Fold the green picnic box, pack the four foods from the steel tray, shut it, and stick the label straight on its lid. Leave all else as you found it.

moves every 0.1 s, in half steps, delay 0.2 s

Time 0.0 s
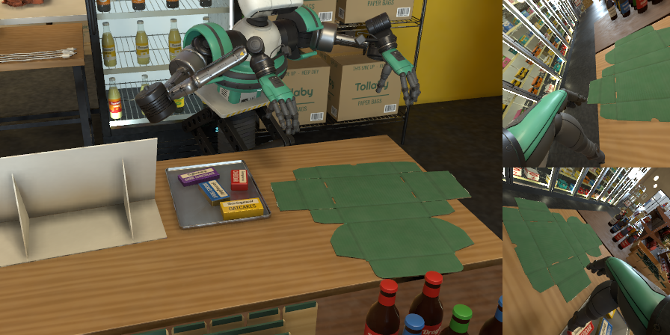C531 R522683615500600499563499422096t515488623i521606624m504606625r487607622l472604602e431674625 L610676652500600499437501578096t515512623i521394624m504394625r487393622l472396602e618668745

hold
R499492501 L499490501
R499474501499500499500e507492505 L497474503499500499500e488502489
R499456501e509480510 L497456503e479496486
R497446503e511470512 L497444503e475482487
R498450504e512470511 L500450503e476478489
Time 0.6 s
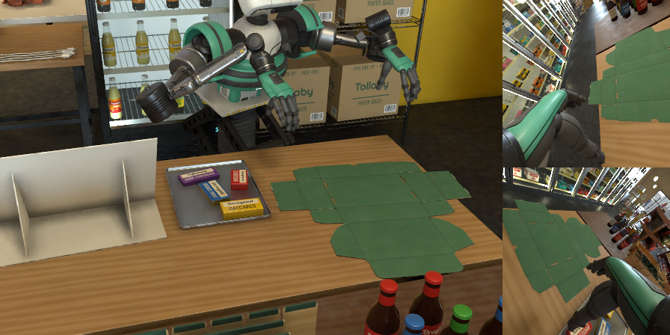C531 R522679615501600499563499422096t515488623i521606624m504606625r487607622l472604602e432674625 L610672652500600499437501578096t515512623i521394624m504394625r487393622l472396602e617668743

R501456501e509468510 L500456500e478478490
R503464497e507470510 L503464497e478478493
R500472497e504476513 L502476496e476484495
R501486499501500501500e502486514 L501490499e478496496
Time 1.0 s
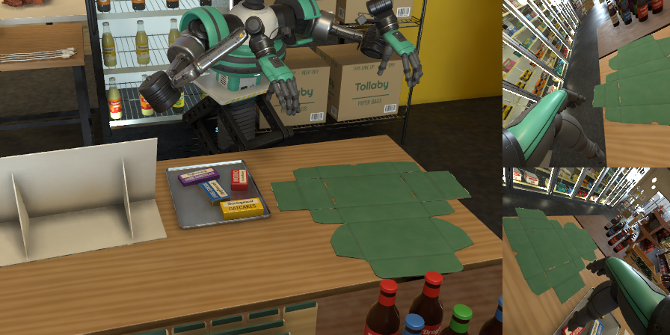C531 R522668615501600499563498422096t515488623i521606624m504606625r487607622l472604602e435667628 L610661653500600499437501578096t515512623i521394624m504394625r487393622l472396602e612663741

R500500500e502498509 L500500500501500501500e485506495
hold
hold
hold
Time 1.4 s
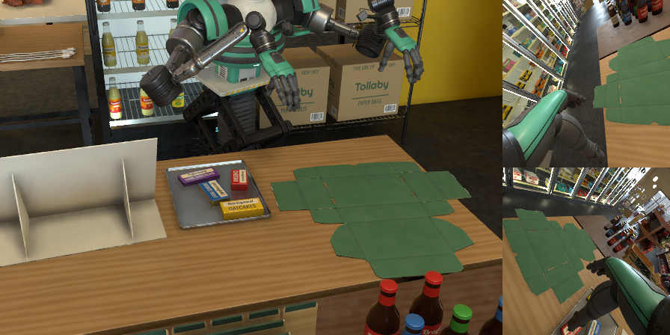C531 R522665615500600499563499422096t515488623i521606624m504606625r487607622l472604602e435664630 L610659653500600499437501578096t515512623i521394624m504394625r487393622l472396602e608662740

R501498501 L499498501m500501500r500501500
R507504507497494497500t500506501i500494501m500494500r500494500l500496502 L496506504496506498500t500494501i500506501m500506500r500506500l500504502
R515514511496488493500t500511501i500489501m500488500r500488500l500491504 L493516507493514498500t500489501i500511501m500512500r500512500l500509504
R526524517493480490500t500511501i500488501m500488500r500488500 L490526509490524498500t500489501i500512501m500512500r500512500l500508504
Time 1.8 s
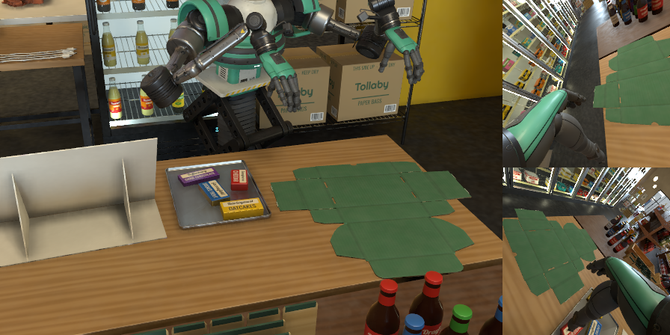C531 R523666615500600499563500422096t515488623i521606624m504606625r487607622l472604602e435664630 L610659652500600499437500578096t515512623i521394624m504394625r488393622l472396602e608662739

R536532522492474488500t500512500i500488500m500488500r500488500 L487534512487530498500t500487500i500512500m500512500r500512500
R540538526492472485500t500512500i500489500m500488500r500488500l501495503 L487538515486532496500t500488500i500512500m500512500r500512500l501505503
R541540527491470484500t500512500i500489500m500488500r500488500l501490503 L485540516485534495500t500488500i500511500m500512500r500512500l501510503
R541540525490470483500t500507500i500494500m500492500r500493500l500489503 L484542515485536498500t500498500i500501500m500504500r500506500l500510502
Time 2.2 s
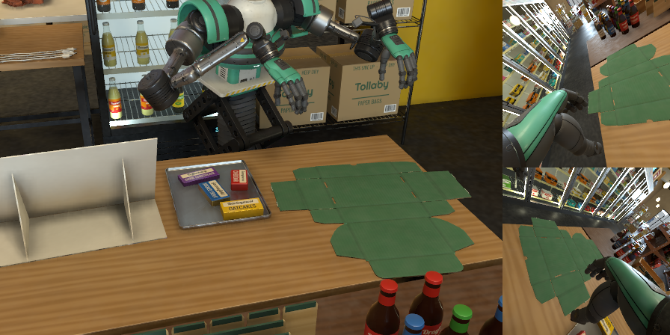C531 R528671618507600495573492432077t515500624i521592626m504593625r488593622l472596606e433667632 L608665654501600492451507587077t515500624i521408626m504407625r488407622l472404606e608668748

R541542525491470484500t500510500i500496500m500498500r500495500l500491501 L485542513485534498500t500489500i500504500m500502500r500505500l500509501
R541542525491470484500t500501500m500498500r500498500l500498500 L485542513485534498500t500499500i500502500m500502500r500502500l499498499
R541542525491470484500t500503500i500496500m500496500r500496500l500496500 L485542513485534498500t500496500i500504500m500505500r500504500l499501498
R541540525492472483500t500509499i500494499 L487542515486534496500i500501500m500502500l500501499
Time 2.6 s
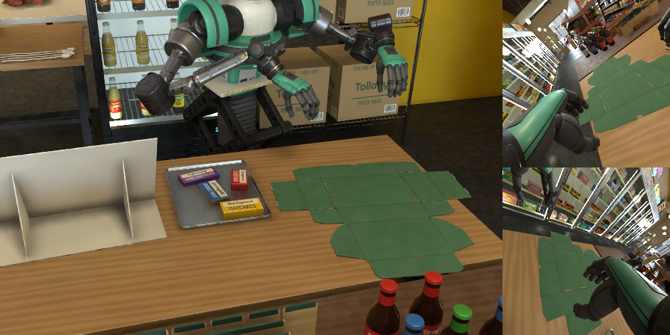C531 R538680623520598492585479451055t515512624i521582626m504582625r488582622l472584609e429673636 L605674656500598481475519595059t515490624i521416626m504416625r488417622l473416611e607675762

R537538523492474485500t502524495i500487498m500493498r500498500 L487542515486534496500t501484498i500508499m500503499l500504500
R529528517492478488500t500503500i500498500m500498500 L485542513485534498500t500499500i500502500m500502500
R521520511495484491500t500493501i500503501m500501500 L487540512487532498500t500493499i500505499m500504499
R511510506m500502501 L490532509490526498500t499506500i500498500m500501500
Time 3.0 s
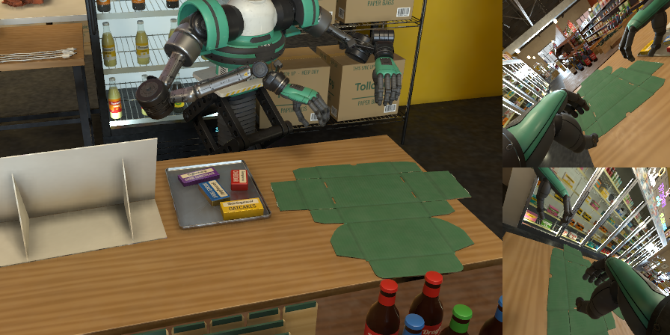C531 R548690629533594491590466474031t516528622i521572624m504576624r488579622l472581609e429678640 L601684659496595469504531595044t516480624i521423625m504420625r488421622l473418609e605678774

R503504503500498497500 L495522507492518500500i500499500
L498512504494510500500t500505501m500499501
hold
hold
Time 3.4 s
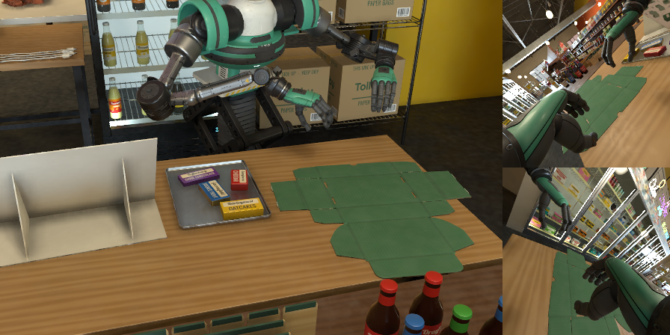C531 R550692630537592491590462479046t515516624i521578626m504578625r488579622l472581609e429679641 L599691661491592463520538590046t515483624i521422625m504422625r488421622l472419610e603680780

hold
B501503496
B504512486
B508526471
B513538457
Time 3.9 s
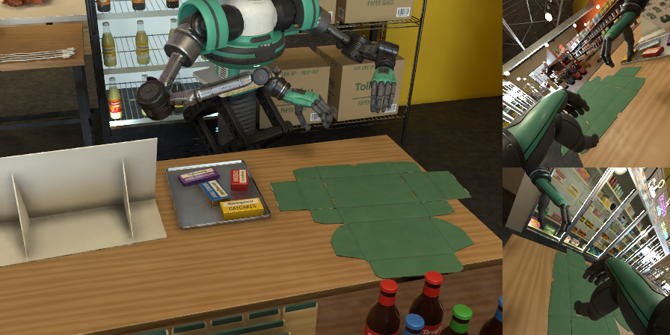C531 R550692630537592491590462478047t515516624i521578626m504578625r488579622l472581609e429679641 L599691660491592463522538590048t515485625i521422625m504422626r488421622l472419610e603680780

B517548446
B519554438
L501500499 B521557434
B521556434
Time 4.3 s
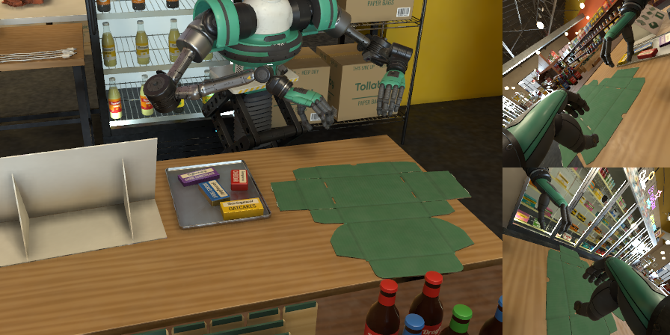C531 R552692629536592486586462466047t515516624i521578626m504578625r488579622l472581609e432679654 L605691652486592464534538586048t515485625i521422625m504422626r488421622l472419610e622680771

B519553439
B516546447
B513537458
B508525471
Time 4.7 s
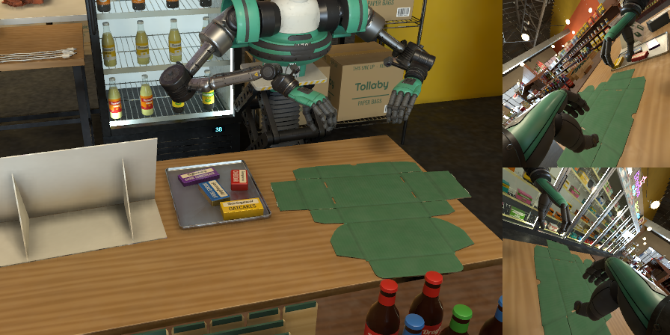C531 R554692627532592479578462450047t515516624i521578626m504578625r488579622l472581609e441679675 L611691639479592468549538578048t515485625i521422625m504422626r488421622l472419610e650680753

B504511486
hold
hold
hold
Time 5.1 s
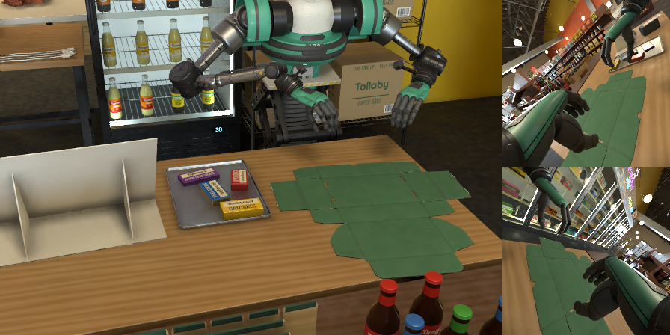C531 R555692625530593477574462445047t515516624i521578626m504578625r488579622l472581609e447679684 L612691634477592469555538574048t515485625i521422625m504422626r488421622l472419610e662680742

hold
hold
hold
hold
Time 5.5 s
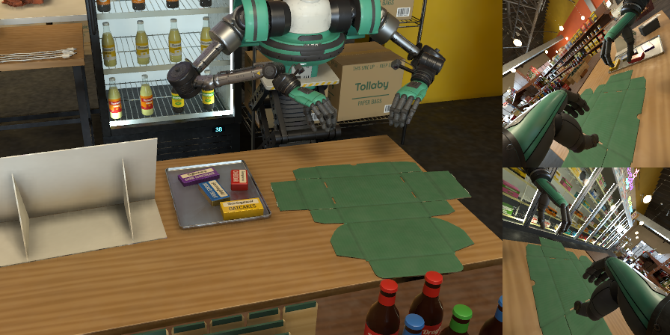C531 R554692625531592477574462445047t515516624i521578626m504578625r488579622l472581609e447679684 L611691634477592469555538574048t515485625i521422625m504422626r488421622l472419610e662680742

hold
hold
R507518493 L498518491
R513540485 L491540481
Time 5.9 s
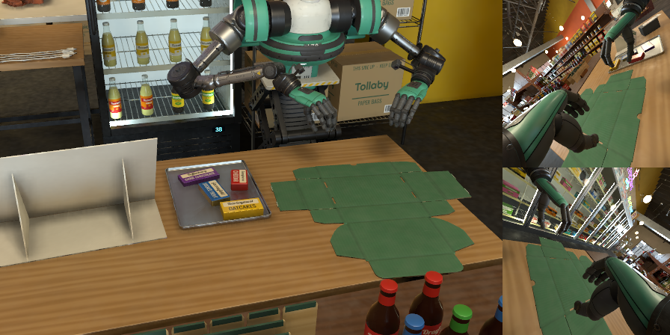C531 R554692625531592477574462445047t515516624i521578626m504578625r488579622l472581609e447679684 L611691634477592469555538574048t515485625i521422625m504422626r488421622l472419610e662680742

R520564474 L486566470
R526580466 L483582461
R529588463 L481588458
R527584467500500500500 L482584462501500499500
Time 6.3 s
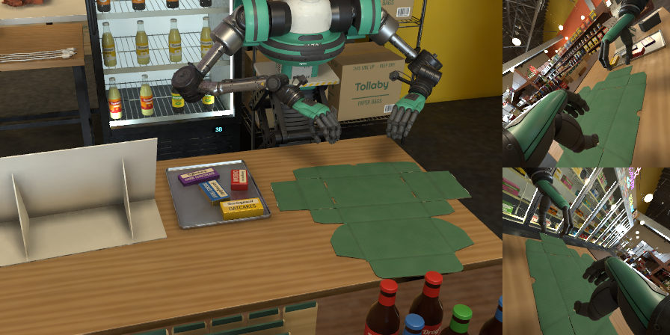C531 R557702621530593477574462445047t515516624i521578626m504578625r488579622l472581609e450683684 L609701629477592470555538574048t515485625i521422625m504422626r488421622l472419610e659684740

R518566478 L489568473
R511548488 L494550484
R506538495 L497538494
R503532500 L497532500
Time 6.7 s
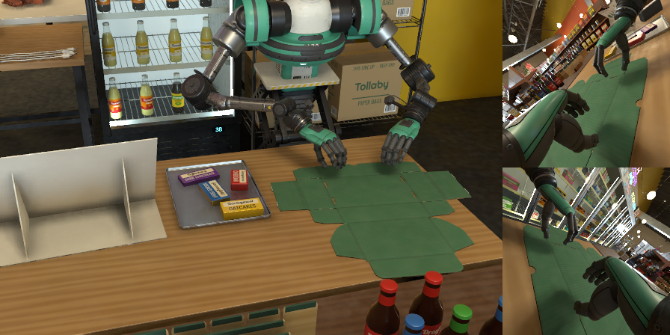C531 R562718615531593478574462445047t515516624i521578626m504578625r488579622l472581609e457689684 L606718621477593471555537575048t515485625i521422625m504422626r488421622l472419610e652690734

R500518500 L500518500
R499510501501500501500t500499500
L499510499t500501500
Rt500496501 L499510499t500502500
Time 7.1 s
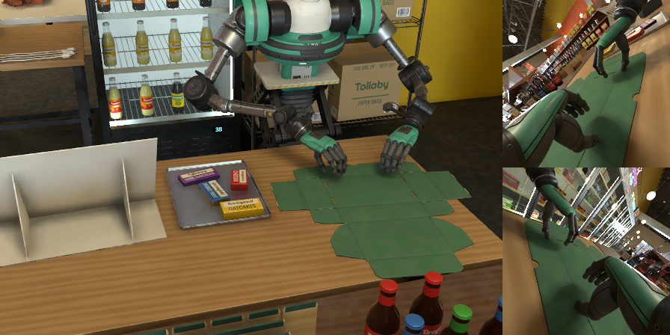C531 R563723615531592477574462445045t515517624i521578626m504578625r488579622l472581609e459691684 L606722621478593470555537574047t515483625i521422625m504422626r488421622l472419610e650692734

R500508500t501496501 L499510501500498500500
R495508510500498500500t501495501 L492508515
R490508525500496500500 L486508532499496501500t500503500
R484506542500494500500t502492501 L481506550499494501500
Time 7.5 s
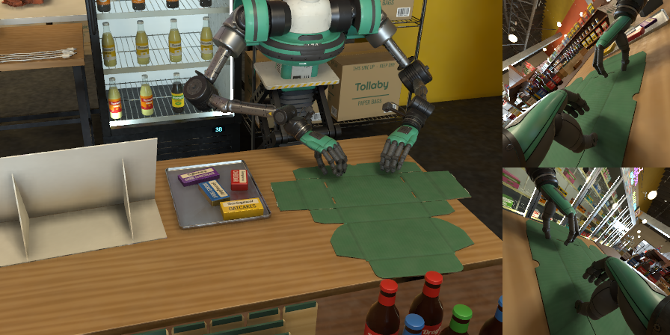C531 R563723615530593478575463445044t514519624i521578626m504578625r488579622l472581609e459691684 L606722622479593470555537575046t514482624i521422625m504422626r488421622l472419610e650692734

R479506551501492499500t502490501 L477504564501492501500t503507501
R477506556501492499500t502489501 L474504570501492501500t504509501
R477506556501492501500t502488501 L475504568500492500500t504509501
R477506556501492501500t502487500 L475504568500492500500t504509501
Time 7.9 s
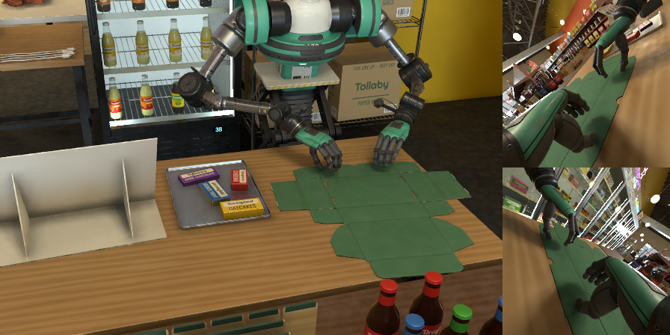C531 R559723624532593479577462449042t514521624i521578626m504578625r488579622l472581609e453689688 L602723632480593469551538577044t513480624i521422625m504422626r488421622l472419610e652692743

R479506554501492499500t502487500 L477500564501492501500t502505501
R482504546501492499500t501492500 L477500556501494501500
R486504535501494501500 L482502543500496500500
R492504521 L490502525t501503500
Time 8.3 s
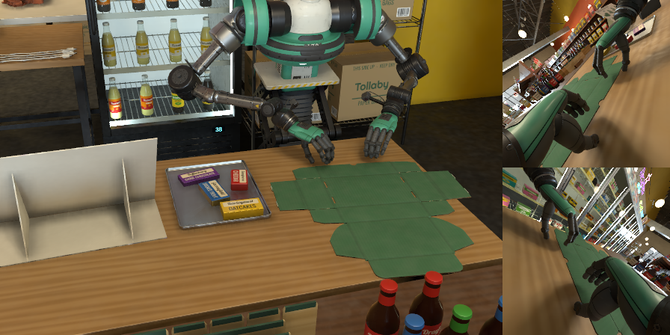C531 R555723635533592481580462454048t515514624i521578626m504578625r488579622l472581609e445685693 L597723646481593467546538580049t516486625i521422625m504422626r488421622l472419610e653692756

hold
Rt502495500 Lt500503500
hold
R499502501 L500498500t500502500
R499486501 L500484500
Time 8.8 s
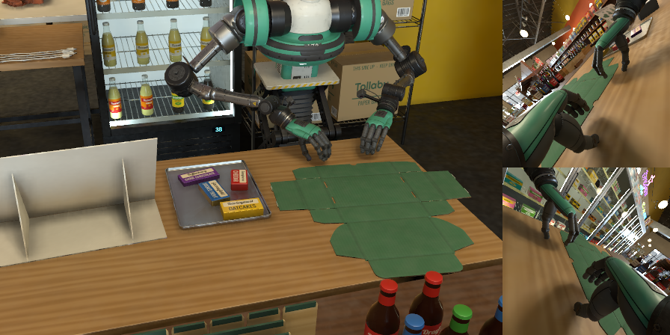C531 R554723638532593482581463455049t515514624i521578626m504578625r488579622l472581609e442683695 L595723650482593467545538581049t516486625i521422625m504422626r488421622l472419610e652692761

R499470499500498500500t502496501 L504468499
R489464485500494503500t500502500 L522464488503510497500t499499500
R480470472504490507500t499505500 L544472474507520493500t499498500
R474486462504486510500 L560488465509526492500
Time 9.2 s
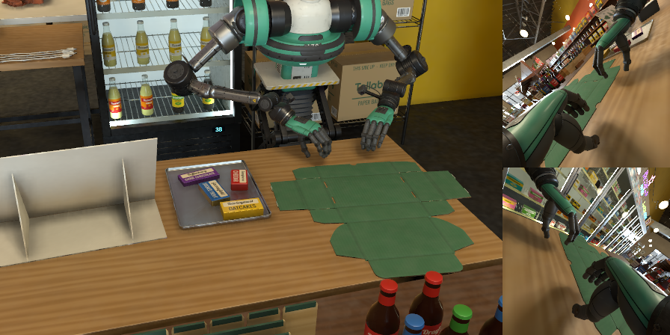C531 R553719638532593482582463456053t517510625i521578626m504578625r488579622l472581609e442681694 L596719650481593468546537580050t516487625i521422625m504422626r488421622l472419610e653691761

R472500458505482512500t499503500 L567502461509530492500t500498500e521474449
R469504457505482512500 L570506461510532491500e504490445
R469502457505482512500 L569504459510532491500
R469504457505482512500 L567504461509532492500
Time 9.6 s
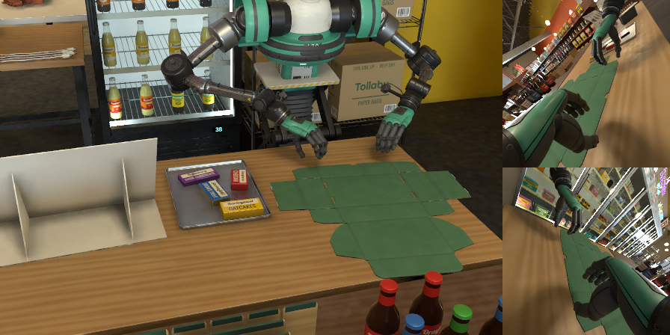C531 R547717630526596488589471465048t516515624i521578626m504578625r488579622l472581609e441674687 L609717643482596478564529571049t515485625i521422625m504422626r488421622l472419610e661683751

R472506460505482512500 L564506463509532492500
R475504466504486510500 L557506467508526490500
R480506472502488509500 L545508472506522492500
R487516482501492507500 L529516482504514496500
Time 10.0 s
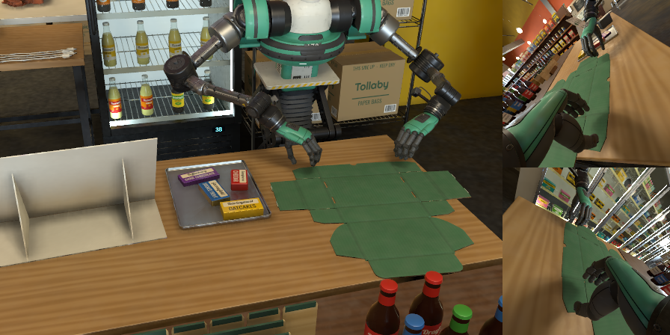C531 R541718621519598495595480476048t516515624i521578626m504578625r488579622l472581609e444673682 L623718635484598488581520556048t515485625i521422625m504422626r488421622l472419610e659682736

R493526493 L515524492501508499500
R497530497 L506530497
R499528499500500500500 L500526500
R500516500 L500516500
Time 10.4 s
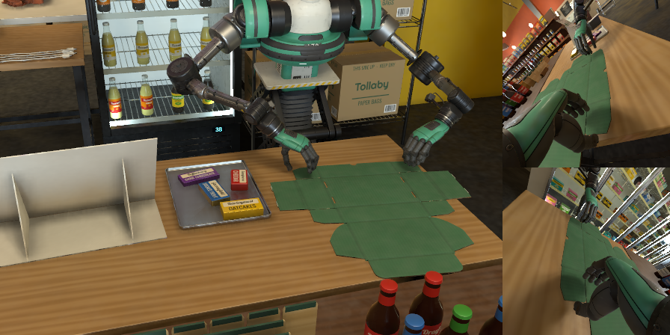C531 R538722618516599497597484481048t516515624i521578626m504578625r488579622l472581609e447674680 L629722632486599492586516548048t515485625i521422625m504422626r488421622l472419610e656682728

L500506500
hold
hold
R511502501t499500500 L490502495
R523500501 L481500491
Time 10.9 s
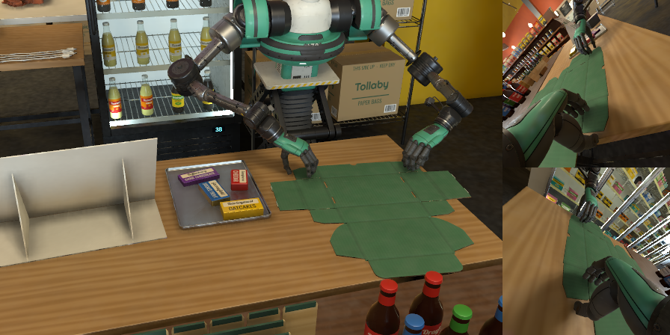C531 R538725618515599497597484481047t515515624i521578626m504578625r488579622l472581609e447675680 L629725632486599492586516548048t515485625i521422625m504422626r488421622l472419610e655683727

R527498500 L476500489500500500500
R524498500t500501500 L476500489t500494499
R514498498 L481500491t500489499
R504498499 L487498495t500484499
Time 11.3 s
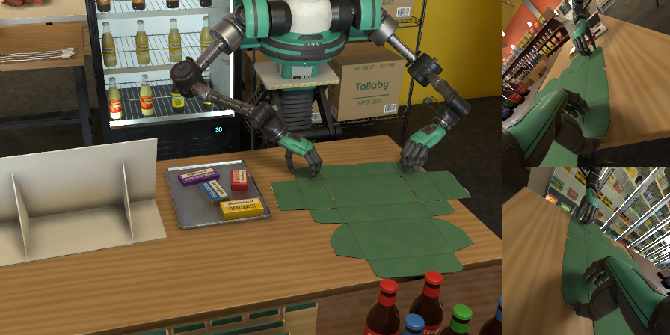C531 R542725618515599497597485481048t515515624i521578626m504578625r488579622l472581609e450677678 L627725631487599492586515548056t515493625i521422625m504422626r488421622l472419610e655683726

R503490500499500496500t501503500 L490488498498502504500t500480499
R501480501497500494500t501504500 L489478497495502507500t500477499
R500476500498500491500 L489472497495500510500t502475499
R501476501498500489500t503508500 L493476501494500511500
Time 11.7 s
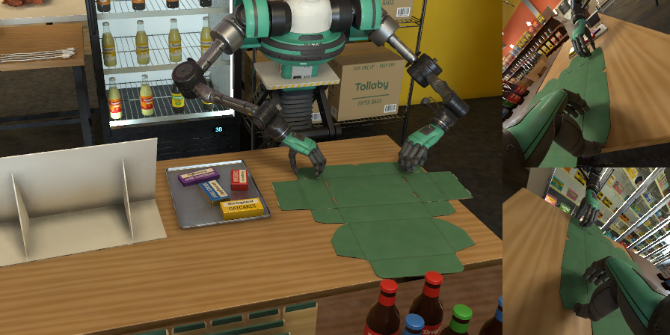C531 R544724618515599497597484481050t514513624i521578626m504578625r488579622l472581609e450677678 L625725630487599493586515548061t514498624i521422625m504422626r488421622l472419610e654683726

R506470503498500483500t504511500 L493470501492500515500t504484499
R510462505497500479500t505513499 L490464501491498519500t505485498
R514462506497500476500t505515499 L484460501489498524500
R520464507496500474500t506517499e489502512 L477464499487500525500t506485498
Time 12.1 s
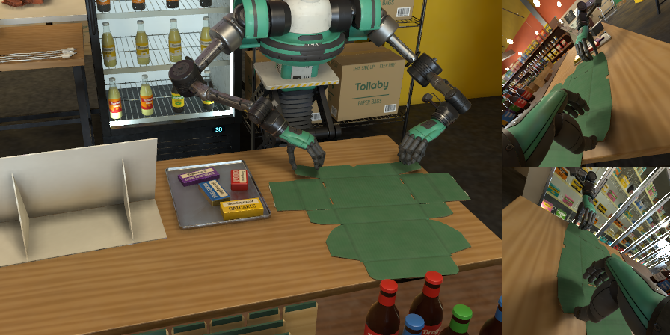C531 R544718618524597495595476481056t512507625i521578626m504578625r488579622l472581609e448676680 L624718629479597488585524546049t512486624i521422625m504422626r488421622l472419610e655683727

R526470508497500473500t507519499 L470470497487500525500
R534476507497500473500t508521499 L465476497489500524500t506486498
R541486509498500480500t509522498 L456486494494502517500t507486498
R542498508t509522498 L458498492498502510500
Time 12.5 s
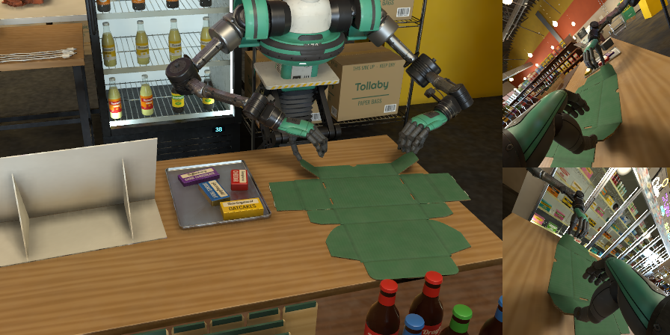C531 R547709619540591491590460483056t511507624i521578626m504578625r488579622l472581609e446676682 L621709629465591479580541544048t513485624i521422625m504422626r488421622l472419610e655685729

R516508499t507512498 L490506495500500506500t504498501
R475500490t499494501 L528506501t501507503e508494509
R441510494t496488502 L558516510t498512504
R425524492t495487502 L569528513t497514503
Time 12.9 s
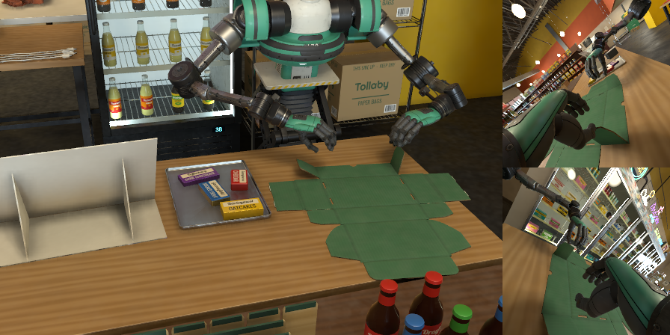C531 R553706620547588491586453483034t520529622i521578626m504578625r488579622l472581609e447678682 L615706628458588477577548542030t520467621i521422625m504422626r488421622l472419610e653687729

R434546490 L562546511t496511501
R455560492 L545560508
R486558496 L518558502t497504500
R511544503 L493544498
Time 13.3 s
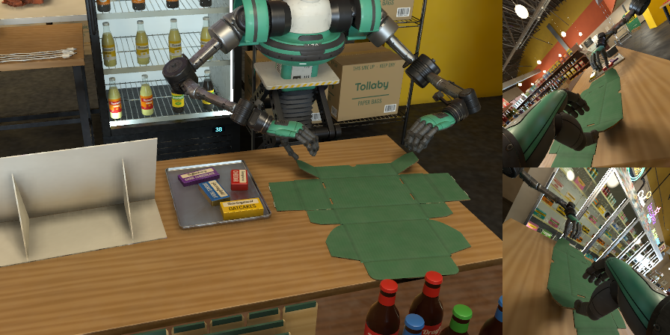C531 R539711618548587490586452483046t516517624i521578626m504578625r488579622l472581609e442677688 L628712631458588476577548542044t518481625i521422625m504422626r488421622l472419610e654686731

R527522506e513510494 L473522497500500500500
R532502506e511502488 L466500496
R534474504e505494485 L463474495
R538456506 L462458494
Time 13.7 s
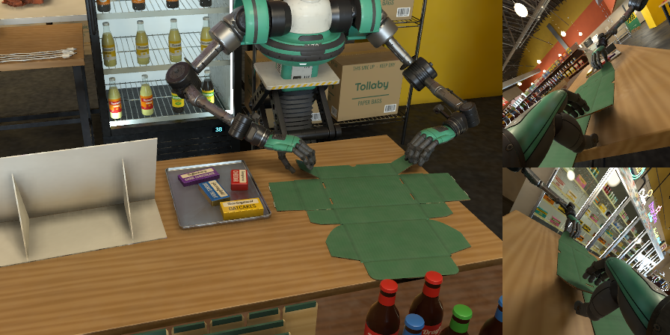C531 R539721618548587491586452483047t515516624i521578626m504578625r488579622l472581609e445681689 L629721631457587477577549542048t515484625i521422625m504422626r488421622l472419610e652688730

R549448507 L452450492
R560454510500502500500 L440454490500498500500
R569472510500508500500 L431472490500492500500e499502501
R573492509500514500500 L427492488500486500500
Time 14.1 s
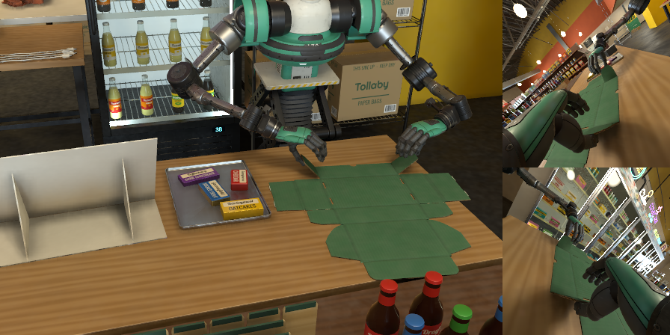C531 R549714619547588491586452483048t515515624i521578626m504578625r488579622l472581609e446680685 L619714629458588477577548542048t515485625i521422625m504422626r488421622l472419610e652688730

R565510509499520499500 L437512490500480500500
R552522507499526499500 L450524489499474501500
R537528505499526499500t501502500 L464528493499474501500t501498500
R527530503500522500500 L472530496499476501500
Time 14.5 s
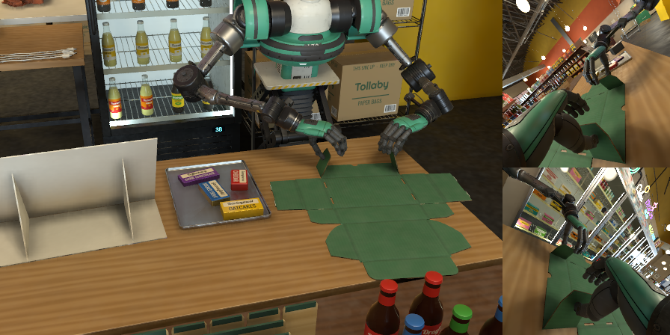C531 R563711621546588486584452475049t514514624i521578626m504578625r488579622l472581609e452681680 L604711626461588473573547550049t515486625i521422625m504422626r488421622l472419610e651690731

R518530502500520500500 L482530495499480501500
R511526501500516500500 L489526497500486500500
R504516499500510500500t501501500 L494516500500492500500t501499499
R501504499t501501500 L497502500
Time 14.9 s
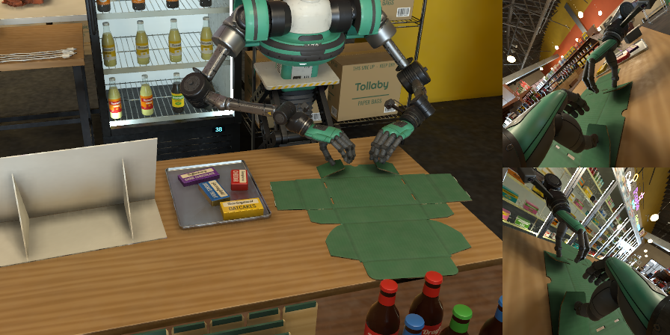C531 R570717621543588478578452461047t515516624i521578626m504578625r488579622l472581609e457689683 L598718624465587466562548562048t515485625i521422625m504422626r488421622l472419610e649694736

R499482499 L501482501
R494460500t501500500e489482488 L506460500
R485434498500494503500e477462475 L517434501502504496500
R473420494501488507500 L525418504505512493500t500500501
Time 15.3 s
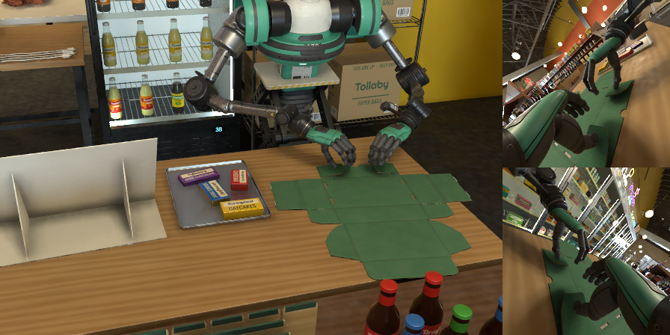C531 R570718621542588477576452457046t515516624i521578626m504578625r488579622l472581609e459691685 L598718624467587465560548564047t516483624i521422625m504422626r488421622l472419610e648694737

R462424494502482514500t500499500 L536424507505520487500t499501501
R459438497499476520500t499499500 L541438509504524480500
R466466501490476522500 L533466510497524476500
R478492506482478522500 L521492511490522474500
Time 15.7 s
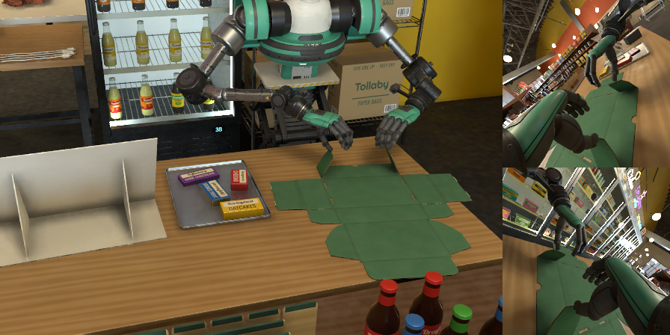C531 R566705620540589479581455462047t516516624i521578626m504578625r488579622l472581609e453681679 L602705625468589468565545561047t516484624i521422625m504422626r488421622l472419610e654687733

R485504508479480522500 L512506511487520474500
R487506506476482522500 L509506510484518474500
R488510508476482522500 L509508510484518474500
R488510508478482520500 L509510513486518472500
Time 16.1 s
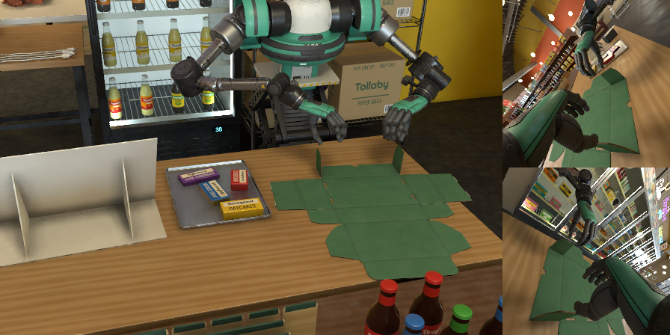C531 R559699621529593477592467480047t515516624i521578626m504578625r488579622l472581609e450674676 L608699627480593469582533547048t515485625i521422625m504422626r488421622l472419610e657683730

R488508508479482522500 L508510512486518472500
R487510509478482523500 L509510510484518474500
R485510508478482520500 L509510510484518474500
R488510508479482519500 L508508512486516475500
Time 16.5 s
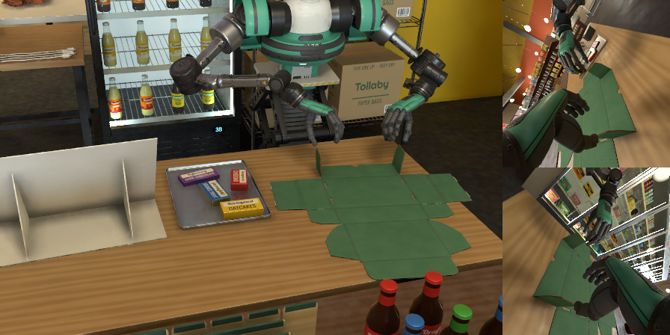C531 R556701622518591464598480498047t515516624i521578626m504578625r488579622l472581609e449672675 L611701630494592460593520532048t515485625i521422625m504422626r488421622l472419610e659681732

R491508505484486515500 L508506509488514481500
R494504503488492511500 L505504506491510487500
R497502503494496505500 L503502503496504493500
hold
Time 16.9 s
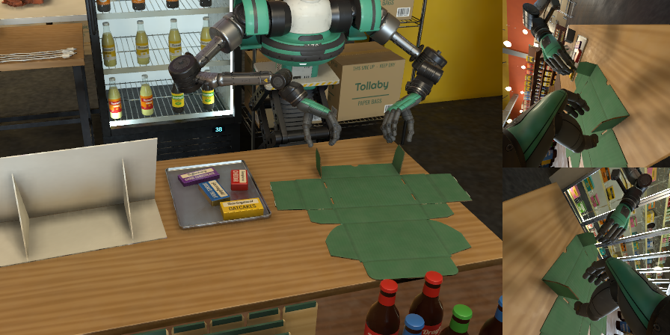C531 R553703623510586450599497514047t515516624i521578626m504578625r488579622l472581609e449671675 L614703631506586449598503517048t515485625i521422625m504422626r488421622l472419610e661679734

hold
L500500500
R500500500t500503500i500497500m500497500r500497500l500498500 L500502500t500497500i500503500m500503500r500503500l500501500
R500512500t500505500i500494500m500495500r500495500l500495500 L500514497500502500500t500495500i500505500m500505500r500505500l500504500
R500526500500502500500m500495500r500495500 L503526494500504500500t500495500m500505500r500505500
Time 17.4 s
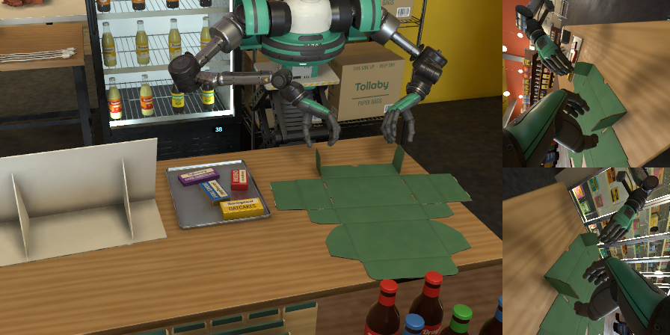C531 R552703623508585448599500515047t515516624i521578626m504578625r488579622l472581609e448670675 L614703632508585448599500516048t515485625i521422625m504422626r488421622l472419610e661679735

R500534500500504500500t500504500i500494500m500495500r500495500l500495500 L502534493t500495500i500505500m500505500r500505500l500504500
R500536500t500504500i500494500m500495500r500495500l500495500 L502536493500502500500t500495500i500505500m500505500r500505500l500504500
R497534500500502500500t500504500i500494500m500495500r500495500l500495500 L502534493500504500500t500495500m500505500r500505500l500504500
R497530500500502500500t500504500i500494500m500495500r500495500l500495500 L503530494500504500500t500495500i500505500m500506500r500505500l500504500
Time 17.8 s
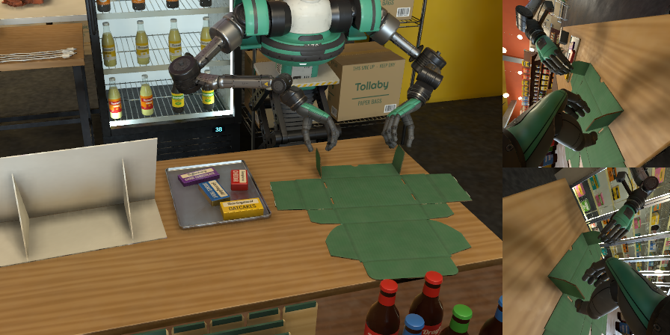C531 R552708623508585448599500514037t515520624i521572626m504572625r488573622l472576609e449672676 L615708631507585448599500514038t515480625i521427625m504427626r488427622l472423610e660681735

R499518501t500504500i500494500m500495500r500495500l500495500 L502518496t500495500i500504500m500506500r500505500l500504500
R500506500t500504500i500494500m500495500r500495500l500495500 Lt500495500i500504500m500506500r500505500l500505500
R500500500t500504500i500494500m500495500r500495500l500495500 Lt500495500i500505500m500506500r500505500l500505500
Rt500505500i500494500m500495500r500495500l500495500 Lt500495500i500505500m500506500r500505500l500505500
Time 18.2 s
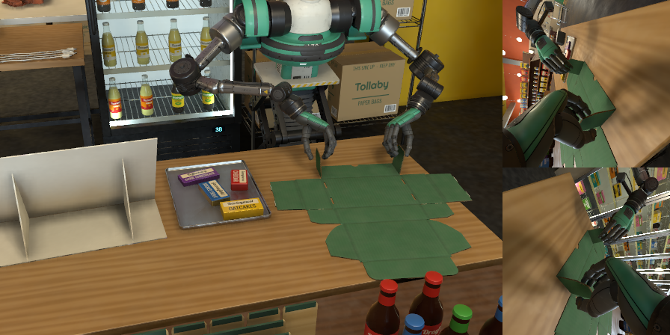C531 R552714623507585448599500513026t515525624i521564626m504566625r488567622l472569609e449674677 L615715629506585448599500512026t515474625i521433625m504434626r488433622l472428610e658683734

Rt500505500i500494500m500495500r500495500l500494500 Lt500495500i500505500m500506500r500505500l500506500
Rt500505500i500493500m500495500r500495500l500494500 Lt500495500i500505500m500506500r500505500l500506500
Rt500505500i500493499m500495500r500494500l500494500 Lt500495500i500505500m500506500r500505500l500506500
Rt499505500i500495499m500495500r500494500l501494500 Lt500494500i500505500m500506500r500505500l500506500
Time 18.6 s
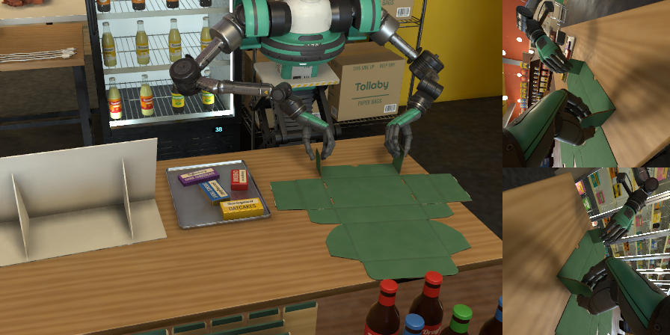C531 R552715623507585448599500513014t515530624i521557626m504560625r488561622l472563609e449674677 L615715629506585447599500512013t515468625i521439625m504441626r488439622l472434610e658683734

Rt499505500m500495500r500494500l501494500 Lt500494500i500505500r500505500l500506500
Rt500501500m500495500r500495500 Lt500494500i500505500r500505500l500506500
Rt501506498i500496499m500499499r500494500l500494500 Lt500499499i500505500m500501499r500504500l501505500
Rt501512496i499493497m500499498 Lt500492497i500502499m500504498r500506500l501507500
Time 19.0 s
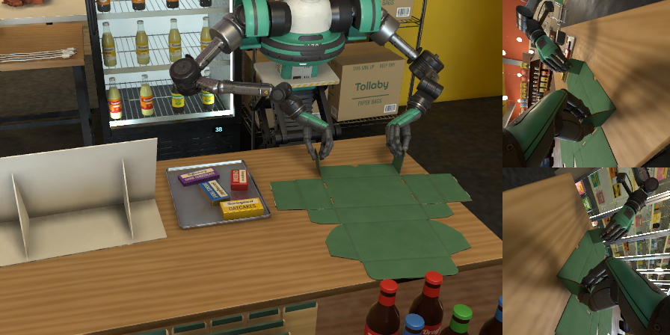C531 R552715623507585448599500513003t515535625i521552625m504554625r488554622l473556609e449674677 L615715629506585447599500512002t515463625i521444626m504447626r488445622l472442610e658683734

Rt502517494i499490496m500499498 Lt501485494i500505497m500506497
Rt501515495 Lt502479492i499506496m500506497
Rt502515495i499489496m500498500r501496498l500499500 Lt502480493i499507497r501504498
Ri499488495m500498499
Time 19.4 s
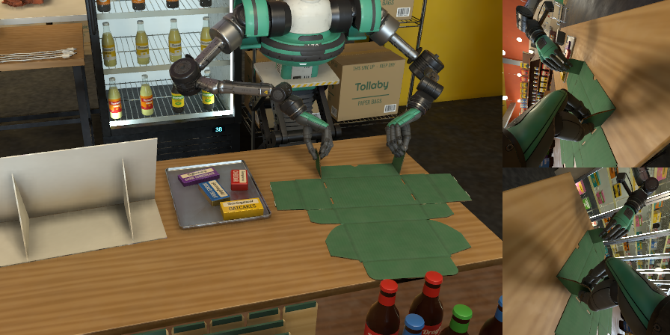C531 R552715623507585448599500513000t515537624i521551625m504552624r487549622l472550610e449674677 L615715629506585447599500512000t515462625i521447625m504448626r487450622l473449610e658683734

L499500501t501482493m501506497
R494500511 L492498515500498500500
R487500525500496500500 L487498533500494500500
R481500536500492500500 L481498550500492500500
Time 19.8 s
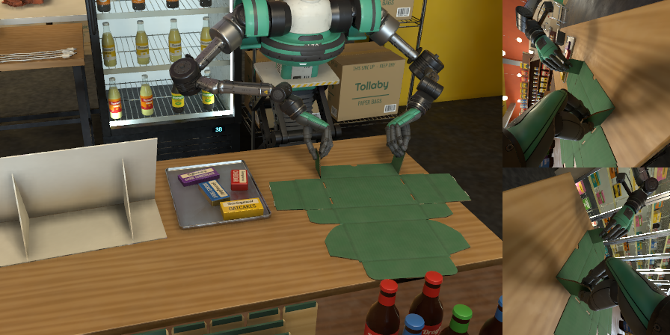C531 R552714623507585448599500513000t515537624i521550625m504551624r488549622l472549610e449674677 L615715629506585447599500511000t515461625i520447625m504448626r488450622l473450610e658683734

R478498541500492500500 L476498560500492500500
R478498544500492500500 L473498562500492500500e522478551
R480500543500492500500 L474500561501490501500
R480500543500492500500 L476500563501490501500
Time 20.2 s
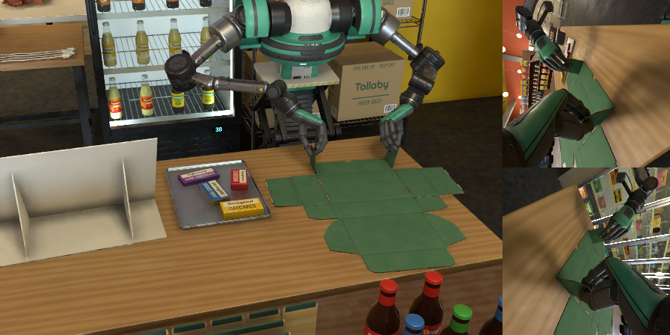C531 R548714630509585448599500517000t516537624i522550625m504551623r488549622l472549610e443671681 L611715639509585447599500516000t515461625i520447625m504448626r488450622l473450610e661681743

R478500541500492500500 L474498564500492500500
R480500537500492500500 L476498557500492500500
R483500532501492501500 L479498546500492500500
R489500521 L487500528
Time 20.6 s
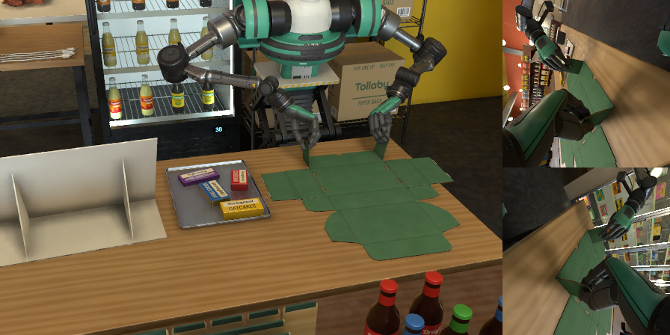C531 R544714638512585448597500522000t516537624i522550625m504551623r488549622l472549610e437665686 L606715651512585448598500522000t515461625i520447625m504448626r488450622l473450610e665675753

L495500510
hold
hold
hold
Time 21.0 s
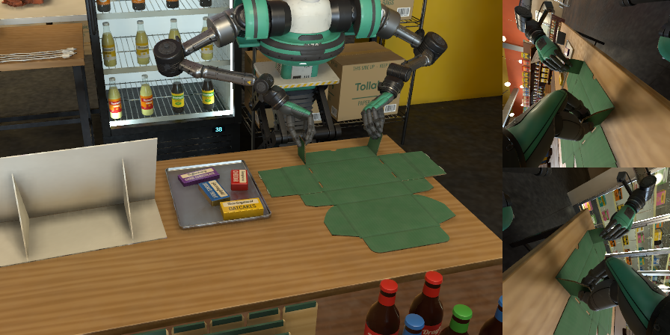C531 R541715644514585449596500527000t516537624i522550625m504551623r488549622l472549610e434662688 L603715659514585449597500526000t515461625i520447625m504448626r488450622l473450610e667673757

Rt501514495i499491497m500499500r500497499 Lt501485495i500506498m500505498
R500500500499502499500t500506498i499496499r500499499 Lt500494498i500502499m500502499r500501499
Rt500499500i500500499m500501500r500501500 Lt500501500i500499500m500499500r500499500
R500498497t500499500i500501500l500501500 L501498499t500501500l500499500
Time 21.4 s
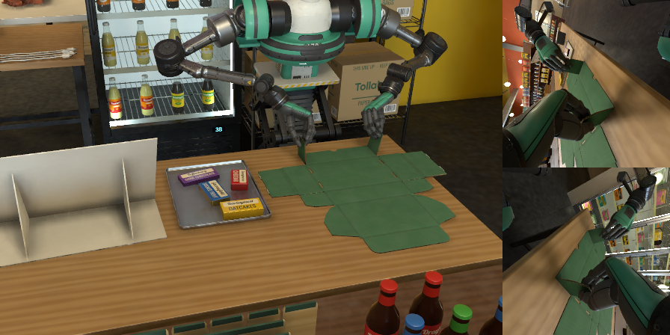C531 R542715643514585449596500527000t515537624i522550626m504551624r487549622l472549610e434662688 L603715659514585449597500526000t515461625i521447625m504448626r488450622l473450610e667673757

R504490483504500502500t500499500i501505501m500502500r500502500l500503500 L506490486504500502500t500501500i500498500m500498500r500498500l500497500
R507480466508500503500t500499500i500504500m500503500r500503500l500504500 L511480468508500503500t500502500i500498500m500498500r500497500l500496500
R510472445513502502500t500497499i500508499m500506500r500506500l500505500 L520472447511498503500t500504500i500496500m500495500r500494500l500495500
R511468428515502502500t500491499i501518499m500512501r500513500l500515500 L526470430515496505500t500509499i500490500m500489499r500486500l500488500
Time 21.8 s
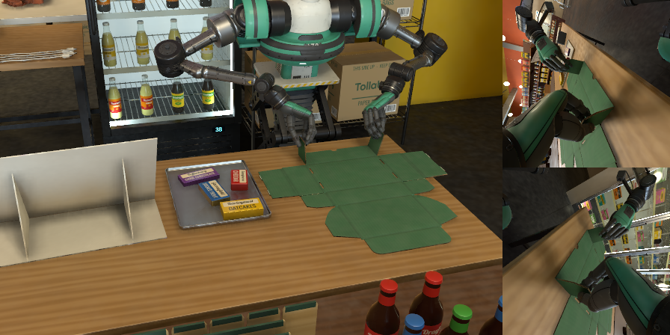C531 R542713641513586450597500526003t515534625i522550625m504552624r488550622l472551609e435662687 L604713657513586450597500526003t515463625i521445625m504446626r488449622l473449610e666673756

R508478414521506500500t500486499i500522498m500514501r500517500l499519500 L535480420518492511500t500513499i500485500m500488499r500482500l499483500
R503496405524512497500t500483500i500520500m500515501r500518500l500522500 L541496414519488515500t500516499i500482500m500484499r500481500l499479500
R499512401524516494500t500488501i499514501m500515501l500513500 L547512414519486518500t500514500i500486500m500485500r500489500l500486500
R495520399524516494500t500495501r500511500l501510499 L548520416519484518500r500491499l500488499
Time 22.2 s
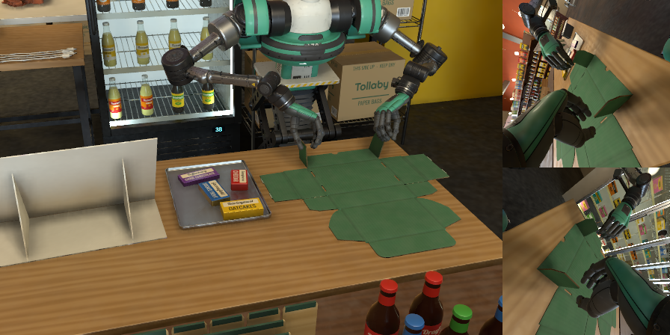C531 R544708625511592462597497522028t515523624i522568624m504565624r488565622l472567610e442666679 L610709642509592462595503530024t515473624i521433625m504435625r488433622l472435610e663678743

R493522401524518494500t500499500 L551522416518482516500
R493522401524518494500 L552522415518482516500
R492524399524518494500 L552524415519482518500r500499500
R493524401524518494500 L549524417518482516500
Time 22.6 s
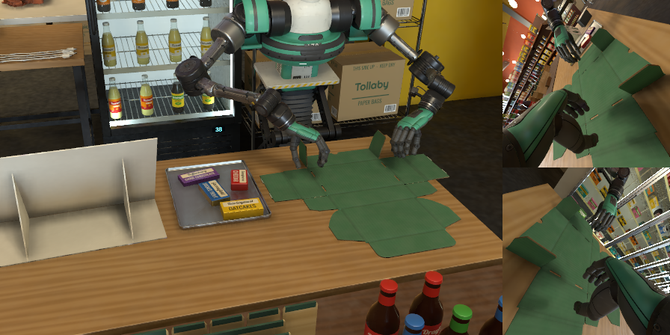C531 R543713604512597480599489509047t515516624i521578626m504577625r488578622l473580609e455671671 L620713624500597476590511542047t515484624i521422625m504422625r488422621l472420609e656681727

R494522413520516495500 L543524428515484513500
R495522432516514497500 L537522442512486511500
R495524459510510499500 L523524466508490506500
R495528480 L512528484504494502500
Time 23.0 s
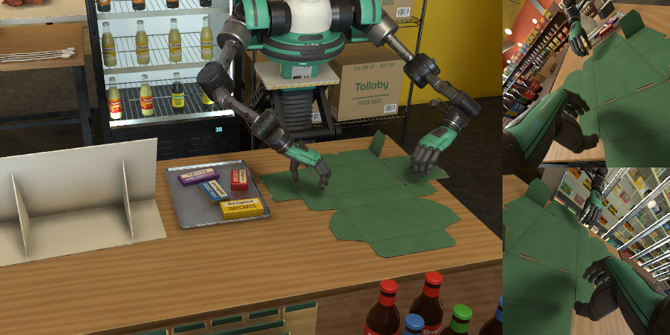C531 R543718585516599496599484495047t515516624i521578626m504578625r487579622l473580609e473672661 L629718608489599489583516553048t515485624i521422625m504422625r488421621l472419609e646677708

R498530491 L506532495
R500528497 L501528499
R499518501 L500518500
R499506501
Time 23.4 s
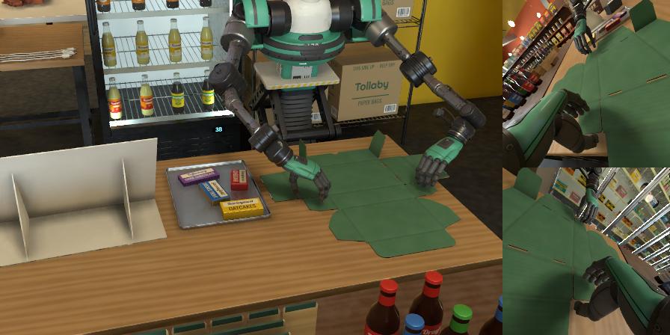C531 R542724581516599499598484492047t515516624i521578626m504578625r487579622l473580609e482671658 L631724604487599491581516557048t515485624i521422625m504422625r488421621l472419609e641673700

Lt499500500
hold
R501500499
R502490496 L503494497
R503478489501500499500t500499501 L503482494
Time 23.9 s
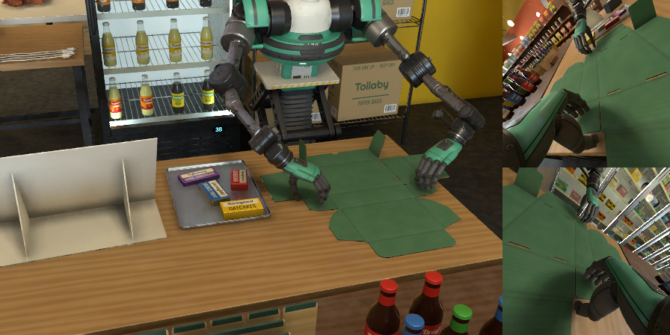C531 R542725581515599498598485492047t515516624i521578626m504578625r487579622l473580609e483671658 L631724604488599491581515557048t516485624i521422625m504422625r488422621l472419609e640673700

R507472478501498499500 L506474486499498501500
R510478472 L508480485499496501500
R508496479 L505496487
R506516489499498501500 L502516493
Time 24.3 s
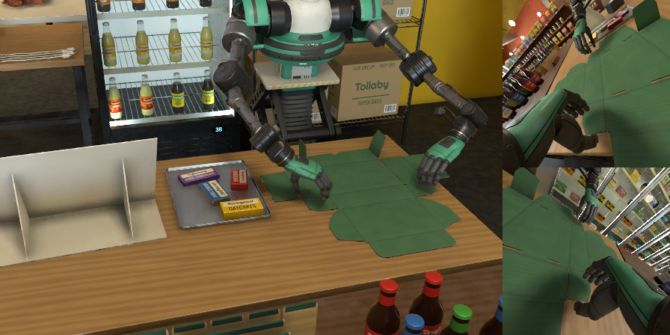C531 R543721578516599499598484492048t515515625i521578626m504578625r487579622l473580609e486668656 L632721602487599491580516557048t515485624i521422625m504422625r488422621l472419609e640672699

R502524496t500501499 L500524497
R500522500 L499522499
R500514500 L500514500
Re500502500
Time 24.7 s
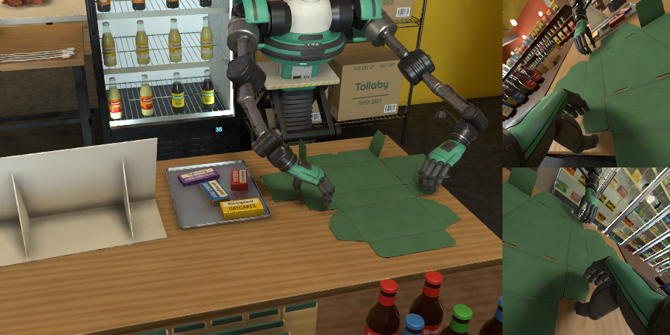C531 R544724576516599499599484494047t515516625i521578626m504578625r487579622l473580609e497663654 L632724601487599491580516558048t515485624i521422625m504422625r488422621l472419609e637669696

Rt500499500
hold
R503502500t500499501 L497508500
R511498509 L490504498
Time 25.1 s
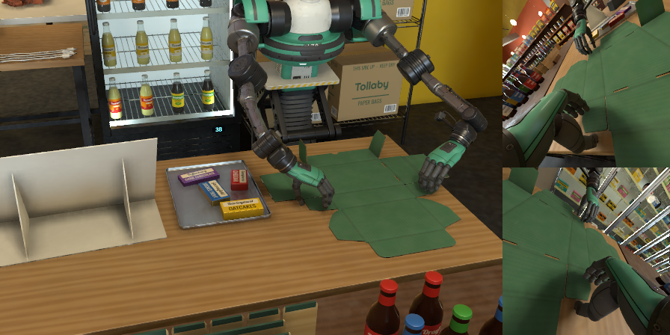C531 R544725576515599499599485494047t515516624i521578626m504578625r487579622l473580609e498663654 L632724601487599490580516558047t515485624i521422625m504422625r488422621l472419609e637670695

R519496515 L482502495
R523494514 L475500493
R522494507 L475498493t501498500
R514496504
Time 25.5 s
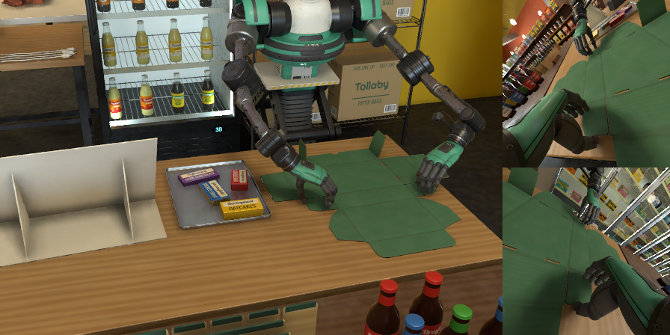C531 R547724578515599499599485494048t515515625i521578626m504578625r487579622l473580609e493667655 L630724600488599491580516558049t514486624i521422625m504422625r488422621l472419609e637670695

Rt501504499 L493498498t502495500
R506488503502500496500t502507499 L494490500t502493500
R506478503502500493500t503509499 L494480500497500506500t503492500
R504474502499500490500t504511499 L494474500494500508500t503491500
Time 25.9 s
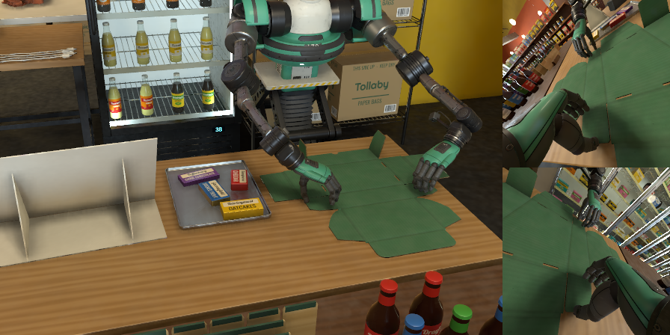C531 R549724578515599499599485494054t513509625i521578626m504578625r487579622l473580609e492667655 L628724599488599491580515558052t513489624i521422625m504422625r488422621l472419609e636671695

R504476502499500487500t504512499 L496474501492500510500t504489500
R506470500498500483500t504513499 L494468500491500514500t504488500
R508464500498500477500t504514499 L492464500488500519500t505487500
R514462501498500474500t504515499 L485460498485500522500t505485499
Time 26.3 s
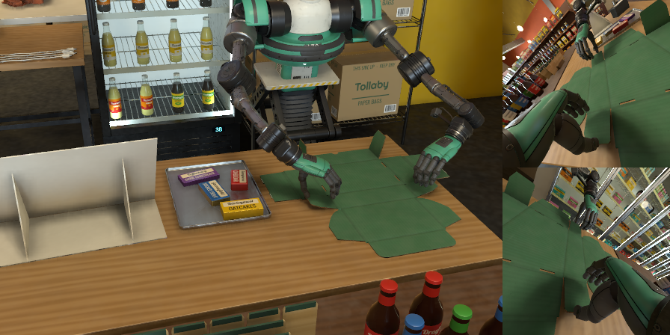C531 R550719579522598499597478494054t513509624i521578626m504578625r487579622l473580609e489668656 L628719599483598487579522557053t513490625i521422625m504422625r488422621l472419609e638672697

R520464504500500473500t504516499 L479462498485500522500t505484499
R527468506500500473500t504517499 L471468494486500523500t505483499
R532478506498500474500t504518499 L466476493488500522500t506482498e498516510
R542488508499500482500t504518499 L460486488491500517500t506481498e494514505
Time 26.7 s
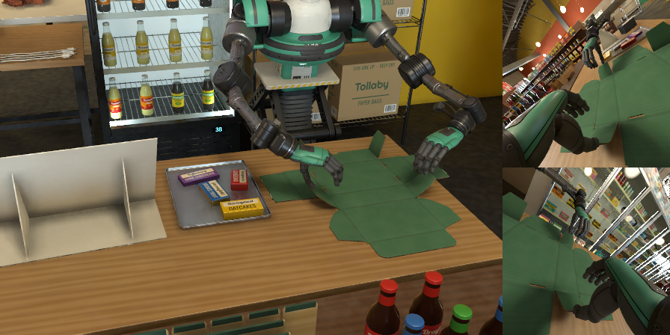C531 R552709579538592497592462494053t515510624i521578626m504578625r487579622l473580609e486669657 L625709599470592477575538554053t513490625i521422625m504422625r488422621l472419609e640675700

R542498508501500489500t502517499 L458498487495500510500t506482498
R511508498t499507500 L488508492t504492499
R472508487t497498501 L528508504t501503501
R444510483t497489501 L559516517t498509502
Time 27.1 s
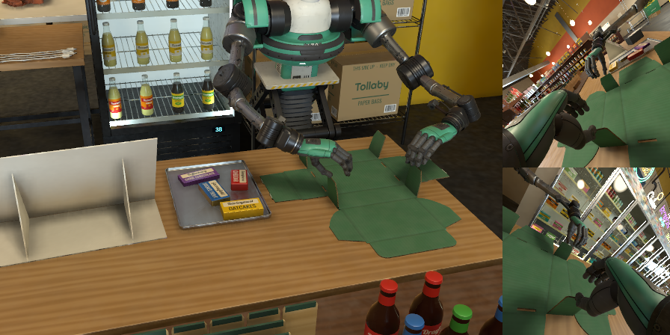C531 R559705581547588497588453494034t520529623i521578626m504578625r487579622l473580609e486672658 L618705597462588472571547552033t518470622i521422625m504422625r488422621l472419609e639677702

R430520485t497487501 L568528522t497512503
R438542491t498489501 L561548520t497513502
R456558496 L546560512t497509501
R486556502t499497500 L517556504t497506500
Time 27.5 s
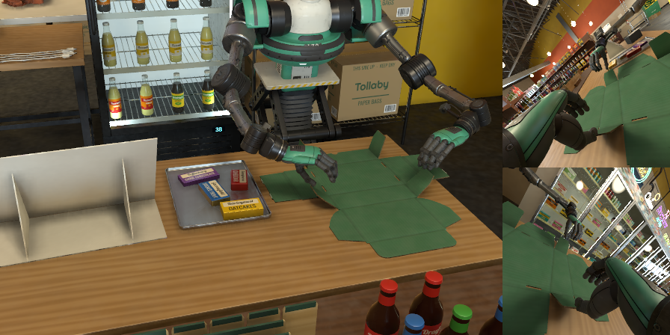C531 R547709578548587496587452494043t516520624i521578626m504578625r487579622l473580609e485671657 L630709600461588471571548552040t518477624i521422625m504422625r488422621l472419609e641676702

R508540506 L490542498
R525522510 L475522496
R532502509 L469502493
R535476506e491504502 L465476491
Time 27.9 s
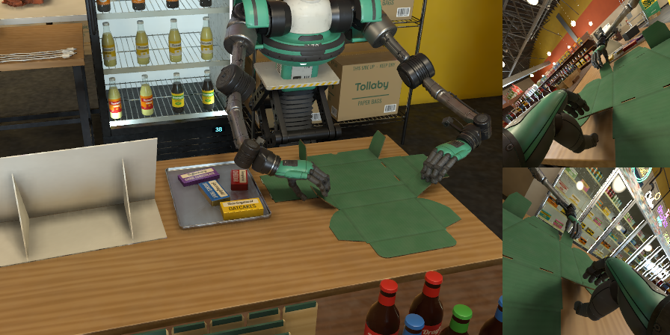C531 R545720578549587497587451494047t515515624i521578626m504578625r487579622l473580609e488671657 L632720601461587472571549552047t515484624i521422625m504422625r488422621l472419609e639674699

R537458505e484498501 L464456490
R546452506e490500501 L453448486
R560456510500502500500 L439454483
R569474513500508500500 L432472481499492501500
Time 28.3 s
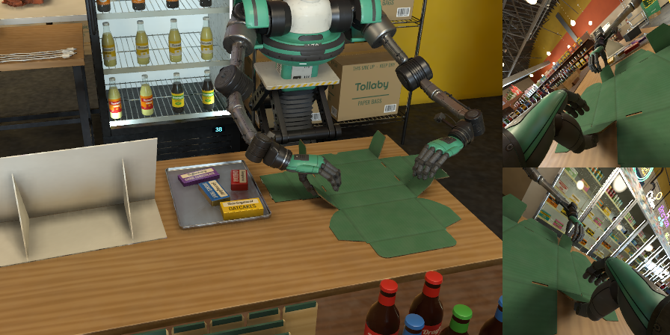C531 R552716579548588497587452494048t515515624i521578626m504578625r487579622l473580609e487672658 L625716599461588472571548552047t515484624i521422625m504422625r488422621l472419609e638677701

R571492516500514497500t500501500 L430492480500486500500e491524514
R561512517500520500500 L439512480500478500500e492528518
R549524512500526500500t500502500 L451522482499474501500
R536528507499526499500t501502500 L465530488499474501500
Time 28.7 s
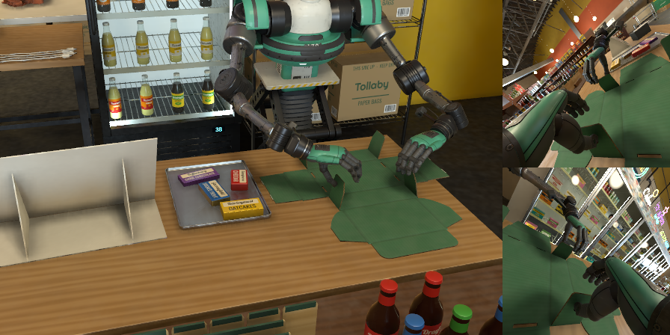C531 R566710582548588494587452489049t515514624i521578626m504578625r487579622l473580609e487675659 L611710595463588470568548555048t514485624i521422625m504422625r488422621l472419609e637681703

R527532506499524499500 L476530492500478500500
R517530504500520500500t501502500 L483530494500480500500
R511526503500516500500t501502500 L487526495499484501500t501499500
R506514500
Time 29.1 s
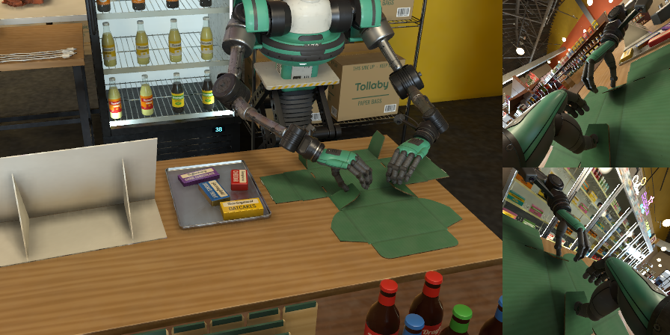C531 R575717583546588485583452472048t515515624i521578626m504578625r488579622l473580609e485681663 L603716591469588463556548568048t514485624i521422625m504422625r488422621l472419609e634687707

R500502500 L500500500499498499500
R499482499 L503482500
R496460498e483482491 L504462502
R486434496500494503500t501500500e477468483 L514434504503506497500
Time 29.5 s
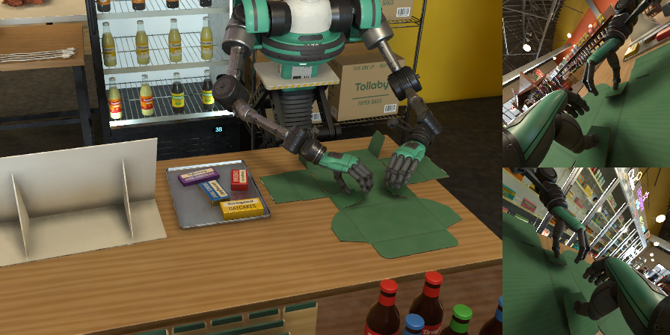C531 R576719583545588482581452468046t515517624i521578626m504578625r488579622l473580609e484683665 L602718590471587461552549571047t515484624i521422625m504422625r488422621l472419609e634689709

R471420494501488507500 L528420510506512495500
R451426496504482513500t500499500 L546426521510518491500
R432446500505476517500 L559448535513524488500
R417484510503478519500 L565484554512522486500
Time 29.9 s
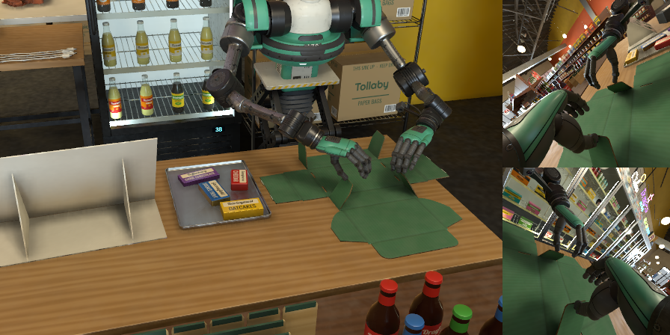C531 R571705583542589485585455472046t516517624i521578626m504578625r488579622l473580609e480677662 L606704592472590465557545569047t515484624i521422625m504422625r488422621l472419609e638685707

R410518523503482516500 L565516568511518488500
R406534531504484513500 L563532572510516491500
R409534531504484513500 L562536574510514491500
R408538530502486514500e449494522 L562540574510514491500
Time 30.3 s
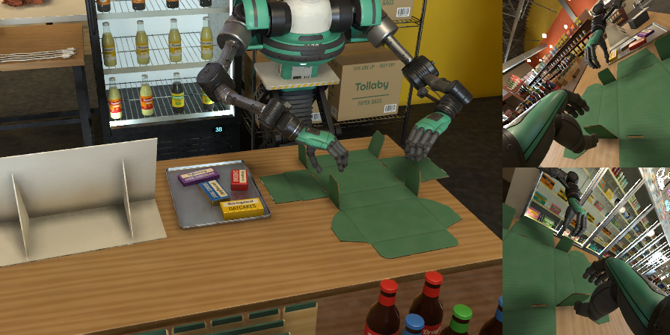C531 R553703586532594493593467485047t515516624i521578626m504578625r488579622l473580609e473672661 L620703605477594477571533562047t515484624i521422625m504422625r488422621l472419609e646680710

R408540530502486514500e452492522 L563538572510514491500
R408538530504486513500e458494522 L563538572510514491500
R414538530504486513500e462496521 L559538571509514492500
R428534525502488511500 L549534560507512493500
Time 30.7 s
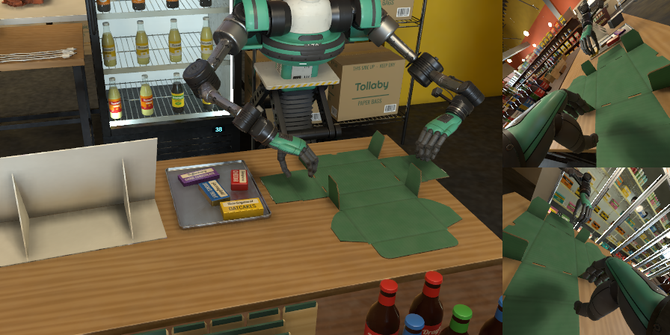C531 R532712592523597497597477494047t515516624i521578626m504578625r488579622l473580609e462671666 L634711621482597485579523557047t515484624i521422625m504422625r488422621l472419609e653680720

R447530519502492509500 L537530544505508493500
R468528510501496504500 L521530527504506496500
R486530505 L508532512
R496530501501498501500 L503532503501500499500
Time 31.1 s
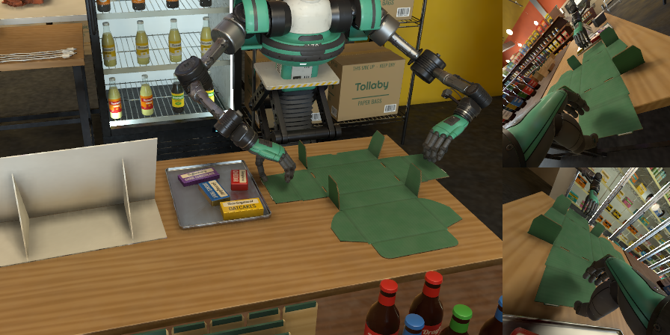C531 R518719597516599500599484501047t515516624i521578626m504578625r488579622l473580609e455671670 L644719633486599491584517551047t515484624i521422625m504422625r488422621l472419609e658680728

R500526500 L500530500
R501516501 L499520501
L499506501
hold
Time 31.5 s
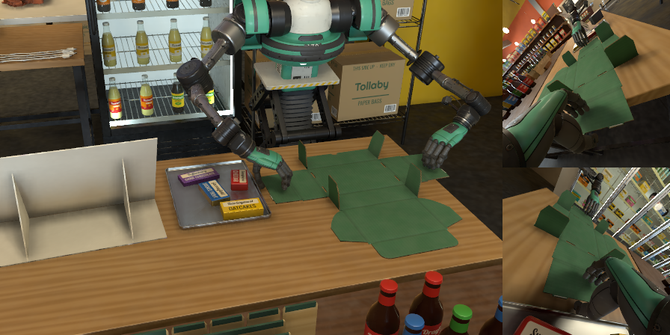C531 R517725598516599501599484502047t515516624i521578626m504578625r488579622l473580609e456673670 L644725634486599492584516551047t515484624i521422625m504422625r488422621l472419609e657682729

hold
R500486500t500499500 L500484500e507490499
R500468500 L500468500e511484501
R500446500 L500446500
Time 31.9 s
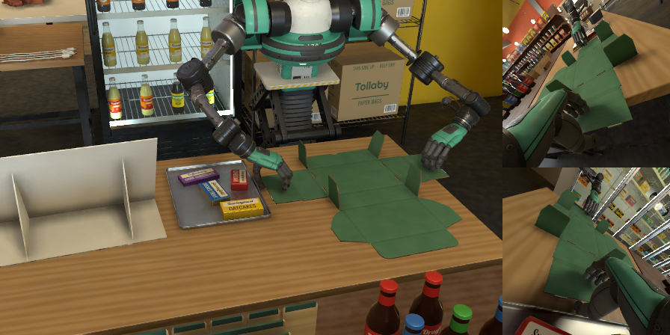C531 R517725598515599501599485502047t515516624i521578626m504578625r488579622l473580609e456673670 L644725634486599492585516551047t515484624i521422625m504422625r488422621l472419609e657682729

R500432500 L500432500
R501424499 L500424500
R500428500 L500430500
R499442499 L501442499
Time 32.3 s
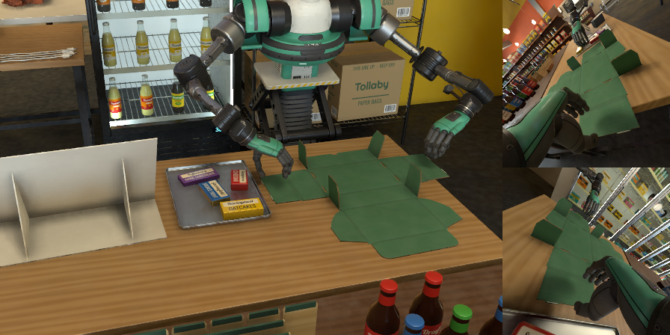C531 R517713598515599500599485502048t515515624i521578626m504578625r488579622l473580609e454670670 L644713634487599492585516551047t515484624i521422625m504422625r488422621l472419609e659678729

R500460500 L500460500
R500478500 L500478500
hold
hold
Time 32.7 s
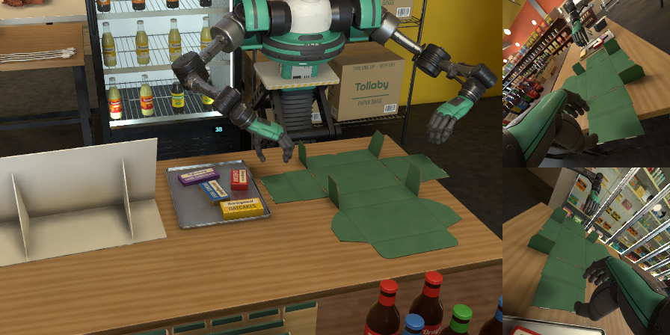C531 R517702598515599500599485502048t515515624i521578626m504578625r488579622l473580609e453666669 L644702634487599492585516551047t515484624i521422625m504422625r488422621l472419609e661675728

hold
B502498502
B508491508
B514484513
B515483514
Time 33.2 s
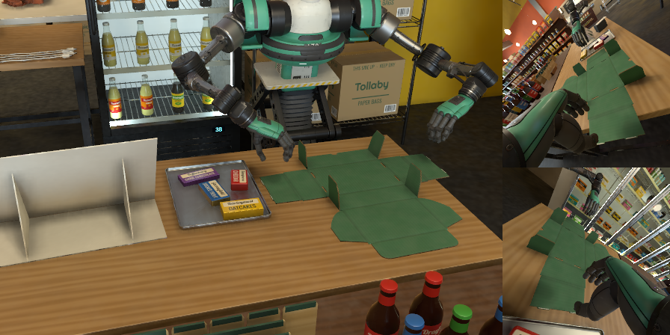C531 R517701597515599501599485502048t515515624i521578626m504578625r488579622l473580609e453666668 L644702634487599492584516551047t515484624i521422625m504422625r488422621l472419609e661675728

B509490508
hold
hold
hold
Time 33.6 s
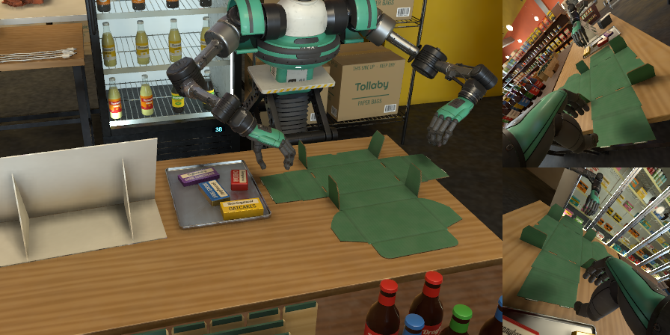C531 R517703588516599502599484506048t515515624i521578626m504578625r488579622l473580609e451666659 L643702629487599492583515554047t515484624i521422625m504422625r488422621l472419609e657675725

R500500500
hold
hold
hold
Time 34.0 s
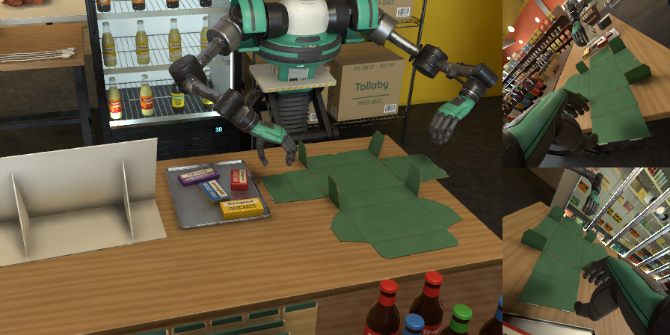C531 R518701590515599501599485506048t515515624i521578626m504578625r488579622l473580609e451666659 L644702631487599491583516554047t515484624i521422625m504422625r488422621l472419609e658675726

hold
hold
R495508515500502500500 L501506510
R493522528 L502516520500502500500
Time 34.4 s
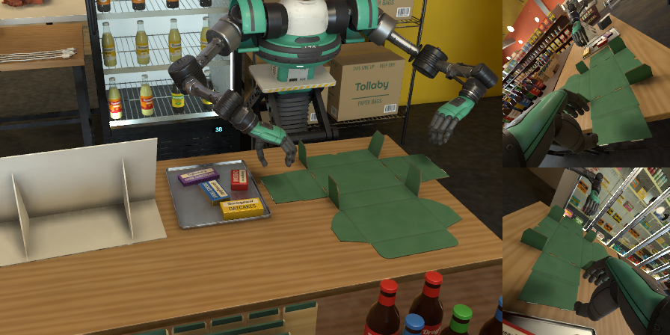C531 R518701590515599501599484506048t515515624i521578626m504578625r488579622l473580609e451666659 L644702631487599491583516554047t515484624i521422625m504422625r488422621l472419609e658675725

R493548528500502500500 L502542520
R496570520 L502568514500502500500
R500572508500502500500 L501572507
R500558500 L499558501
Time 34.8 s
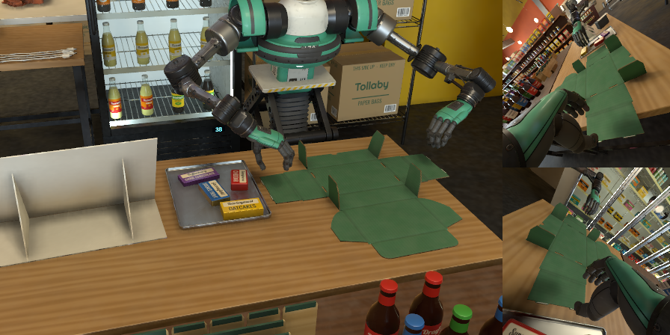C531 R517709595515599501599485504048t515515624i521578626m504578625r488579622l473580609e447667663 L644708634487599491583516553047t515484624i521422625m504422625r488422621l472419609e658676728

R500542500 L500546500
R500534503 L499536501
R501528501 L499532501
R501524501 L500528500
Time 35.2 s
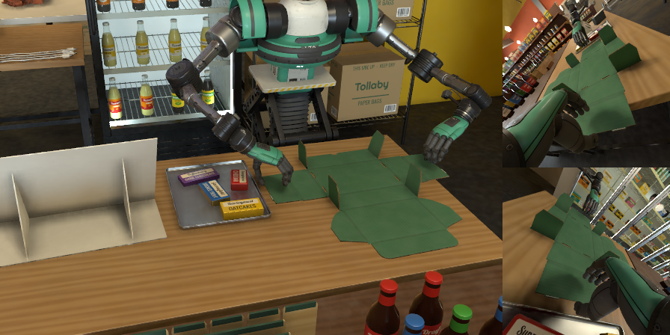C531 R517720595516599501599484503048t515515624i521578626m504578625r488579622l473580609e448672665 L645720634487599492583516553047t515484624i521422625m504422625r488422621l472419609e656680730

R500516500 L500516500
hold
L499500501
hold
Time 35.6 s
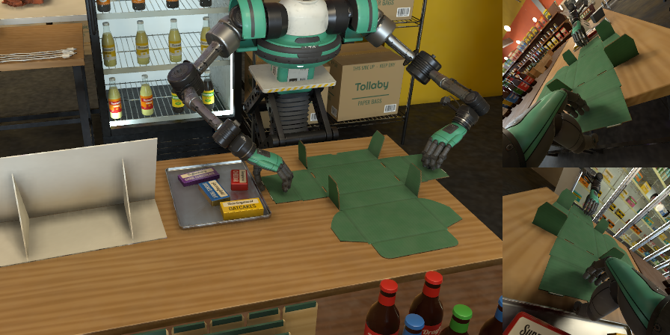C531 R517725595516599501599484504048t515515624i521578626m504578625r488579622l473580609e449673665 L644726634487599492583516553047t515484624i521422625m504422625r488422621l472419609e654682729

hold
R500504500
R500508500t499500500
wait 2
R500508500
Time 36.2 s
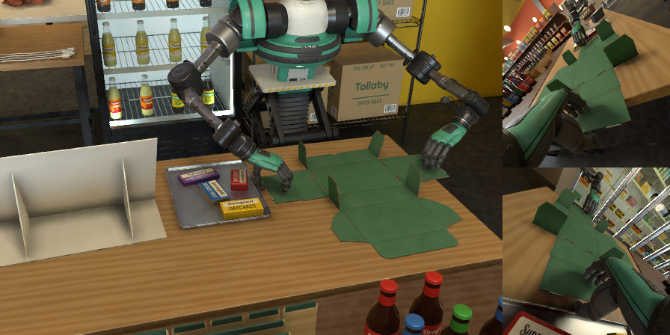C531 R517725595515599500599485504047t515516624i521578626m504578625r488579622l473580609e450674665 L644726635487599492583516553047t515484624i521422625m504422625r488422621l472419609e654682730

hold
R501508501 L499500499
R510506505 L490500495
R520502507t499500501 L482500492
R525500507 L478498490
R522498507 L481498491
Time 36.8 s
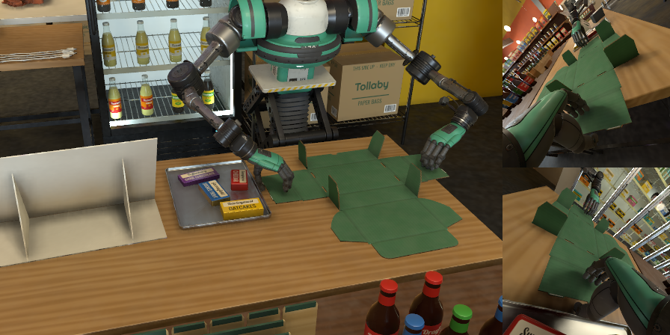C531 R518725596515599500599485504049t514514624i521578626m504578625r488579622l473580609e450674665 L643726634487599492583516553047t515484624i521422625m504422625r488422621l472419609e654682729

R515498505t501503500 L486500494
Rt501504500 L493498498
R504492502502500496500t502506500 L497488500499500501500t501494500
R503484503500500494500t502508499e493492501 L499478499498500504500t501493500
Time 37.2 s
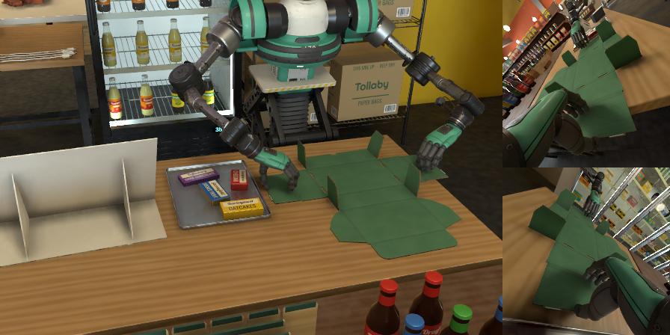C531 R522724597515599500599485504052t513511625i521578626m504578625r488579622l473580609e450674664 L640725633487599492583515553052t514489624i521422625m504422625r488422621l472419609e653683728

R501480501500500492500t502507499e491492502 L500476500495500507500
R503478500501500489500t502507499 L499474501492500510500t501494500
R504472502501500483500t503508499 L496470501491500514500t501493500
R506464503500500479500 L493462498489500518500t502491499
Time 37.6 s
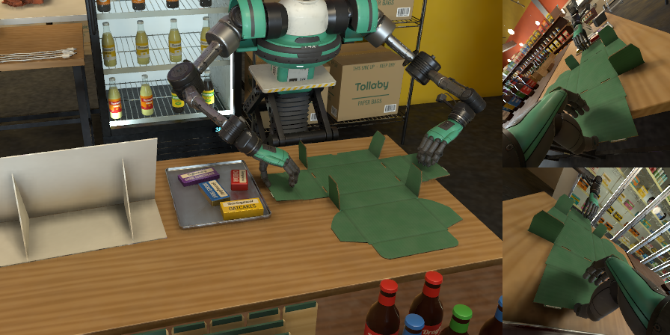C531 R522722597518598501598482504050t514513625i521578626m504578625r488579622l473580609e449673665 L640722632485598490583518553051t514488624i521422625m504422625r488422621l472419609e654682729

R510460505500500476500t503510499 L487460498489500521500
R515462508503500473500t503511499 L482462498488500522500t503488499
R522466510503500473500t503512499 L476468495486500523500t503486499
R529472511503500473500t504514499 L472472493486500523500t504485499
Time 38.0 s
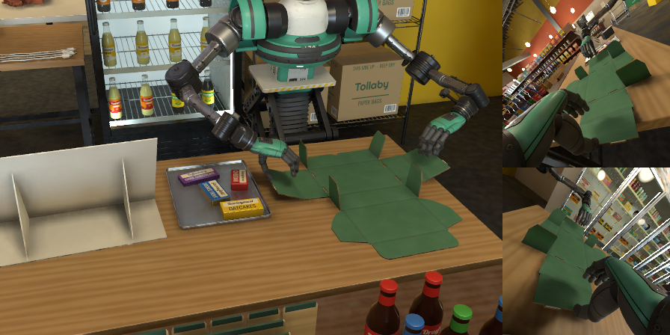C531 R523713597534594501594466504052t514511624i521578626m504578625r488579622l473580609e447673666 L638713632472594482580533550054t513491624i521422625m504422625r488422621l472419609e654683731

R538478512501500480500 L464478490491500517500t504483499e493510504
R539488513501500489500t505516499 L460490488495500510500t505482499
R515500505t505516499 L486502494t505483499
R481510491 L522512504500500506500t504490499
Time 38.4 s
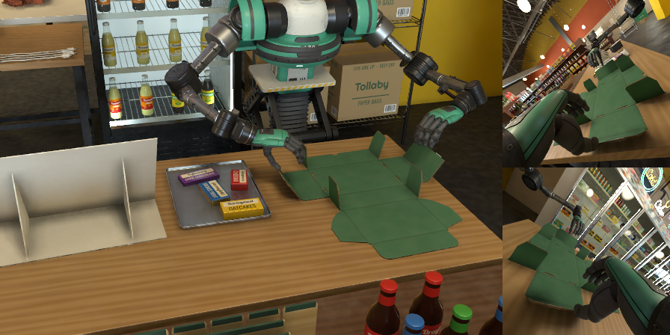C531 R529706599547588501588453504049t514514624i521578626m504578625r488579622l473580609e447675668 L632705631462589474575546547049t514486624i521422625m504422625r488422621l472419609e653684732

R451518482503500497500t503502500 L553518514t502498500
R433524480t499493501e494496503 L567524523t498507501
R438544486t497490501 L560542521t497511501
R457558488t497490501 L543558515t497511501
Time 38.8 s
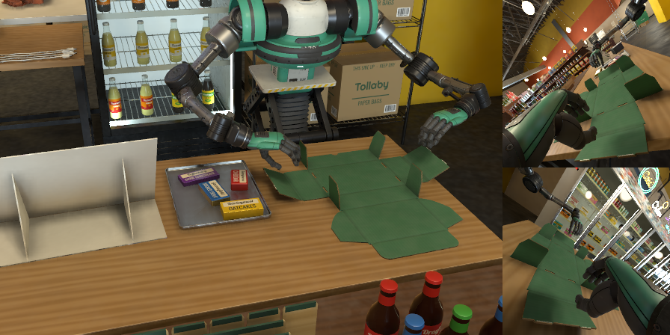C531 R523708597548588502588452503037t518526623i521578626m504578625r488579622l473580609e447675669 L638708632459587474574549547036t518473623i521422625m504422625r488422621l472419609e653684732

R486558494 L515556505
R510542502 L492544497
R524522508 L475522493
R529502511 L469502493
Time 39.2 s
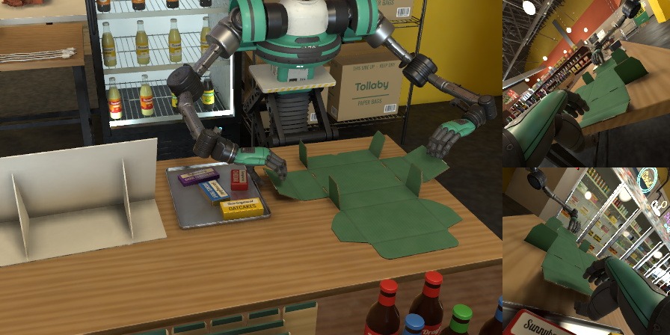C531 R516719595549587502587451503047t515516624i521578626m504578625r488579622l473580609e448678669 L645719635459587474573549547047t515484624i521422625m504422625r488422621l472419609e652685732

R532480511 L468480491
R533462510 L467462490
R540452512e490486498 L458454487e507492502
R553454517e495488494 L447456483
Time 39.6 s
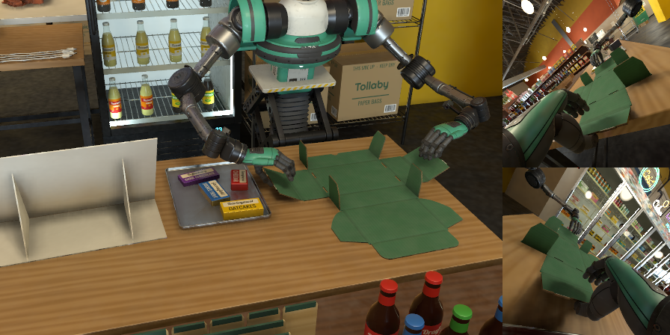C531 R522720597548587502587452503047t515516624i521578626m504578625r488579622l473580609e449679669 L640719633459587474574549547047t515484624i521422625m504422625r488422621l472419609e651687732

R564468520e505498493 L436470480
R571490522e513508494 L430488480t500498500
R567512520t500503500 L433510480
R560528518t501504500 L437530481t501496500
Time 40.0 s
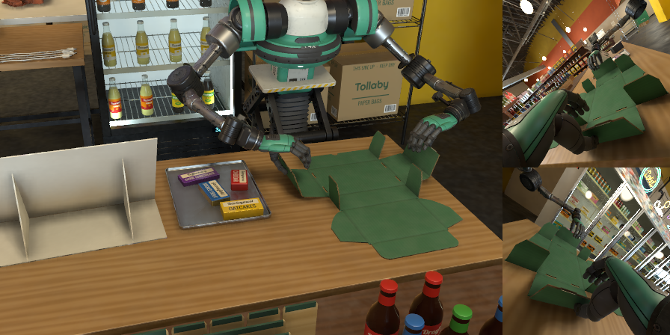C531 R535710601548588502588452503050t514513624i521578626m504578625r488579622l473580609e449677668 L627710629459588474574548547050t514487624i521422625m504422625r488422621l472419609e651687732

R546536515t501505500 L454538485t501495500
R531534510t502507500 L471534491t502493500
R514522504 L487522498
R504506502t502505500 L497506500t501495500
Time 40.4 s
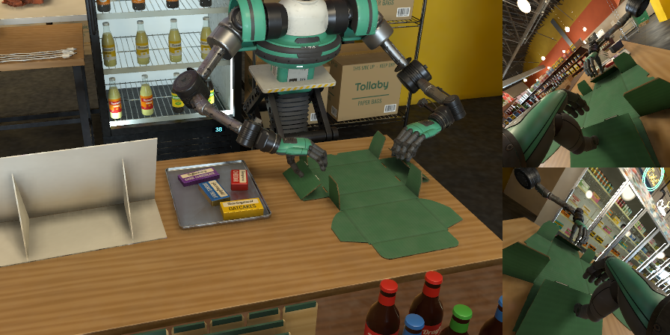C531 R546716604548588502588452503050t514513624i521578626m504578625r488579622l473580609e453681667 L616716625459588474574548547050t514487624i521422625m504422625r488422621l472419609e647690729

R497484500 L503482500t501497500
R493462498 L506460500500500500500
R480436493498500504500t501501500 L520436504502500496500t501500500
R472420487498502510500t501500500 L529420511505498490500
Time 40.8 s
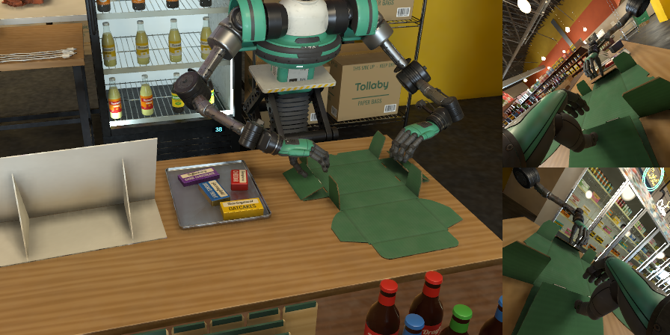C531 R546715605548588502588452503045t515518624i521578626m504578625r488579622l473580609e454682667 L615714625459588474574548547045t515482624i521422625m504422625r488422621l472419609e647691729

R476426476496500517500t500499500 L527426524502498482500t501501500
R486446467496496522500t500498500e512458462 L512448537498502474500t500502500
R509476462492492524500t499498500e536468454 L488476543492506470500
R530498459489488521500t499498500 L467498547486508470500t499502500
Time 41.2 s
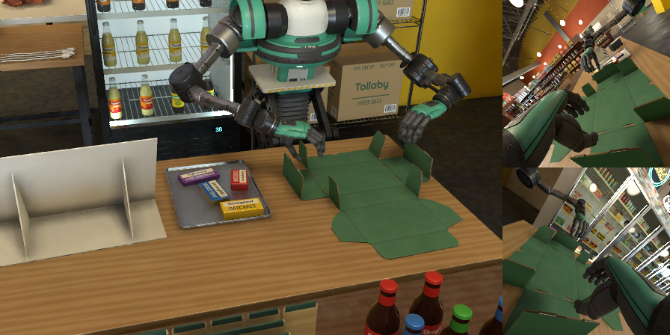C531 R541700601540592500592460504045t516518624i521578626m504578625r488579622l473580609e451675664 L620700629469592475578540548045t516482624i521422625m504422625r488422621l472419609e652685730

R542508460488486519500 L457510550483508469500
R542510460488486519500 L455510552483508469500e519480553
R540508461488488522500 L455510552483510469500
R541508462486488521500 L457510550483510469500
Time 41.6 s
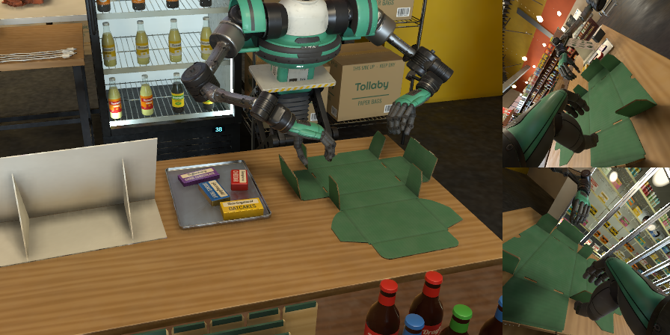C531 R547700592525597496596476515047t515516624i521578626m504578625r488579622l473580609e462670655 L614700639490594466588524541047t515484624i521422625m504422625r488422621l472419609e657681740

R540510464488488519500 L457512550482510471500
R536508465489488518500 L459510548484508474500
R530506470489490515500 L468508537488506478500
R522504480492494510500 L478506526491504484500
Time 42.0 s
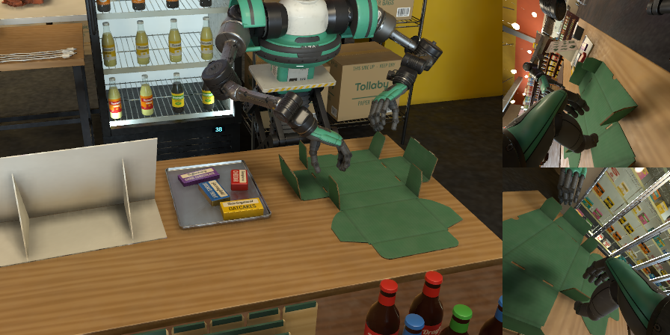C531 R555702583511599489596492525047t515516624i521578626m504578625r488579622l473580609e478665647 L605702650508588454594508533047t515484624i521422625m504422625r488422621l472419609e660676750

R510502491497498506500 L488502514496504493500
L496500504
L500498500500500500500
hold
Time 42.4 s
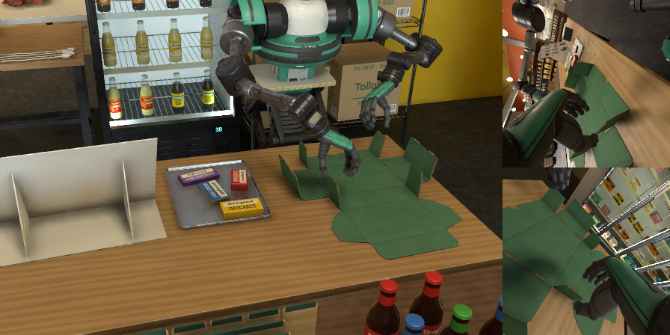C531 R559703579504599486596500529047t515516624i521578626m504578625r488579622l473580609e488661645 L601703654516585449596500530047t515484624i521422625m504422625r488422621l472419609e661674753

L500500500
R500502500t500503500i500497500m500497500r500497500l500496500 L500502500t500497500i500502500m500502500r500502500l500504500
R500512500t500505500i500495500m500495500r500495500l500494500 L501512501t500495500i500505500m500505500r500505500l500507500
R500524500i500495500m500495500r500494500l500494500 L503526500
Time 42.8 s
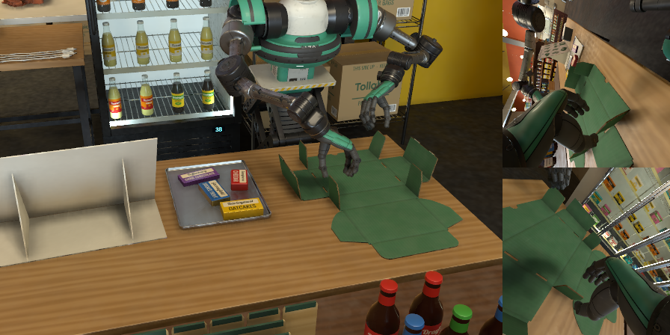C531 R559703580505599486596500529047t515516624i521578626m504578625r488579622l473580609e488661645 L601703654516585449595500530047t515484624i521422625m504422625r488422621l472419609e661674753

R499532499t500504500i500494500m500495500r500494500l500494500 L504534502t500496500i500504500m500505500r500505500l500506500
R500534497t500504500i500494500m500495500r500494500l500494500 L504536502t500496500i500504500m500504500r500505500l501506500
R500534497t500504500i500494500m500495500r500494500l500494500 L504534502t500496500i500504500m500504500r500505500l501506500
R499530499t500504500i500494500m500495500r500494500l500495500 L504530502t500496500i500504500m500504500r500505500l500505500
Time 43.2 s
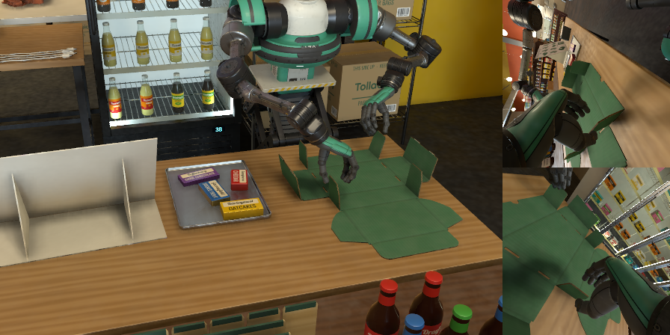C531 R559709579505599486596500529036t515521624i521572626m504572625r488572622l473573609e489662645 L602709654516585449595500530037t515479624i521427625m504428625r488427621l472427609e661675755

R499518499t500504500i500494500m500495500r500494500l500495500 L503518500t500496500i500504500m500504500r500505500l500505500
Rt500504500i500494500m500495500r500494500l500496500 Lt500496500i500504500m500504500r500505500l500504500
Rt500505500i500494500m500495500r500494500l500496500 Lt500495500i500504500m500504500r500505500l500505500
Rt500505500i500494500m500495500r500494500l500496500 Lt500495500i500504500m500504500r500505500l500504500
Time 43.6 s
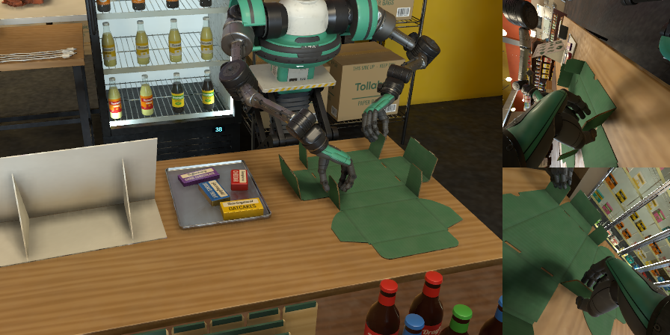C531 R559714579505599486596500529024t515525624i521564626m504565625r488564622l472566609e491664646 L603714654516585449595500530027t515475624i521432625m504433625r488433621l472434609e660676756

Rt500505500i500494500m500495500r500494500l500496500 Lt500495500i500504500m500504500r500505500l500504500
Rt499505500i500494500m500495500r500494499l500496500 Lt499496500i500504500m500504500r500505500l500504500
Rt499505500i500494500m500495500r500494499l500496500 Lt499495500i500504500m500504500r500505500l500504500
Rt500505500i500494500m500495500r500495500l500496500 Lt500495500i500504500m500505500r500505500l500504500
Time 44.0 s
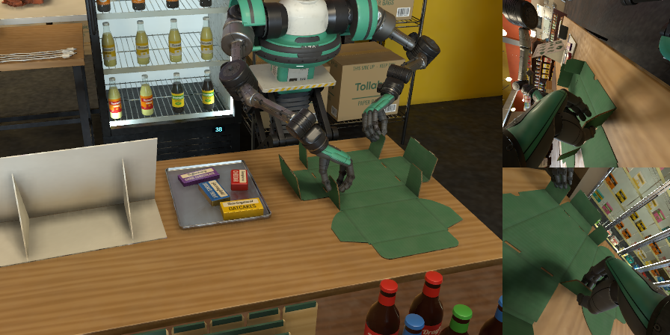C531 R559714579505599486596500529014t516530625i521558626m504560625r488558622l472562609e491664646 L603714654516585449595500530018t516470624i521436625m504437625r488439621l472438609e660676756

Rt500505500m500495500l500496500 Lt500495500i500504500m500505500r500505500l500504500
Rt500505500m500495500r500498500l500496500 Lt500495500i500504500m500505500r500505500l500504500
Rt501506498i500494498m500499499r500497500l500494500 Lt500495500i500505500m500505500r500504500l500504500
Rt502520492i499487495m500496497r500495500l500493500 Lt500495500i500505500m500505500r500503500
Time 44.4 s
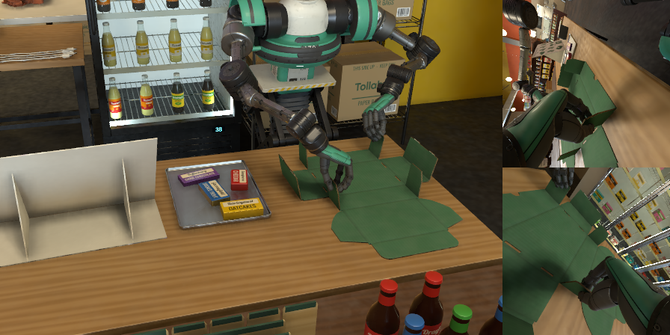C531 R559714579505599486596500529002t515536625i521552626m504553626r487552622l472556609e491664646 L603714654516585449595500530006t515464625i521442625m504443625r488446622l472444609e660676756

Rt504532483i498480490m501493495 Lt500499500i500505500m500504500r500501500
Rt505536480i497478489m501492495r501494497 Lt501492497i500503499m500501499r500501499l500502500
Ri497478489m501492496r502492496 Lt502477491i500509496m500504497r500503499
Rt504535482r502491496 Lt505464482i499515492m501508495r501504498
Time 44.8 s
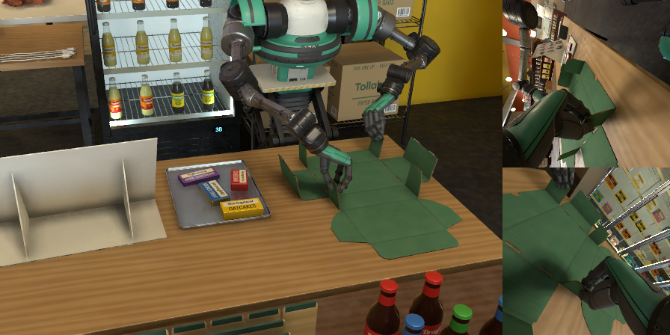C531 R559714579505599486596500529000t515538624i521551626m504551624r487550623l472549609e491664646 L603714654516585449595500530001t515462625i521446626m504447626r487448622l472447609e660676756

Rr502492496 Lt505463480i499518491m501510495
R499500501497502500500t504532483i497479490m500493497 L500500500503500500500t504466482r501505498l500501500
R500500506493502498500t503529486i498481492m499495498 L502498496507500502500t504470485i500516493m500509496
R498500510489500497500t503527488i498483492r501493497 L502496490511500503500t503473487i502514494m500508496r500504498
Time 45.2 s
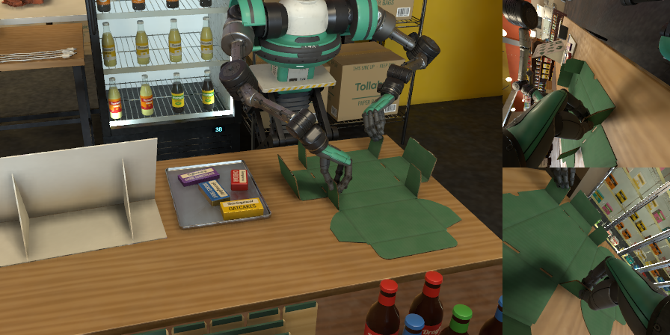C531 R559714579505599486595500530000t515538624i521550626m505551624r487550623l472549609e491664646 L603714654516585449595500530000t515459624i520446625m504447625r488448621l472449609e660676756

R495498513485500495500t503525489i498484493m500496498 L501496486515500505500t503474488
R495498515482500495500t503524490i499485494 L502496485518500505500t503475489i501512495m501507497
R498500515480500493500t503523490i500485494m501497498e447514513 L502498485520498507500t502476489r501503499
R498500515480500493500t503522491i500486494r502492496 L504498486520498507500i499511495m500506497
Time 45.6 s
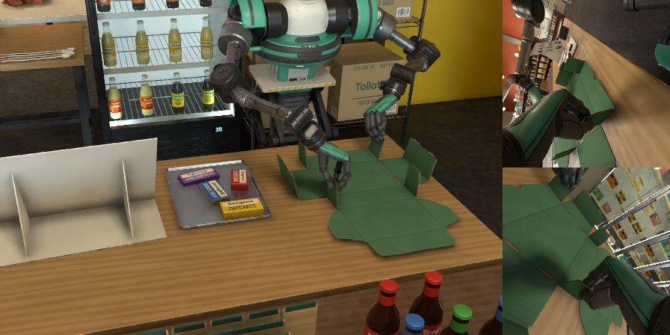C531 R558714580507597476596500529000t515538624i520550626m504551624r486550623l472549609e484667647 L603713652513590457596500529000t515459624i521447625m504447625r487449621l472450609e659678752

R498500515480500493500 L504500486521498505500t502477490i499510496
R498500515479500492500t505522491m500498499 L504502483522498507500
R498500515476500492500 L504502480526498508500i500509496m501505498r500503499
R498502518474500492500 L504504478529500509500
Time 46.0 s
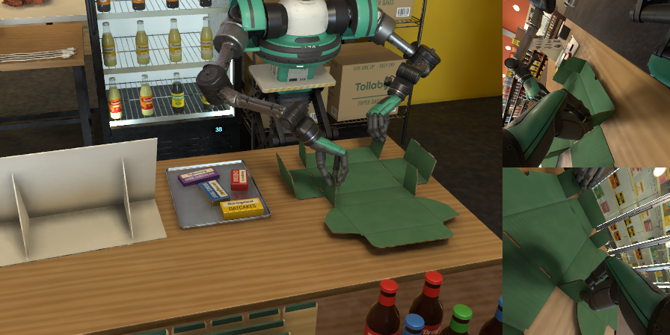C531 R558713583512592461596500529000t513538624i517550625m505551624r486550623l472549609e473670651 L603712650509595471596500529000t515460625i520447625m504447625r488448621l472450609e658681744

R498502518474500492500 L504506478529500509500
R496504520472500490500 L504508478529498509500
R498504518472500490500 L504508478529498509500
R499504520476500492500t506521492i503487495 L504510478529498509500t502477490i499507497
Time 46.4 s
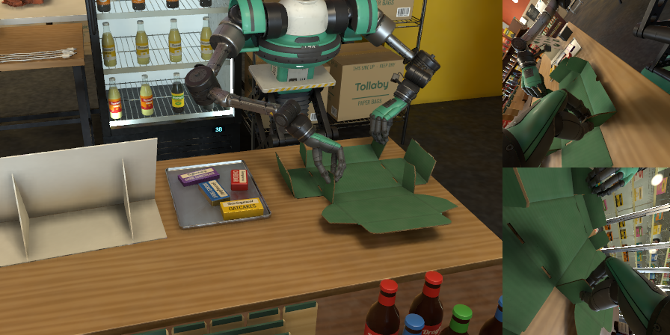C531 R557713586517582445596501529000t513537624i517550625m504551624r486550623l472549609e464673656 L604712647503599490596500529000t515460625i521448624m505448625r487448621l472450609e655682733

R499506517480500493500 L505512479529498509500
R498508518487500495500 L504514480529498509500
R498510521492500497500i497491496r503491495 L504516478528498507500
R496514525494500497500i496492497 L506520473524498505500r501504498
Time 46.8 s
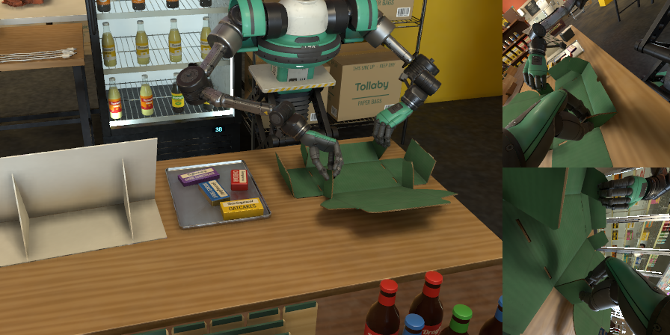C531 R556712589521570431596500529000t514537624i523549625m504551624r486550623l472549609e456675661 L604711643496599510596501529000t515461625i521448624m505448625r487448621l472450609e651682722

R493518534 L507524469517498504500r501505498
R489526542t507522492i499490496r502492496 L512532465
R488536543t509522492 L513540464
R488542538501500501500 L510546469
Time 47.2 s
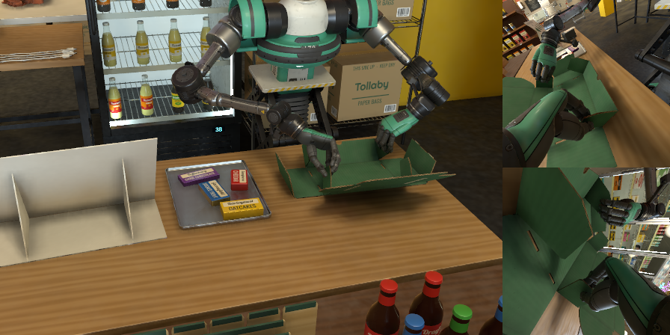C531 R555713595522566428596500529000t510537624i521550625m504551624r487549622l472549609e452676664 L606712638492597524596501529000t515460624i521447624m505447625r487446622l472450609e646681712

R493542525497500500500t513522492m500499500r501494497 L507542480
R494536514493500498500 L505534490t501479492r502507497
R494528505490500498500t514522492i498488495 L502524496
R497522500490500498500
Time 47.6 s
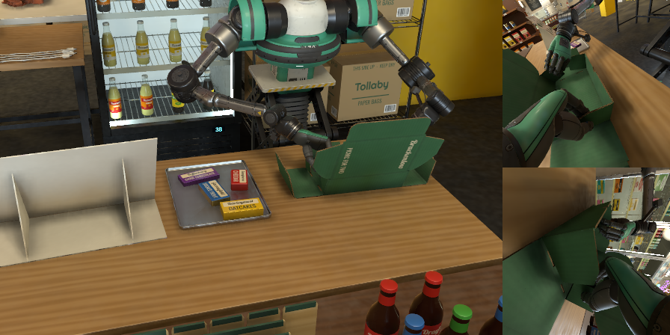C531 R553717601523562425596500529000t510537624i521551626m504551624r488548622l472549609e448677669 L608717632492597524596501529000t515459624i521447625m505446626r487447622l472450609e642680706

R499518499496500498500
R499516496 L500516503
hold
Rt513522491
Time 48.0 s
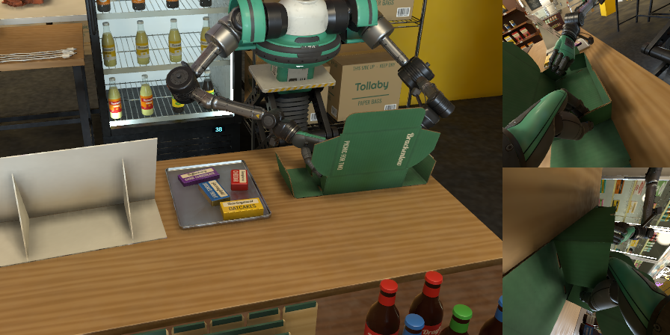C531 R553718602525556421596500530000t512537624i519550626m504551624r487548621l472549609e446679672 L608718631492597524596501529000t515459624i521447625m505446626r488447622l472450609e642680706

L501516501501500499500
R497514497508504503500 L500520500501504499500
R499514499513508505500 L497522497501508499500
R499514499517510504500 L499522496501510499500
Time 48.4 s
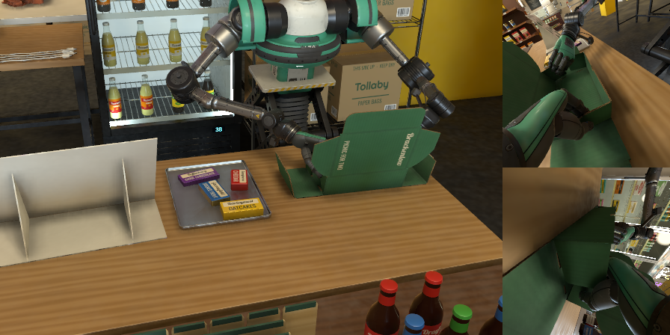C531 R553719602524557421596500529000t514537624i519550626m504551624r487548621l472549609e446679672 L608718631492597524596500529000t515459624i521446625m505446626r488447622l472450609e642680706

R496516501517510504500 L499522496500510500500t502479491m500507496
R494524503507508502500
R494534505497506500500
R491538505490504498500
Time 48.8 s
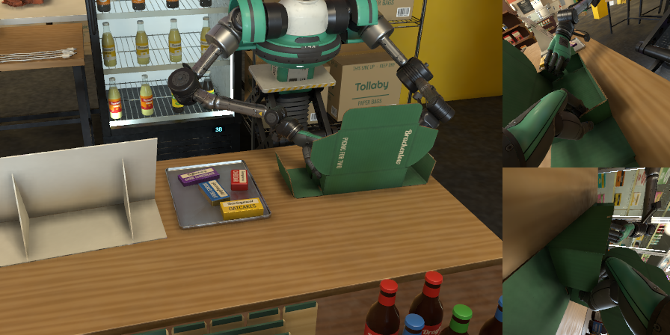C531 R553719603519563425597500524000t515538624i519550626m504551624r487548621l472549609e448680672 L607720630494597525597501522000t515459624i521446625m505446625r488448622l472450609e639679702

R491536502490502498500
R493528498494500500500t507520492i500487495m500498499l501499500
Rt501521492i500486494m500497498r501497499
hold
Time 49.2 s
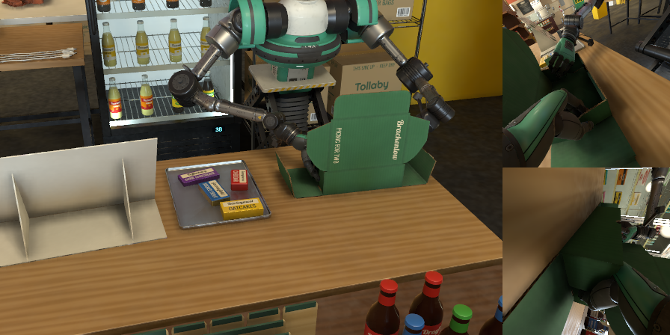C531 R553722604519557420597499522000t517538624i519551626m504551625r487549622l472549609e447684676 L607720630494597525598501522000t515459624i521446625m504447625r488448622l472450609e639679702

R492526497
R492526497497502500500t503525489i501483493m500495498 L499510501t501486495i500507498m500505498r500504498
Rt505533483i501478490m500493496r501495498l501498499 L500504500501502499500t500496499i500502500m500501500r500501499
Rt505535482i500477489r501495497 L500498500t500501500i500499500m500499500r500499500l500499500
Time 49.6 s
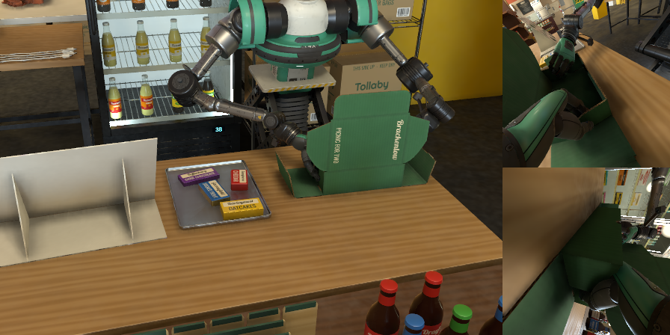C531 R552723605518559421597500523000t514538624i518551626m504551624r488549622l472549609e447683675 L607720630494597525598501522000t515459624i521446625m504447625r488448622l472450609e639679702

Rt505535481m501493496 L499488499497502500500t500501500m500499500r500498500l500498500
L500478497t500501499i500498499m500498499r500497500l500497500
L500468494496500504500t500502500i500498500m500497500r500497500l500497500
L500464492495500507500t500507500i500493500m500493500r500492500l500492500
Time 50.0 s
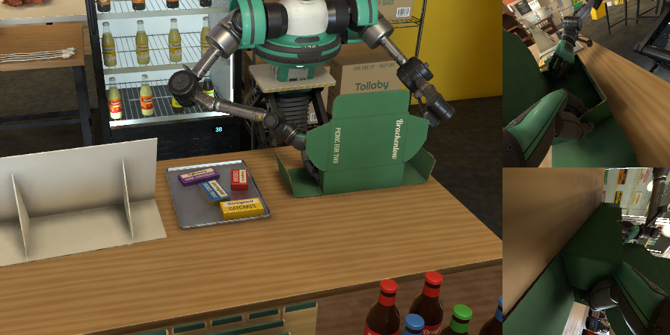C531 R552723605518558421598500522000t515538624i521550626m504550624r488549621l472548609e447684676 L607718630494597525598501521002t515461625i521444625m504445626r488447622l472448609e639679702

L502464490495500507500t500512500i500488500m500489500r501492500l500484500
L503464489494500508500t500516500i500484500m500485500r500488500l500484501
L505464490491498508500t500518500i500482501m500483500r500486500l500479500
L506468489490498509500t500519500i500481501m500482500r500482500l500481500
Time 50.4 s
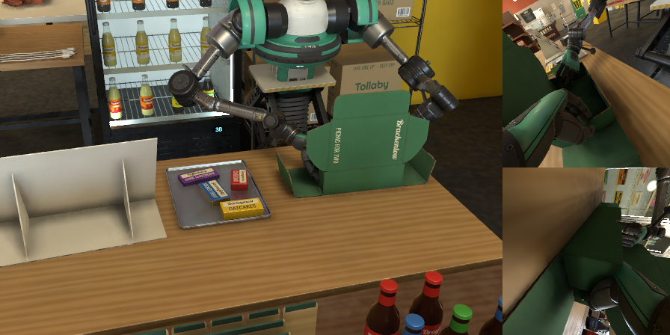C531 R552723605518558421598500522000t515539624i521550626m504550624r488549621l472549609e447684676 L607710629490597521598506520018t515469624i521435625m504437625r488439621l472437609e640677702

L509472489489500512500t500519500i500481500m500483500r500478500l500483500
L516478488489500512500t500519500i500482500m500482500r500482501l501486498
L527478489487498515500t500518500i500485500m500482500r500480500l501487496
L540478488481496517500t500517498i500486498m500482499r500483500l500486494
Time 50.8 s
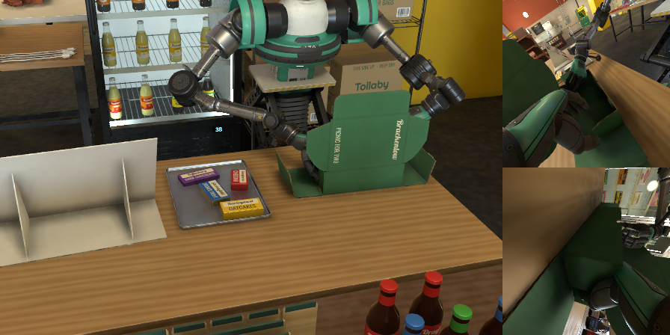C531 R552723605518558421598500522000t515539624i521550626m504550624r488549621l472549609e447684676 L609703627482598513597515520063t515492625i521412626m504415626r488417622l472413610e642677703

L550480490478494520500i500491498
L553482493479494522500m500493500r500491499l499491495
L551486494479494522500m500498500
L544490495479494522500
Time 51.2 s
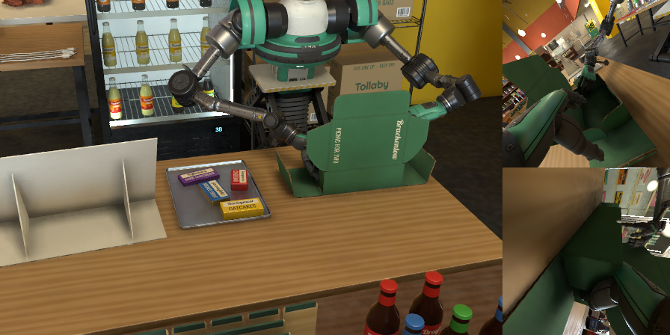C531 R552723605518558421598500522000t515539624i521550626m504550624r488549621l472549609e447684676 L616699625470596500594529520096t515509624i521397625m504396625r488398622l473400605e645677706

L538502498479492522500
R494526497497500497500 L534514502481490520500
R493524495499500496500 L532530503481490520500
R492524497499500493500 L527540503483492520500
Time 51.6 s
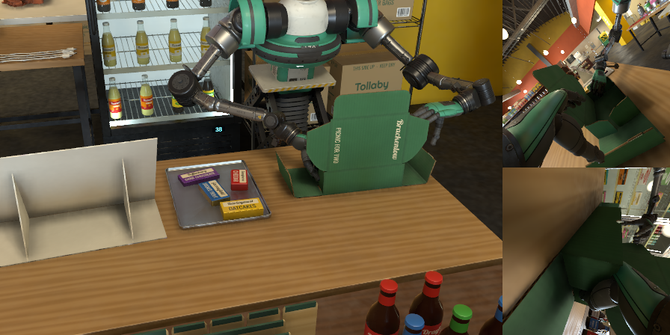C531 R552723605518558421598500522000t515539624i521550626m504550624r488549621l472549609e447684676 L626696624455588483586547518096t515511623i521394624m504394625r488393621l473399604e647679711

R492522497499502490500 L517544501486494518500
R492520497499502490500 L510544499491496514500e494512508
R492520497499500490500 L500544497495498510500e493508501
R493520495498500491500 L492546497e487508495
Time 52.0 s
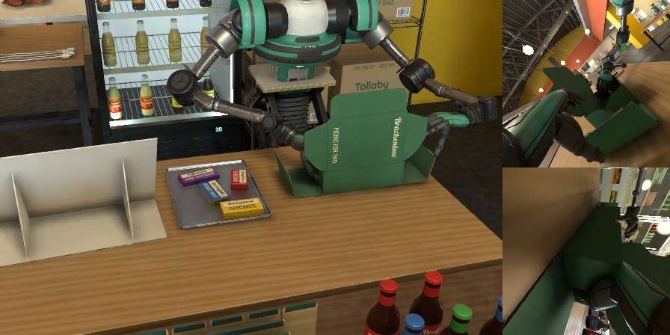C531 R552722605521559422597494522000t515539624i521550626m504550624r488549622l472549609e446683676 L631704624444576468576563516096t515511623i521394624m504394625r488393621l473399604e645684715

R494520497497500494500 L483544496500500503500
L479538495500500503500
L478526493
L475514493
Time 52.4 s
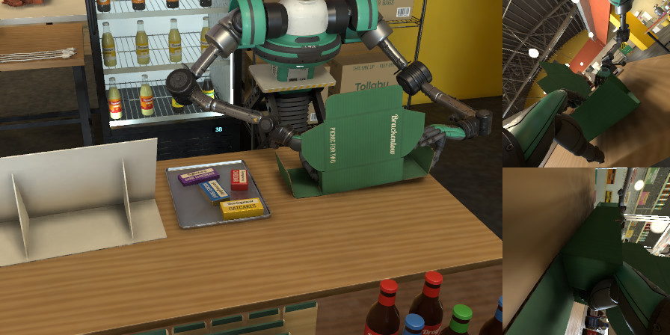C531 R552722604524558422597490522000t515539624i521550626m504550624r488549622l472549609e445683677 L629713623440573466573567515096t515511623i521394624m504394625r488393621l473399604e643686714

L473506494
L472500493
L472496493
L475492493
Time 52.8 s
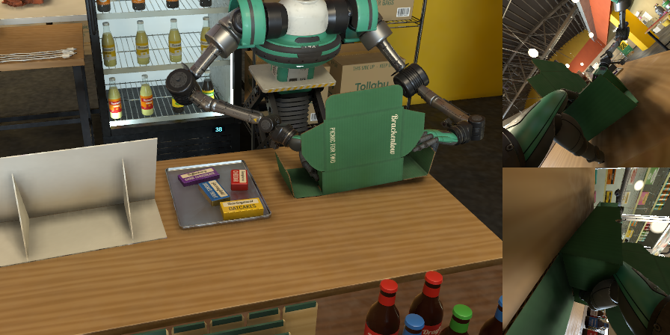C531 R552722604524558422597490522000t515539624i521550626m504550624r488549622l472549609e445683677 L624716622440573466573567515096t515511623i521394624m504394625r488393621l473399604e641689714

L482488495
L487484495m500498500
L493482495
L493480495m500496500
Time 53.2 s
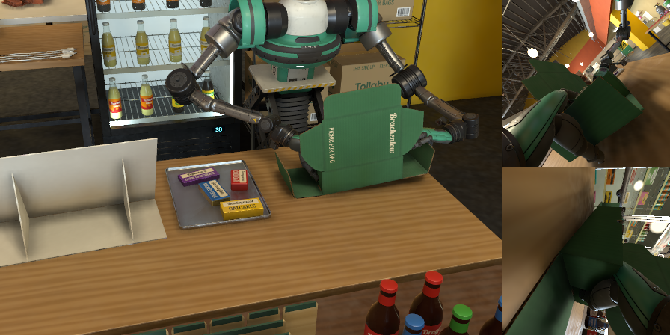C531 R552722604524558422597490522000t515539624i521550626m504550624r488549621l472549609e445682677 L619714621440573466573567515096t515511623i521395624m504396625r488393621l473399604e639690715

R499522499497500503500 L489476494m500495499
R499524499497500506500 L485474495m499494499
R500524497497502508500 L480472493500500503500
R500526497495502510500 L476472492m500498500
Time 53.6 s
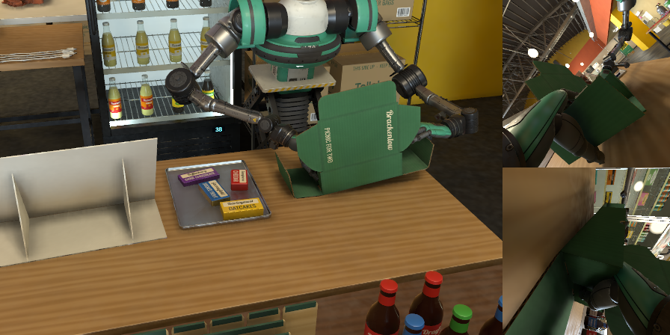C531 R551722604524558422597491523000t515539624i521551626m504550624r488548621l473547609e445682677 L617709621441573466573567515096t515513622i521395624m504397626r488393621l473398604e640690716

R499526499495502510500 L471474491498500504500t501497501m500502500
R499528499497502508500 L468480491498500507500
R499528499498500507500 L467484490498500510500t501496501
L465490491498498510500e490508501
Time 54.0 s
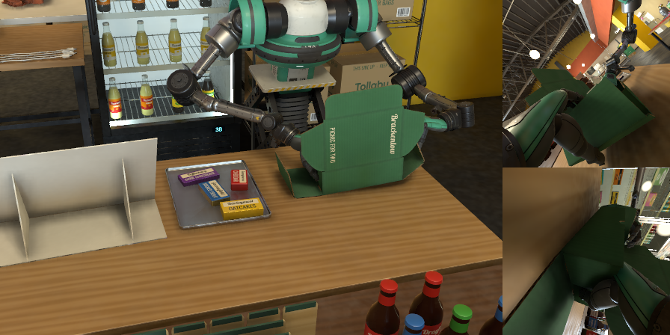C531 R552722604520558421597497522000t515539624i521551626m504550624r488548621l472548609e446683676 L612703620439571466572568515096t515514622i521395624m504393625r488393621l473398604e639691716

R497526497497502503500 L461498490497496511500t501496501e485514508
L459504491492494512500t501496501e480522510
R494526497 L466508493490492509500
L478510496491492505500t502496501
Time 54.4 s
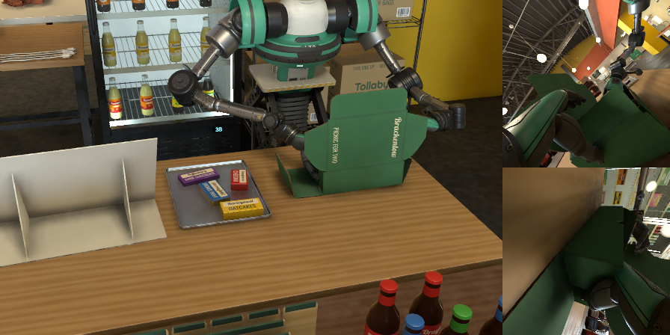C531 R552722605518558421598500522000t515539624i521551626m504550624r488548621l472548609e447683676 L605701618434566463566574514096t514512623i521395624m504394625r488393621l473398604e637693716

L487508498494494503500
Lt503495501
Lt504495501
hold
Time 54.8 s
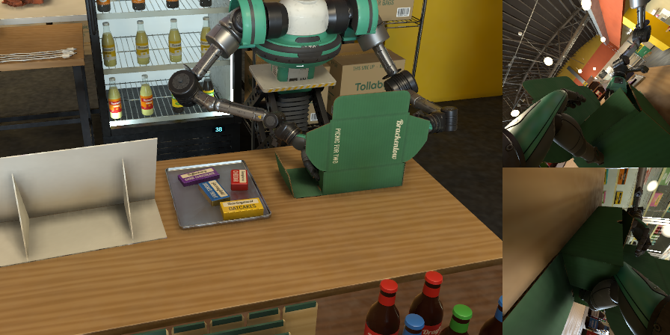C531 R552722605518558421598500522000t515539624i521551626m504550624r488548621l472548609e447684676 L602701618435562456564576513096t513513622i521395624m504394625r488393621l473398603e634697720

Lt505496501
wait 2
Lt505496501
Lt506496501
Li500504501m500506500r500506500l500503502
Li501509502m500516501r499514502l498509504
Li501516504m500516501r498516503l496514506
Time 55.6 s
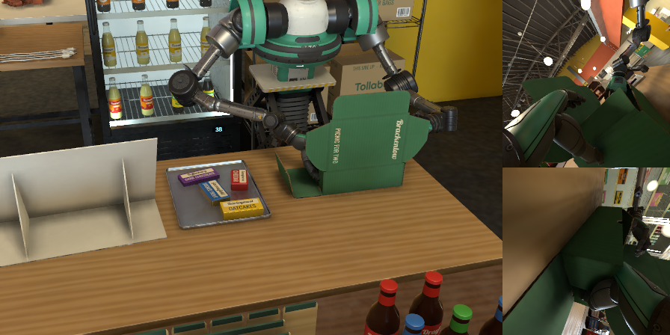C531 R552722605518558421598500522000t515539624i521551626m504550624r488548621l472548609e447684676 L602702618435562456564576513096t514512622i521395624m504394625r488393621l473397603e634697720

Li502516503m499510503r496516502l496514505
Li501516502m499509503r498516500l497515504
Li500516501m499509502r500516500l498515503
Li499516499m500511500r501513500l500515502
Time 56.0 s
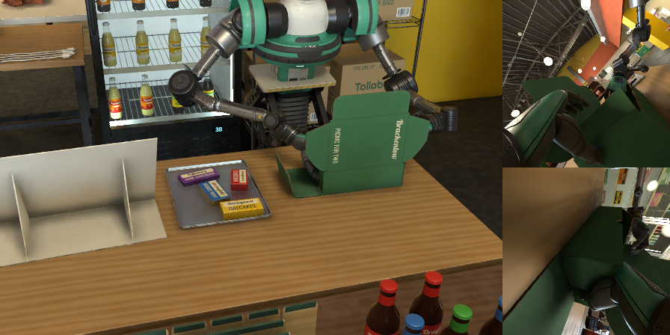C531 R552722605518558421598500522000t515539624i521551626m504550624r488548621l472548609e447684676 L602702618435562456564576513087t514513622i522412628m503410627r485412624l469412609e634697720

Li499516499m500512500r501511500l502514501
Li499515498m501511500r501512499l503511500
Li499512498m501511499r501512499l502507499
Li499510498m501512499r502511498l501504499
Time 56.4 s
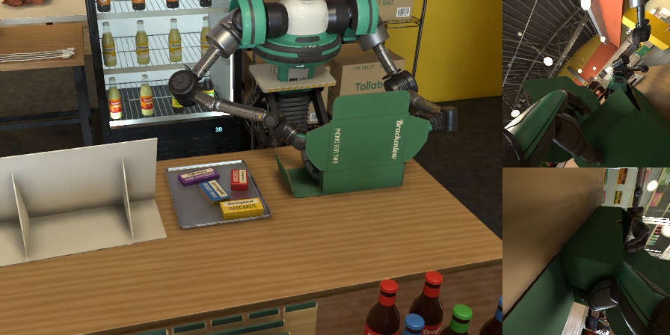C531 R552722605518558421598500522000t515539624i521551626m504550624r488548621l472548609e447684676 L602702618435562456564576513070t514513622i522431628m503423628r486429624l469431612e634697720

Lm500512498r501508498l501503499
Lm500511498r501504499l502504499
Lt503494503i500503500m500505498r500503500l502509498
L486506496496494493500t500492502i500505500m500507499r500505500l501510498
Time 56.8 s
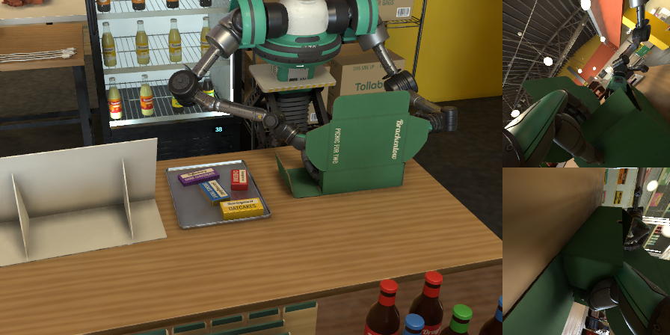C531 R552722605518558421598500522000t515539624i521551626m504550624r488548621l472548609e447684676 L602702618435562456564576513057t515513622i521443625m504438627r487442622l471437611e634697720

L482510498491486484500t501491503i500505500m500506500r500505500
L483512499487484480500t501497501i500505500r500505500
R494526497 L485514498487484480500t502494502i500502500r500504500
L486514496488486478500t502484504i500504498m500501499r500505500l500503500
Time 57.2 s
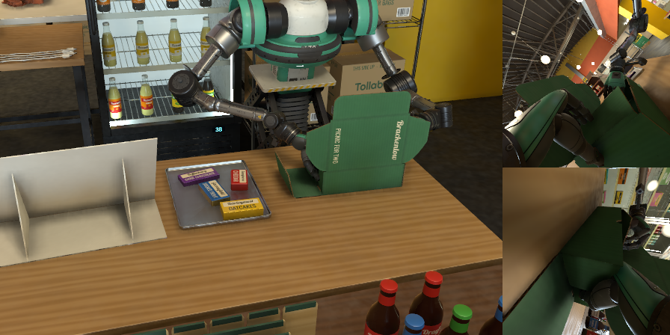C531 R552722605518558421598500522000t515539624i521551626m504550624r488549621l472548609e447684676 L600703618444565449569571515053t513515622i521447626m504446626r487447622l472447609e634698723

L487516498488488478500i500503498
L490516498488488481500t503484504i500500499
L490516498488490481500t504485504
L490516498488492481500
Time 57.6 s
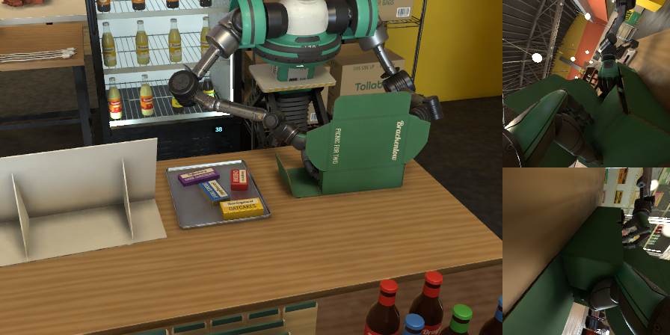C531 R552722605518558421598500522000t515539624i521551626m504550624r488549621l472548609e447684676 L599705617462568438579559517047t512512622i520454624m504448625r487452622l472450609e635700730

L492518497488492481500t504488503
L494518497490492483500
L496520498490494483500t504491503
L497520497491494484500t504492502
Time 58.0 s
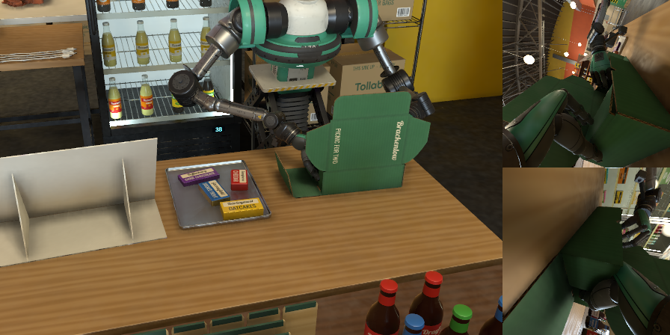C531 R552722605518558420598500522000t515539624i521551626m504550624r488549621l472548609e447684676 L599707617475567430585550518044t512509623i520454624m504448625r487452622l472450609e635701734

L497520497492496485500
L497514497495498491500i500497500
L499510496t504494502i500498500
Lt504491501i500499500m501502499r500501500l500501500
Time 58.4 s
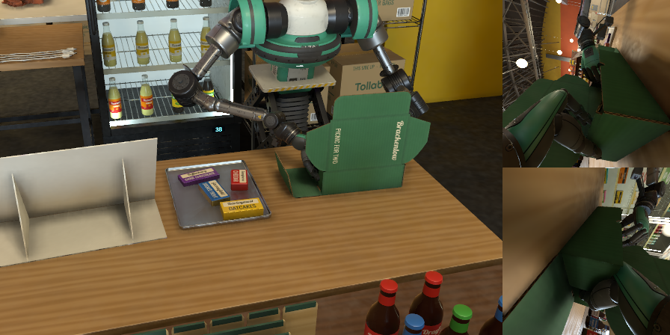C531 R552722604518558420598500522000t515539624i521551626m504550624r488549621l472548609e447684676 L599709618487564424590540519040t511505624i520455624m504448625r487452622l472450609e635701738

L499508496500500500500t504490502
Lt504489501
L493506495500500497500t504488502i500499500m500502500
L487506495499498493500t504487502
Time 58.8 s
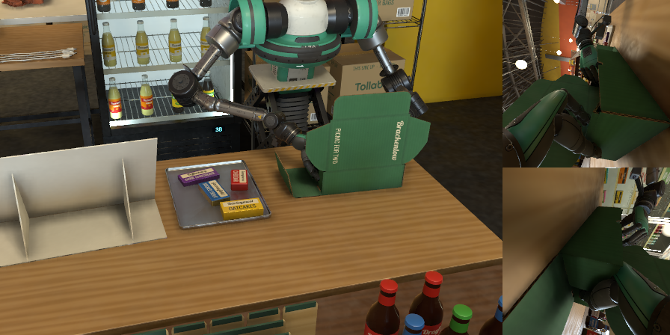C531 R552722604518558420598500522000t515539624i521551626m504550624r488549621l472548609e447684676 L599710617488564424590539519037t512505625i520456623m505449624r487453622l472451609e635702738

L487508495499498490500t504485502m500502499
L492510497499500490500t504483502
L493512498498500491500t504481502
L496514498498500491500t504481502i501498501m500501500
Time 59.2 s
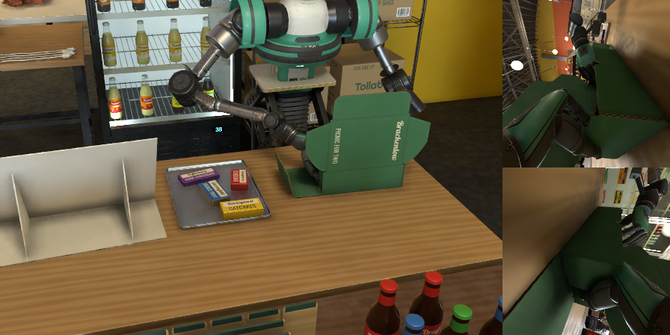C531 R552722604518558420598500522000t515539624i521551626m504550624r488548621l472548609e447684676 L599710617493563423592534520036t512505624i520458623m505451623r487453622l472451609e635702738

L496514498500500492500t504481502m500501500
L497514497500500492500t505481502i500500499m500502500
L499514499499500493500t505481501i500503498m500502499
L499514499500500494500t505481501
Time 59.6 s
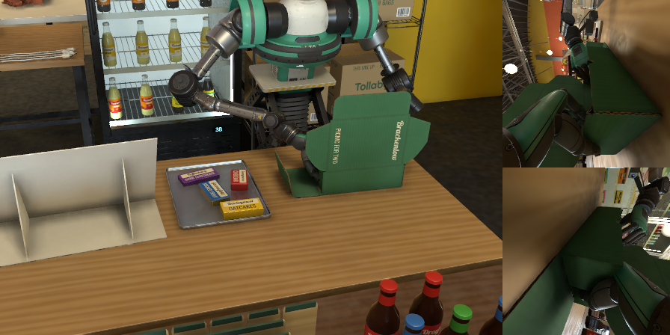C531 R552722604518558420598500522000t515539624i521551626m504550624r488549621l472548609e447684676 L600711617498562422594528520032t511501625i521456623m505452623r487453622l472451609e636701739

L500514497502500493500t505481500m500501499
L500514497502500493500t506480500m500501499
L500514497503502494500t506480499i499502499m500502499
L501514499503502494500t507465494i499504498m500507499
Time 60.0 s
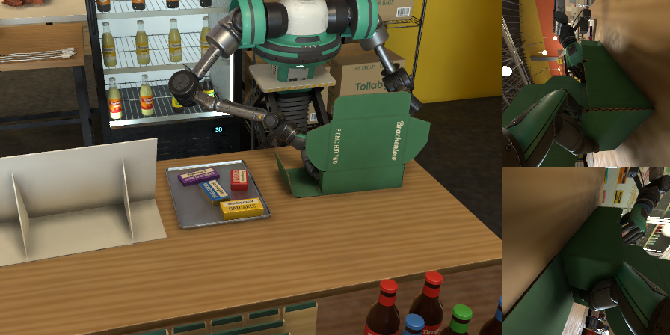C531 R552722604518558420598500522000t515539624i521551626m504550624r488549621l472548609e447684676 L601713618502562422595522520024t511496625i521459622m505454622r487453622l472451609e637701739

L501514499503502494500i499505498
L501514499503500494500t508467493
L499512499503500494500t508469493i500506497
L497512497504502496500t509468492i500509495
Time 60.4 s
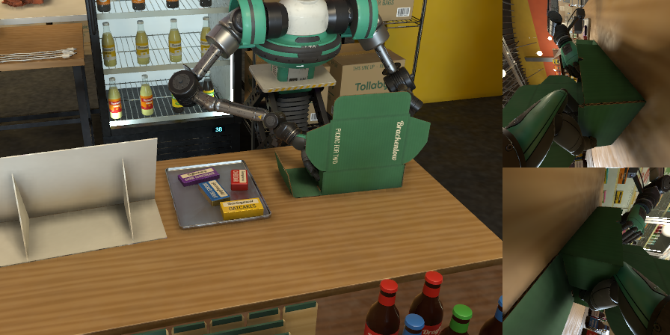C531 R552722604518558420598500522000t515539624i521551626m504550624r488548621l472548609e447684676 L602714618505562422596517521013t510487624i519458622m504460621r487453622l472451609e638700739

L499512499504502496500t509468492i500511495m501502499
L500514500t509467491
L500516500503502497500t509466491i498513494m501504498
L501518499t510465490m500505496
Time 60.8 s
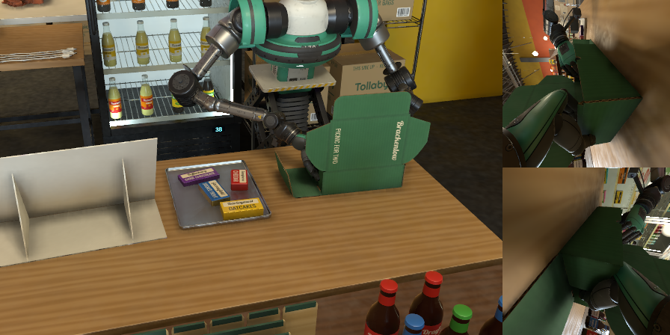C531 R552722604518558420598500522000t515539624i521551626m504550624r488549621l472548609e447684676 L603714618508563423597514521011t510483623i521456623m505459622r487453622l472451609e638700739

L501518499501500501500t510465489i498513493m500506496
L504520499501500507500m501505497
L504524499501500513500
L504526499501500516500
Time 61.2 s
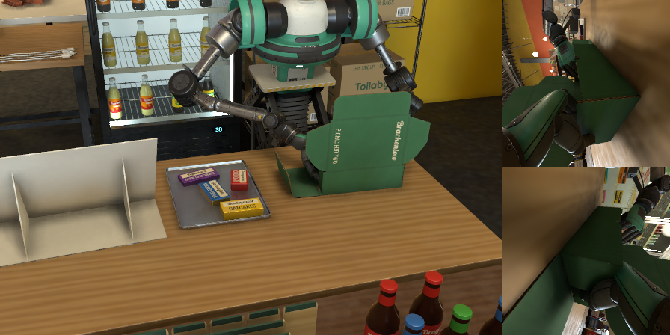C531 R552722604518558420598500522000t515539624i521551626m504550624r488549621l472548609e447684676 L604714618507562422597514520010t510482623i520456624m504458622r487453622l472451609e639700739

L504530499501500516500t509467490i498518490
L504534499501500513500
L506536497502500511500
L504540496504500510500
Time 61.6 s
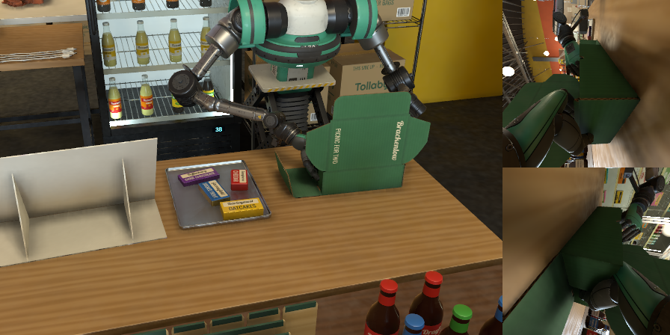C531 R552722605517558420598500521000t515539624i521551626m504550624r488549621l472548609e447684676 L604715618500560420595525520009t507479622i520455624m504456623r487453622l472451609e638700741

L504540496504500507500
hold
L502536496507502502500t512471492r501505497
hold
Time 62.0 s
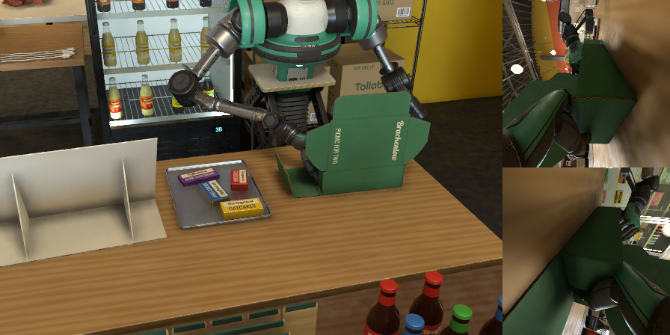C531 R552722605517558420598500521000t515539624i521550626m504550624r488549621l472549609e448684676 L605715619498559419593531520006t505477621i521456623m504455624r487452622l472451609e636701742

hold
L502530496
L500524497
L500516497
L500512497
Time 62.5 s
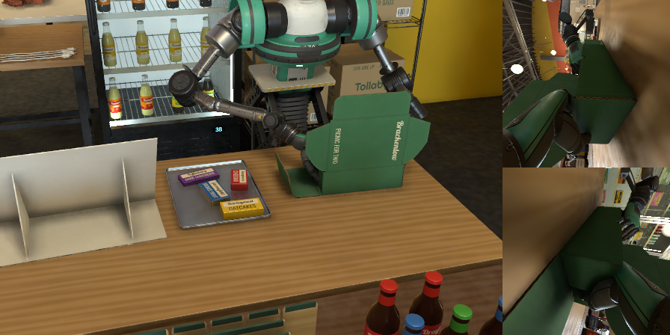C531 R552722605517558420598500521000t515539624i521551626m504550624r488549621l472549609e448684676 L605715619497559419593531519006t504476621i521456623m504455624r487453621l472451609e636701742

L500510497
hold
hold
L504518499
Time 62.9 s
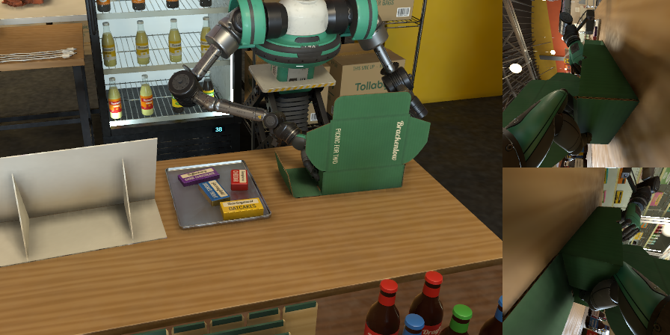C531 R552722604518558420598500522000t515539624i521551626m504550624r488549621l472548609e447684676 L605715619497560420593531520006t505477622i521456623m504455624r487453621l472451609e637701742

L510524499
L510532499
L509536498
L507538496
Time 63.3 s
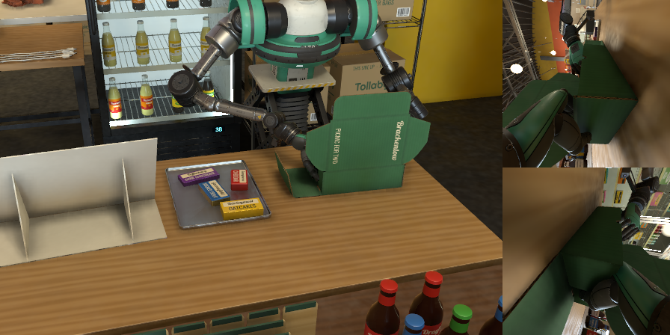C531 R552722604518558420598500521000t515539624i521550626m504550624r488549621l472549609e447684676 L605715619496560420593531519006t505476621i521456623m504454625r487453621l472451609e637701742

L507536496
hold
hold
L507544496t512480496i498513493m501508496r501504498
L509550495t512487498i499510495m501506497r501503499
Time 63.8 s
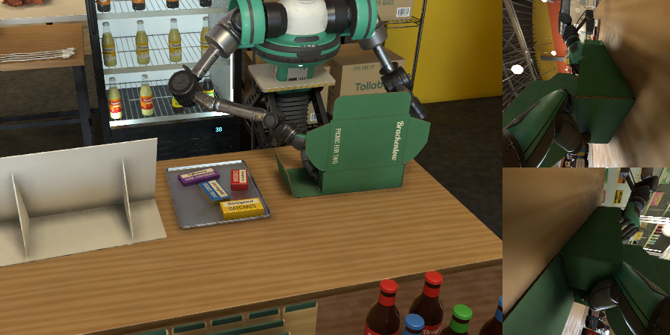C531 R552722605517558420598500521000t515539624i521550626m504550624r488549621l472549609e448684676 L605715619497559419593531519005t504475621i521456623m504454625r487452622l472451609e636701742

L509550495t512492500i499507497m501505498
Lt512495501i499507497m502505498r501503499
Lt511497501i501506497m502505497l501500500
Lt509497501i500505498m502505498
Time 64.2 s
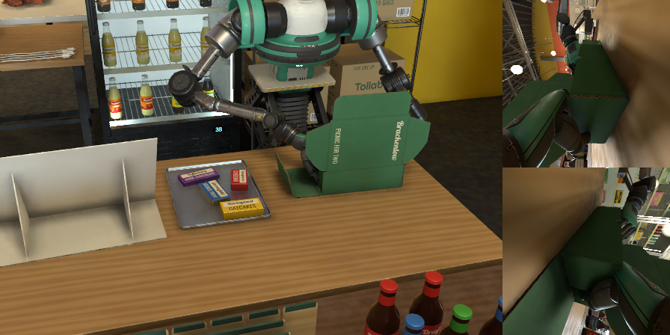C531 R552722605517558420598500521000t515539624i521550626m504550624r488549621l472549609e448684676 L605718619497559419593531519008t504476621i519454624m503452626r487450623l472451609e636702742

Rt504527487i498483492m500495497r501497499l501499500 Lt507498501m501504498
R497524497t501510497i500494498m500498499r500499500 L510536496i499504498
R497520497t500499500i500501500m500501500r500501500l500501500 L509542495t505498500
R497518497t500499500r500501500l499502500 L510550496
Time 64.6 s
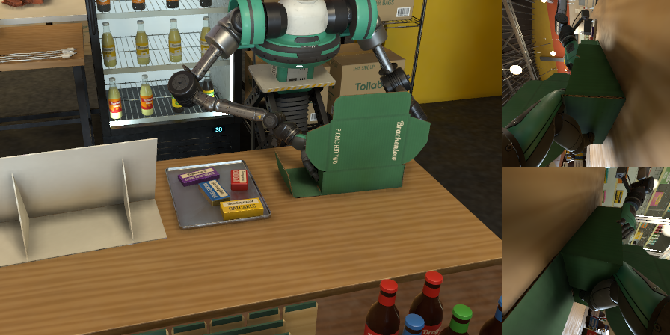C531 R552722604517558420598500521000t515538624i521550626m504550624r488549621l472549609e448684676 L605719618496559420593531519012t510480623i521454624m504452626r487450623l469449610e636702742

R499514496t500499500i499503501m500502500r500502500 L512558495i500503499
R499510496t501500499m500503500r500503500l500503500 L512566495t504497500m500502499
R505504493501500501500t501497499i500510501m500507500r500508500l500507500 L503502494499500501500
Rt501494500i500512500m500509501r500511500l500515500 L505506493503500503500
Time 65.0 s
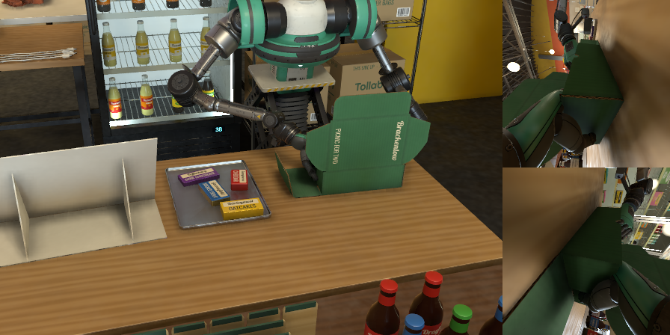C531 R551722605517559421598500521001t514534624i521550626m504551624r488550622l472550609e447684676 L605721618497562422593531521010t512481624i520457623m504455625r487452622l470448610e636702741

Rt501493500i500507499m500508501r500508500l500511500 Ll502502499
Rt501494500i500508499r500506500 Lt501496500r500501500l501501500
Ri500502499l501502500 L500506503493500501500r500501499
R497506497t500500501 Lt501496500
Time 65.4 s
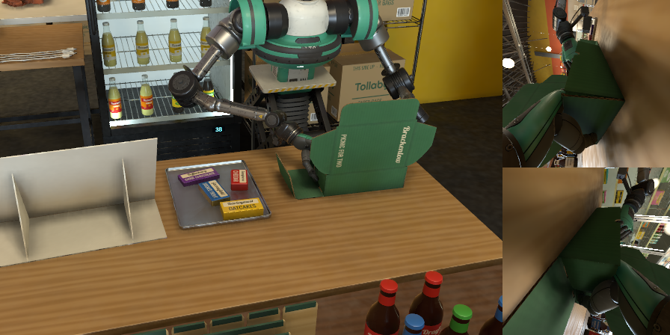C531 R553722604517560422598500522015t515530624i521560627m504560625r488560622l472562609e448684675 L605721617497565424593530522011t514482624i520457623m504455625r487452622l471449610e637701740

Ll501502499
Rt499500500i500495499m500497500r500497500l500496500
R496498496i500494500m500496501r500495500l500495500
R493492493i500494500l500495500
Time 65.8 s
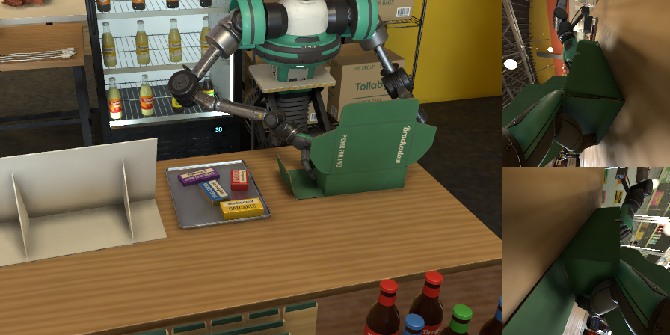C531 R552722605517559421598500522020t516527624i521563626m504562625r488563622l473564609e447684676 L605721618497564423593531522012t514483624i520457623m504455625r487452622l472449610e636701741

R495494494i500495500m500495500r500495500l500495500
Ri500494500m500494500r500495500l500495500
Ri500494500m500494500r500495500l500495500 Ll500501500
Rt500501500i500498499m500499499r500495500l500496500
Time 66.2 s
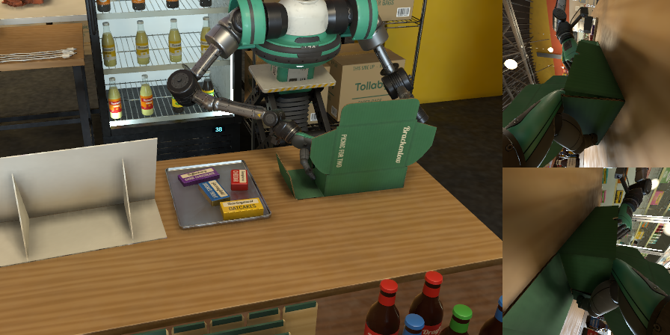C531 R551721604517559421598500521015t515527624i521556626m504558626r488558622l473559609e447683675 L605721618497564423593531522012t514483624i520457623m504455625r487452621l472449610e636701741

R500512500t501509499i500495498m500498499
R500520500t500503500i500498499m500498499 Ll501502499
R499524501t500506500m500497500
R497530500i500498500m500500499r500497500l500497500 Lr501501500
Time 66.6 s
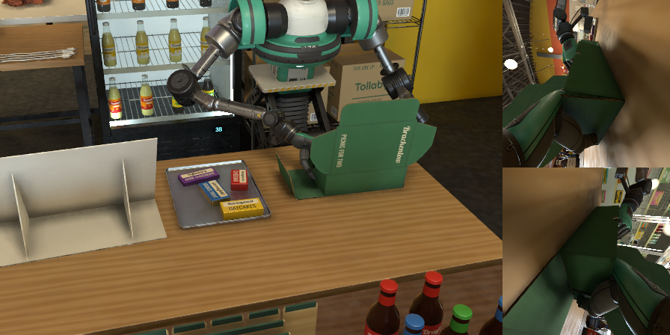C531 R551722604517559421598500521008t515528624i521549625m504553625r488552622l473553609e447683676 L605721618497564423593531522012t514483624i520457623m504455625r487452621l471449610e636701741

R497530500t502514496i500494497m500498498r500496500l500496500
Rt503522492i499489495m500496498 Ll500501500
Rt504524491i498488494m500496498
Ri498487494m501496499r501496498
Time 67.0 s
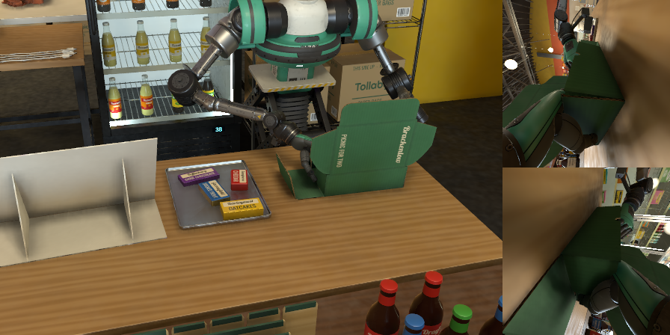C531 R552723604517561423598500521002t514532624i521546624m504551624r488549622l473551610e447683675 L605721618497564423593531522013t514483624i520457623m504455625r488452622l472449610e636701741

Rt504527489i498484492m501496498 Ll501502499
R496526501496500498500t505530486i496483491m501495497r501495498
R496528501499502499500t505531486i498482491
R494528500500502500500t505531485m500494497
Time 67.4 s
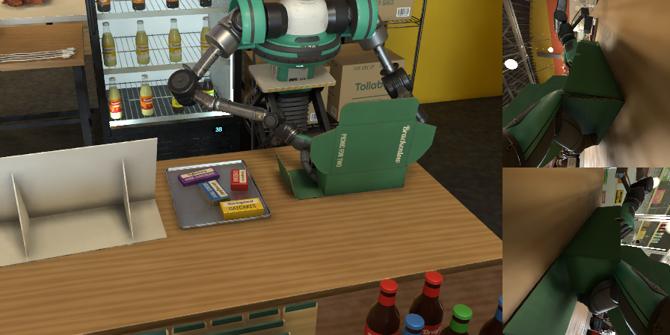C531 R552723604517562423598500521000t514534623i521547624m505548623r488548622l473549609e447683674 L605721618497564423593531522013t514483624i520457623m504455625r488452622l471449610e636701741

R494528500500502500500
R494530500503502500500
R494530500503502500500
hold
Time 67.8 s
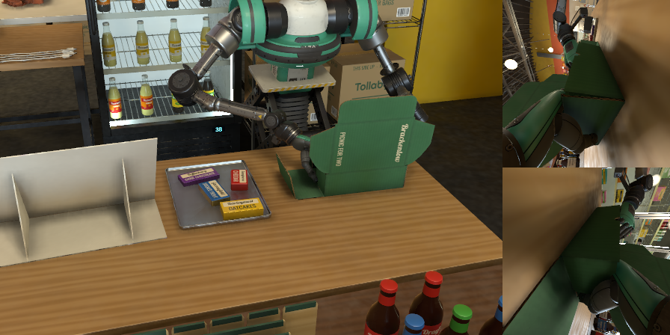C531 R552724604516565425598500521000t513535623i521546624m505548623r488547622l473549609e448682674 L605721618497564423593531522013t514483624i520457623m504455625r488452622l472449610e636701741

hold
L501510499497500497500t501491499i500502499
L503510500496502496500t502479496i499507497m501504498r500502499
L503510500495502494500t503467490i498513492m501507495r500503498l501502499
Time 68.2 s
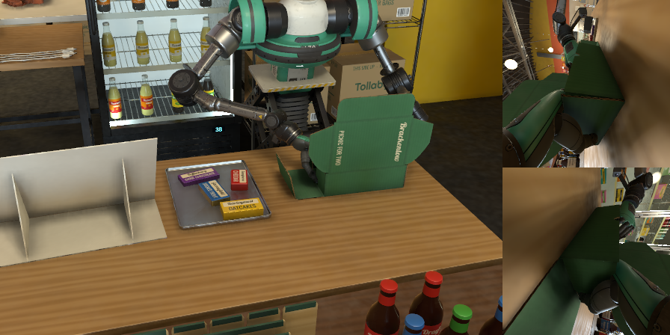C531 R552724605515567427598500520000t513535623i520546624m504547623r488547622l473549609e448682673 L605721618497564423593531522013t514483624i520457623m504455625r488452622l472449610e636701741

L504510499495500494500t503465489i498514492m501508495r501504498
L503510500495502494500i499510494l501503499
L504510502492504494500m500505497
R496526498 L504512502492504494500
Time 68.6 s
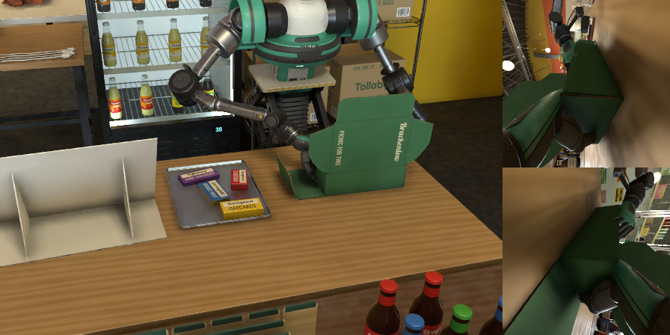C531 R552724605515567427598500520000t513535623i520546624m504547623r488547622l473549609e448682673 L606721618499564423594527522005t515479624i520461621m505457623r488453621l472449610e637701741

L506512500492502494500t503468489l501503499
L506512500490502495500i498512493m500506496
L506512500489504494500
Lm500507496r500504498l501503499
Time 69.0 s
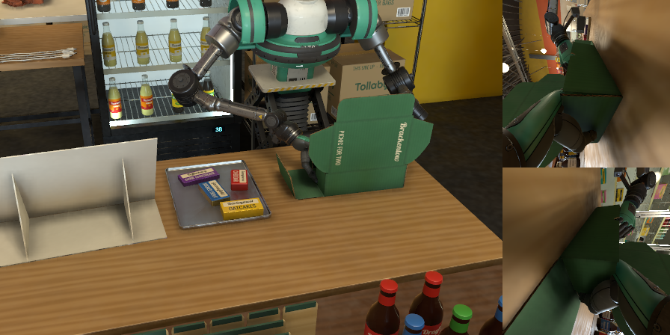C531 R551724605515567427598500520000t513535623i520546624m504547623r488547622l473549609e448682673 L606721618502565424595523521005t515478624i520459622m505457624r488453621l472449610e638700740

hold
hold
L506524500
L506534500
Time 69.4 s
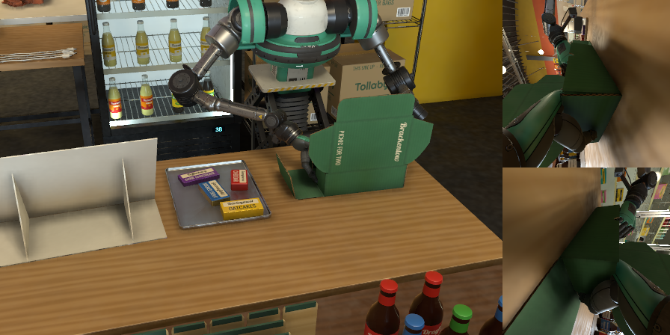C531 R552724605515567427598500520000t513535623i520546624m504547623r488547622l473549609e448682673 L606721618502565424596521521005t516477623i521459622m505456624r488453621l472450610e638700740

L507544499t503468489
L507550499
L507550499
hold
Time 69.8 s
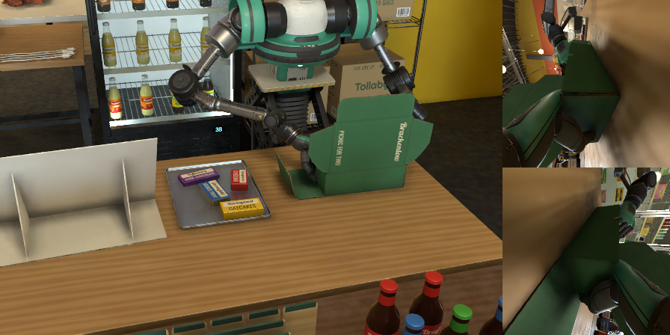C531 R551724605515567427598500520000t513535623i520546624m504547623r488548622l473549609e449682673 L606721618503564424596520521005t515477623i521459622m505457624r487454621l472450610e638700740

R505506493501500501500 L505506493501500501500
L505506493501500501500
L502506493
hold
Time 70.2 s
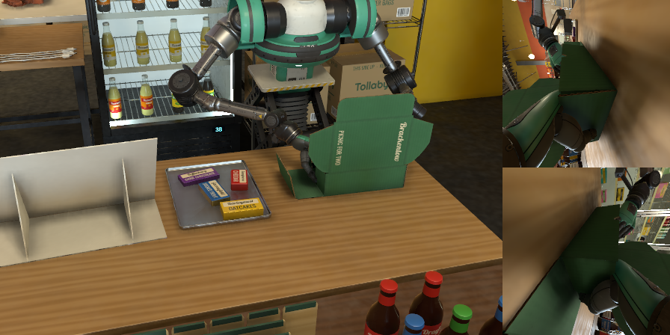C531 R551724605514569428598501520000t513535623i520546624m504547623r488548622l473549609e449682672 L607722618509566426598508519004t516474623i521456623m504455625r487454621l473452609e640699738

hold
R499506499 L500506500493500501500
Rt504529488i498483492m500495498
Rt502514496i499492497m500498499r500498499
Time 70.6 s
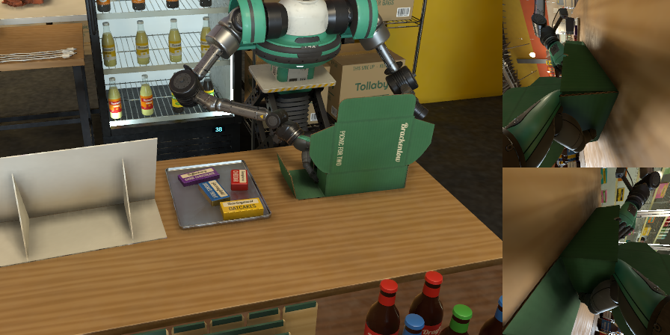C531 R552724604514568428598500520000t513535623i520546624m504547623r488547622l473549609e449682672 L607722617506565424597513519004t516475623i521457623m504456624r487454621l472451609e640699738

Rt500499500i500501500m501500500r500501500
Rm500501500l500501500
Rt500499499i500502500m500502500r500502500l500502500
Rt500499499i500502500m500503500r500503500l500504500
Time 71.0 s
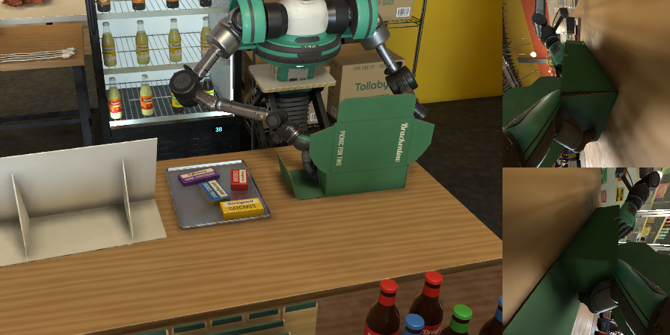C531 R552724604514568428598500520000t513533624i520547625m504548623r487548622l473549609e449682673 L607722617506565424597513519004t516475623i521457623m504456624r487454621l473451609e639699738

Rt500497499i500504500m500505500r500504500l500505500
Rt501495501i500512501m500510501r500511500l500510500
Rt502496501m500509502r500509500
Rt502498501m500507502r500508500
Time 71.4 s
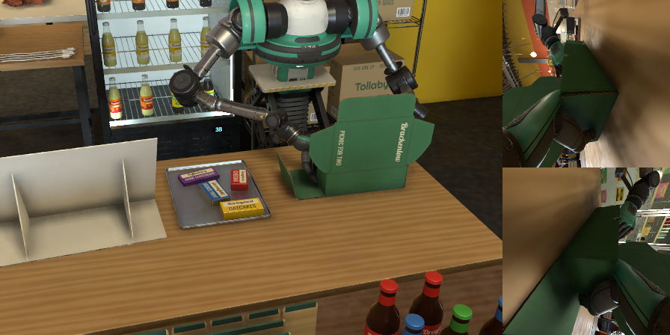C531 R552724604514568428598500520003t513532623i520549625m505550623r488550622l473552609e449682673 L607722617506565424597513519004t516475623i521457623m504456624r487454621l473451609e639699738

Ri501503500r500504500l500505500 Lt504469488m501507495r501504498
Rm500502501
hold
hold
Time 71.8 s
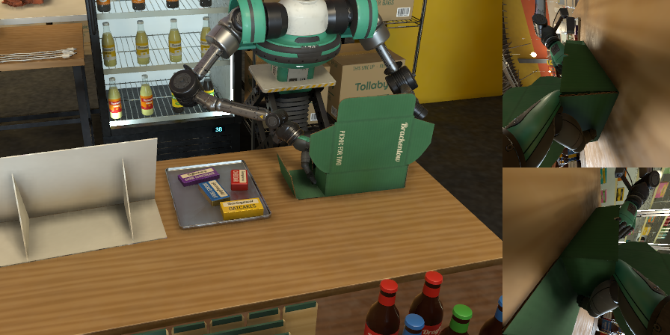C531 R552724604514568428598500520018t515527624i520560625m504560625r488560622l473561609e449682672 L607722617506565424597513519004t516475623i521457623m504456624r487454621l473451609e639699739

R499498499499500499500t500498500i500504500m500504500r500503500l500503500 L500506500496502498500
R499490496499498499500t500492501i500509500m500509500r500509500l500509500 L499506499496502496500
R499480496500498497500t500487500i500514500m500514499r500513500l500514500 L499508499496500496500
R499472496t500483500i500517500m500515500r500516500l500513500 L500506500496500496500
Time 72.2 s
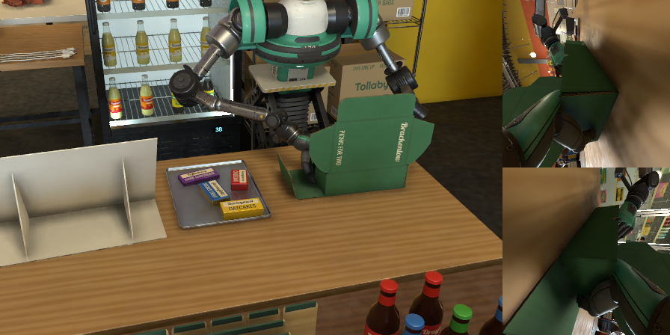C531 R552724604515568428598500520021t515527624i521562625m504563625r487563622l473565609e449682672 L607722617506565424597513519004t516475623i521457623m503456624r487454621l473451609e639699738

R499466499504498496500t500482500i500518500m500517500r500513500l500518500 L500506500496500496500
R496462501507498496500t500481500i500518500m500518500r500518500l500517498 L499508499496500496500
R494456503509498495500t500482500i500517500m500519500r500517500l500516496 L499506499496500496500
R494456503512498492500t500483499i500517500m500519500r500518499l500510496 L500506500
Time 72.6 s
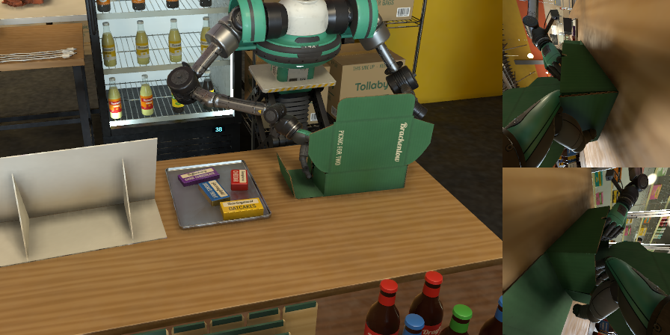C531 R552718604518569430598497522060t515508624i521583625m504582625r487581622l473586610e447679671 L607722617507565424598510518004t516475623i521457623m503456624r487454621l473452609e640699738

R492458500512498492500m500515500r500515499l499511495
R490462498513498491500r500511499
R486466496515498489500i500503499l499505497
R482472498516498488500
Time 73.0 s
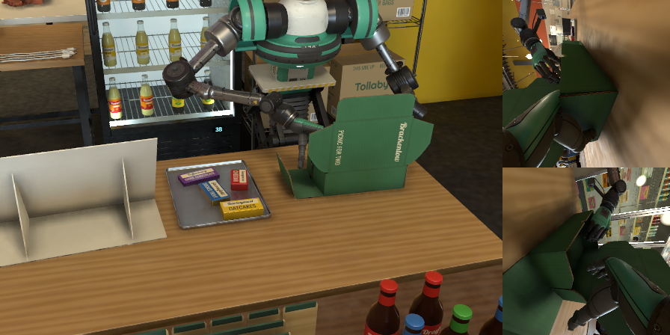C531 R550708604522574436597490523096t515488623i521603625m504604625r487602622l472600604e444674670 L607722617508565424598509518004t516475623i521457623m503456624r487454621l473452609e640699738

R473476494518498487500
R462476491521496484500
R455478489526496481500
R453478486528494480500
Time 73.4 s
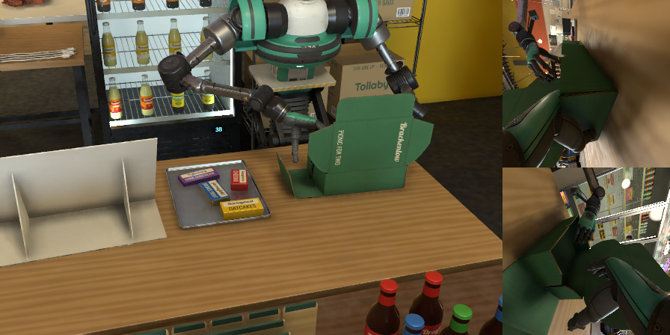C531 R546702604531578446595478522096t515488623i521603625m504606625r487606621l473601604e441669670 L607722617508565424598509518004t516475623i521457623m503456624r487454621l473452609e640699738

R455482487527492479500
R460486488527492479500 L500506500496498498500
R464498487528490480500
R467510484528490480500 L501506499494498500500
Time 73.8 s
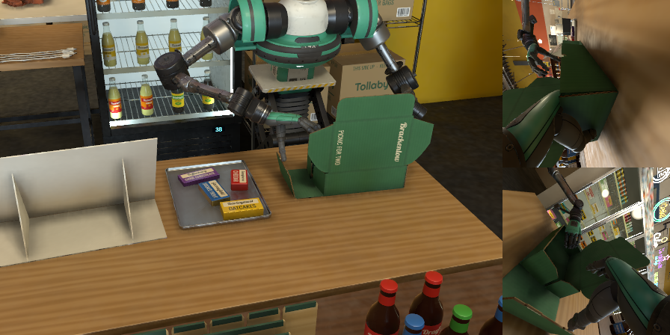C531 R537698602543582462590462521096t515488623i521603625m504606625r487606621l473601604e438668673 L607722617508565424598509518004t516475623i521457623m503456624r487454621l473452609e640699738

R470526484525488480500 L503506500494498505500
R475536485524488481500 L506504500494498508500
R484542488521490484500 L506504500494500511500
R489542491513492488500e529520487 L507504502494500514500
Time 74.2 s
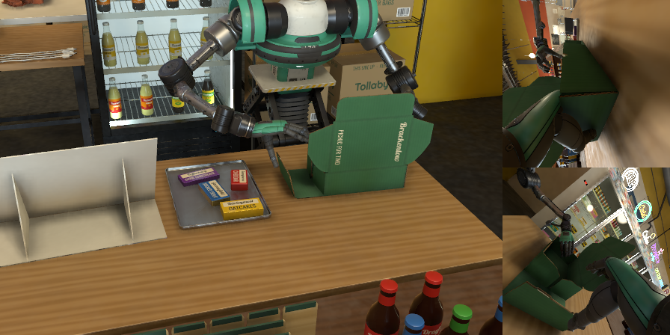C531 R530700600558579482581445519096t515488623i521603625m504606625r487606621l473601604e441673673 L607722617507565424598512518004t516475623i521457623m503456624r487454621l473452609e639699738

R497544497506496492500 L507502502494498514500t505469489m502507497l499501500
R507544502503500494500 L506502500492498512500
R515542505502500496500
R520538504 L503504500496500504500
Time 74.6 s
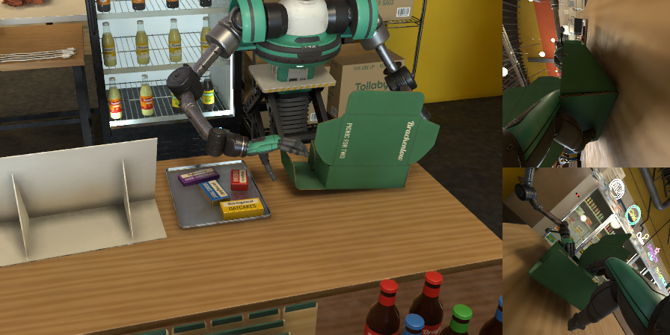C531 R528710599567574494573434517096t515488623i521603625m504606625r487606621l473601604e448679670 L608721617500564423596523519004t516475623i521457623m503456624r487454621l472452609e639699740

R522528504
R525516507l500502499
R526506508500500500500l500503499
R531506507501500499500l499504498
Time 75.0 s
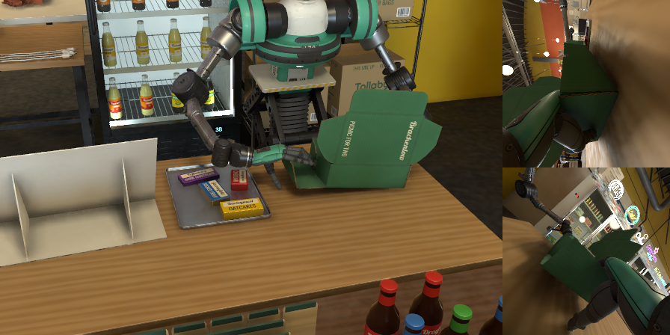C531 R532717600569573495572433517096t515488623i521603625m504606625r487606621l472601604e452683670 L608721617498563422595526518004t516476623i521457623m503456625r487454621l472452609e638700740

R531502507l499502499
R528496507t502500500
R521490505t503500500
R513484502t501500500
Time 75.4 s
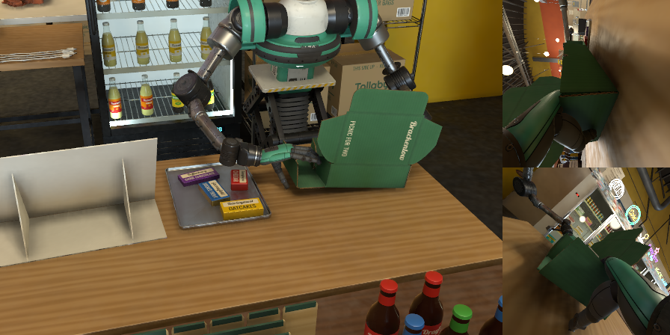C531 R537717601568573494572433517096t514488623i521603625m504606625r487606621l472604603e453684670 L608721617498563422595526518004t516476623i521457623m503456625r487454621l472452609e638700740

R508480500e493490498
R508478500 L500504500496500498500
R510476502 L497504500496500493500
R511474503 L496504498496500490500
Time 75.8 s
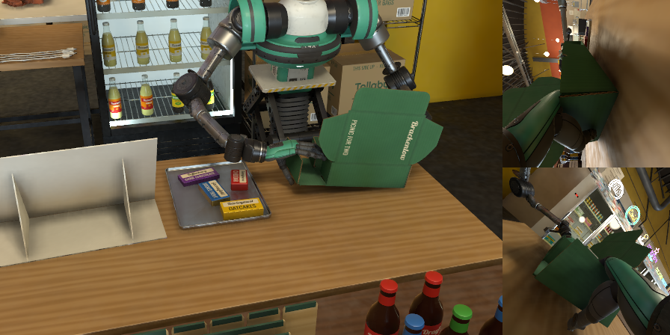C531 R541713602569573495572433517096t516488623i521603625m504606625r487606621l472604603e453684670 L608721617498563422595526518004t516476623i521457623m503456625r487454621l472452609e638700740

R517470504 L496506498499500487500t504469488i498514492m502507495r501503499l501500500
R522470504500500497500t500502501 L494506500501498486500
R528472507502500496500 L493506498499498484500
R534478507502500493500t500506502 L493506498499500487500m501505497r500501499
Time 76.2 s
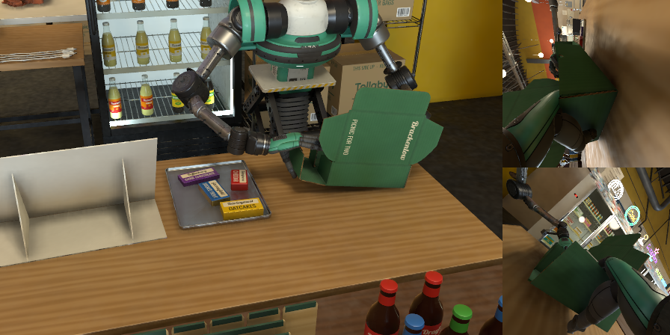C531 R544707603569572495572433517096t515485622i521603625m504606625r487606621l472604603e452682669 L608721617502564423597518518004t516476623i520457623m504457624r488455621l472452609e639699739

R536484507500500492500t501507502 L494506500499500490500
R536488507502500490500t501506502 L496506498499500493500
R532496509502504487500t501505501 L497506500497500494500
R529502509498506486500e508518512 L497506500
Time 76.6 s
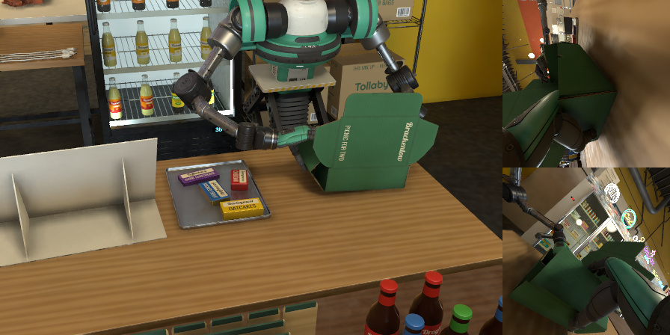C531 R549703604571570495569430516096t515487623i521603625m504606625r487606621l472604603e454683669 L607722617507564424598511519004t516476623i520457623m504456624r488455621l473452609e640698738

R521508508495508488500
R514508506495508491500
R507504502495506494500
R503502500
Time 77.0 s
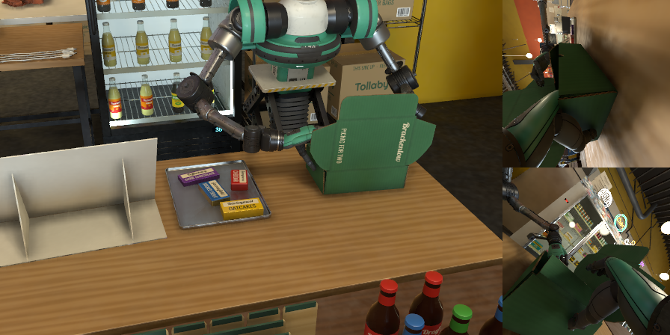C531 R555703605577563491564425515096t515489623i521603625m504606625r487606621l472604603e456686671 L607722617509564424598509519004t516475623i520457623m504456624r488455621l473452609e640698738

hold
hold
L500506500497502500500
hold
hold
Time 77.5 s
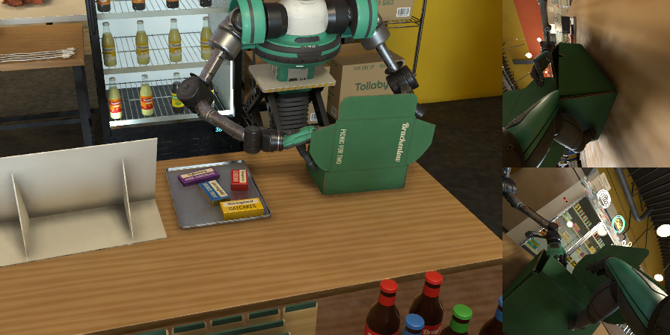C531 R556703606578561488563423515096t515489623i521603625m504606625r487606621l472604603e456688672 L607722617509564424598509519004t516475623i520457623m504456624r488455621l473452609e640698738

hold
hold
hold
hold
hold
hold
hold
hold
Lt503469488i499513493r500501500
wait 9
Rt501503500
hold
hold
hold
hold
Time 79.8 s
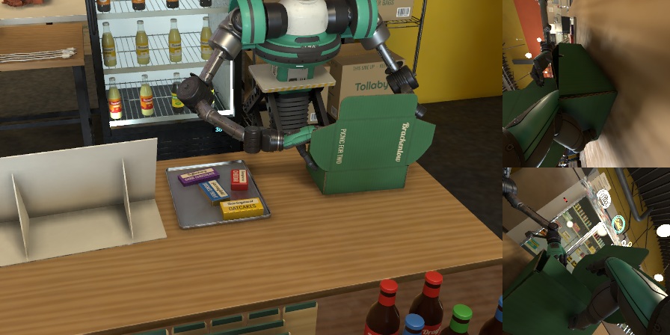C531 R556703606578561488563423515096t515490623i521603625m504606625r487606621l472604603e456688672 L607722617509565424598509519004t516475623i520457623m504456624r487455621l473452609e640698738

hold
hold
Rt502502501
hold
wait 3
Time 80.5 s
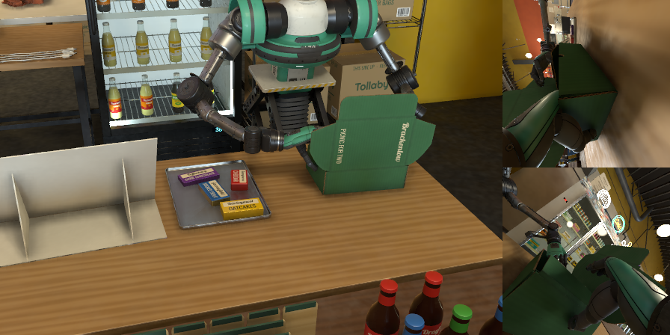C531 R556703606578561488563423515096t515489622i521603625m504606625r487606621l472604603e456688672 L607722617509565424598509519004t516475623i520457623m504456624r487455621l473452609e640698738

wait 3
Rt501503501
hold
hold
Ri500503499m500494500r500494500l500496502
Ri500499500m500484501r500485502l500488506
Ri501484504m499484501r499484502l496486506
Ri502484504m498489502r497484501l496486505
Ri502484503m499490502r498486501l497485504
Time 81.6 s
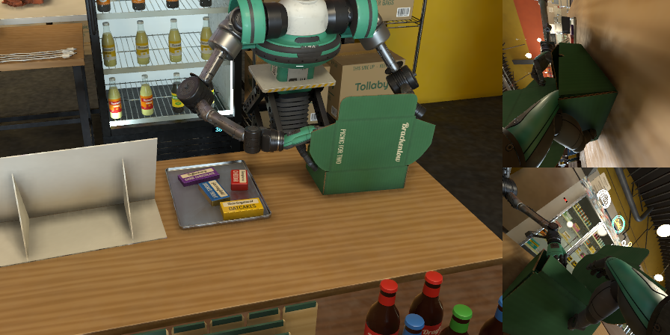C531 R556703606578561488563423515095t516489623i521603625m504596626r487596622l471597606e456688672 L607722617509565424598509519004t516475623i520457623m504456624r487455621l473452609e640698738

Ri500484502m499490502r499487501l498485503
Ri499484501m500489501r500489501l500485502
Ri499484500m500488500r501488500l502486501
Ri499487499m501488499r501488499l503490500
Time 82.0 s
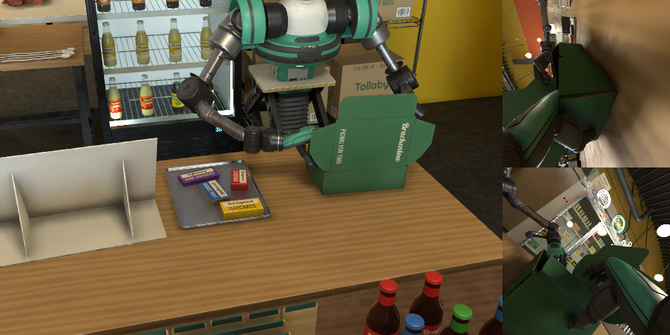C531 R556703606578561488563423515077t516489623i523581629m503582628r485579624l467578612e456688672 L607722617509565424598509519004t516475623i520457623m504456624r487455621l473452609e640698738

Rm501488499r502488499l503493499
Ri499494499m501488499r502489498
Ri499494499m500489498r501491498l501497499
R503502500500502500500t500505502i499485497m500493498l502489498 Lt502469488i499513493m501505497
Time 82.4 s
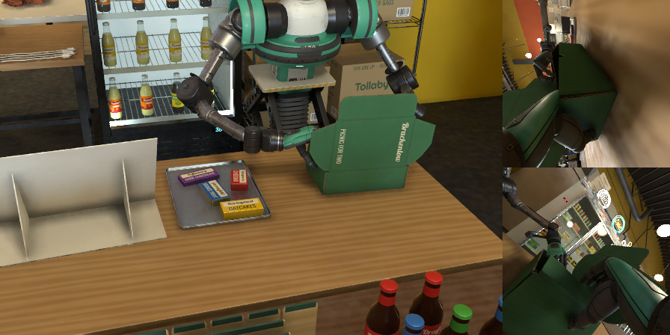C531 R556703606578561488563423515064t516489623i522567629m503570628r486566623l470566612e456688672 L607722617509565424598509519004t516475623i520457623m504456624r487455621l473452609e640698738

R506506500493508507500t499506501m500491498r500494500l502489498
R508508500484514512500r500495500
R508510500479516516500t500504501m500494500r500495500
R508510503479516516500t500505501i500498499r500495500l500498500
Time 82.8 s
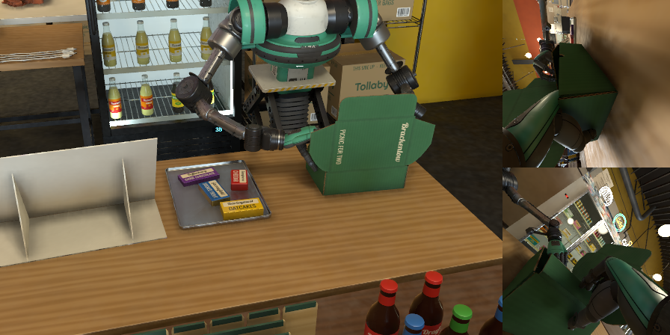C531 R556704606575564482566426515050t515490623i521553626m504557626r487556622l472555609e454687673 L607722617509565424598509519004t515475623i520457623m503456624r487455621l473452609e640698738

R508512503478514515500t500512502i500494498m500499499r500494500l500496500
R508512503480514513500i500495498
R506510503480512513500r500496500l500497500
R506512503480510513500
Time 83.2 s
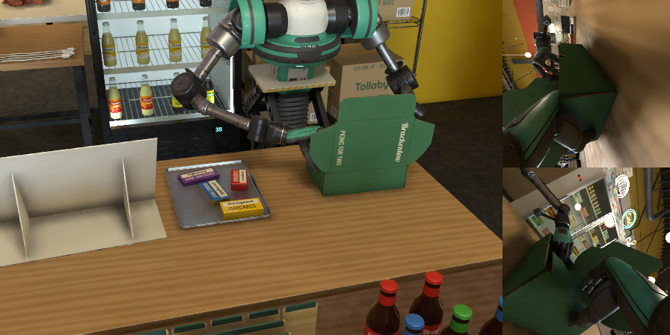C531 R557706606564567463576437518043t515494624i521550625m504552625r487549622l473551609e450685675 L607722617510565424598508520004t515476623i520457623m503456624r487455621l473452609e640698738

R506512503482510513500
R504512502482508513500
R504514502482506513500e489474488
R503514500484506512500t500505501e491470484
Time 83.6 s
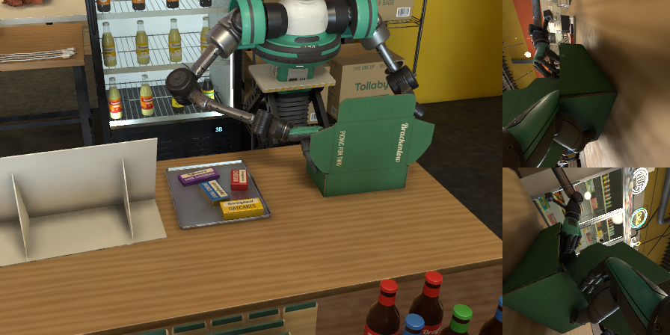C531 R558708606553567449583448519038t515497624i521548624m504553624r487547622l473549609e446681675 L607722617510565424598508520004t515476623i520457623m503456624r487454621l473452609e640698738

R500514500485506511500t501504501i500499500e491472484
R500512500485506511500e495484491
Ri500499500
R501502499t501503500i500498499m500499500
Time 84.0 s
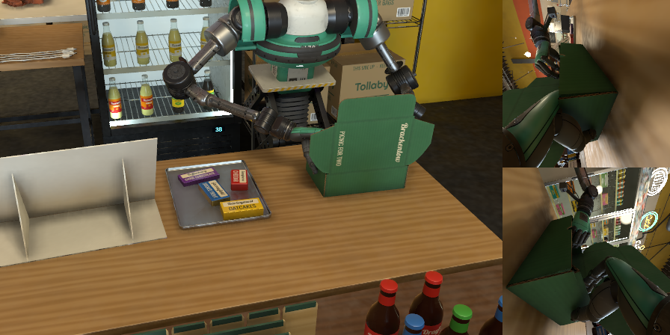C531 R557711606545565438589458521034t514501625i521547624m504553624r487547622l473549609e444675672 L607722617510565424598508520004t515475623i520457623m503456624r487454621l473452609e640698738

Rt501504500
Rt501505500i499498499
R501502499t501507500i499497499m500499499 Li499512494m502506497r501502499
R501502499499500501500t501508501i499496499m500498499
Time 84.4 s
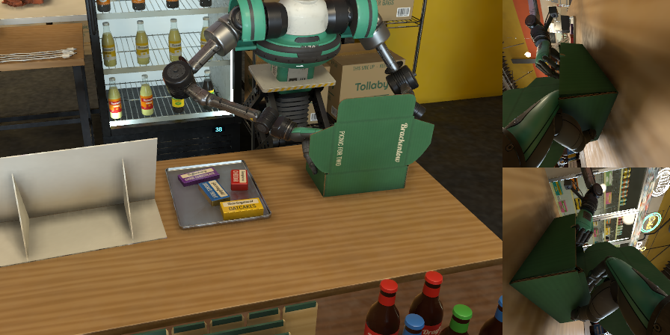C531 R557712606543564436589460521032t515502625i521546624m504552624r487547622l473549609e444674671 L607722617510565424598508520004t515475623i520457623m503456624r487454621l473452609e640698738

R503504500496500504500t501510500i500495498m501497499
R503508500491502508500t501521498i500493497m501491499e504508502 Lm500503499r501502498
R503510500491502511500t501523497
R501510501492500510500t502522497m500493499
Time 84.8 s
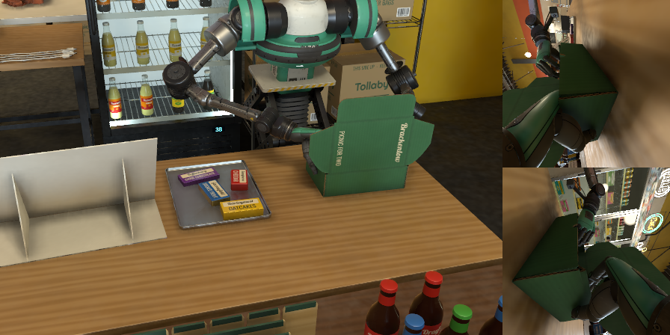C531 R557712606541563435590463521027t515505625i520545624m504550623r487547622l473549609e444675672 L607722617510565424598508520004t515476623i520457623m505456625r488454621l473452609e640698738

R501508501492500510500t504520498i499495498
R501508501495500510500t504519498i499495498
R501508501495500510500t504521497i498492496m500498499 Lm501504497
R500510500495500510500t504522496m500497498
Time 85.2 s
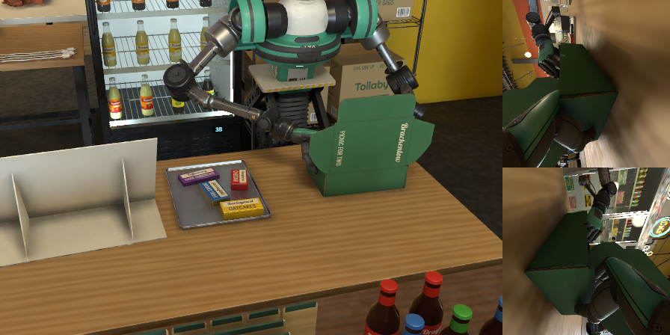C531 R556714605536562430593471522015t513513624i521543623m504542623r487547622l473549609e444678673 L607722617510565424598508520004t515476623i520457623m504456625r488454620l473452609e640698738

R500512500497500508500t504523496i498491496
R497512500500500508500t504524495m501497498 Lt503469488m499502499r500501499
R494514500500500508500t504524495i496490495
R493514498498500510500t505525495m501496498
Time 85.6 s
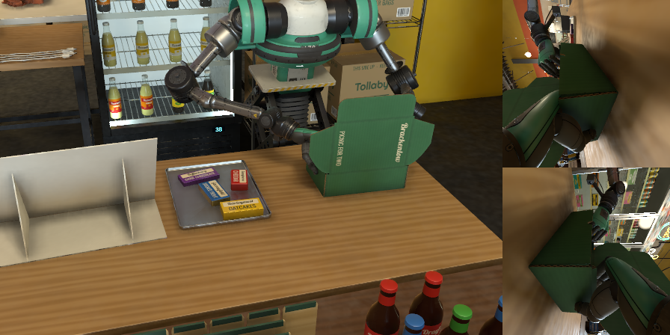C531 R555715605531562428595479523012t514516624i521543623m504542623r487547622l473549609e445679674 L607722617510565424598508520004t515475623i520457623m506456624r488454620l473452609e640698738

R492516497500500508500t506525494m501495497 Lm500504498
R490516498500500508500t506526494i498488494m501494497
R490518498501500507500 Lm501505497r500501500
R489518497t506526493i497487493m502493496
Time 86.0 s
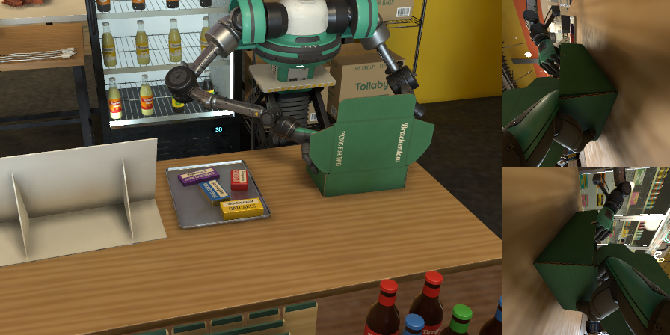C531 R555715605528562427596484523009t513519624i521544623m503543623r487547622l473549609e445679674 L607722617510565424598509520004t515475623i520457623m504455625r488454620l473452609e640698738

R489520497503502500500t507527492
R489522497503502494500t507528492m502492495
R489524497506500489500t507528491i497485492m502491494
R487526495508500488500t508528491m502490493
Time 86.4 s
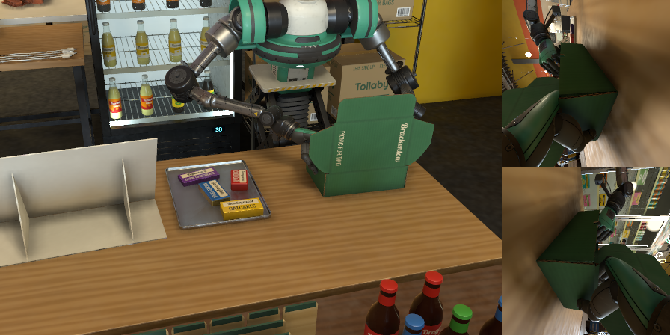C531 R554716605528562427596485523007t513522623i521544623m504544624r487547622l473549609e445679674 L607722617510565424598509520004t515475623i520457623m504455625r487454621l473452609e640698738

R489528497508502488500t506529491i497484491m501492495r501496497
R489532497506502489500
R490536495508502490500
R489538494508502490500
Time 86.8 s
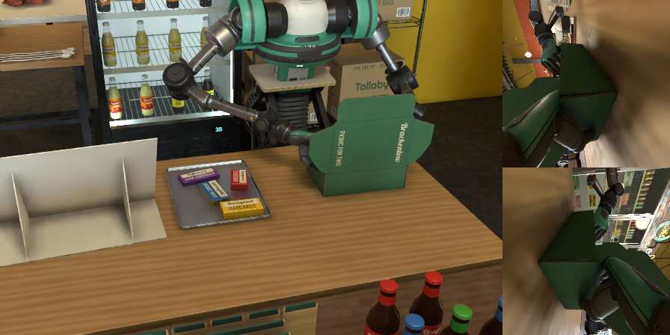C531 R553716605534561428594475523005t511524622i521544623m504546624r487548622l473549609e443677674 L607722617510565424598509520004t515475623i520457623m504455625r487454621l473452609e640698738

hold
R492534494
Lt504469488i499511494
hold
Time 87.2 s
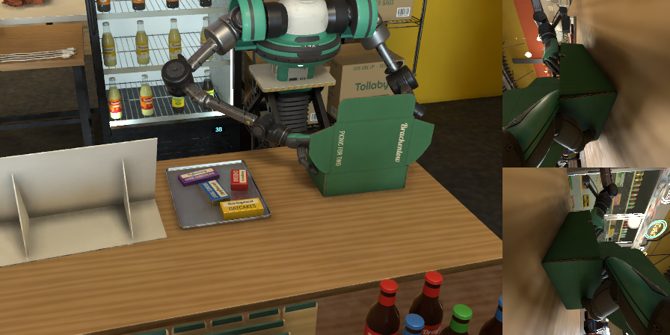C531 R553717605538558428592468523002t507528621i521543623m505547625r486552623l473549609e442674672 L607722617510565424598509520004t515475623i520457623m504455625r487454621l473452609e640698738

R495534494t510521494i498486492m501490495r503492496
R495542494t509513498i498490495m500492496r502493497
R495552491t509507499i499492496m501493497
R495556491t510503501i499494497m503494497r501494498 Lt504469488
R493560493t509501501i499496498m502495498
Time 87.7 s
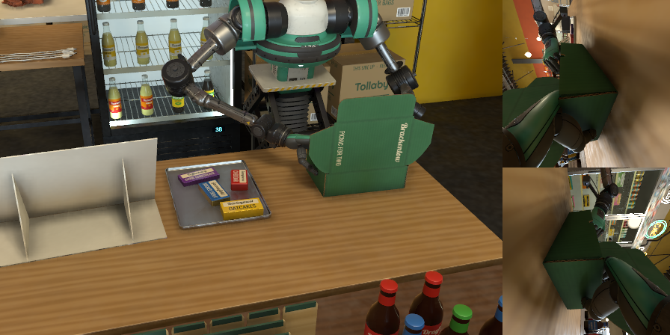C531 R553718605538558428592468523002t506529621i521543623m502548626r487552623l472549609e442674672 L607722617510565424598509520004t515475623i520457623m504455625r487454621l473452609e640699738

R493564493t508500502i500497499
R493568493t506500501m500496498
R499506493500500500500t505502500 L499504493500500500500
R499504493
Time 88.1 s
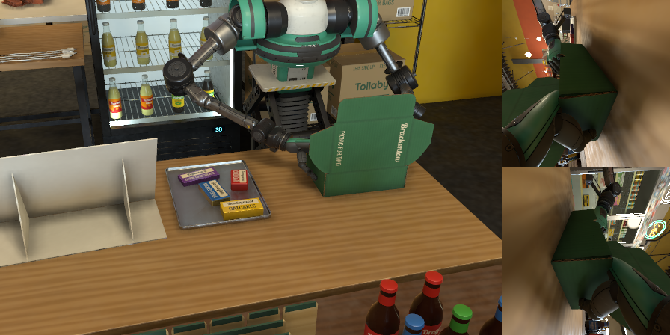C531 R553720604539558428592468523006t511524623i520544623m504547626r486552623l465551610e443672670 L607722617510565424598509520004t516475623i520457623m504455625r487454621l473452609e639698737

Rt502504499i500497499
Ri500499500m500498499r501496498l507498500 L503504500
hold
Rt500504500r501498499l504499500 Lt503479494i499508496m500503498r500501500
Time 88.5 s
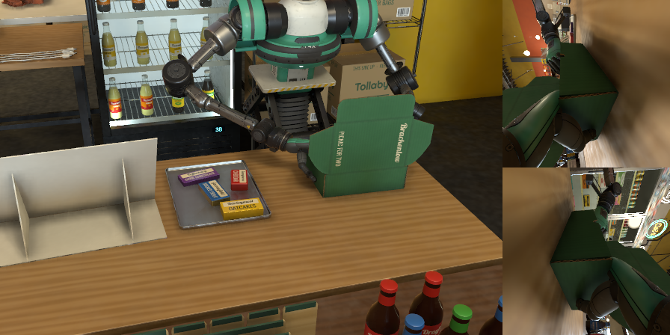C531 R553720603538559429592468523008t514522624i520543623m504546625r487550623l465551610e443673671 L606722616511565425597508521004t515475623i520456623m504455625r487454621l473452609e639699737

Rt500501500m500499500r500499500l501500500 Lt501495499i500502499m500501499r500501500
Rt500499500i500501500m500501500r500501500l500502500 Lt500501500i500499500m500499500r500499500l500499500
Rt500499500i500501501m500502500r500502500l499502500 L503504500500502500500t500501500i500498500m500498500r500498500l500498500
Rt500498500i500502501m500502500r500503500l500503500 Lt500501499i500498500m500498500r500497500l500497500
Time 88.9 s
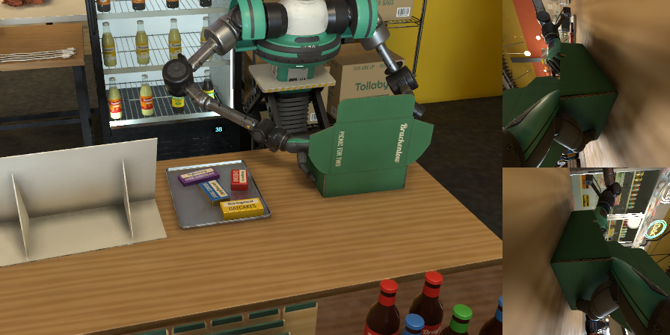C531 R553720603539558429592468523009t514521624i520543623m504547626r487551623l465551610e443672670 L606722616511565425597508521006t516476623i521456623m504455625r487454621l473452609e639699737

R500508500500500500500t500497500i500503501m500503500r500503500 Lt500501499i500497500m500497500r500497500l500497500
Rt501494500i500513503m500509500r500508499l503510500 Lt500504500i500487502m500490500r500490500l499493500
Rt501491500i500519501m500519499r500517499l508519499 Lt500509501i500483502m500479502r499480500l499484501
Rt501488500i500527502m500521500r500523500l510525498 Lt500508502i500481502m500482501r500481501l499481500
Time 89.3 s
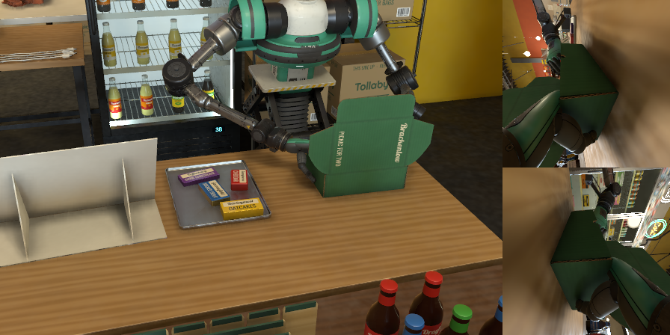C531 R553720604539559429592467523014t514519624i520545624m504549626r487554623l464555610e443672670 L606722616510566425598508520011t515479623i521453623m504452625r487450621l473449609e639699737

Rt500485500i501527500m501521500r501522499l506519500 Lt500503501i500485500m500487500r501488500l500487500
Rt500484501i501523500m501518501r501515500l500519499 Lt500497500i500491500m500493499r501494500l501492499
Rt500487500i501520499m500519500r501515499l500513499 Lt500495500i500495500l500495500
Rt500494500m500514500l500508499 Lt500495500
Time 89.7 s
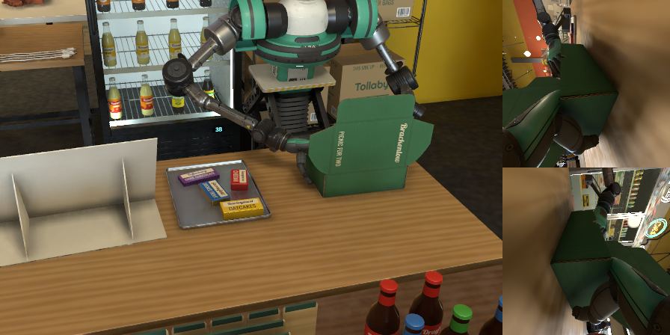C531 R553720604539559429592467523055t515504624i521574626m504573625r487579622l473581609e443672670 L606722616510566425598508520039t515486624i521432625m504432625r488431621l472431609e639699737

Rt500500499 Lt500495500r500499500
Rt500503500 Lt500496500
Rt500504500l500501500
R500502503t500504500 L503500503
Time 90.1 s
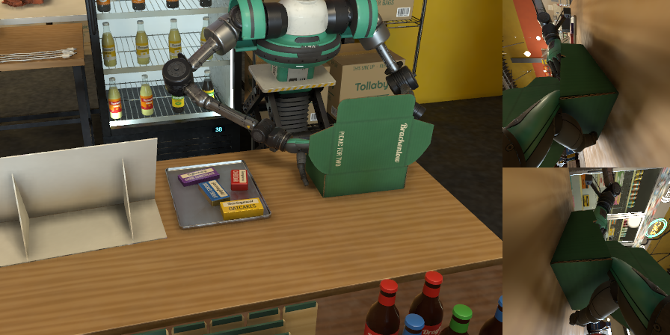C531 R553721604539559429592467523079t515496624i521590625m504590626r488590622l472592608e443672670 L606722616510566425598508520036t515480624i521429625m504429625r488429621l472427609e639699737

R498490513t500504500 L501490513
R494476527498500504500t500504500 L500474527
R485458538502500514500 L498456540500500500500
R478448544504498526500 L500448548506498500500
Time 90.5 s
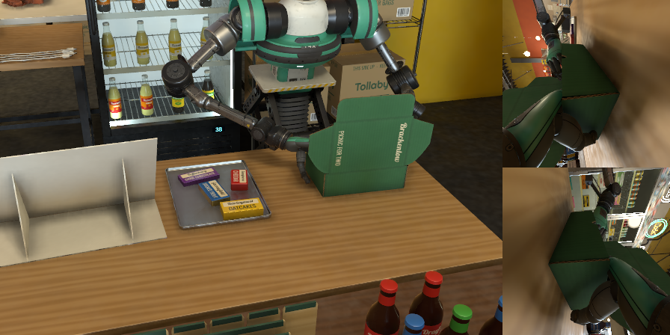C531 R553719605538560429592468523074t515501624i521590625m504590625r488591622l472591608e442674672 L606721618510566425598508520034t515478624i521429625m504429625r488428621l472426609e640698738

R472440544507498531500t500501500 L503440551508498500500
R466442537514498533500 L507438550514498501500
R454452515528496531500 L522438539525500504500
R445462496541494527500 L538440527537500505500
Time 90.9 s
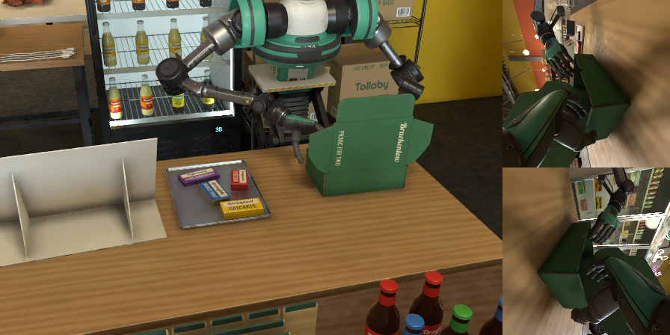C531 R547708615527569432596485523072t515503624i521590625m504590625r488591622l472591608e438674679 L607709629511569428597508522034t515478624i521429625m504429625r488428621l472426609e645695745

R439466480550494522500 L547446514545500505500
R436468471554494518500 L552452507548500505500
R434470468556494517500 L554452503549496507500
R425474465554492518500 L551456502545488508500
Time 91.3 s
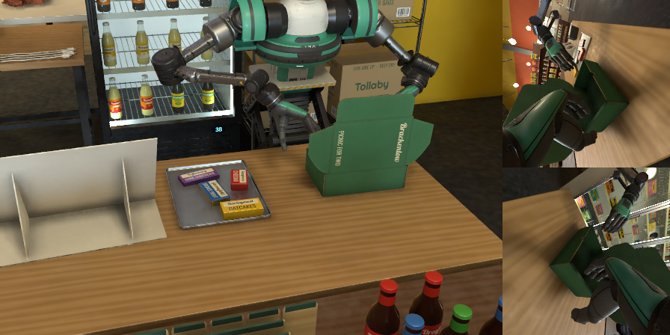C531 R534701615513590457597497524072t515503624i521590625m504590625r488591622l472591608e436664674 L614697635508586450597505523034t515478624i521429625m504429625r488428621l472426609e653687739

R410482457547490516500 L540466502532474509500
R398492450536490513500 L528476501522460510500
R391502445521490508500 L523482501514454509500
R391512442508490503500 L517486501510454508500
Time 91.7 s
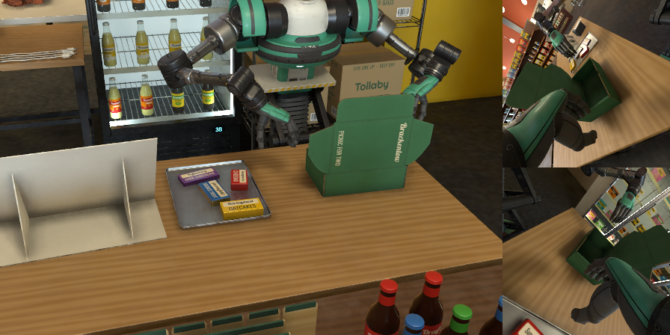C531 R516697608502600493595500530072t515503624i521590625m504590625r488591622l472591608e442663666 L624689637506597477593503537034t515478624i521429625m504429625r488428621l472426609e656679728

R391516442504490502500 L517488501510454508500
R394518442501490501500 L518488499510452508500
R401516444499490501500 L518488499510452508500
R415516451499492501500 L518488499508454509500
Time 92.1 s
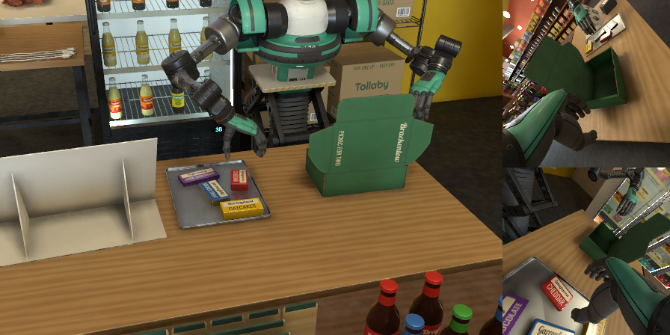C531 R492699596500600501593500537072t515503624i521590625m504590625r488591622l472591608e446662662 L628686637506599488574504567034t515478624i521429625m504429625r488428621l472426609e657678730

R438512464499494501500 L517488501508456509500
R460506477499496501500 L516490499508458506500
R479502489 L513492499507468505500
R493500495 L508494500504480504500
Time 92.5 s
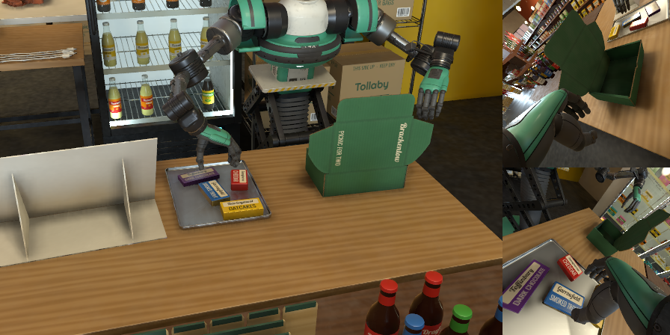C531 R476702587500600501591500542072t515503624i521590625m504590625r488591622l472591608e453659655 L632684638502600496546503589034t515478624i521429625m504429625r488428621l472426609e658677732

L504496502501490501500
hold
hold
R500516500499498499500t500502500i500498500m500499500r500499500l500499500
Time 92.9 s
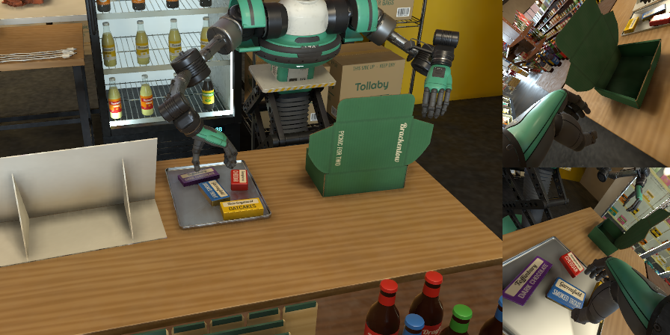C531 R474703586500600500591500542072t515503624i521590625m504590625r488591622l472591608e455658654 L633683638500600499534501594034t515478624i521429625m504429625r488428621l472426609e659676732

R499534499r500498500
R499548499500498500500i500499500
R497554500500498500500m500499500
R499548501500498500500l499504499
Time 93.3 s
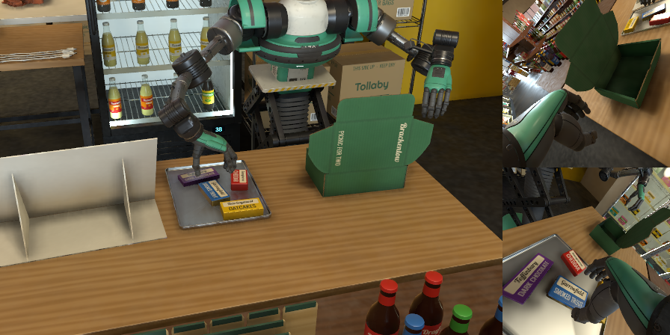C531 R474707586500600500590500543069t515505624i521588625m504589625r488590622l473588610e455659654 L633683638500600499534501594034t515478624i521429625m504429625r488428621l472426609e659676732

R500540500500498500500
R500536500
R500534500
R499532501
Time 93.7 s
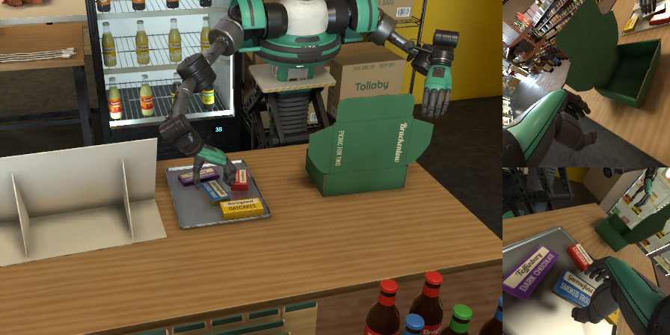C531 R474718586500600500590499544069t515505624i521589625m504589626r488589622l472590609e459662653 L633683638500600499534501594034t515478624i521429625m504429625r488428621l472426609e659676732

R500528500
R500516500
R500504500
hold
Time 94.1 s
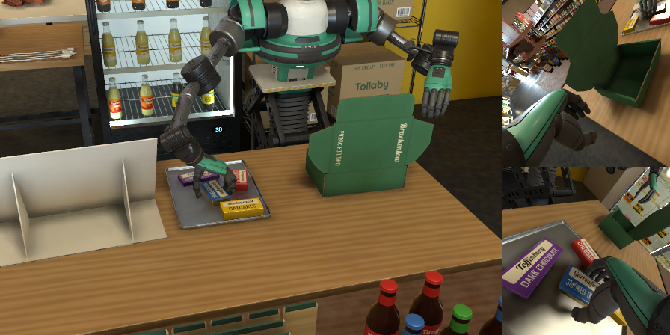C531 R474724586500600500590500544069t515505624i521589625m504589626r488589622l472591609e462663652 L633683638500600499534501594034t515478624i521429625m504429625r488428621l472426609e659676732

hold
Rt500506500i500494500m500495500r500495500l500495501
hold
Rt500506500i500494500m500495500r500495500l500495500
Rt500505500i500495500m500495500r500495500l500496500
Rt500505500i500495500m500495500r500495500l500496500
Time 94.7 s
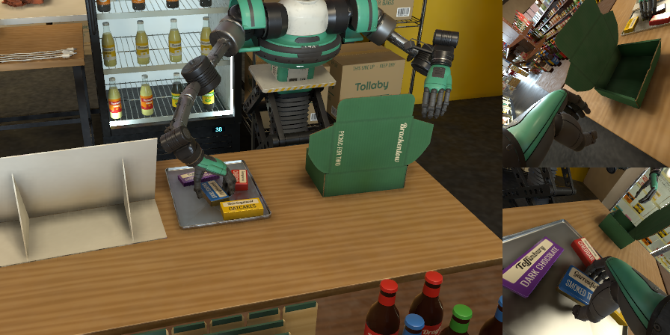C531 R474724586500600500590500544059t515510624i521584625m504585626r488585622l472586610e463663652 L633683638500600499534501594034t515478624i521429625m504429625r488428621l472426609e659676732

Rt499500500i500499500m500495500r500495500l500496500
Rt500503500i500499500m500500499r500499500l500496500
Rt500509500i500497500m500500499
Rt500515499i500494500m500499499r500499500l500498500
Rm500497500
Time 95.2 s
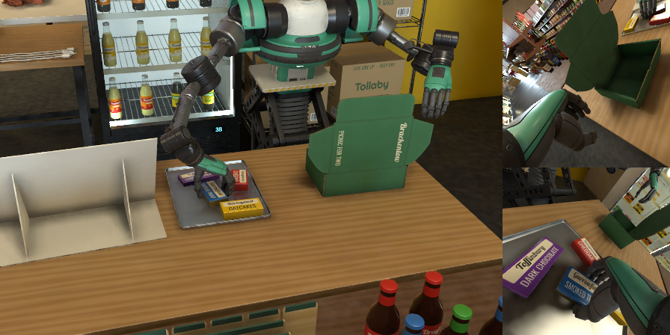C531 R474724586500600500590500544056t515510624i521581625m504581625r488581622l472580609e463663652 L633683638500600499534501594034t515478624i521429625m504429625r488428621l472426609e659676732

R500488500t500514499i500492500m500496500l500498500
R500470500
R504448502
R510426505i499492499m500496499e464482517
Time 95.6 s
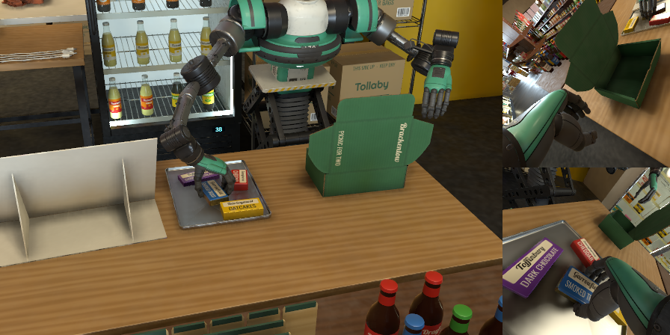C531 R474724586500600500590500544054t516513624i521581626m504582625r488582622l472579609e462663652 L633683638500600499534501594034t515478624i521429625m504429625r488428621l472426609e659676732

R529424514500502500500
R558434528500504500500
R586452541501506499500
R605468548500508497500
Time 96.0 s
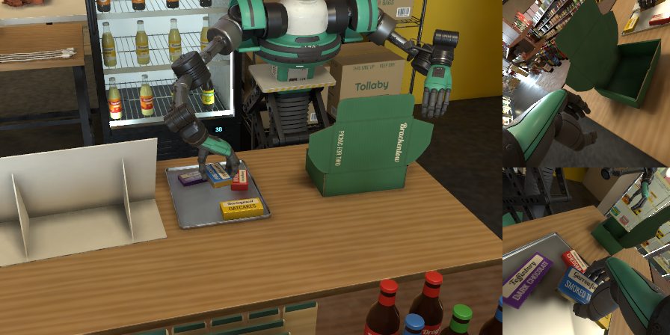C531 R478708588500600500590501544053t516512625i521581626m504581625r488581622l472578609e455660655 L633683638500600499534501594034t515478624i521429625m504429625r488428621l472426609e659676732

R614476551500508497500
R616478554501508499500e491510511
R616480554501508499500e500508503
R616480551500508497500e511512498
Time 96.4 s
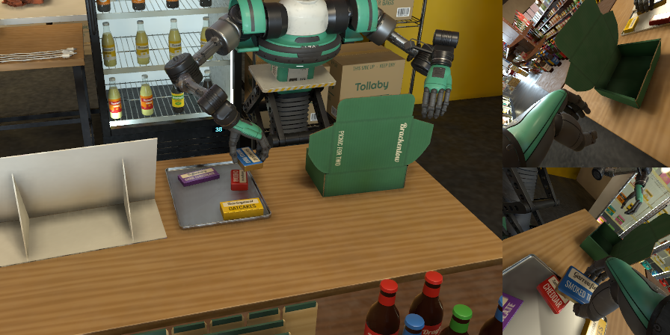C531 R501702598500600500592500539053t516512625i521581626m504581625r488581622l472578609e448664661 L633683638500600499534501594034t515478624i521429625m504429625r488428621l472426609e659676732

R620482545500508497500e525514488
R623486540500508500500
R624494533500508500500
R625498522500508497500
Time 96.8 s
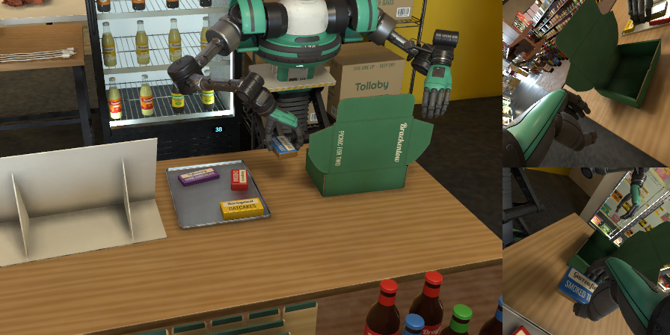C531 R526698609500600500594500533053t516512625i521581626m504581625r488581622l472578609e451666660 L633683638500600499534501594034t515478624i521429625m504429625r488428621l472426609e659676732

R621502512500508497500
R612508504499508499500
R594510499499506499500
R568508498499504499500
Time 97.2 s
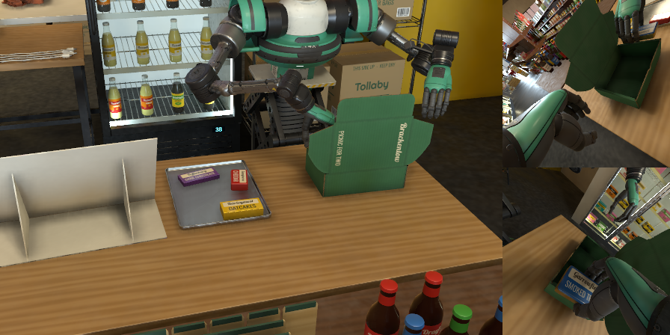C531 R553698613500600500596500527053t516512625i521581626m504581625r488581622l472578609e465670654 L633683638500600499534501594034t515478624i521429625m504429625r488428621l472426609e659676732

R540504496
R514502498
hold
R499498501
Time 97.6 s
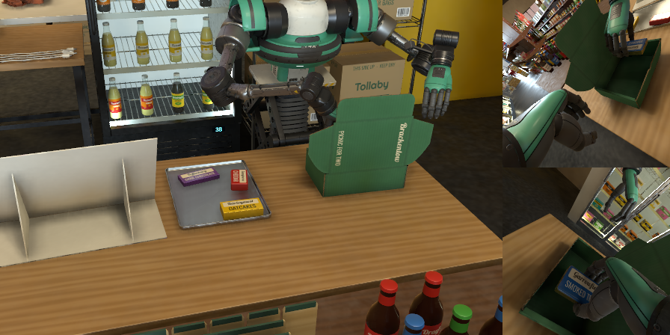C531 R566700613500600500597500525053t516512625i521581626m504581625r488581622l472578609e476671650 L633683638500600499534501594034t515478624i521429625m504429625r488428621l472426609e659676732

hold
R504508496500502500500t499514498i500493499m500497500r500498499
R512524489500504500500
R513544488500504500500
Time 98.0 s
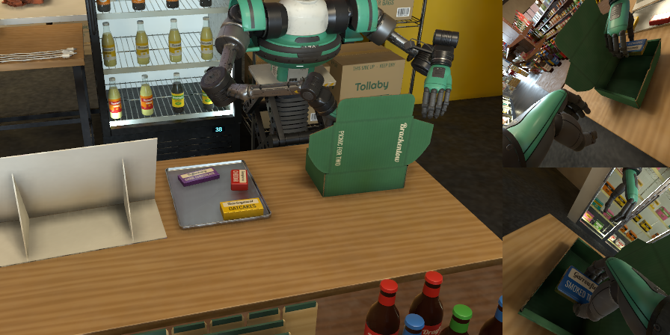C531 R566700613501600500597499525053t516512625i521581626m504581625r488581622l472578609e477672650 L633683638500600499534501594034t515478624i521429625m504429625r488428621l472426609e659676732

R507566493
R503570497e501518510
R500556500
R499540501
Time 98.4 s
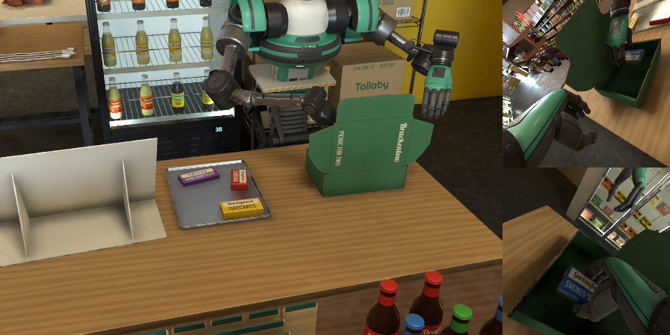C531 R568712611500600500597500523054t515513624i521581625m504581626r488581621l472578609e479675652 L633683638500600499534501594034t515478624i521429625m504429625r488428621l472426609e659676732

R500534503
R500530500
R500526500
R499520501
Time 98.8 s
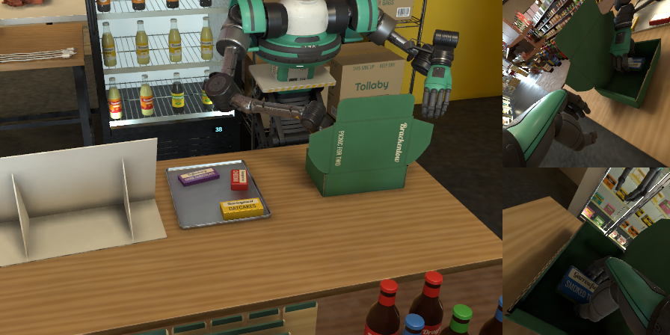C531 R568721611501600500597499523054t515513624i521581625m504581626r488581621l472578609e479677653 L633683638500600499534501594034t515478624i521429625m504429625r488428621l472426609e659676732

hold
R500500500
hold
hold
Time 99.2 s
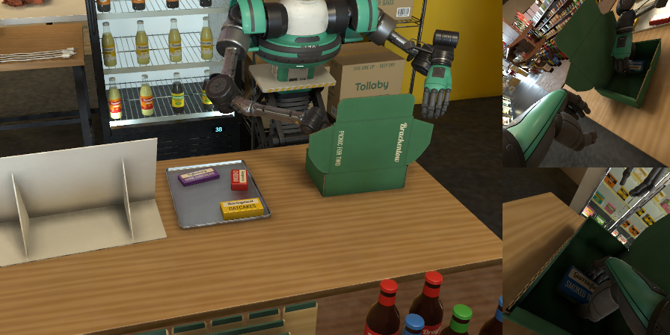C531 R568725611501600500597499523054t515513624i521581625m504581626r488581621l472578609e480679654 L633683638500600499534501594034t515478624i521429625m504429625r488428621l472426609e659676732

R500500500t500507500i500496500m500498500r500499500
R500498500t500499500i500499500m500499500r500499500
R499480501i500501500m500501500r500501500l500501500
R500456500t500499500i500502500m500502500r500502500l500502500
R500430500t500499500i500503500m500503500r500503500l500503500
R499412501500502500500t500497500i500503500m500504500r500504500l500504500
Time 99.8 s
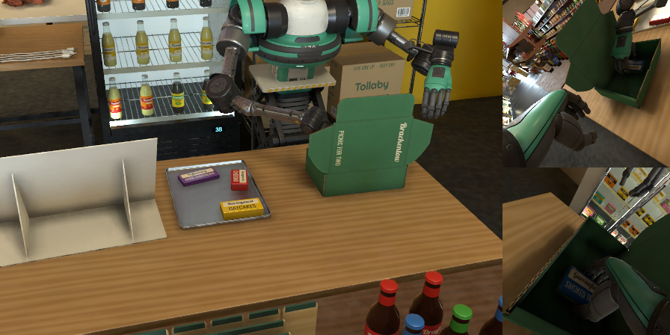C531 R568723611501600500597500523056t515510625i521581625m504582626r488581621l472578609e480679654 L633683638500600499534501594034t515478624i521429625m504429625r488428621l472426609e659676732

R486406502500506500500t500495500i500505500m500505500r500505500l501508500
R463412504501512501500m500503500
R426438508501526501500t500498500i500502500e420478513
R392466512500538500500l500502500e385482537
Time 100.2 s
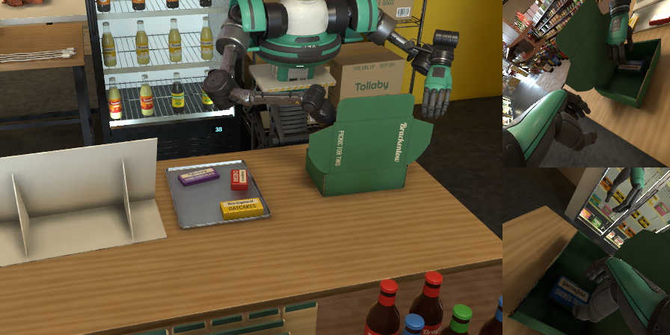C531 R567706611501600499598499521062t515508625i521585625m504586626r487586621l472583610e477673651 L633683638500600499534501594034t515478624i521429625m504429625r488428621l472426609e659676732

R371486512501544499500l499502499e371482557 Le496506498
R368494509503546500500
R368500504501548501500l500501500
R370504499501546501500
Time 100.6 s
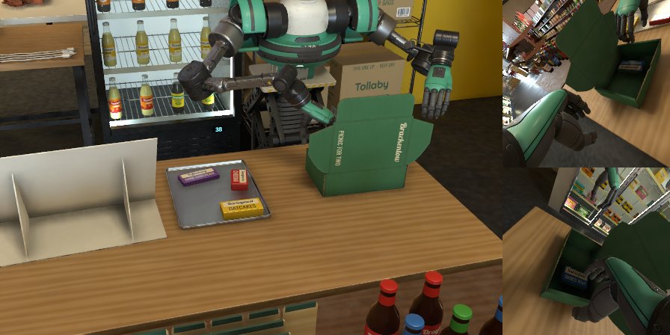C531 R550697613501600499600499500066t515506625i521587625m504587626r487588621l473589609e455669658 L633683638500600499534501594034t515478624i521429625m504429625r488428621l472426609e658676732

R369508495501546501500
R367508494501546501500
R366508492501546501500
R367508491500546500500
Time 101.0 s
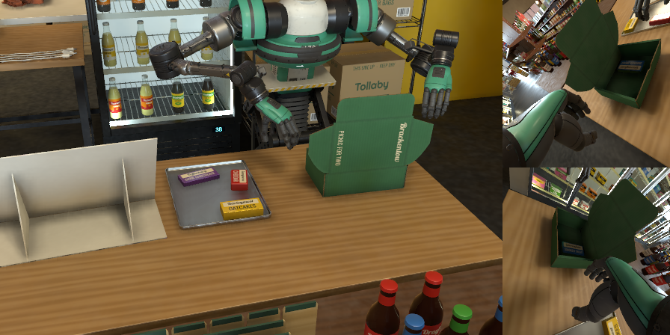C531 R517697613501600499592499461066t515506625i521587625m504587626r487588621l473590609e432657676 L633683638500600499534501594034t515478624i521429625m504429625r488428621l472426609e658677732

R367508491499546501500e483382564
R367508491500546503500
R374508492501544501500
R387508495501540501500
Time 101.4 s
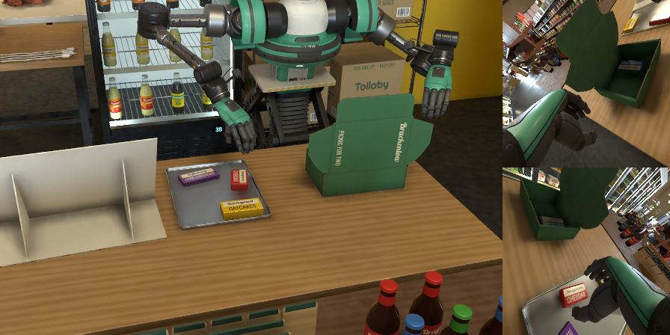C531 R489699611500600499573499432066t515506625i521587625m504587626r487588621l473590609e422630692 L633683638500600499534501594034t515478624i521429625m504429625r488428621l472426609e658677732

R414506494499530501500
R441504494499520501500
R470502497501510501500 L500500500
R490500501501504501500
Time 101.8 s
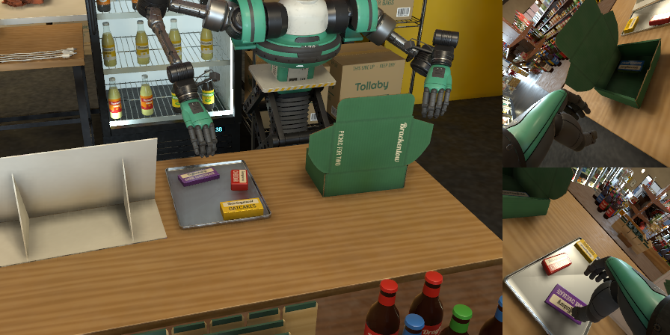C531 R467701610500600500552500415066t515506625i521587625m504587626r487588621l473590609e423618700 L633683638500600499534501594034t515478624i521429625m504429625r488428621l472426609e658677732

hold
hold
R500516503
R501534504500498500500
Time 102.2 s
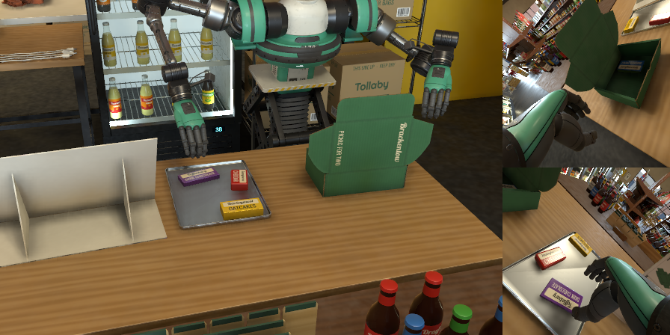C531 R461701609500600500546500411066t515506625i521587625m504587626r487588621l473590609e423617701 L633683638500600499534501594034t515478624i521429625m504429625r488428621l472426609e658677732

R501552507
R500558508
R501552507500498500500
R501542504
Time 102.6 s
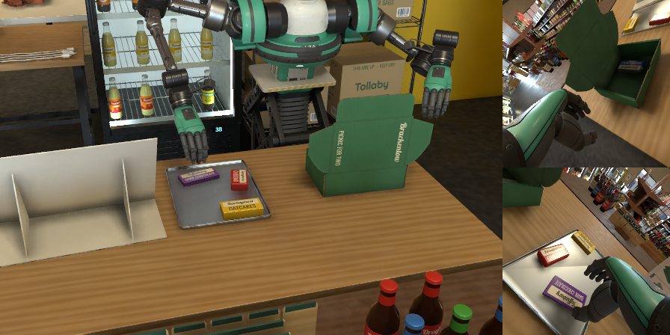C531 R461706610500600500547500412066t515506625i521587625m504587626r487588621l473590609e422619699 L633683638500600499534501594034t515478624i521429625m504429625r488428621l472426609e658677732

R500536503
R499536501
R500534500
R500528500
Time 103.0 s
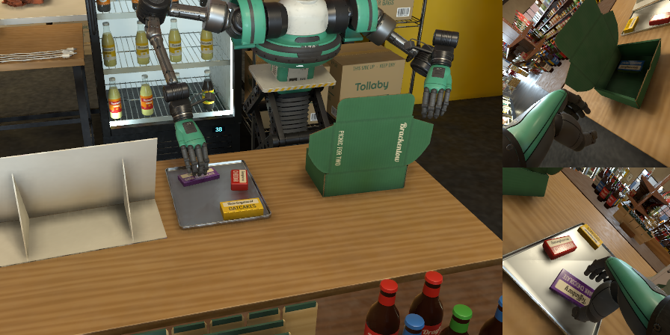C531 R461718611500600500547500412066t515506625i521587625m504587626r487588621l473590609e422624696 L633683638500600499534501594034t515478624i521429625m504429625r488428621l472426609e658677732

R500516500
hold
R501500501
hold
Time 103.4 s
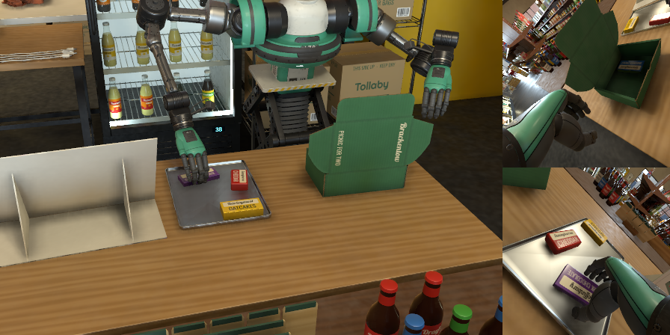C531 R461724611500600500547500412066t515506625i521587625m504587626r487588621l473590609e422627694 L633683638500600499534501594034t515478624i521429625m504429625r488428621l472426609e658677732

Rt500502500i500497500m500497500r500497500l500497500
Rt500504500i500495500m500495500r500495500l500495500
Rt500504500i500495500r500495500l500495500
Rt500504500i500495500m500495500r500495500l500495500
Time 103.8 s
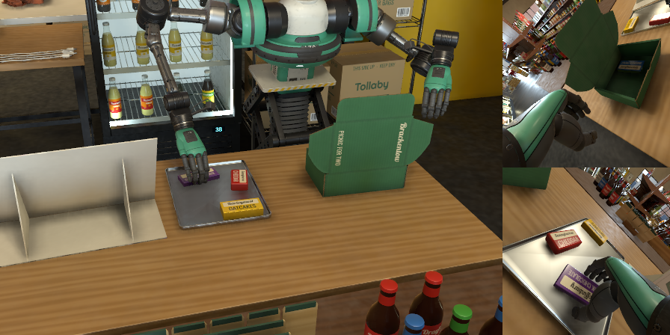C531 R461725611500600500547500412066t515506625i521587625m504587626r487588621l473590609e422627694 L633683638500600499534501594034t515478624i521429625m504429625r488428621l472426609e658677732

Rt500504500i500495500m500495500r500495500l500495500
Rt500504500i500495500m500494500r500495500l500495500
Rt500504500i500495500m500494500r500495500l500495500
Rt500504500i500495500m500494500r500495500l500495500
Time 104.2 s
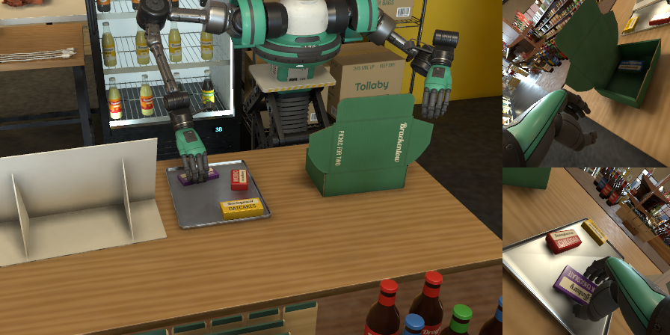C531 R461725611500600500547500412055t515511625i521581625m504581626r488581621l473582609e422627694 L633683638500600499534501594034t515478624i521429625m504429625r488428621l472426609e658677732

Rt500499500i500495500m500499500r500495500l500495500
Rt500505500i500499500m500499499r500495500l500496500
Rt500511499i500497500m500498499r500499500
Rt501517498i500496499m500497499r500499500
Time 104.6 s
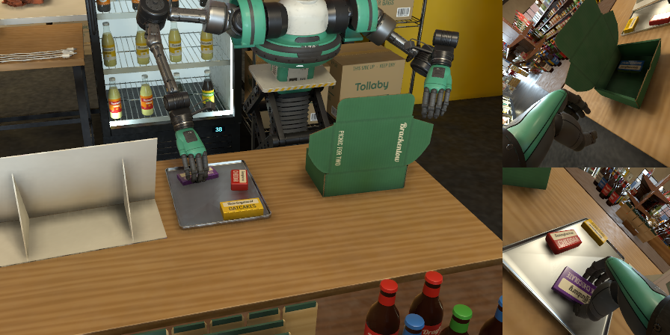C531 R461724611500600500547500412049t515512625i521576626m504576626r487575622l473576609e422627694 L633683638500600499534501594034t515478624i521429625m504429625r488428621l472426609e658677732

R500496500t500515498i500495499
R500478500t500515498i500492499m500494499l500498500
R501456499
R507434499500498500500t499514498
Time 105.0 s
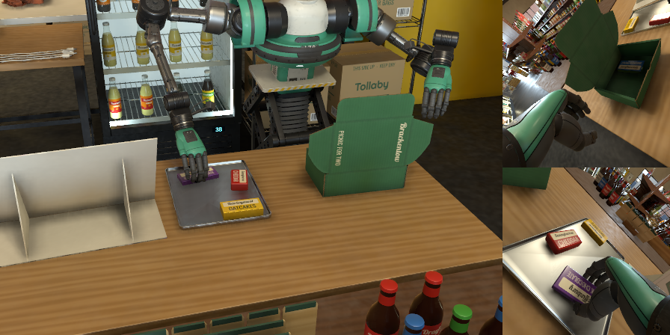C531 R461724611500600500547500412048t516514624i521577625m504576625r487575622l473574609e422627694 L633683638500600499534501594034t515478624i521429625m504429625r488428621l472426609e658677732

R520424501500494500500
R551430502500486500500
R583446503500476500500
R609464504500468500500
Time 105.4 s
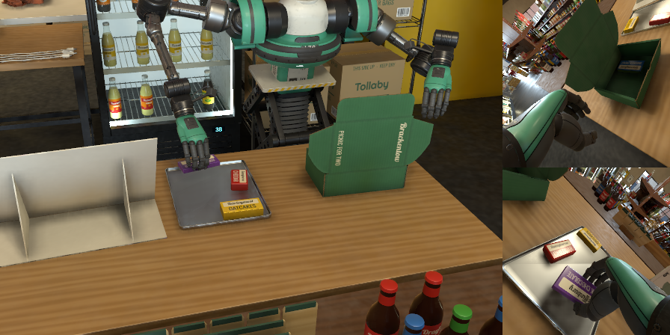C531 R463712611500600500549500413047t516514624i521576626m504576626r487575622l473572609e422621698 L633683638500600499534501594034t515478624i521429625m504429625r488428621l472426609e658677732

R623476505501464499500
R629482505501462499500
R629482505499462499500
R629482505499462499500
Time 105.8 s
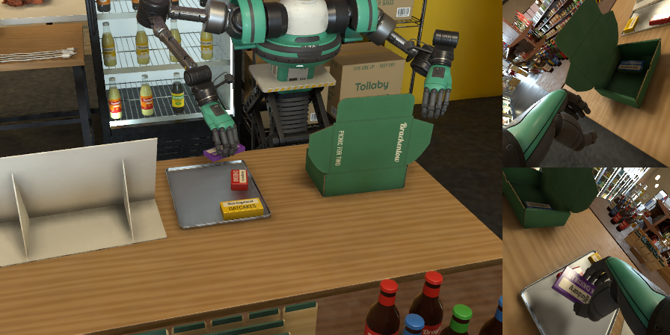C531 R485703612500600500567500426047t515514624i521576626m504576626r487575622l473572609e422627694 L633683638500600499534501594034t515478624i521429625m504429625r488428621l472426609e658677732

R629480505499462499500
R629482505500462497500
R630486506501462499500
R630490506500462500500
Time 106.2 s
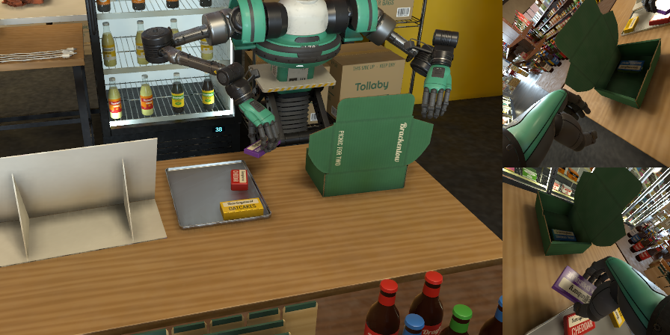C531 R513699613500600499585500448047t515514624i521576626m504576626r487575622l473572609e428653680 L633683638500600499534501594034t515478624i521429625m504429625r488428621l472426609e658677732

R631492505499462499500e604548424
R631498508499462499500e608532432
R630502506499462499500e613522440
R628506508499462499500
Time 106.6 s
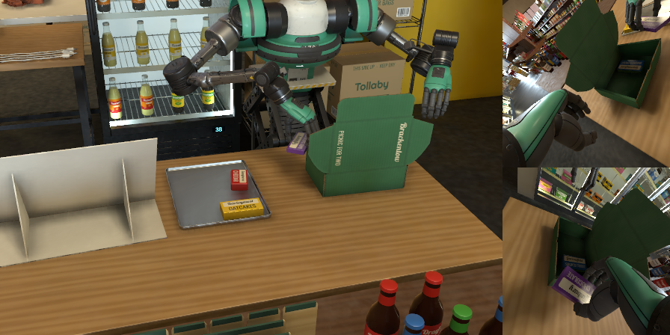C531 R537697614500600500596500471047t515514624i521576626m504576626r487575622l473572609e449670663 L633683638500600499534501594034t515478624i521429625m504429625r488428621l472426609e658677732

R627508509499464499500
R620508507499466499500
R607508505499468499500
R582506504500476497500
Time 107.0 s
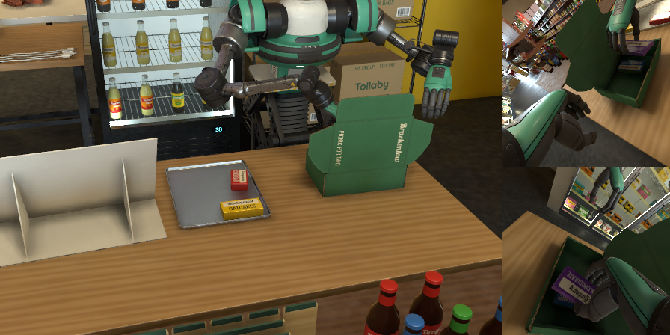C531 R565698615500600500600500499047t515514624i521576626m504576626r487575622l473572609e475673652 L633683638500600499534501594034t515478624i521429625m504429625r488428621l472426609e658677732

R555504504500484497500
R527502500
hold
hold
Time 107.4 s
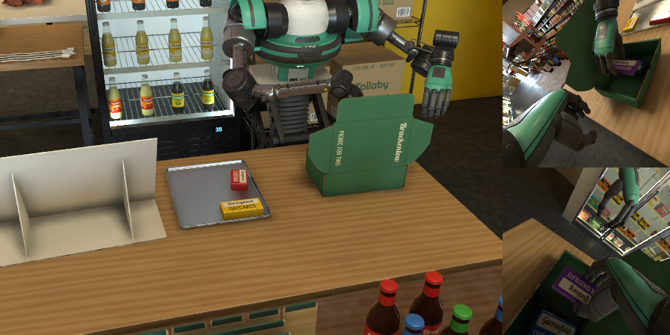C531 R588700617500600500598500522047t515514624i521576626m504576626r487575622l473572609e494671649 L633683638500600499534501594034t515478624i521429625m504429625r488428621l472426609e658677732

hold
R499498501500500500500
hold
R501510499
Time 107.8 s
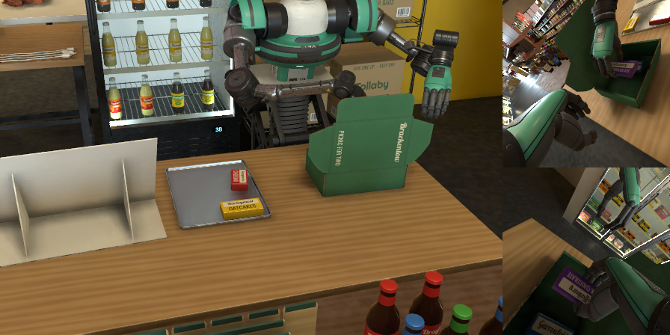C531 R589700617501600500597499522047t515514624i521576626m504576626r487575622l473572609e495671649 L633683638500600499534501594034t515478624i521429625m504429625r488428621l472426609e658677732

R505528493
R503550492
R502568496
R500570500
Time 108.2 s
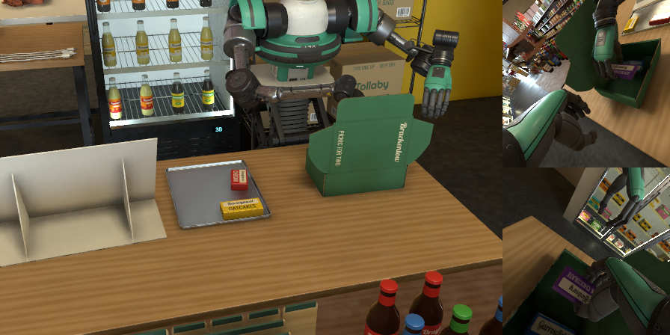C531 R589704616501600500597499522047t515514624i521576626m504576626r487575622l473572609e496672649 L633683638500600499534501594034t515478624i521429625m504429625r488428621l472426609e658677732

R500554500
R500538500
R501532501t498514498m501495499r501497499
R499530501
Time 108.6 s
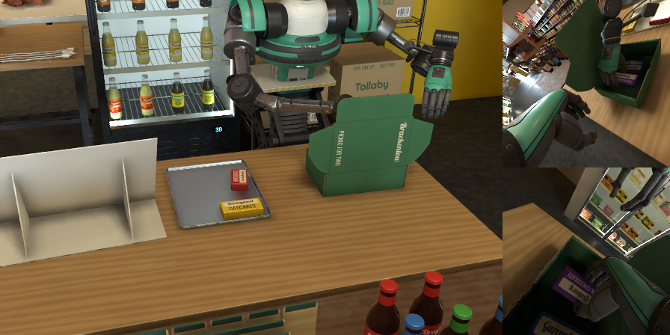C531 R589717615501600500597499522047t515514624i521576626m504576626r487575622l473572609e496677652 L633683638500600499534501594034t515478624i521429625m504429625r488428621l472426609e658677732

R499528501
R500520500
R500510500
Rt500515499r500498500
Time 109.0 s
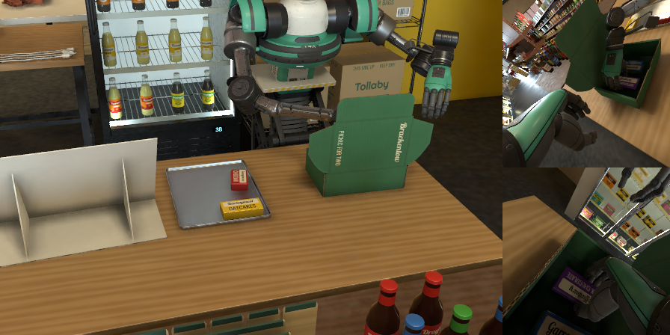C531 R589724615501600500597499522047t514513624i521576626m504576626r488575622l473572609e497679653 L633683638500600499534501594034t515478624i521429625m504429625r488428621l472426609e658677732

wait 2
Rt500508499i500497499m500497499r500499500
Rt500500499i500499500m500499500r500499500
Rt500499500i500501500m500501500r500501500l500501500
Rt500498500i500502500m500502500r500502500l500502500
Rt500498500i500503500m500503500r500503500l500503500
Rt500498500i500503500m500503500r500503500l500504500
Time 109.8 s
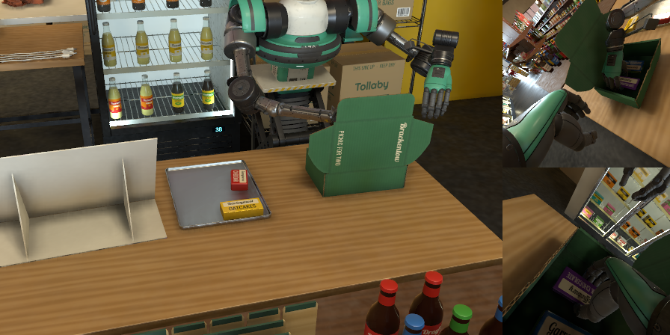C531 R589725615501600500597499522049t514512624i521576626m504576626r488576622l473572609e497680654 L633683638500600499534501594034t515478624i521429625m504429625r488428621l472426609e658677732

Rt500495500i500508500m500508500r500508500l500510500
Rt500498500l500511500
Rr500506500
hold
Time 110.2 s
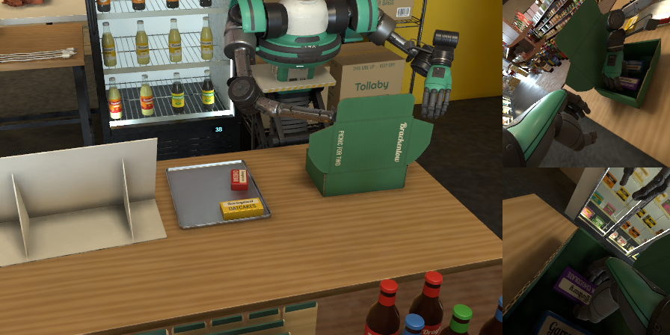C531 R589725615501600500597499522056t514509624i521581626m504580626r488580622l473577609e497680654 L633683638500600499534501594034t515478624i521429625m504429625r488428621l472426609e658677732

R500488500l500502500
R500470500t501500500l500502500e495484491
R500446500l500502500
R500422500
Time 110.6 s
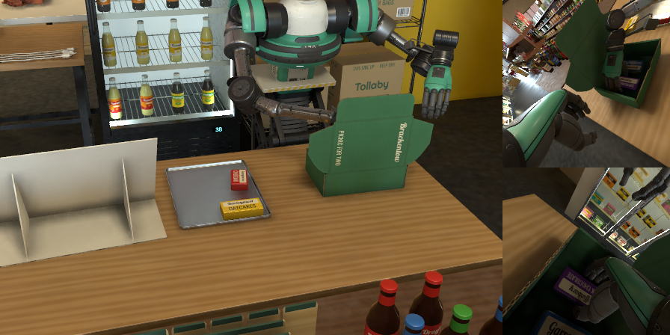C531 R589724615501600500597499522063t514508624i521586626m504585626r488586622l473586609e497679653 L633683638500600499534501594034t515478624i521429625m504429625r488428621l472426609e658677732

R493410501501502501500
R483408499501506501500
R455426498500518500500
R415452499500534500500
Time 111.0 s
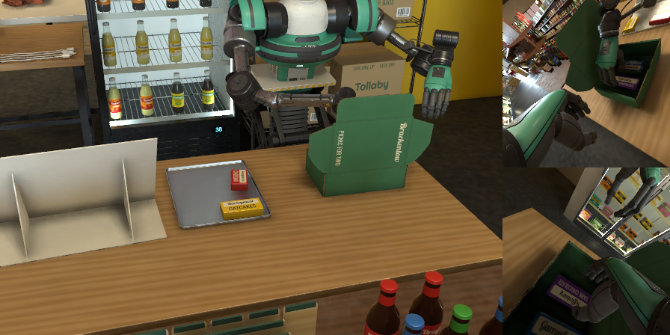C531 R589709615500600500598500522063t515508624i521586626m504586626r488586622l473588609e495674650 L633683638500600499534501594034t515478624i521429625m504429625r488428621l472426609e658677732

R385474499500544500500
R374486498501546501500
R373494497501548501500e376492539
R374496492501550501500
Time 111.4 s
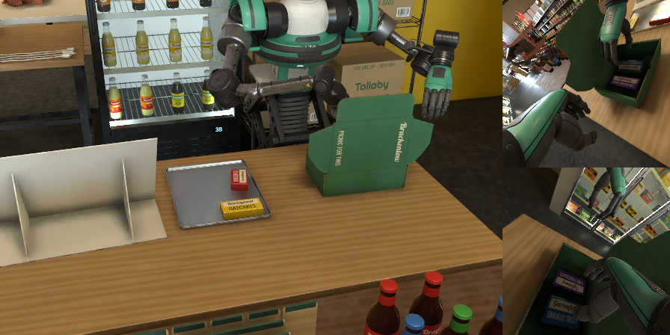C531 R573697615501600499600499499063t515508624i521586626m504586626r488586622l473588609e478673651 L633683638500600499534501594034t515478624i521429625m504429625r488428621l472426609e658677732

R375496487501550501500
R375496478503550500500
R380498463500550500500
R388500448501550501500
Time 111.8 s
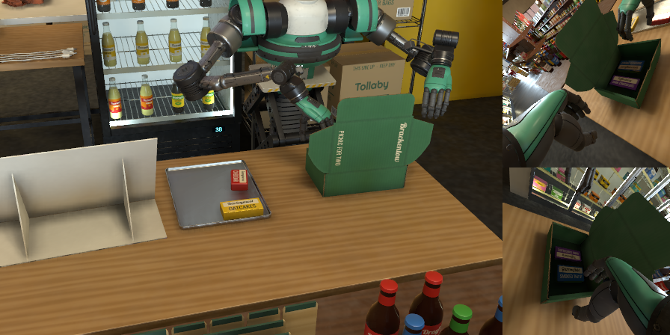C531 R545696613500600499593499463063t515508624i521586626m504586626r488586622l473588609e452670661 L633683638500600499534501594034t515478624i521429625m504429625r488428621l472426609e658677732

R397502431501550501500
R406504418501550501500
R415508407500550503500
R423510400499550501500
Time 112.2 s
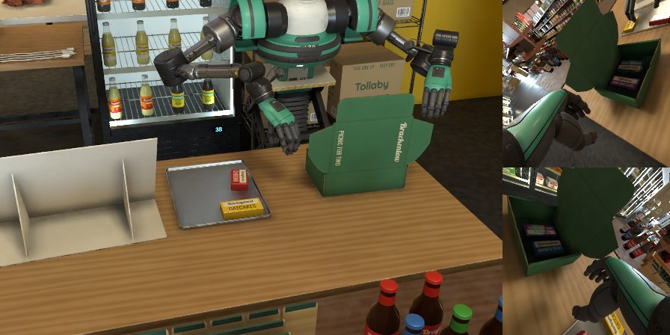C531 R523696604501600500576499435063t515508624i521586626m504586626r488586622l473588609e438663671 L633683638500600499534501594034t515478624i521429625m504429625r488428621l472426609e658677732

R431510400499548501500
R438510405499544501500
R453510421499536501500
R467506443499526501500e524502476
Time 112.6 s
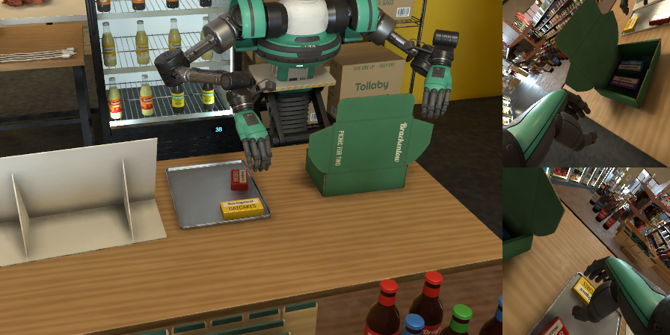C531 R505697584501600500546500411063t515508624i521586626m504586626r488586622l473588609e440664668 L633683638500600499534501594034t515478624i521429625m504429625r488428621l472426609e658677732

R482504465499514501500
R492500485499506501500
hold
hold
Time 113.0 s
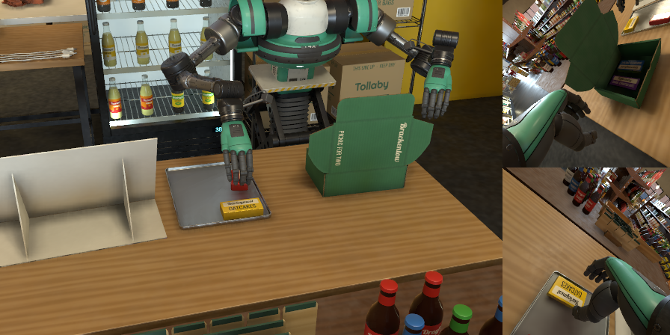C531 R495699568500600500523500403063t515508624i521586626m504586626r488586622l473588609e445665664 L633683638500600499534501594034t515478624i521429625m504429625r488428621l472426609e658677732

hold
R502518496t500497500i500503500m500504500r500504500l500501500
R500536492
R498552489500498500500i500503500
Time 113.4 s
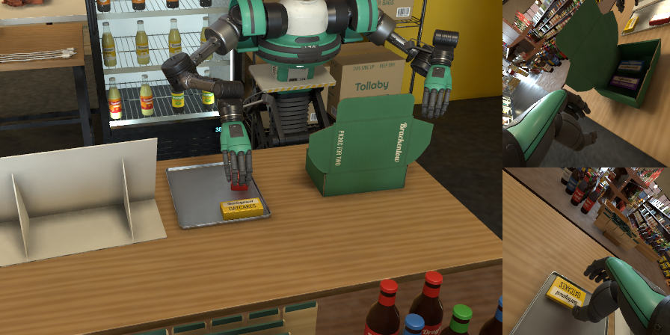C531 R495699568500600500522500402063t515508624i521586626m504586626r488586622l473588609e445665663 L633683638500600499534501594034t515478624i521429625m504429625r488428621l472426609e658677732

R496558487l500502499
R498552491500498500500
R499542496
R500536497l500499501
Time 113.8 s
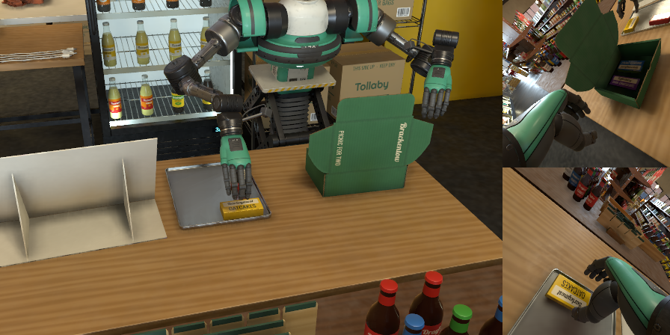C531 R495709565500600500523500403069t515505624i521589626m504589626r488590622l473589609e448668663 L633683638500600499534501594034t515478624i521429625m504429625r488428621l472426609e658677732

R500536500
R500532500
R499530501l500501500
R499518501
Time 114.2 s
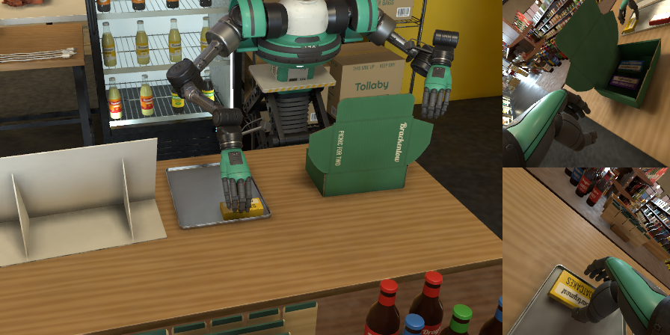C531 R495718565500600500523500403069t515505624i521589626m504589626r488590622l472590609e449671664 L633683638500600499534501594034t515478624i521429625m504429625r488428621l472426609e658677732

hold
hold
hold
hold
hold
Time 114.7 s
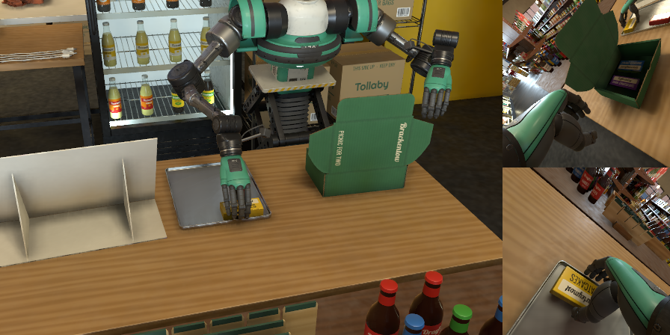C531 R494722565500600500523500403069t515505624i521589626m504589626r488590622l473590609e450672664 L633683638500600499534501594034t515478624i521429625m504429625r488428621l472426609e658677732

R501498501
hold
R500498500
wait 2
Rt500505500i500496500m500495500r500495500l500496500
R500498500l500496500
Rt500505500i500496500m500495500l500497500
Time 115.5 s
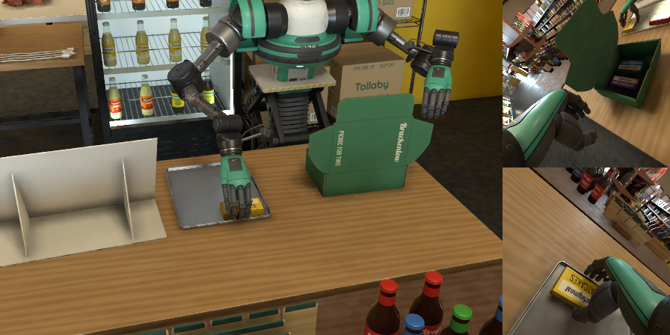C531 R494722565500600500523500403069t515505624i521589626m504589626r488590622l473590609e450672664 L633683638500600499534501594034t515478624i521429625m504429625r488428621l472426609e658677732

Rt500505500i500496500m500495500r500495500l499501499
Rt500505500i500495500m500495500r500495500
Rm500495500r500495500
Rt500504500i500495500m500495500r500495500l499508498
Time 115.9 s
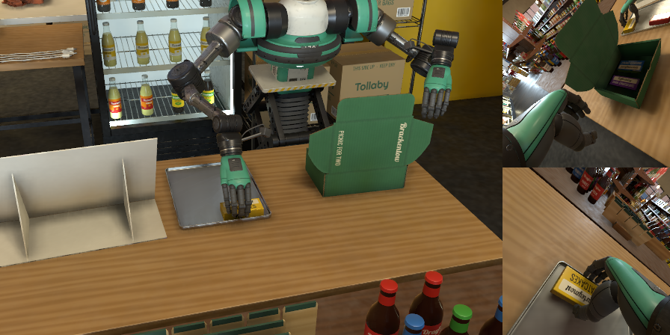C531 R494722565500600500523500403058t515511624i521584626m504583626r488583622l473583611e450672664 L633683638500600499534501594034t515478624i521429625m504429625r488428621l472426609e658677732

Rt500499500i500495500m500499500r500495500
Ri500495500r500495500
R500496500t500504500i500499500m500499500r500499500
R500480500t500511499i500498499m500497499
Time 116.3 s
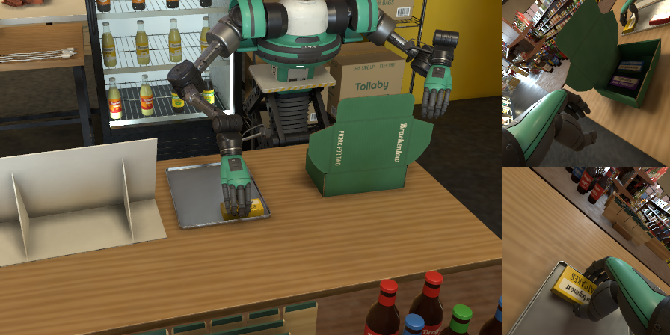C531 R494722564500600500523500403053t515511624i521579626m504579626r488578622l473589609e450672664 L633683638500600499534501594034t515478624i521429625m504429625r488428621l472426609e658677732

R501458501t500517498i500497499m500496499r500499500
R504436507500496500500i500494499l500499500
R508424517500492500500i500493499m500495499r500498499
R522426539500480500500
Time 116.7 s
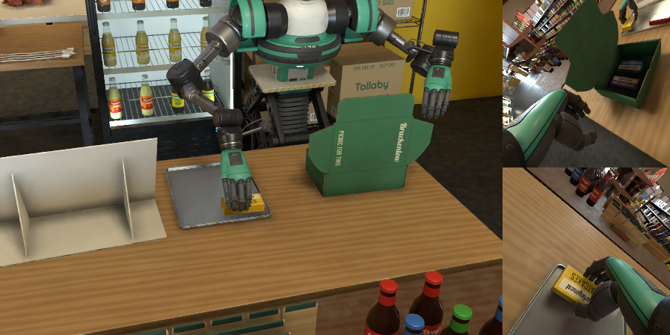C531 R495716565500600500524500403050t516514624i521579625m504579625r488579622l472591609e449671664 L633683638500600499534501594034t515478624i521429625m504429625r488428621l472426609e658677732

R538440566500466500500l500498500e464472519
R551456589500452500500e459472526
R560468602501444499500
R569476605501442499500
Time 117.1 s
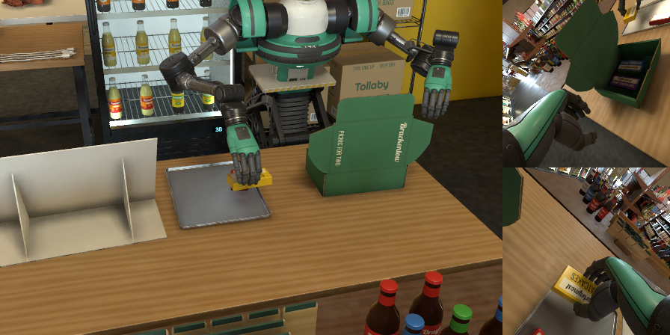C531 R501702575500600499542499409050t516514624i521579625m504579625r488578621l473588609e443666666 L633683638500600499534501594034t515478624i521429625m504429625r488428621l472426609e658677732

R576478601501442499500l500499500
R583484595503440500500
R592488587503440500500
R604496570501438499500t499513499l500499500
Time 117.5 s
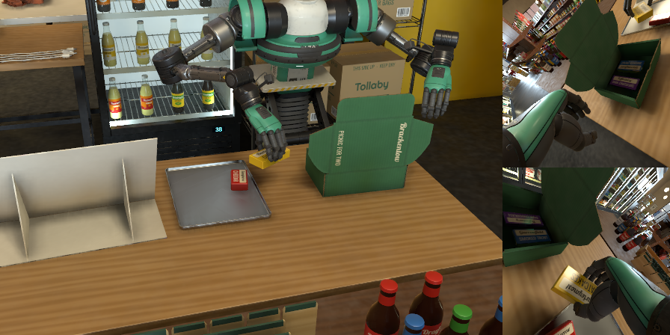C531 R516696597500600499576499435050t516514624i521579625m504579625r488578621l473587609e437662671 L633683638500600499534501594034t515478624i521429625m504429625r488428621l472426609e658677732

R614502554501438499500
R622508533501440499500
R624510517501442499500
R616512506501446499500l500499500
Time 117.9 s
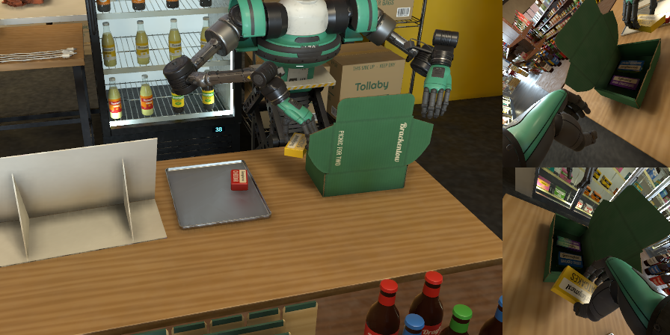C531 R538696611500600499597500475050t515514624i521578625m504579625r488578621l473586609e447668664 L633683638500600499534501594034t515478624i521429625m504429625r488428621l472426609e658677732

R602512499499452499500
R578510497499462499500
R554506497499476499500e558490480
R527502497499488499500l500499500
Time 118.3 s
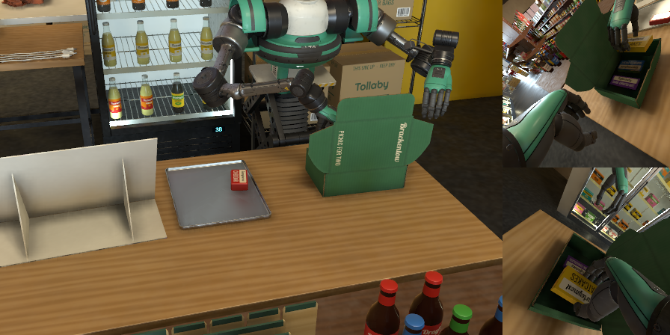C531 R562699612500600500599500514050t515514624i521578625m504579625r488578621l473585609e471673653 L633683638500600499534501594034t515478624i521429625m504429625r488428621l472426609e658677732

hold
R499500501
hold
R500500500
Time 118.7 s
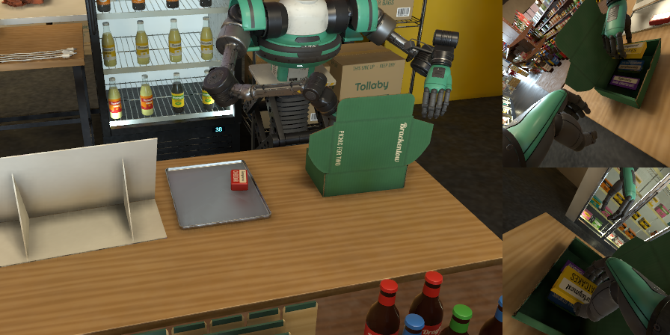C531 R568700612500600500597500523050t515514624i521578625m504579625r488578621l473584609e479672650 L633683638500600499534501594034t515478624i521429625m504429625r488428621l472426609e658677732

R503514494500498500500
R506528492500496500500
R506538495
R503542500
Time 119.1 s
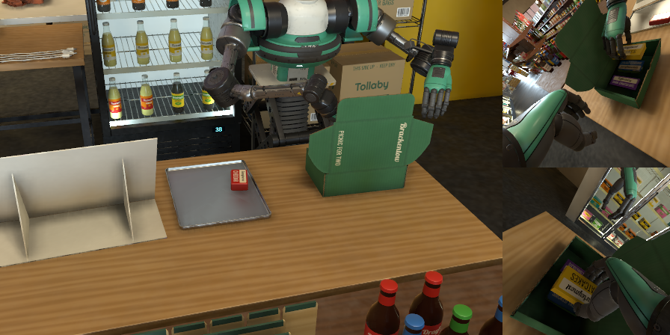C531 R568702611500600500597500523050t515514624i521578625m504579625r488578621l473584609e479672650 L633683638500600499534501594034t515478624i521429625m504429625r488428621l472426609e658677732

R500536500
R500528500
R500524500
R499524501
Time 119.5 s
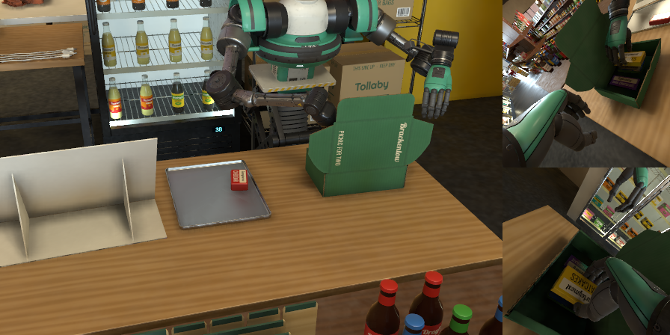C531 R569710611500600500597500524050t515514624i521578625m504579625r488578621l473584609e480675652 L633683638500600499534501594034t515478624i521429625m504429625r488428621l472426609e658677732

R499524501
R500522500
R500514500
hold
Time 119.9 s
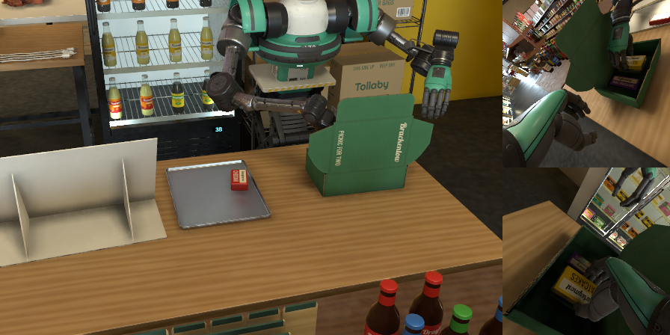C531 R568716611500600500597500524050t515514624i521578625m504579625r488578621l473583609e480677653 L633683638500600499534501594034t515478624i521429625m504429625r488428621l472426609e658677732

hold
Rt500507500i500497500m500498500r500499500l500499500
Rt501500500i500499500m500499500r500499500l499500500
Rt500499500i500501500m500501500r500501500l500501500
Rt500498500i500502500m500502500r500502500l500503500
Rt500498500i500503500m500503500r500503500l501503500
Rt500498500i500503500m500503500r500503500l500504500
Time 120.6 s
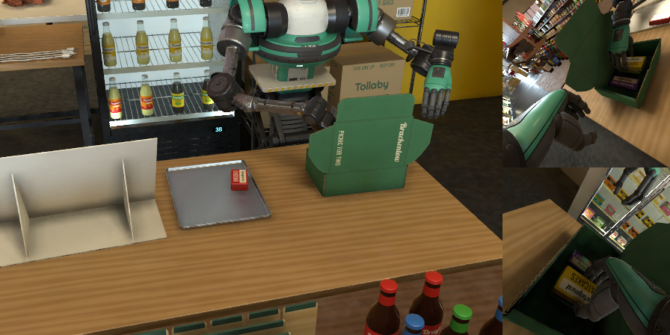C531 R569717611500600500597500524052t515512625i521579625m504579626r488579621l472583609e481677653 L633683638500600499534501594034t515478624i521429625m504429625r488428621l472426609e658677732

Rt500495500i500505500m500506500r500507500l500503500
Rt500496500i500505500l500500501
Rl500501500
hold
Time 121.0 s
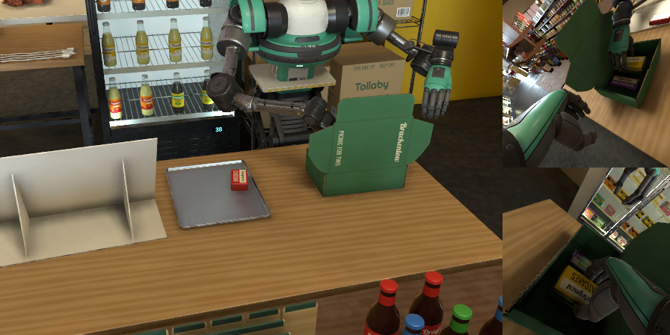C531 R568717611500600500597500524059t515509625i521583625m504583625r487583621l473588609e481677653 L633683638500600499534501594034t515478624i521429625m504429625r488428621l472426609e658677732

R500490500
R500472500l499503499
R499450501
R496428501
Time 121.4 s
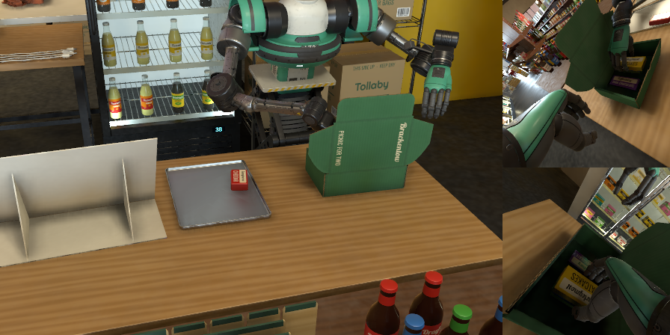C531 R569716611500600500597500524065t515507625i521587625m504586625r487587621l473587610e481677653 L633683638500600499534501594034t515478624i521429625m504429625r488428621l472426609e658677732

R477424502
R447434505500504500500
R418454507500506500500
R395474509503508500500e408488524
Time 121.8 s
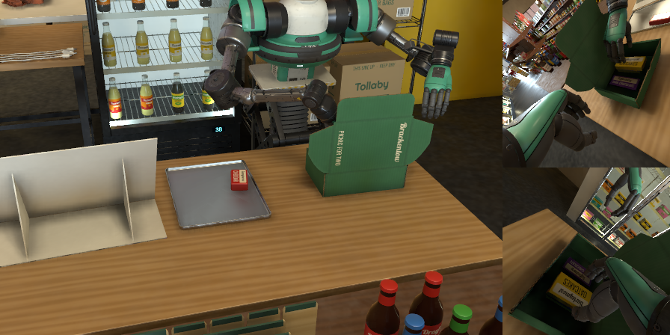C531 R567703611500600499597500524065t515507625i521587625m504587625r487587621l473588610e479673651 L633683638500600499534501594034t515478624i521429625m504429625r488428621l472426609e658677732

R385490504503510500500
R381498497501510501500
R381500491500510500500
R382504486500510500500
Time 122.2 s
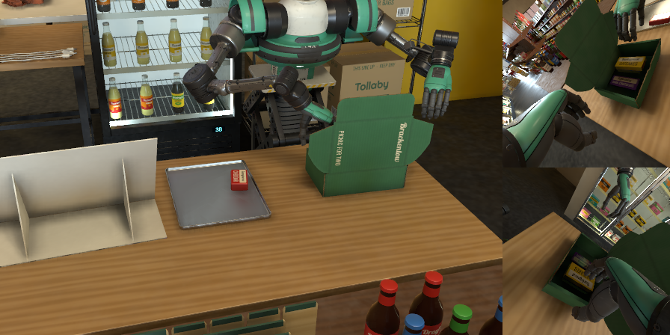C531 R549696612501600499598500519065t515507625i521587625m504587625r487587621l473588610e460671656 L633683638500600499534501594034t515478624i521429625m504429625r488428621l472426609e658677732

R382506480501508501500
R382508474501508501500
R389510473501510501500
R401508477501508501500e462468529
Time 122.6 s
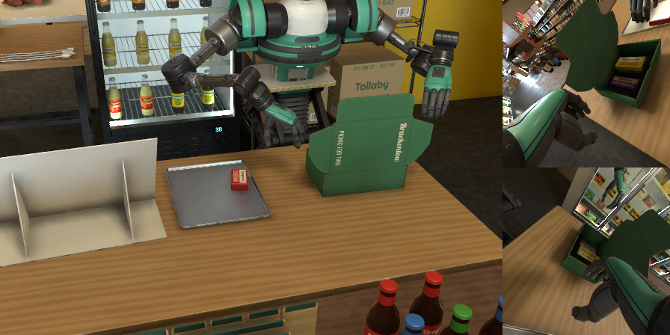C531 R520697609501600499599500511065t515506625i521587625m504587625r487587621l473588610e444666666 L633683638500600499534501594034t515478624i521429625m504429625r488428621l472426609e658677732

R419506482500506500500e473474521
R440504487500506500500
R464504493
R486500496
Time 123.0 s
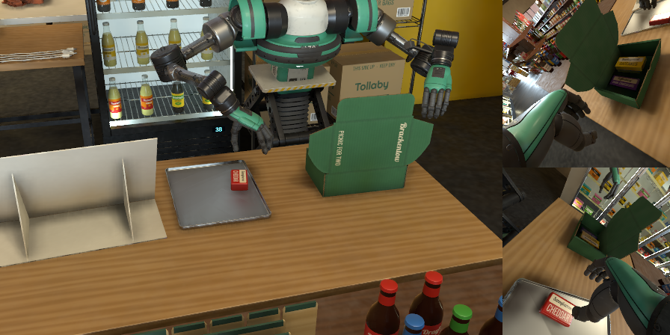C531 R498698604501600499600499505065t515506625i521587625m504587625r487587621l473588610e435660672 L633683638500600499534501594034t515478624i521429625m504429625r488428621l472426609e658677732

hold
hold
hold
hold
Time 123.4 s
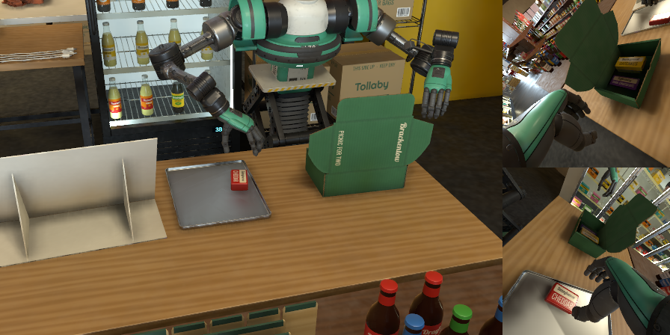C531 R494699603501600500600499503065t515506625i521587625m504587625r487587621l473588610e434660673 L633683638500600499534501594034t515478624i521429625m504429625r488428621l472426609e658677732

hold
R500502500
hold
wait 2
R497516503
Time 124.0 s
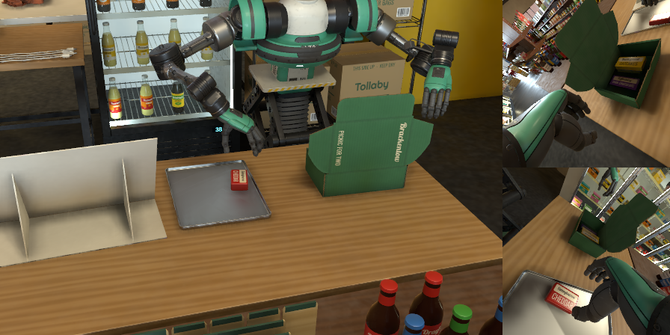C531 R494699603501600500600499503065t515506625i521587625m504587625r487587621l473588610e434660673 L633683638500600499534501594034t515478624i521429625m504429625r488428621l472426609e658677732

R494534505
R491550505500498500500
R490558504
R494554503
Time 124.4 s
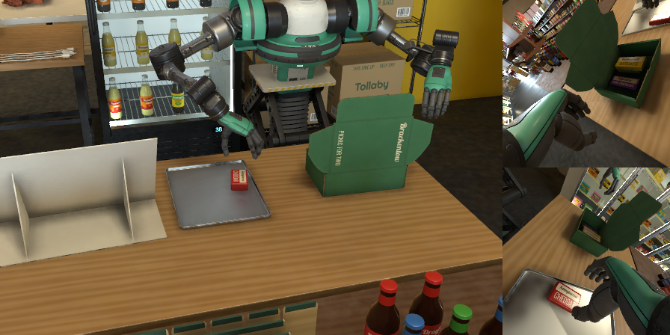C531 R493703603501600500600499503065t515506625i521587625m504587625r487587621l473588610e434660674 L633683638500600499534501594034t515478624i521429625m504429625r488428621l472426609e658677732

R496542501
R499536501
R500534500
R500534500
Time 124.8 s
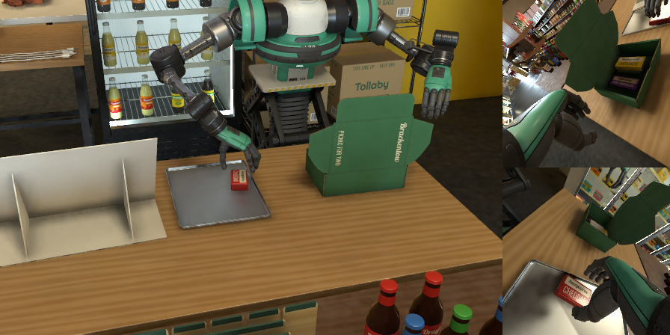C531 R492714604501600500600499504065t515506625i521587625m504587625r487587621l473588610e434663675 L633683638500600499534501594034t515478624i521429625m504429625r488428621l472426609e658677732

R500530500
R500518503
hold
R500498500
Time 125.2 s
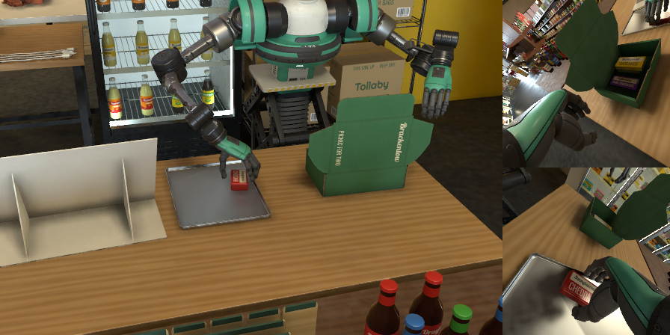C531 R492721604501600500600499504065t515506625i521587625m504587625r487587621l473588610e435666675 L633683638500600499534501594034t515478624i521429625m504429625r488428621l472426609e658677732

hold
Rt500502500i500496500m500497500r500497500l500500499
Rt500505500i500494500m500495500r500495500l500498500
Rm500495500r500495500l500498500
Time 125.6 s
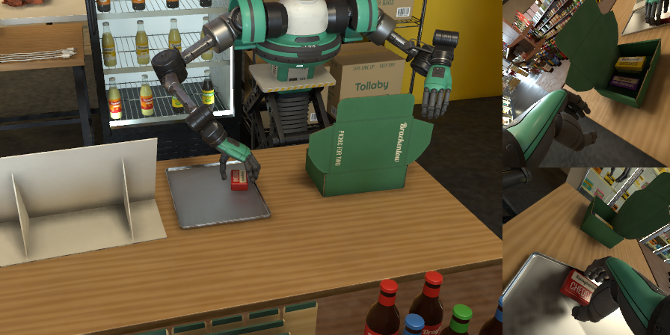C531 R492722604501600500600499504065t515506625i521587625m504587625r487587621l473588610e435666675 L633683638500600499534501594034t515478624i521429625m504429625r488428621l472426609e658677732

Rt500504500i500495500m500495500r500495500l499501499
Rt500504500i500495500m500495500r500495500l499503498
Rt500504500i500495500m500495500r500495500
Rt500504500i500495500m500495500r500495500l499508498
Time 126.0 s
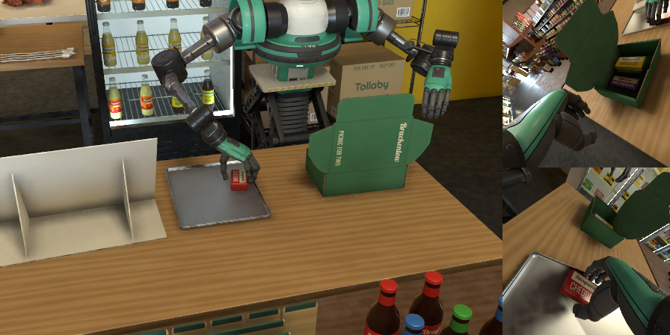C531 R492722604501600500600499504055t515511625i521581625m504581626r487582621l474582611e435666675 L633683638500600499534501594034t515478624i521429625m504429625r488428621l472426609e658677732

Rt500504500i500495500m500495500r500495500
Rt499500500i499500500m500499500r500494500
Rt500506499i500499500
Rt500512498i500497499m500499499r500499500
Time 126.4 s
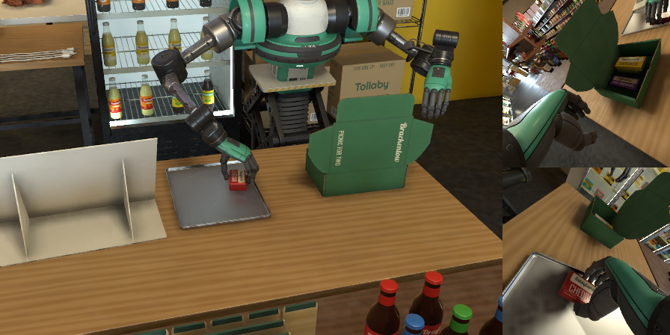C531 R492722604501600500600499504048t516513625i521576625m504576626r488576622l473588610e435666675 L633683638500600499534501594034t515478624i521429625m504429625r488428621l472426609e658677732

Rt500514498i500494499m500497499r500498500
R500496500r500497499
R500480500t500513498i500492499m500495499
R500458500
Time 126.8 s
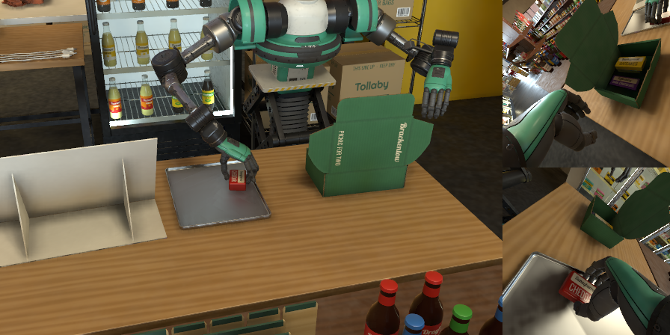C531 R492722604501600500600499504046t516515624i521576625m504576625r487575622l472590609e435666675 L633683638500600499534501594034t515478624i521429625m504429625r488428621l472426609e658677732

R507434502
R520420504500498500500t499513498
R549426509500496500500e505486485
R580442517500494500500
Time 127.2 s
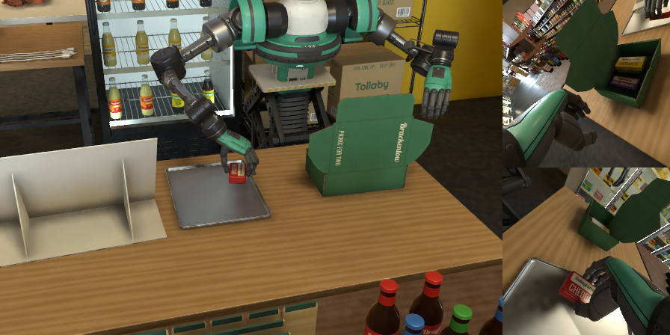C531 R492714604501600500600499504045t516515624i521575625m504575625r487574621l472590609e434664675 L633683638500600499534501594034t515478624i521429625m504429625r488428621l472426609e658677732

R604460522500494500500
R619472524500494500500
R625478524500492500500
R626480523500492500500
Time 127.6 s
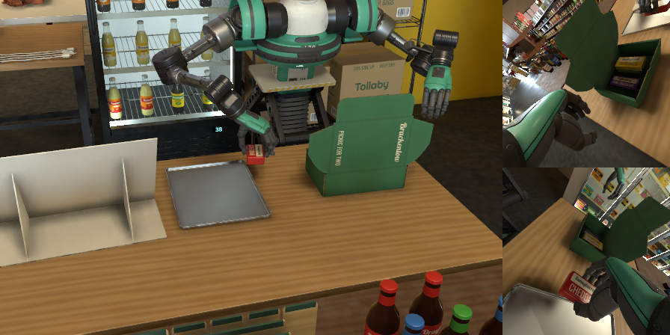C531 R507701607500600500600500508045t516515624i521575625m504575625r487574621l472590609e438664671 L633683638500600499534501594034t515478624i521429625m504429625r488428621l472426609e658677732

R626484520501492499500
R626490520500492497500e577516454
R628496516499494499500
R627502512499494499500
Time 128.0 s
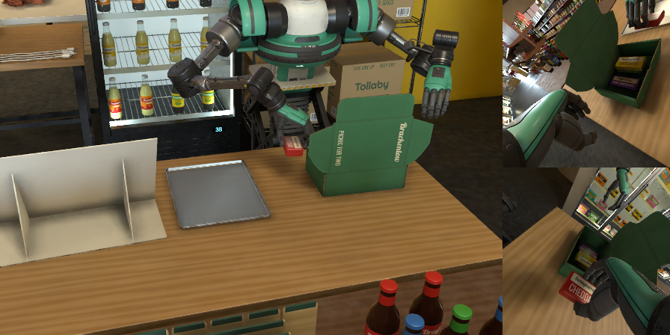C531 R535697612500600500599500514045t516515624i521575625m504575625r487574621l472590609e453670660 L633683638500600499534501594034t515478624i521429625m504429625r488428621l472426609e658677732

R627506512499492499500
R626508510499492499500
R619508509499494499500
R606508507499494499500
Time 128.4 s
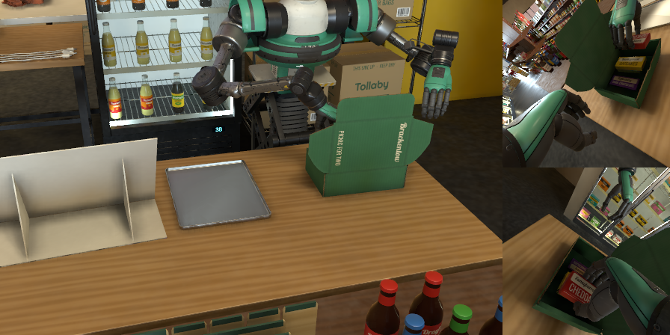C531 R563698615500600500598500519045t516515624i521575625m504575625r487574621l472590609e473672652 L633683638500600499534501594034t515478624i521429625m504429625r488428621l472426609e658677732

R580506505
R554504503499498499500
R524502500499498499500
R506500500
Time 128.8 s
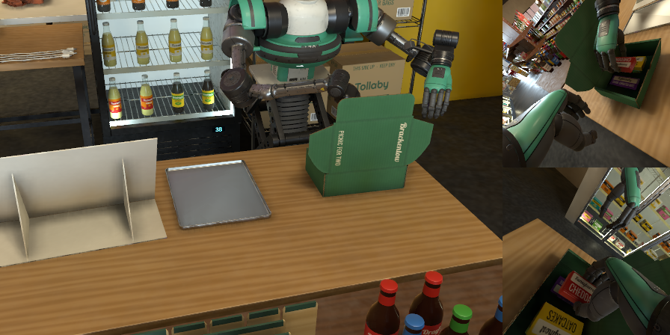C531 R586699617500600500597500524045t516515624i521575625m504575625r487574621l472590609e493671649 L633683638500600499534501594034t515478624i521429625m504429625r488428621l472426609e658677732

hold
hold
R500500500
hold
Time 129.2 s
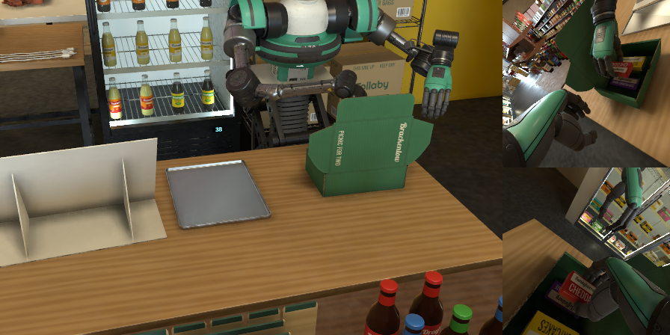C531 R589700617500600499597500525045t516515624i521575625m504575625r487574621l472590609e496671649 L633683638500600499534501594034t515478624i521429625m504429625r488428621l472426609e658677732

R500508497
R503522492
R505538490t498514498i499493499r501498500
R503548494
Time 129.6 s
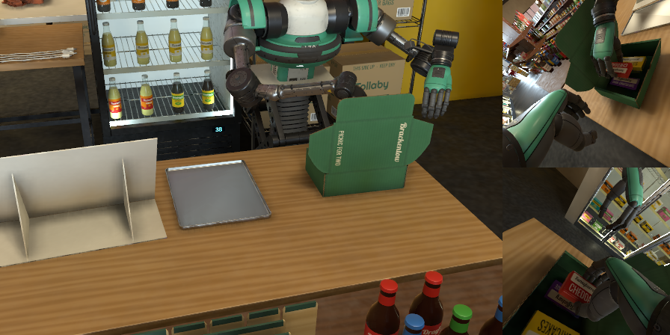C531 R589701616500600500597500525045t516515624i521575625m504575625r487574621l472590609e496671649 L633683638500600499534501594034t515478624i521429625m504429625r488428621l472426609e658677732

R500548497
R500538500
R499528501
R499524501e496504501
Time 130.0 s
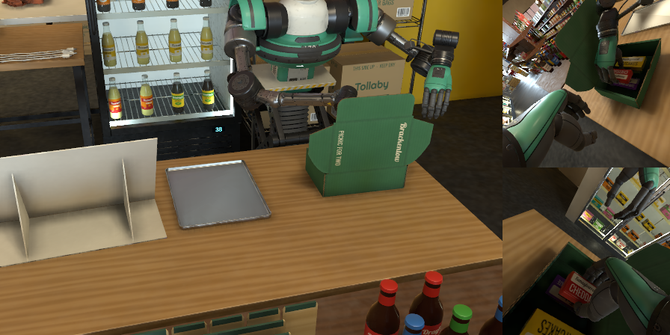C531 R590710615500600500597500525045t515515624i520575625m504575625r488575622l472590609e497674651 L633683638500600499534501594034t515478624i521429625m504429625r488428621l472426609e658677732

R499526501
R500526500
R500518500
R500506500
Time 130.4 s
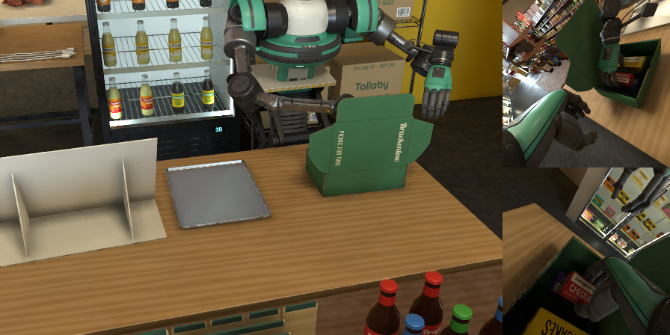C531 R590717615500600500597500525045t515515624i520575625m504575625r488575622l472590609e497676651 L633683638500600499534501594034t515478624i521429625m504429625r488428621l472426609e658677732

hold
Rt500513498r500497499
hold
Rt500507500i500497500m500498500r500498500 L510500505
Rt500501500i500501500m500500501r500500501 L528498515
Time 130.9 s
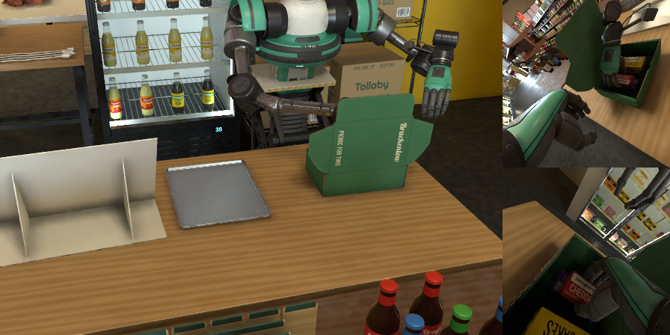C531 R590719615501600500597500525045t515515624i520575625m504575625r488575622l472590609e497677652 L633683638500600499534501594034t515478624i521429625m504429625r488428621l472426609e658677732

R500490500t500499500m500501500r500501500l500501500 L550498528501498501500
R500470500t500499500i500502500m500502500r500502500l500502499 L572498540
R500442500t500498500i500502500m500502499r500503500l500503499 L586498547501498499500
R496418501t500497500i500504500m500505500r500505500l500504498 L590496548501498499500
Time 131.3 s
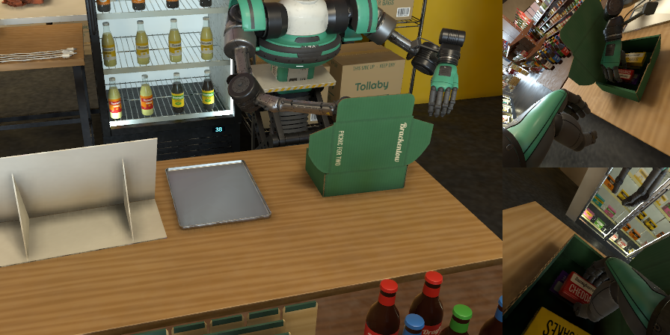C531 R590718615500600500597500525048t515513624i521576625m504576626r487576622l473590609e497677652 L641683642500600499533501594034t515478624i521429625m504429625r488428621l472426609e660676736

R477414499500504500500t500494500i500508500m500509500r500510500l499507497 L577496543
R449424498501512501500t500496500 L556498532503498500500
R420444495501518501500l499503499 L533498519
R401464492501520499500l500501500 L514498506
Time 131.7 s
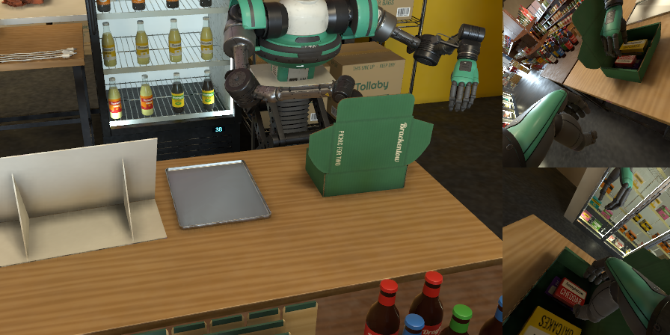C531 R586701615501600499598500522059t515509624i521582625m504583626r488583622l473592608e495672649 L659683652500600499532501595034t515478624i521429625m504429625r488428621l472426609e663671748

R394478493501522499500i500501500e400498515
R393482495501524501500l500498501
R395480495501526501500l500497501
R400478497501530501500l500496501
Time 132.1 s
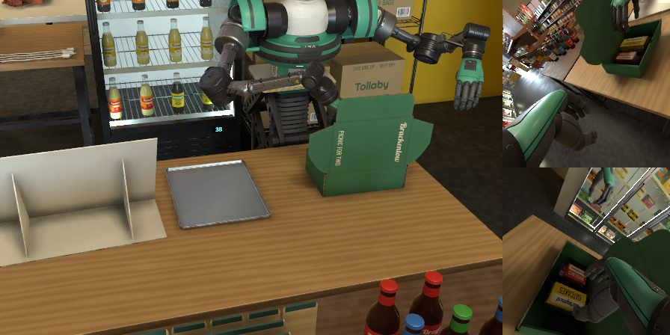C531 R565693614501600499600499506063t515508624i521585625m504586626r487587622l473594607e476671651 L662683653500600500532500595034t515478624i521429625m504429625r488428621l472426609e663671750

R425476503501538501500l500496501
R467474514501550501500
R503474521501556501500
R523474522500556500500 L501500501
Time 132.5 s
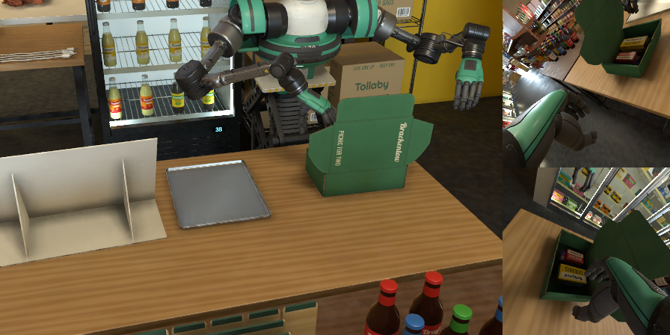C531 R547689614500600499598500480063t515508624i521586625m504586626r487587622l473589609e457669657 L662683653500600501532500595034t515478624i521429625m504429625r488428621l472426609e663671750

R523478520500548500500
R519484515500534500500
R511490509500520500500
R504496504
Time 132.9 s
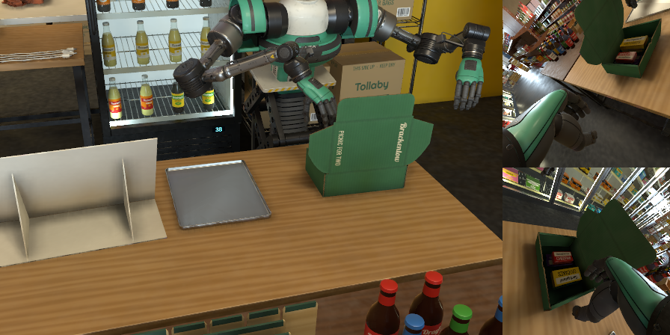C531 R550684618500600499583499445063t515508624i521586625m504586626r487587622l473589609e455668657 L662683654500600501532500595034t515478624i521429625m504429625r488428621l472426609e663671750

R501500501500502500500
R500500500
hold
B501496498
B502484494
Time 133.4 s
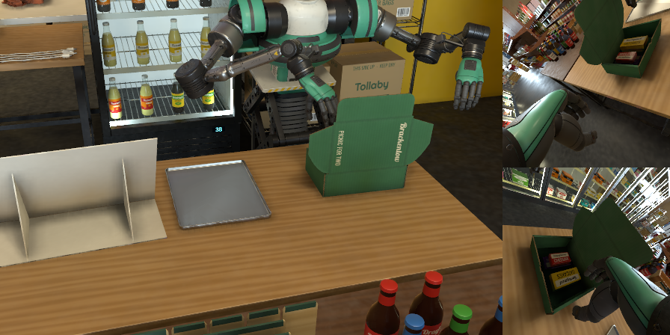C531 R551683619500600499580499440063t515508624i521586625m504586626r487587622l473589609e457668657 L662683654500600501532499595034t515478624i521429625m504429625r488428621l472426609e663671750

B504468489
R489502497501500499500 B506456485
B506453483
B505458485
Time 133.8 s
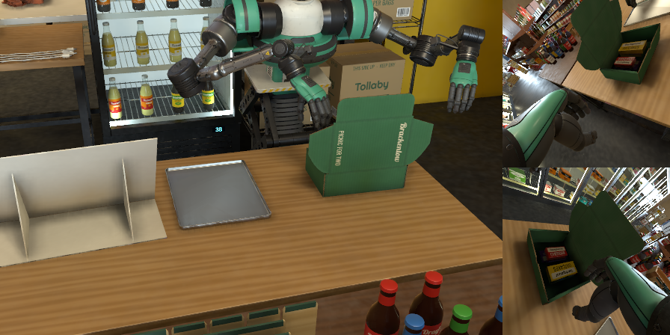C531 R545682617499600499579500438063t515508624i521586625m504586626r487587622l473589609e449668655 L656683649499600500533500594034t515478624i521429625m504429625r488428621l472426609e657671745

B504471490
L512502508499500501500 B502488496
hold
L511504503
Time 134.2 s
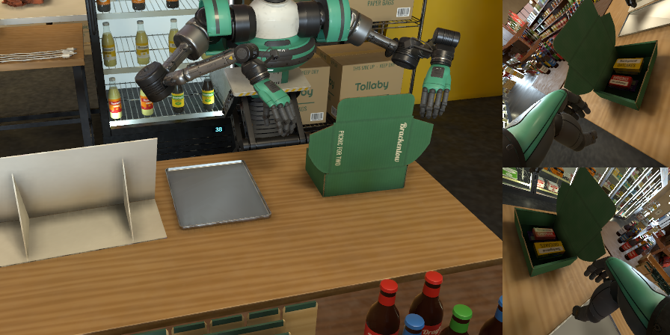C531 R519683608501600500576499435063t515508624i521586625m504586626r487587622l473589609e429668652 L631682635501600501537499593034t515478624i521429625m504429625r488428621l472426609e641671733

hold
hold
hold
hold
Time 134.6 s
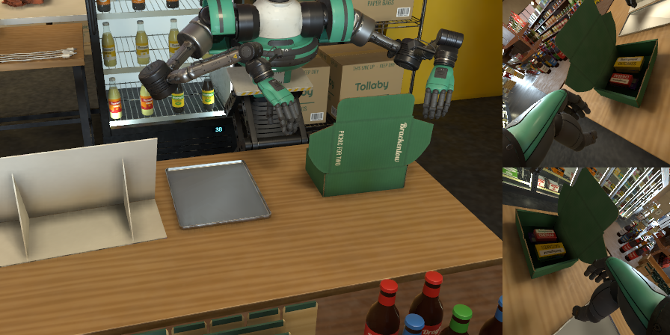C531 R522683609500600499576500435063t515508624i521586625m504586626r487587622l473589609e429668652 L634683637500600500537500593034t515478624i521429625m504429625r488428621l472426609e641671733

hold
hold
hold
R503492497504504496500t500503500i500497500m500497500r500498500l500497500 L489486494497496500500t500498500i500502500m500502500r500502500l500503500
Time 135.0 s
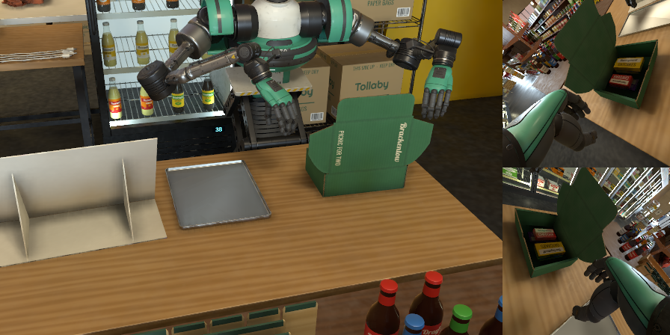C531 R521683609500600499576500435063t515508624i521586625m504586626r487587622l473589609e429668652 L633683636500600500537500593034t515478624i521429625m504429625r488428621l472426609e641671733

R509484495508508490500t500505500i500495500m500495500r500492500l500494500 L478470485493492501500t500496500i500505500m500504500r500505500l500505500
R516474491512514486500t500505500i500495500m500495500r500494500 L467452476491486502500m500504500
R520468487515518484500t500505500i500495500m500495500r500495500l500495500 L459438470489482502500t500496500i500505500m500504500r500505500l500505500
R523466484518522481500t500504500i500495500m500495500r500496500l500496500 L452428465486478502500t500497500i500505500m500504500r500505500l500505500
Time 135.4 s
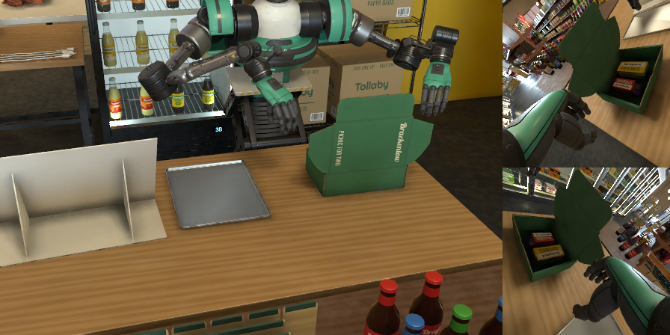C531 R522681608505600503573499432057t515511624i521582625m504583626r488582622l473584609e430668651 L630678634499600497533503594029t515476624i521432625m504431625r488431621l472430609e641670732

R525464483517522480500t500504500m500495500 L448426463484478503500t500497500i500505500m500504500r500505500l500505500
R524466481517522480500t500501500i501500500m500499500l500498500 L445428461487478504500t499497500i500505500m500504500r500505500l500506500
R522470477515524481500t500508499i500496500m500498499 L444434456490476504500t499496500i500505500m500504500r500505500l500506500
R523480469512524484500t500501500i500499500m500499500 L443438449493476501500t500496500i500505500m500504500r500505500l500506500
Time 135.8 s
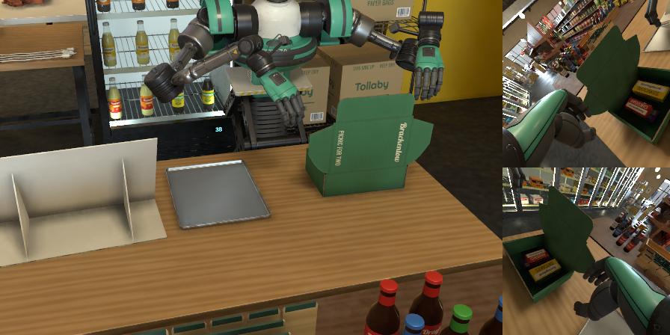C531 R528673605520597514561499421046t515515624i521577625m504577626r488577622l473579609e435668648 L620663626498599487518513598020t516472624i521438625m504436625r488437621l472436609e641668723

R519488461508524485500t500505500i500497500m500497500 L439444445496476501500t500496500i500505500m500504500r500505500l500506500
R516492455506526486500t500498500i500501500m500500501 L439446442497476500500t500496500i500505500m500505500r500505500l500506500
R518496451505526487500t500499500m500501500 L439450442497476500500t500496500i500505500m500505500r500505500l500505500
R517498450505526487500m500501500 L444462438497476500500t500496500i500505500m500505500r500505500
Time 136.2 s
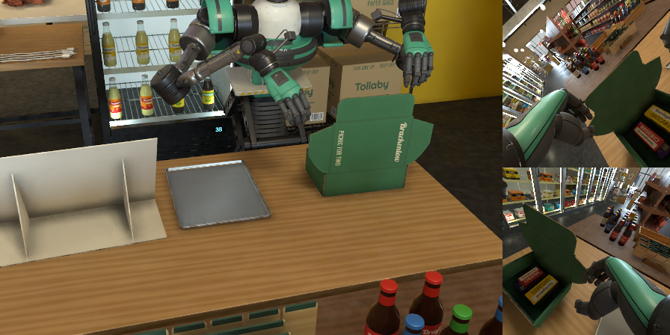C531 R533669598535592517546500411041t515519624i521575625m504575625r488577622l473579609e440669646 L607650614500599483500517599010t515468624i521444626m504441625r488443622l472443610e637665705

R516498453505526487500 L449476435500476500500t500496500m500505500
R512498460502522490500 L462492446500480500500t500496500m500505500
R509500471502516493500 L476504459499486499500t500496500
R506498486 L491506478t500495500
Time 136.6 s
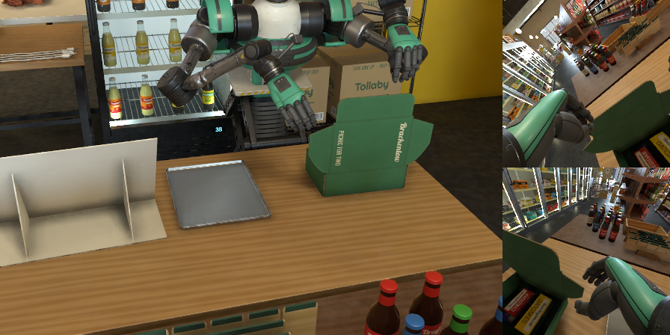C531 R537668588545588514530500405043t515518624i521576625m504576626r488577622l473579609e445669644 L597643602503599484484517597001t515464624i521448626m504446625r488448622l472447610e627658686

L499502496t500495500
L500500503499500501500t501491497i500506498m500502499
Lt502480491i499512495m501505497
L500500500t501488495i499509497m500503499
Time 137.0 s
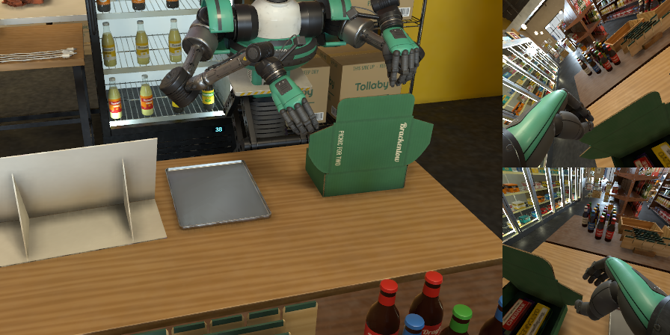C531 R539668584549586512523500403043t515518624i521576625m504576626r488577622l473579609e447669644 L593644597504599483478517596000t515459625i521448626m504450625r488449622l472447609e623656682

Lt501497499i499504499m500501500
R499500499 Lt501500500i500503499m499500500
Lm500500499
R500500500500502500500 Lt500498499m501500500
Lm501500500
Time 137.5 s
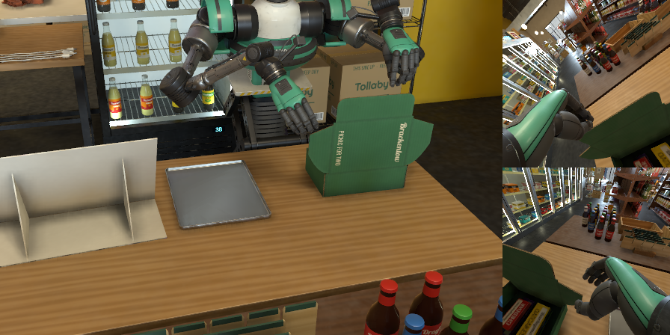C531 R539668584549587512523500403043t515518624i521576625m504576626r488577622l473579609e447669644 L593644597504598483478517596000t515458624i521449626m504451625r488449622l472447609e623657682

hold
hold
L497514497
L495528494
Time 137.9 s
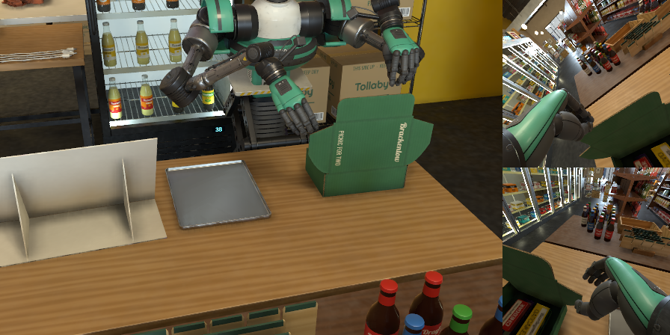C531 R539668584549586511522500403043t515518624i521576625m504576626r488577622l473579609e447670644 L593644597504598483478517596000t514460624i521451625m505451625r488449622l472447609e623657682

L494530497500502500500
L496526501i500500499
L495516513496500498500
L495510524490500498500
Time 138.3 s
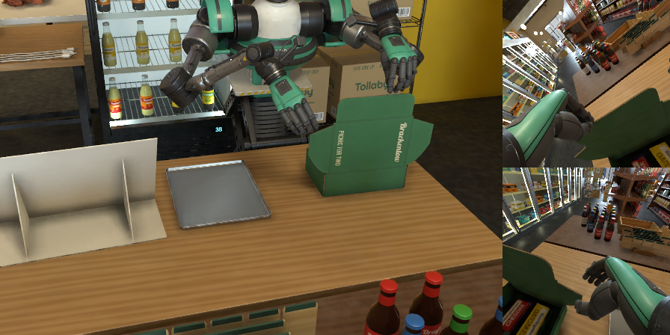C531 R539668584549587511522500403043t515518624i521576625m504576626r488577622l473579609e447670644 L593649596504599483479517596000t514460624i521451625m505451625r488449622l472447609e623659683

L494512529487500498500t501497499i500499500
L493514528486500496500
L494520527483500496500t501490497i500502499m500500501
L494524527480500496500t503476489i499510495m500504499
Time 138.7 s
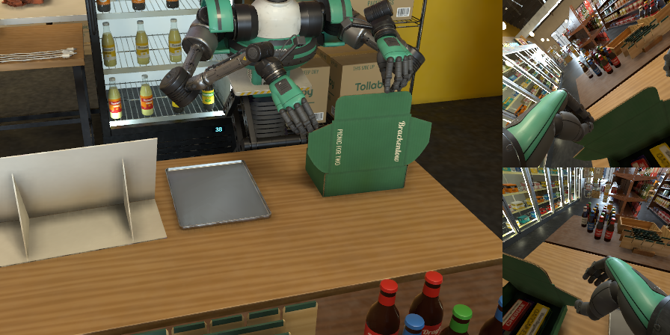C531 R538668584549586511522500403043t515518624i521576625m504576626r488577622l473579609e447670644 L591650601506597475479526594000t514461624i521451625m505452623r488449622l472447609e626663687

L494530527479500495500i499512495m500505500r500504500l500504500
L494538527479500495500t503481492i499507496m500502500r499500500l500501500
L495546524476500495500t503481492m500502500l500499500
L496554520476500495500t503480492i496506497m500503500r500498500
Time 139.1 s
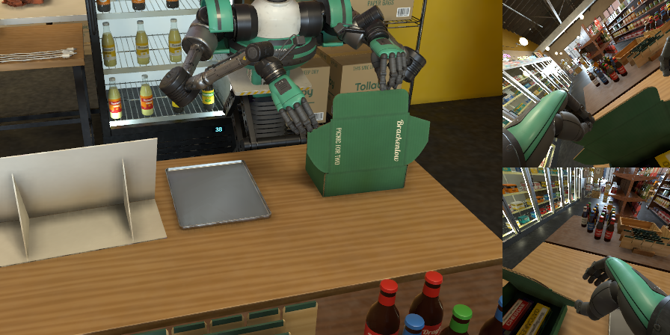C531 R538668584549586511522500403043t515518624i521576625m504576626r488577622l473579609e447670644 L590651606509591460480541589000t514458623i523453624m504453623r488450622l472448610e630668696

L498560515476500495500i497508496
R502500496 L498552515473500494500t505479491i498511495m500505499r501504500l500504500
L496546517471500494500t505478490i498512495m501506498
L498542515469502493500t506479491i500511495m501505498
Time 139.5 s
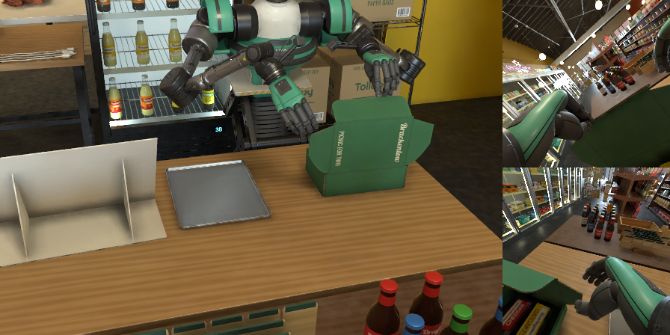C531 R538668584549586511522500403043t515518624i521576625m504576626r488577622l473579609e447670644 L589659611514580441482560578000t512457623i521453624m504452624r487449622l472447610e634674709

L499544511469502493500t505484494i501509497m501504499
L497544506471500494500t503491497i499506498m500503499e496520549
L496538501476500495500t502497499i497503499m500501500
L500530500482500495500t502500500i499503499
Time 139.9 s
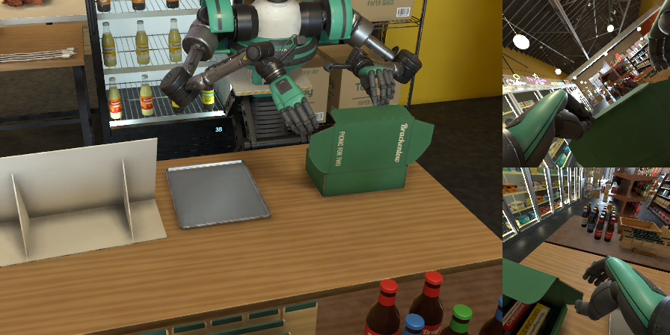C531 R539668584549587511522500403043t515518624i521576625m504576626r488577622l473579609e447670644 L589667614517563424486578562000t514456623i523452625m504451625r488453622l473451610e635679724

L500520500t502499499i500502499m500501500
hold
L500504497500500500500t501498499m499500500
hold
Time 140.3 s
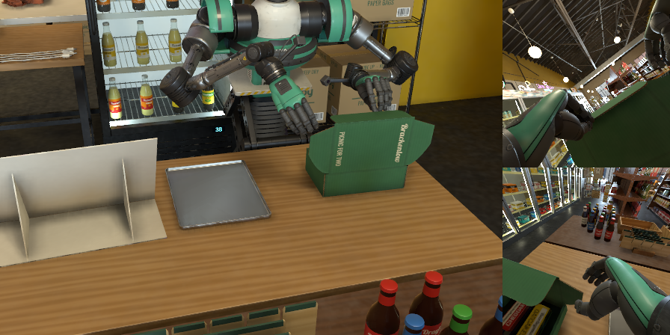C531 R539668584549587511522500403043t515518624i521576625m504576626r488577622l473579609e447669644 L589671614519554418488584553000t513459624i522451625m504451625r488453622l473451610e634682729

Lt501498499
L501502499i500499500r500499500
R497500497500502500500 L503494500507500502500t501505500i501493502m499492502r499492501l499494501
R494500497 L504486502517500504500t501516501i503480503m499483502r499481501l497483501
R494500497500502500500 L507474502527500506500t501524501i502473502m499472503r499473500l499475500
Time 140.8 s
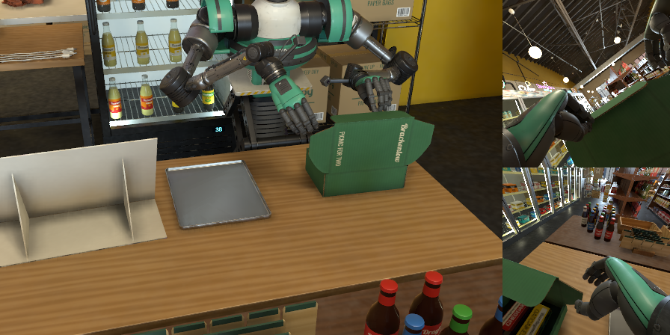C531 R538668584549587511522500403043t515518624i521576625m504576626r488577622l473579609e447669644 L589671614519554418488584552000t513459623i521452625m503452624r488453622l473451610e634682729

R499500499 L507464502534500507500i501480499m501482500r500478500l501476499
L507458505536498507500i499482498m501487499r501488499
L505456506539500508500i498489496m501493498r501495499
L507458505541500509500t501501500i498493497m501496499
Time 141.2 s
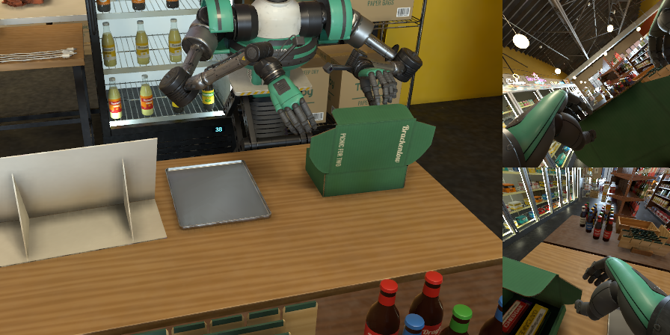C531 R538668583549587511521500402043t515518624i521576625m504576626r488577622l473579609e447669644 L590667614516568429485573566036t514480624i524428627m503429627r487428622l471428610e636677724

L511458503540500512500i498501500
L527466497539502513500t501499500i499504501
L546474488537504517500i499505501m500501500
L563482480536504522500
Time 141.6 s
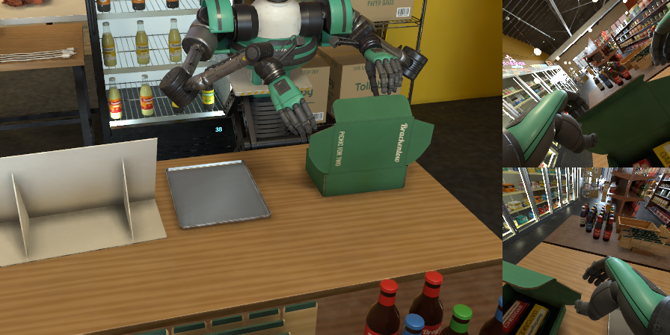C531 R538668583549587511521500402043t515518624i521576625m504576626r488577622l473579609e447669644 L591658616511587452480549585048t514484624i521419624m504423625r488424621l473422609e636671711

L573488474533504524500
L579494471530504527500
L581500473524504529500
L579514474515502532500
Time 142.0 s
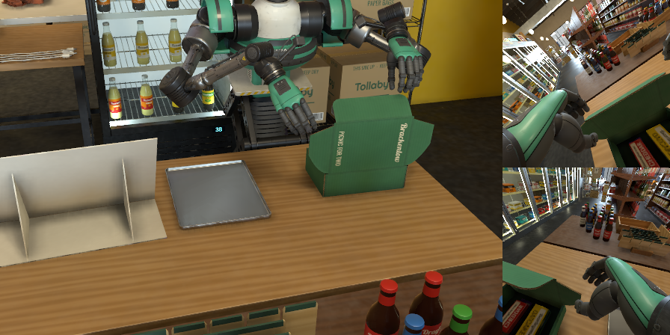C531 R538668583549587511521500402043t515518624i521576625m504576626r488577622l473579609e447669644 L603654613495597477478522595044t515483624i521424625m504424625r488423621l473422609e636666705

L578528473507500534500
L573538474503500536500
L563544478498500534500
L538546485497500527500
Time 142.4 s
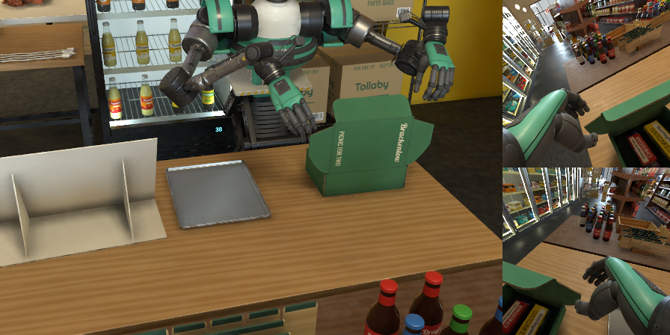C531 R538668583549586511521500402043t515518624i521576625m504576626r488577622l473579609e447669644 L619657608471595490478504598044t515483624i521424625m504424625r488423621l473422609e636665703

L513546494499500517500
L501528499498500507500
L500508500499498501500
hold
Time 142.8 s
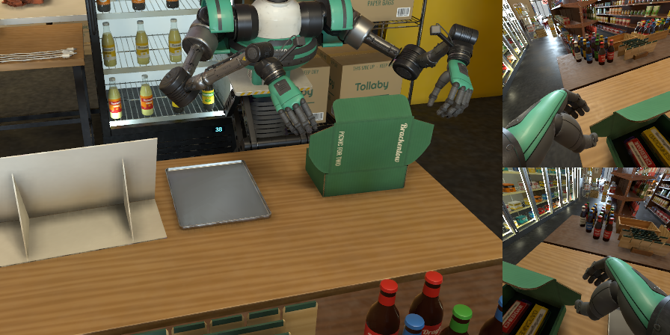C531 R538668583549587511521500402043t515518624i521576625m504576626r488577622l473579609e447669644 L628665604453588490479500598044t515483624i521424625m504424625r488423621l473422609e635669705

hold
R503514500t500502500i500497500m500497500r500497500l500497500 L494514497500502500500t500498500i500501500m500502500r500502500l500502500
R508528500t500504500i500495500m500495500r500494500l500495500 L492528494t500495500i500504500m500505500r500504500l500504500
R510538502t500504500m500495500l500495500 L492538491500502500500r500504500
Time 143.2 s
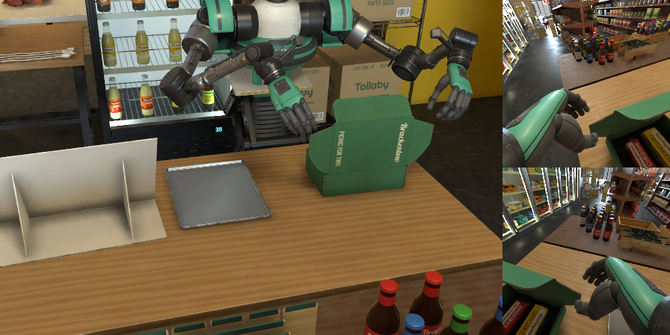C531 R538668583549587511521500402043t515518624i521576625m504576626r488577622l473579609e447669644 L628667604451587489478500598044t515483624i521424625m504424625r488423621l473422609e635670705

R508540500t500504500i500495500m500494500r500494500l500495500 L493538490500502500500t500496500i500504500m500504500r500504500l500504500e498510504
R508536500t500503500i500495500m500494500r500494500l500495500 L492536491500502500500t500496500i501503500m500504500r500504500l500504500
R508532500t500503500m500494500r500494500l500495500 L493532493500502500500i501503500m500504500r500504500l500504500
R504518502t500503500i500495500m500494500r500494500l500495500 L496518496t500496500i500503500m500504500r500504500l500505500
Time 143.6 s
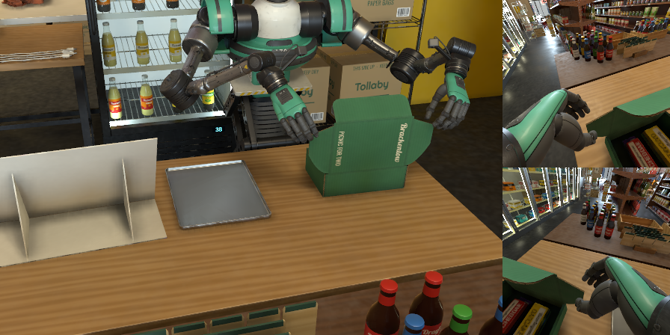C531 R540675583549587511521500402034t515522624i521571625m504571626r488571622l473573609e447673645 L626675602451587490480500598035t515478624i520428625m504429625r488428621l473426609e634672706

Rt500504500i500495500m500494500r500494500l500495500 L499506499t500496500i500503501m500504500r500504500l500505500
Rt500504500i500495500m500494500r500494500l500495500 Lt500496500i500503501m500504500r500504500l500505500
Rt500504500i500495500m500494500r500494500l500495500 Lt500496500i500504500m500504500r500504500l500505500
Rt500504500i500495500m500494500r500494500l500495500 Lt500496500i500506500m500504500r500504500l500506500
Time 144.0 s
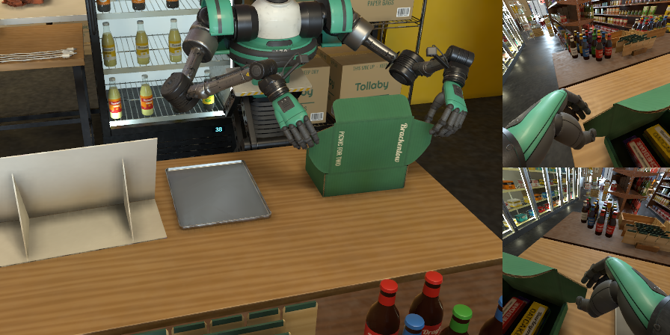C531 R541680583549587511521500402025t515525624i521566625m504564626r488564622l473568609e447675646 L625679601451587490481500598028t515475624i521431625m504433625r488432621l473430609e633674706

Rt500504500i500495500m500494500r500494500l500495500 L500498503t500496500i500506500m500504500r500504500l500506500
R500500503500506500500t500504500i500495500m500494499r500494500l500495500 L498498507500492500500t500496500i500505500m500504500r500504500l500506500
R500500508500514500500t500505500i500495500m500495499r500495499l500495500e494498503 L497498511500482500500t500496500i500506500m500505500r500504500l500506500
R498498515500520500500t500505500i500495500l500495500 L495498515500476500500t500496500i500506500m500505500r500504500l500506500
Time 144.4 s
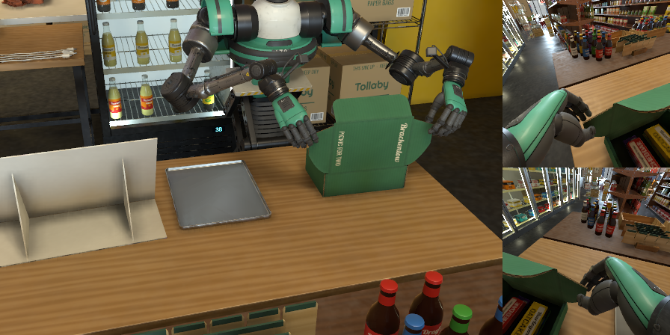C531 R541680584549587511521500402014t515529624i521560625m504557626r488557622l472562609e447675646 L625679601451587490480500598019t515470624i521436625m504438625r488437621l473437609e633674706

R498496515500524500500t499505500i500495500m500499500l500495500 L494498517499474499500t500496500i500505500m500505500r500504500l500506500
R499498517500526500500t499505500i500496500m500501500r500499500 L494500517499472499500t500496500i500506500m500505500r500504500
R502498517500526500500t500502500m500499500l500497500 L494498514500472500500t500496500i500506500m500505500r500504500
R502500517500526500500t502513496i500493497m500494498r500496500l500495500 L491498514500472500500t500495500m499500500r500504500
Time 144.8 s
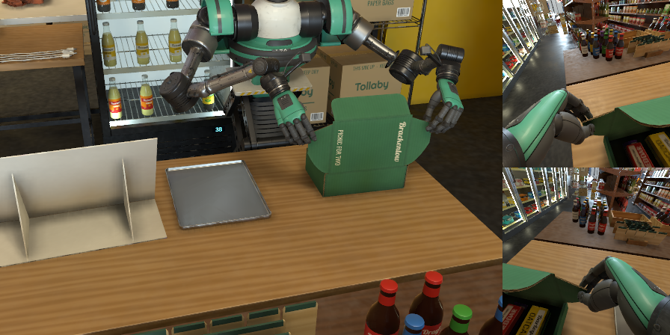C531 R540680585550586504507500400003t515535624i521553626m504552625r488551621l472555609e446675647 L624679604453587482465500594006t515465624i521444626m504444625r488442621l472445610e634675712

R503500519501526501500t504525489i499486493m501489495 L489500515500472500500t501487496i499507497m500504498r500507500l500502500
R506500519501528501500t506535481i498482490m501486492 L488500516500474500500t504474488i499512493m501508495
R509498522500528500500t506533482 L485500516501474501500t506466481i498518490m501513493
R513498526500528500500t507533482i497482491m502484491 L481498517501472501500t507469482i498518490m501514492
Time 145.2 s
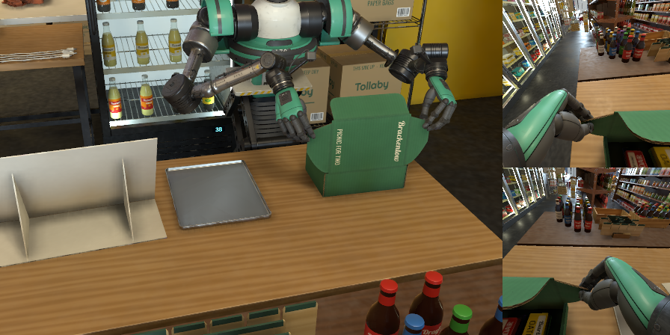C531 R540680588550586494487500401000t514538624i521550625m503554626r487548621l472550609e448677647 L623679607459587472445501584000t514462625i521449626m503444626r488447621l473448610e635677717

R515498532500526500500t507532483 L473496521500472500500t507470484i497520490m501517492r500502500l500502500
R524498535500524500500i497480490 L464496522500476500500i497521490
R528498534500520500500t505531484i497478489m501485492 L459500518499482501500i497522489
R522500521i497476488m500489494 L470500508500490503500
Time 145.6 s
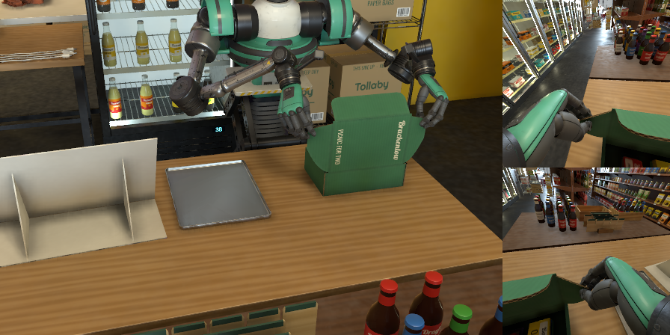C531 R541680593547587483466500406000t515541623i522552626m504553626r488547621l472549609e454678647 L621679610466587464429501570000t514457622i522447625m504444626r488452621l473449610e635678720

Rt502532483m500492496 L484500501501498501500
R506504503503498500500
hold
Rt501534482m500495497
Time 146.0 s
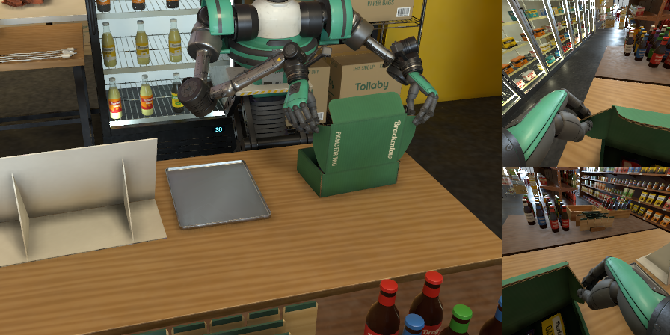C531 R544679597545586477456499410000t519539624i520553626m505547624r488547621l472549609e460679646 L617679613469586461422500563000t515458623i521447626m507445626r488453621l473451610e634679720

hold
L490502498501494501500
L489500499501486501500
Rt500533482 L489500499500480500500t507471485
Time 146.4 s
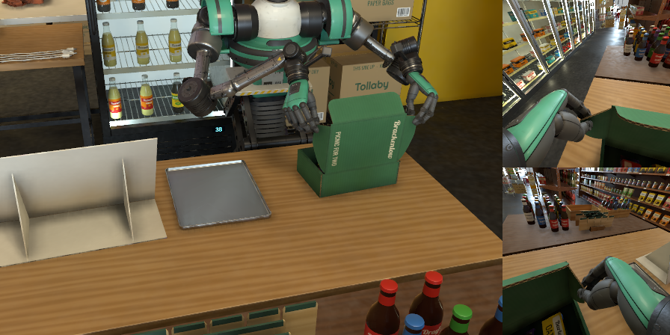C531 R544679597545586477456499410000t519539624i520553626m505547624r488547621l472549609e460679646 L616679613469587461422501562000t515458623i521447626m507445626r488453621l473451610e634679720

L490500501500478500500
L490500501500476500500
L490498501500476500500
Rt499533482 L490498501499476501500t508470484m498516491
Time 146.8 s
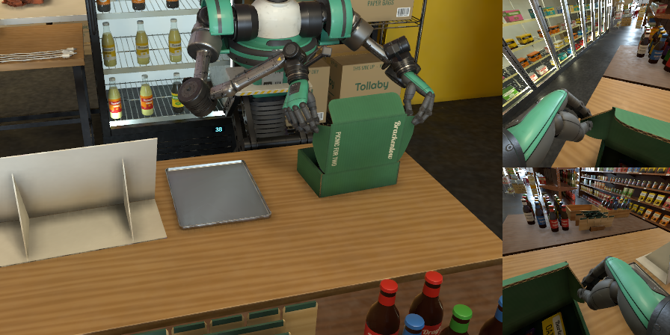C531 R544679597545586477456499410000t519539624i520553626m505547624r488547621l472549609e460679646 L616679613476587456413500549000t514458623i521447625m507445626r488453621l473451610e633680717

L489498502501476501500
L487498504501476501500
L486498505500476500500t508470484m496517490
L478496509500480500500
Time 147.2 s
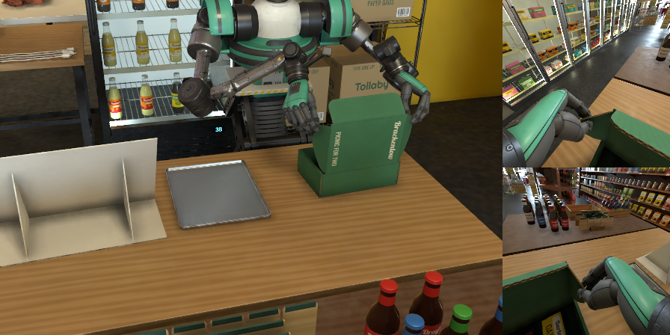C531 R544679597545586477456499410000t518539624i520553626m505548624r488547621l472549609e460679646 L614679614484587453405500531000t515458623i521448625m509445626r488453621l473451610e630682712

Rt498533482i498475487m499495498 L473496509500488500500
L474498507500502500500e499498493
Re497496497 L480498505501512501500t510470484m500515492
Rt498533482i498477489m501497498 L487498501501512501500i498523488r499497502
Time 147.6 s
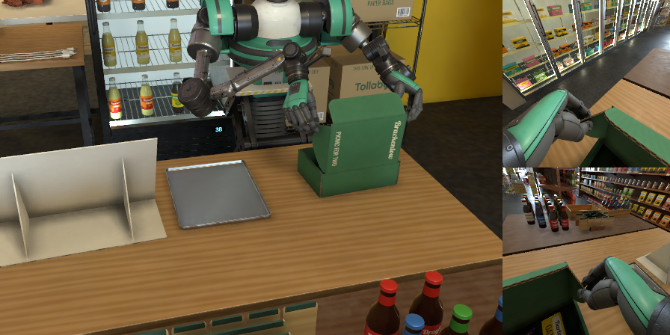C531 R544679597545586477456499410000t518539624i520553626m505548624r488547621l472549609e460679646 L611679616491586451402500519000t514458623i521447626m505446625r488454621l473451610e627684708

hold
hold
Rt497533483i498474487
Rt498525489i499480491 L497496500500506500500t505476489i499518492m498510494
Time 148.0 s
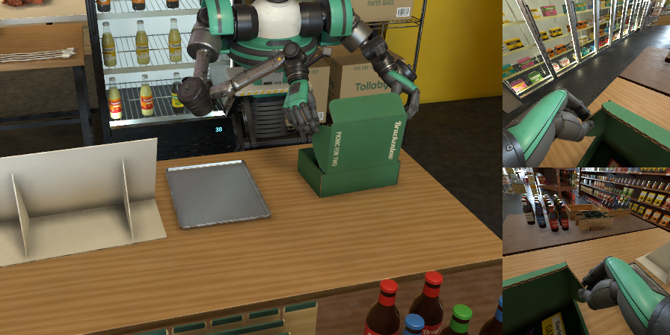C531 R544679597545586477456500410000t518539624i520554626m504548624r488547621l472549609e459678646 L609679616488587451403500525000t517459623i521446626m507448625r487453622l473451610e628683709

R507504510500490500500t499509497i500493498m500499500 L490498507500522500500t502491497i500506498m499503498
R510504517500482500500t500499500i499501500m500501500r500501500l500501500 L482498513500538500500t500501500i501499500m500499500l500499500
R508502517503476500500m500502500r500502500l500502500 L484500518501544501500i503499500m501498500r500498500l500498500
R505502512503474500500t499499499i499501499m500503500r500503500l500503500 L488500514501544501500t500501499i501500499m501497500r500497500l500497500
R503502506500474500500t499499499i500501499m500503500r500503500l500503500 L488500508500542500500t499502499i500501499m501497500r500496500l500497500
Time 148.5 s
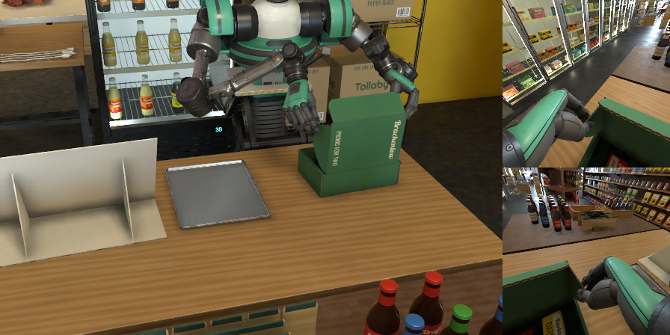C531 R545679599546586479461499408000t519538624i521555627m505548624r488547621l472549609e458679646 L607679618481587453408501538000t518461624i520444626m507449624r487452622l473451610e630683713

R503500506500474500500t498496499i500507499m500508500r500507500l500507500 L486498505500538500500t498505500i500497499m501494501r500493500l500493500
R510500508501474499500t497490500i501512500m500513501r500513500l499515500 L482498501501532501500t495511500i501491498m501489501r500480501l499484500
R517500509501472499500t495483499i502517498m500515500r500517501l500519500 L479500498501530501500t494518500i501486497m499488500r500477501l499481500
R507502505500462500500t497481500i502520497m500516501r500518501l500520500 L489502499500538500500t494524499i501481497m497483500r500478499l500483500
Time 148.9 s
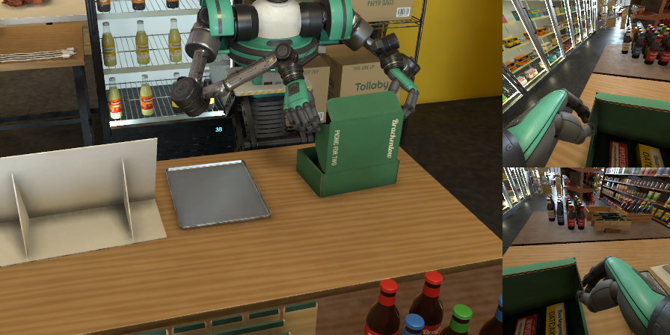C531 R545679600548587487476499403005t519534624i520558626m505551624r488550621l472552609e454679647 L605679620470587460421500561007t520464624i520439627m508445625r487449622l473448609e634681722

R492502500500450500500t499482500i502523496m500517501r500518501l499518501 L506502503500550500500t498521500i500478497m497483500r501488499l500480500
R475500490500432500500i502520497m500517501l500515500 L525502507501568501500t500511500i500481498r500489499l501486500
R466498480501416499500t500495500i501515498m500513500r500512499 L539498505501584501500t501503501i500487499m498491500r500492500
R472484458501410499500i501508500l501505499 L546484482500590503500l500496499
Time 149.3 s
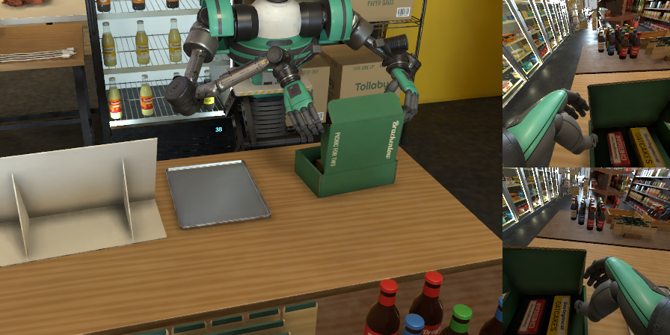C531 R547680602550587500501500400041t515517624i521578624m505569625r487570622l472573609e448679648 L602679621461587470440500580045t514484624i521421624m506428625r487425622l472427610e635679725

R489468437500414497500i501502501 L546470458500586503500t501499500i501498501
R503464429500438497500i501499502r500502500 L538466444499564501500i502502502
R510470431499466499500i501497502 L534472439497536500500i502504502l500499500
R509480441497486500500i501497502 L530482446499514499500i502505502
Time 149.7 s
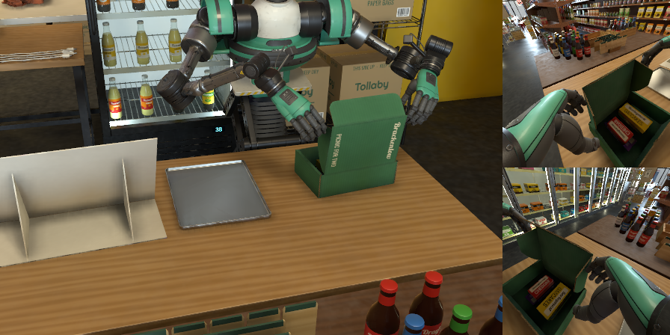C531 R541677595538587533564501423065t515509624i521594622m504584625r487584621l472586609e446672645 L611676619450586503504499600065t515491625i520406623m504416625r487416622l473414609e637674717

R508494449i499493502 L523494454i500507501
R514518465i499493501 L509518462i499506501
R521536481 L494536473
R523534501500500500500 L481534488
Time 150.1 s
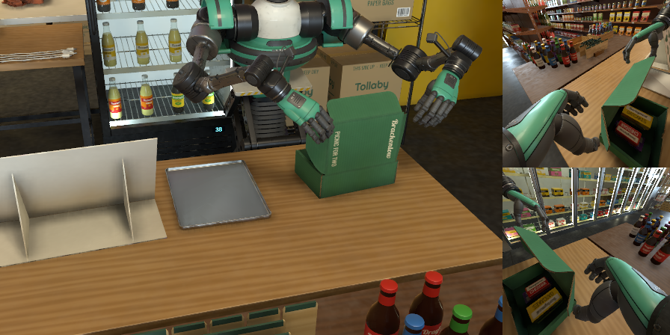C531 R543672582533586538576500435062t515509624i522589625m504584625r487585621l472586609e459663639 L618672607451586511521500598062t515491624i522412625m504416625r487415622l473413609e633668699

R520518519 L471520504
R519506536 L464506517
R522502545 L456500523
R529498544 L451496517
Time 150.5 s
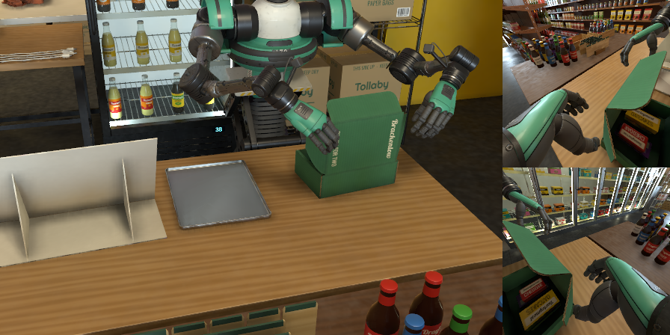C531 R548678581533586538576500435060t515509624i521585625m504584625r487585621l472586609e462665639 L614678604451587510520500598060t515491624i521416626m504416625r487415622l473413609e631670698

R534494537e499504501 L451494509
R527494527t502501501 L463496504
R515494513t503501501 L477496502
R507496507t504502501 Lt504498501
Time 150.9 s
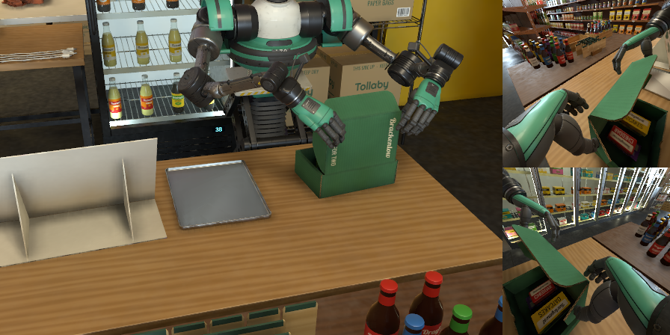C531 R553678590533587538576500435061t512509624i521585625m504584625r487585621l472586609e461668640 L604678607451587510520500598061t513492624i521416626m504416625r487415622l473413609e631673702

Rt505503500
Rt506503500 Lt505497501
Lt506496501
Rt506503500 Lt506496500
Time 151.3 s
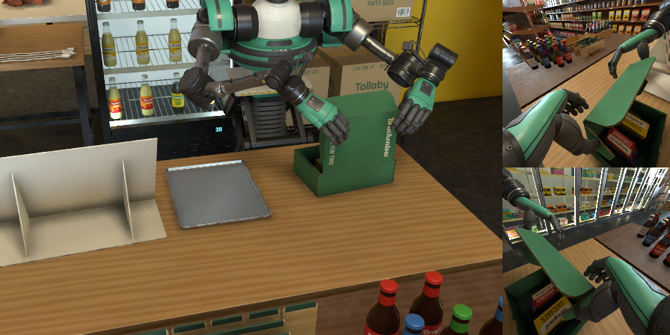C531 R555678592533587538576500435061t512508624i521585625m504584625r487585621l472586609e461668640 L602677607451587510520500598062t512493624i521416626m504416625r487415622l473413609e630674701

Lt506496500
hold
Rt505502501
Lt505497500
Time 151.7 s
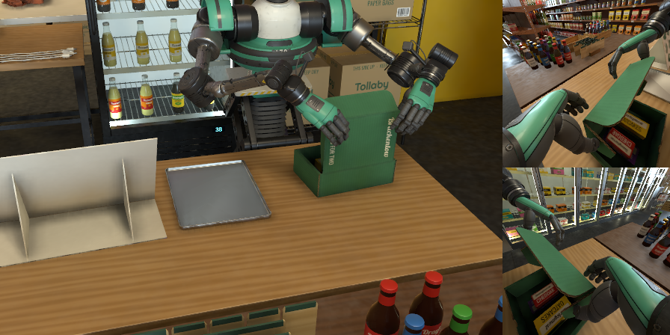C531 R555678592533587538576500435060t514510624i521585625m504584625r487585621l472586609e461668640 L602677607451587510520500598060t514491625i521416626m504416625r487415622l473413609e630674701

L497500503
R494504505500496500500 L488504514501496501500t506497500
R487508512500492500500 L480508526500492500500
R482510525492496497500t503502500 L480510534492494497500
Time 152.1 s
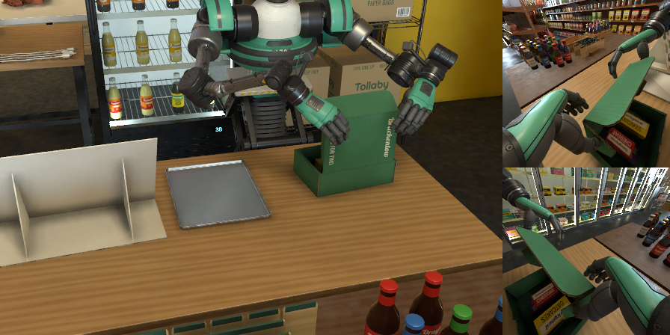C531 R555678592533587538576500435060t515510625i521585625m504584625r487585621l472586609e461668640 L602678607451587510520500598060t514490625i521416626m504416625r487415622l473413609e630674702

R481512536483498494500 L480512540483498494500
R482516543479500492500t501502499 L480516543478500493500
R484520542475500490500t500502499 L482520543476500492500t503499500
R485526540475500490500 L485526540475500490500
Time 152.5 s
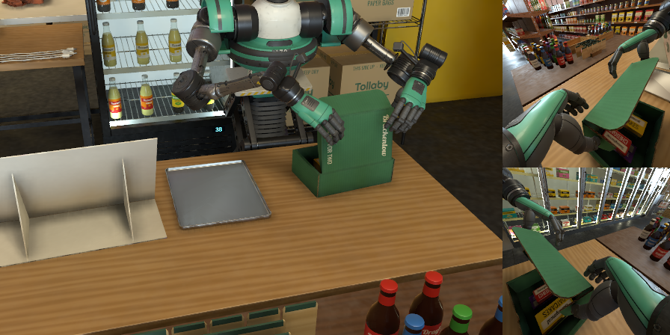C531 R552680596533588534578494438060t518510625i521585625m504584625r487585621l472586609e455672643 L598680614453588503517505598059t517489624i521416626m504416625r487415622l473413609e633678711

R487530536478500490500t499500500 L485528538475500490500t501500500
R489530529482500492500i500498500 L487528531479500492500t500500499
R490524522483500494500t499500500 L492524521485500495500t499500500
R495516513t499500500 L495514510490500498500
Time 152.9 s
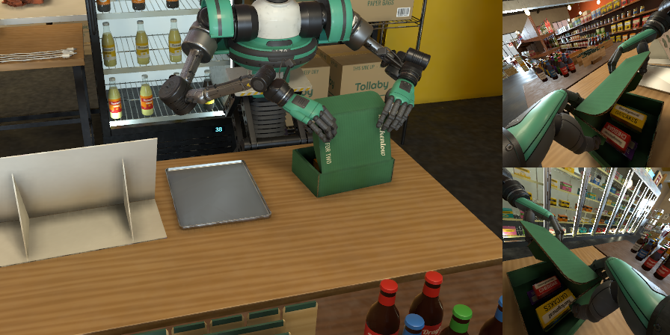C531 R549685604540590517577477440059t517511624i521586625m504584625r487585621l472586609e444680651 L595685622459590486518523596059t518489624i521416626m504416625r487415622l473413609e634681727

Ri500497500 Lt498500501i500501500
hold
hold
Ri500496501 L500500500t499498500
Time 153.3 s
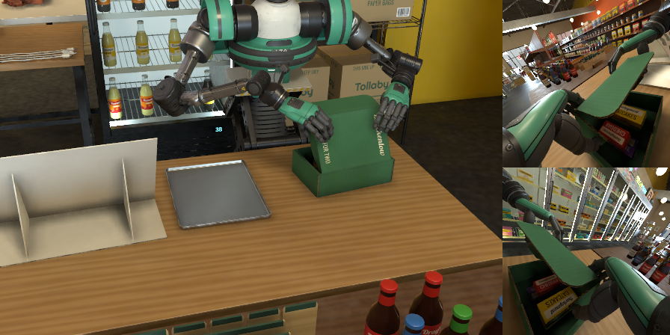C531 R548688607543590510576470442061t515509624i521586625m504584625r487585621l472586609e439682655 L594688624462590479518530594060t517491624i521416626m504416625r487415622l473413609e634683734

R500504500500498500500t500501501 L498502504r500502500l500502500
R493512507494496500500 L492510512494498497500t500494500i500503500m500502500r500506500l500506500
R487522515489496497500 L486518523487496495500t501489499i500506499m500503499
R484532518482498492500t500502500i499498500r500498500l500499500 L486528526480496493500t502489499
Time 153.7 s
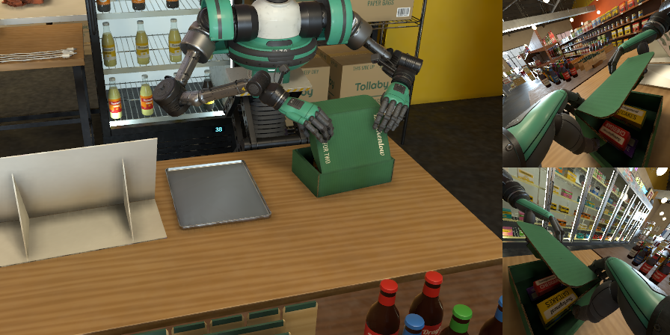C531 R548688607543590510576470443061t515509624i521585626m504584625r487585621l472586609e439682655 L594688625461590479518530594061t515491625i521416626m504416625r487416622l473414609e634683734

R481540517479500492500t501509499i499495499m500498500r500495500l500495500 L492536526479500492500t502492500i500506500m500503500r500502500l500502500
R469546517483500494500t501519498i499491499m500495500 L507544534482500492500t502497500m500503500r500503500l500503500
R458550514487500495500t501519498i500490500l500497500 L518550541489500494500t501500500i500504500m500502500
R465550515t501506500i500495500m500498500 L514550536t501502500
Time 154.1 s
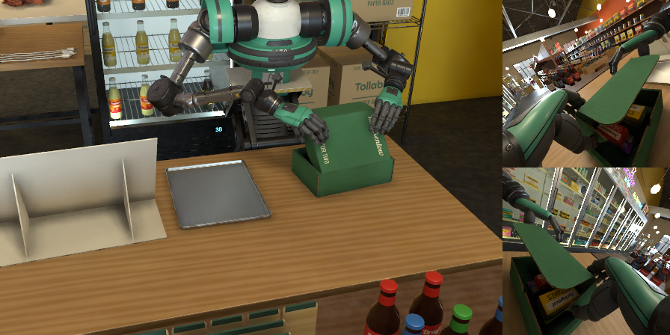C531 R545693610547588502576461448061t515508625i521585626m504584625r487584621l472586609e432685662 L592693628466588468517539590053t514485624i521417625m504419625r487421622l473419609e631686746

R479542516t500501500i500493500m500495500r500494500l500495500 L506542524500500500500t500499500i500504500m500502500r500502500l500501500
R489508512t499485501i500503500m499503500r500504500l500504500 L507512502t500506500i500496500m500495500r500492500l500494500
R494468508t499486501i500505500m499504500r500506500l500506500 L512480481m500495500
R495432507i500508500m499506500 L519452461500502500500i500495500
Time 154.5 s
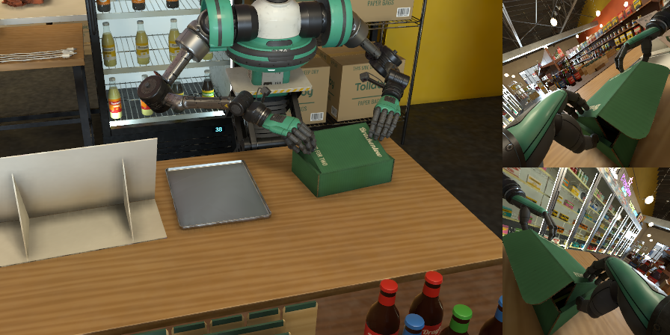C531 R538704614549587495574455451042t516523624i521580625m504581625r487579622l472581609e424686670 L594704636469587462519545587050t515485624i521420625m504420625r487424622l473422609e626686758

R495408513t500495500i500505499m500503500 L521442449500506497500m500498500l500496500
R495396518i500501500 L517454444496516493500
R496394522i500499500 L510474445493524490500
R502394526i500498500m500499500 L502492452494530487500
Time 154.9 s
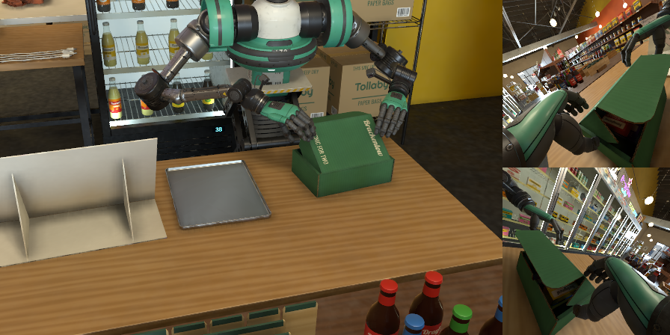C531 R537692616549587495575455451060t515510625i521586625m503585625r487585622l472587609e423683668 L598696629468587463521545587060t515490624i521416625m504415625r487416622l473415609e631684749

R513402529 L498502459494532487500
R546432536 L495506462492532488500
R579464539 L495508462491530487500
R594486539 L496508460492530485500
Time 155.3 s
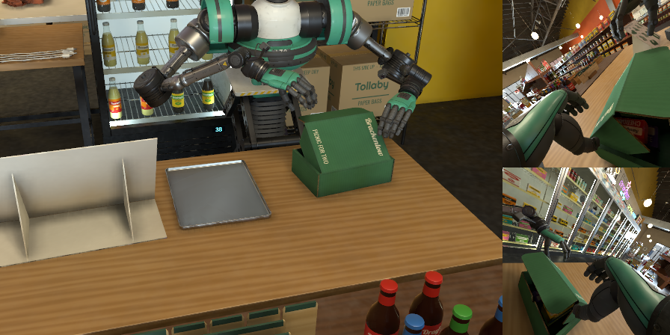C531 R537669621549587495575455451060t515510624i521584625m504584625r487585622l472587609e424677661 L599693618469589466543545578060t515490624i521416625m504415625r487416622l473413609e634683733

R593496537 L496506460492532485500
R576498531 L496506460494532487500
R553498522 L495506462494532487500
R526500511 L495506462491532487500
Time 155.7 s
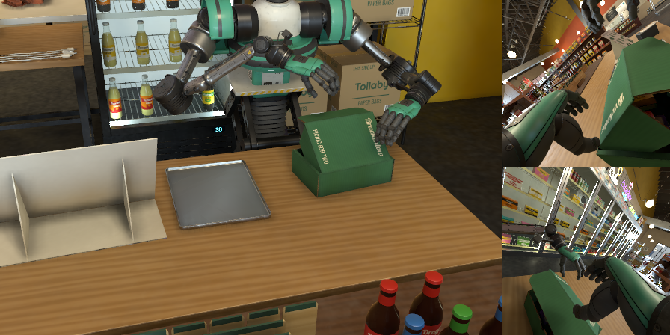C531 R553665629549587495575455451059t515510624i521584625m504584625r487585622l472587609e443680651 L598695611470590468562544565060t515490624i521416625m504415625r487416622l473413609e631684719

L492508461491532487500
L482522459494530487500
L472538460495524488500
L459558470496514493500
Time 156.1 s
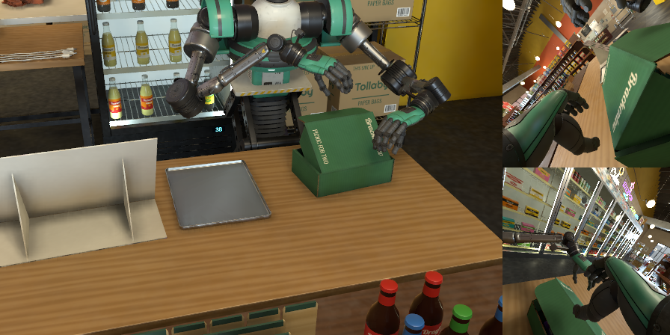C531 R563665633549587495575455451059t515510624i521584625m504584625r487585622l472587609e450681649 L597696601471591470582540542060t515490624i521416625m504415625r487416622l473413609e626682704

L454566479
L460558488
L471540491499500499500
L486520496
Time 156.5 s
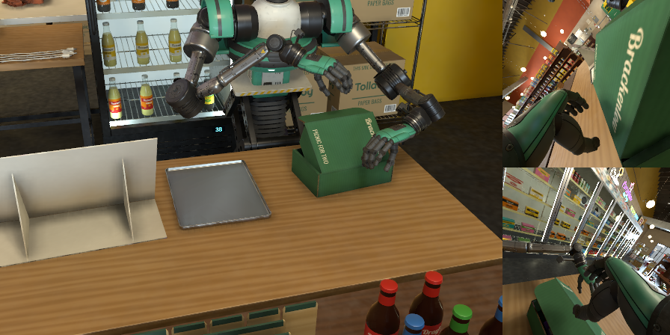C531 R563665633549587495575455451059t515510624i521584625m504584625r487585622l472587609e450681650 L590706595473592471588536531060t515490624i521416625m504415625r487416622l473413609e619683695

L496506498
hold
hold
R500518500e490502507 L495498507
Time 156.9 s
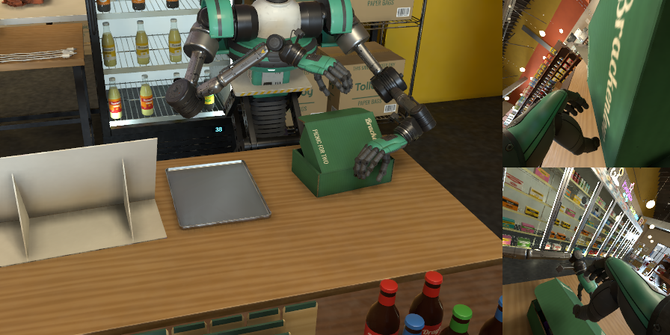C531 R563665633549587495575455451059t515510624i521584625m504584625r487585622l472587609e450681650 L585714593473592471588535530060t515490624i521416625m504415625r487416622l473413609e616685694

R500540500 L492498512500502500500
R499554499 L492498515
R499560499500502500500 L494500514
R501558499 L494498508
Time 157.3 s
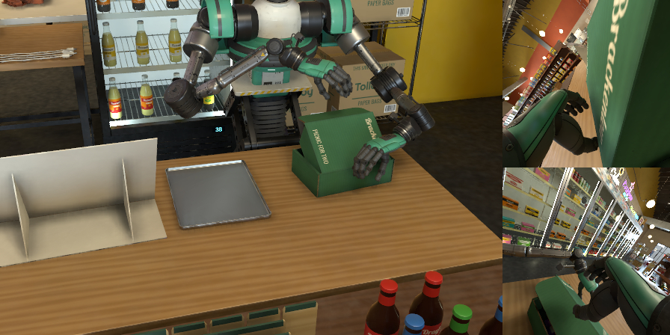C531 R563667632549587495575455451059t515510624i521584625m504584625r487585622l472587609e448682651 L584714594473592471588535530060t515490624i521416625m504415625r487416622l473413609e616685695

R501554499 L497498503
R502554493
R504554486
R508550479
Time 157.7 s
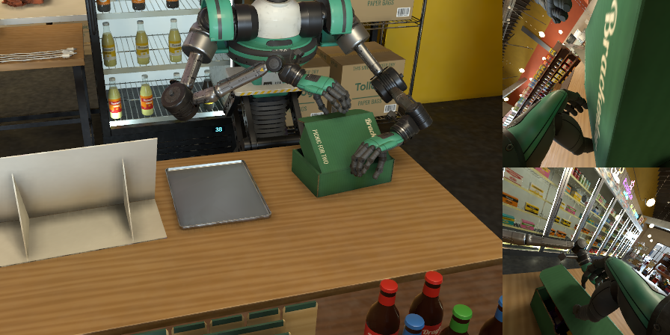C531 R563681632549587495574455450059t515510624i521584625m504584625r487585622l472587609e445687656 L583713596473592471589535530060t515490624i521416625m504415625r487416622l473413609e617686697

R510544472t498501500
R511542474t497502500
R509542481t496503500
R502538496t495504500
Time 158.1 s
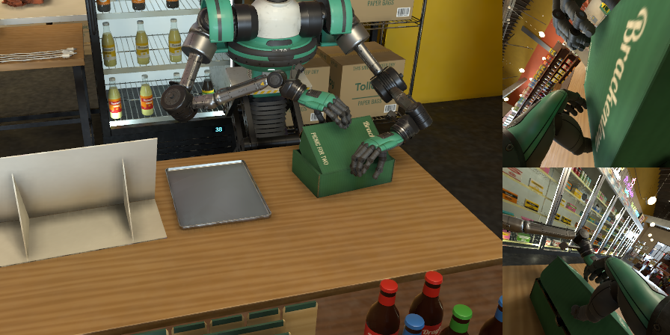C531 R565692628549587495574455450062t518507624i521584625m504584625r487585622l472587609e444689659 L583713596473592471589535530060t515490624i521416625m504415625r487416622l473413609e617686697

R494532511t494506500 Li501500500
R489522526
R486512535t494506499
R486516535500500500500 Li501501500
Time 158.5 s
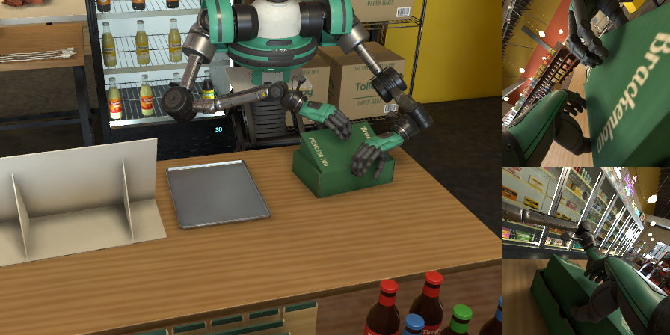C531 R565700628549587495574456450062t517507624i521584625m504584625r487585622l472587609e444692662 L583713596473592471589535530060t515490624i520416625m504415625r487416622l473413609e617686697

R489524532t501499500
R493534522t503497501m501497500
R498540510i500498501m501496500
R500538503i500499500 Li500499500
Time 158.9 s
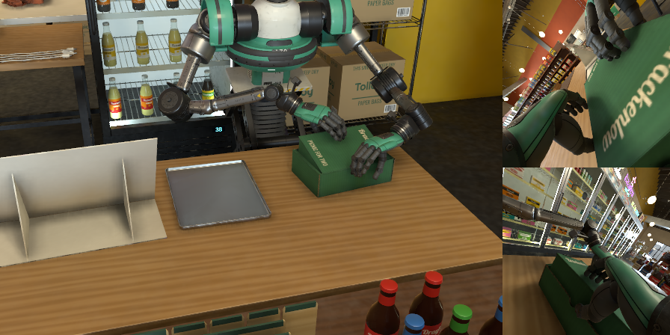C531 R562703634549587494574455450059t512513624i521585625m503587625r487585622l472587609e440694667 L583713596473592471589535530060t515491624i521416625m504415625r487416622l473413609e617686697

R500530503m501496500
R500516503m500496500
Rm500496500
hold
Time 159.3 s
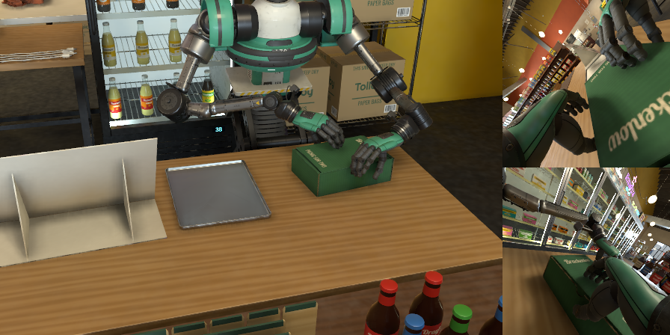C531 R562711635549587495574455450060t515510625i521584625m504586625r487585622l472587609e439696670 L583713596473592471589535530060t515491624i521416625m504415625r487416622l473413609e617686697

Rm500495499
R500498500t500501500i500497501m500495500r500497500l500497500 L501498499
R499482501t500507500i500491501m500491500r500492500l500492500 L506484492
R497462500t500510500i500488500m500488500r500488500l500488500 L515466487
R492440491t500511500i500488500m500488500r500488500l500489500e496476471 L529446496
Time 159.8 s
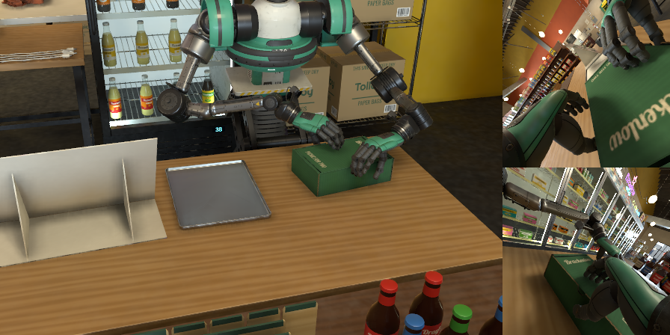C531 R562711635549587495574455450058t515510625i521583626m504583625r487584622l472585609e439696670 L583713596473592471589535530060t515491624i521416625m504415625r487416622l473413609e617686697

R483426481t500510500i500494500m500495500r500495500l500496500 L543434512
R467420473498508504500t500503500i500497500m500496500r500496500l500496500 L556428523503496500500
R452426471497518508500m500499500l500498500 L564432529506490500500
R436450477494528514500t500504499i500496499m500497500 L572444529510476499500
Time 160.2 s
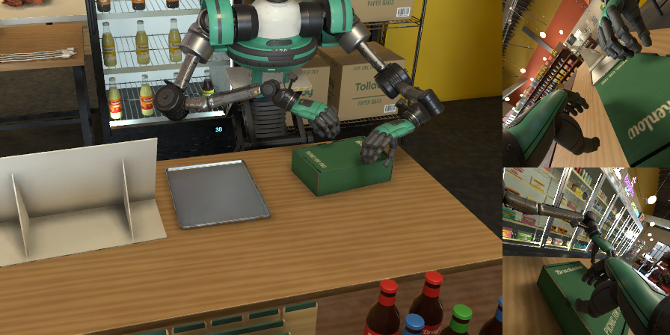C531 R559698632549587494574456449033t515522625i521570626m504571625r487572622l472574609e438691665 L590701596473592471589535530060t515491624i521416625m504415625r487416622l473413609e620682695

R424474485492538518500t500502500i500499500m500499500 L578460526513464496500e546478545
R417486486492542518500 L579472525516458497500
R412490480492538518500 L580480522516456497500
R404494468494528517500i500501500 L577482519517456495500
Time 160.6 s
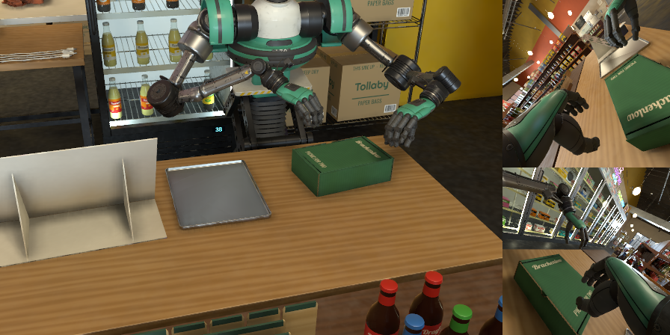C531 R544688627536591480565460435029t515524625i521568625m504569625r487570622l472572609e433687664 L607690602480594474581531550060t515491624i521416625m504415625r487416622l473413609e629677702

R397498458496516514500 L578482518517456495500
R395500447501502510500e405418535 L578482518517454495500
R394500440503492506500e402394543 L577482519517454495500
R393500435503488503500e414384548 L580482519516456497500
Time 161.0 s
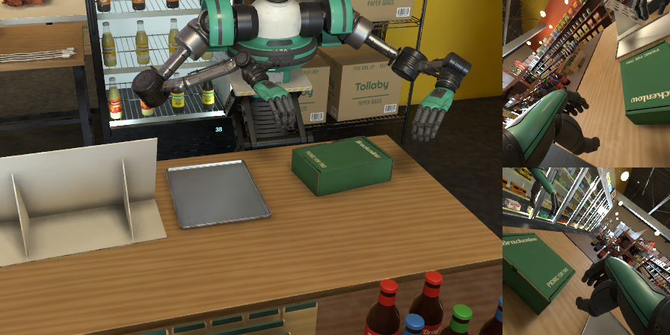C531 R522687619523593472557464426030t515524625i521569626m504569625r487570622l472572609e421681668 L625687607490598481559521578060t515491624i521416625m504415625r487416622l473413609e636672711

R395500438503488503500e434386546 L580484519516456497500
R404498442503488503500e457398536 L578482518517456495500
R413498446504490502500 L571484516516460497500
R433498459503494500500 L556488514513468496500
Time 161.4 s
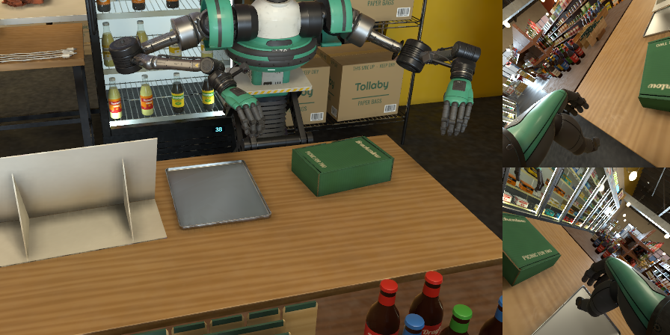C531 R500687606522594475564467431030t515524625i521569626m504569625r487570622l472572609e402657678 L642683612497600492530509595060t515491624i521416625m504415625r487416622l473413609e640667715

R455498471501496501500 L539492510509478498500
R477498486 L521494505504488499500
R493500495500498500500 L507498502501496499500
hold
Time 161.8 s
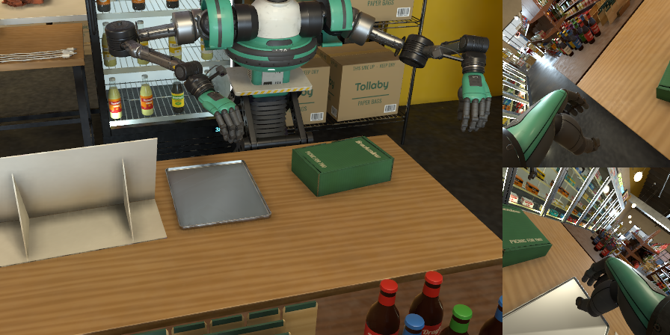C531 R487687598522595478568469433030t515524625i521569626m504569625r487570622l472572609e398645682 L652681615499600499510501599060t515491624i521416625m504415625r487416622l473413609e641662715

R501500501
hold
hold
R501500501
hold
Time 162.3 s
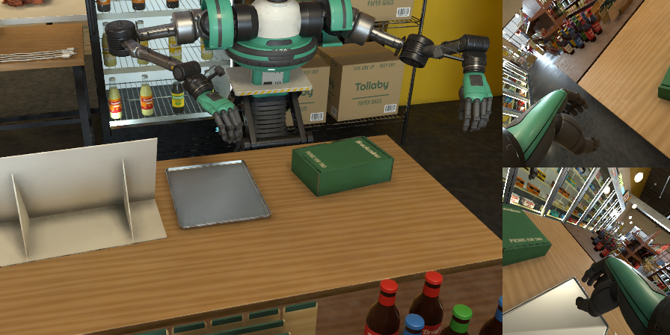C531 R487687598522595478568469434030t515524625i521569626m504569625r487570622l472572609e398644682 L653681615500600500508500600060t515491624i521416625m504415625r487416622l473413609e641662715

R500500503
hold
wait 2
R500500500 B498498498
B492493490
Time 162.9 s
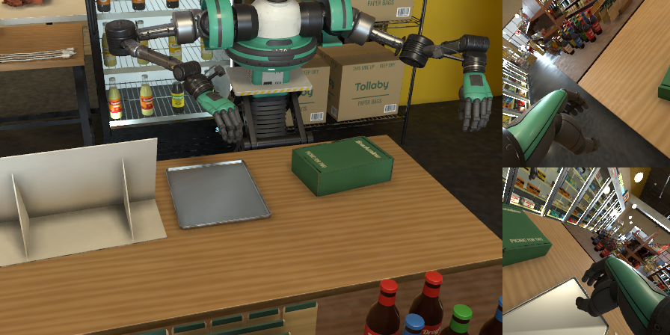C531 R487687598522595478568469434030t515524625i521569626m504569625r487570622l472572609e398644682 L653681615500600500508500600060t515491624i521416625m504415625r487416622l473413609e641662715

B483486480
B475478471
B468473464
B464470458
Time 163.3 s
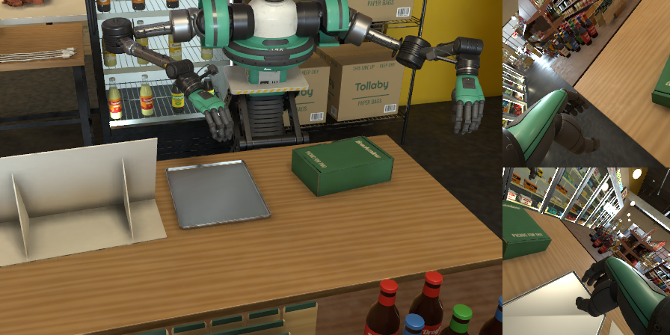C531 R477687602521595478566470431030t515524625i521569626m504569625r487570622l472572609e393644688 L644682612499600500513500599060t515491624i521416625m504415625r487416622l473413609e637662714

B462468455
B462468456
B464471459
B469475464
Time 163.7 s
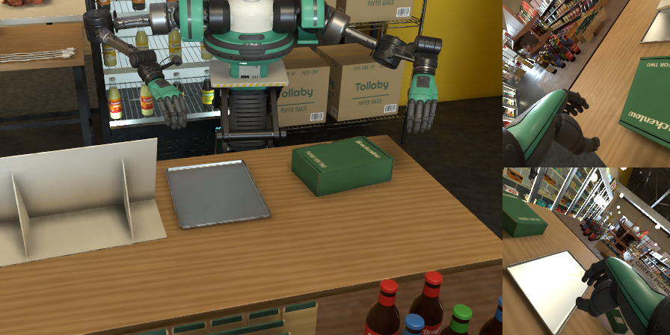C531 R443687622518595475556469423030t515524625i521569626m504569625r487570622l472572609e373644716 L610681610500600500525500597060t515491624i521416625m504415625r487416622l473413609e618662712

B476479471
B484486481
B493494491
hold
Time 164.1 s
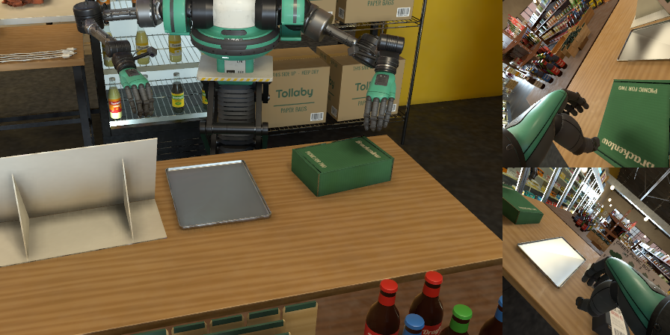C531 R419687641516595473548468418030t515524625i521569626m504569625r487570622l472572609e358644743 L584680612500600500535500594060t515491624i521416625m504415625r487416622l473413609e601662712

hold
hold
hold
hold
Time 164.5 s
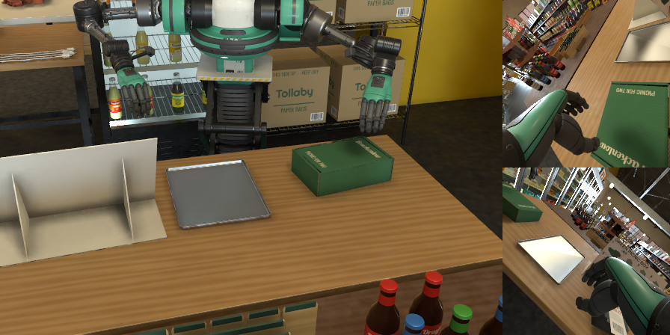C531 R419687641515595473547469418030t515524625i521569626m504569625r487570622l472572609e356644747 L583681611500600500535500594060t515491624i521416625m504415625r487416622l473413609e599662712

hold
hold
R486498491
R467498484
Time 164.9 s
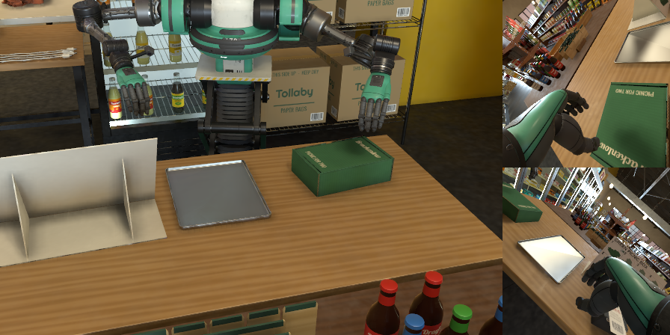C531 R418687642516595473547469418030t515524625i521569626m504569625r487570622l472572609e356644747 L583680612500600500535500594060t515491624i521416625m504415625r487416622l473413609e599662712

R445496475
R428496465
R413494458
R402494451
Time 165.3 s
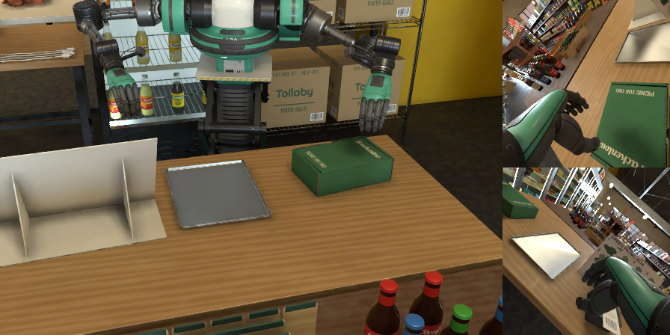C531 R409686637516595473547469418030t515524625i521569626m504569625r487570622l472572609e356644746 L583681612500600500535500594060t515491624i521416625m504415625r487416622l473413609e599662712

R396492448
R399494451
R409496456
R421496461
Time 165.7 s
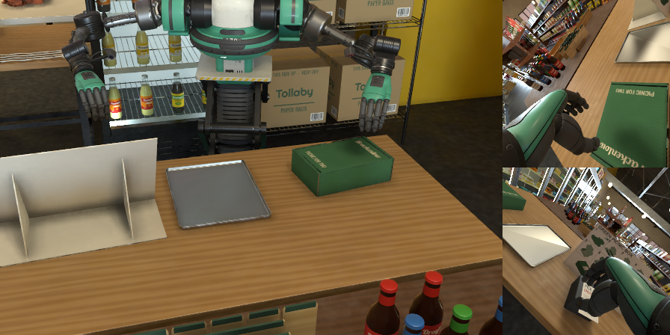C531 R388685626516595473547469418030t515524625i521569626m504569625r487570622l472572609e357652742 L583681612500600500535500594060t515491624i521416625m504415625r487416622l473413609e599662712

R441496470500502503500
R460496480
R481498491
hold
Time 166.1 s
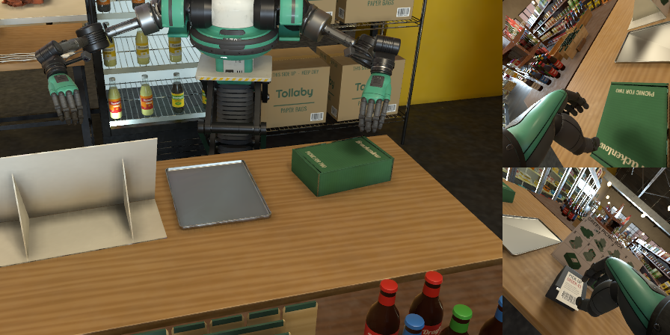C531 R373684619516595473547469418030t515524625i521569626m504569625r487570622l472572609e361660733 L583681612500600500535500594060t515491624i521416625m504415625r487416622l473413609e599662712

R499500501
hold
R499500501499500499500
R497508503493500495500
R495518507485500492500
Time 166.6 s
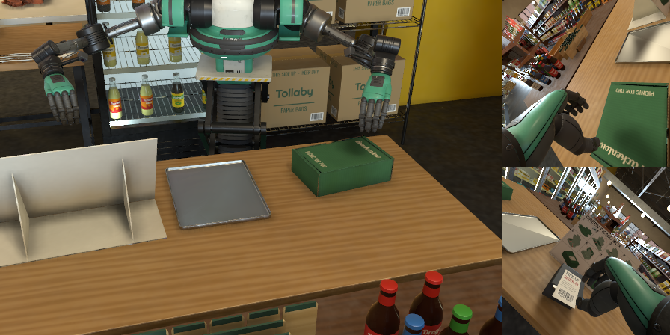C531 R371684618515595473547469417030t515524625i521569626m504569625r487570622l472572609e362660731 L583681612500600500535500594060t515491624i521416625m504415625r487416622l473413609e599662712

R494530511475500487500
R489538515467500481500
R487546515463498477500
R487550515463500477500
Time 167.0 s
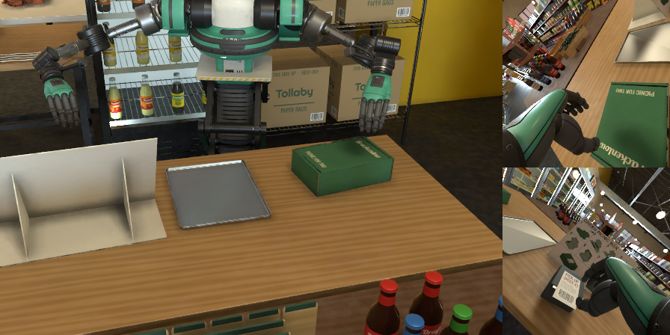C531 R371688619521591463545458422030t515524625i521569626m504569625r487570622l472572609e361663736 L583681612500600500535500594060t515491624i521416625m504415625r487416622l473413609e599662712

R489552512464500478500e543582512
R493550507464500481500e551578497
R499550499466500480500e558572480
R503550494470500482500e557558467
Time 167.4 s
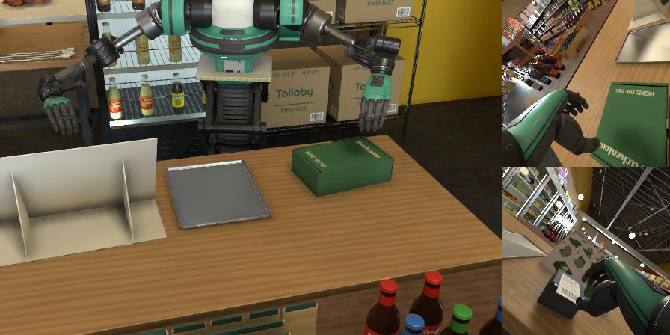C531 R368697621535573441536431437030t515524625i521569626m504569625r487570622l472572609e367678742 L583681612500600500535500594060t515491624i521416625m504415625r487416622l473413609e599662712

R509540486474500486500e547538460
R515530481481500491500
R517518474490500495500
R518506470
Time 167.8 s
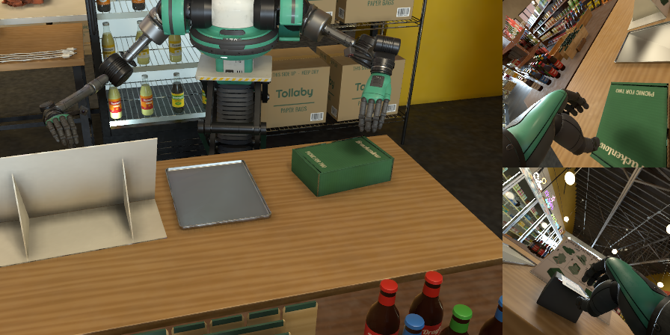C531 R369706620543553427527416454030t515524625i521569626m504569625r487570622l472572609e379691736 L583681612500600500535500594060t515491624i521416625m504415625r487416622l473413609e599662712

R518502470
R515502472
R509502483
hold
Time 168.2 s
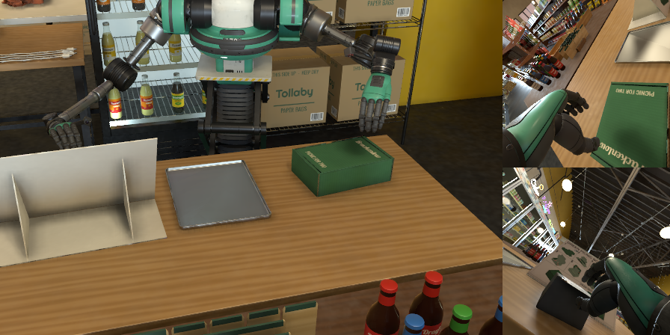C531 R373709613544547424524412460030t515524625i521569626m504569625r487570622l472572609e383692728 L583681612500600500535500594060t515491624i521416625m504415625r487416622l473413609e599662712

hold
R499498501
hold
hold
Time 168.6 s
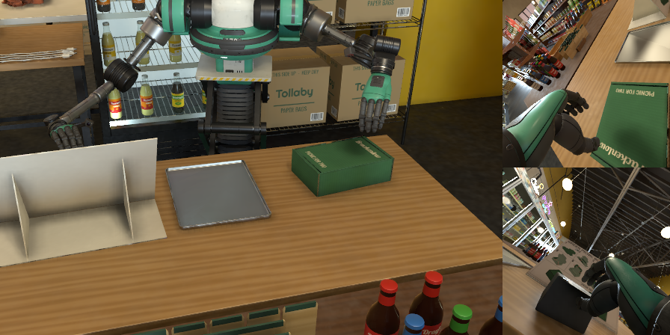C531 R374709611544547424524412459030t515524625i521569626m504569625r487570622l472572609e384691726 L583681612500600500535500594060t515491624i521416625m504415625r487416622l473413609e599662712

hold
R497498500
hold
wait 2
Rt500507500i500494500m500495500r500495500l500495500
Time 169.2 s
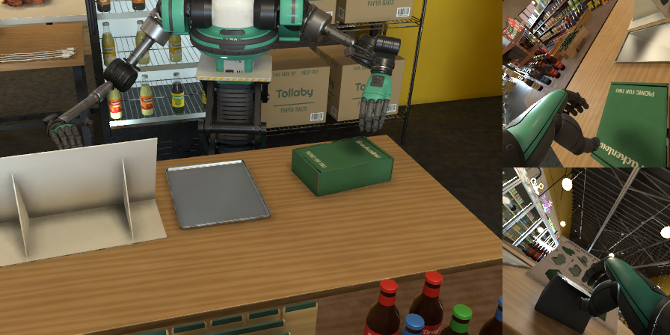C531 R374709611544547424524412459030t515524625i521569626m504569625r487570622l472572609e384691726 L583681612500600500535500594060t515491624i521416625m504415625r487416622l473413609e599662712

hold
Rt500507500i500494500m500495500r500495500l500495500
Rt500506500i500494500m500495500r500495500l500494500
Rt500506500i500494500m500495500r500495500l500494500
Rt500506500i500494500m500495500r500495500l500494500
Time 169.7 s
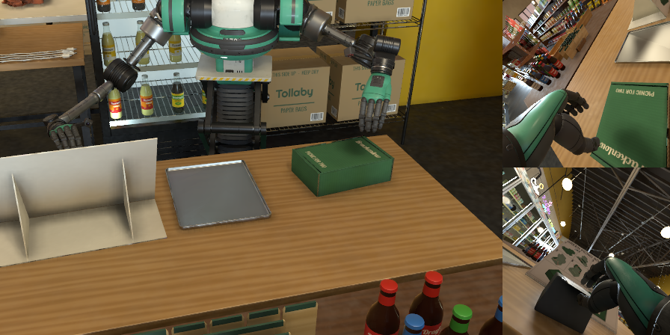C531 R374709611544547424524412459018t515531625i521563626m504564625r487565622l472567609e384691726 L583681612500600500535500594060t515491624i521416625m504415625r487416622l473413609e599662712

Rt500506500i500494500m500495500r500495500l500494500
Rt500506500i500494500m500495500r500495500l500494500
Rt500506500i500493500m500495500r500495500l500494500
Rt500505499m500495499r500495500l500495500
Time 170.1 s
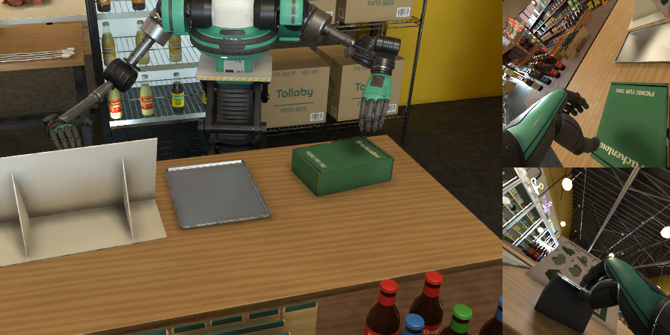C531 R374709611544547424524412459004t515538625i521556626m504558626r487559622l472559609e384691726 L583681612500600500535500594060t515491624i521416625m504415625r487416622l473413609e599662712

R498494507t500502499i500497499m500497500r500494500
R492482518t501508497i500494498m500499499r500493500l501495500
R485466525t502515494i499491496m500498498
R483450526t502520492i499489496m500497498r501496498
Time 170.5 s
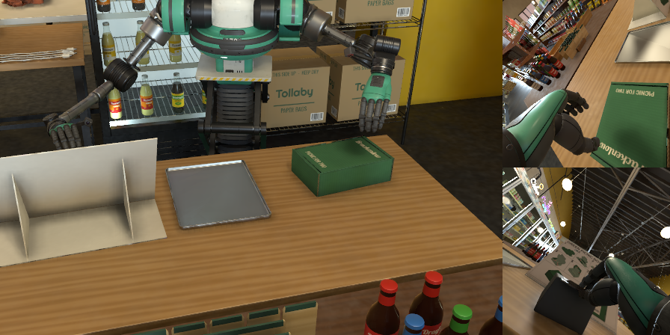C531 R374708612544547424524412459000t515540625i521553626m504554626r487552622l472553610e384691727 L583681612500600500535500594060t515491624i521416625m504415625r487416622l473413609e599662712

R488434522t502517493m500496498r501497498
R492416515m500495498e470482533
R515410508i499489495r500499500e471482534
R545418502499504499500r500501500e483490537
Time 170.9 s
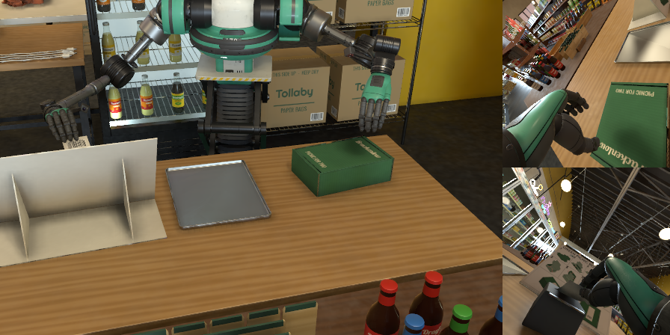C531 R371696617544547424524412459000t515543624i521553626m504555625r488547620l473550610e380691734 L583680612500600500535500594060t515491624i521416625m504415625r487416622l473413609e599662712

R581444497499506499500e497504538
R611472494500508500500e510516532
R629494491500508500500e517524525
R635500491499510499500e516518515
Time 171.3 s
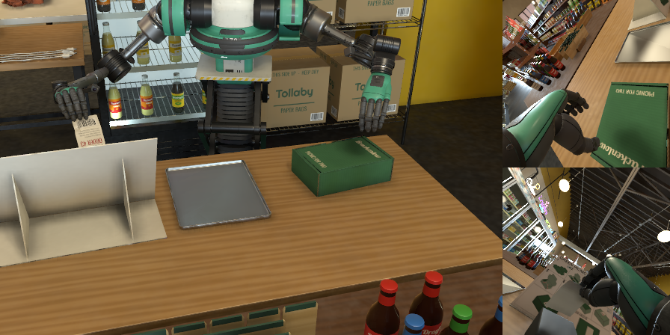C531 R383682617542547422523412458000t515543624i521553626m504555625r488548620l473550610e375688742 L583681612500600500535500594060t515491624i521416625m504415625r487416622l473413609e599662712

R635502491499510499500e510510502
R634498489499508501500
R634498489499508501500
R634498489500510500500
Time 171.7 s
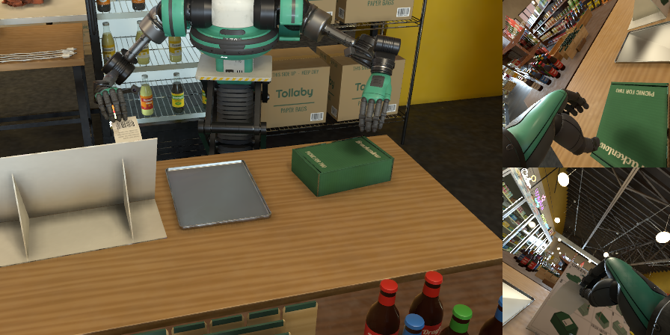C531 R408682615537547420519412457000t515543624i521553626m504555625r488548620l473550610e378692746 L583681612500600500535500594060t515491624i521416625m504415625r487416622l473413609e599662712

R632500488500510500500e489470434
R628502489500510500500t502515494m501494497e519494429
R632502491500508500500e545516427
R634500489500508500500e566528430
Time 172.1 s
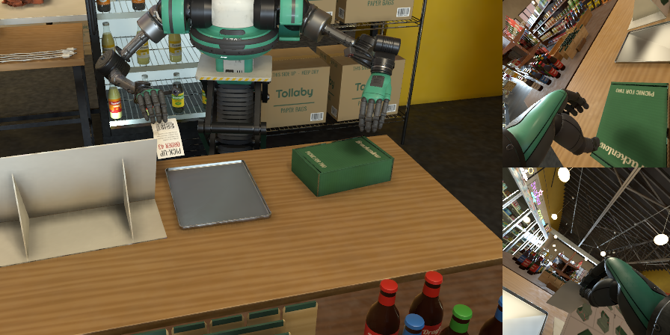C531 R441682612530547417516412456000t515543624i521553626m504555625r488548620l473550610e375687735 L583681612500600500535500594060t515491624i521416625m504415625r487416622l473413609e599662712

R634500489501510501500e585534433
R634498489501510501500
R635500491500508500500
R634500489500508500500
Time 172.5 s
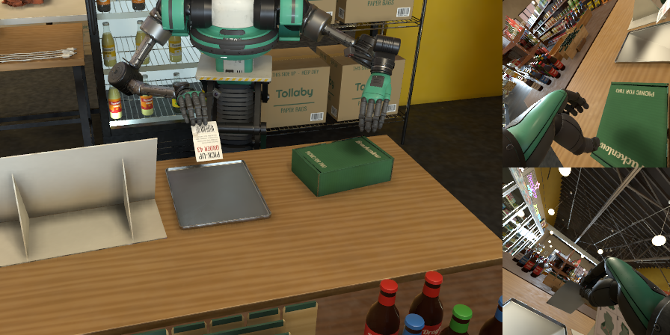C531 R466682610525547415513412455000t515543624i521553626m505554625r488548620l473550610e389692720 L583681612500600500535500594060t515491624i521416625m504415625r487416622l473413609e599662712

R632498491499508501500
R632498491499508501500
R629500491500510500500
R622500492500508500500e615476469
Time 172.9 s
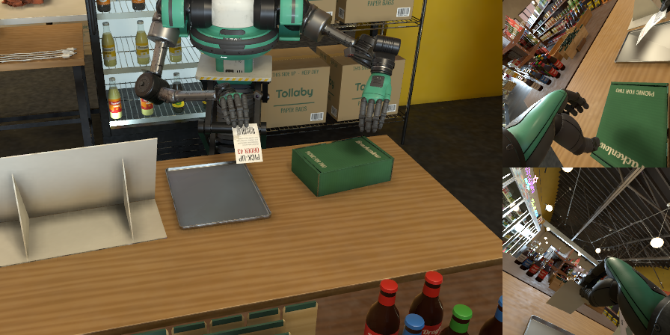C531 R495682608519547414511412454000t515543624i521553626m505554625r488548620l473550610e414697709 L583681612500600500535500594060t515491624i521416625m504415625r487416622l473413609e599662712

R601500495500506500500e585462463
R571498495500504500500e557460467
R540498496500504497500e534470478
R514500498t503514495i499488496e513486491
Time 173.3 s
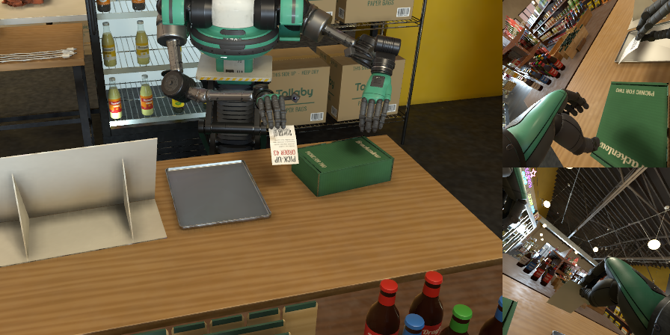C531 R523682606513547413508412454000t515543624i521553626m505554625r488548620l473550610e438692702 L583681612500600500535500594060t515491624i521416625m504415625r487416622l473413609e599662712

R501500499500500500500
hold
hold
B500500505
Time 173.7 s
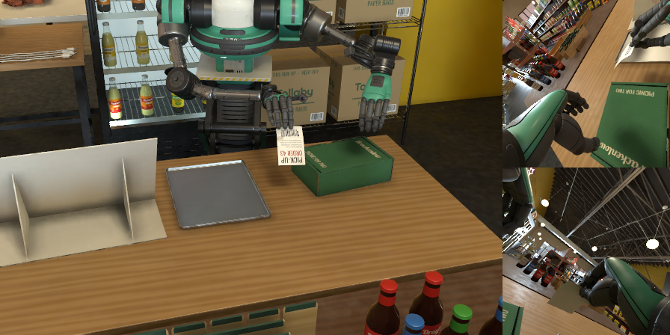C531 R527682605512547412507412454000t515542624i522552626m505554625r488548620l473550610e443688700 L583681612500600500535500594060t515491624i521416625m504415625r487416622l473413609e599662712

B500500519
B500499537
B500499550
B500499554
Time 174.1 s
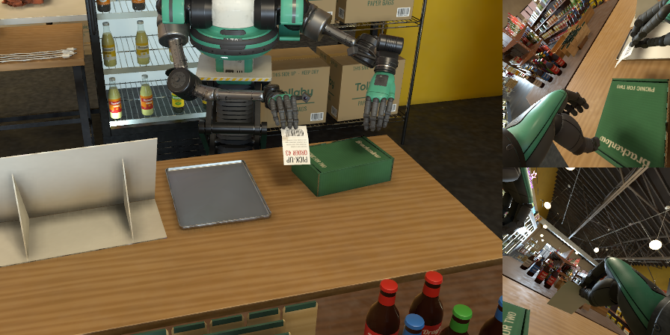C531 R532682607516547413509412454000t515542624i522552626m505554625r488548620l473550610e444688699 L588681615500600500532500595060t515491624i521416625m504415625r487416622l473413609e600662714

B500500548
B500500533
hold
hold
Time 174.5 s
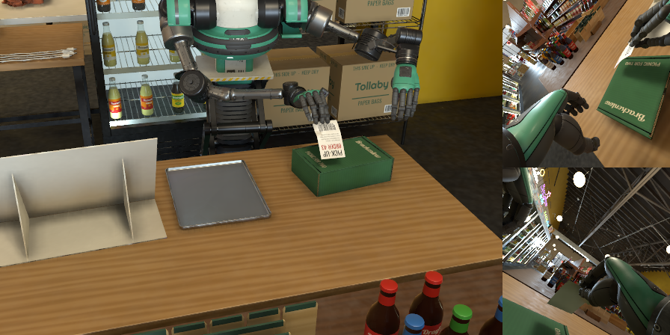C531 R555682616529547416515412456000t515542624i522552626m505554625r488548620l473550610e454688693 L609681633500600500517500598060t515491624i521416625m504415625r487416622l473413609e606662732

R500500500 B500500500
R512508508500498500500e504492496
R527518518500494500500e510484491
R536524522500492500500e515482489
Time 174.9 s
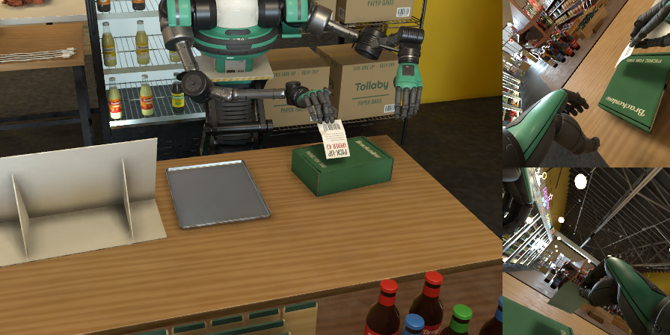C531 R557682617530547417516412456000t515542624i522552626m505554625r488548620l473550610e456688693 L610681634500600500516500599060t515491624i521416625m504415625r487416622l473413609e606662735

R533530521501494499500e517484492
R517534519501496499500e510488493
R503536516e499490493
R495536513e495492491
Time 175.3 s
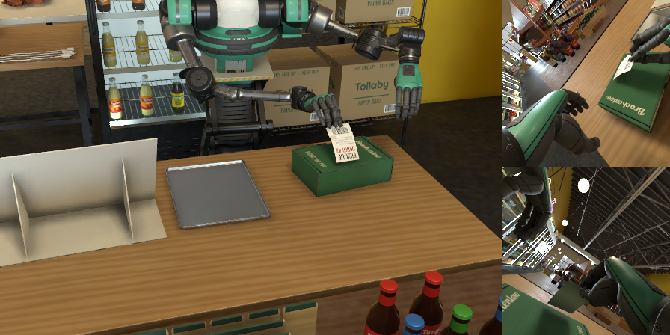C531 R564687621533547418518412456000t515542624i522552626m505554625r488548620l473550610e459685691 L611681634500600500516500599060t515491624i521416625m504415625r487416622l473413609e606662736

R494530511e495494491
R497516506e497496494
R500504503
hold
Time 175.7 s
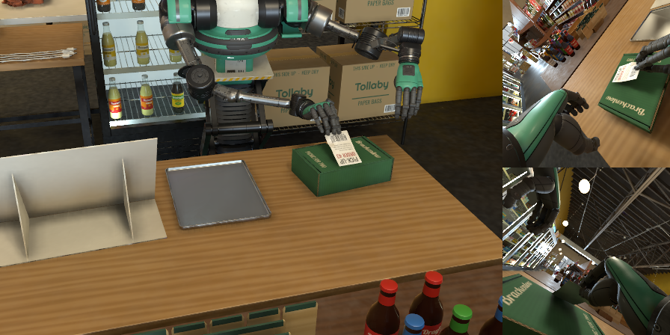C531 R563695624534547419518412457000t515542624i522552626m505554625r488548620l473550610e459683689 L611681634500600500516500599060t515491624i521416625m504415625r487416622l473413609e606662736

hold
R495500507500502500500 L492502497501506499500
R491500514 L482508489503514497500
R489500515500504500500i498488494 L470514482506524497500
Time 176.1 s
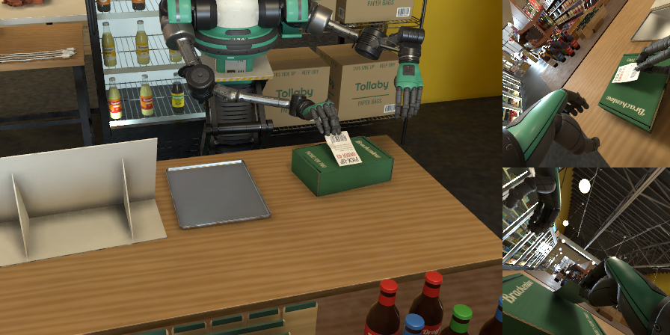C531 R563695625534547419518412456000t515542624i522552626m505554625r488548620l473550610e459683689 L611681634500600500517500599060t515491624i521416625m504415625r487416622l473413609e606662736

R489502515 L460518477506532497500
R494510514500502500500 L457520474507536496500
R495520513 L456522472507536496500
R497524511 L453520472507536496500
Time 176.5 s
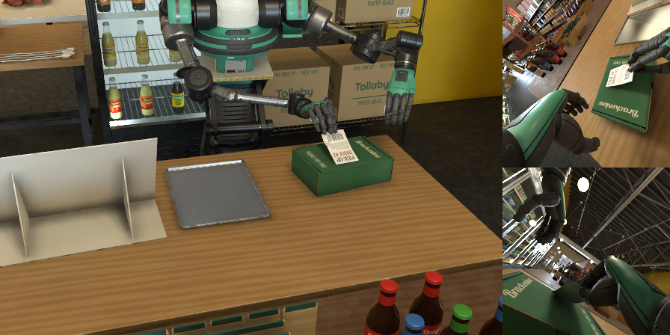C531 R561696628532547418517412456000t515542624i521552626m505554625r488548620l473550610e457685690 L604684630503600504536496593060t515491624i521416625m504415625r487416622l473413609e603663729

R495524510 L455520474507536496500
R497514506 L455520474506536495500
L455520474506534495500
L450522472507534496500
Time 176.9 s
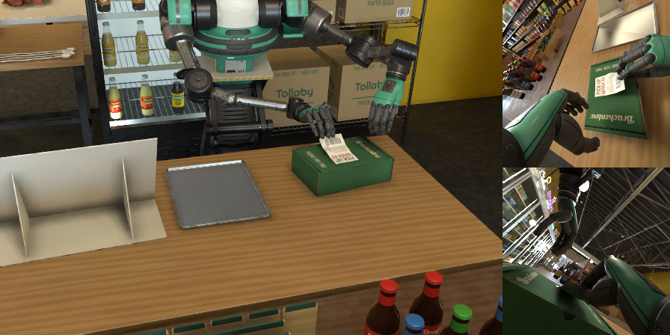C531 R560701630532547418517412456000t515542624i521552625m505554625r488548620l473550610e457687691 L594689624508599508559489580060t515491624i521416625m504415625r487416622l473413609e597663718

L446526470507532496500
L439532472503522497500
L439534474501510499500
L454534482
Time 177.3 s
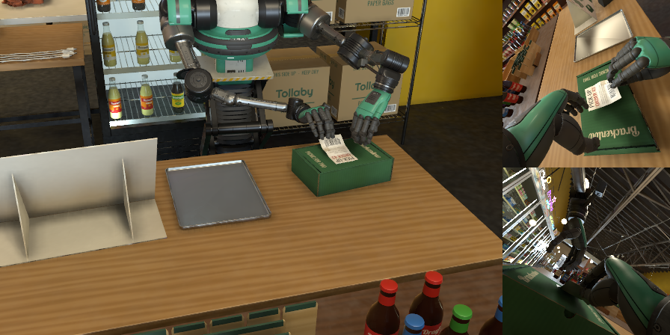C531 R560701630532547418517412456000t515542624i521552625m505554625r488548620l473550610e457687691 L583694618513599511576483562060t515491624i521416625m504415625r487416622l473413609e588660707

L472530490
L487530498
L494530500
L499528501
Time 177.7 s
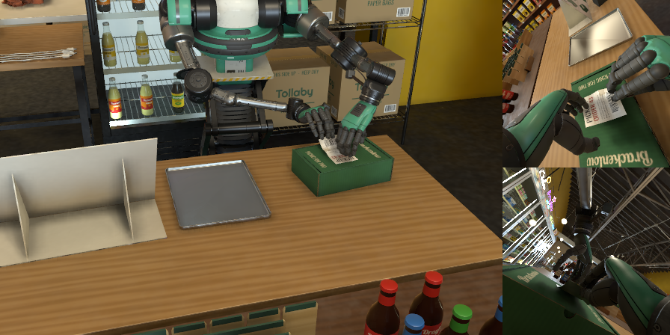C531 R560701630532547418517412456000t515542624i521552625m505554625r488548620l473550610e457687691 L575701615514598511578482560060t515491624i521416625m504415625r487416622l473413609e582662703

L500526503
L501522501m500500501
hold
Li499498501
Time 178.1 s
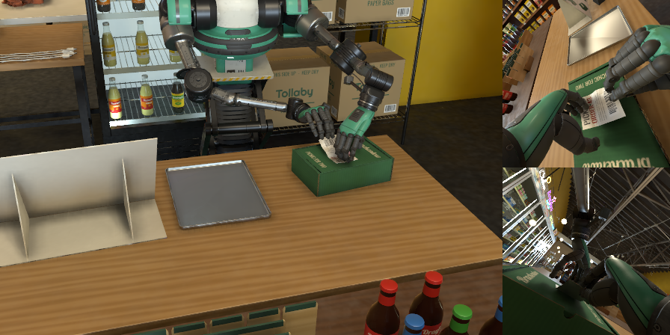C531 R560701630532547418517412456000t515542624i521552625m505554625r488548620l473550610e457687691 L574705614513599510578484561059t515491624i521417625m504417624r487416622l473413609e582664704

Li499497501m500497501
Rt503511496i499491497m500496498 Li499496501m500496502
Rt501504499i500497499m500499499 Li499495501
Rt500499500i500501500m500501500l500501500 Lm501495501
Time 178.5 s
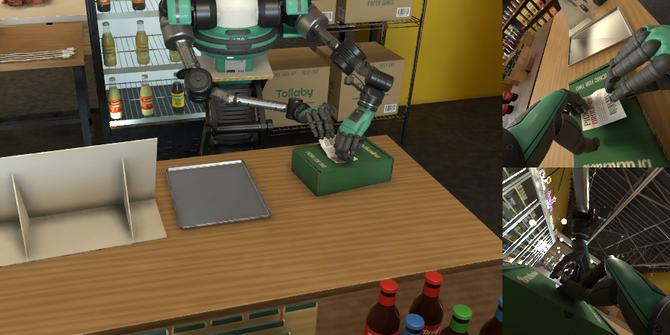C531 R560701630532547418517412456000t515542624i521552625m505554625r488548620l473550610e457687691 L573705614512599509578485561057t515491624i521419625m504418625r487416622l473413609e582665704

Rt500499500m500501500r500502500l500502500 Li499494500m501495501
Rt500498500i500502500m500502500r500503500l500503500 Lm501495501
Rt500498500i500503500m500503500r500504500l500503500 Li499493500m501495501
Rt500494499i500506499m500506500r500508500l499507500
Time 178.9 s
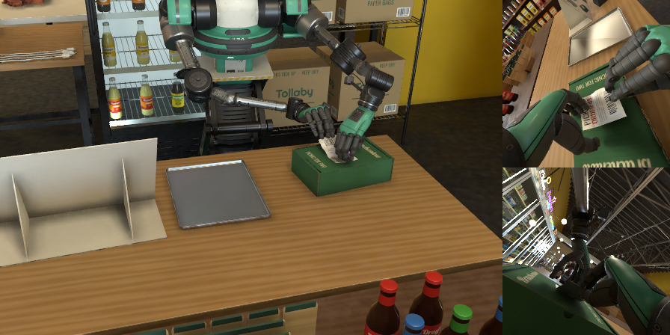C531 R560701630532547418517412456000t515540625i521553626m505554625r488548620l473550609e457687691 L574705614512599509578485561058t515491624i521418626m504417625r487416622l473413609e582665704

Rt500487499i500511500m500511501r500510500l500512500 Lm500495501
Rt500483499i500513500m500513501r500515501l500514500 Li499493500m500494501
Rt500484498m500509500r500513501l500510500 Lm500494502
Rt500489498l500508500 Li499492500
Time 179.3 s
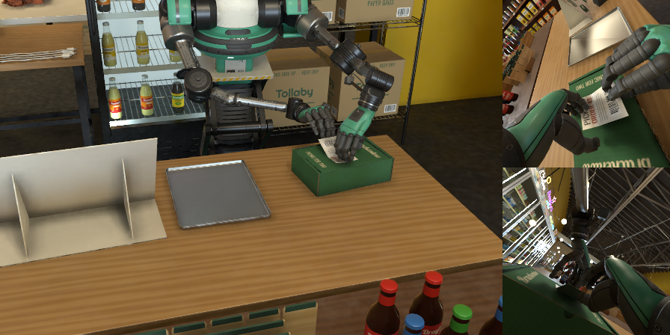C531 R560701630532547418517412456017t515531624i521561625m505563625r488558620l473560610e457687691 L574705614512599509578485561058t515491624i521418625m504417625r487416622l473413609e582665704

Rm499501500l500506500
R500500506t500498499 Li499492500
R495500518t500501500 Lm500493502
R489498532t499502501e482508498
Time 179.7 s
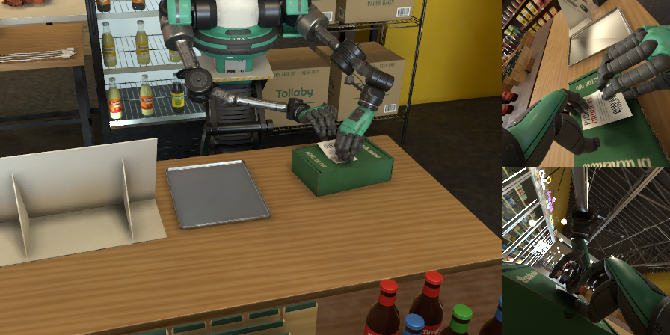C531 R560701630532547418516412456036t515518623i521569625m504570625r488569621l473571610e457687691 L574705614512599509578485561059t515491624i521417625m504417625r487416622l473413609e582665704

R484496542t499504501e476510500 Li499492500
R481500536t500505501e477512502
R480500526506500503500t500505501 Lm500493501
R475498514511500506500
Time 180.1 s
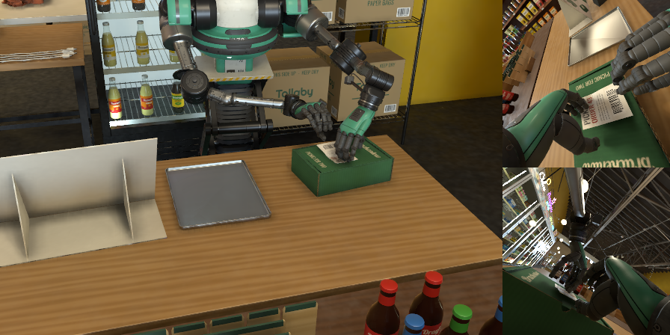C531 R557700637532547418516412456034t515520624i521569625m504570625r488569621l473572610e453688691 L574705615512599508578485561060t515491624i521415626m504416625r487416622l473413609e582665704

R467496500521498508500 Li500494500
R462498488528496510500
R461496481529496511500
R464496481528496513500
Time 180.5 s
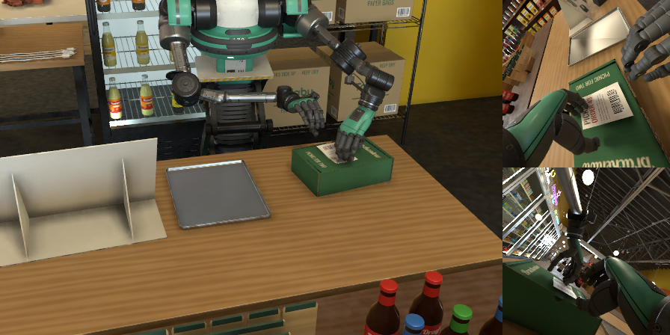C531 R551700640531557424521418447030t515524624i521569625m504570625r488569621l473572610e446690691 L574705615512599508578485561060t515491624i521415626m504416625r487416622l473413609e582665704

R470496484524498511500
R476498489518498508500
R488500492
Li500495499
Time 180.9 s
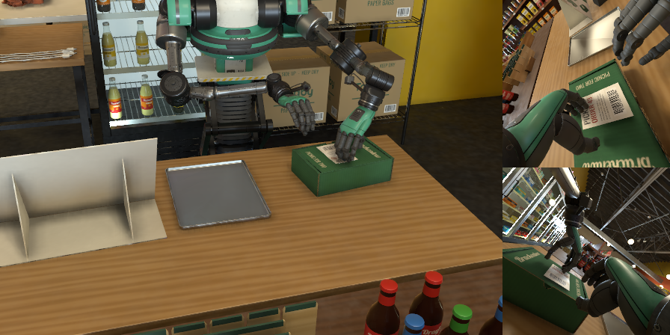C531 R543699638527572437529431434030t515524624i521569625m504570625r488569621l473572610e438689688 L574705615512599509578485561060t515491624i521415626m504416625r487416622l473413609e582665704

hold
hold
hold
hold
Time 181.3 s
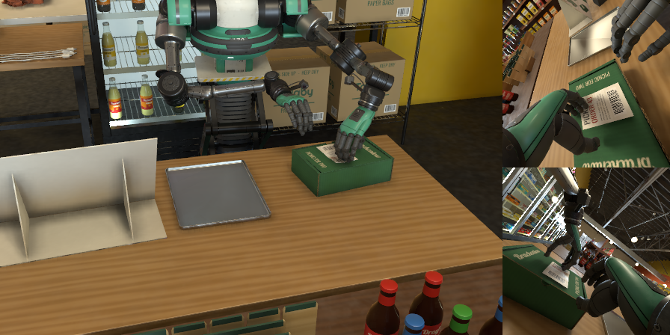C531 R542699638527574438530433432030t515524624i521569625m504570625r488569621l473572610e436689687 L574705614512599509578485561060t515491624i521415625m504416625r487416622l473413609e582665704

R503504494 Li500495501
R505504493
Re502494496 Li500496501m500493502
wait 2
R502512487507500502500 L501522501
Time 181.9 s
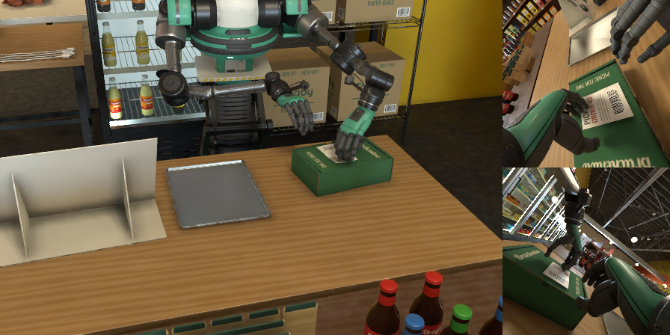C531 R543699637527574438530433432030t515524624i521569625m504570625r488569621l473572610e437688687 L574705614512599509578485561060t515491624i521415625m504416625r487416622l473413609e582665704

R504520475513500505500 Lm499493502
R507524466518500508500
R507530464521500508500
R506534471514500506500 L501514501
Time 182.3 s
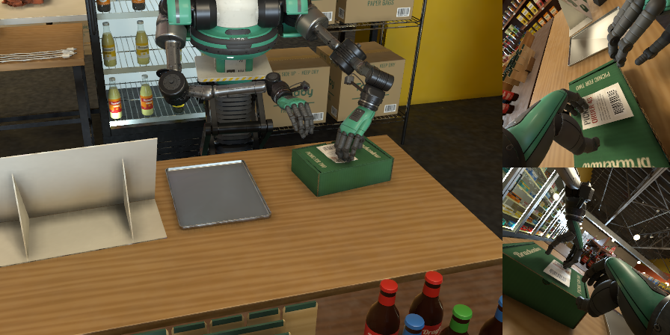C531 R543701636526576440530435430030t515524624i521569625m504570625r488569621l473572610e438688687 L574705614512599508578485561060t515491624i521415626m504416625r487416622l473413609e582665704

R504536483506500503500 L501508504
R502536493503500500500 L495508515m500493501
R500532497 L489510532i501499499
R499518501 L484510545i501502500
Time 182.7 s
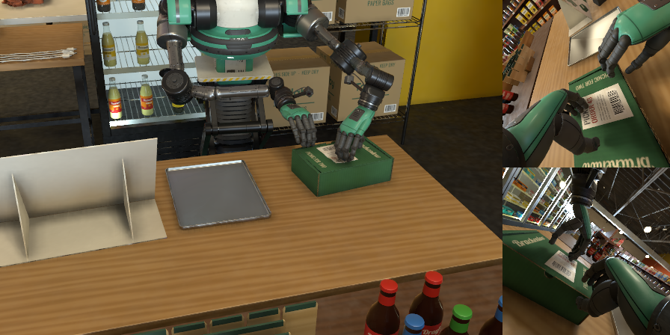C531 R544708630522584450533445423030t515524624i521569625m504570625r488569621l473572610e440687686 L574705615513599509578484561061t515491624i521413626m503415626r487416622l473413609e582665704

L481510550i500504500m501497501
Rm501497500 L481510550m502499501e532520544
L482510549m502500501
Rm501496500 L484504545m502501500
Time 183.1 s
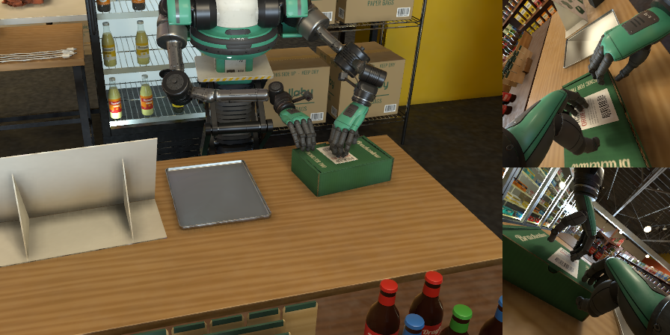C531 R544711630522583449533444424031t515524624i521570626m503572625r488569621l473572610e440688687 L570705623513599509578484561063t515491624i522414626m503411626r487416622l473413609e587670712

R501510499 L487492539m501502500
R501496499m501495500 L498462521503498500500m501503500
R501476499e501498499 L517438506500494500500m500504500
R496450496m500496500e501506507 L546438506496484504500m499503499
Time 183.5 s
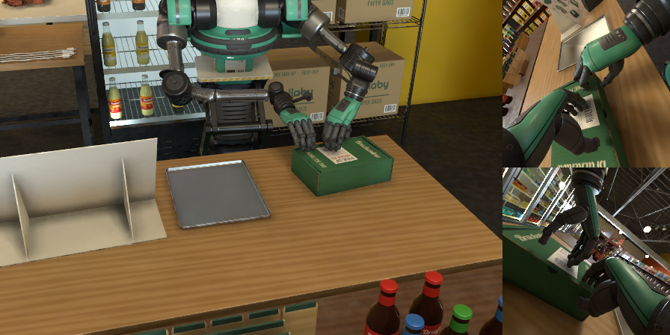C531 R544711630522583449533444424031t515524624i521569625m504571625r488569621l473572610e440688687 L567704632514599510578483561062t515491624i521416626m505412626r487416622l473413609e593673719

R488434489m499501500e501514516 L573450515493474507500
R470436470496500498500e489516515 L587462521491468508500
R453448451492500497500m500502500e475518514 L590466521490466509500
R443458441492500497500e475522517 L585468520490468509500
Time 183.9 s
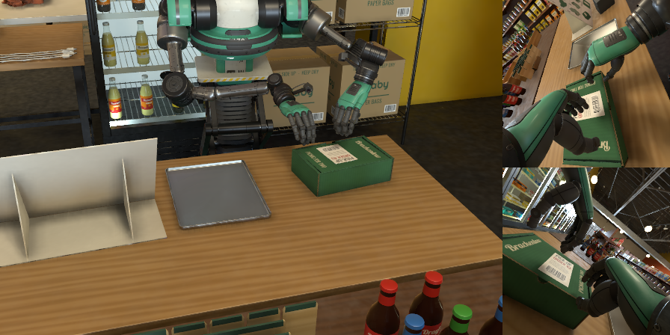C531 R543702628522584450533445423029t515524624i521569625m504567625r488569621l473572610e441689688 L576692634510599508570487570060t515491624i521416626m504416625r487416622l473413609e598669723

R445462445492500497500m500501500e487526525 L581470518491470508500
R460470458493500498500e497524527 L564476514494476505500
R472478472494500497500e507518523 L545482511496484504500
R487490485e506512516 L522492507499492501500
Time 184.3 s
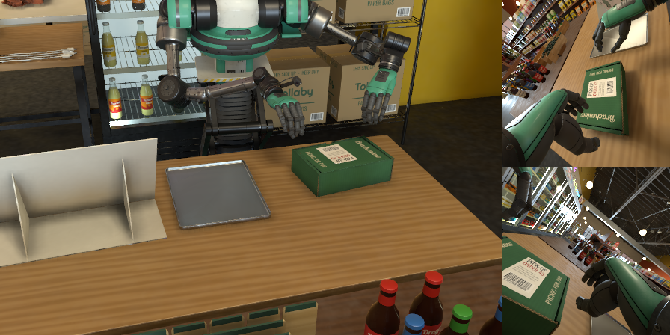C531 R532692617524580446532441426030t515524625i521569625m504569625r488569621l473572610e436694692 L594685638502600502552497585060t515491624i521416626m504416625r487416622l473413609e605666735

R495498494
R499500499 L500502500
L500500500
hold
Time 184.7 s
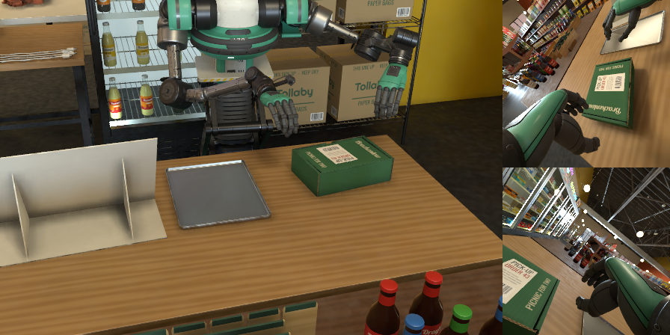C531 R528689613525579444531438428030t515524625i521569625m504569625r488569621l473572610e437696695 L600683640500600500545500589060t515491624i521416626m504416625r487416622l473413609e606664738

hold
R500500503
R498498504
hold
hold
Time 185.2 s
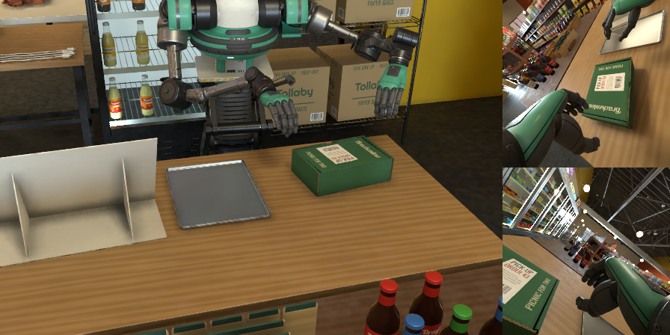C531 R528689613525579444531438428030t515524625i521569625m504569625r488569621l473572610e437696695 L600683640500600500545500589060t515491624i521416626m504416625r487416622l473413609e606664738

hold
hold
hold
hold
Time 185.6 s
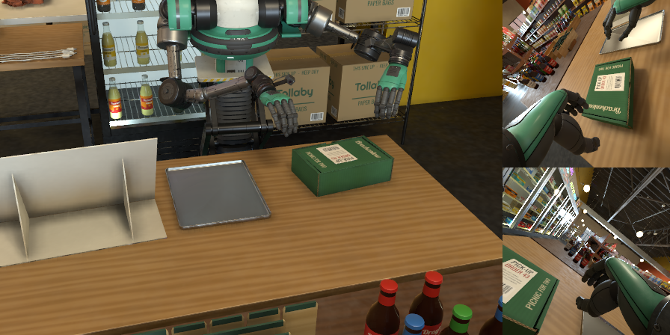C531 R528689613525579444531438428030t515524625i521569625m504569625r488569621l473572610e437696695 L600683640500600500545500589060t515491624i521416626m504416625r487416622l473413609e606664738

hold
hold
hold
hold
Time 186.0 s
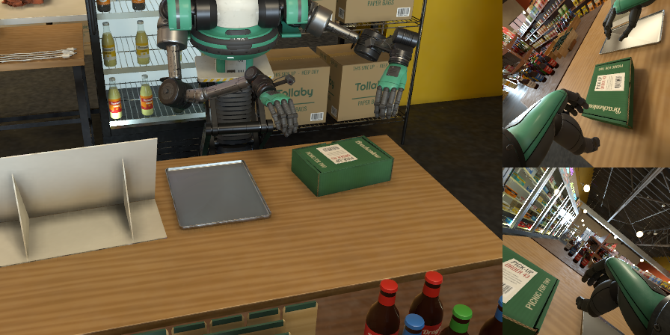C531 R528689613525579444531438428030t515524625i521569625m504569625r488569621l473572610e437696695 L600683640500600500545500589060t515491624i521416626m504416625r487416622l473413609e606664738

done
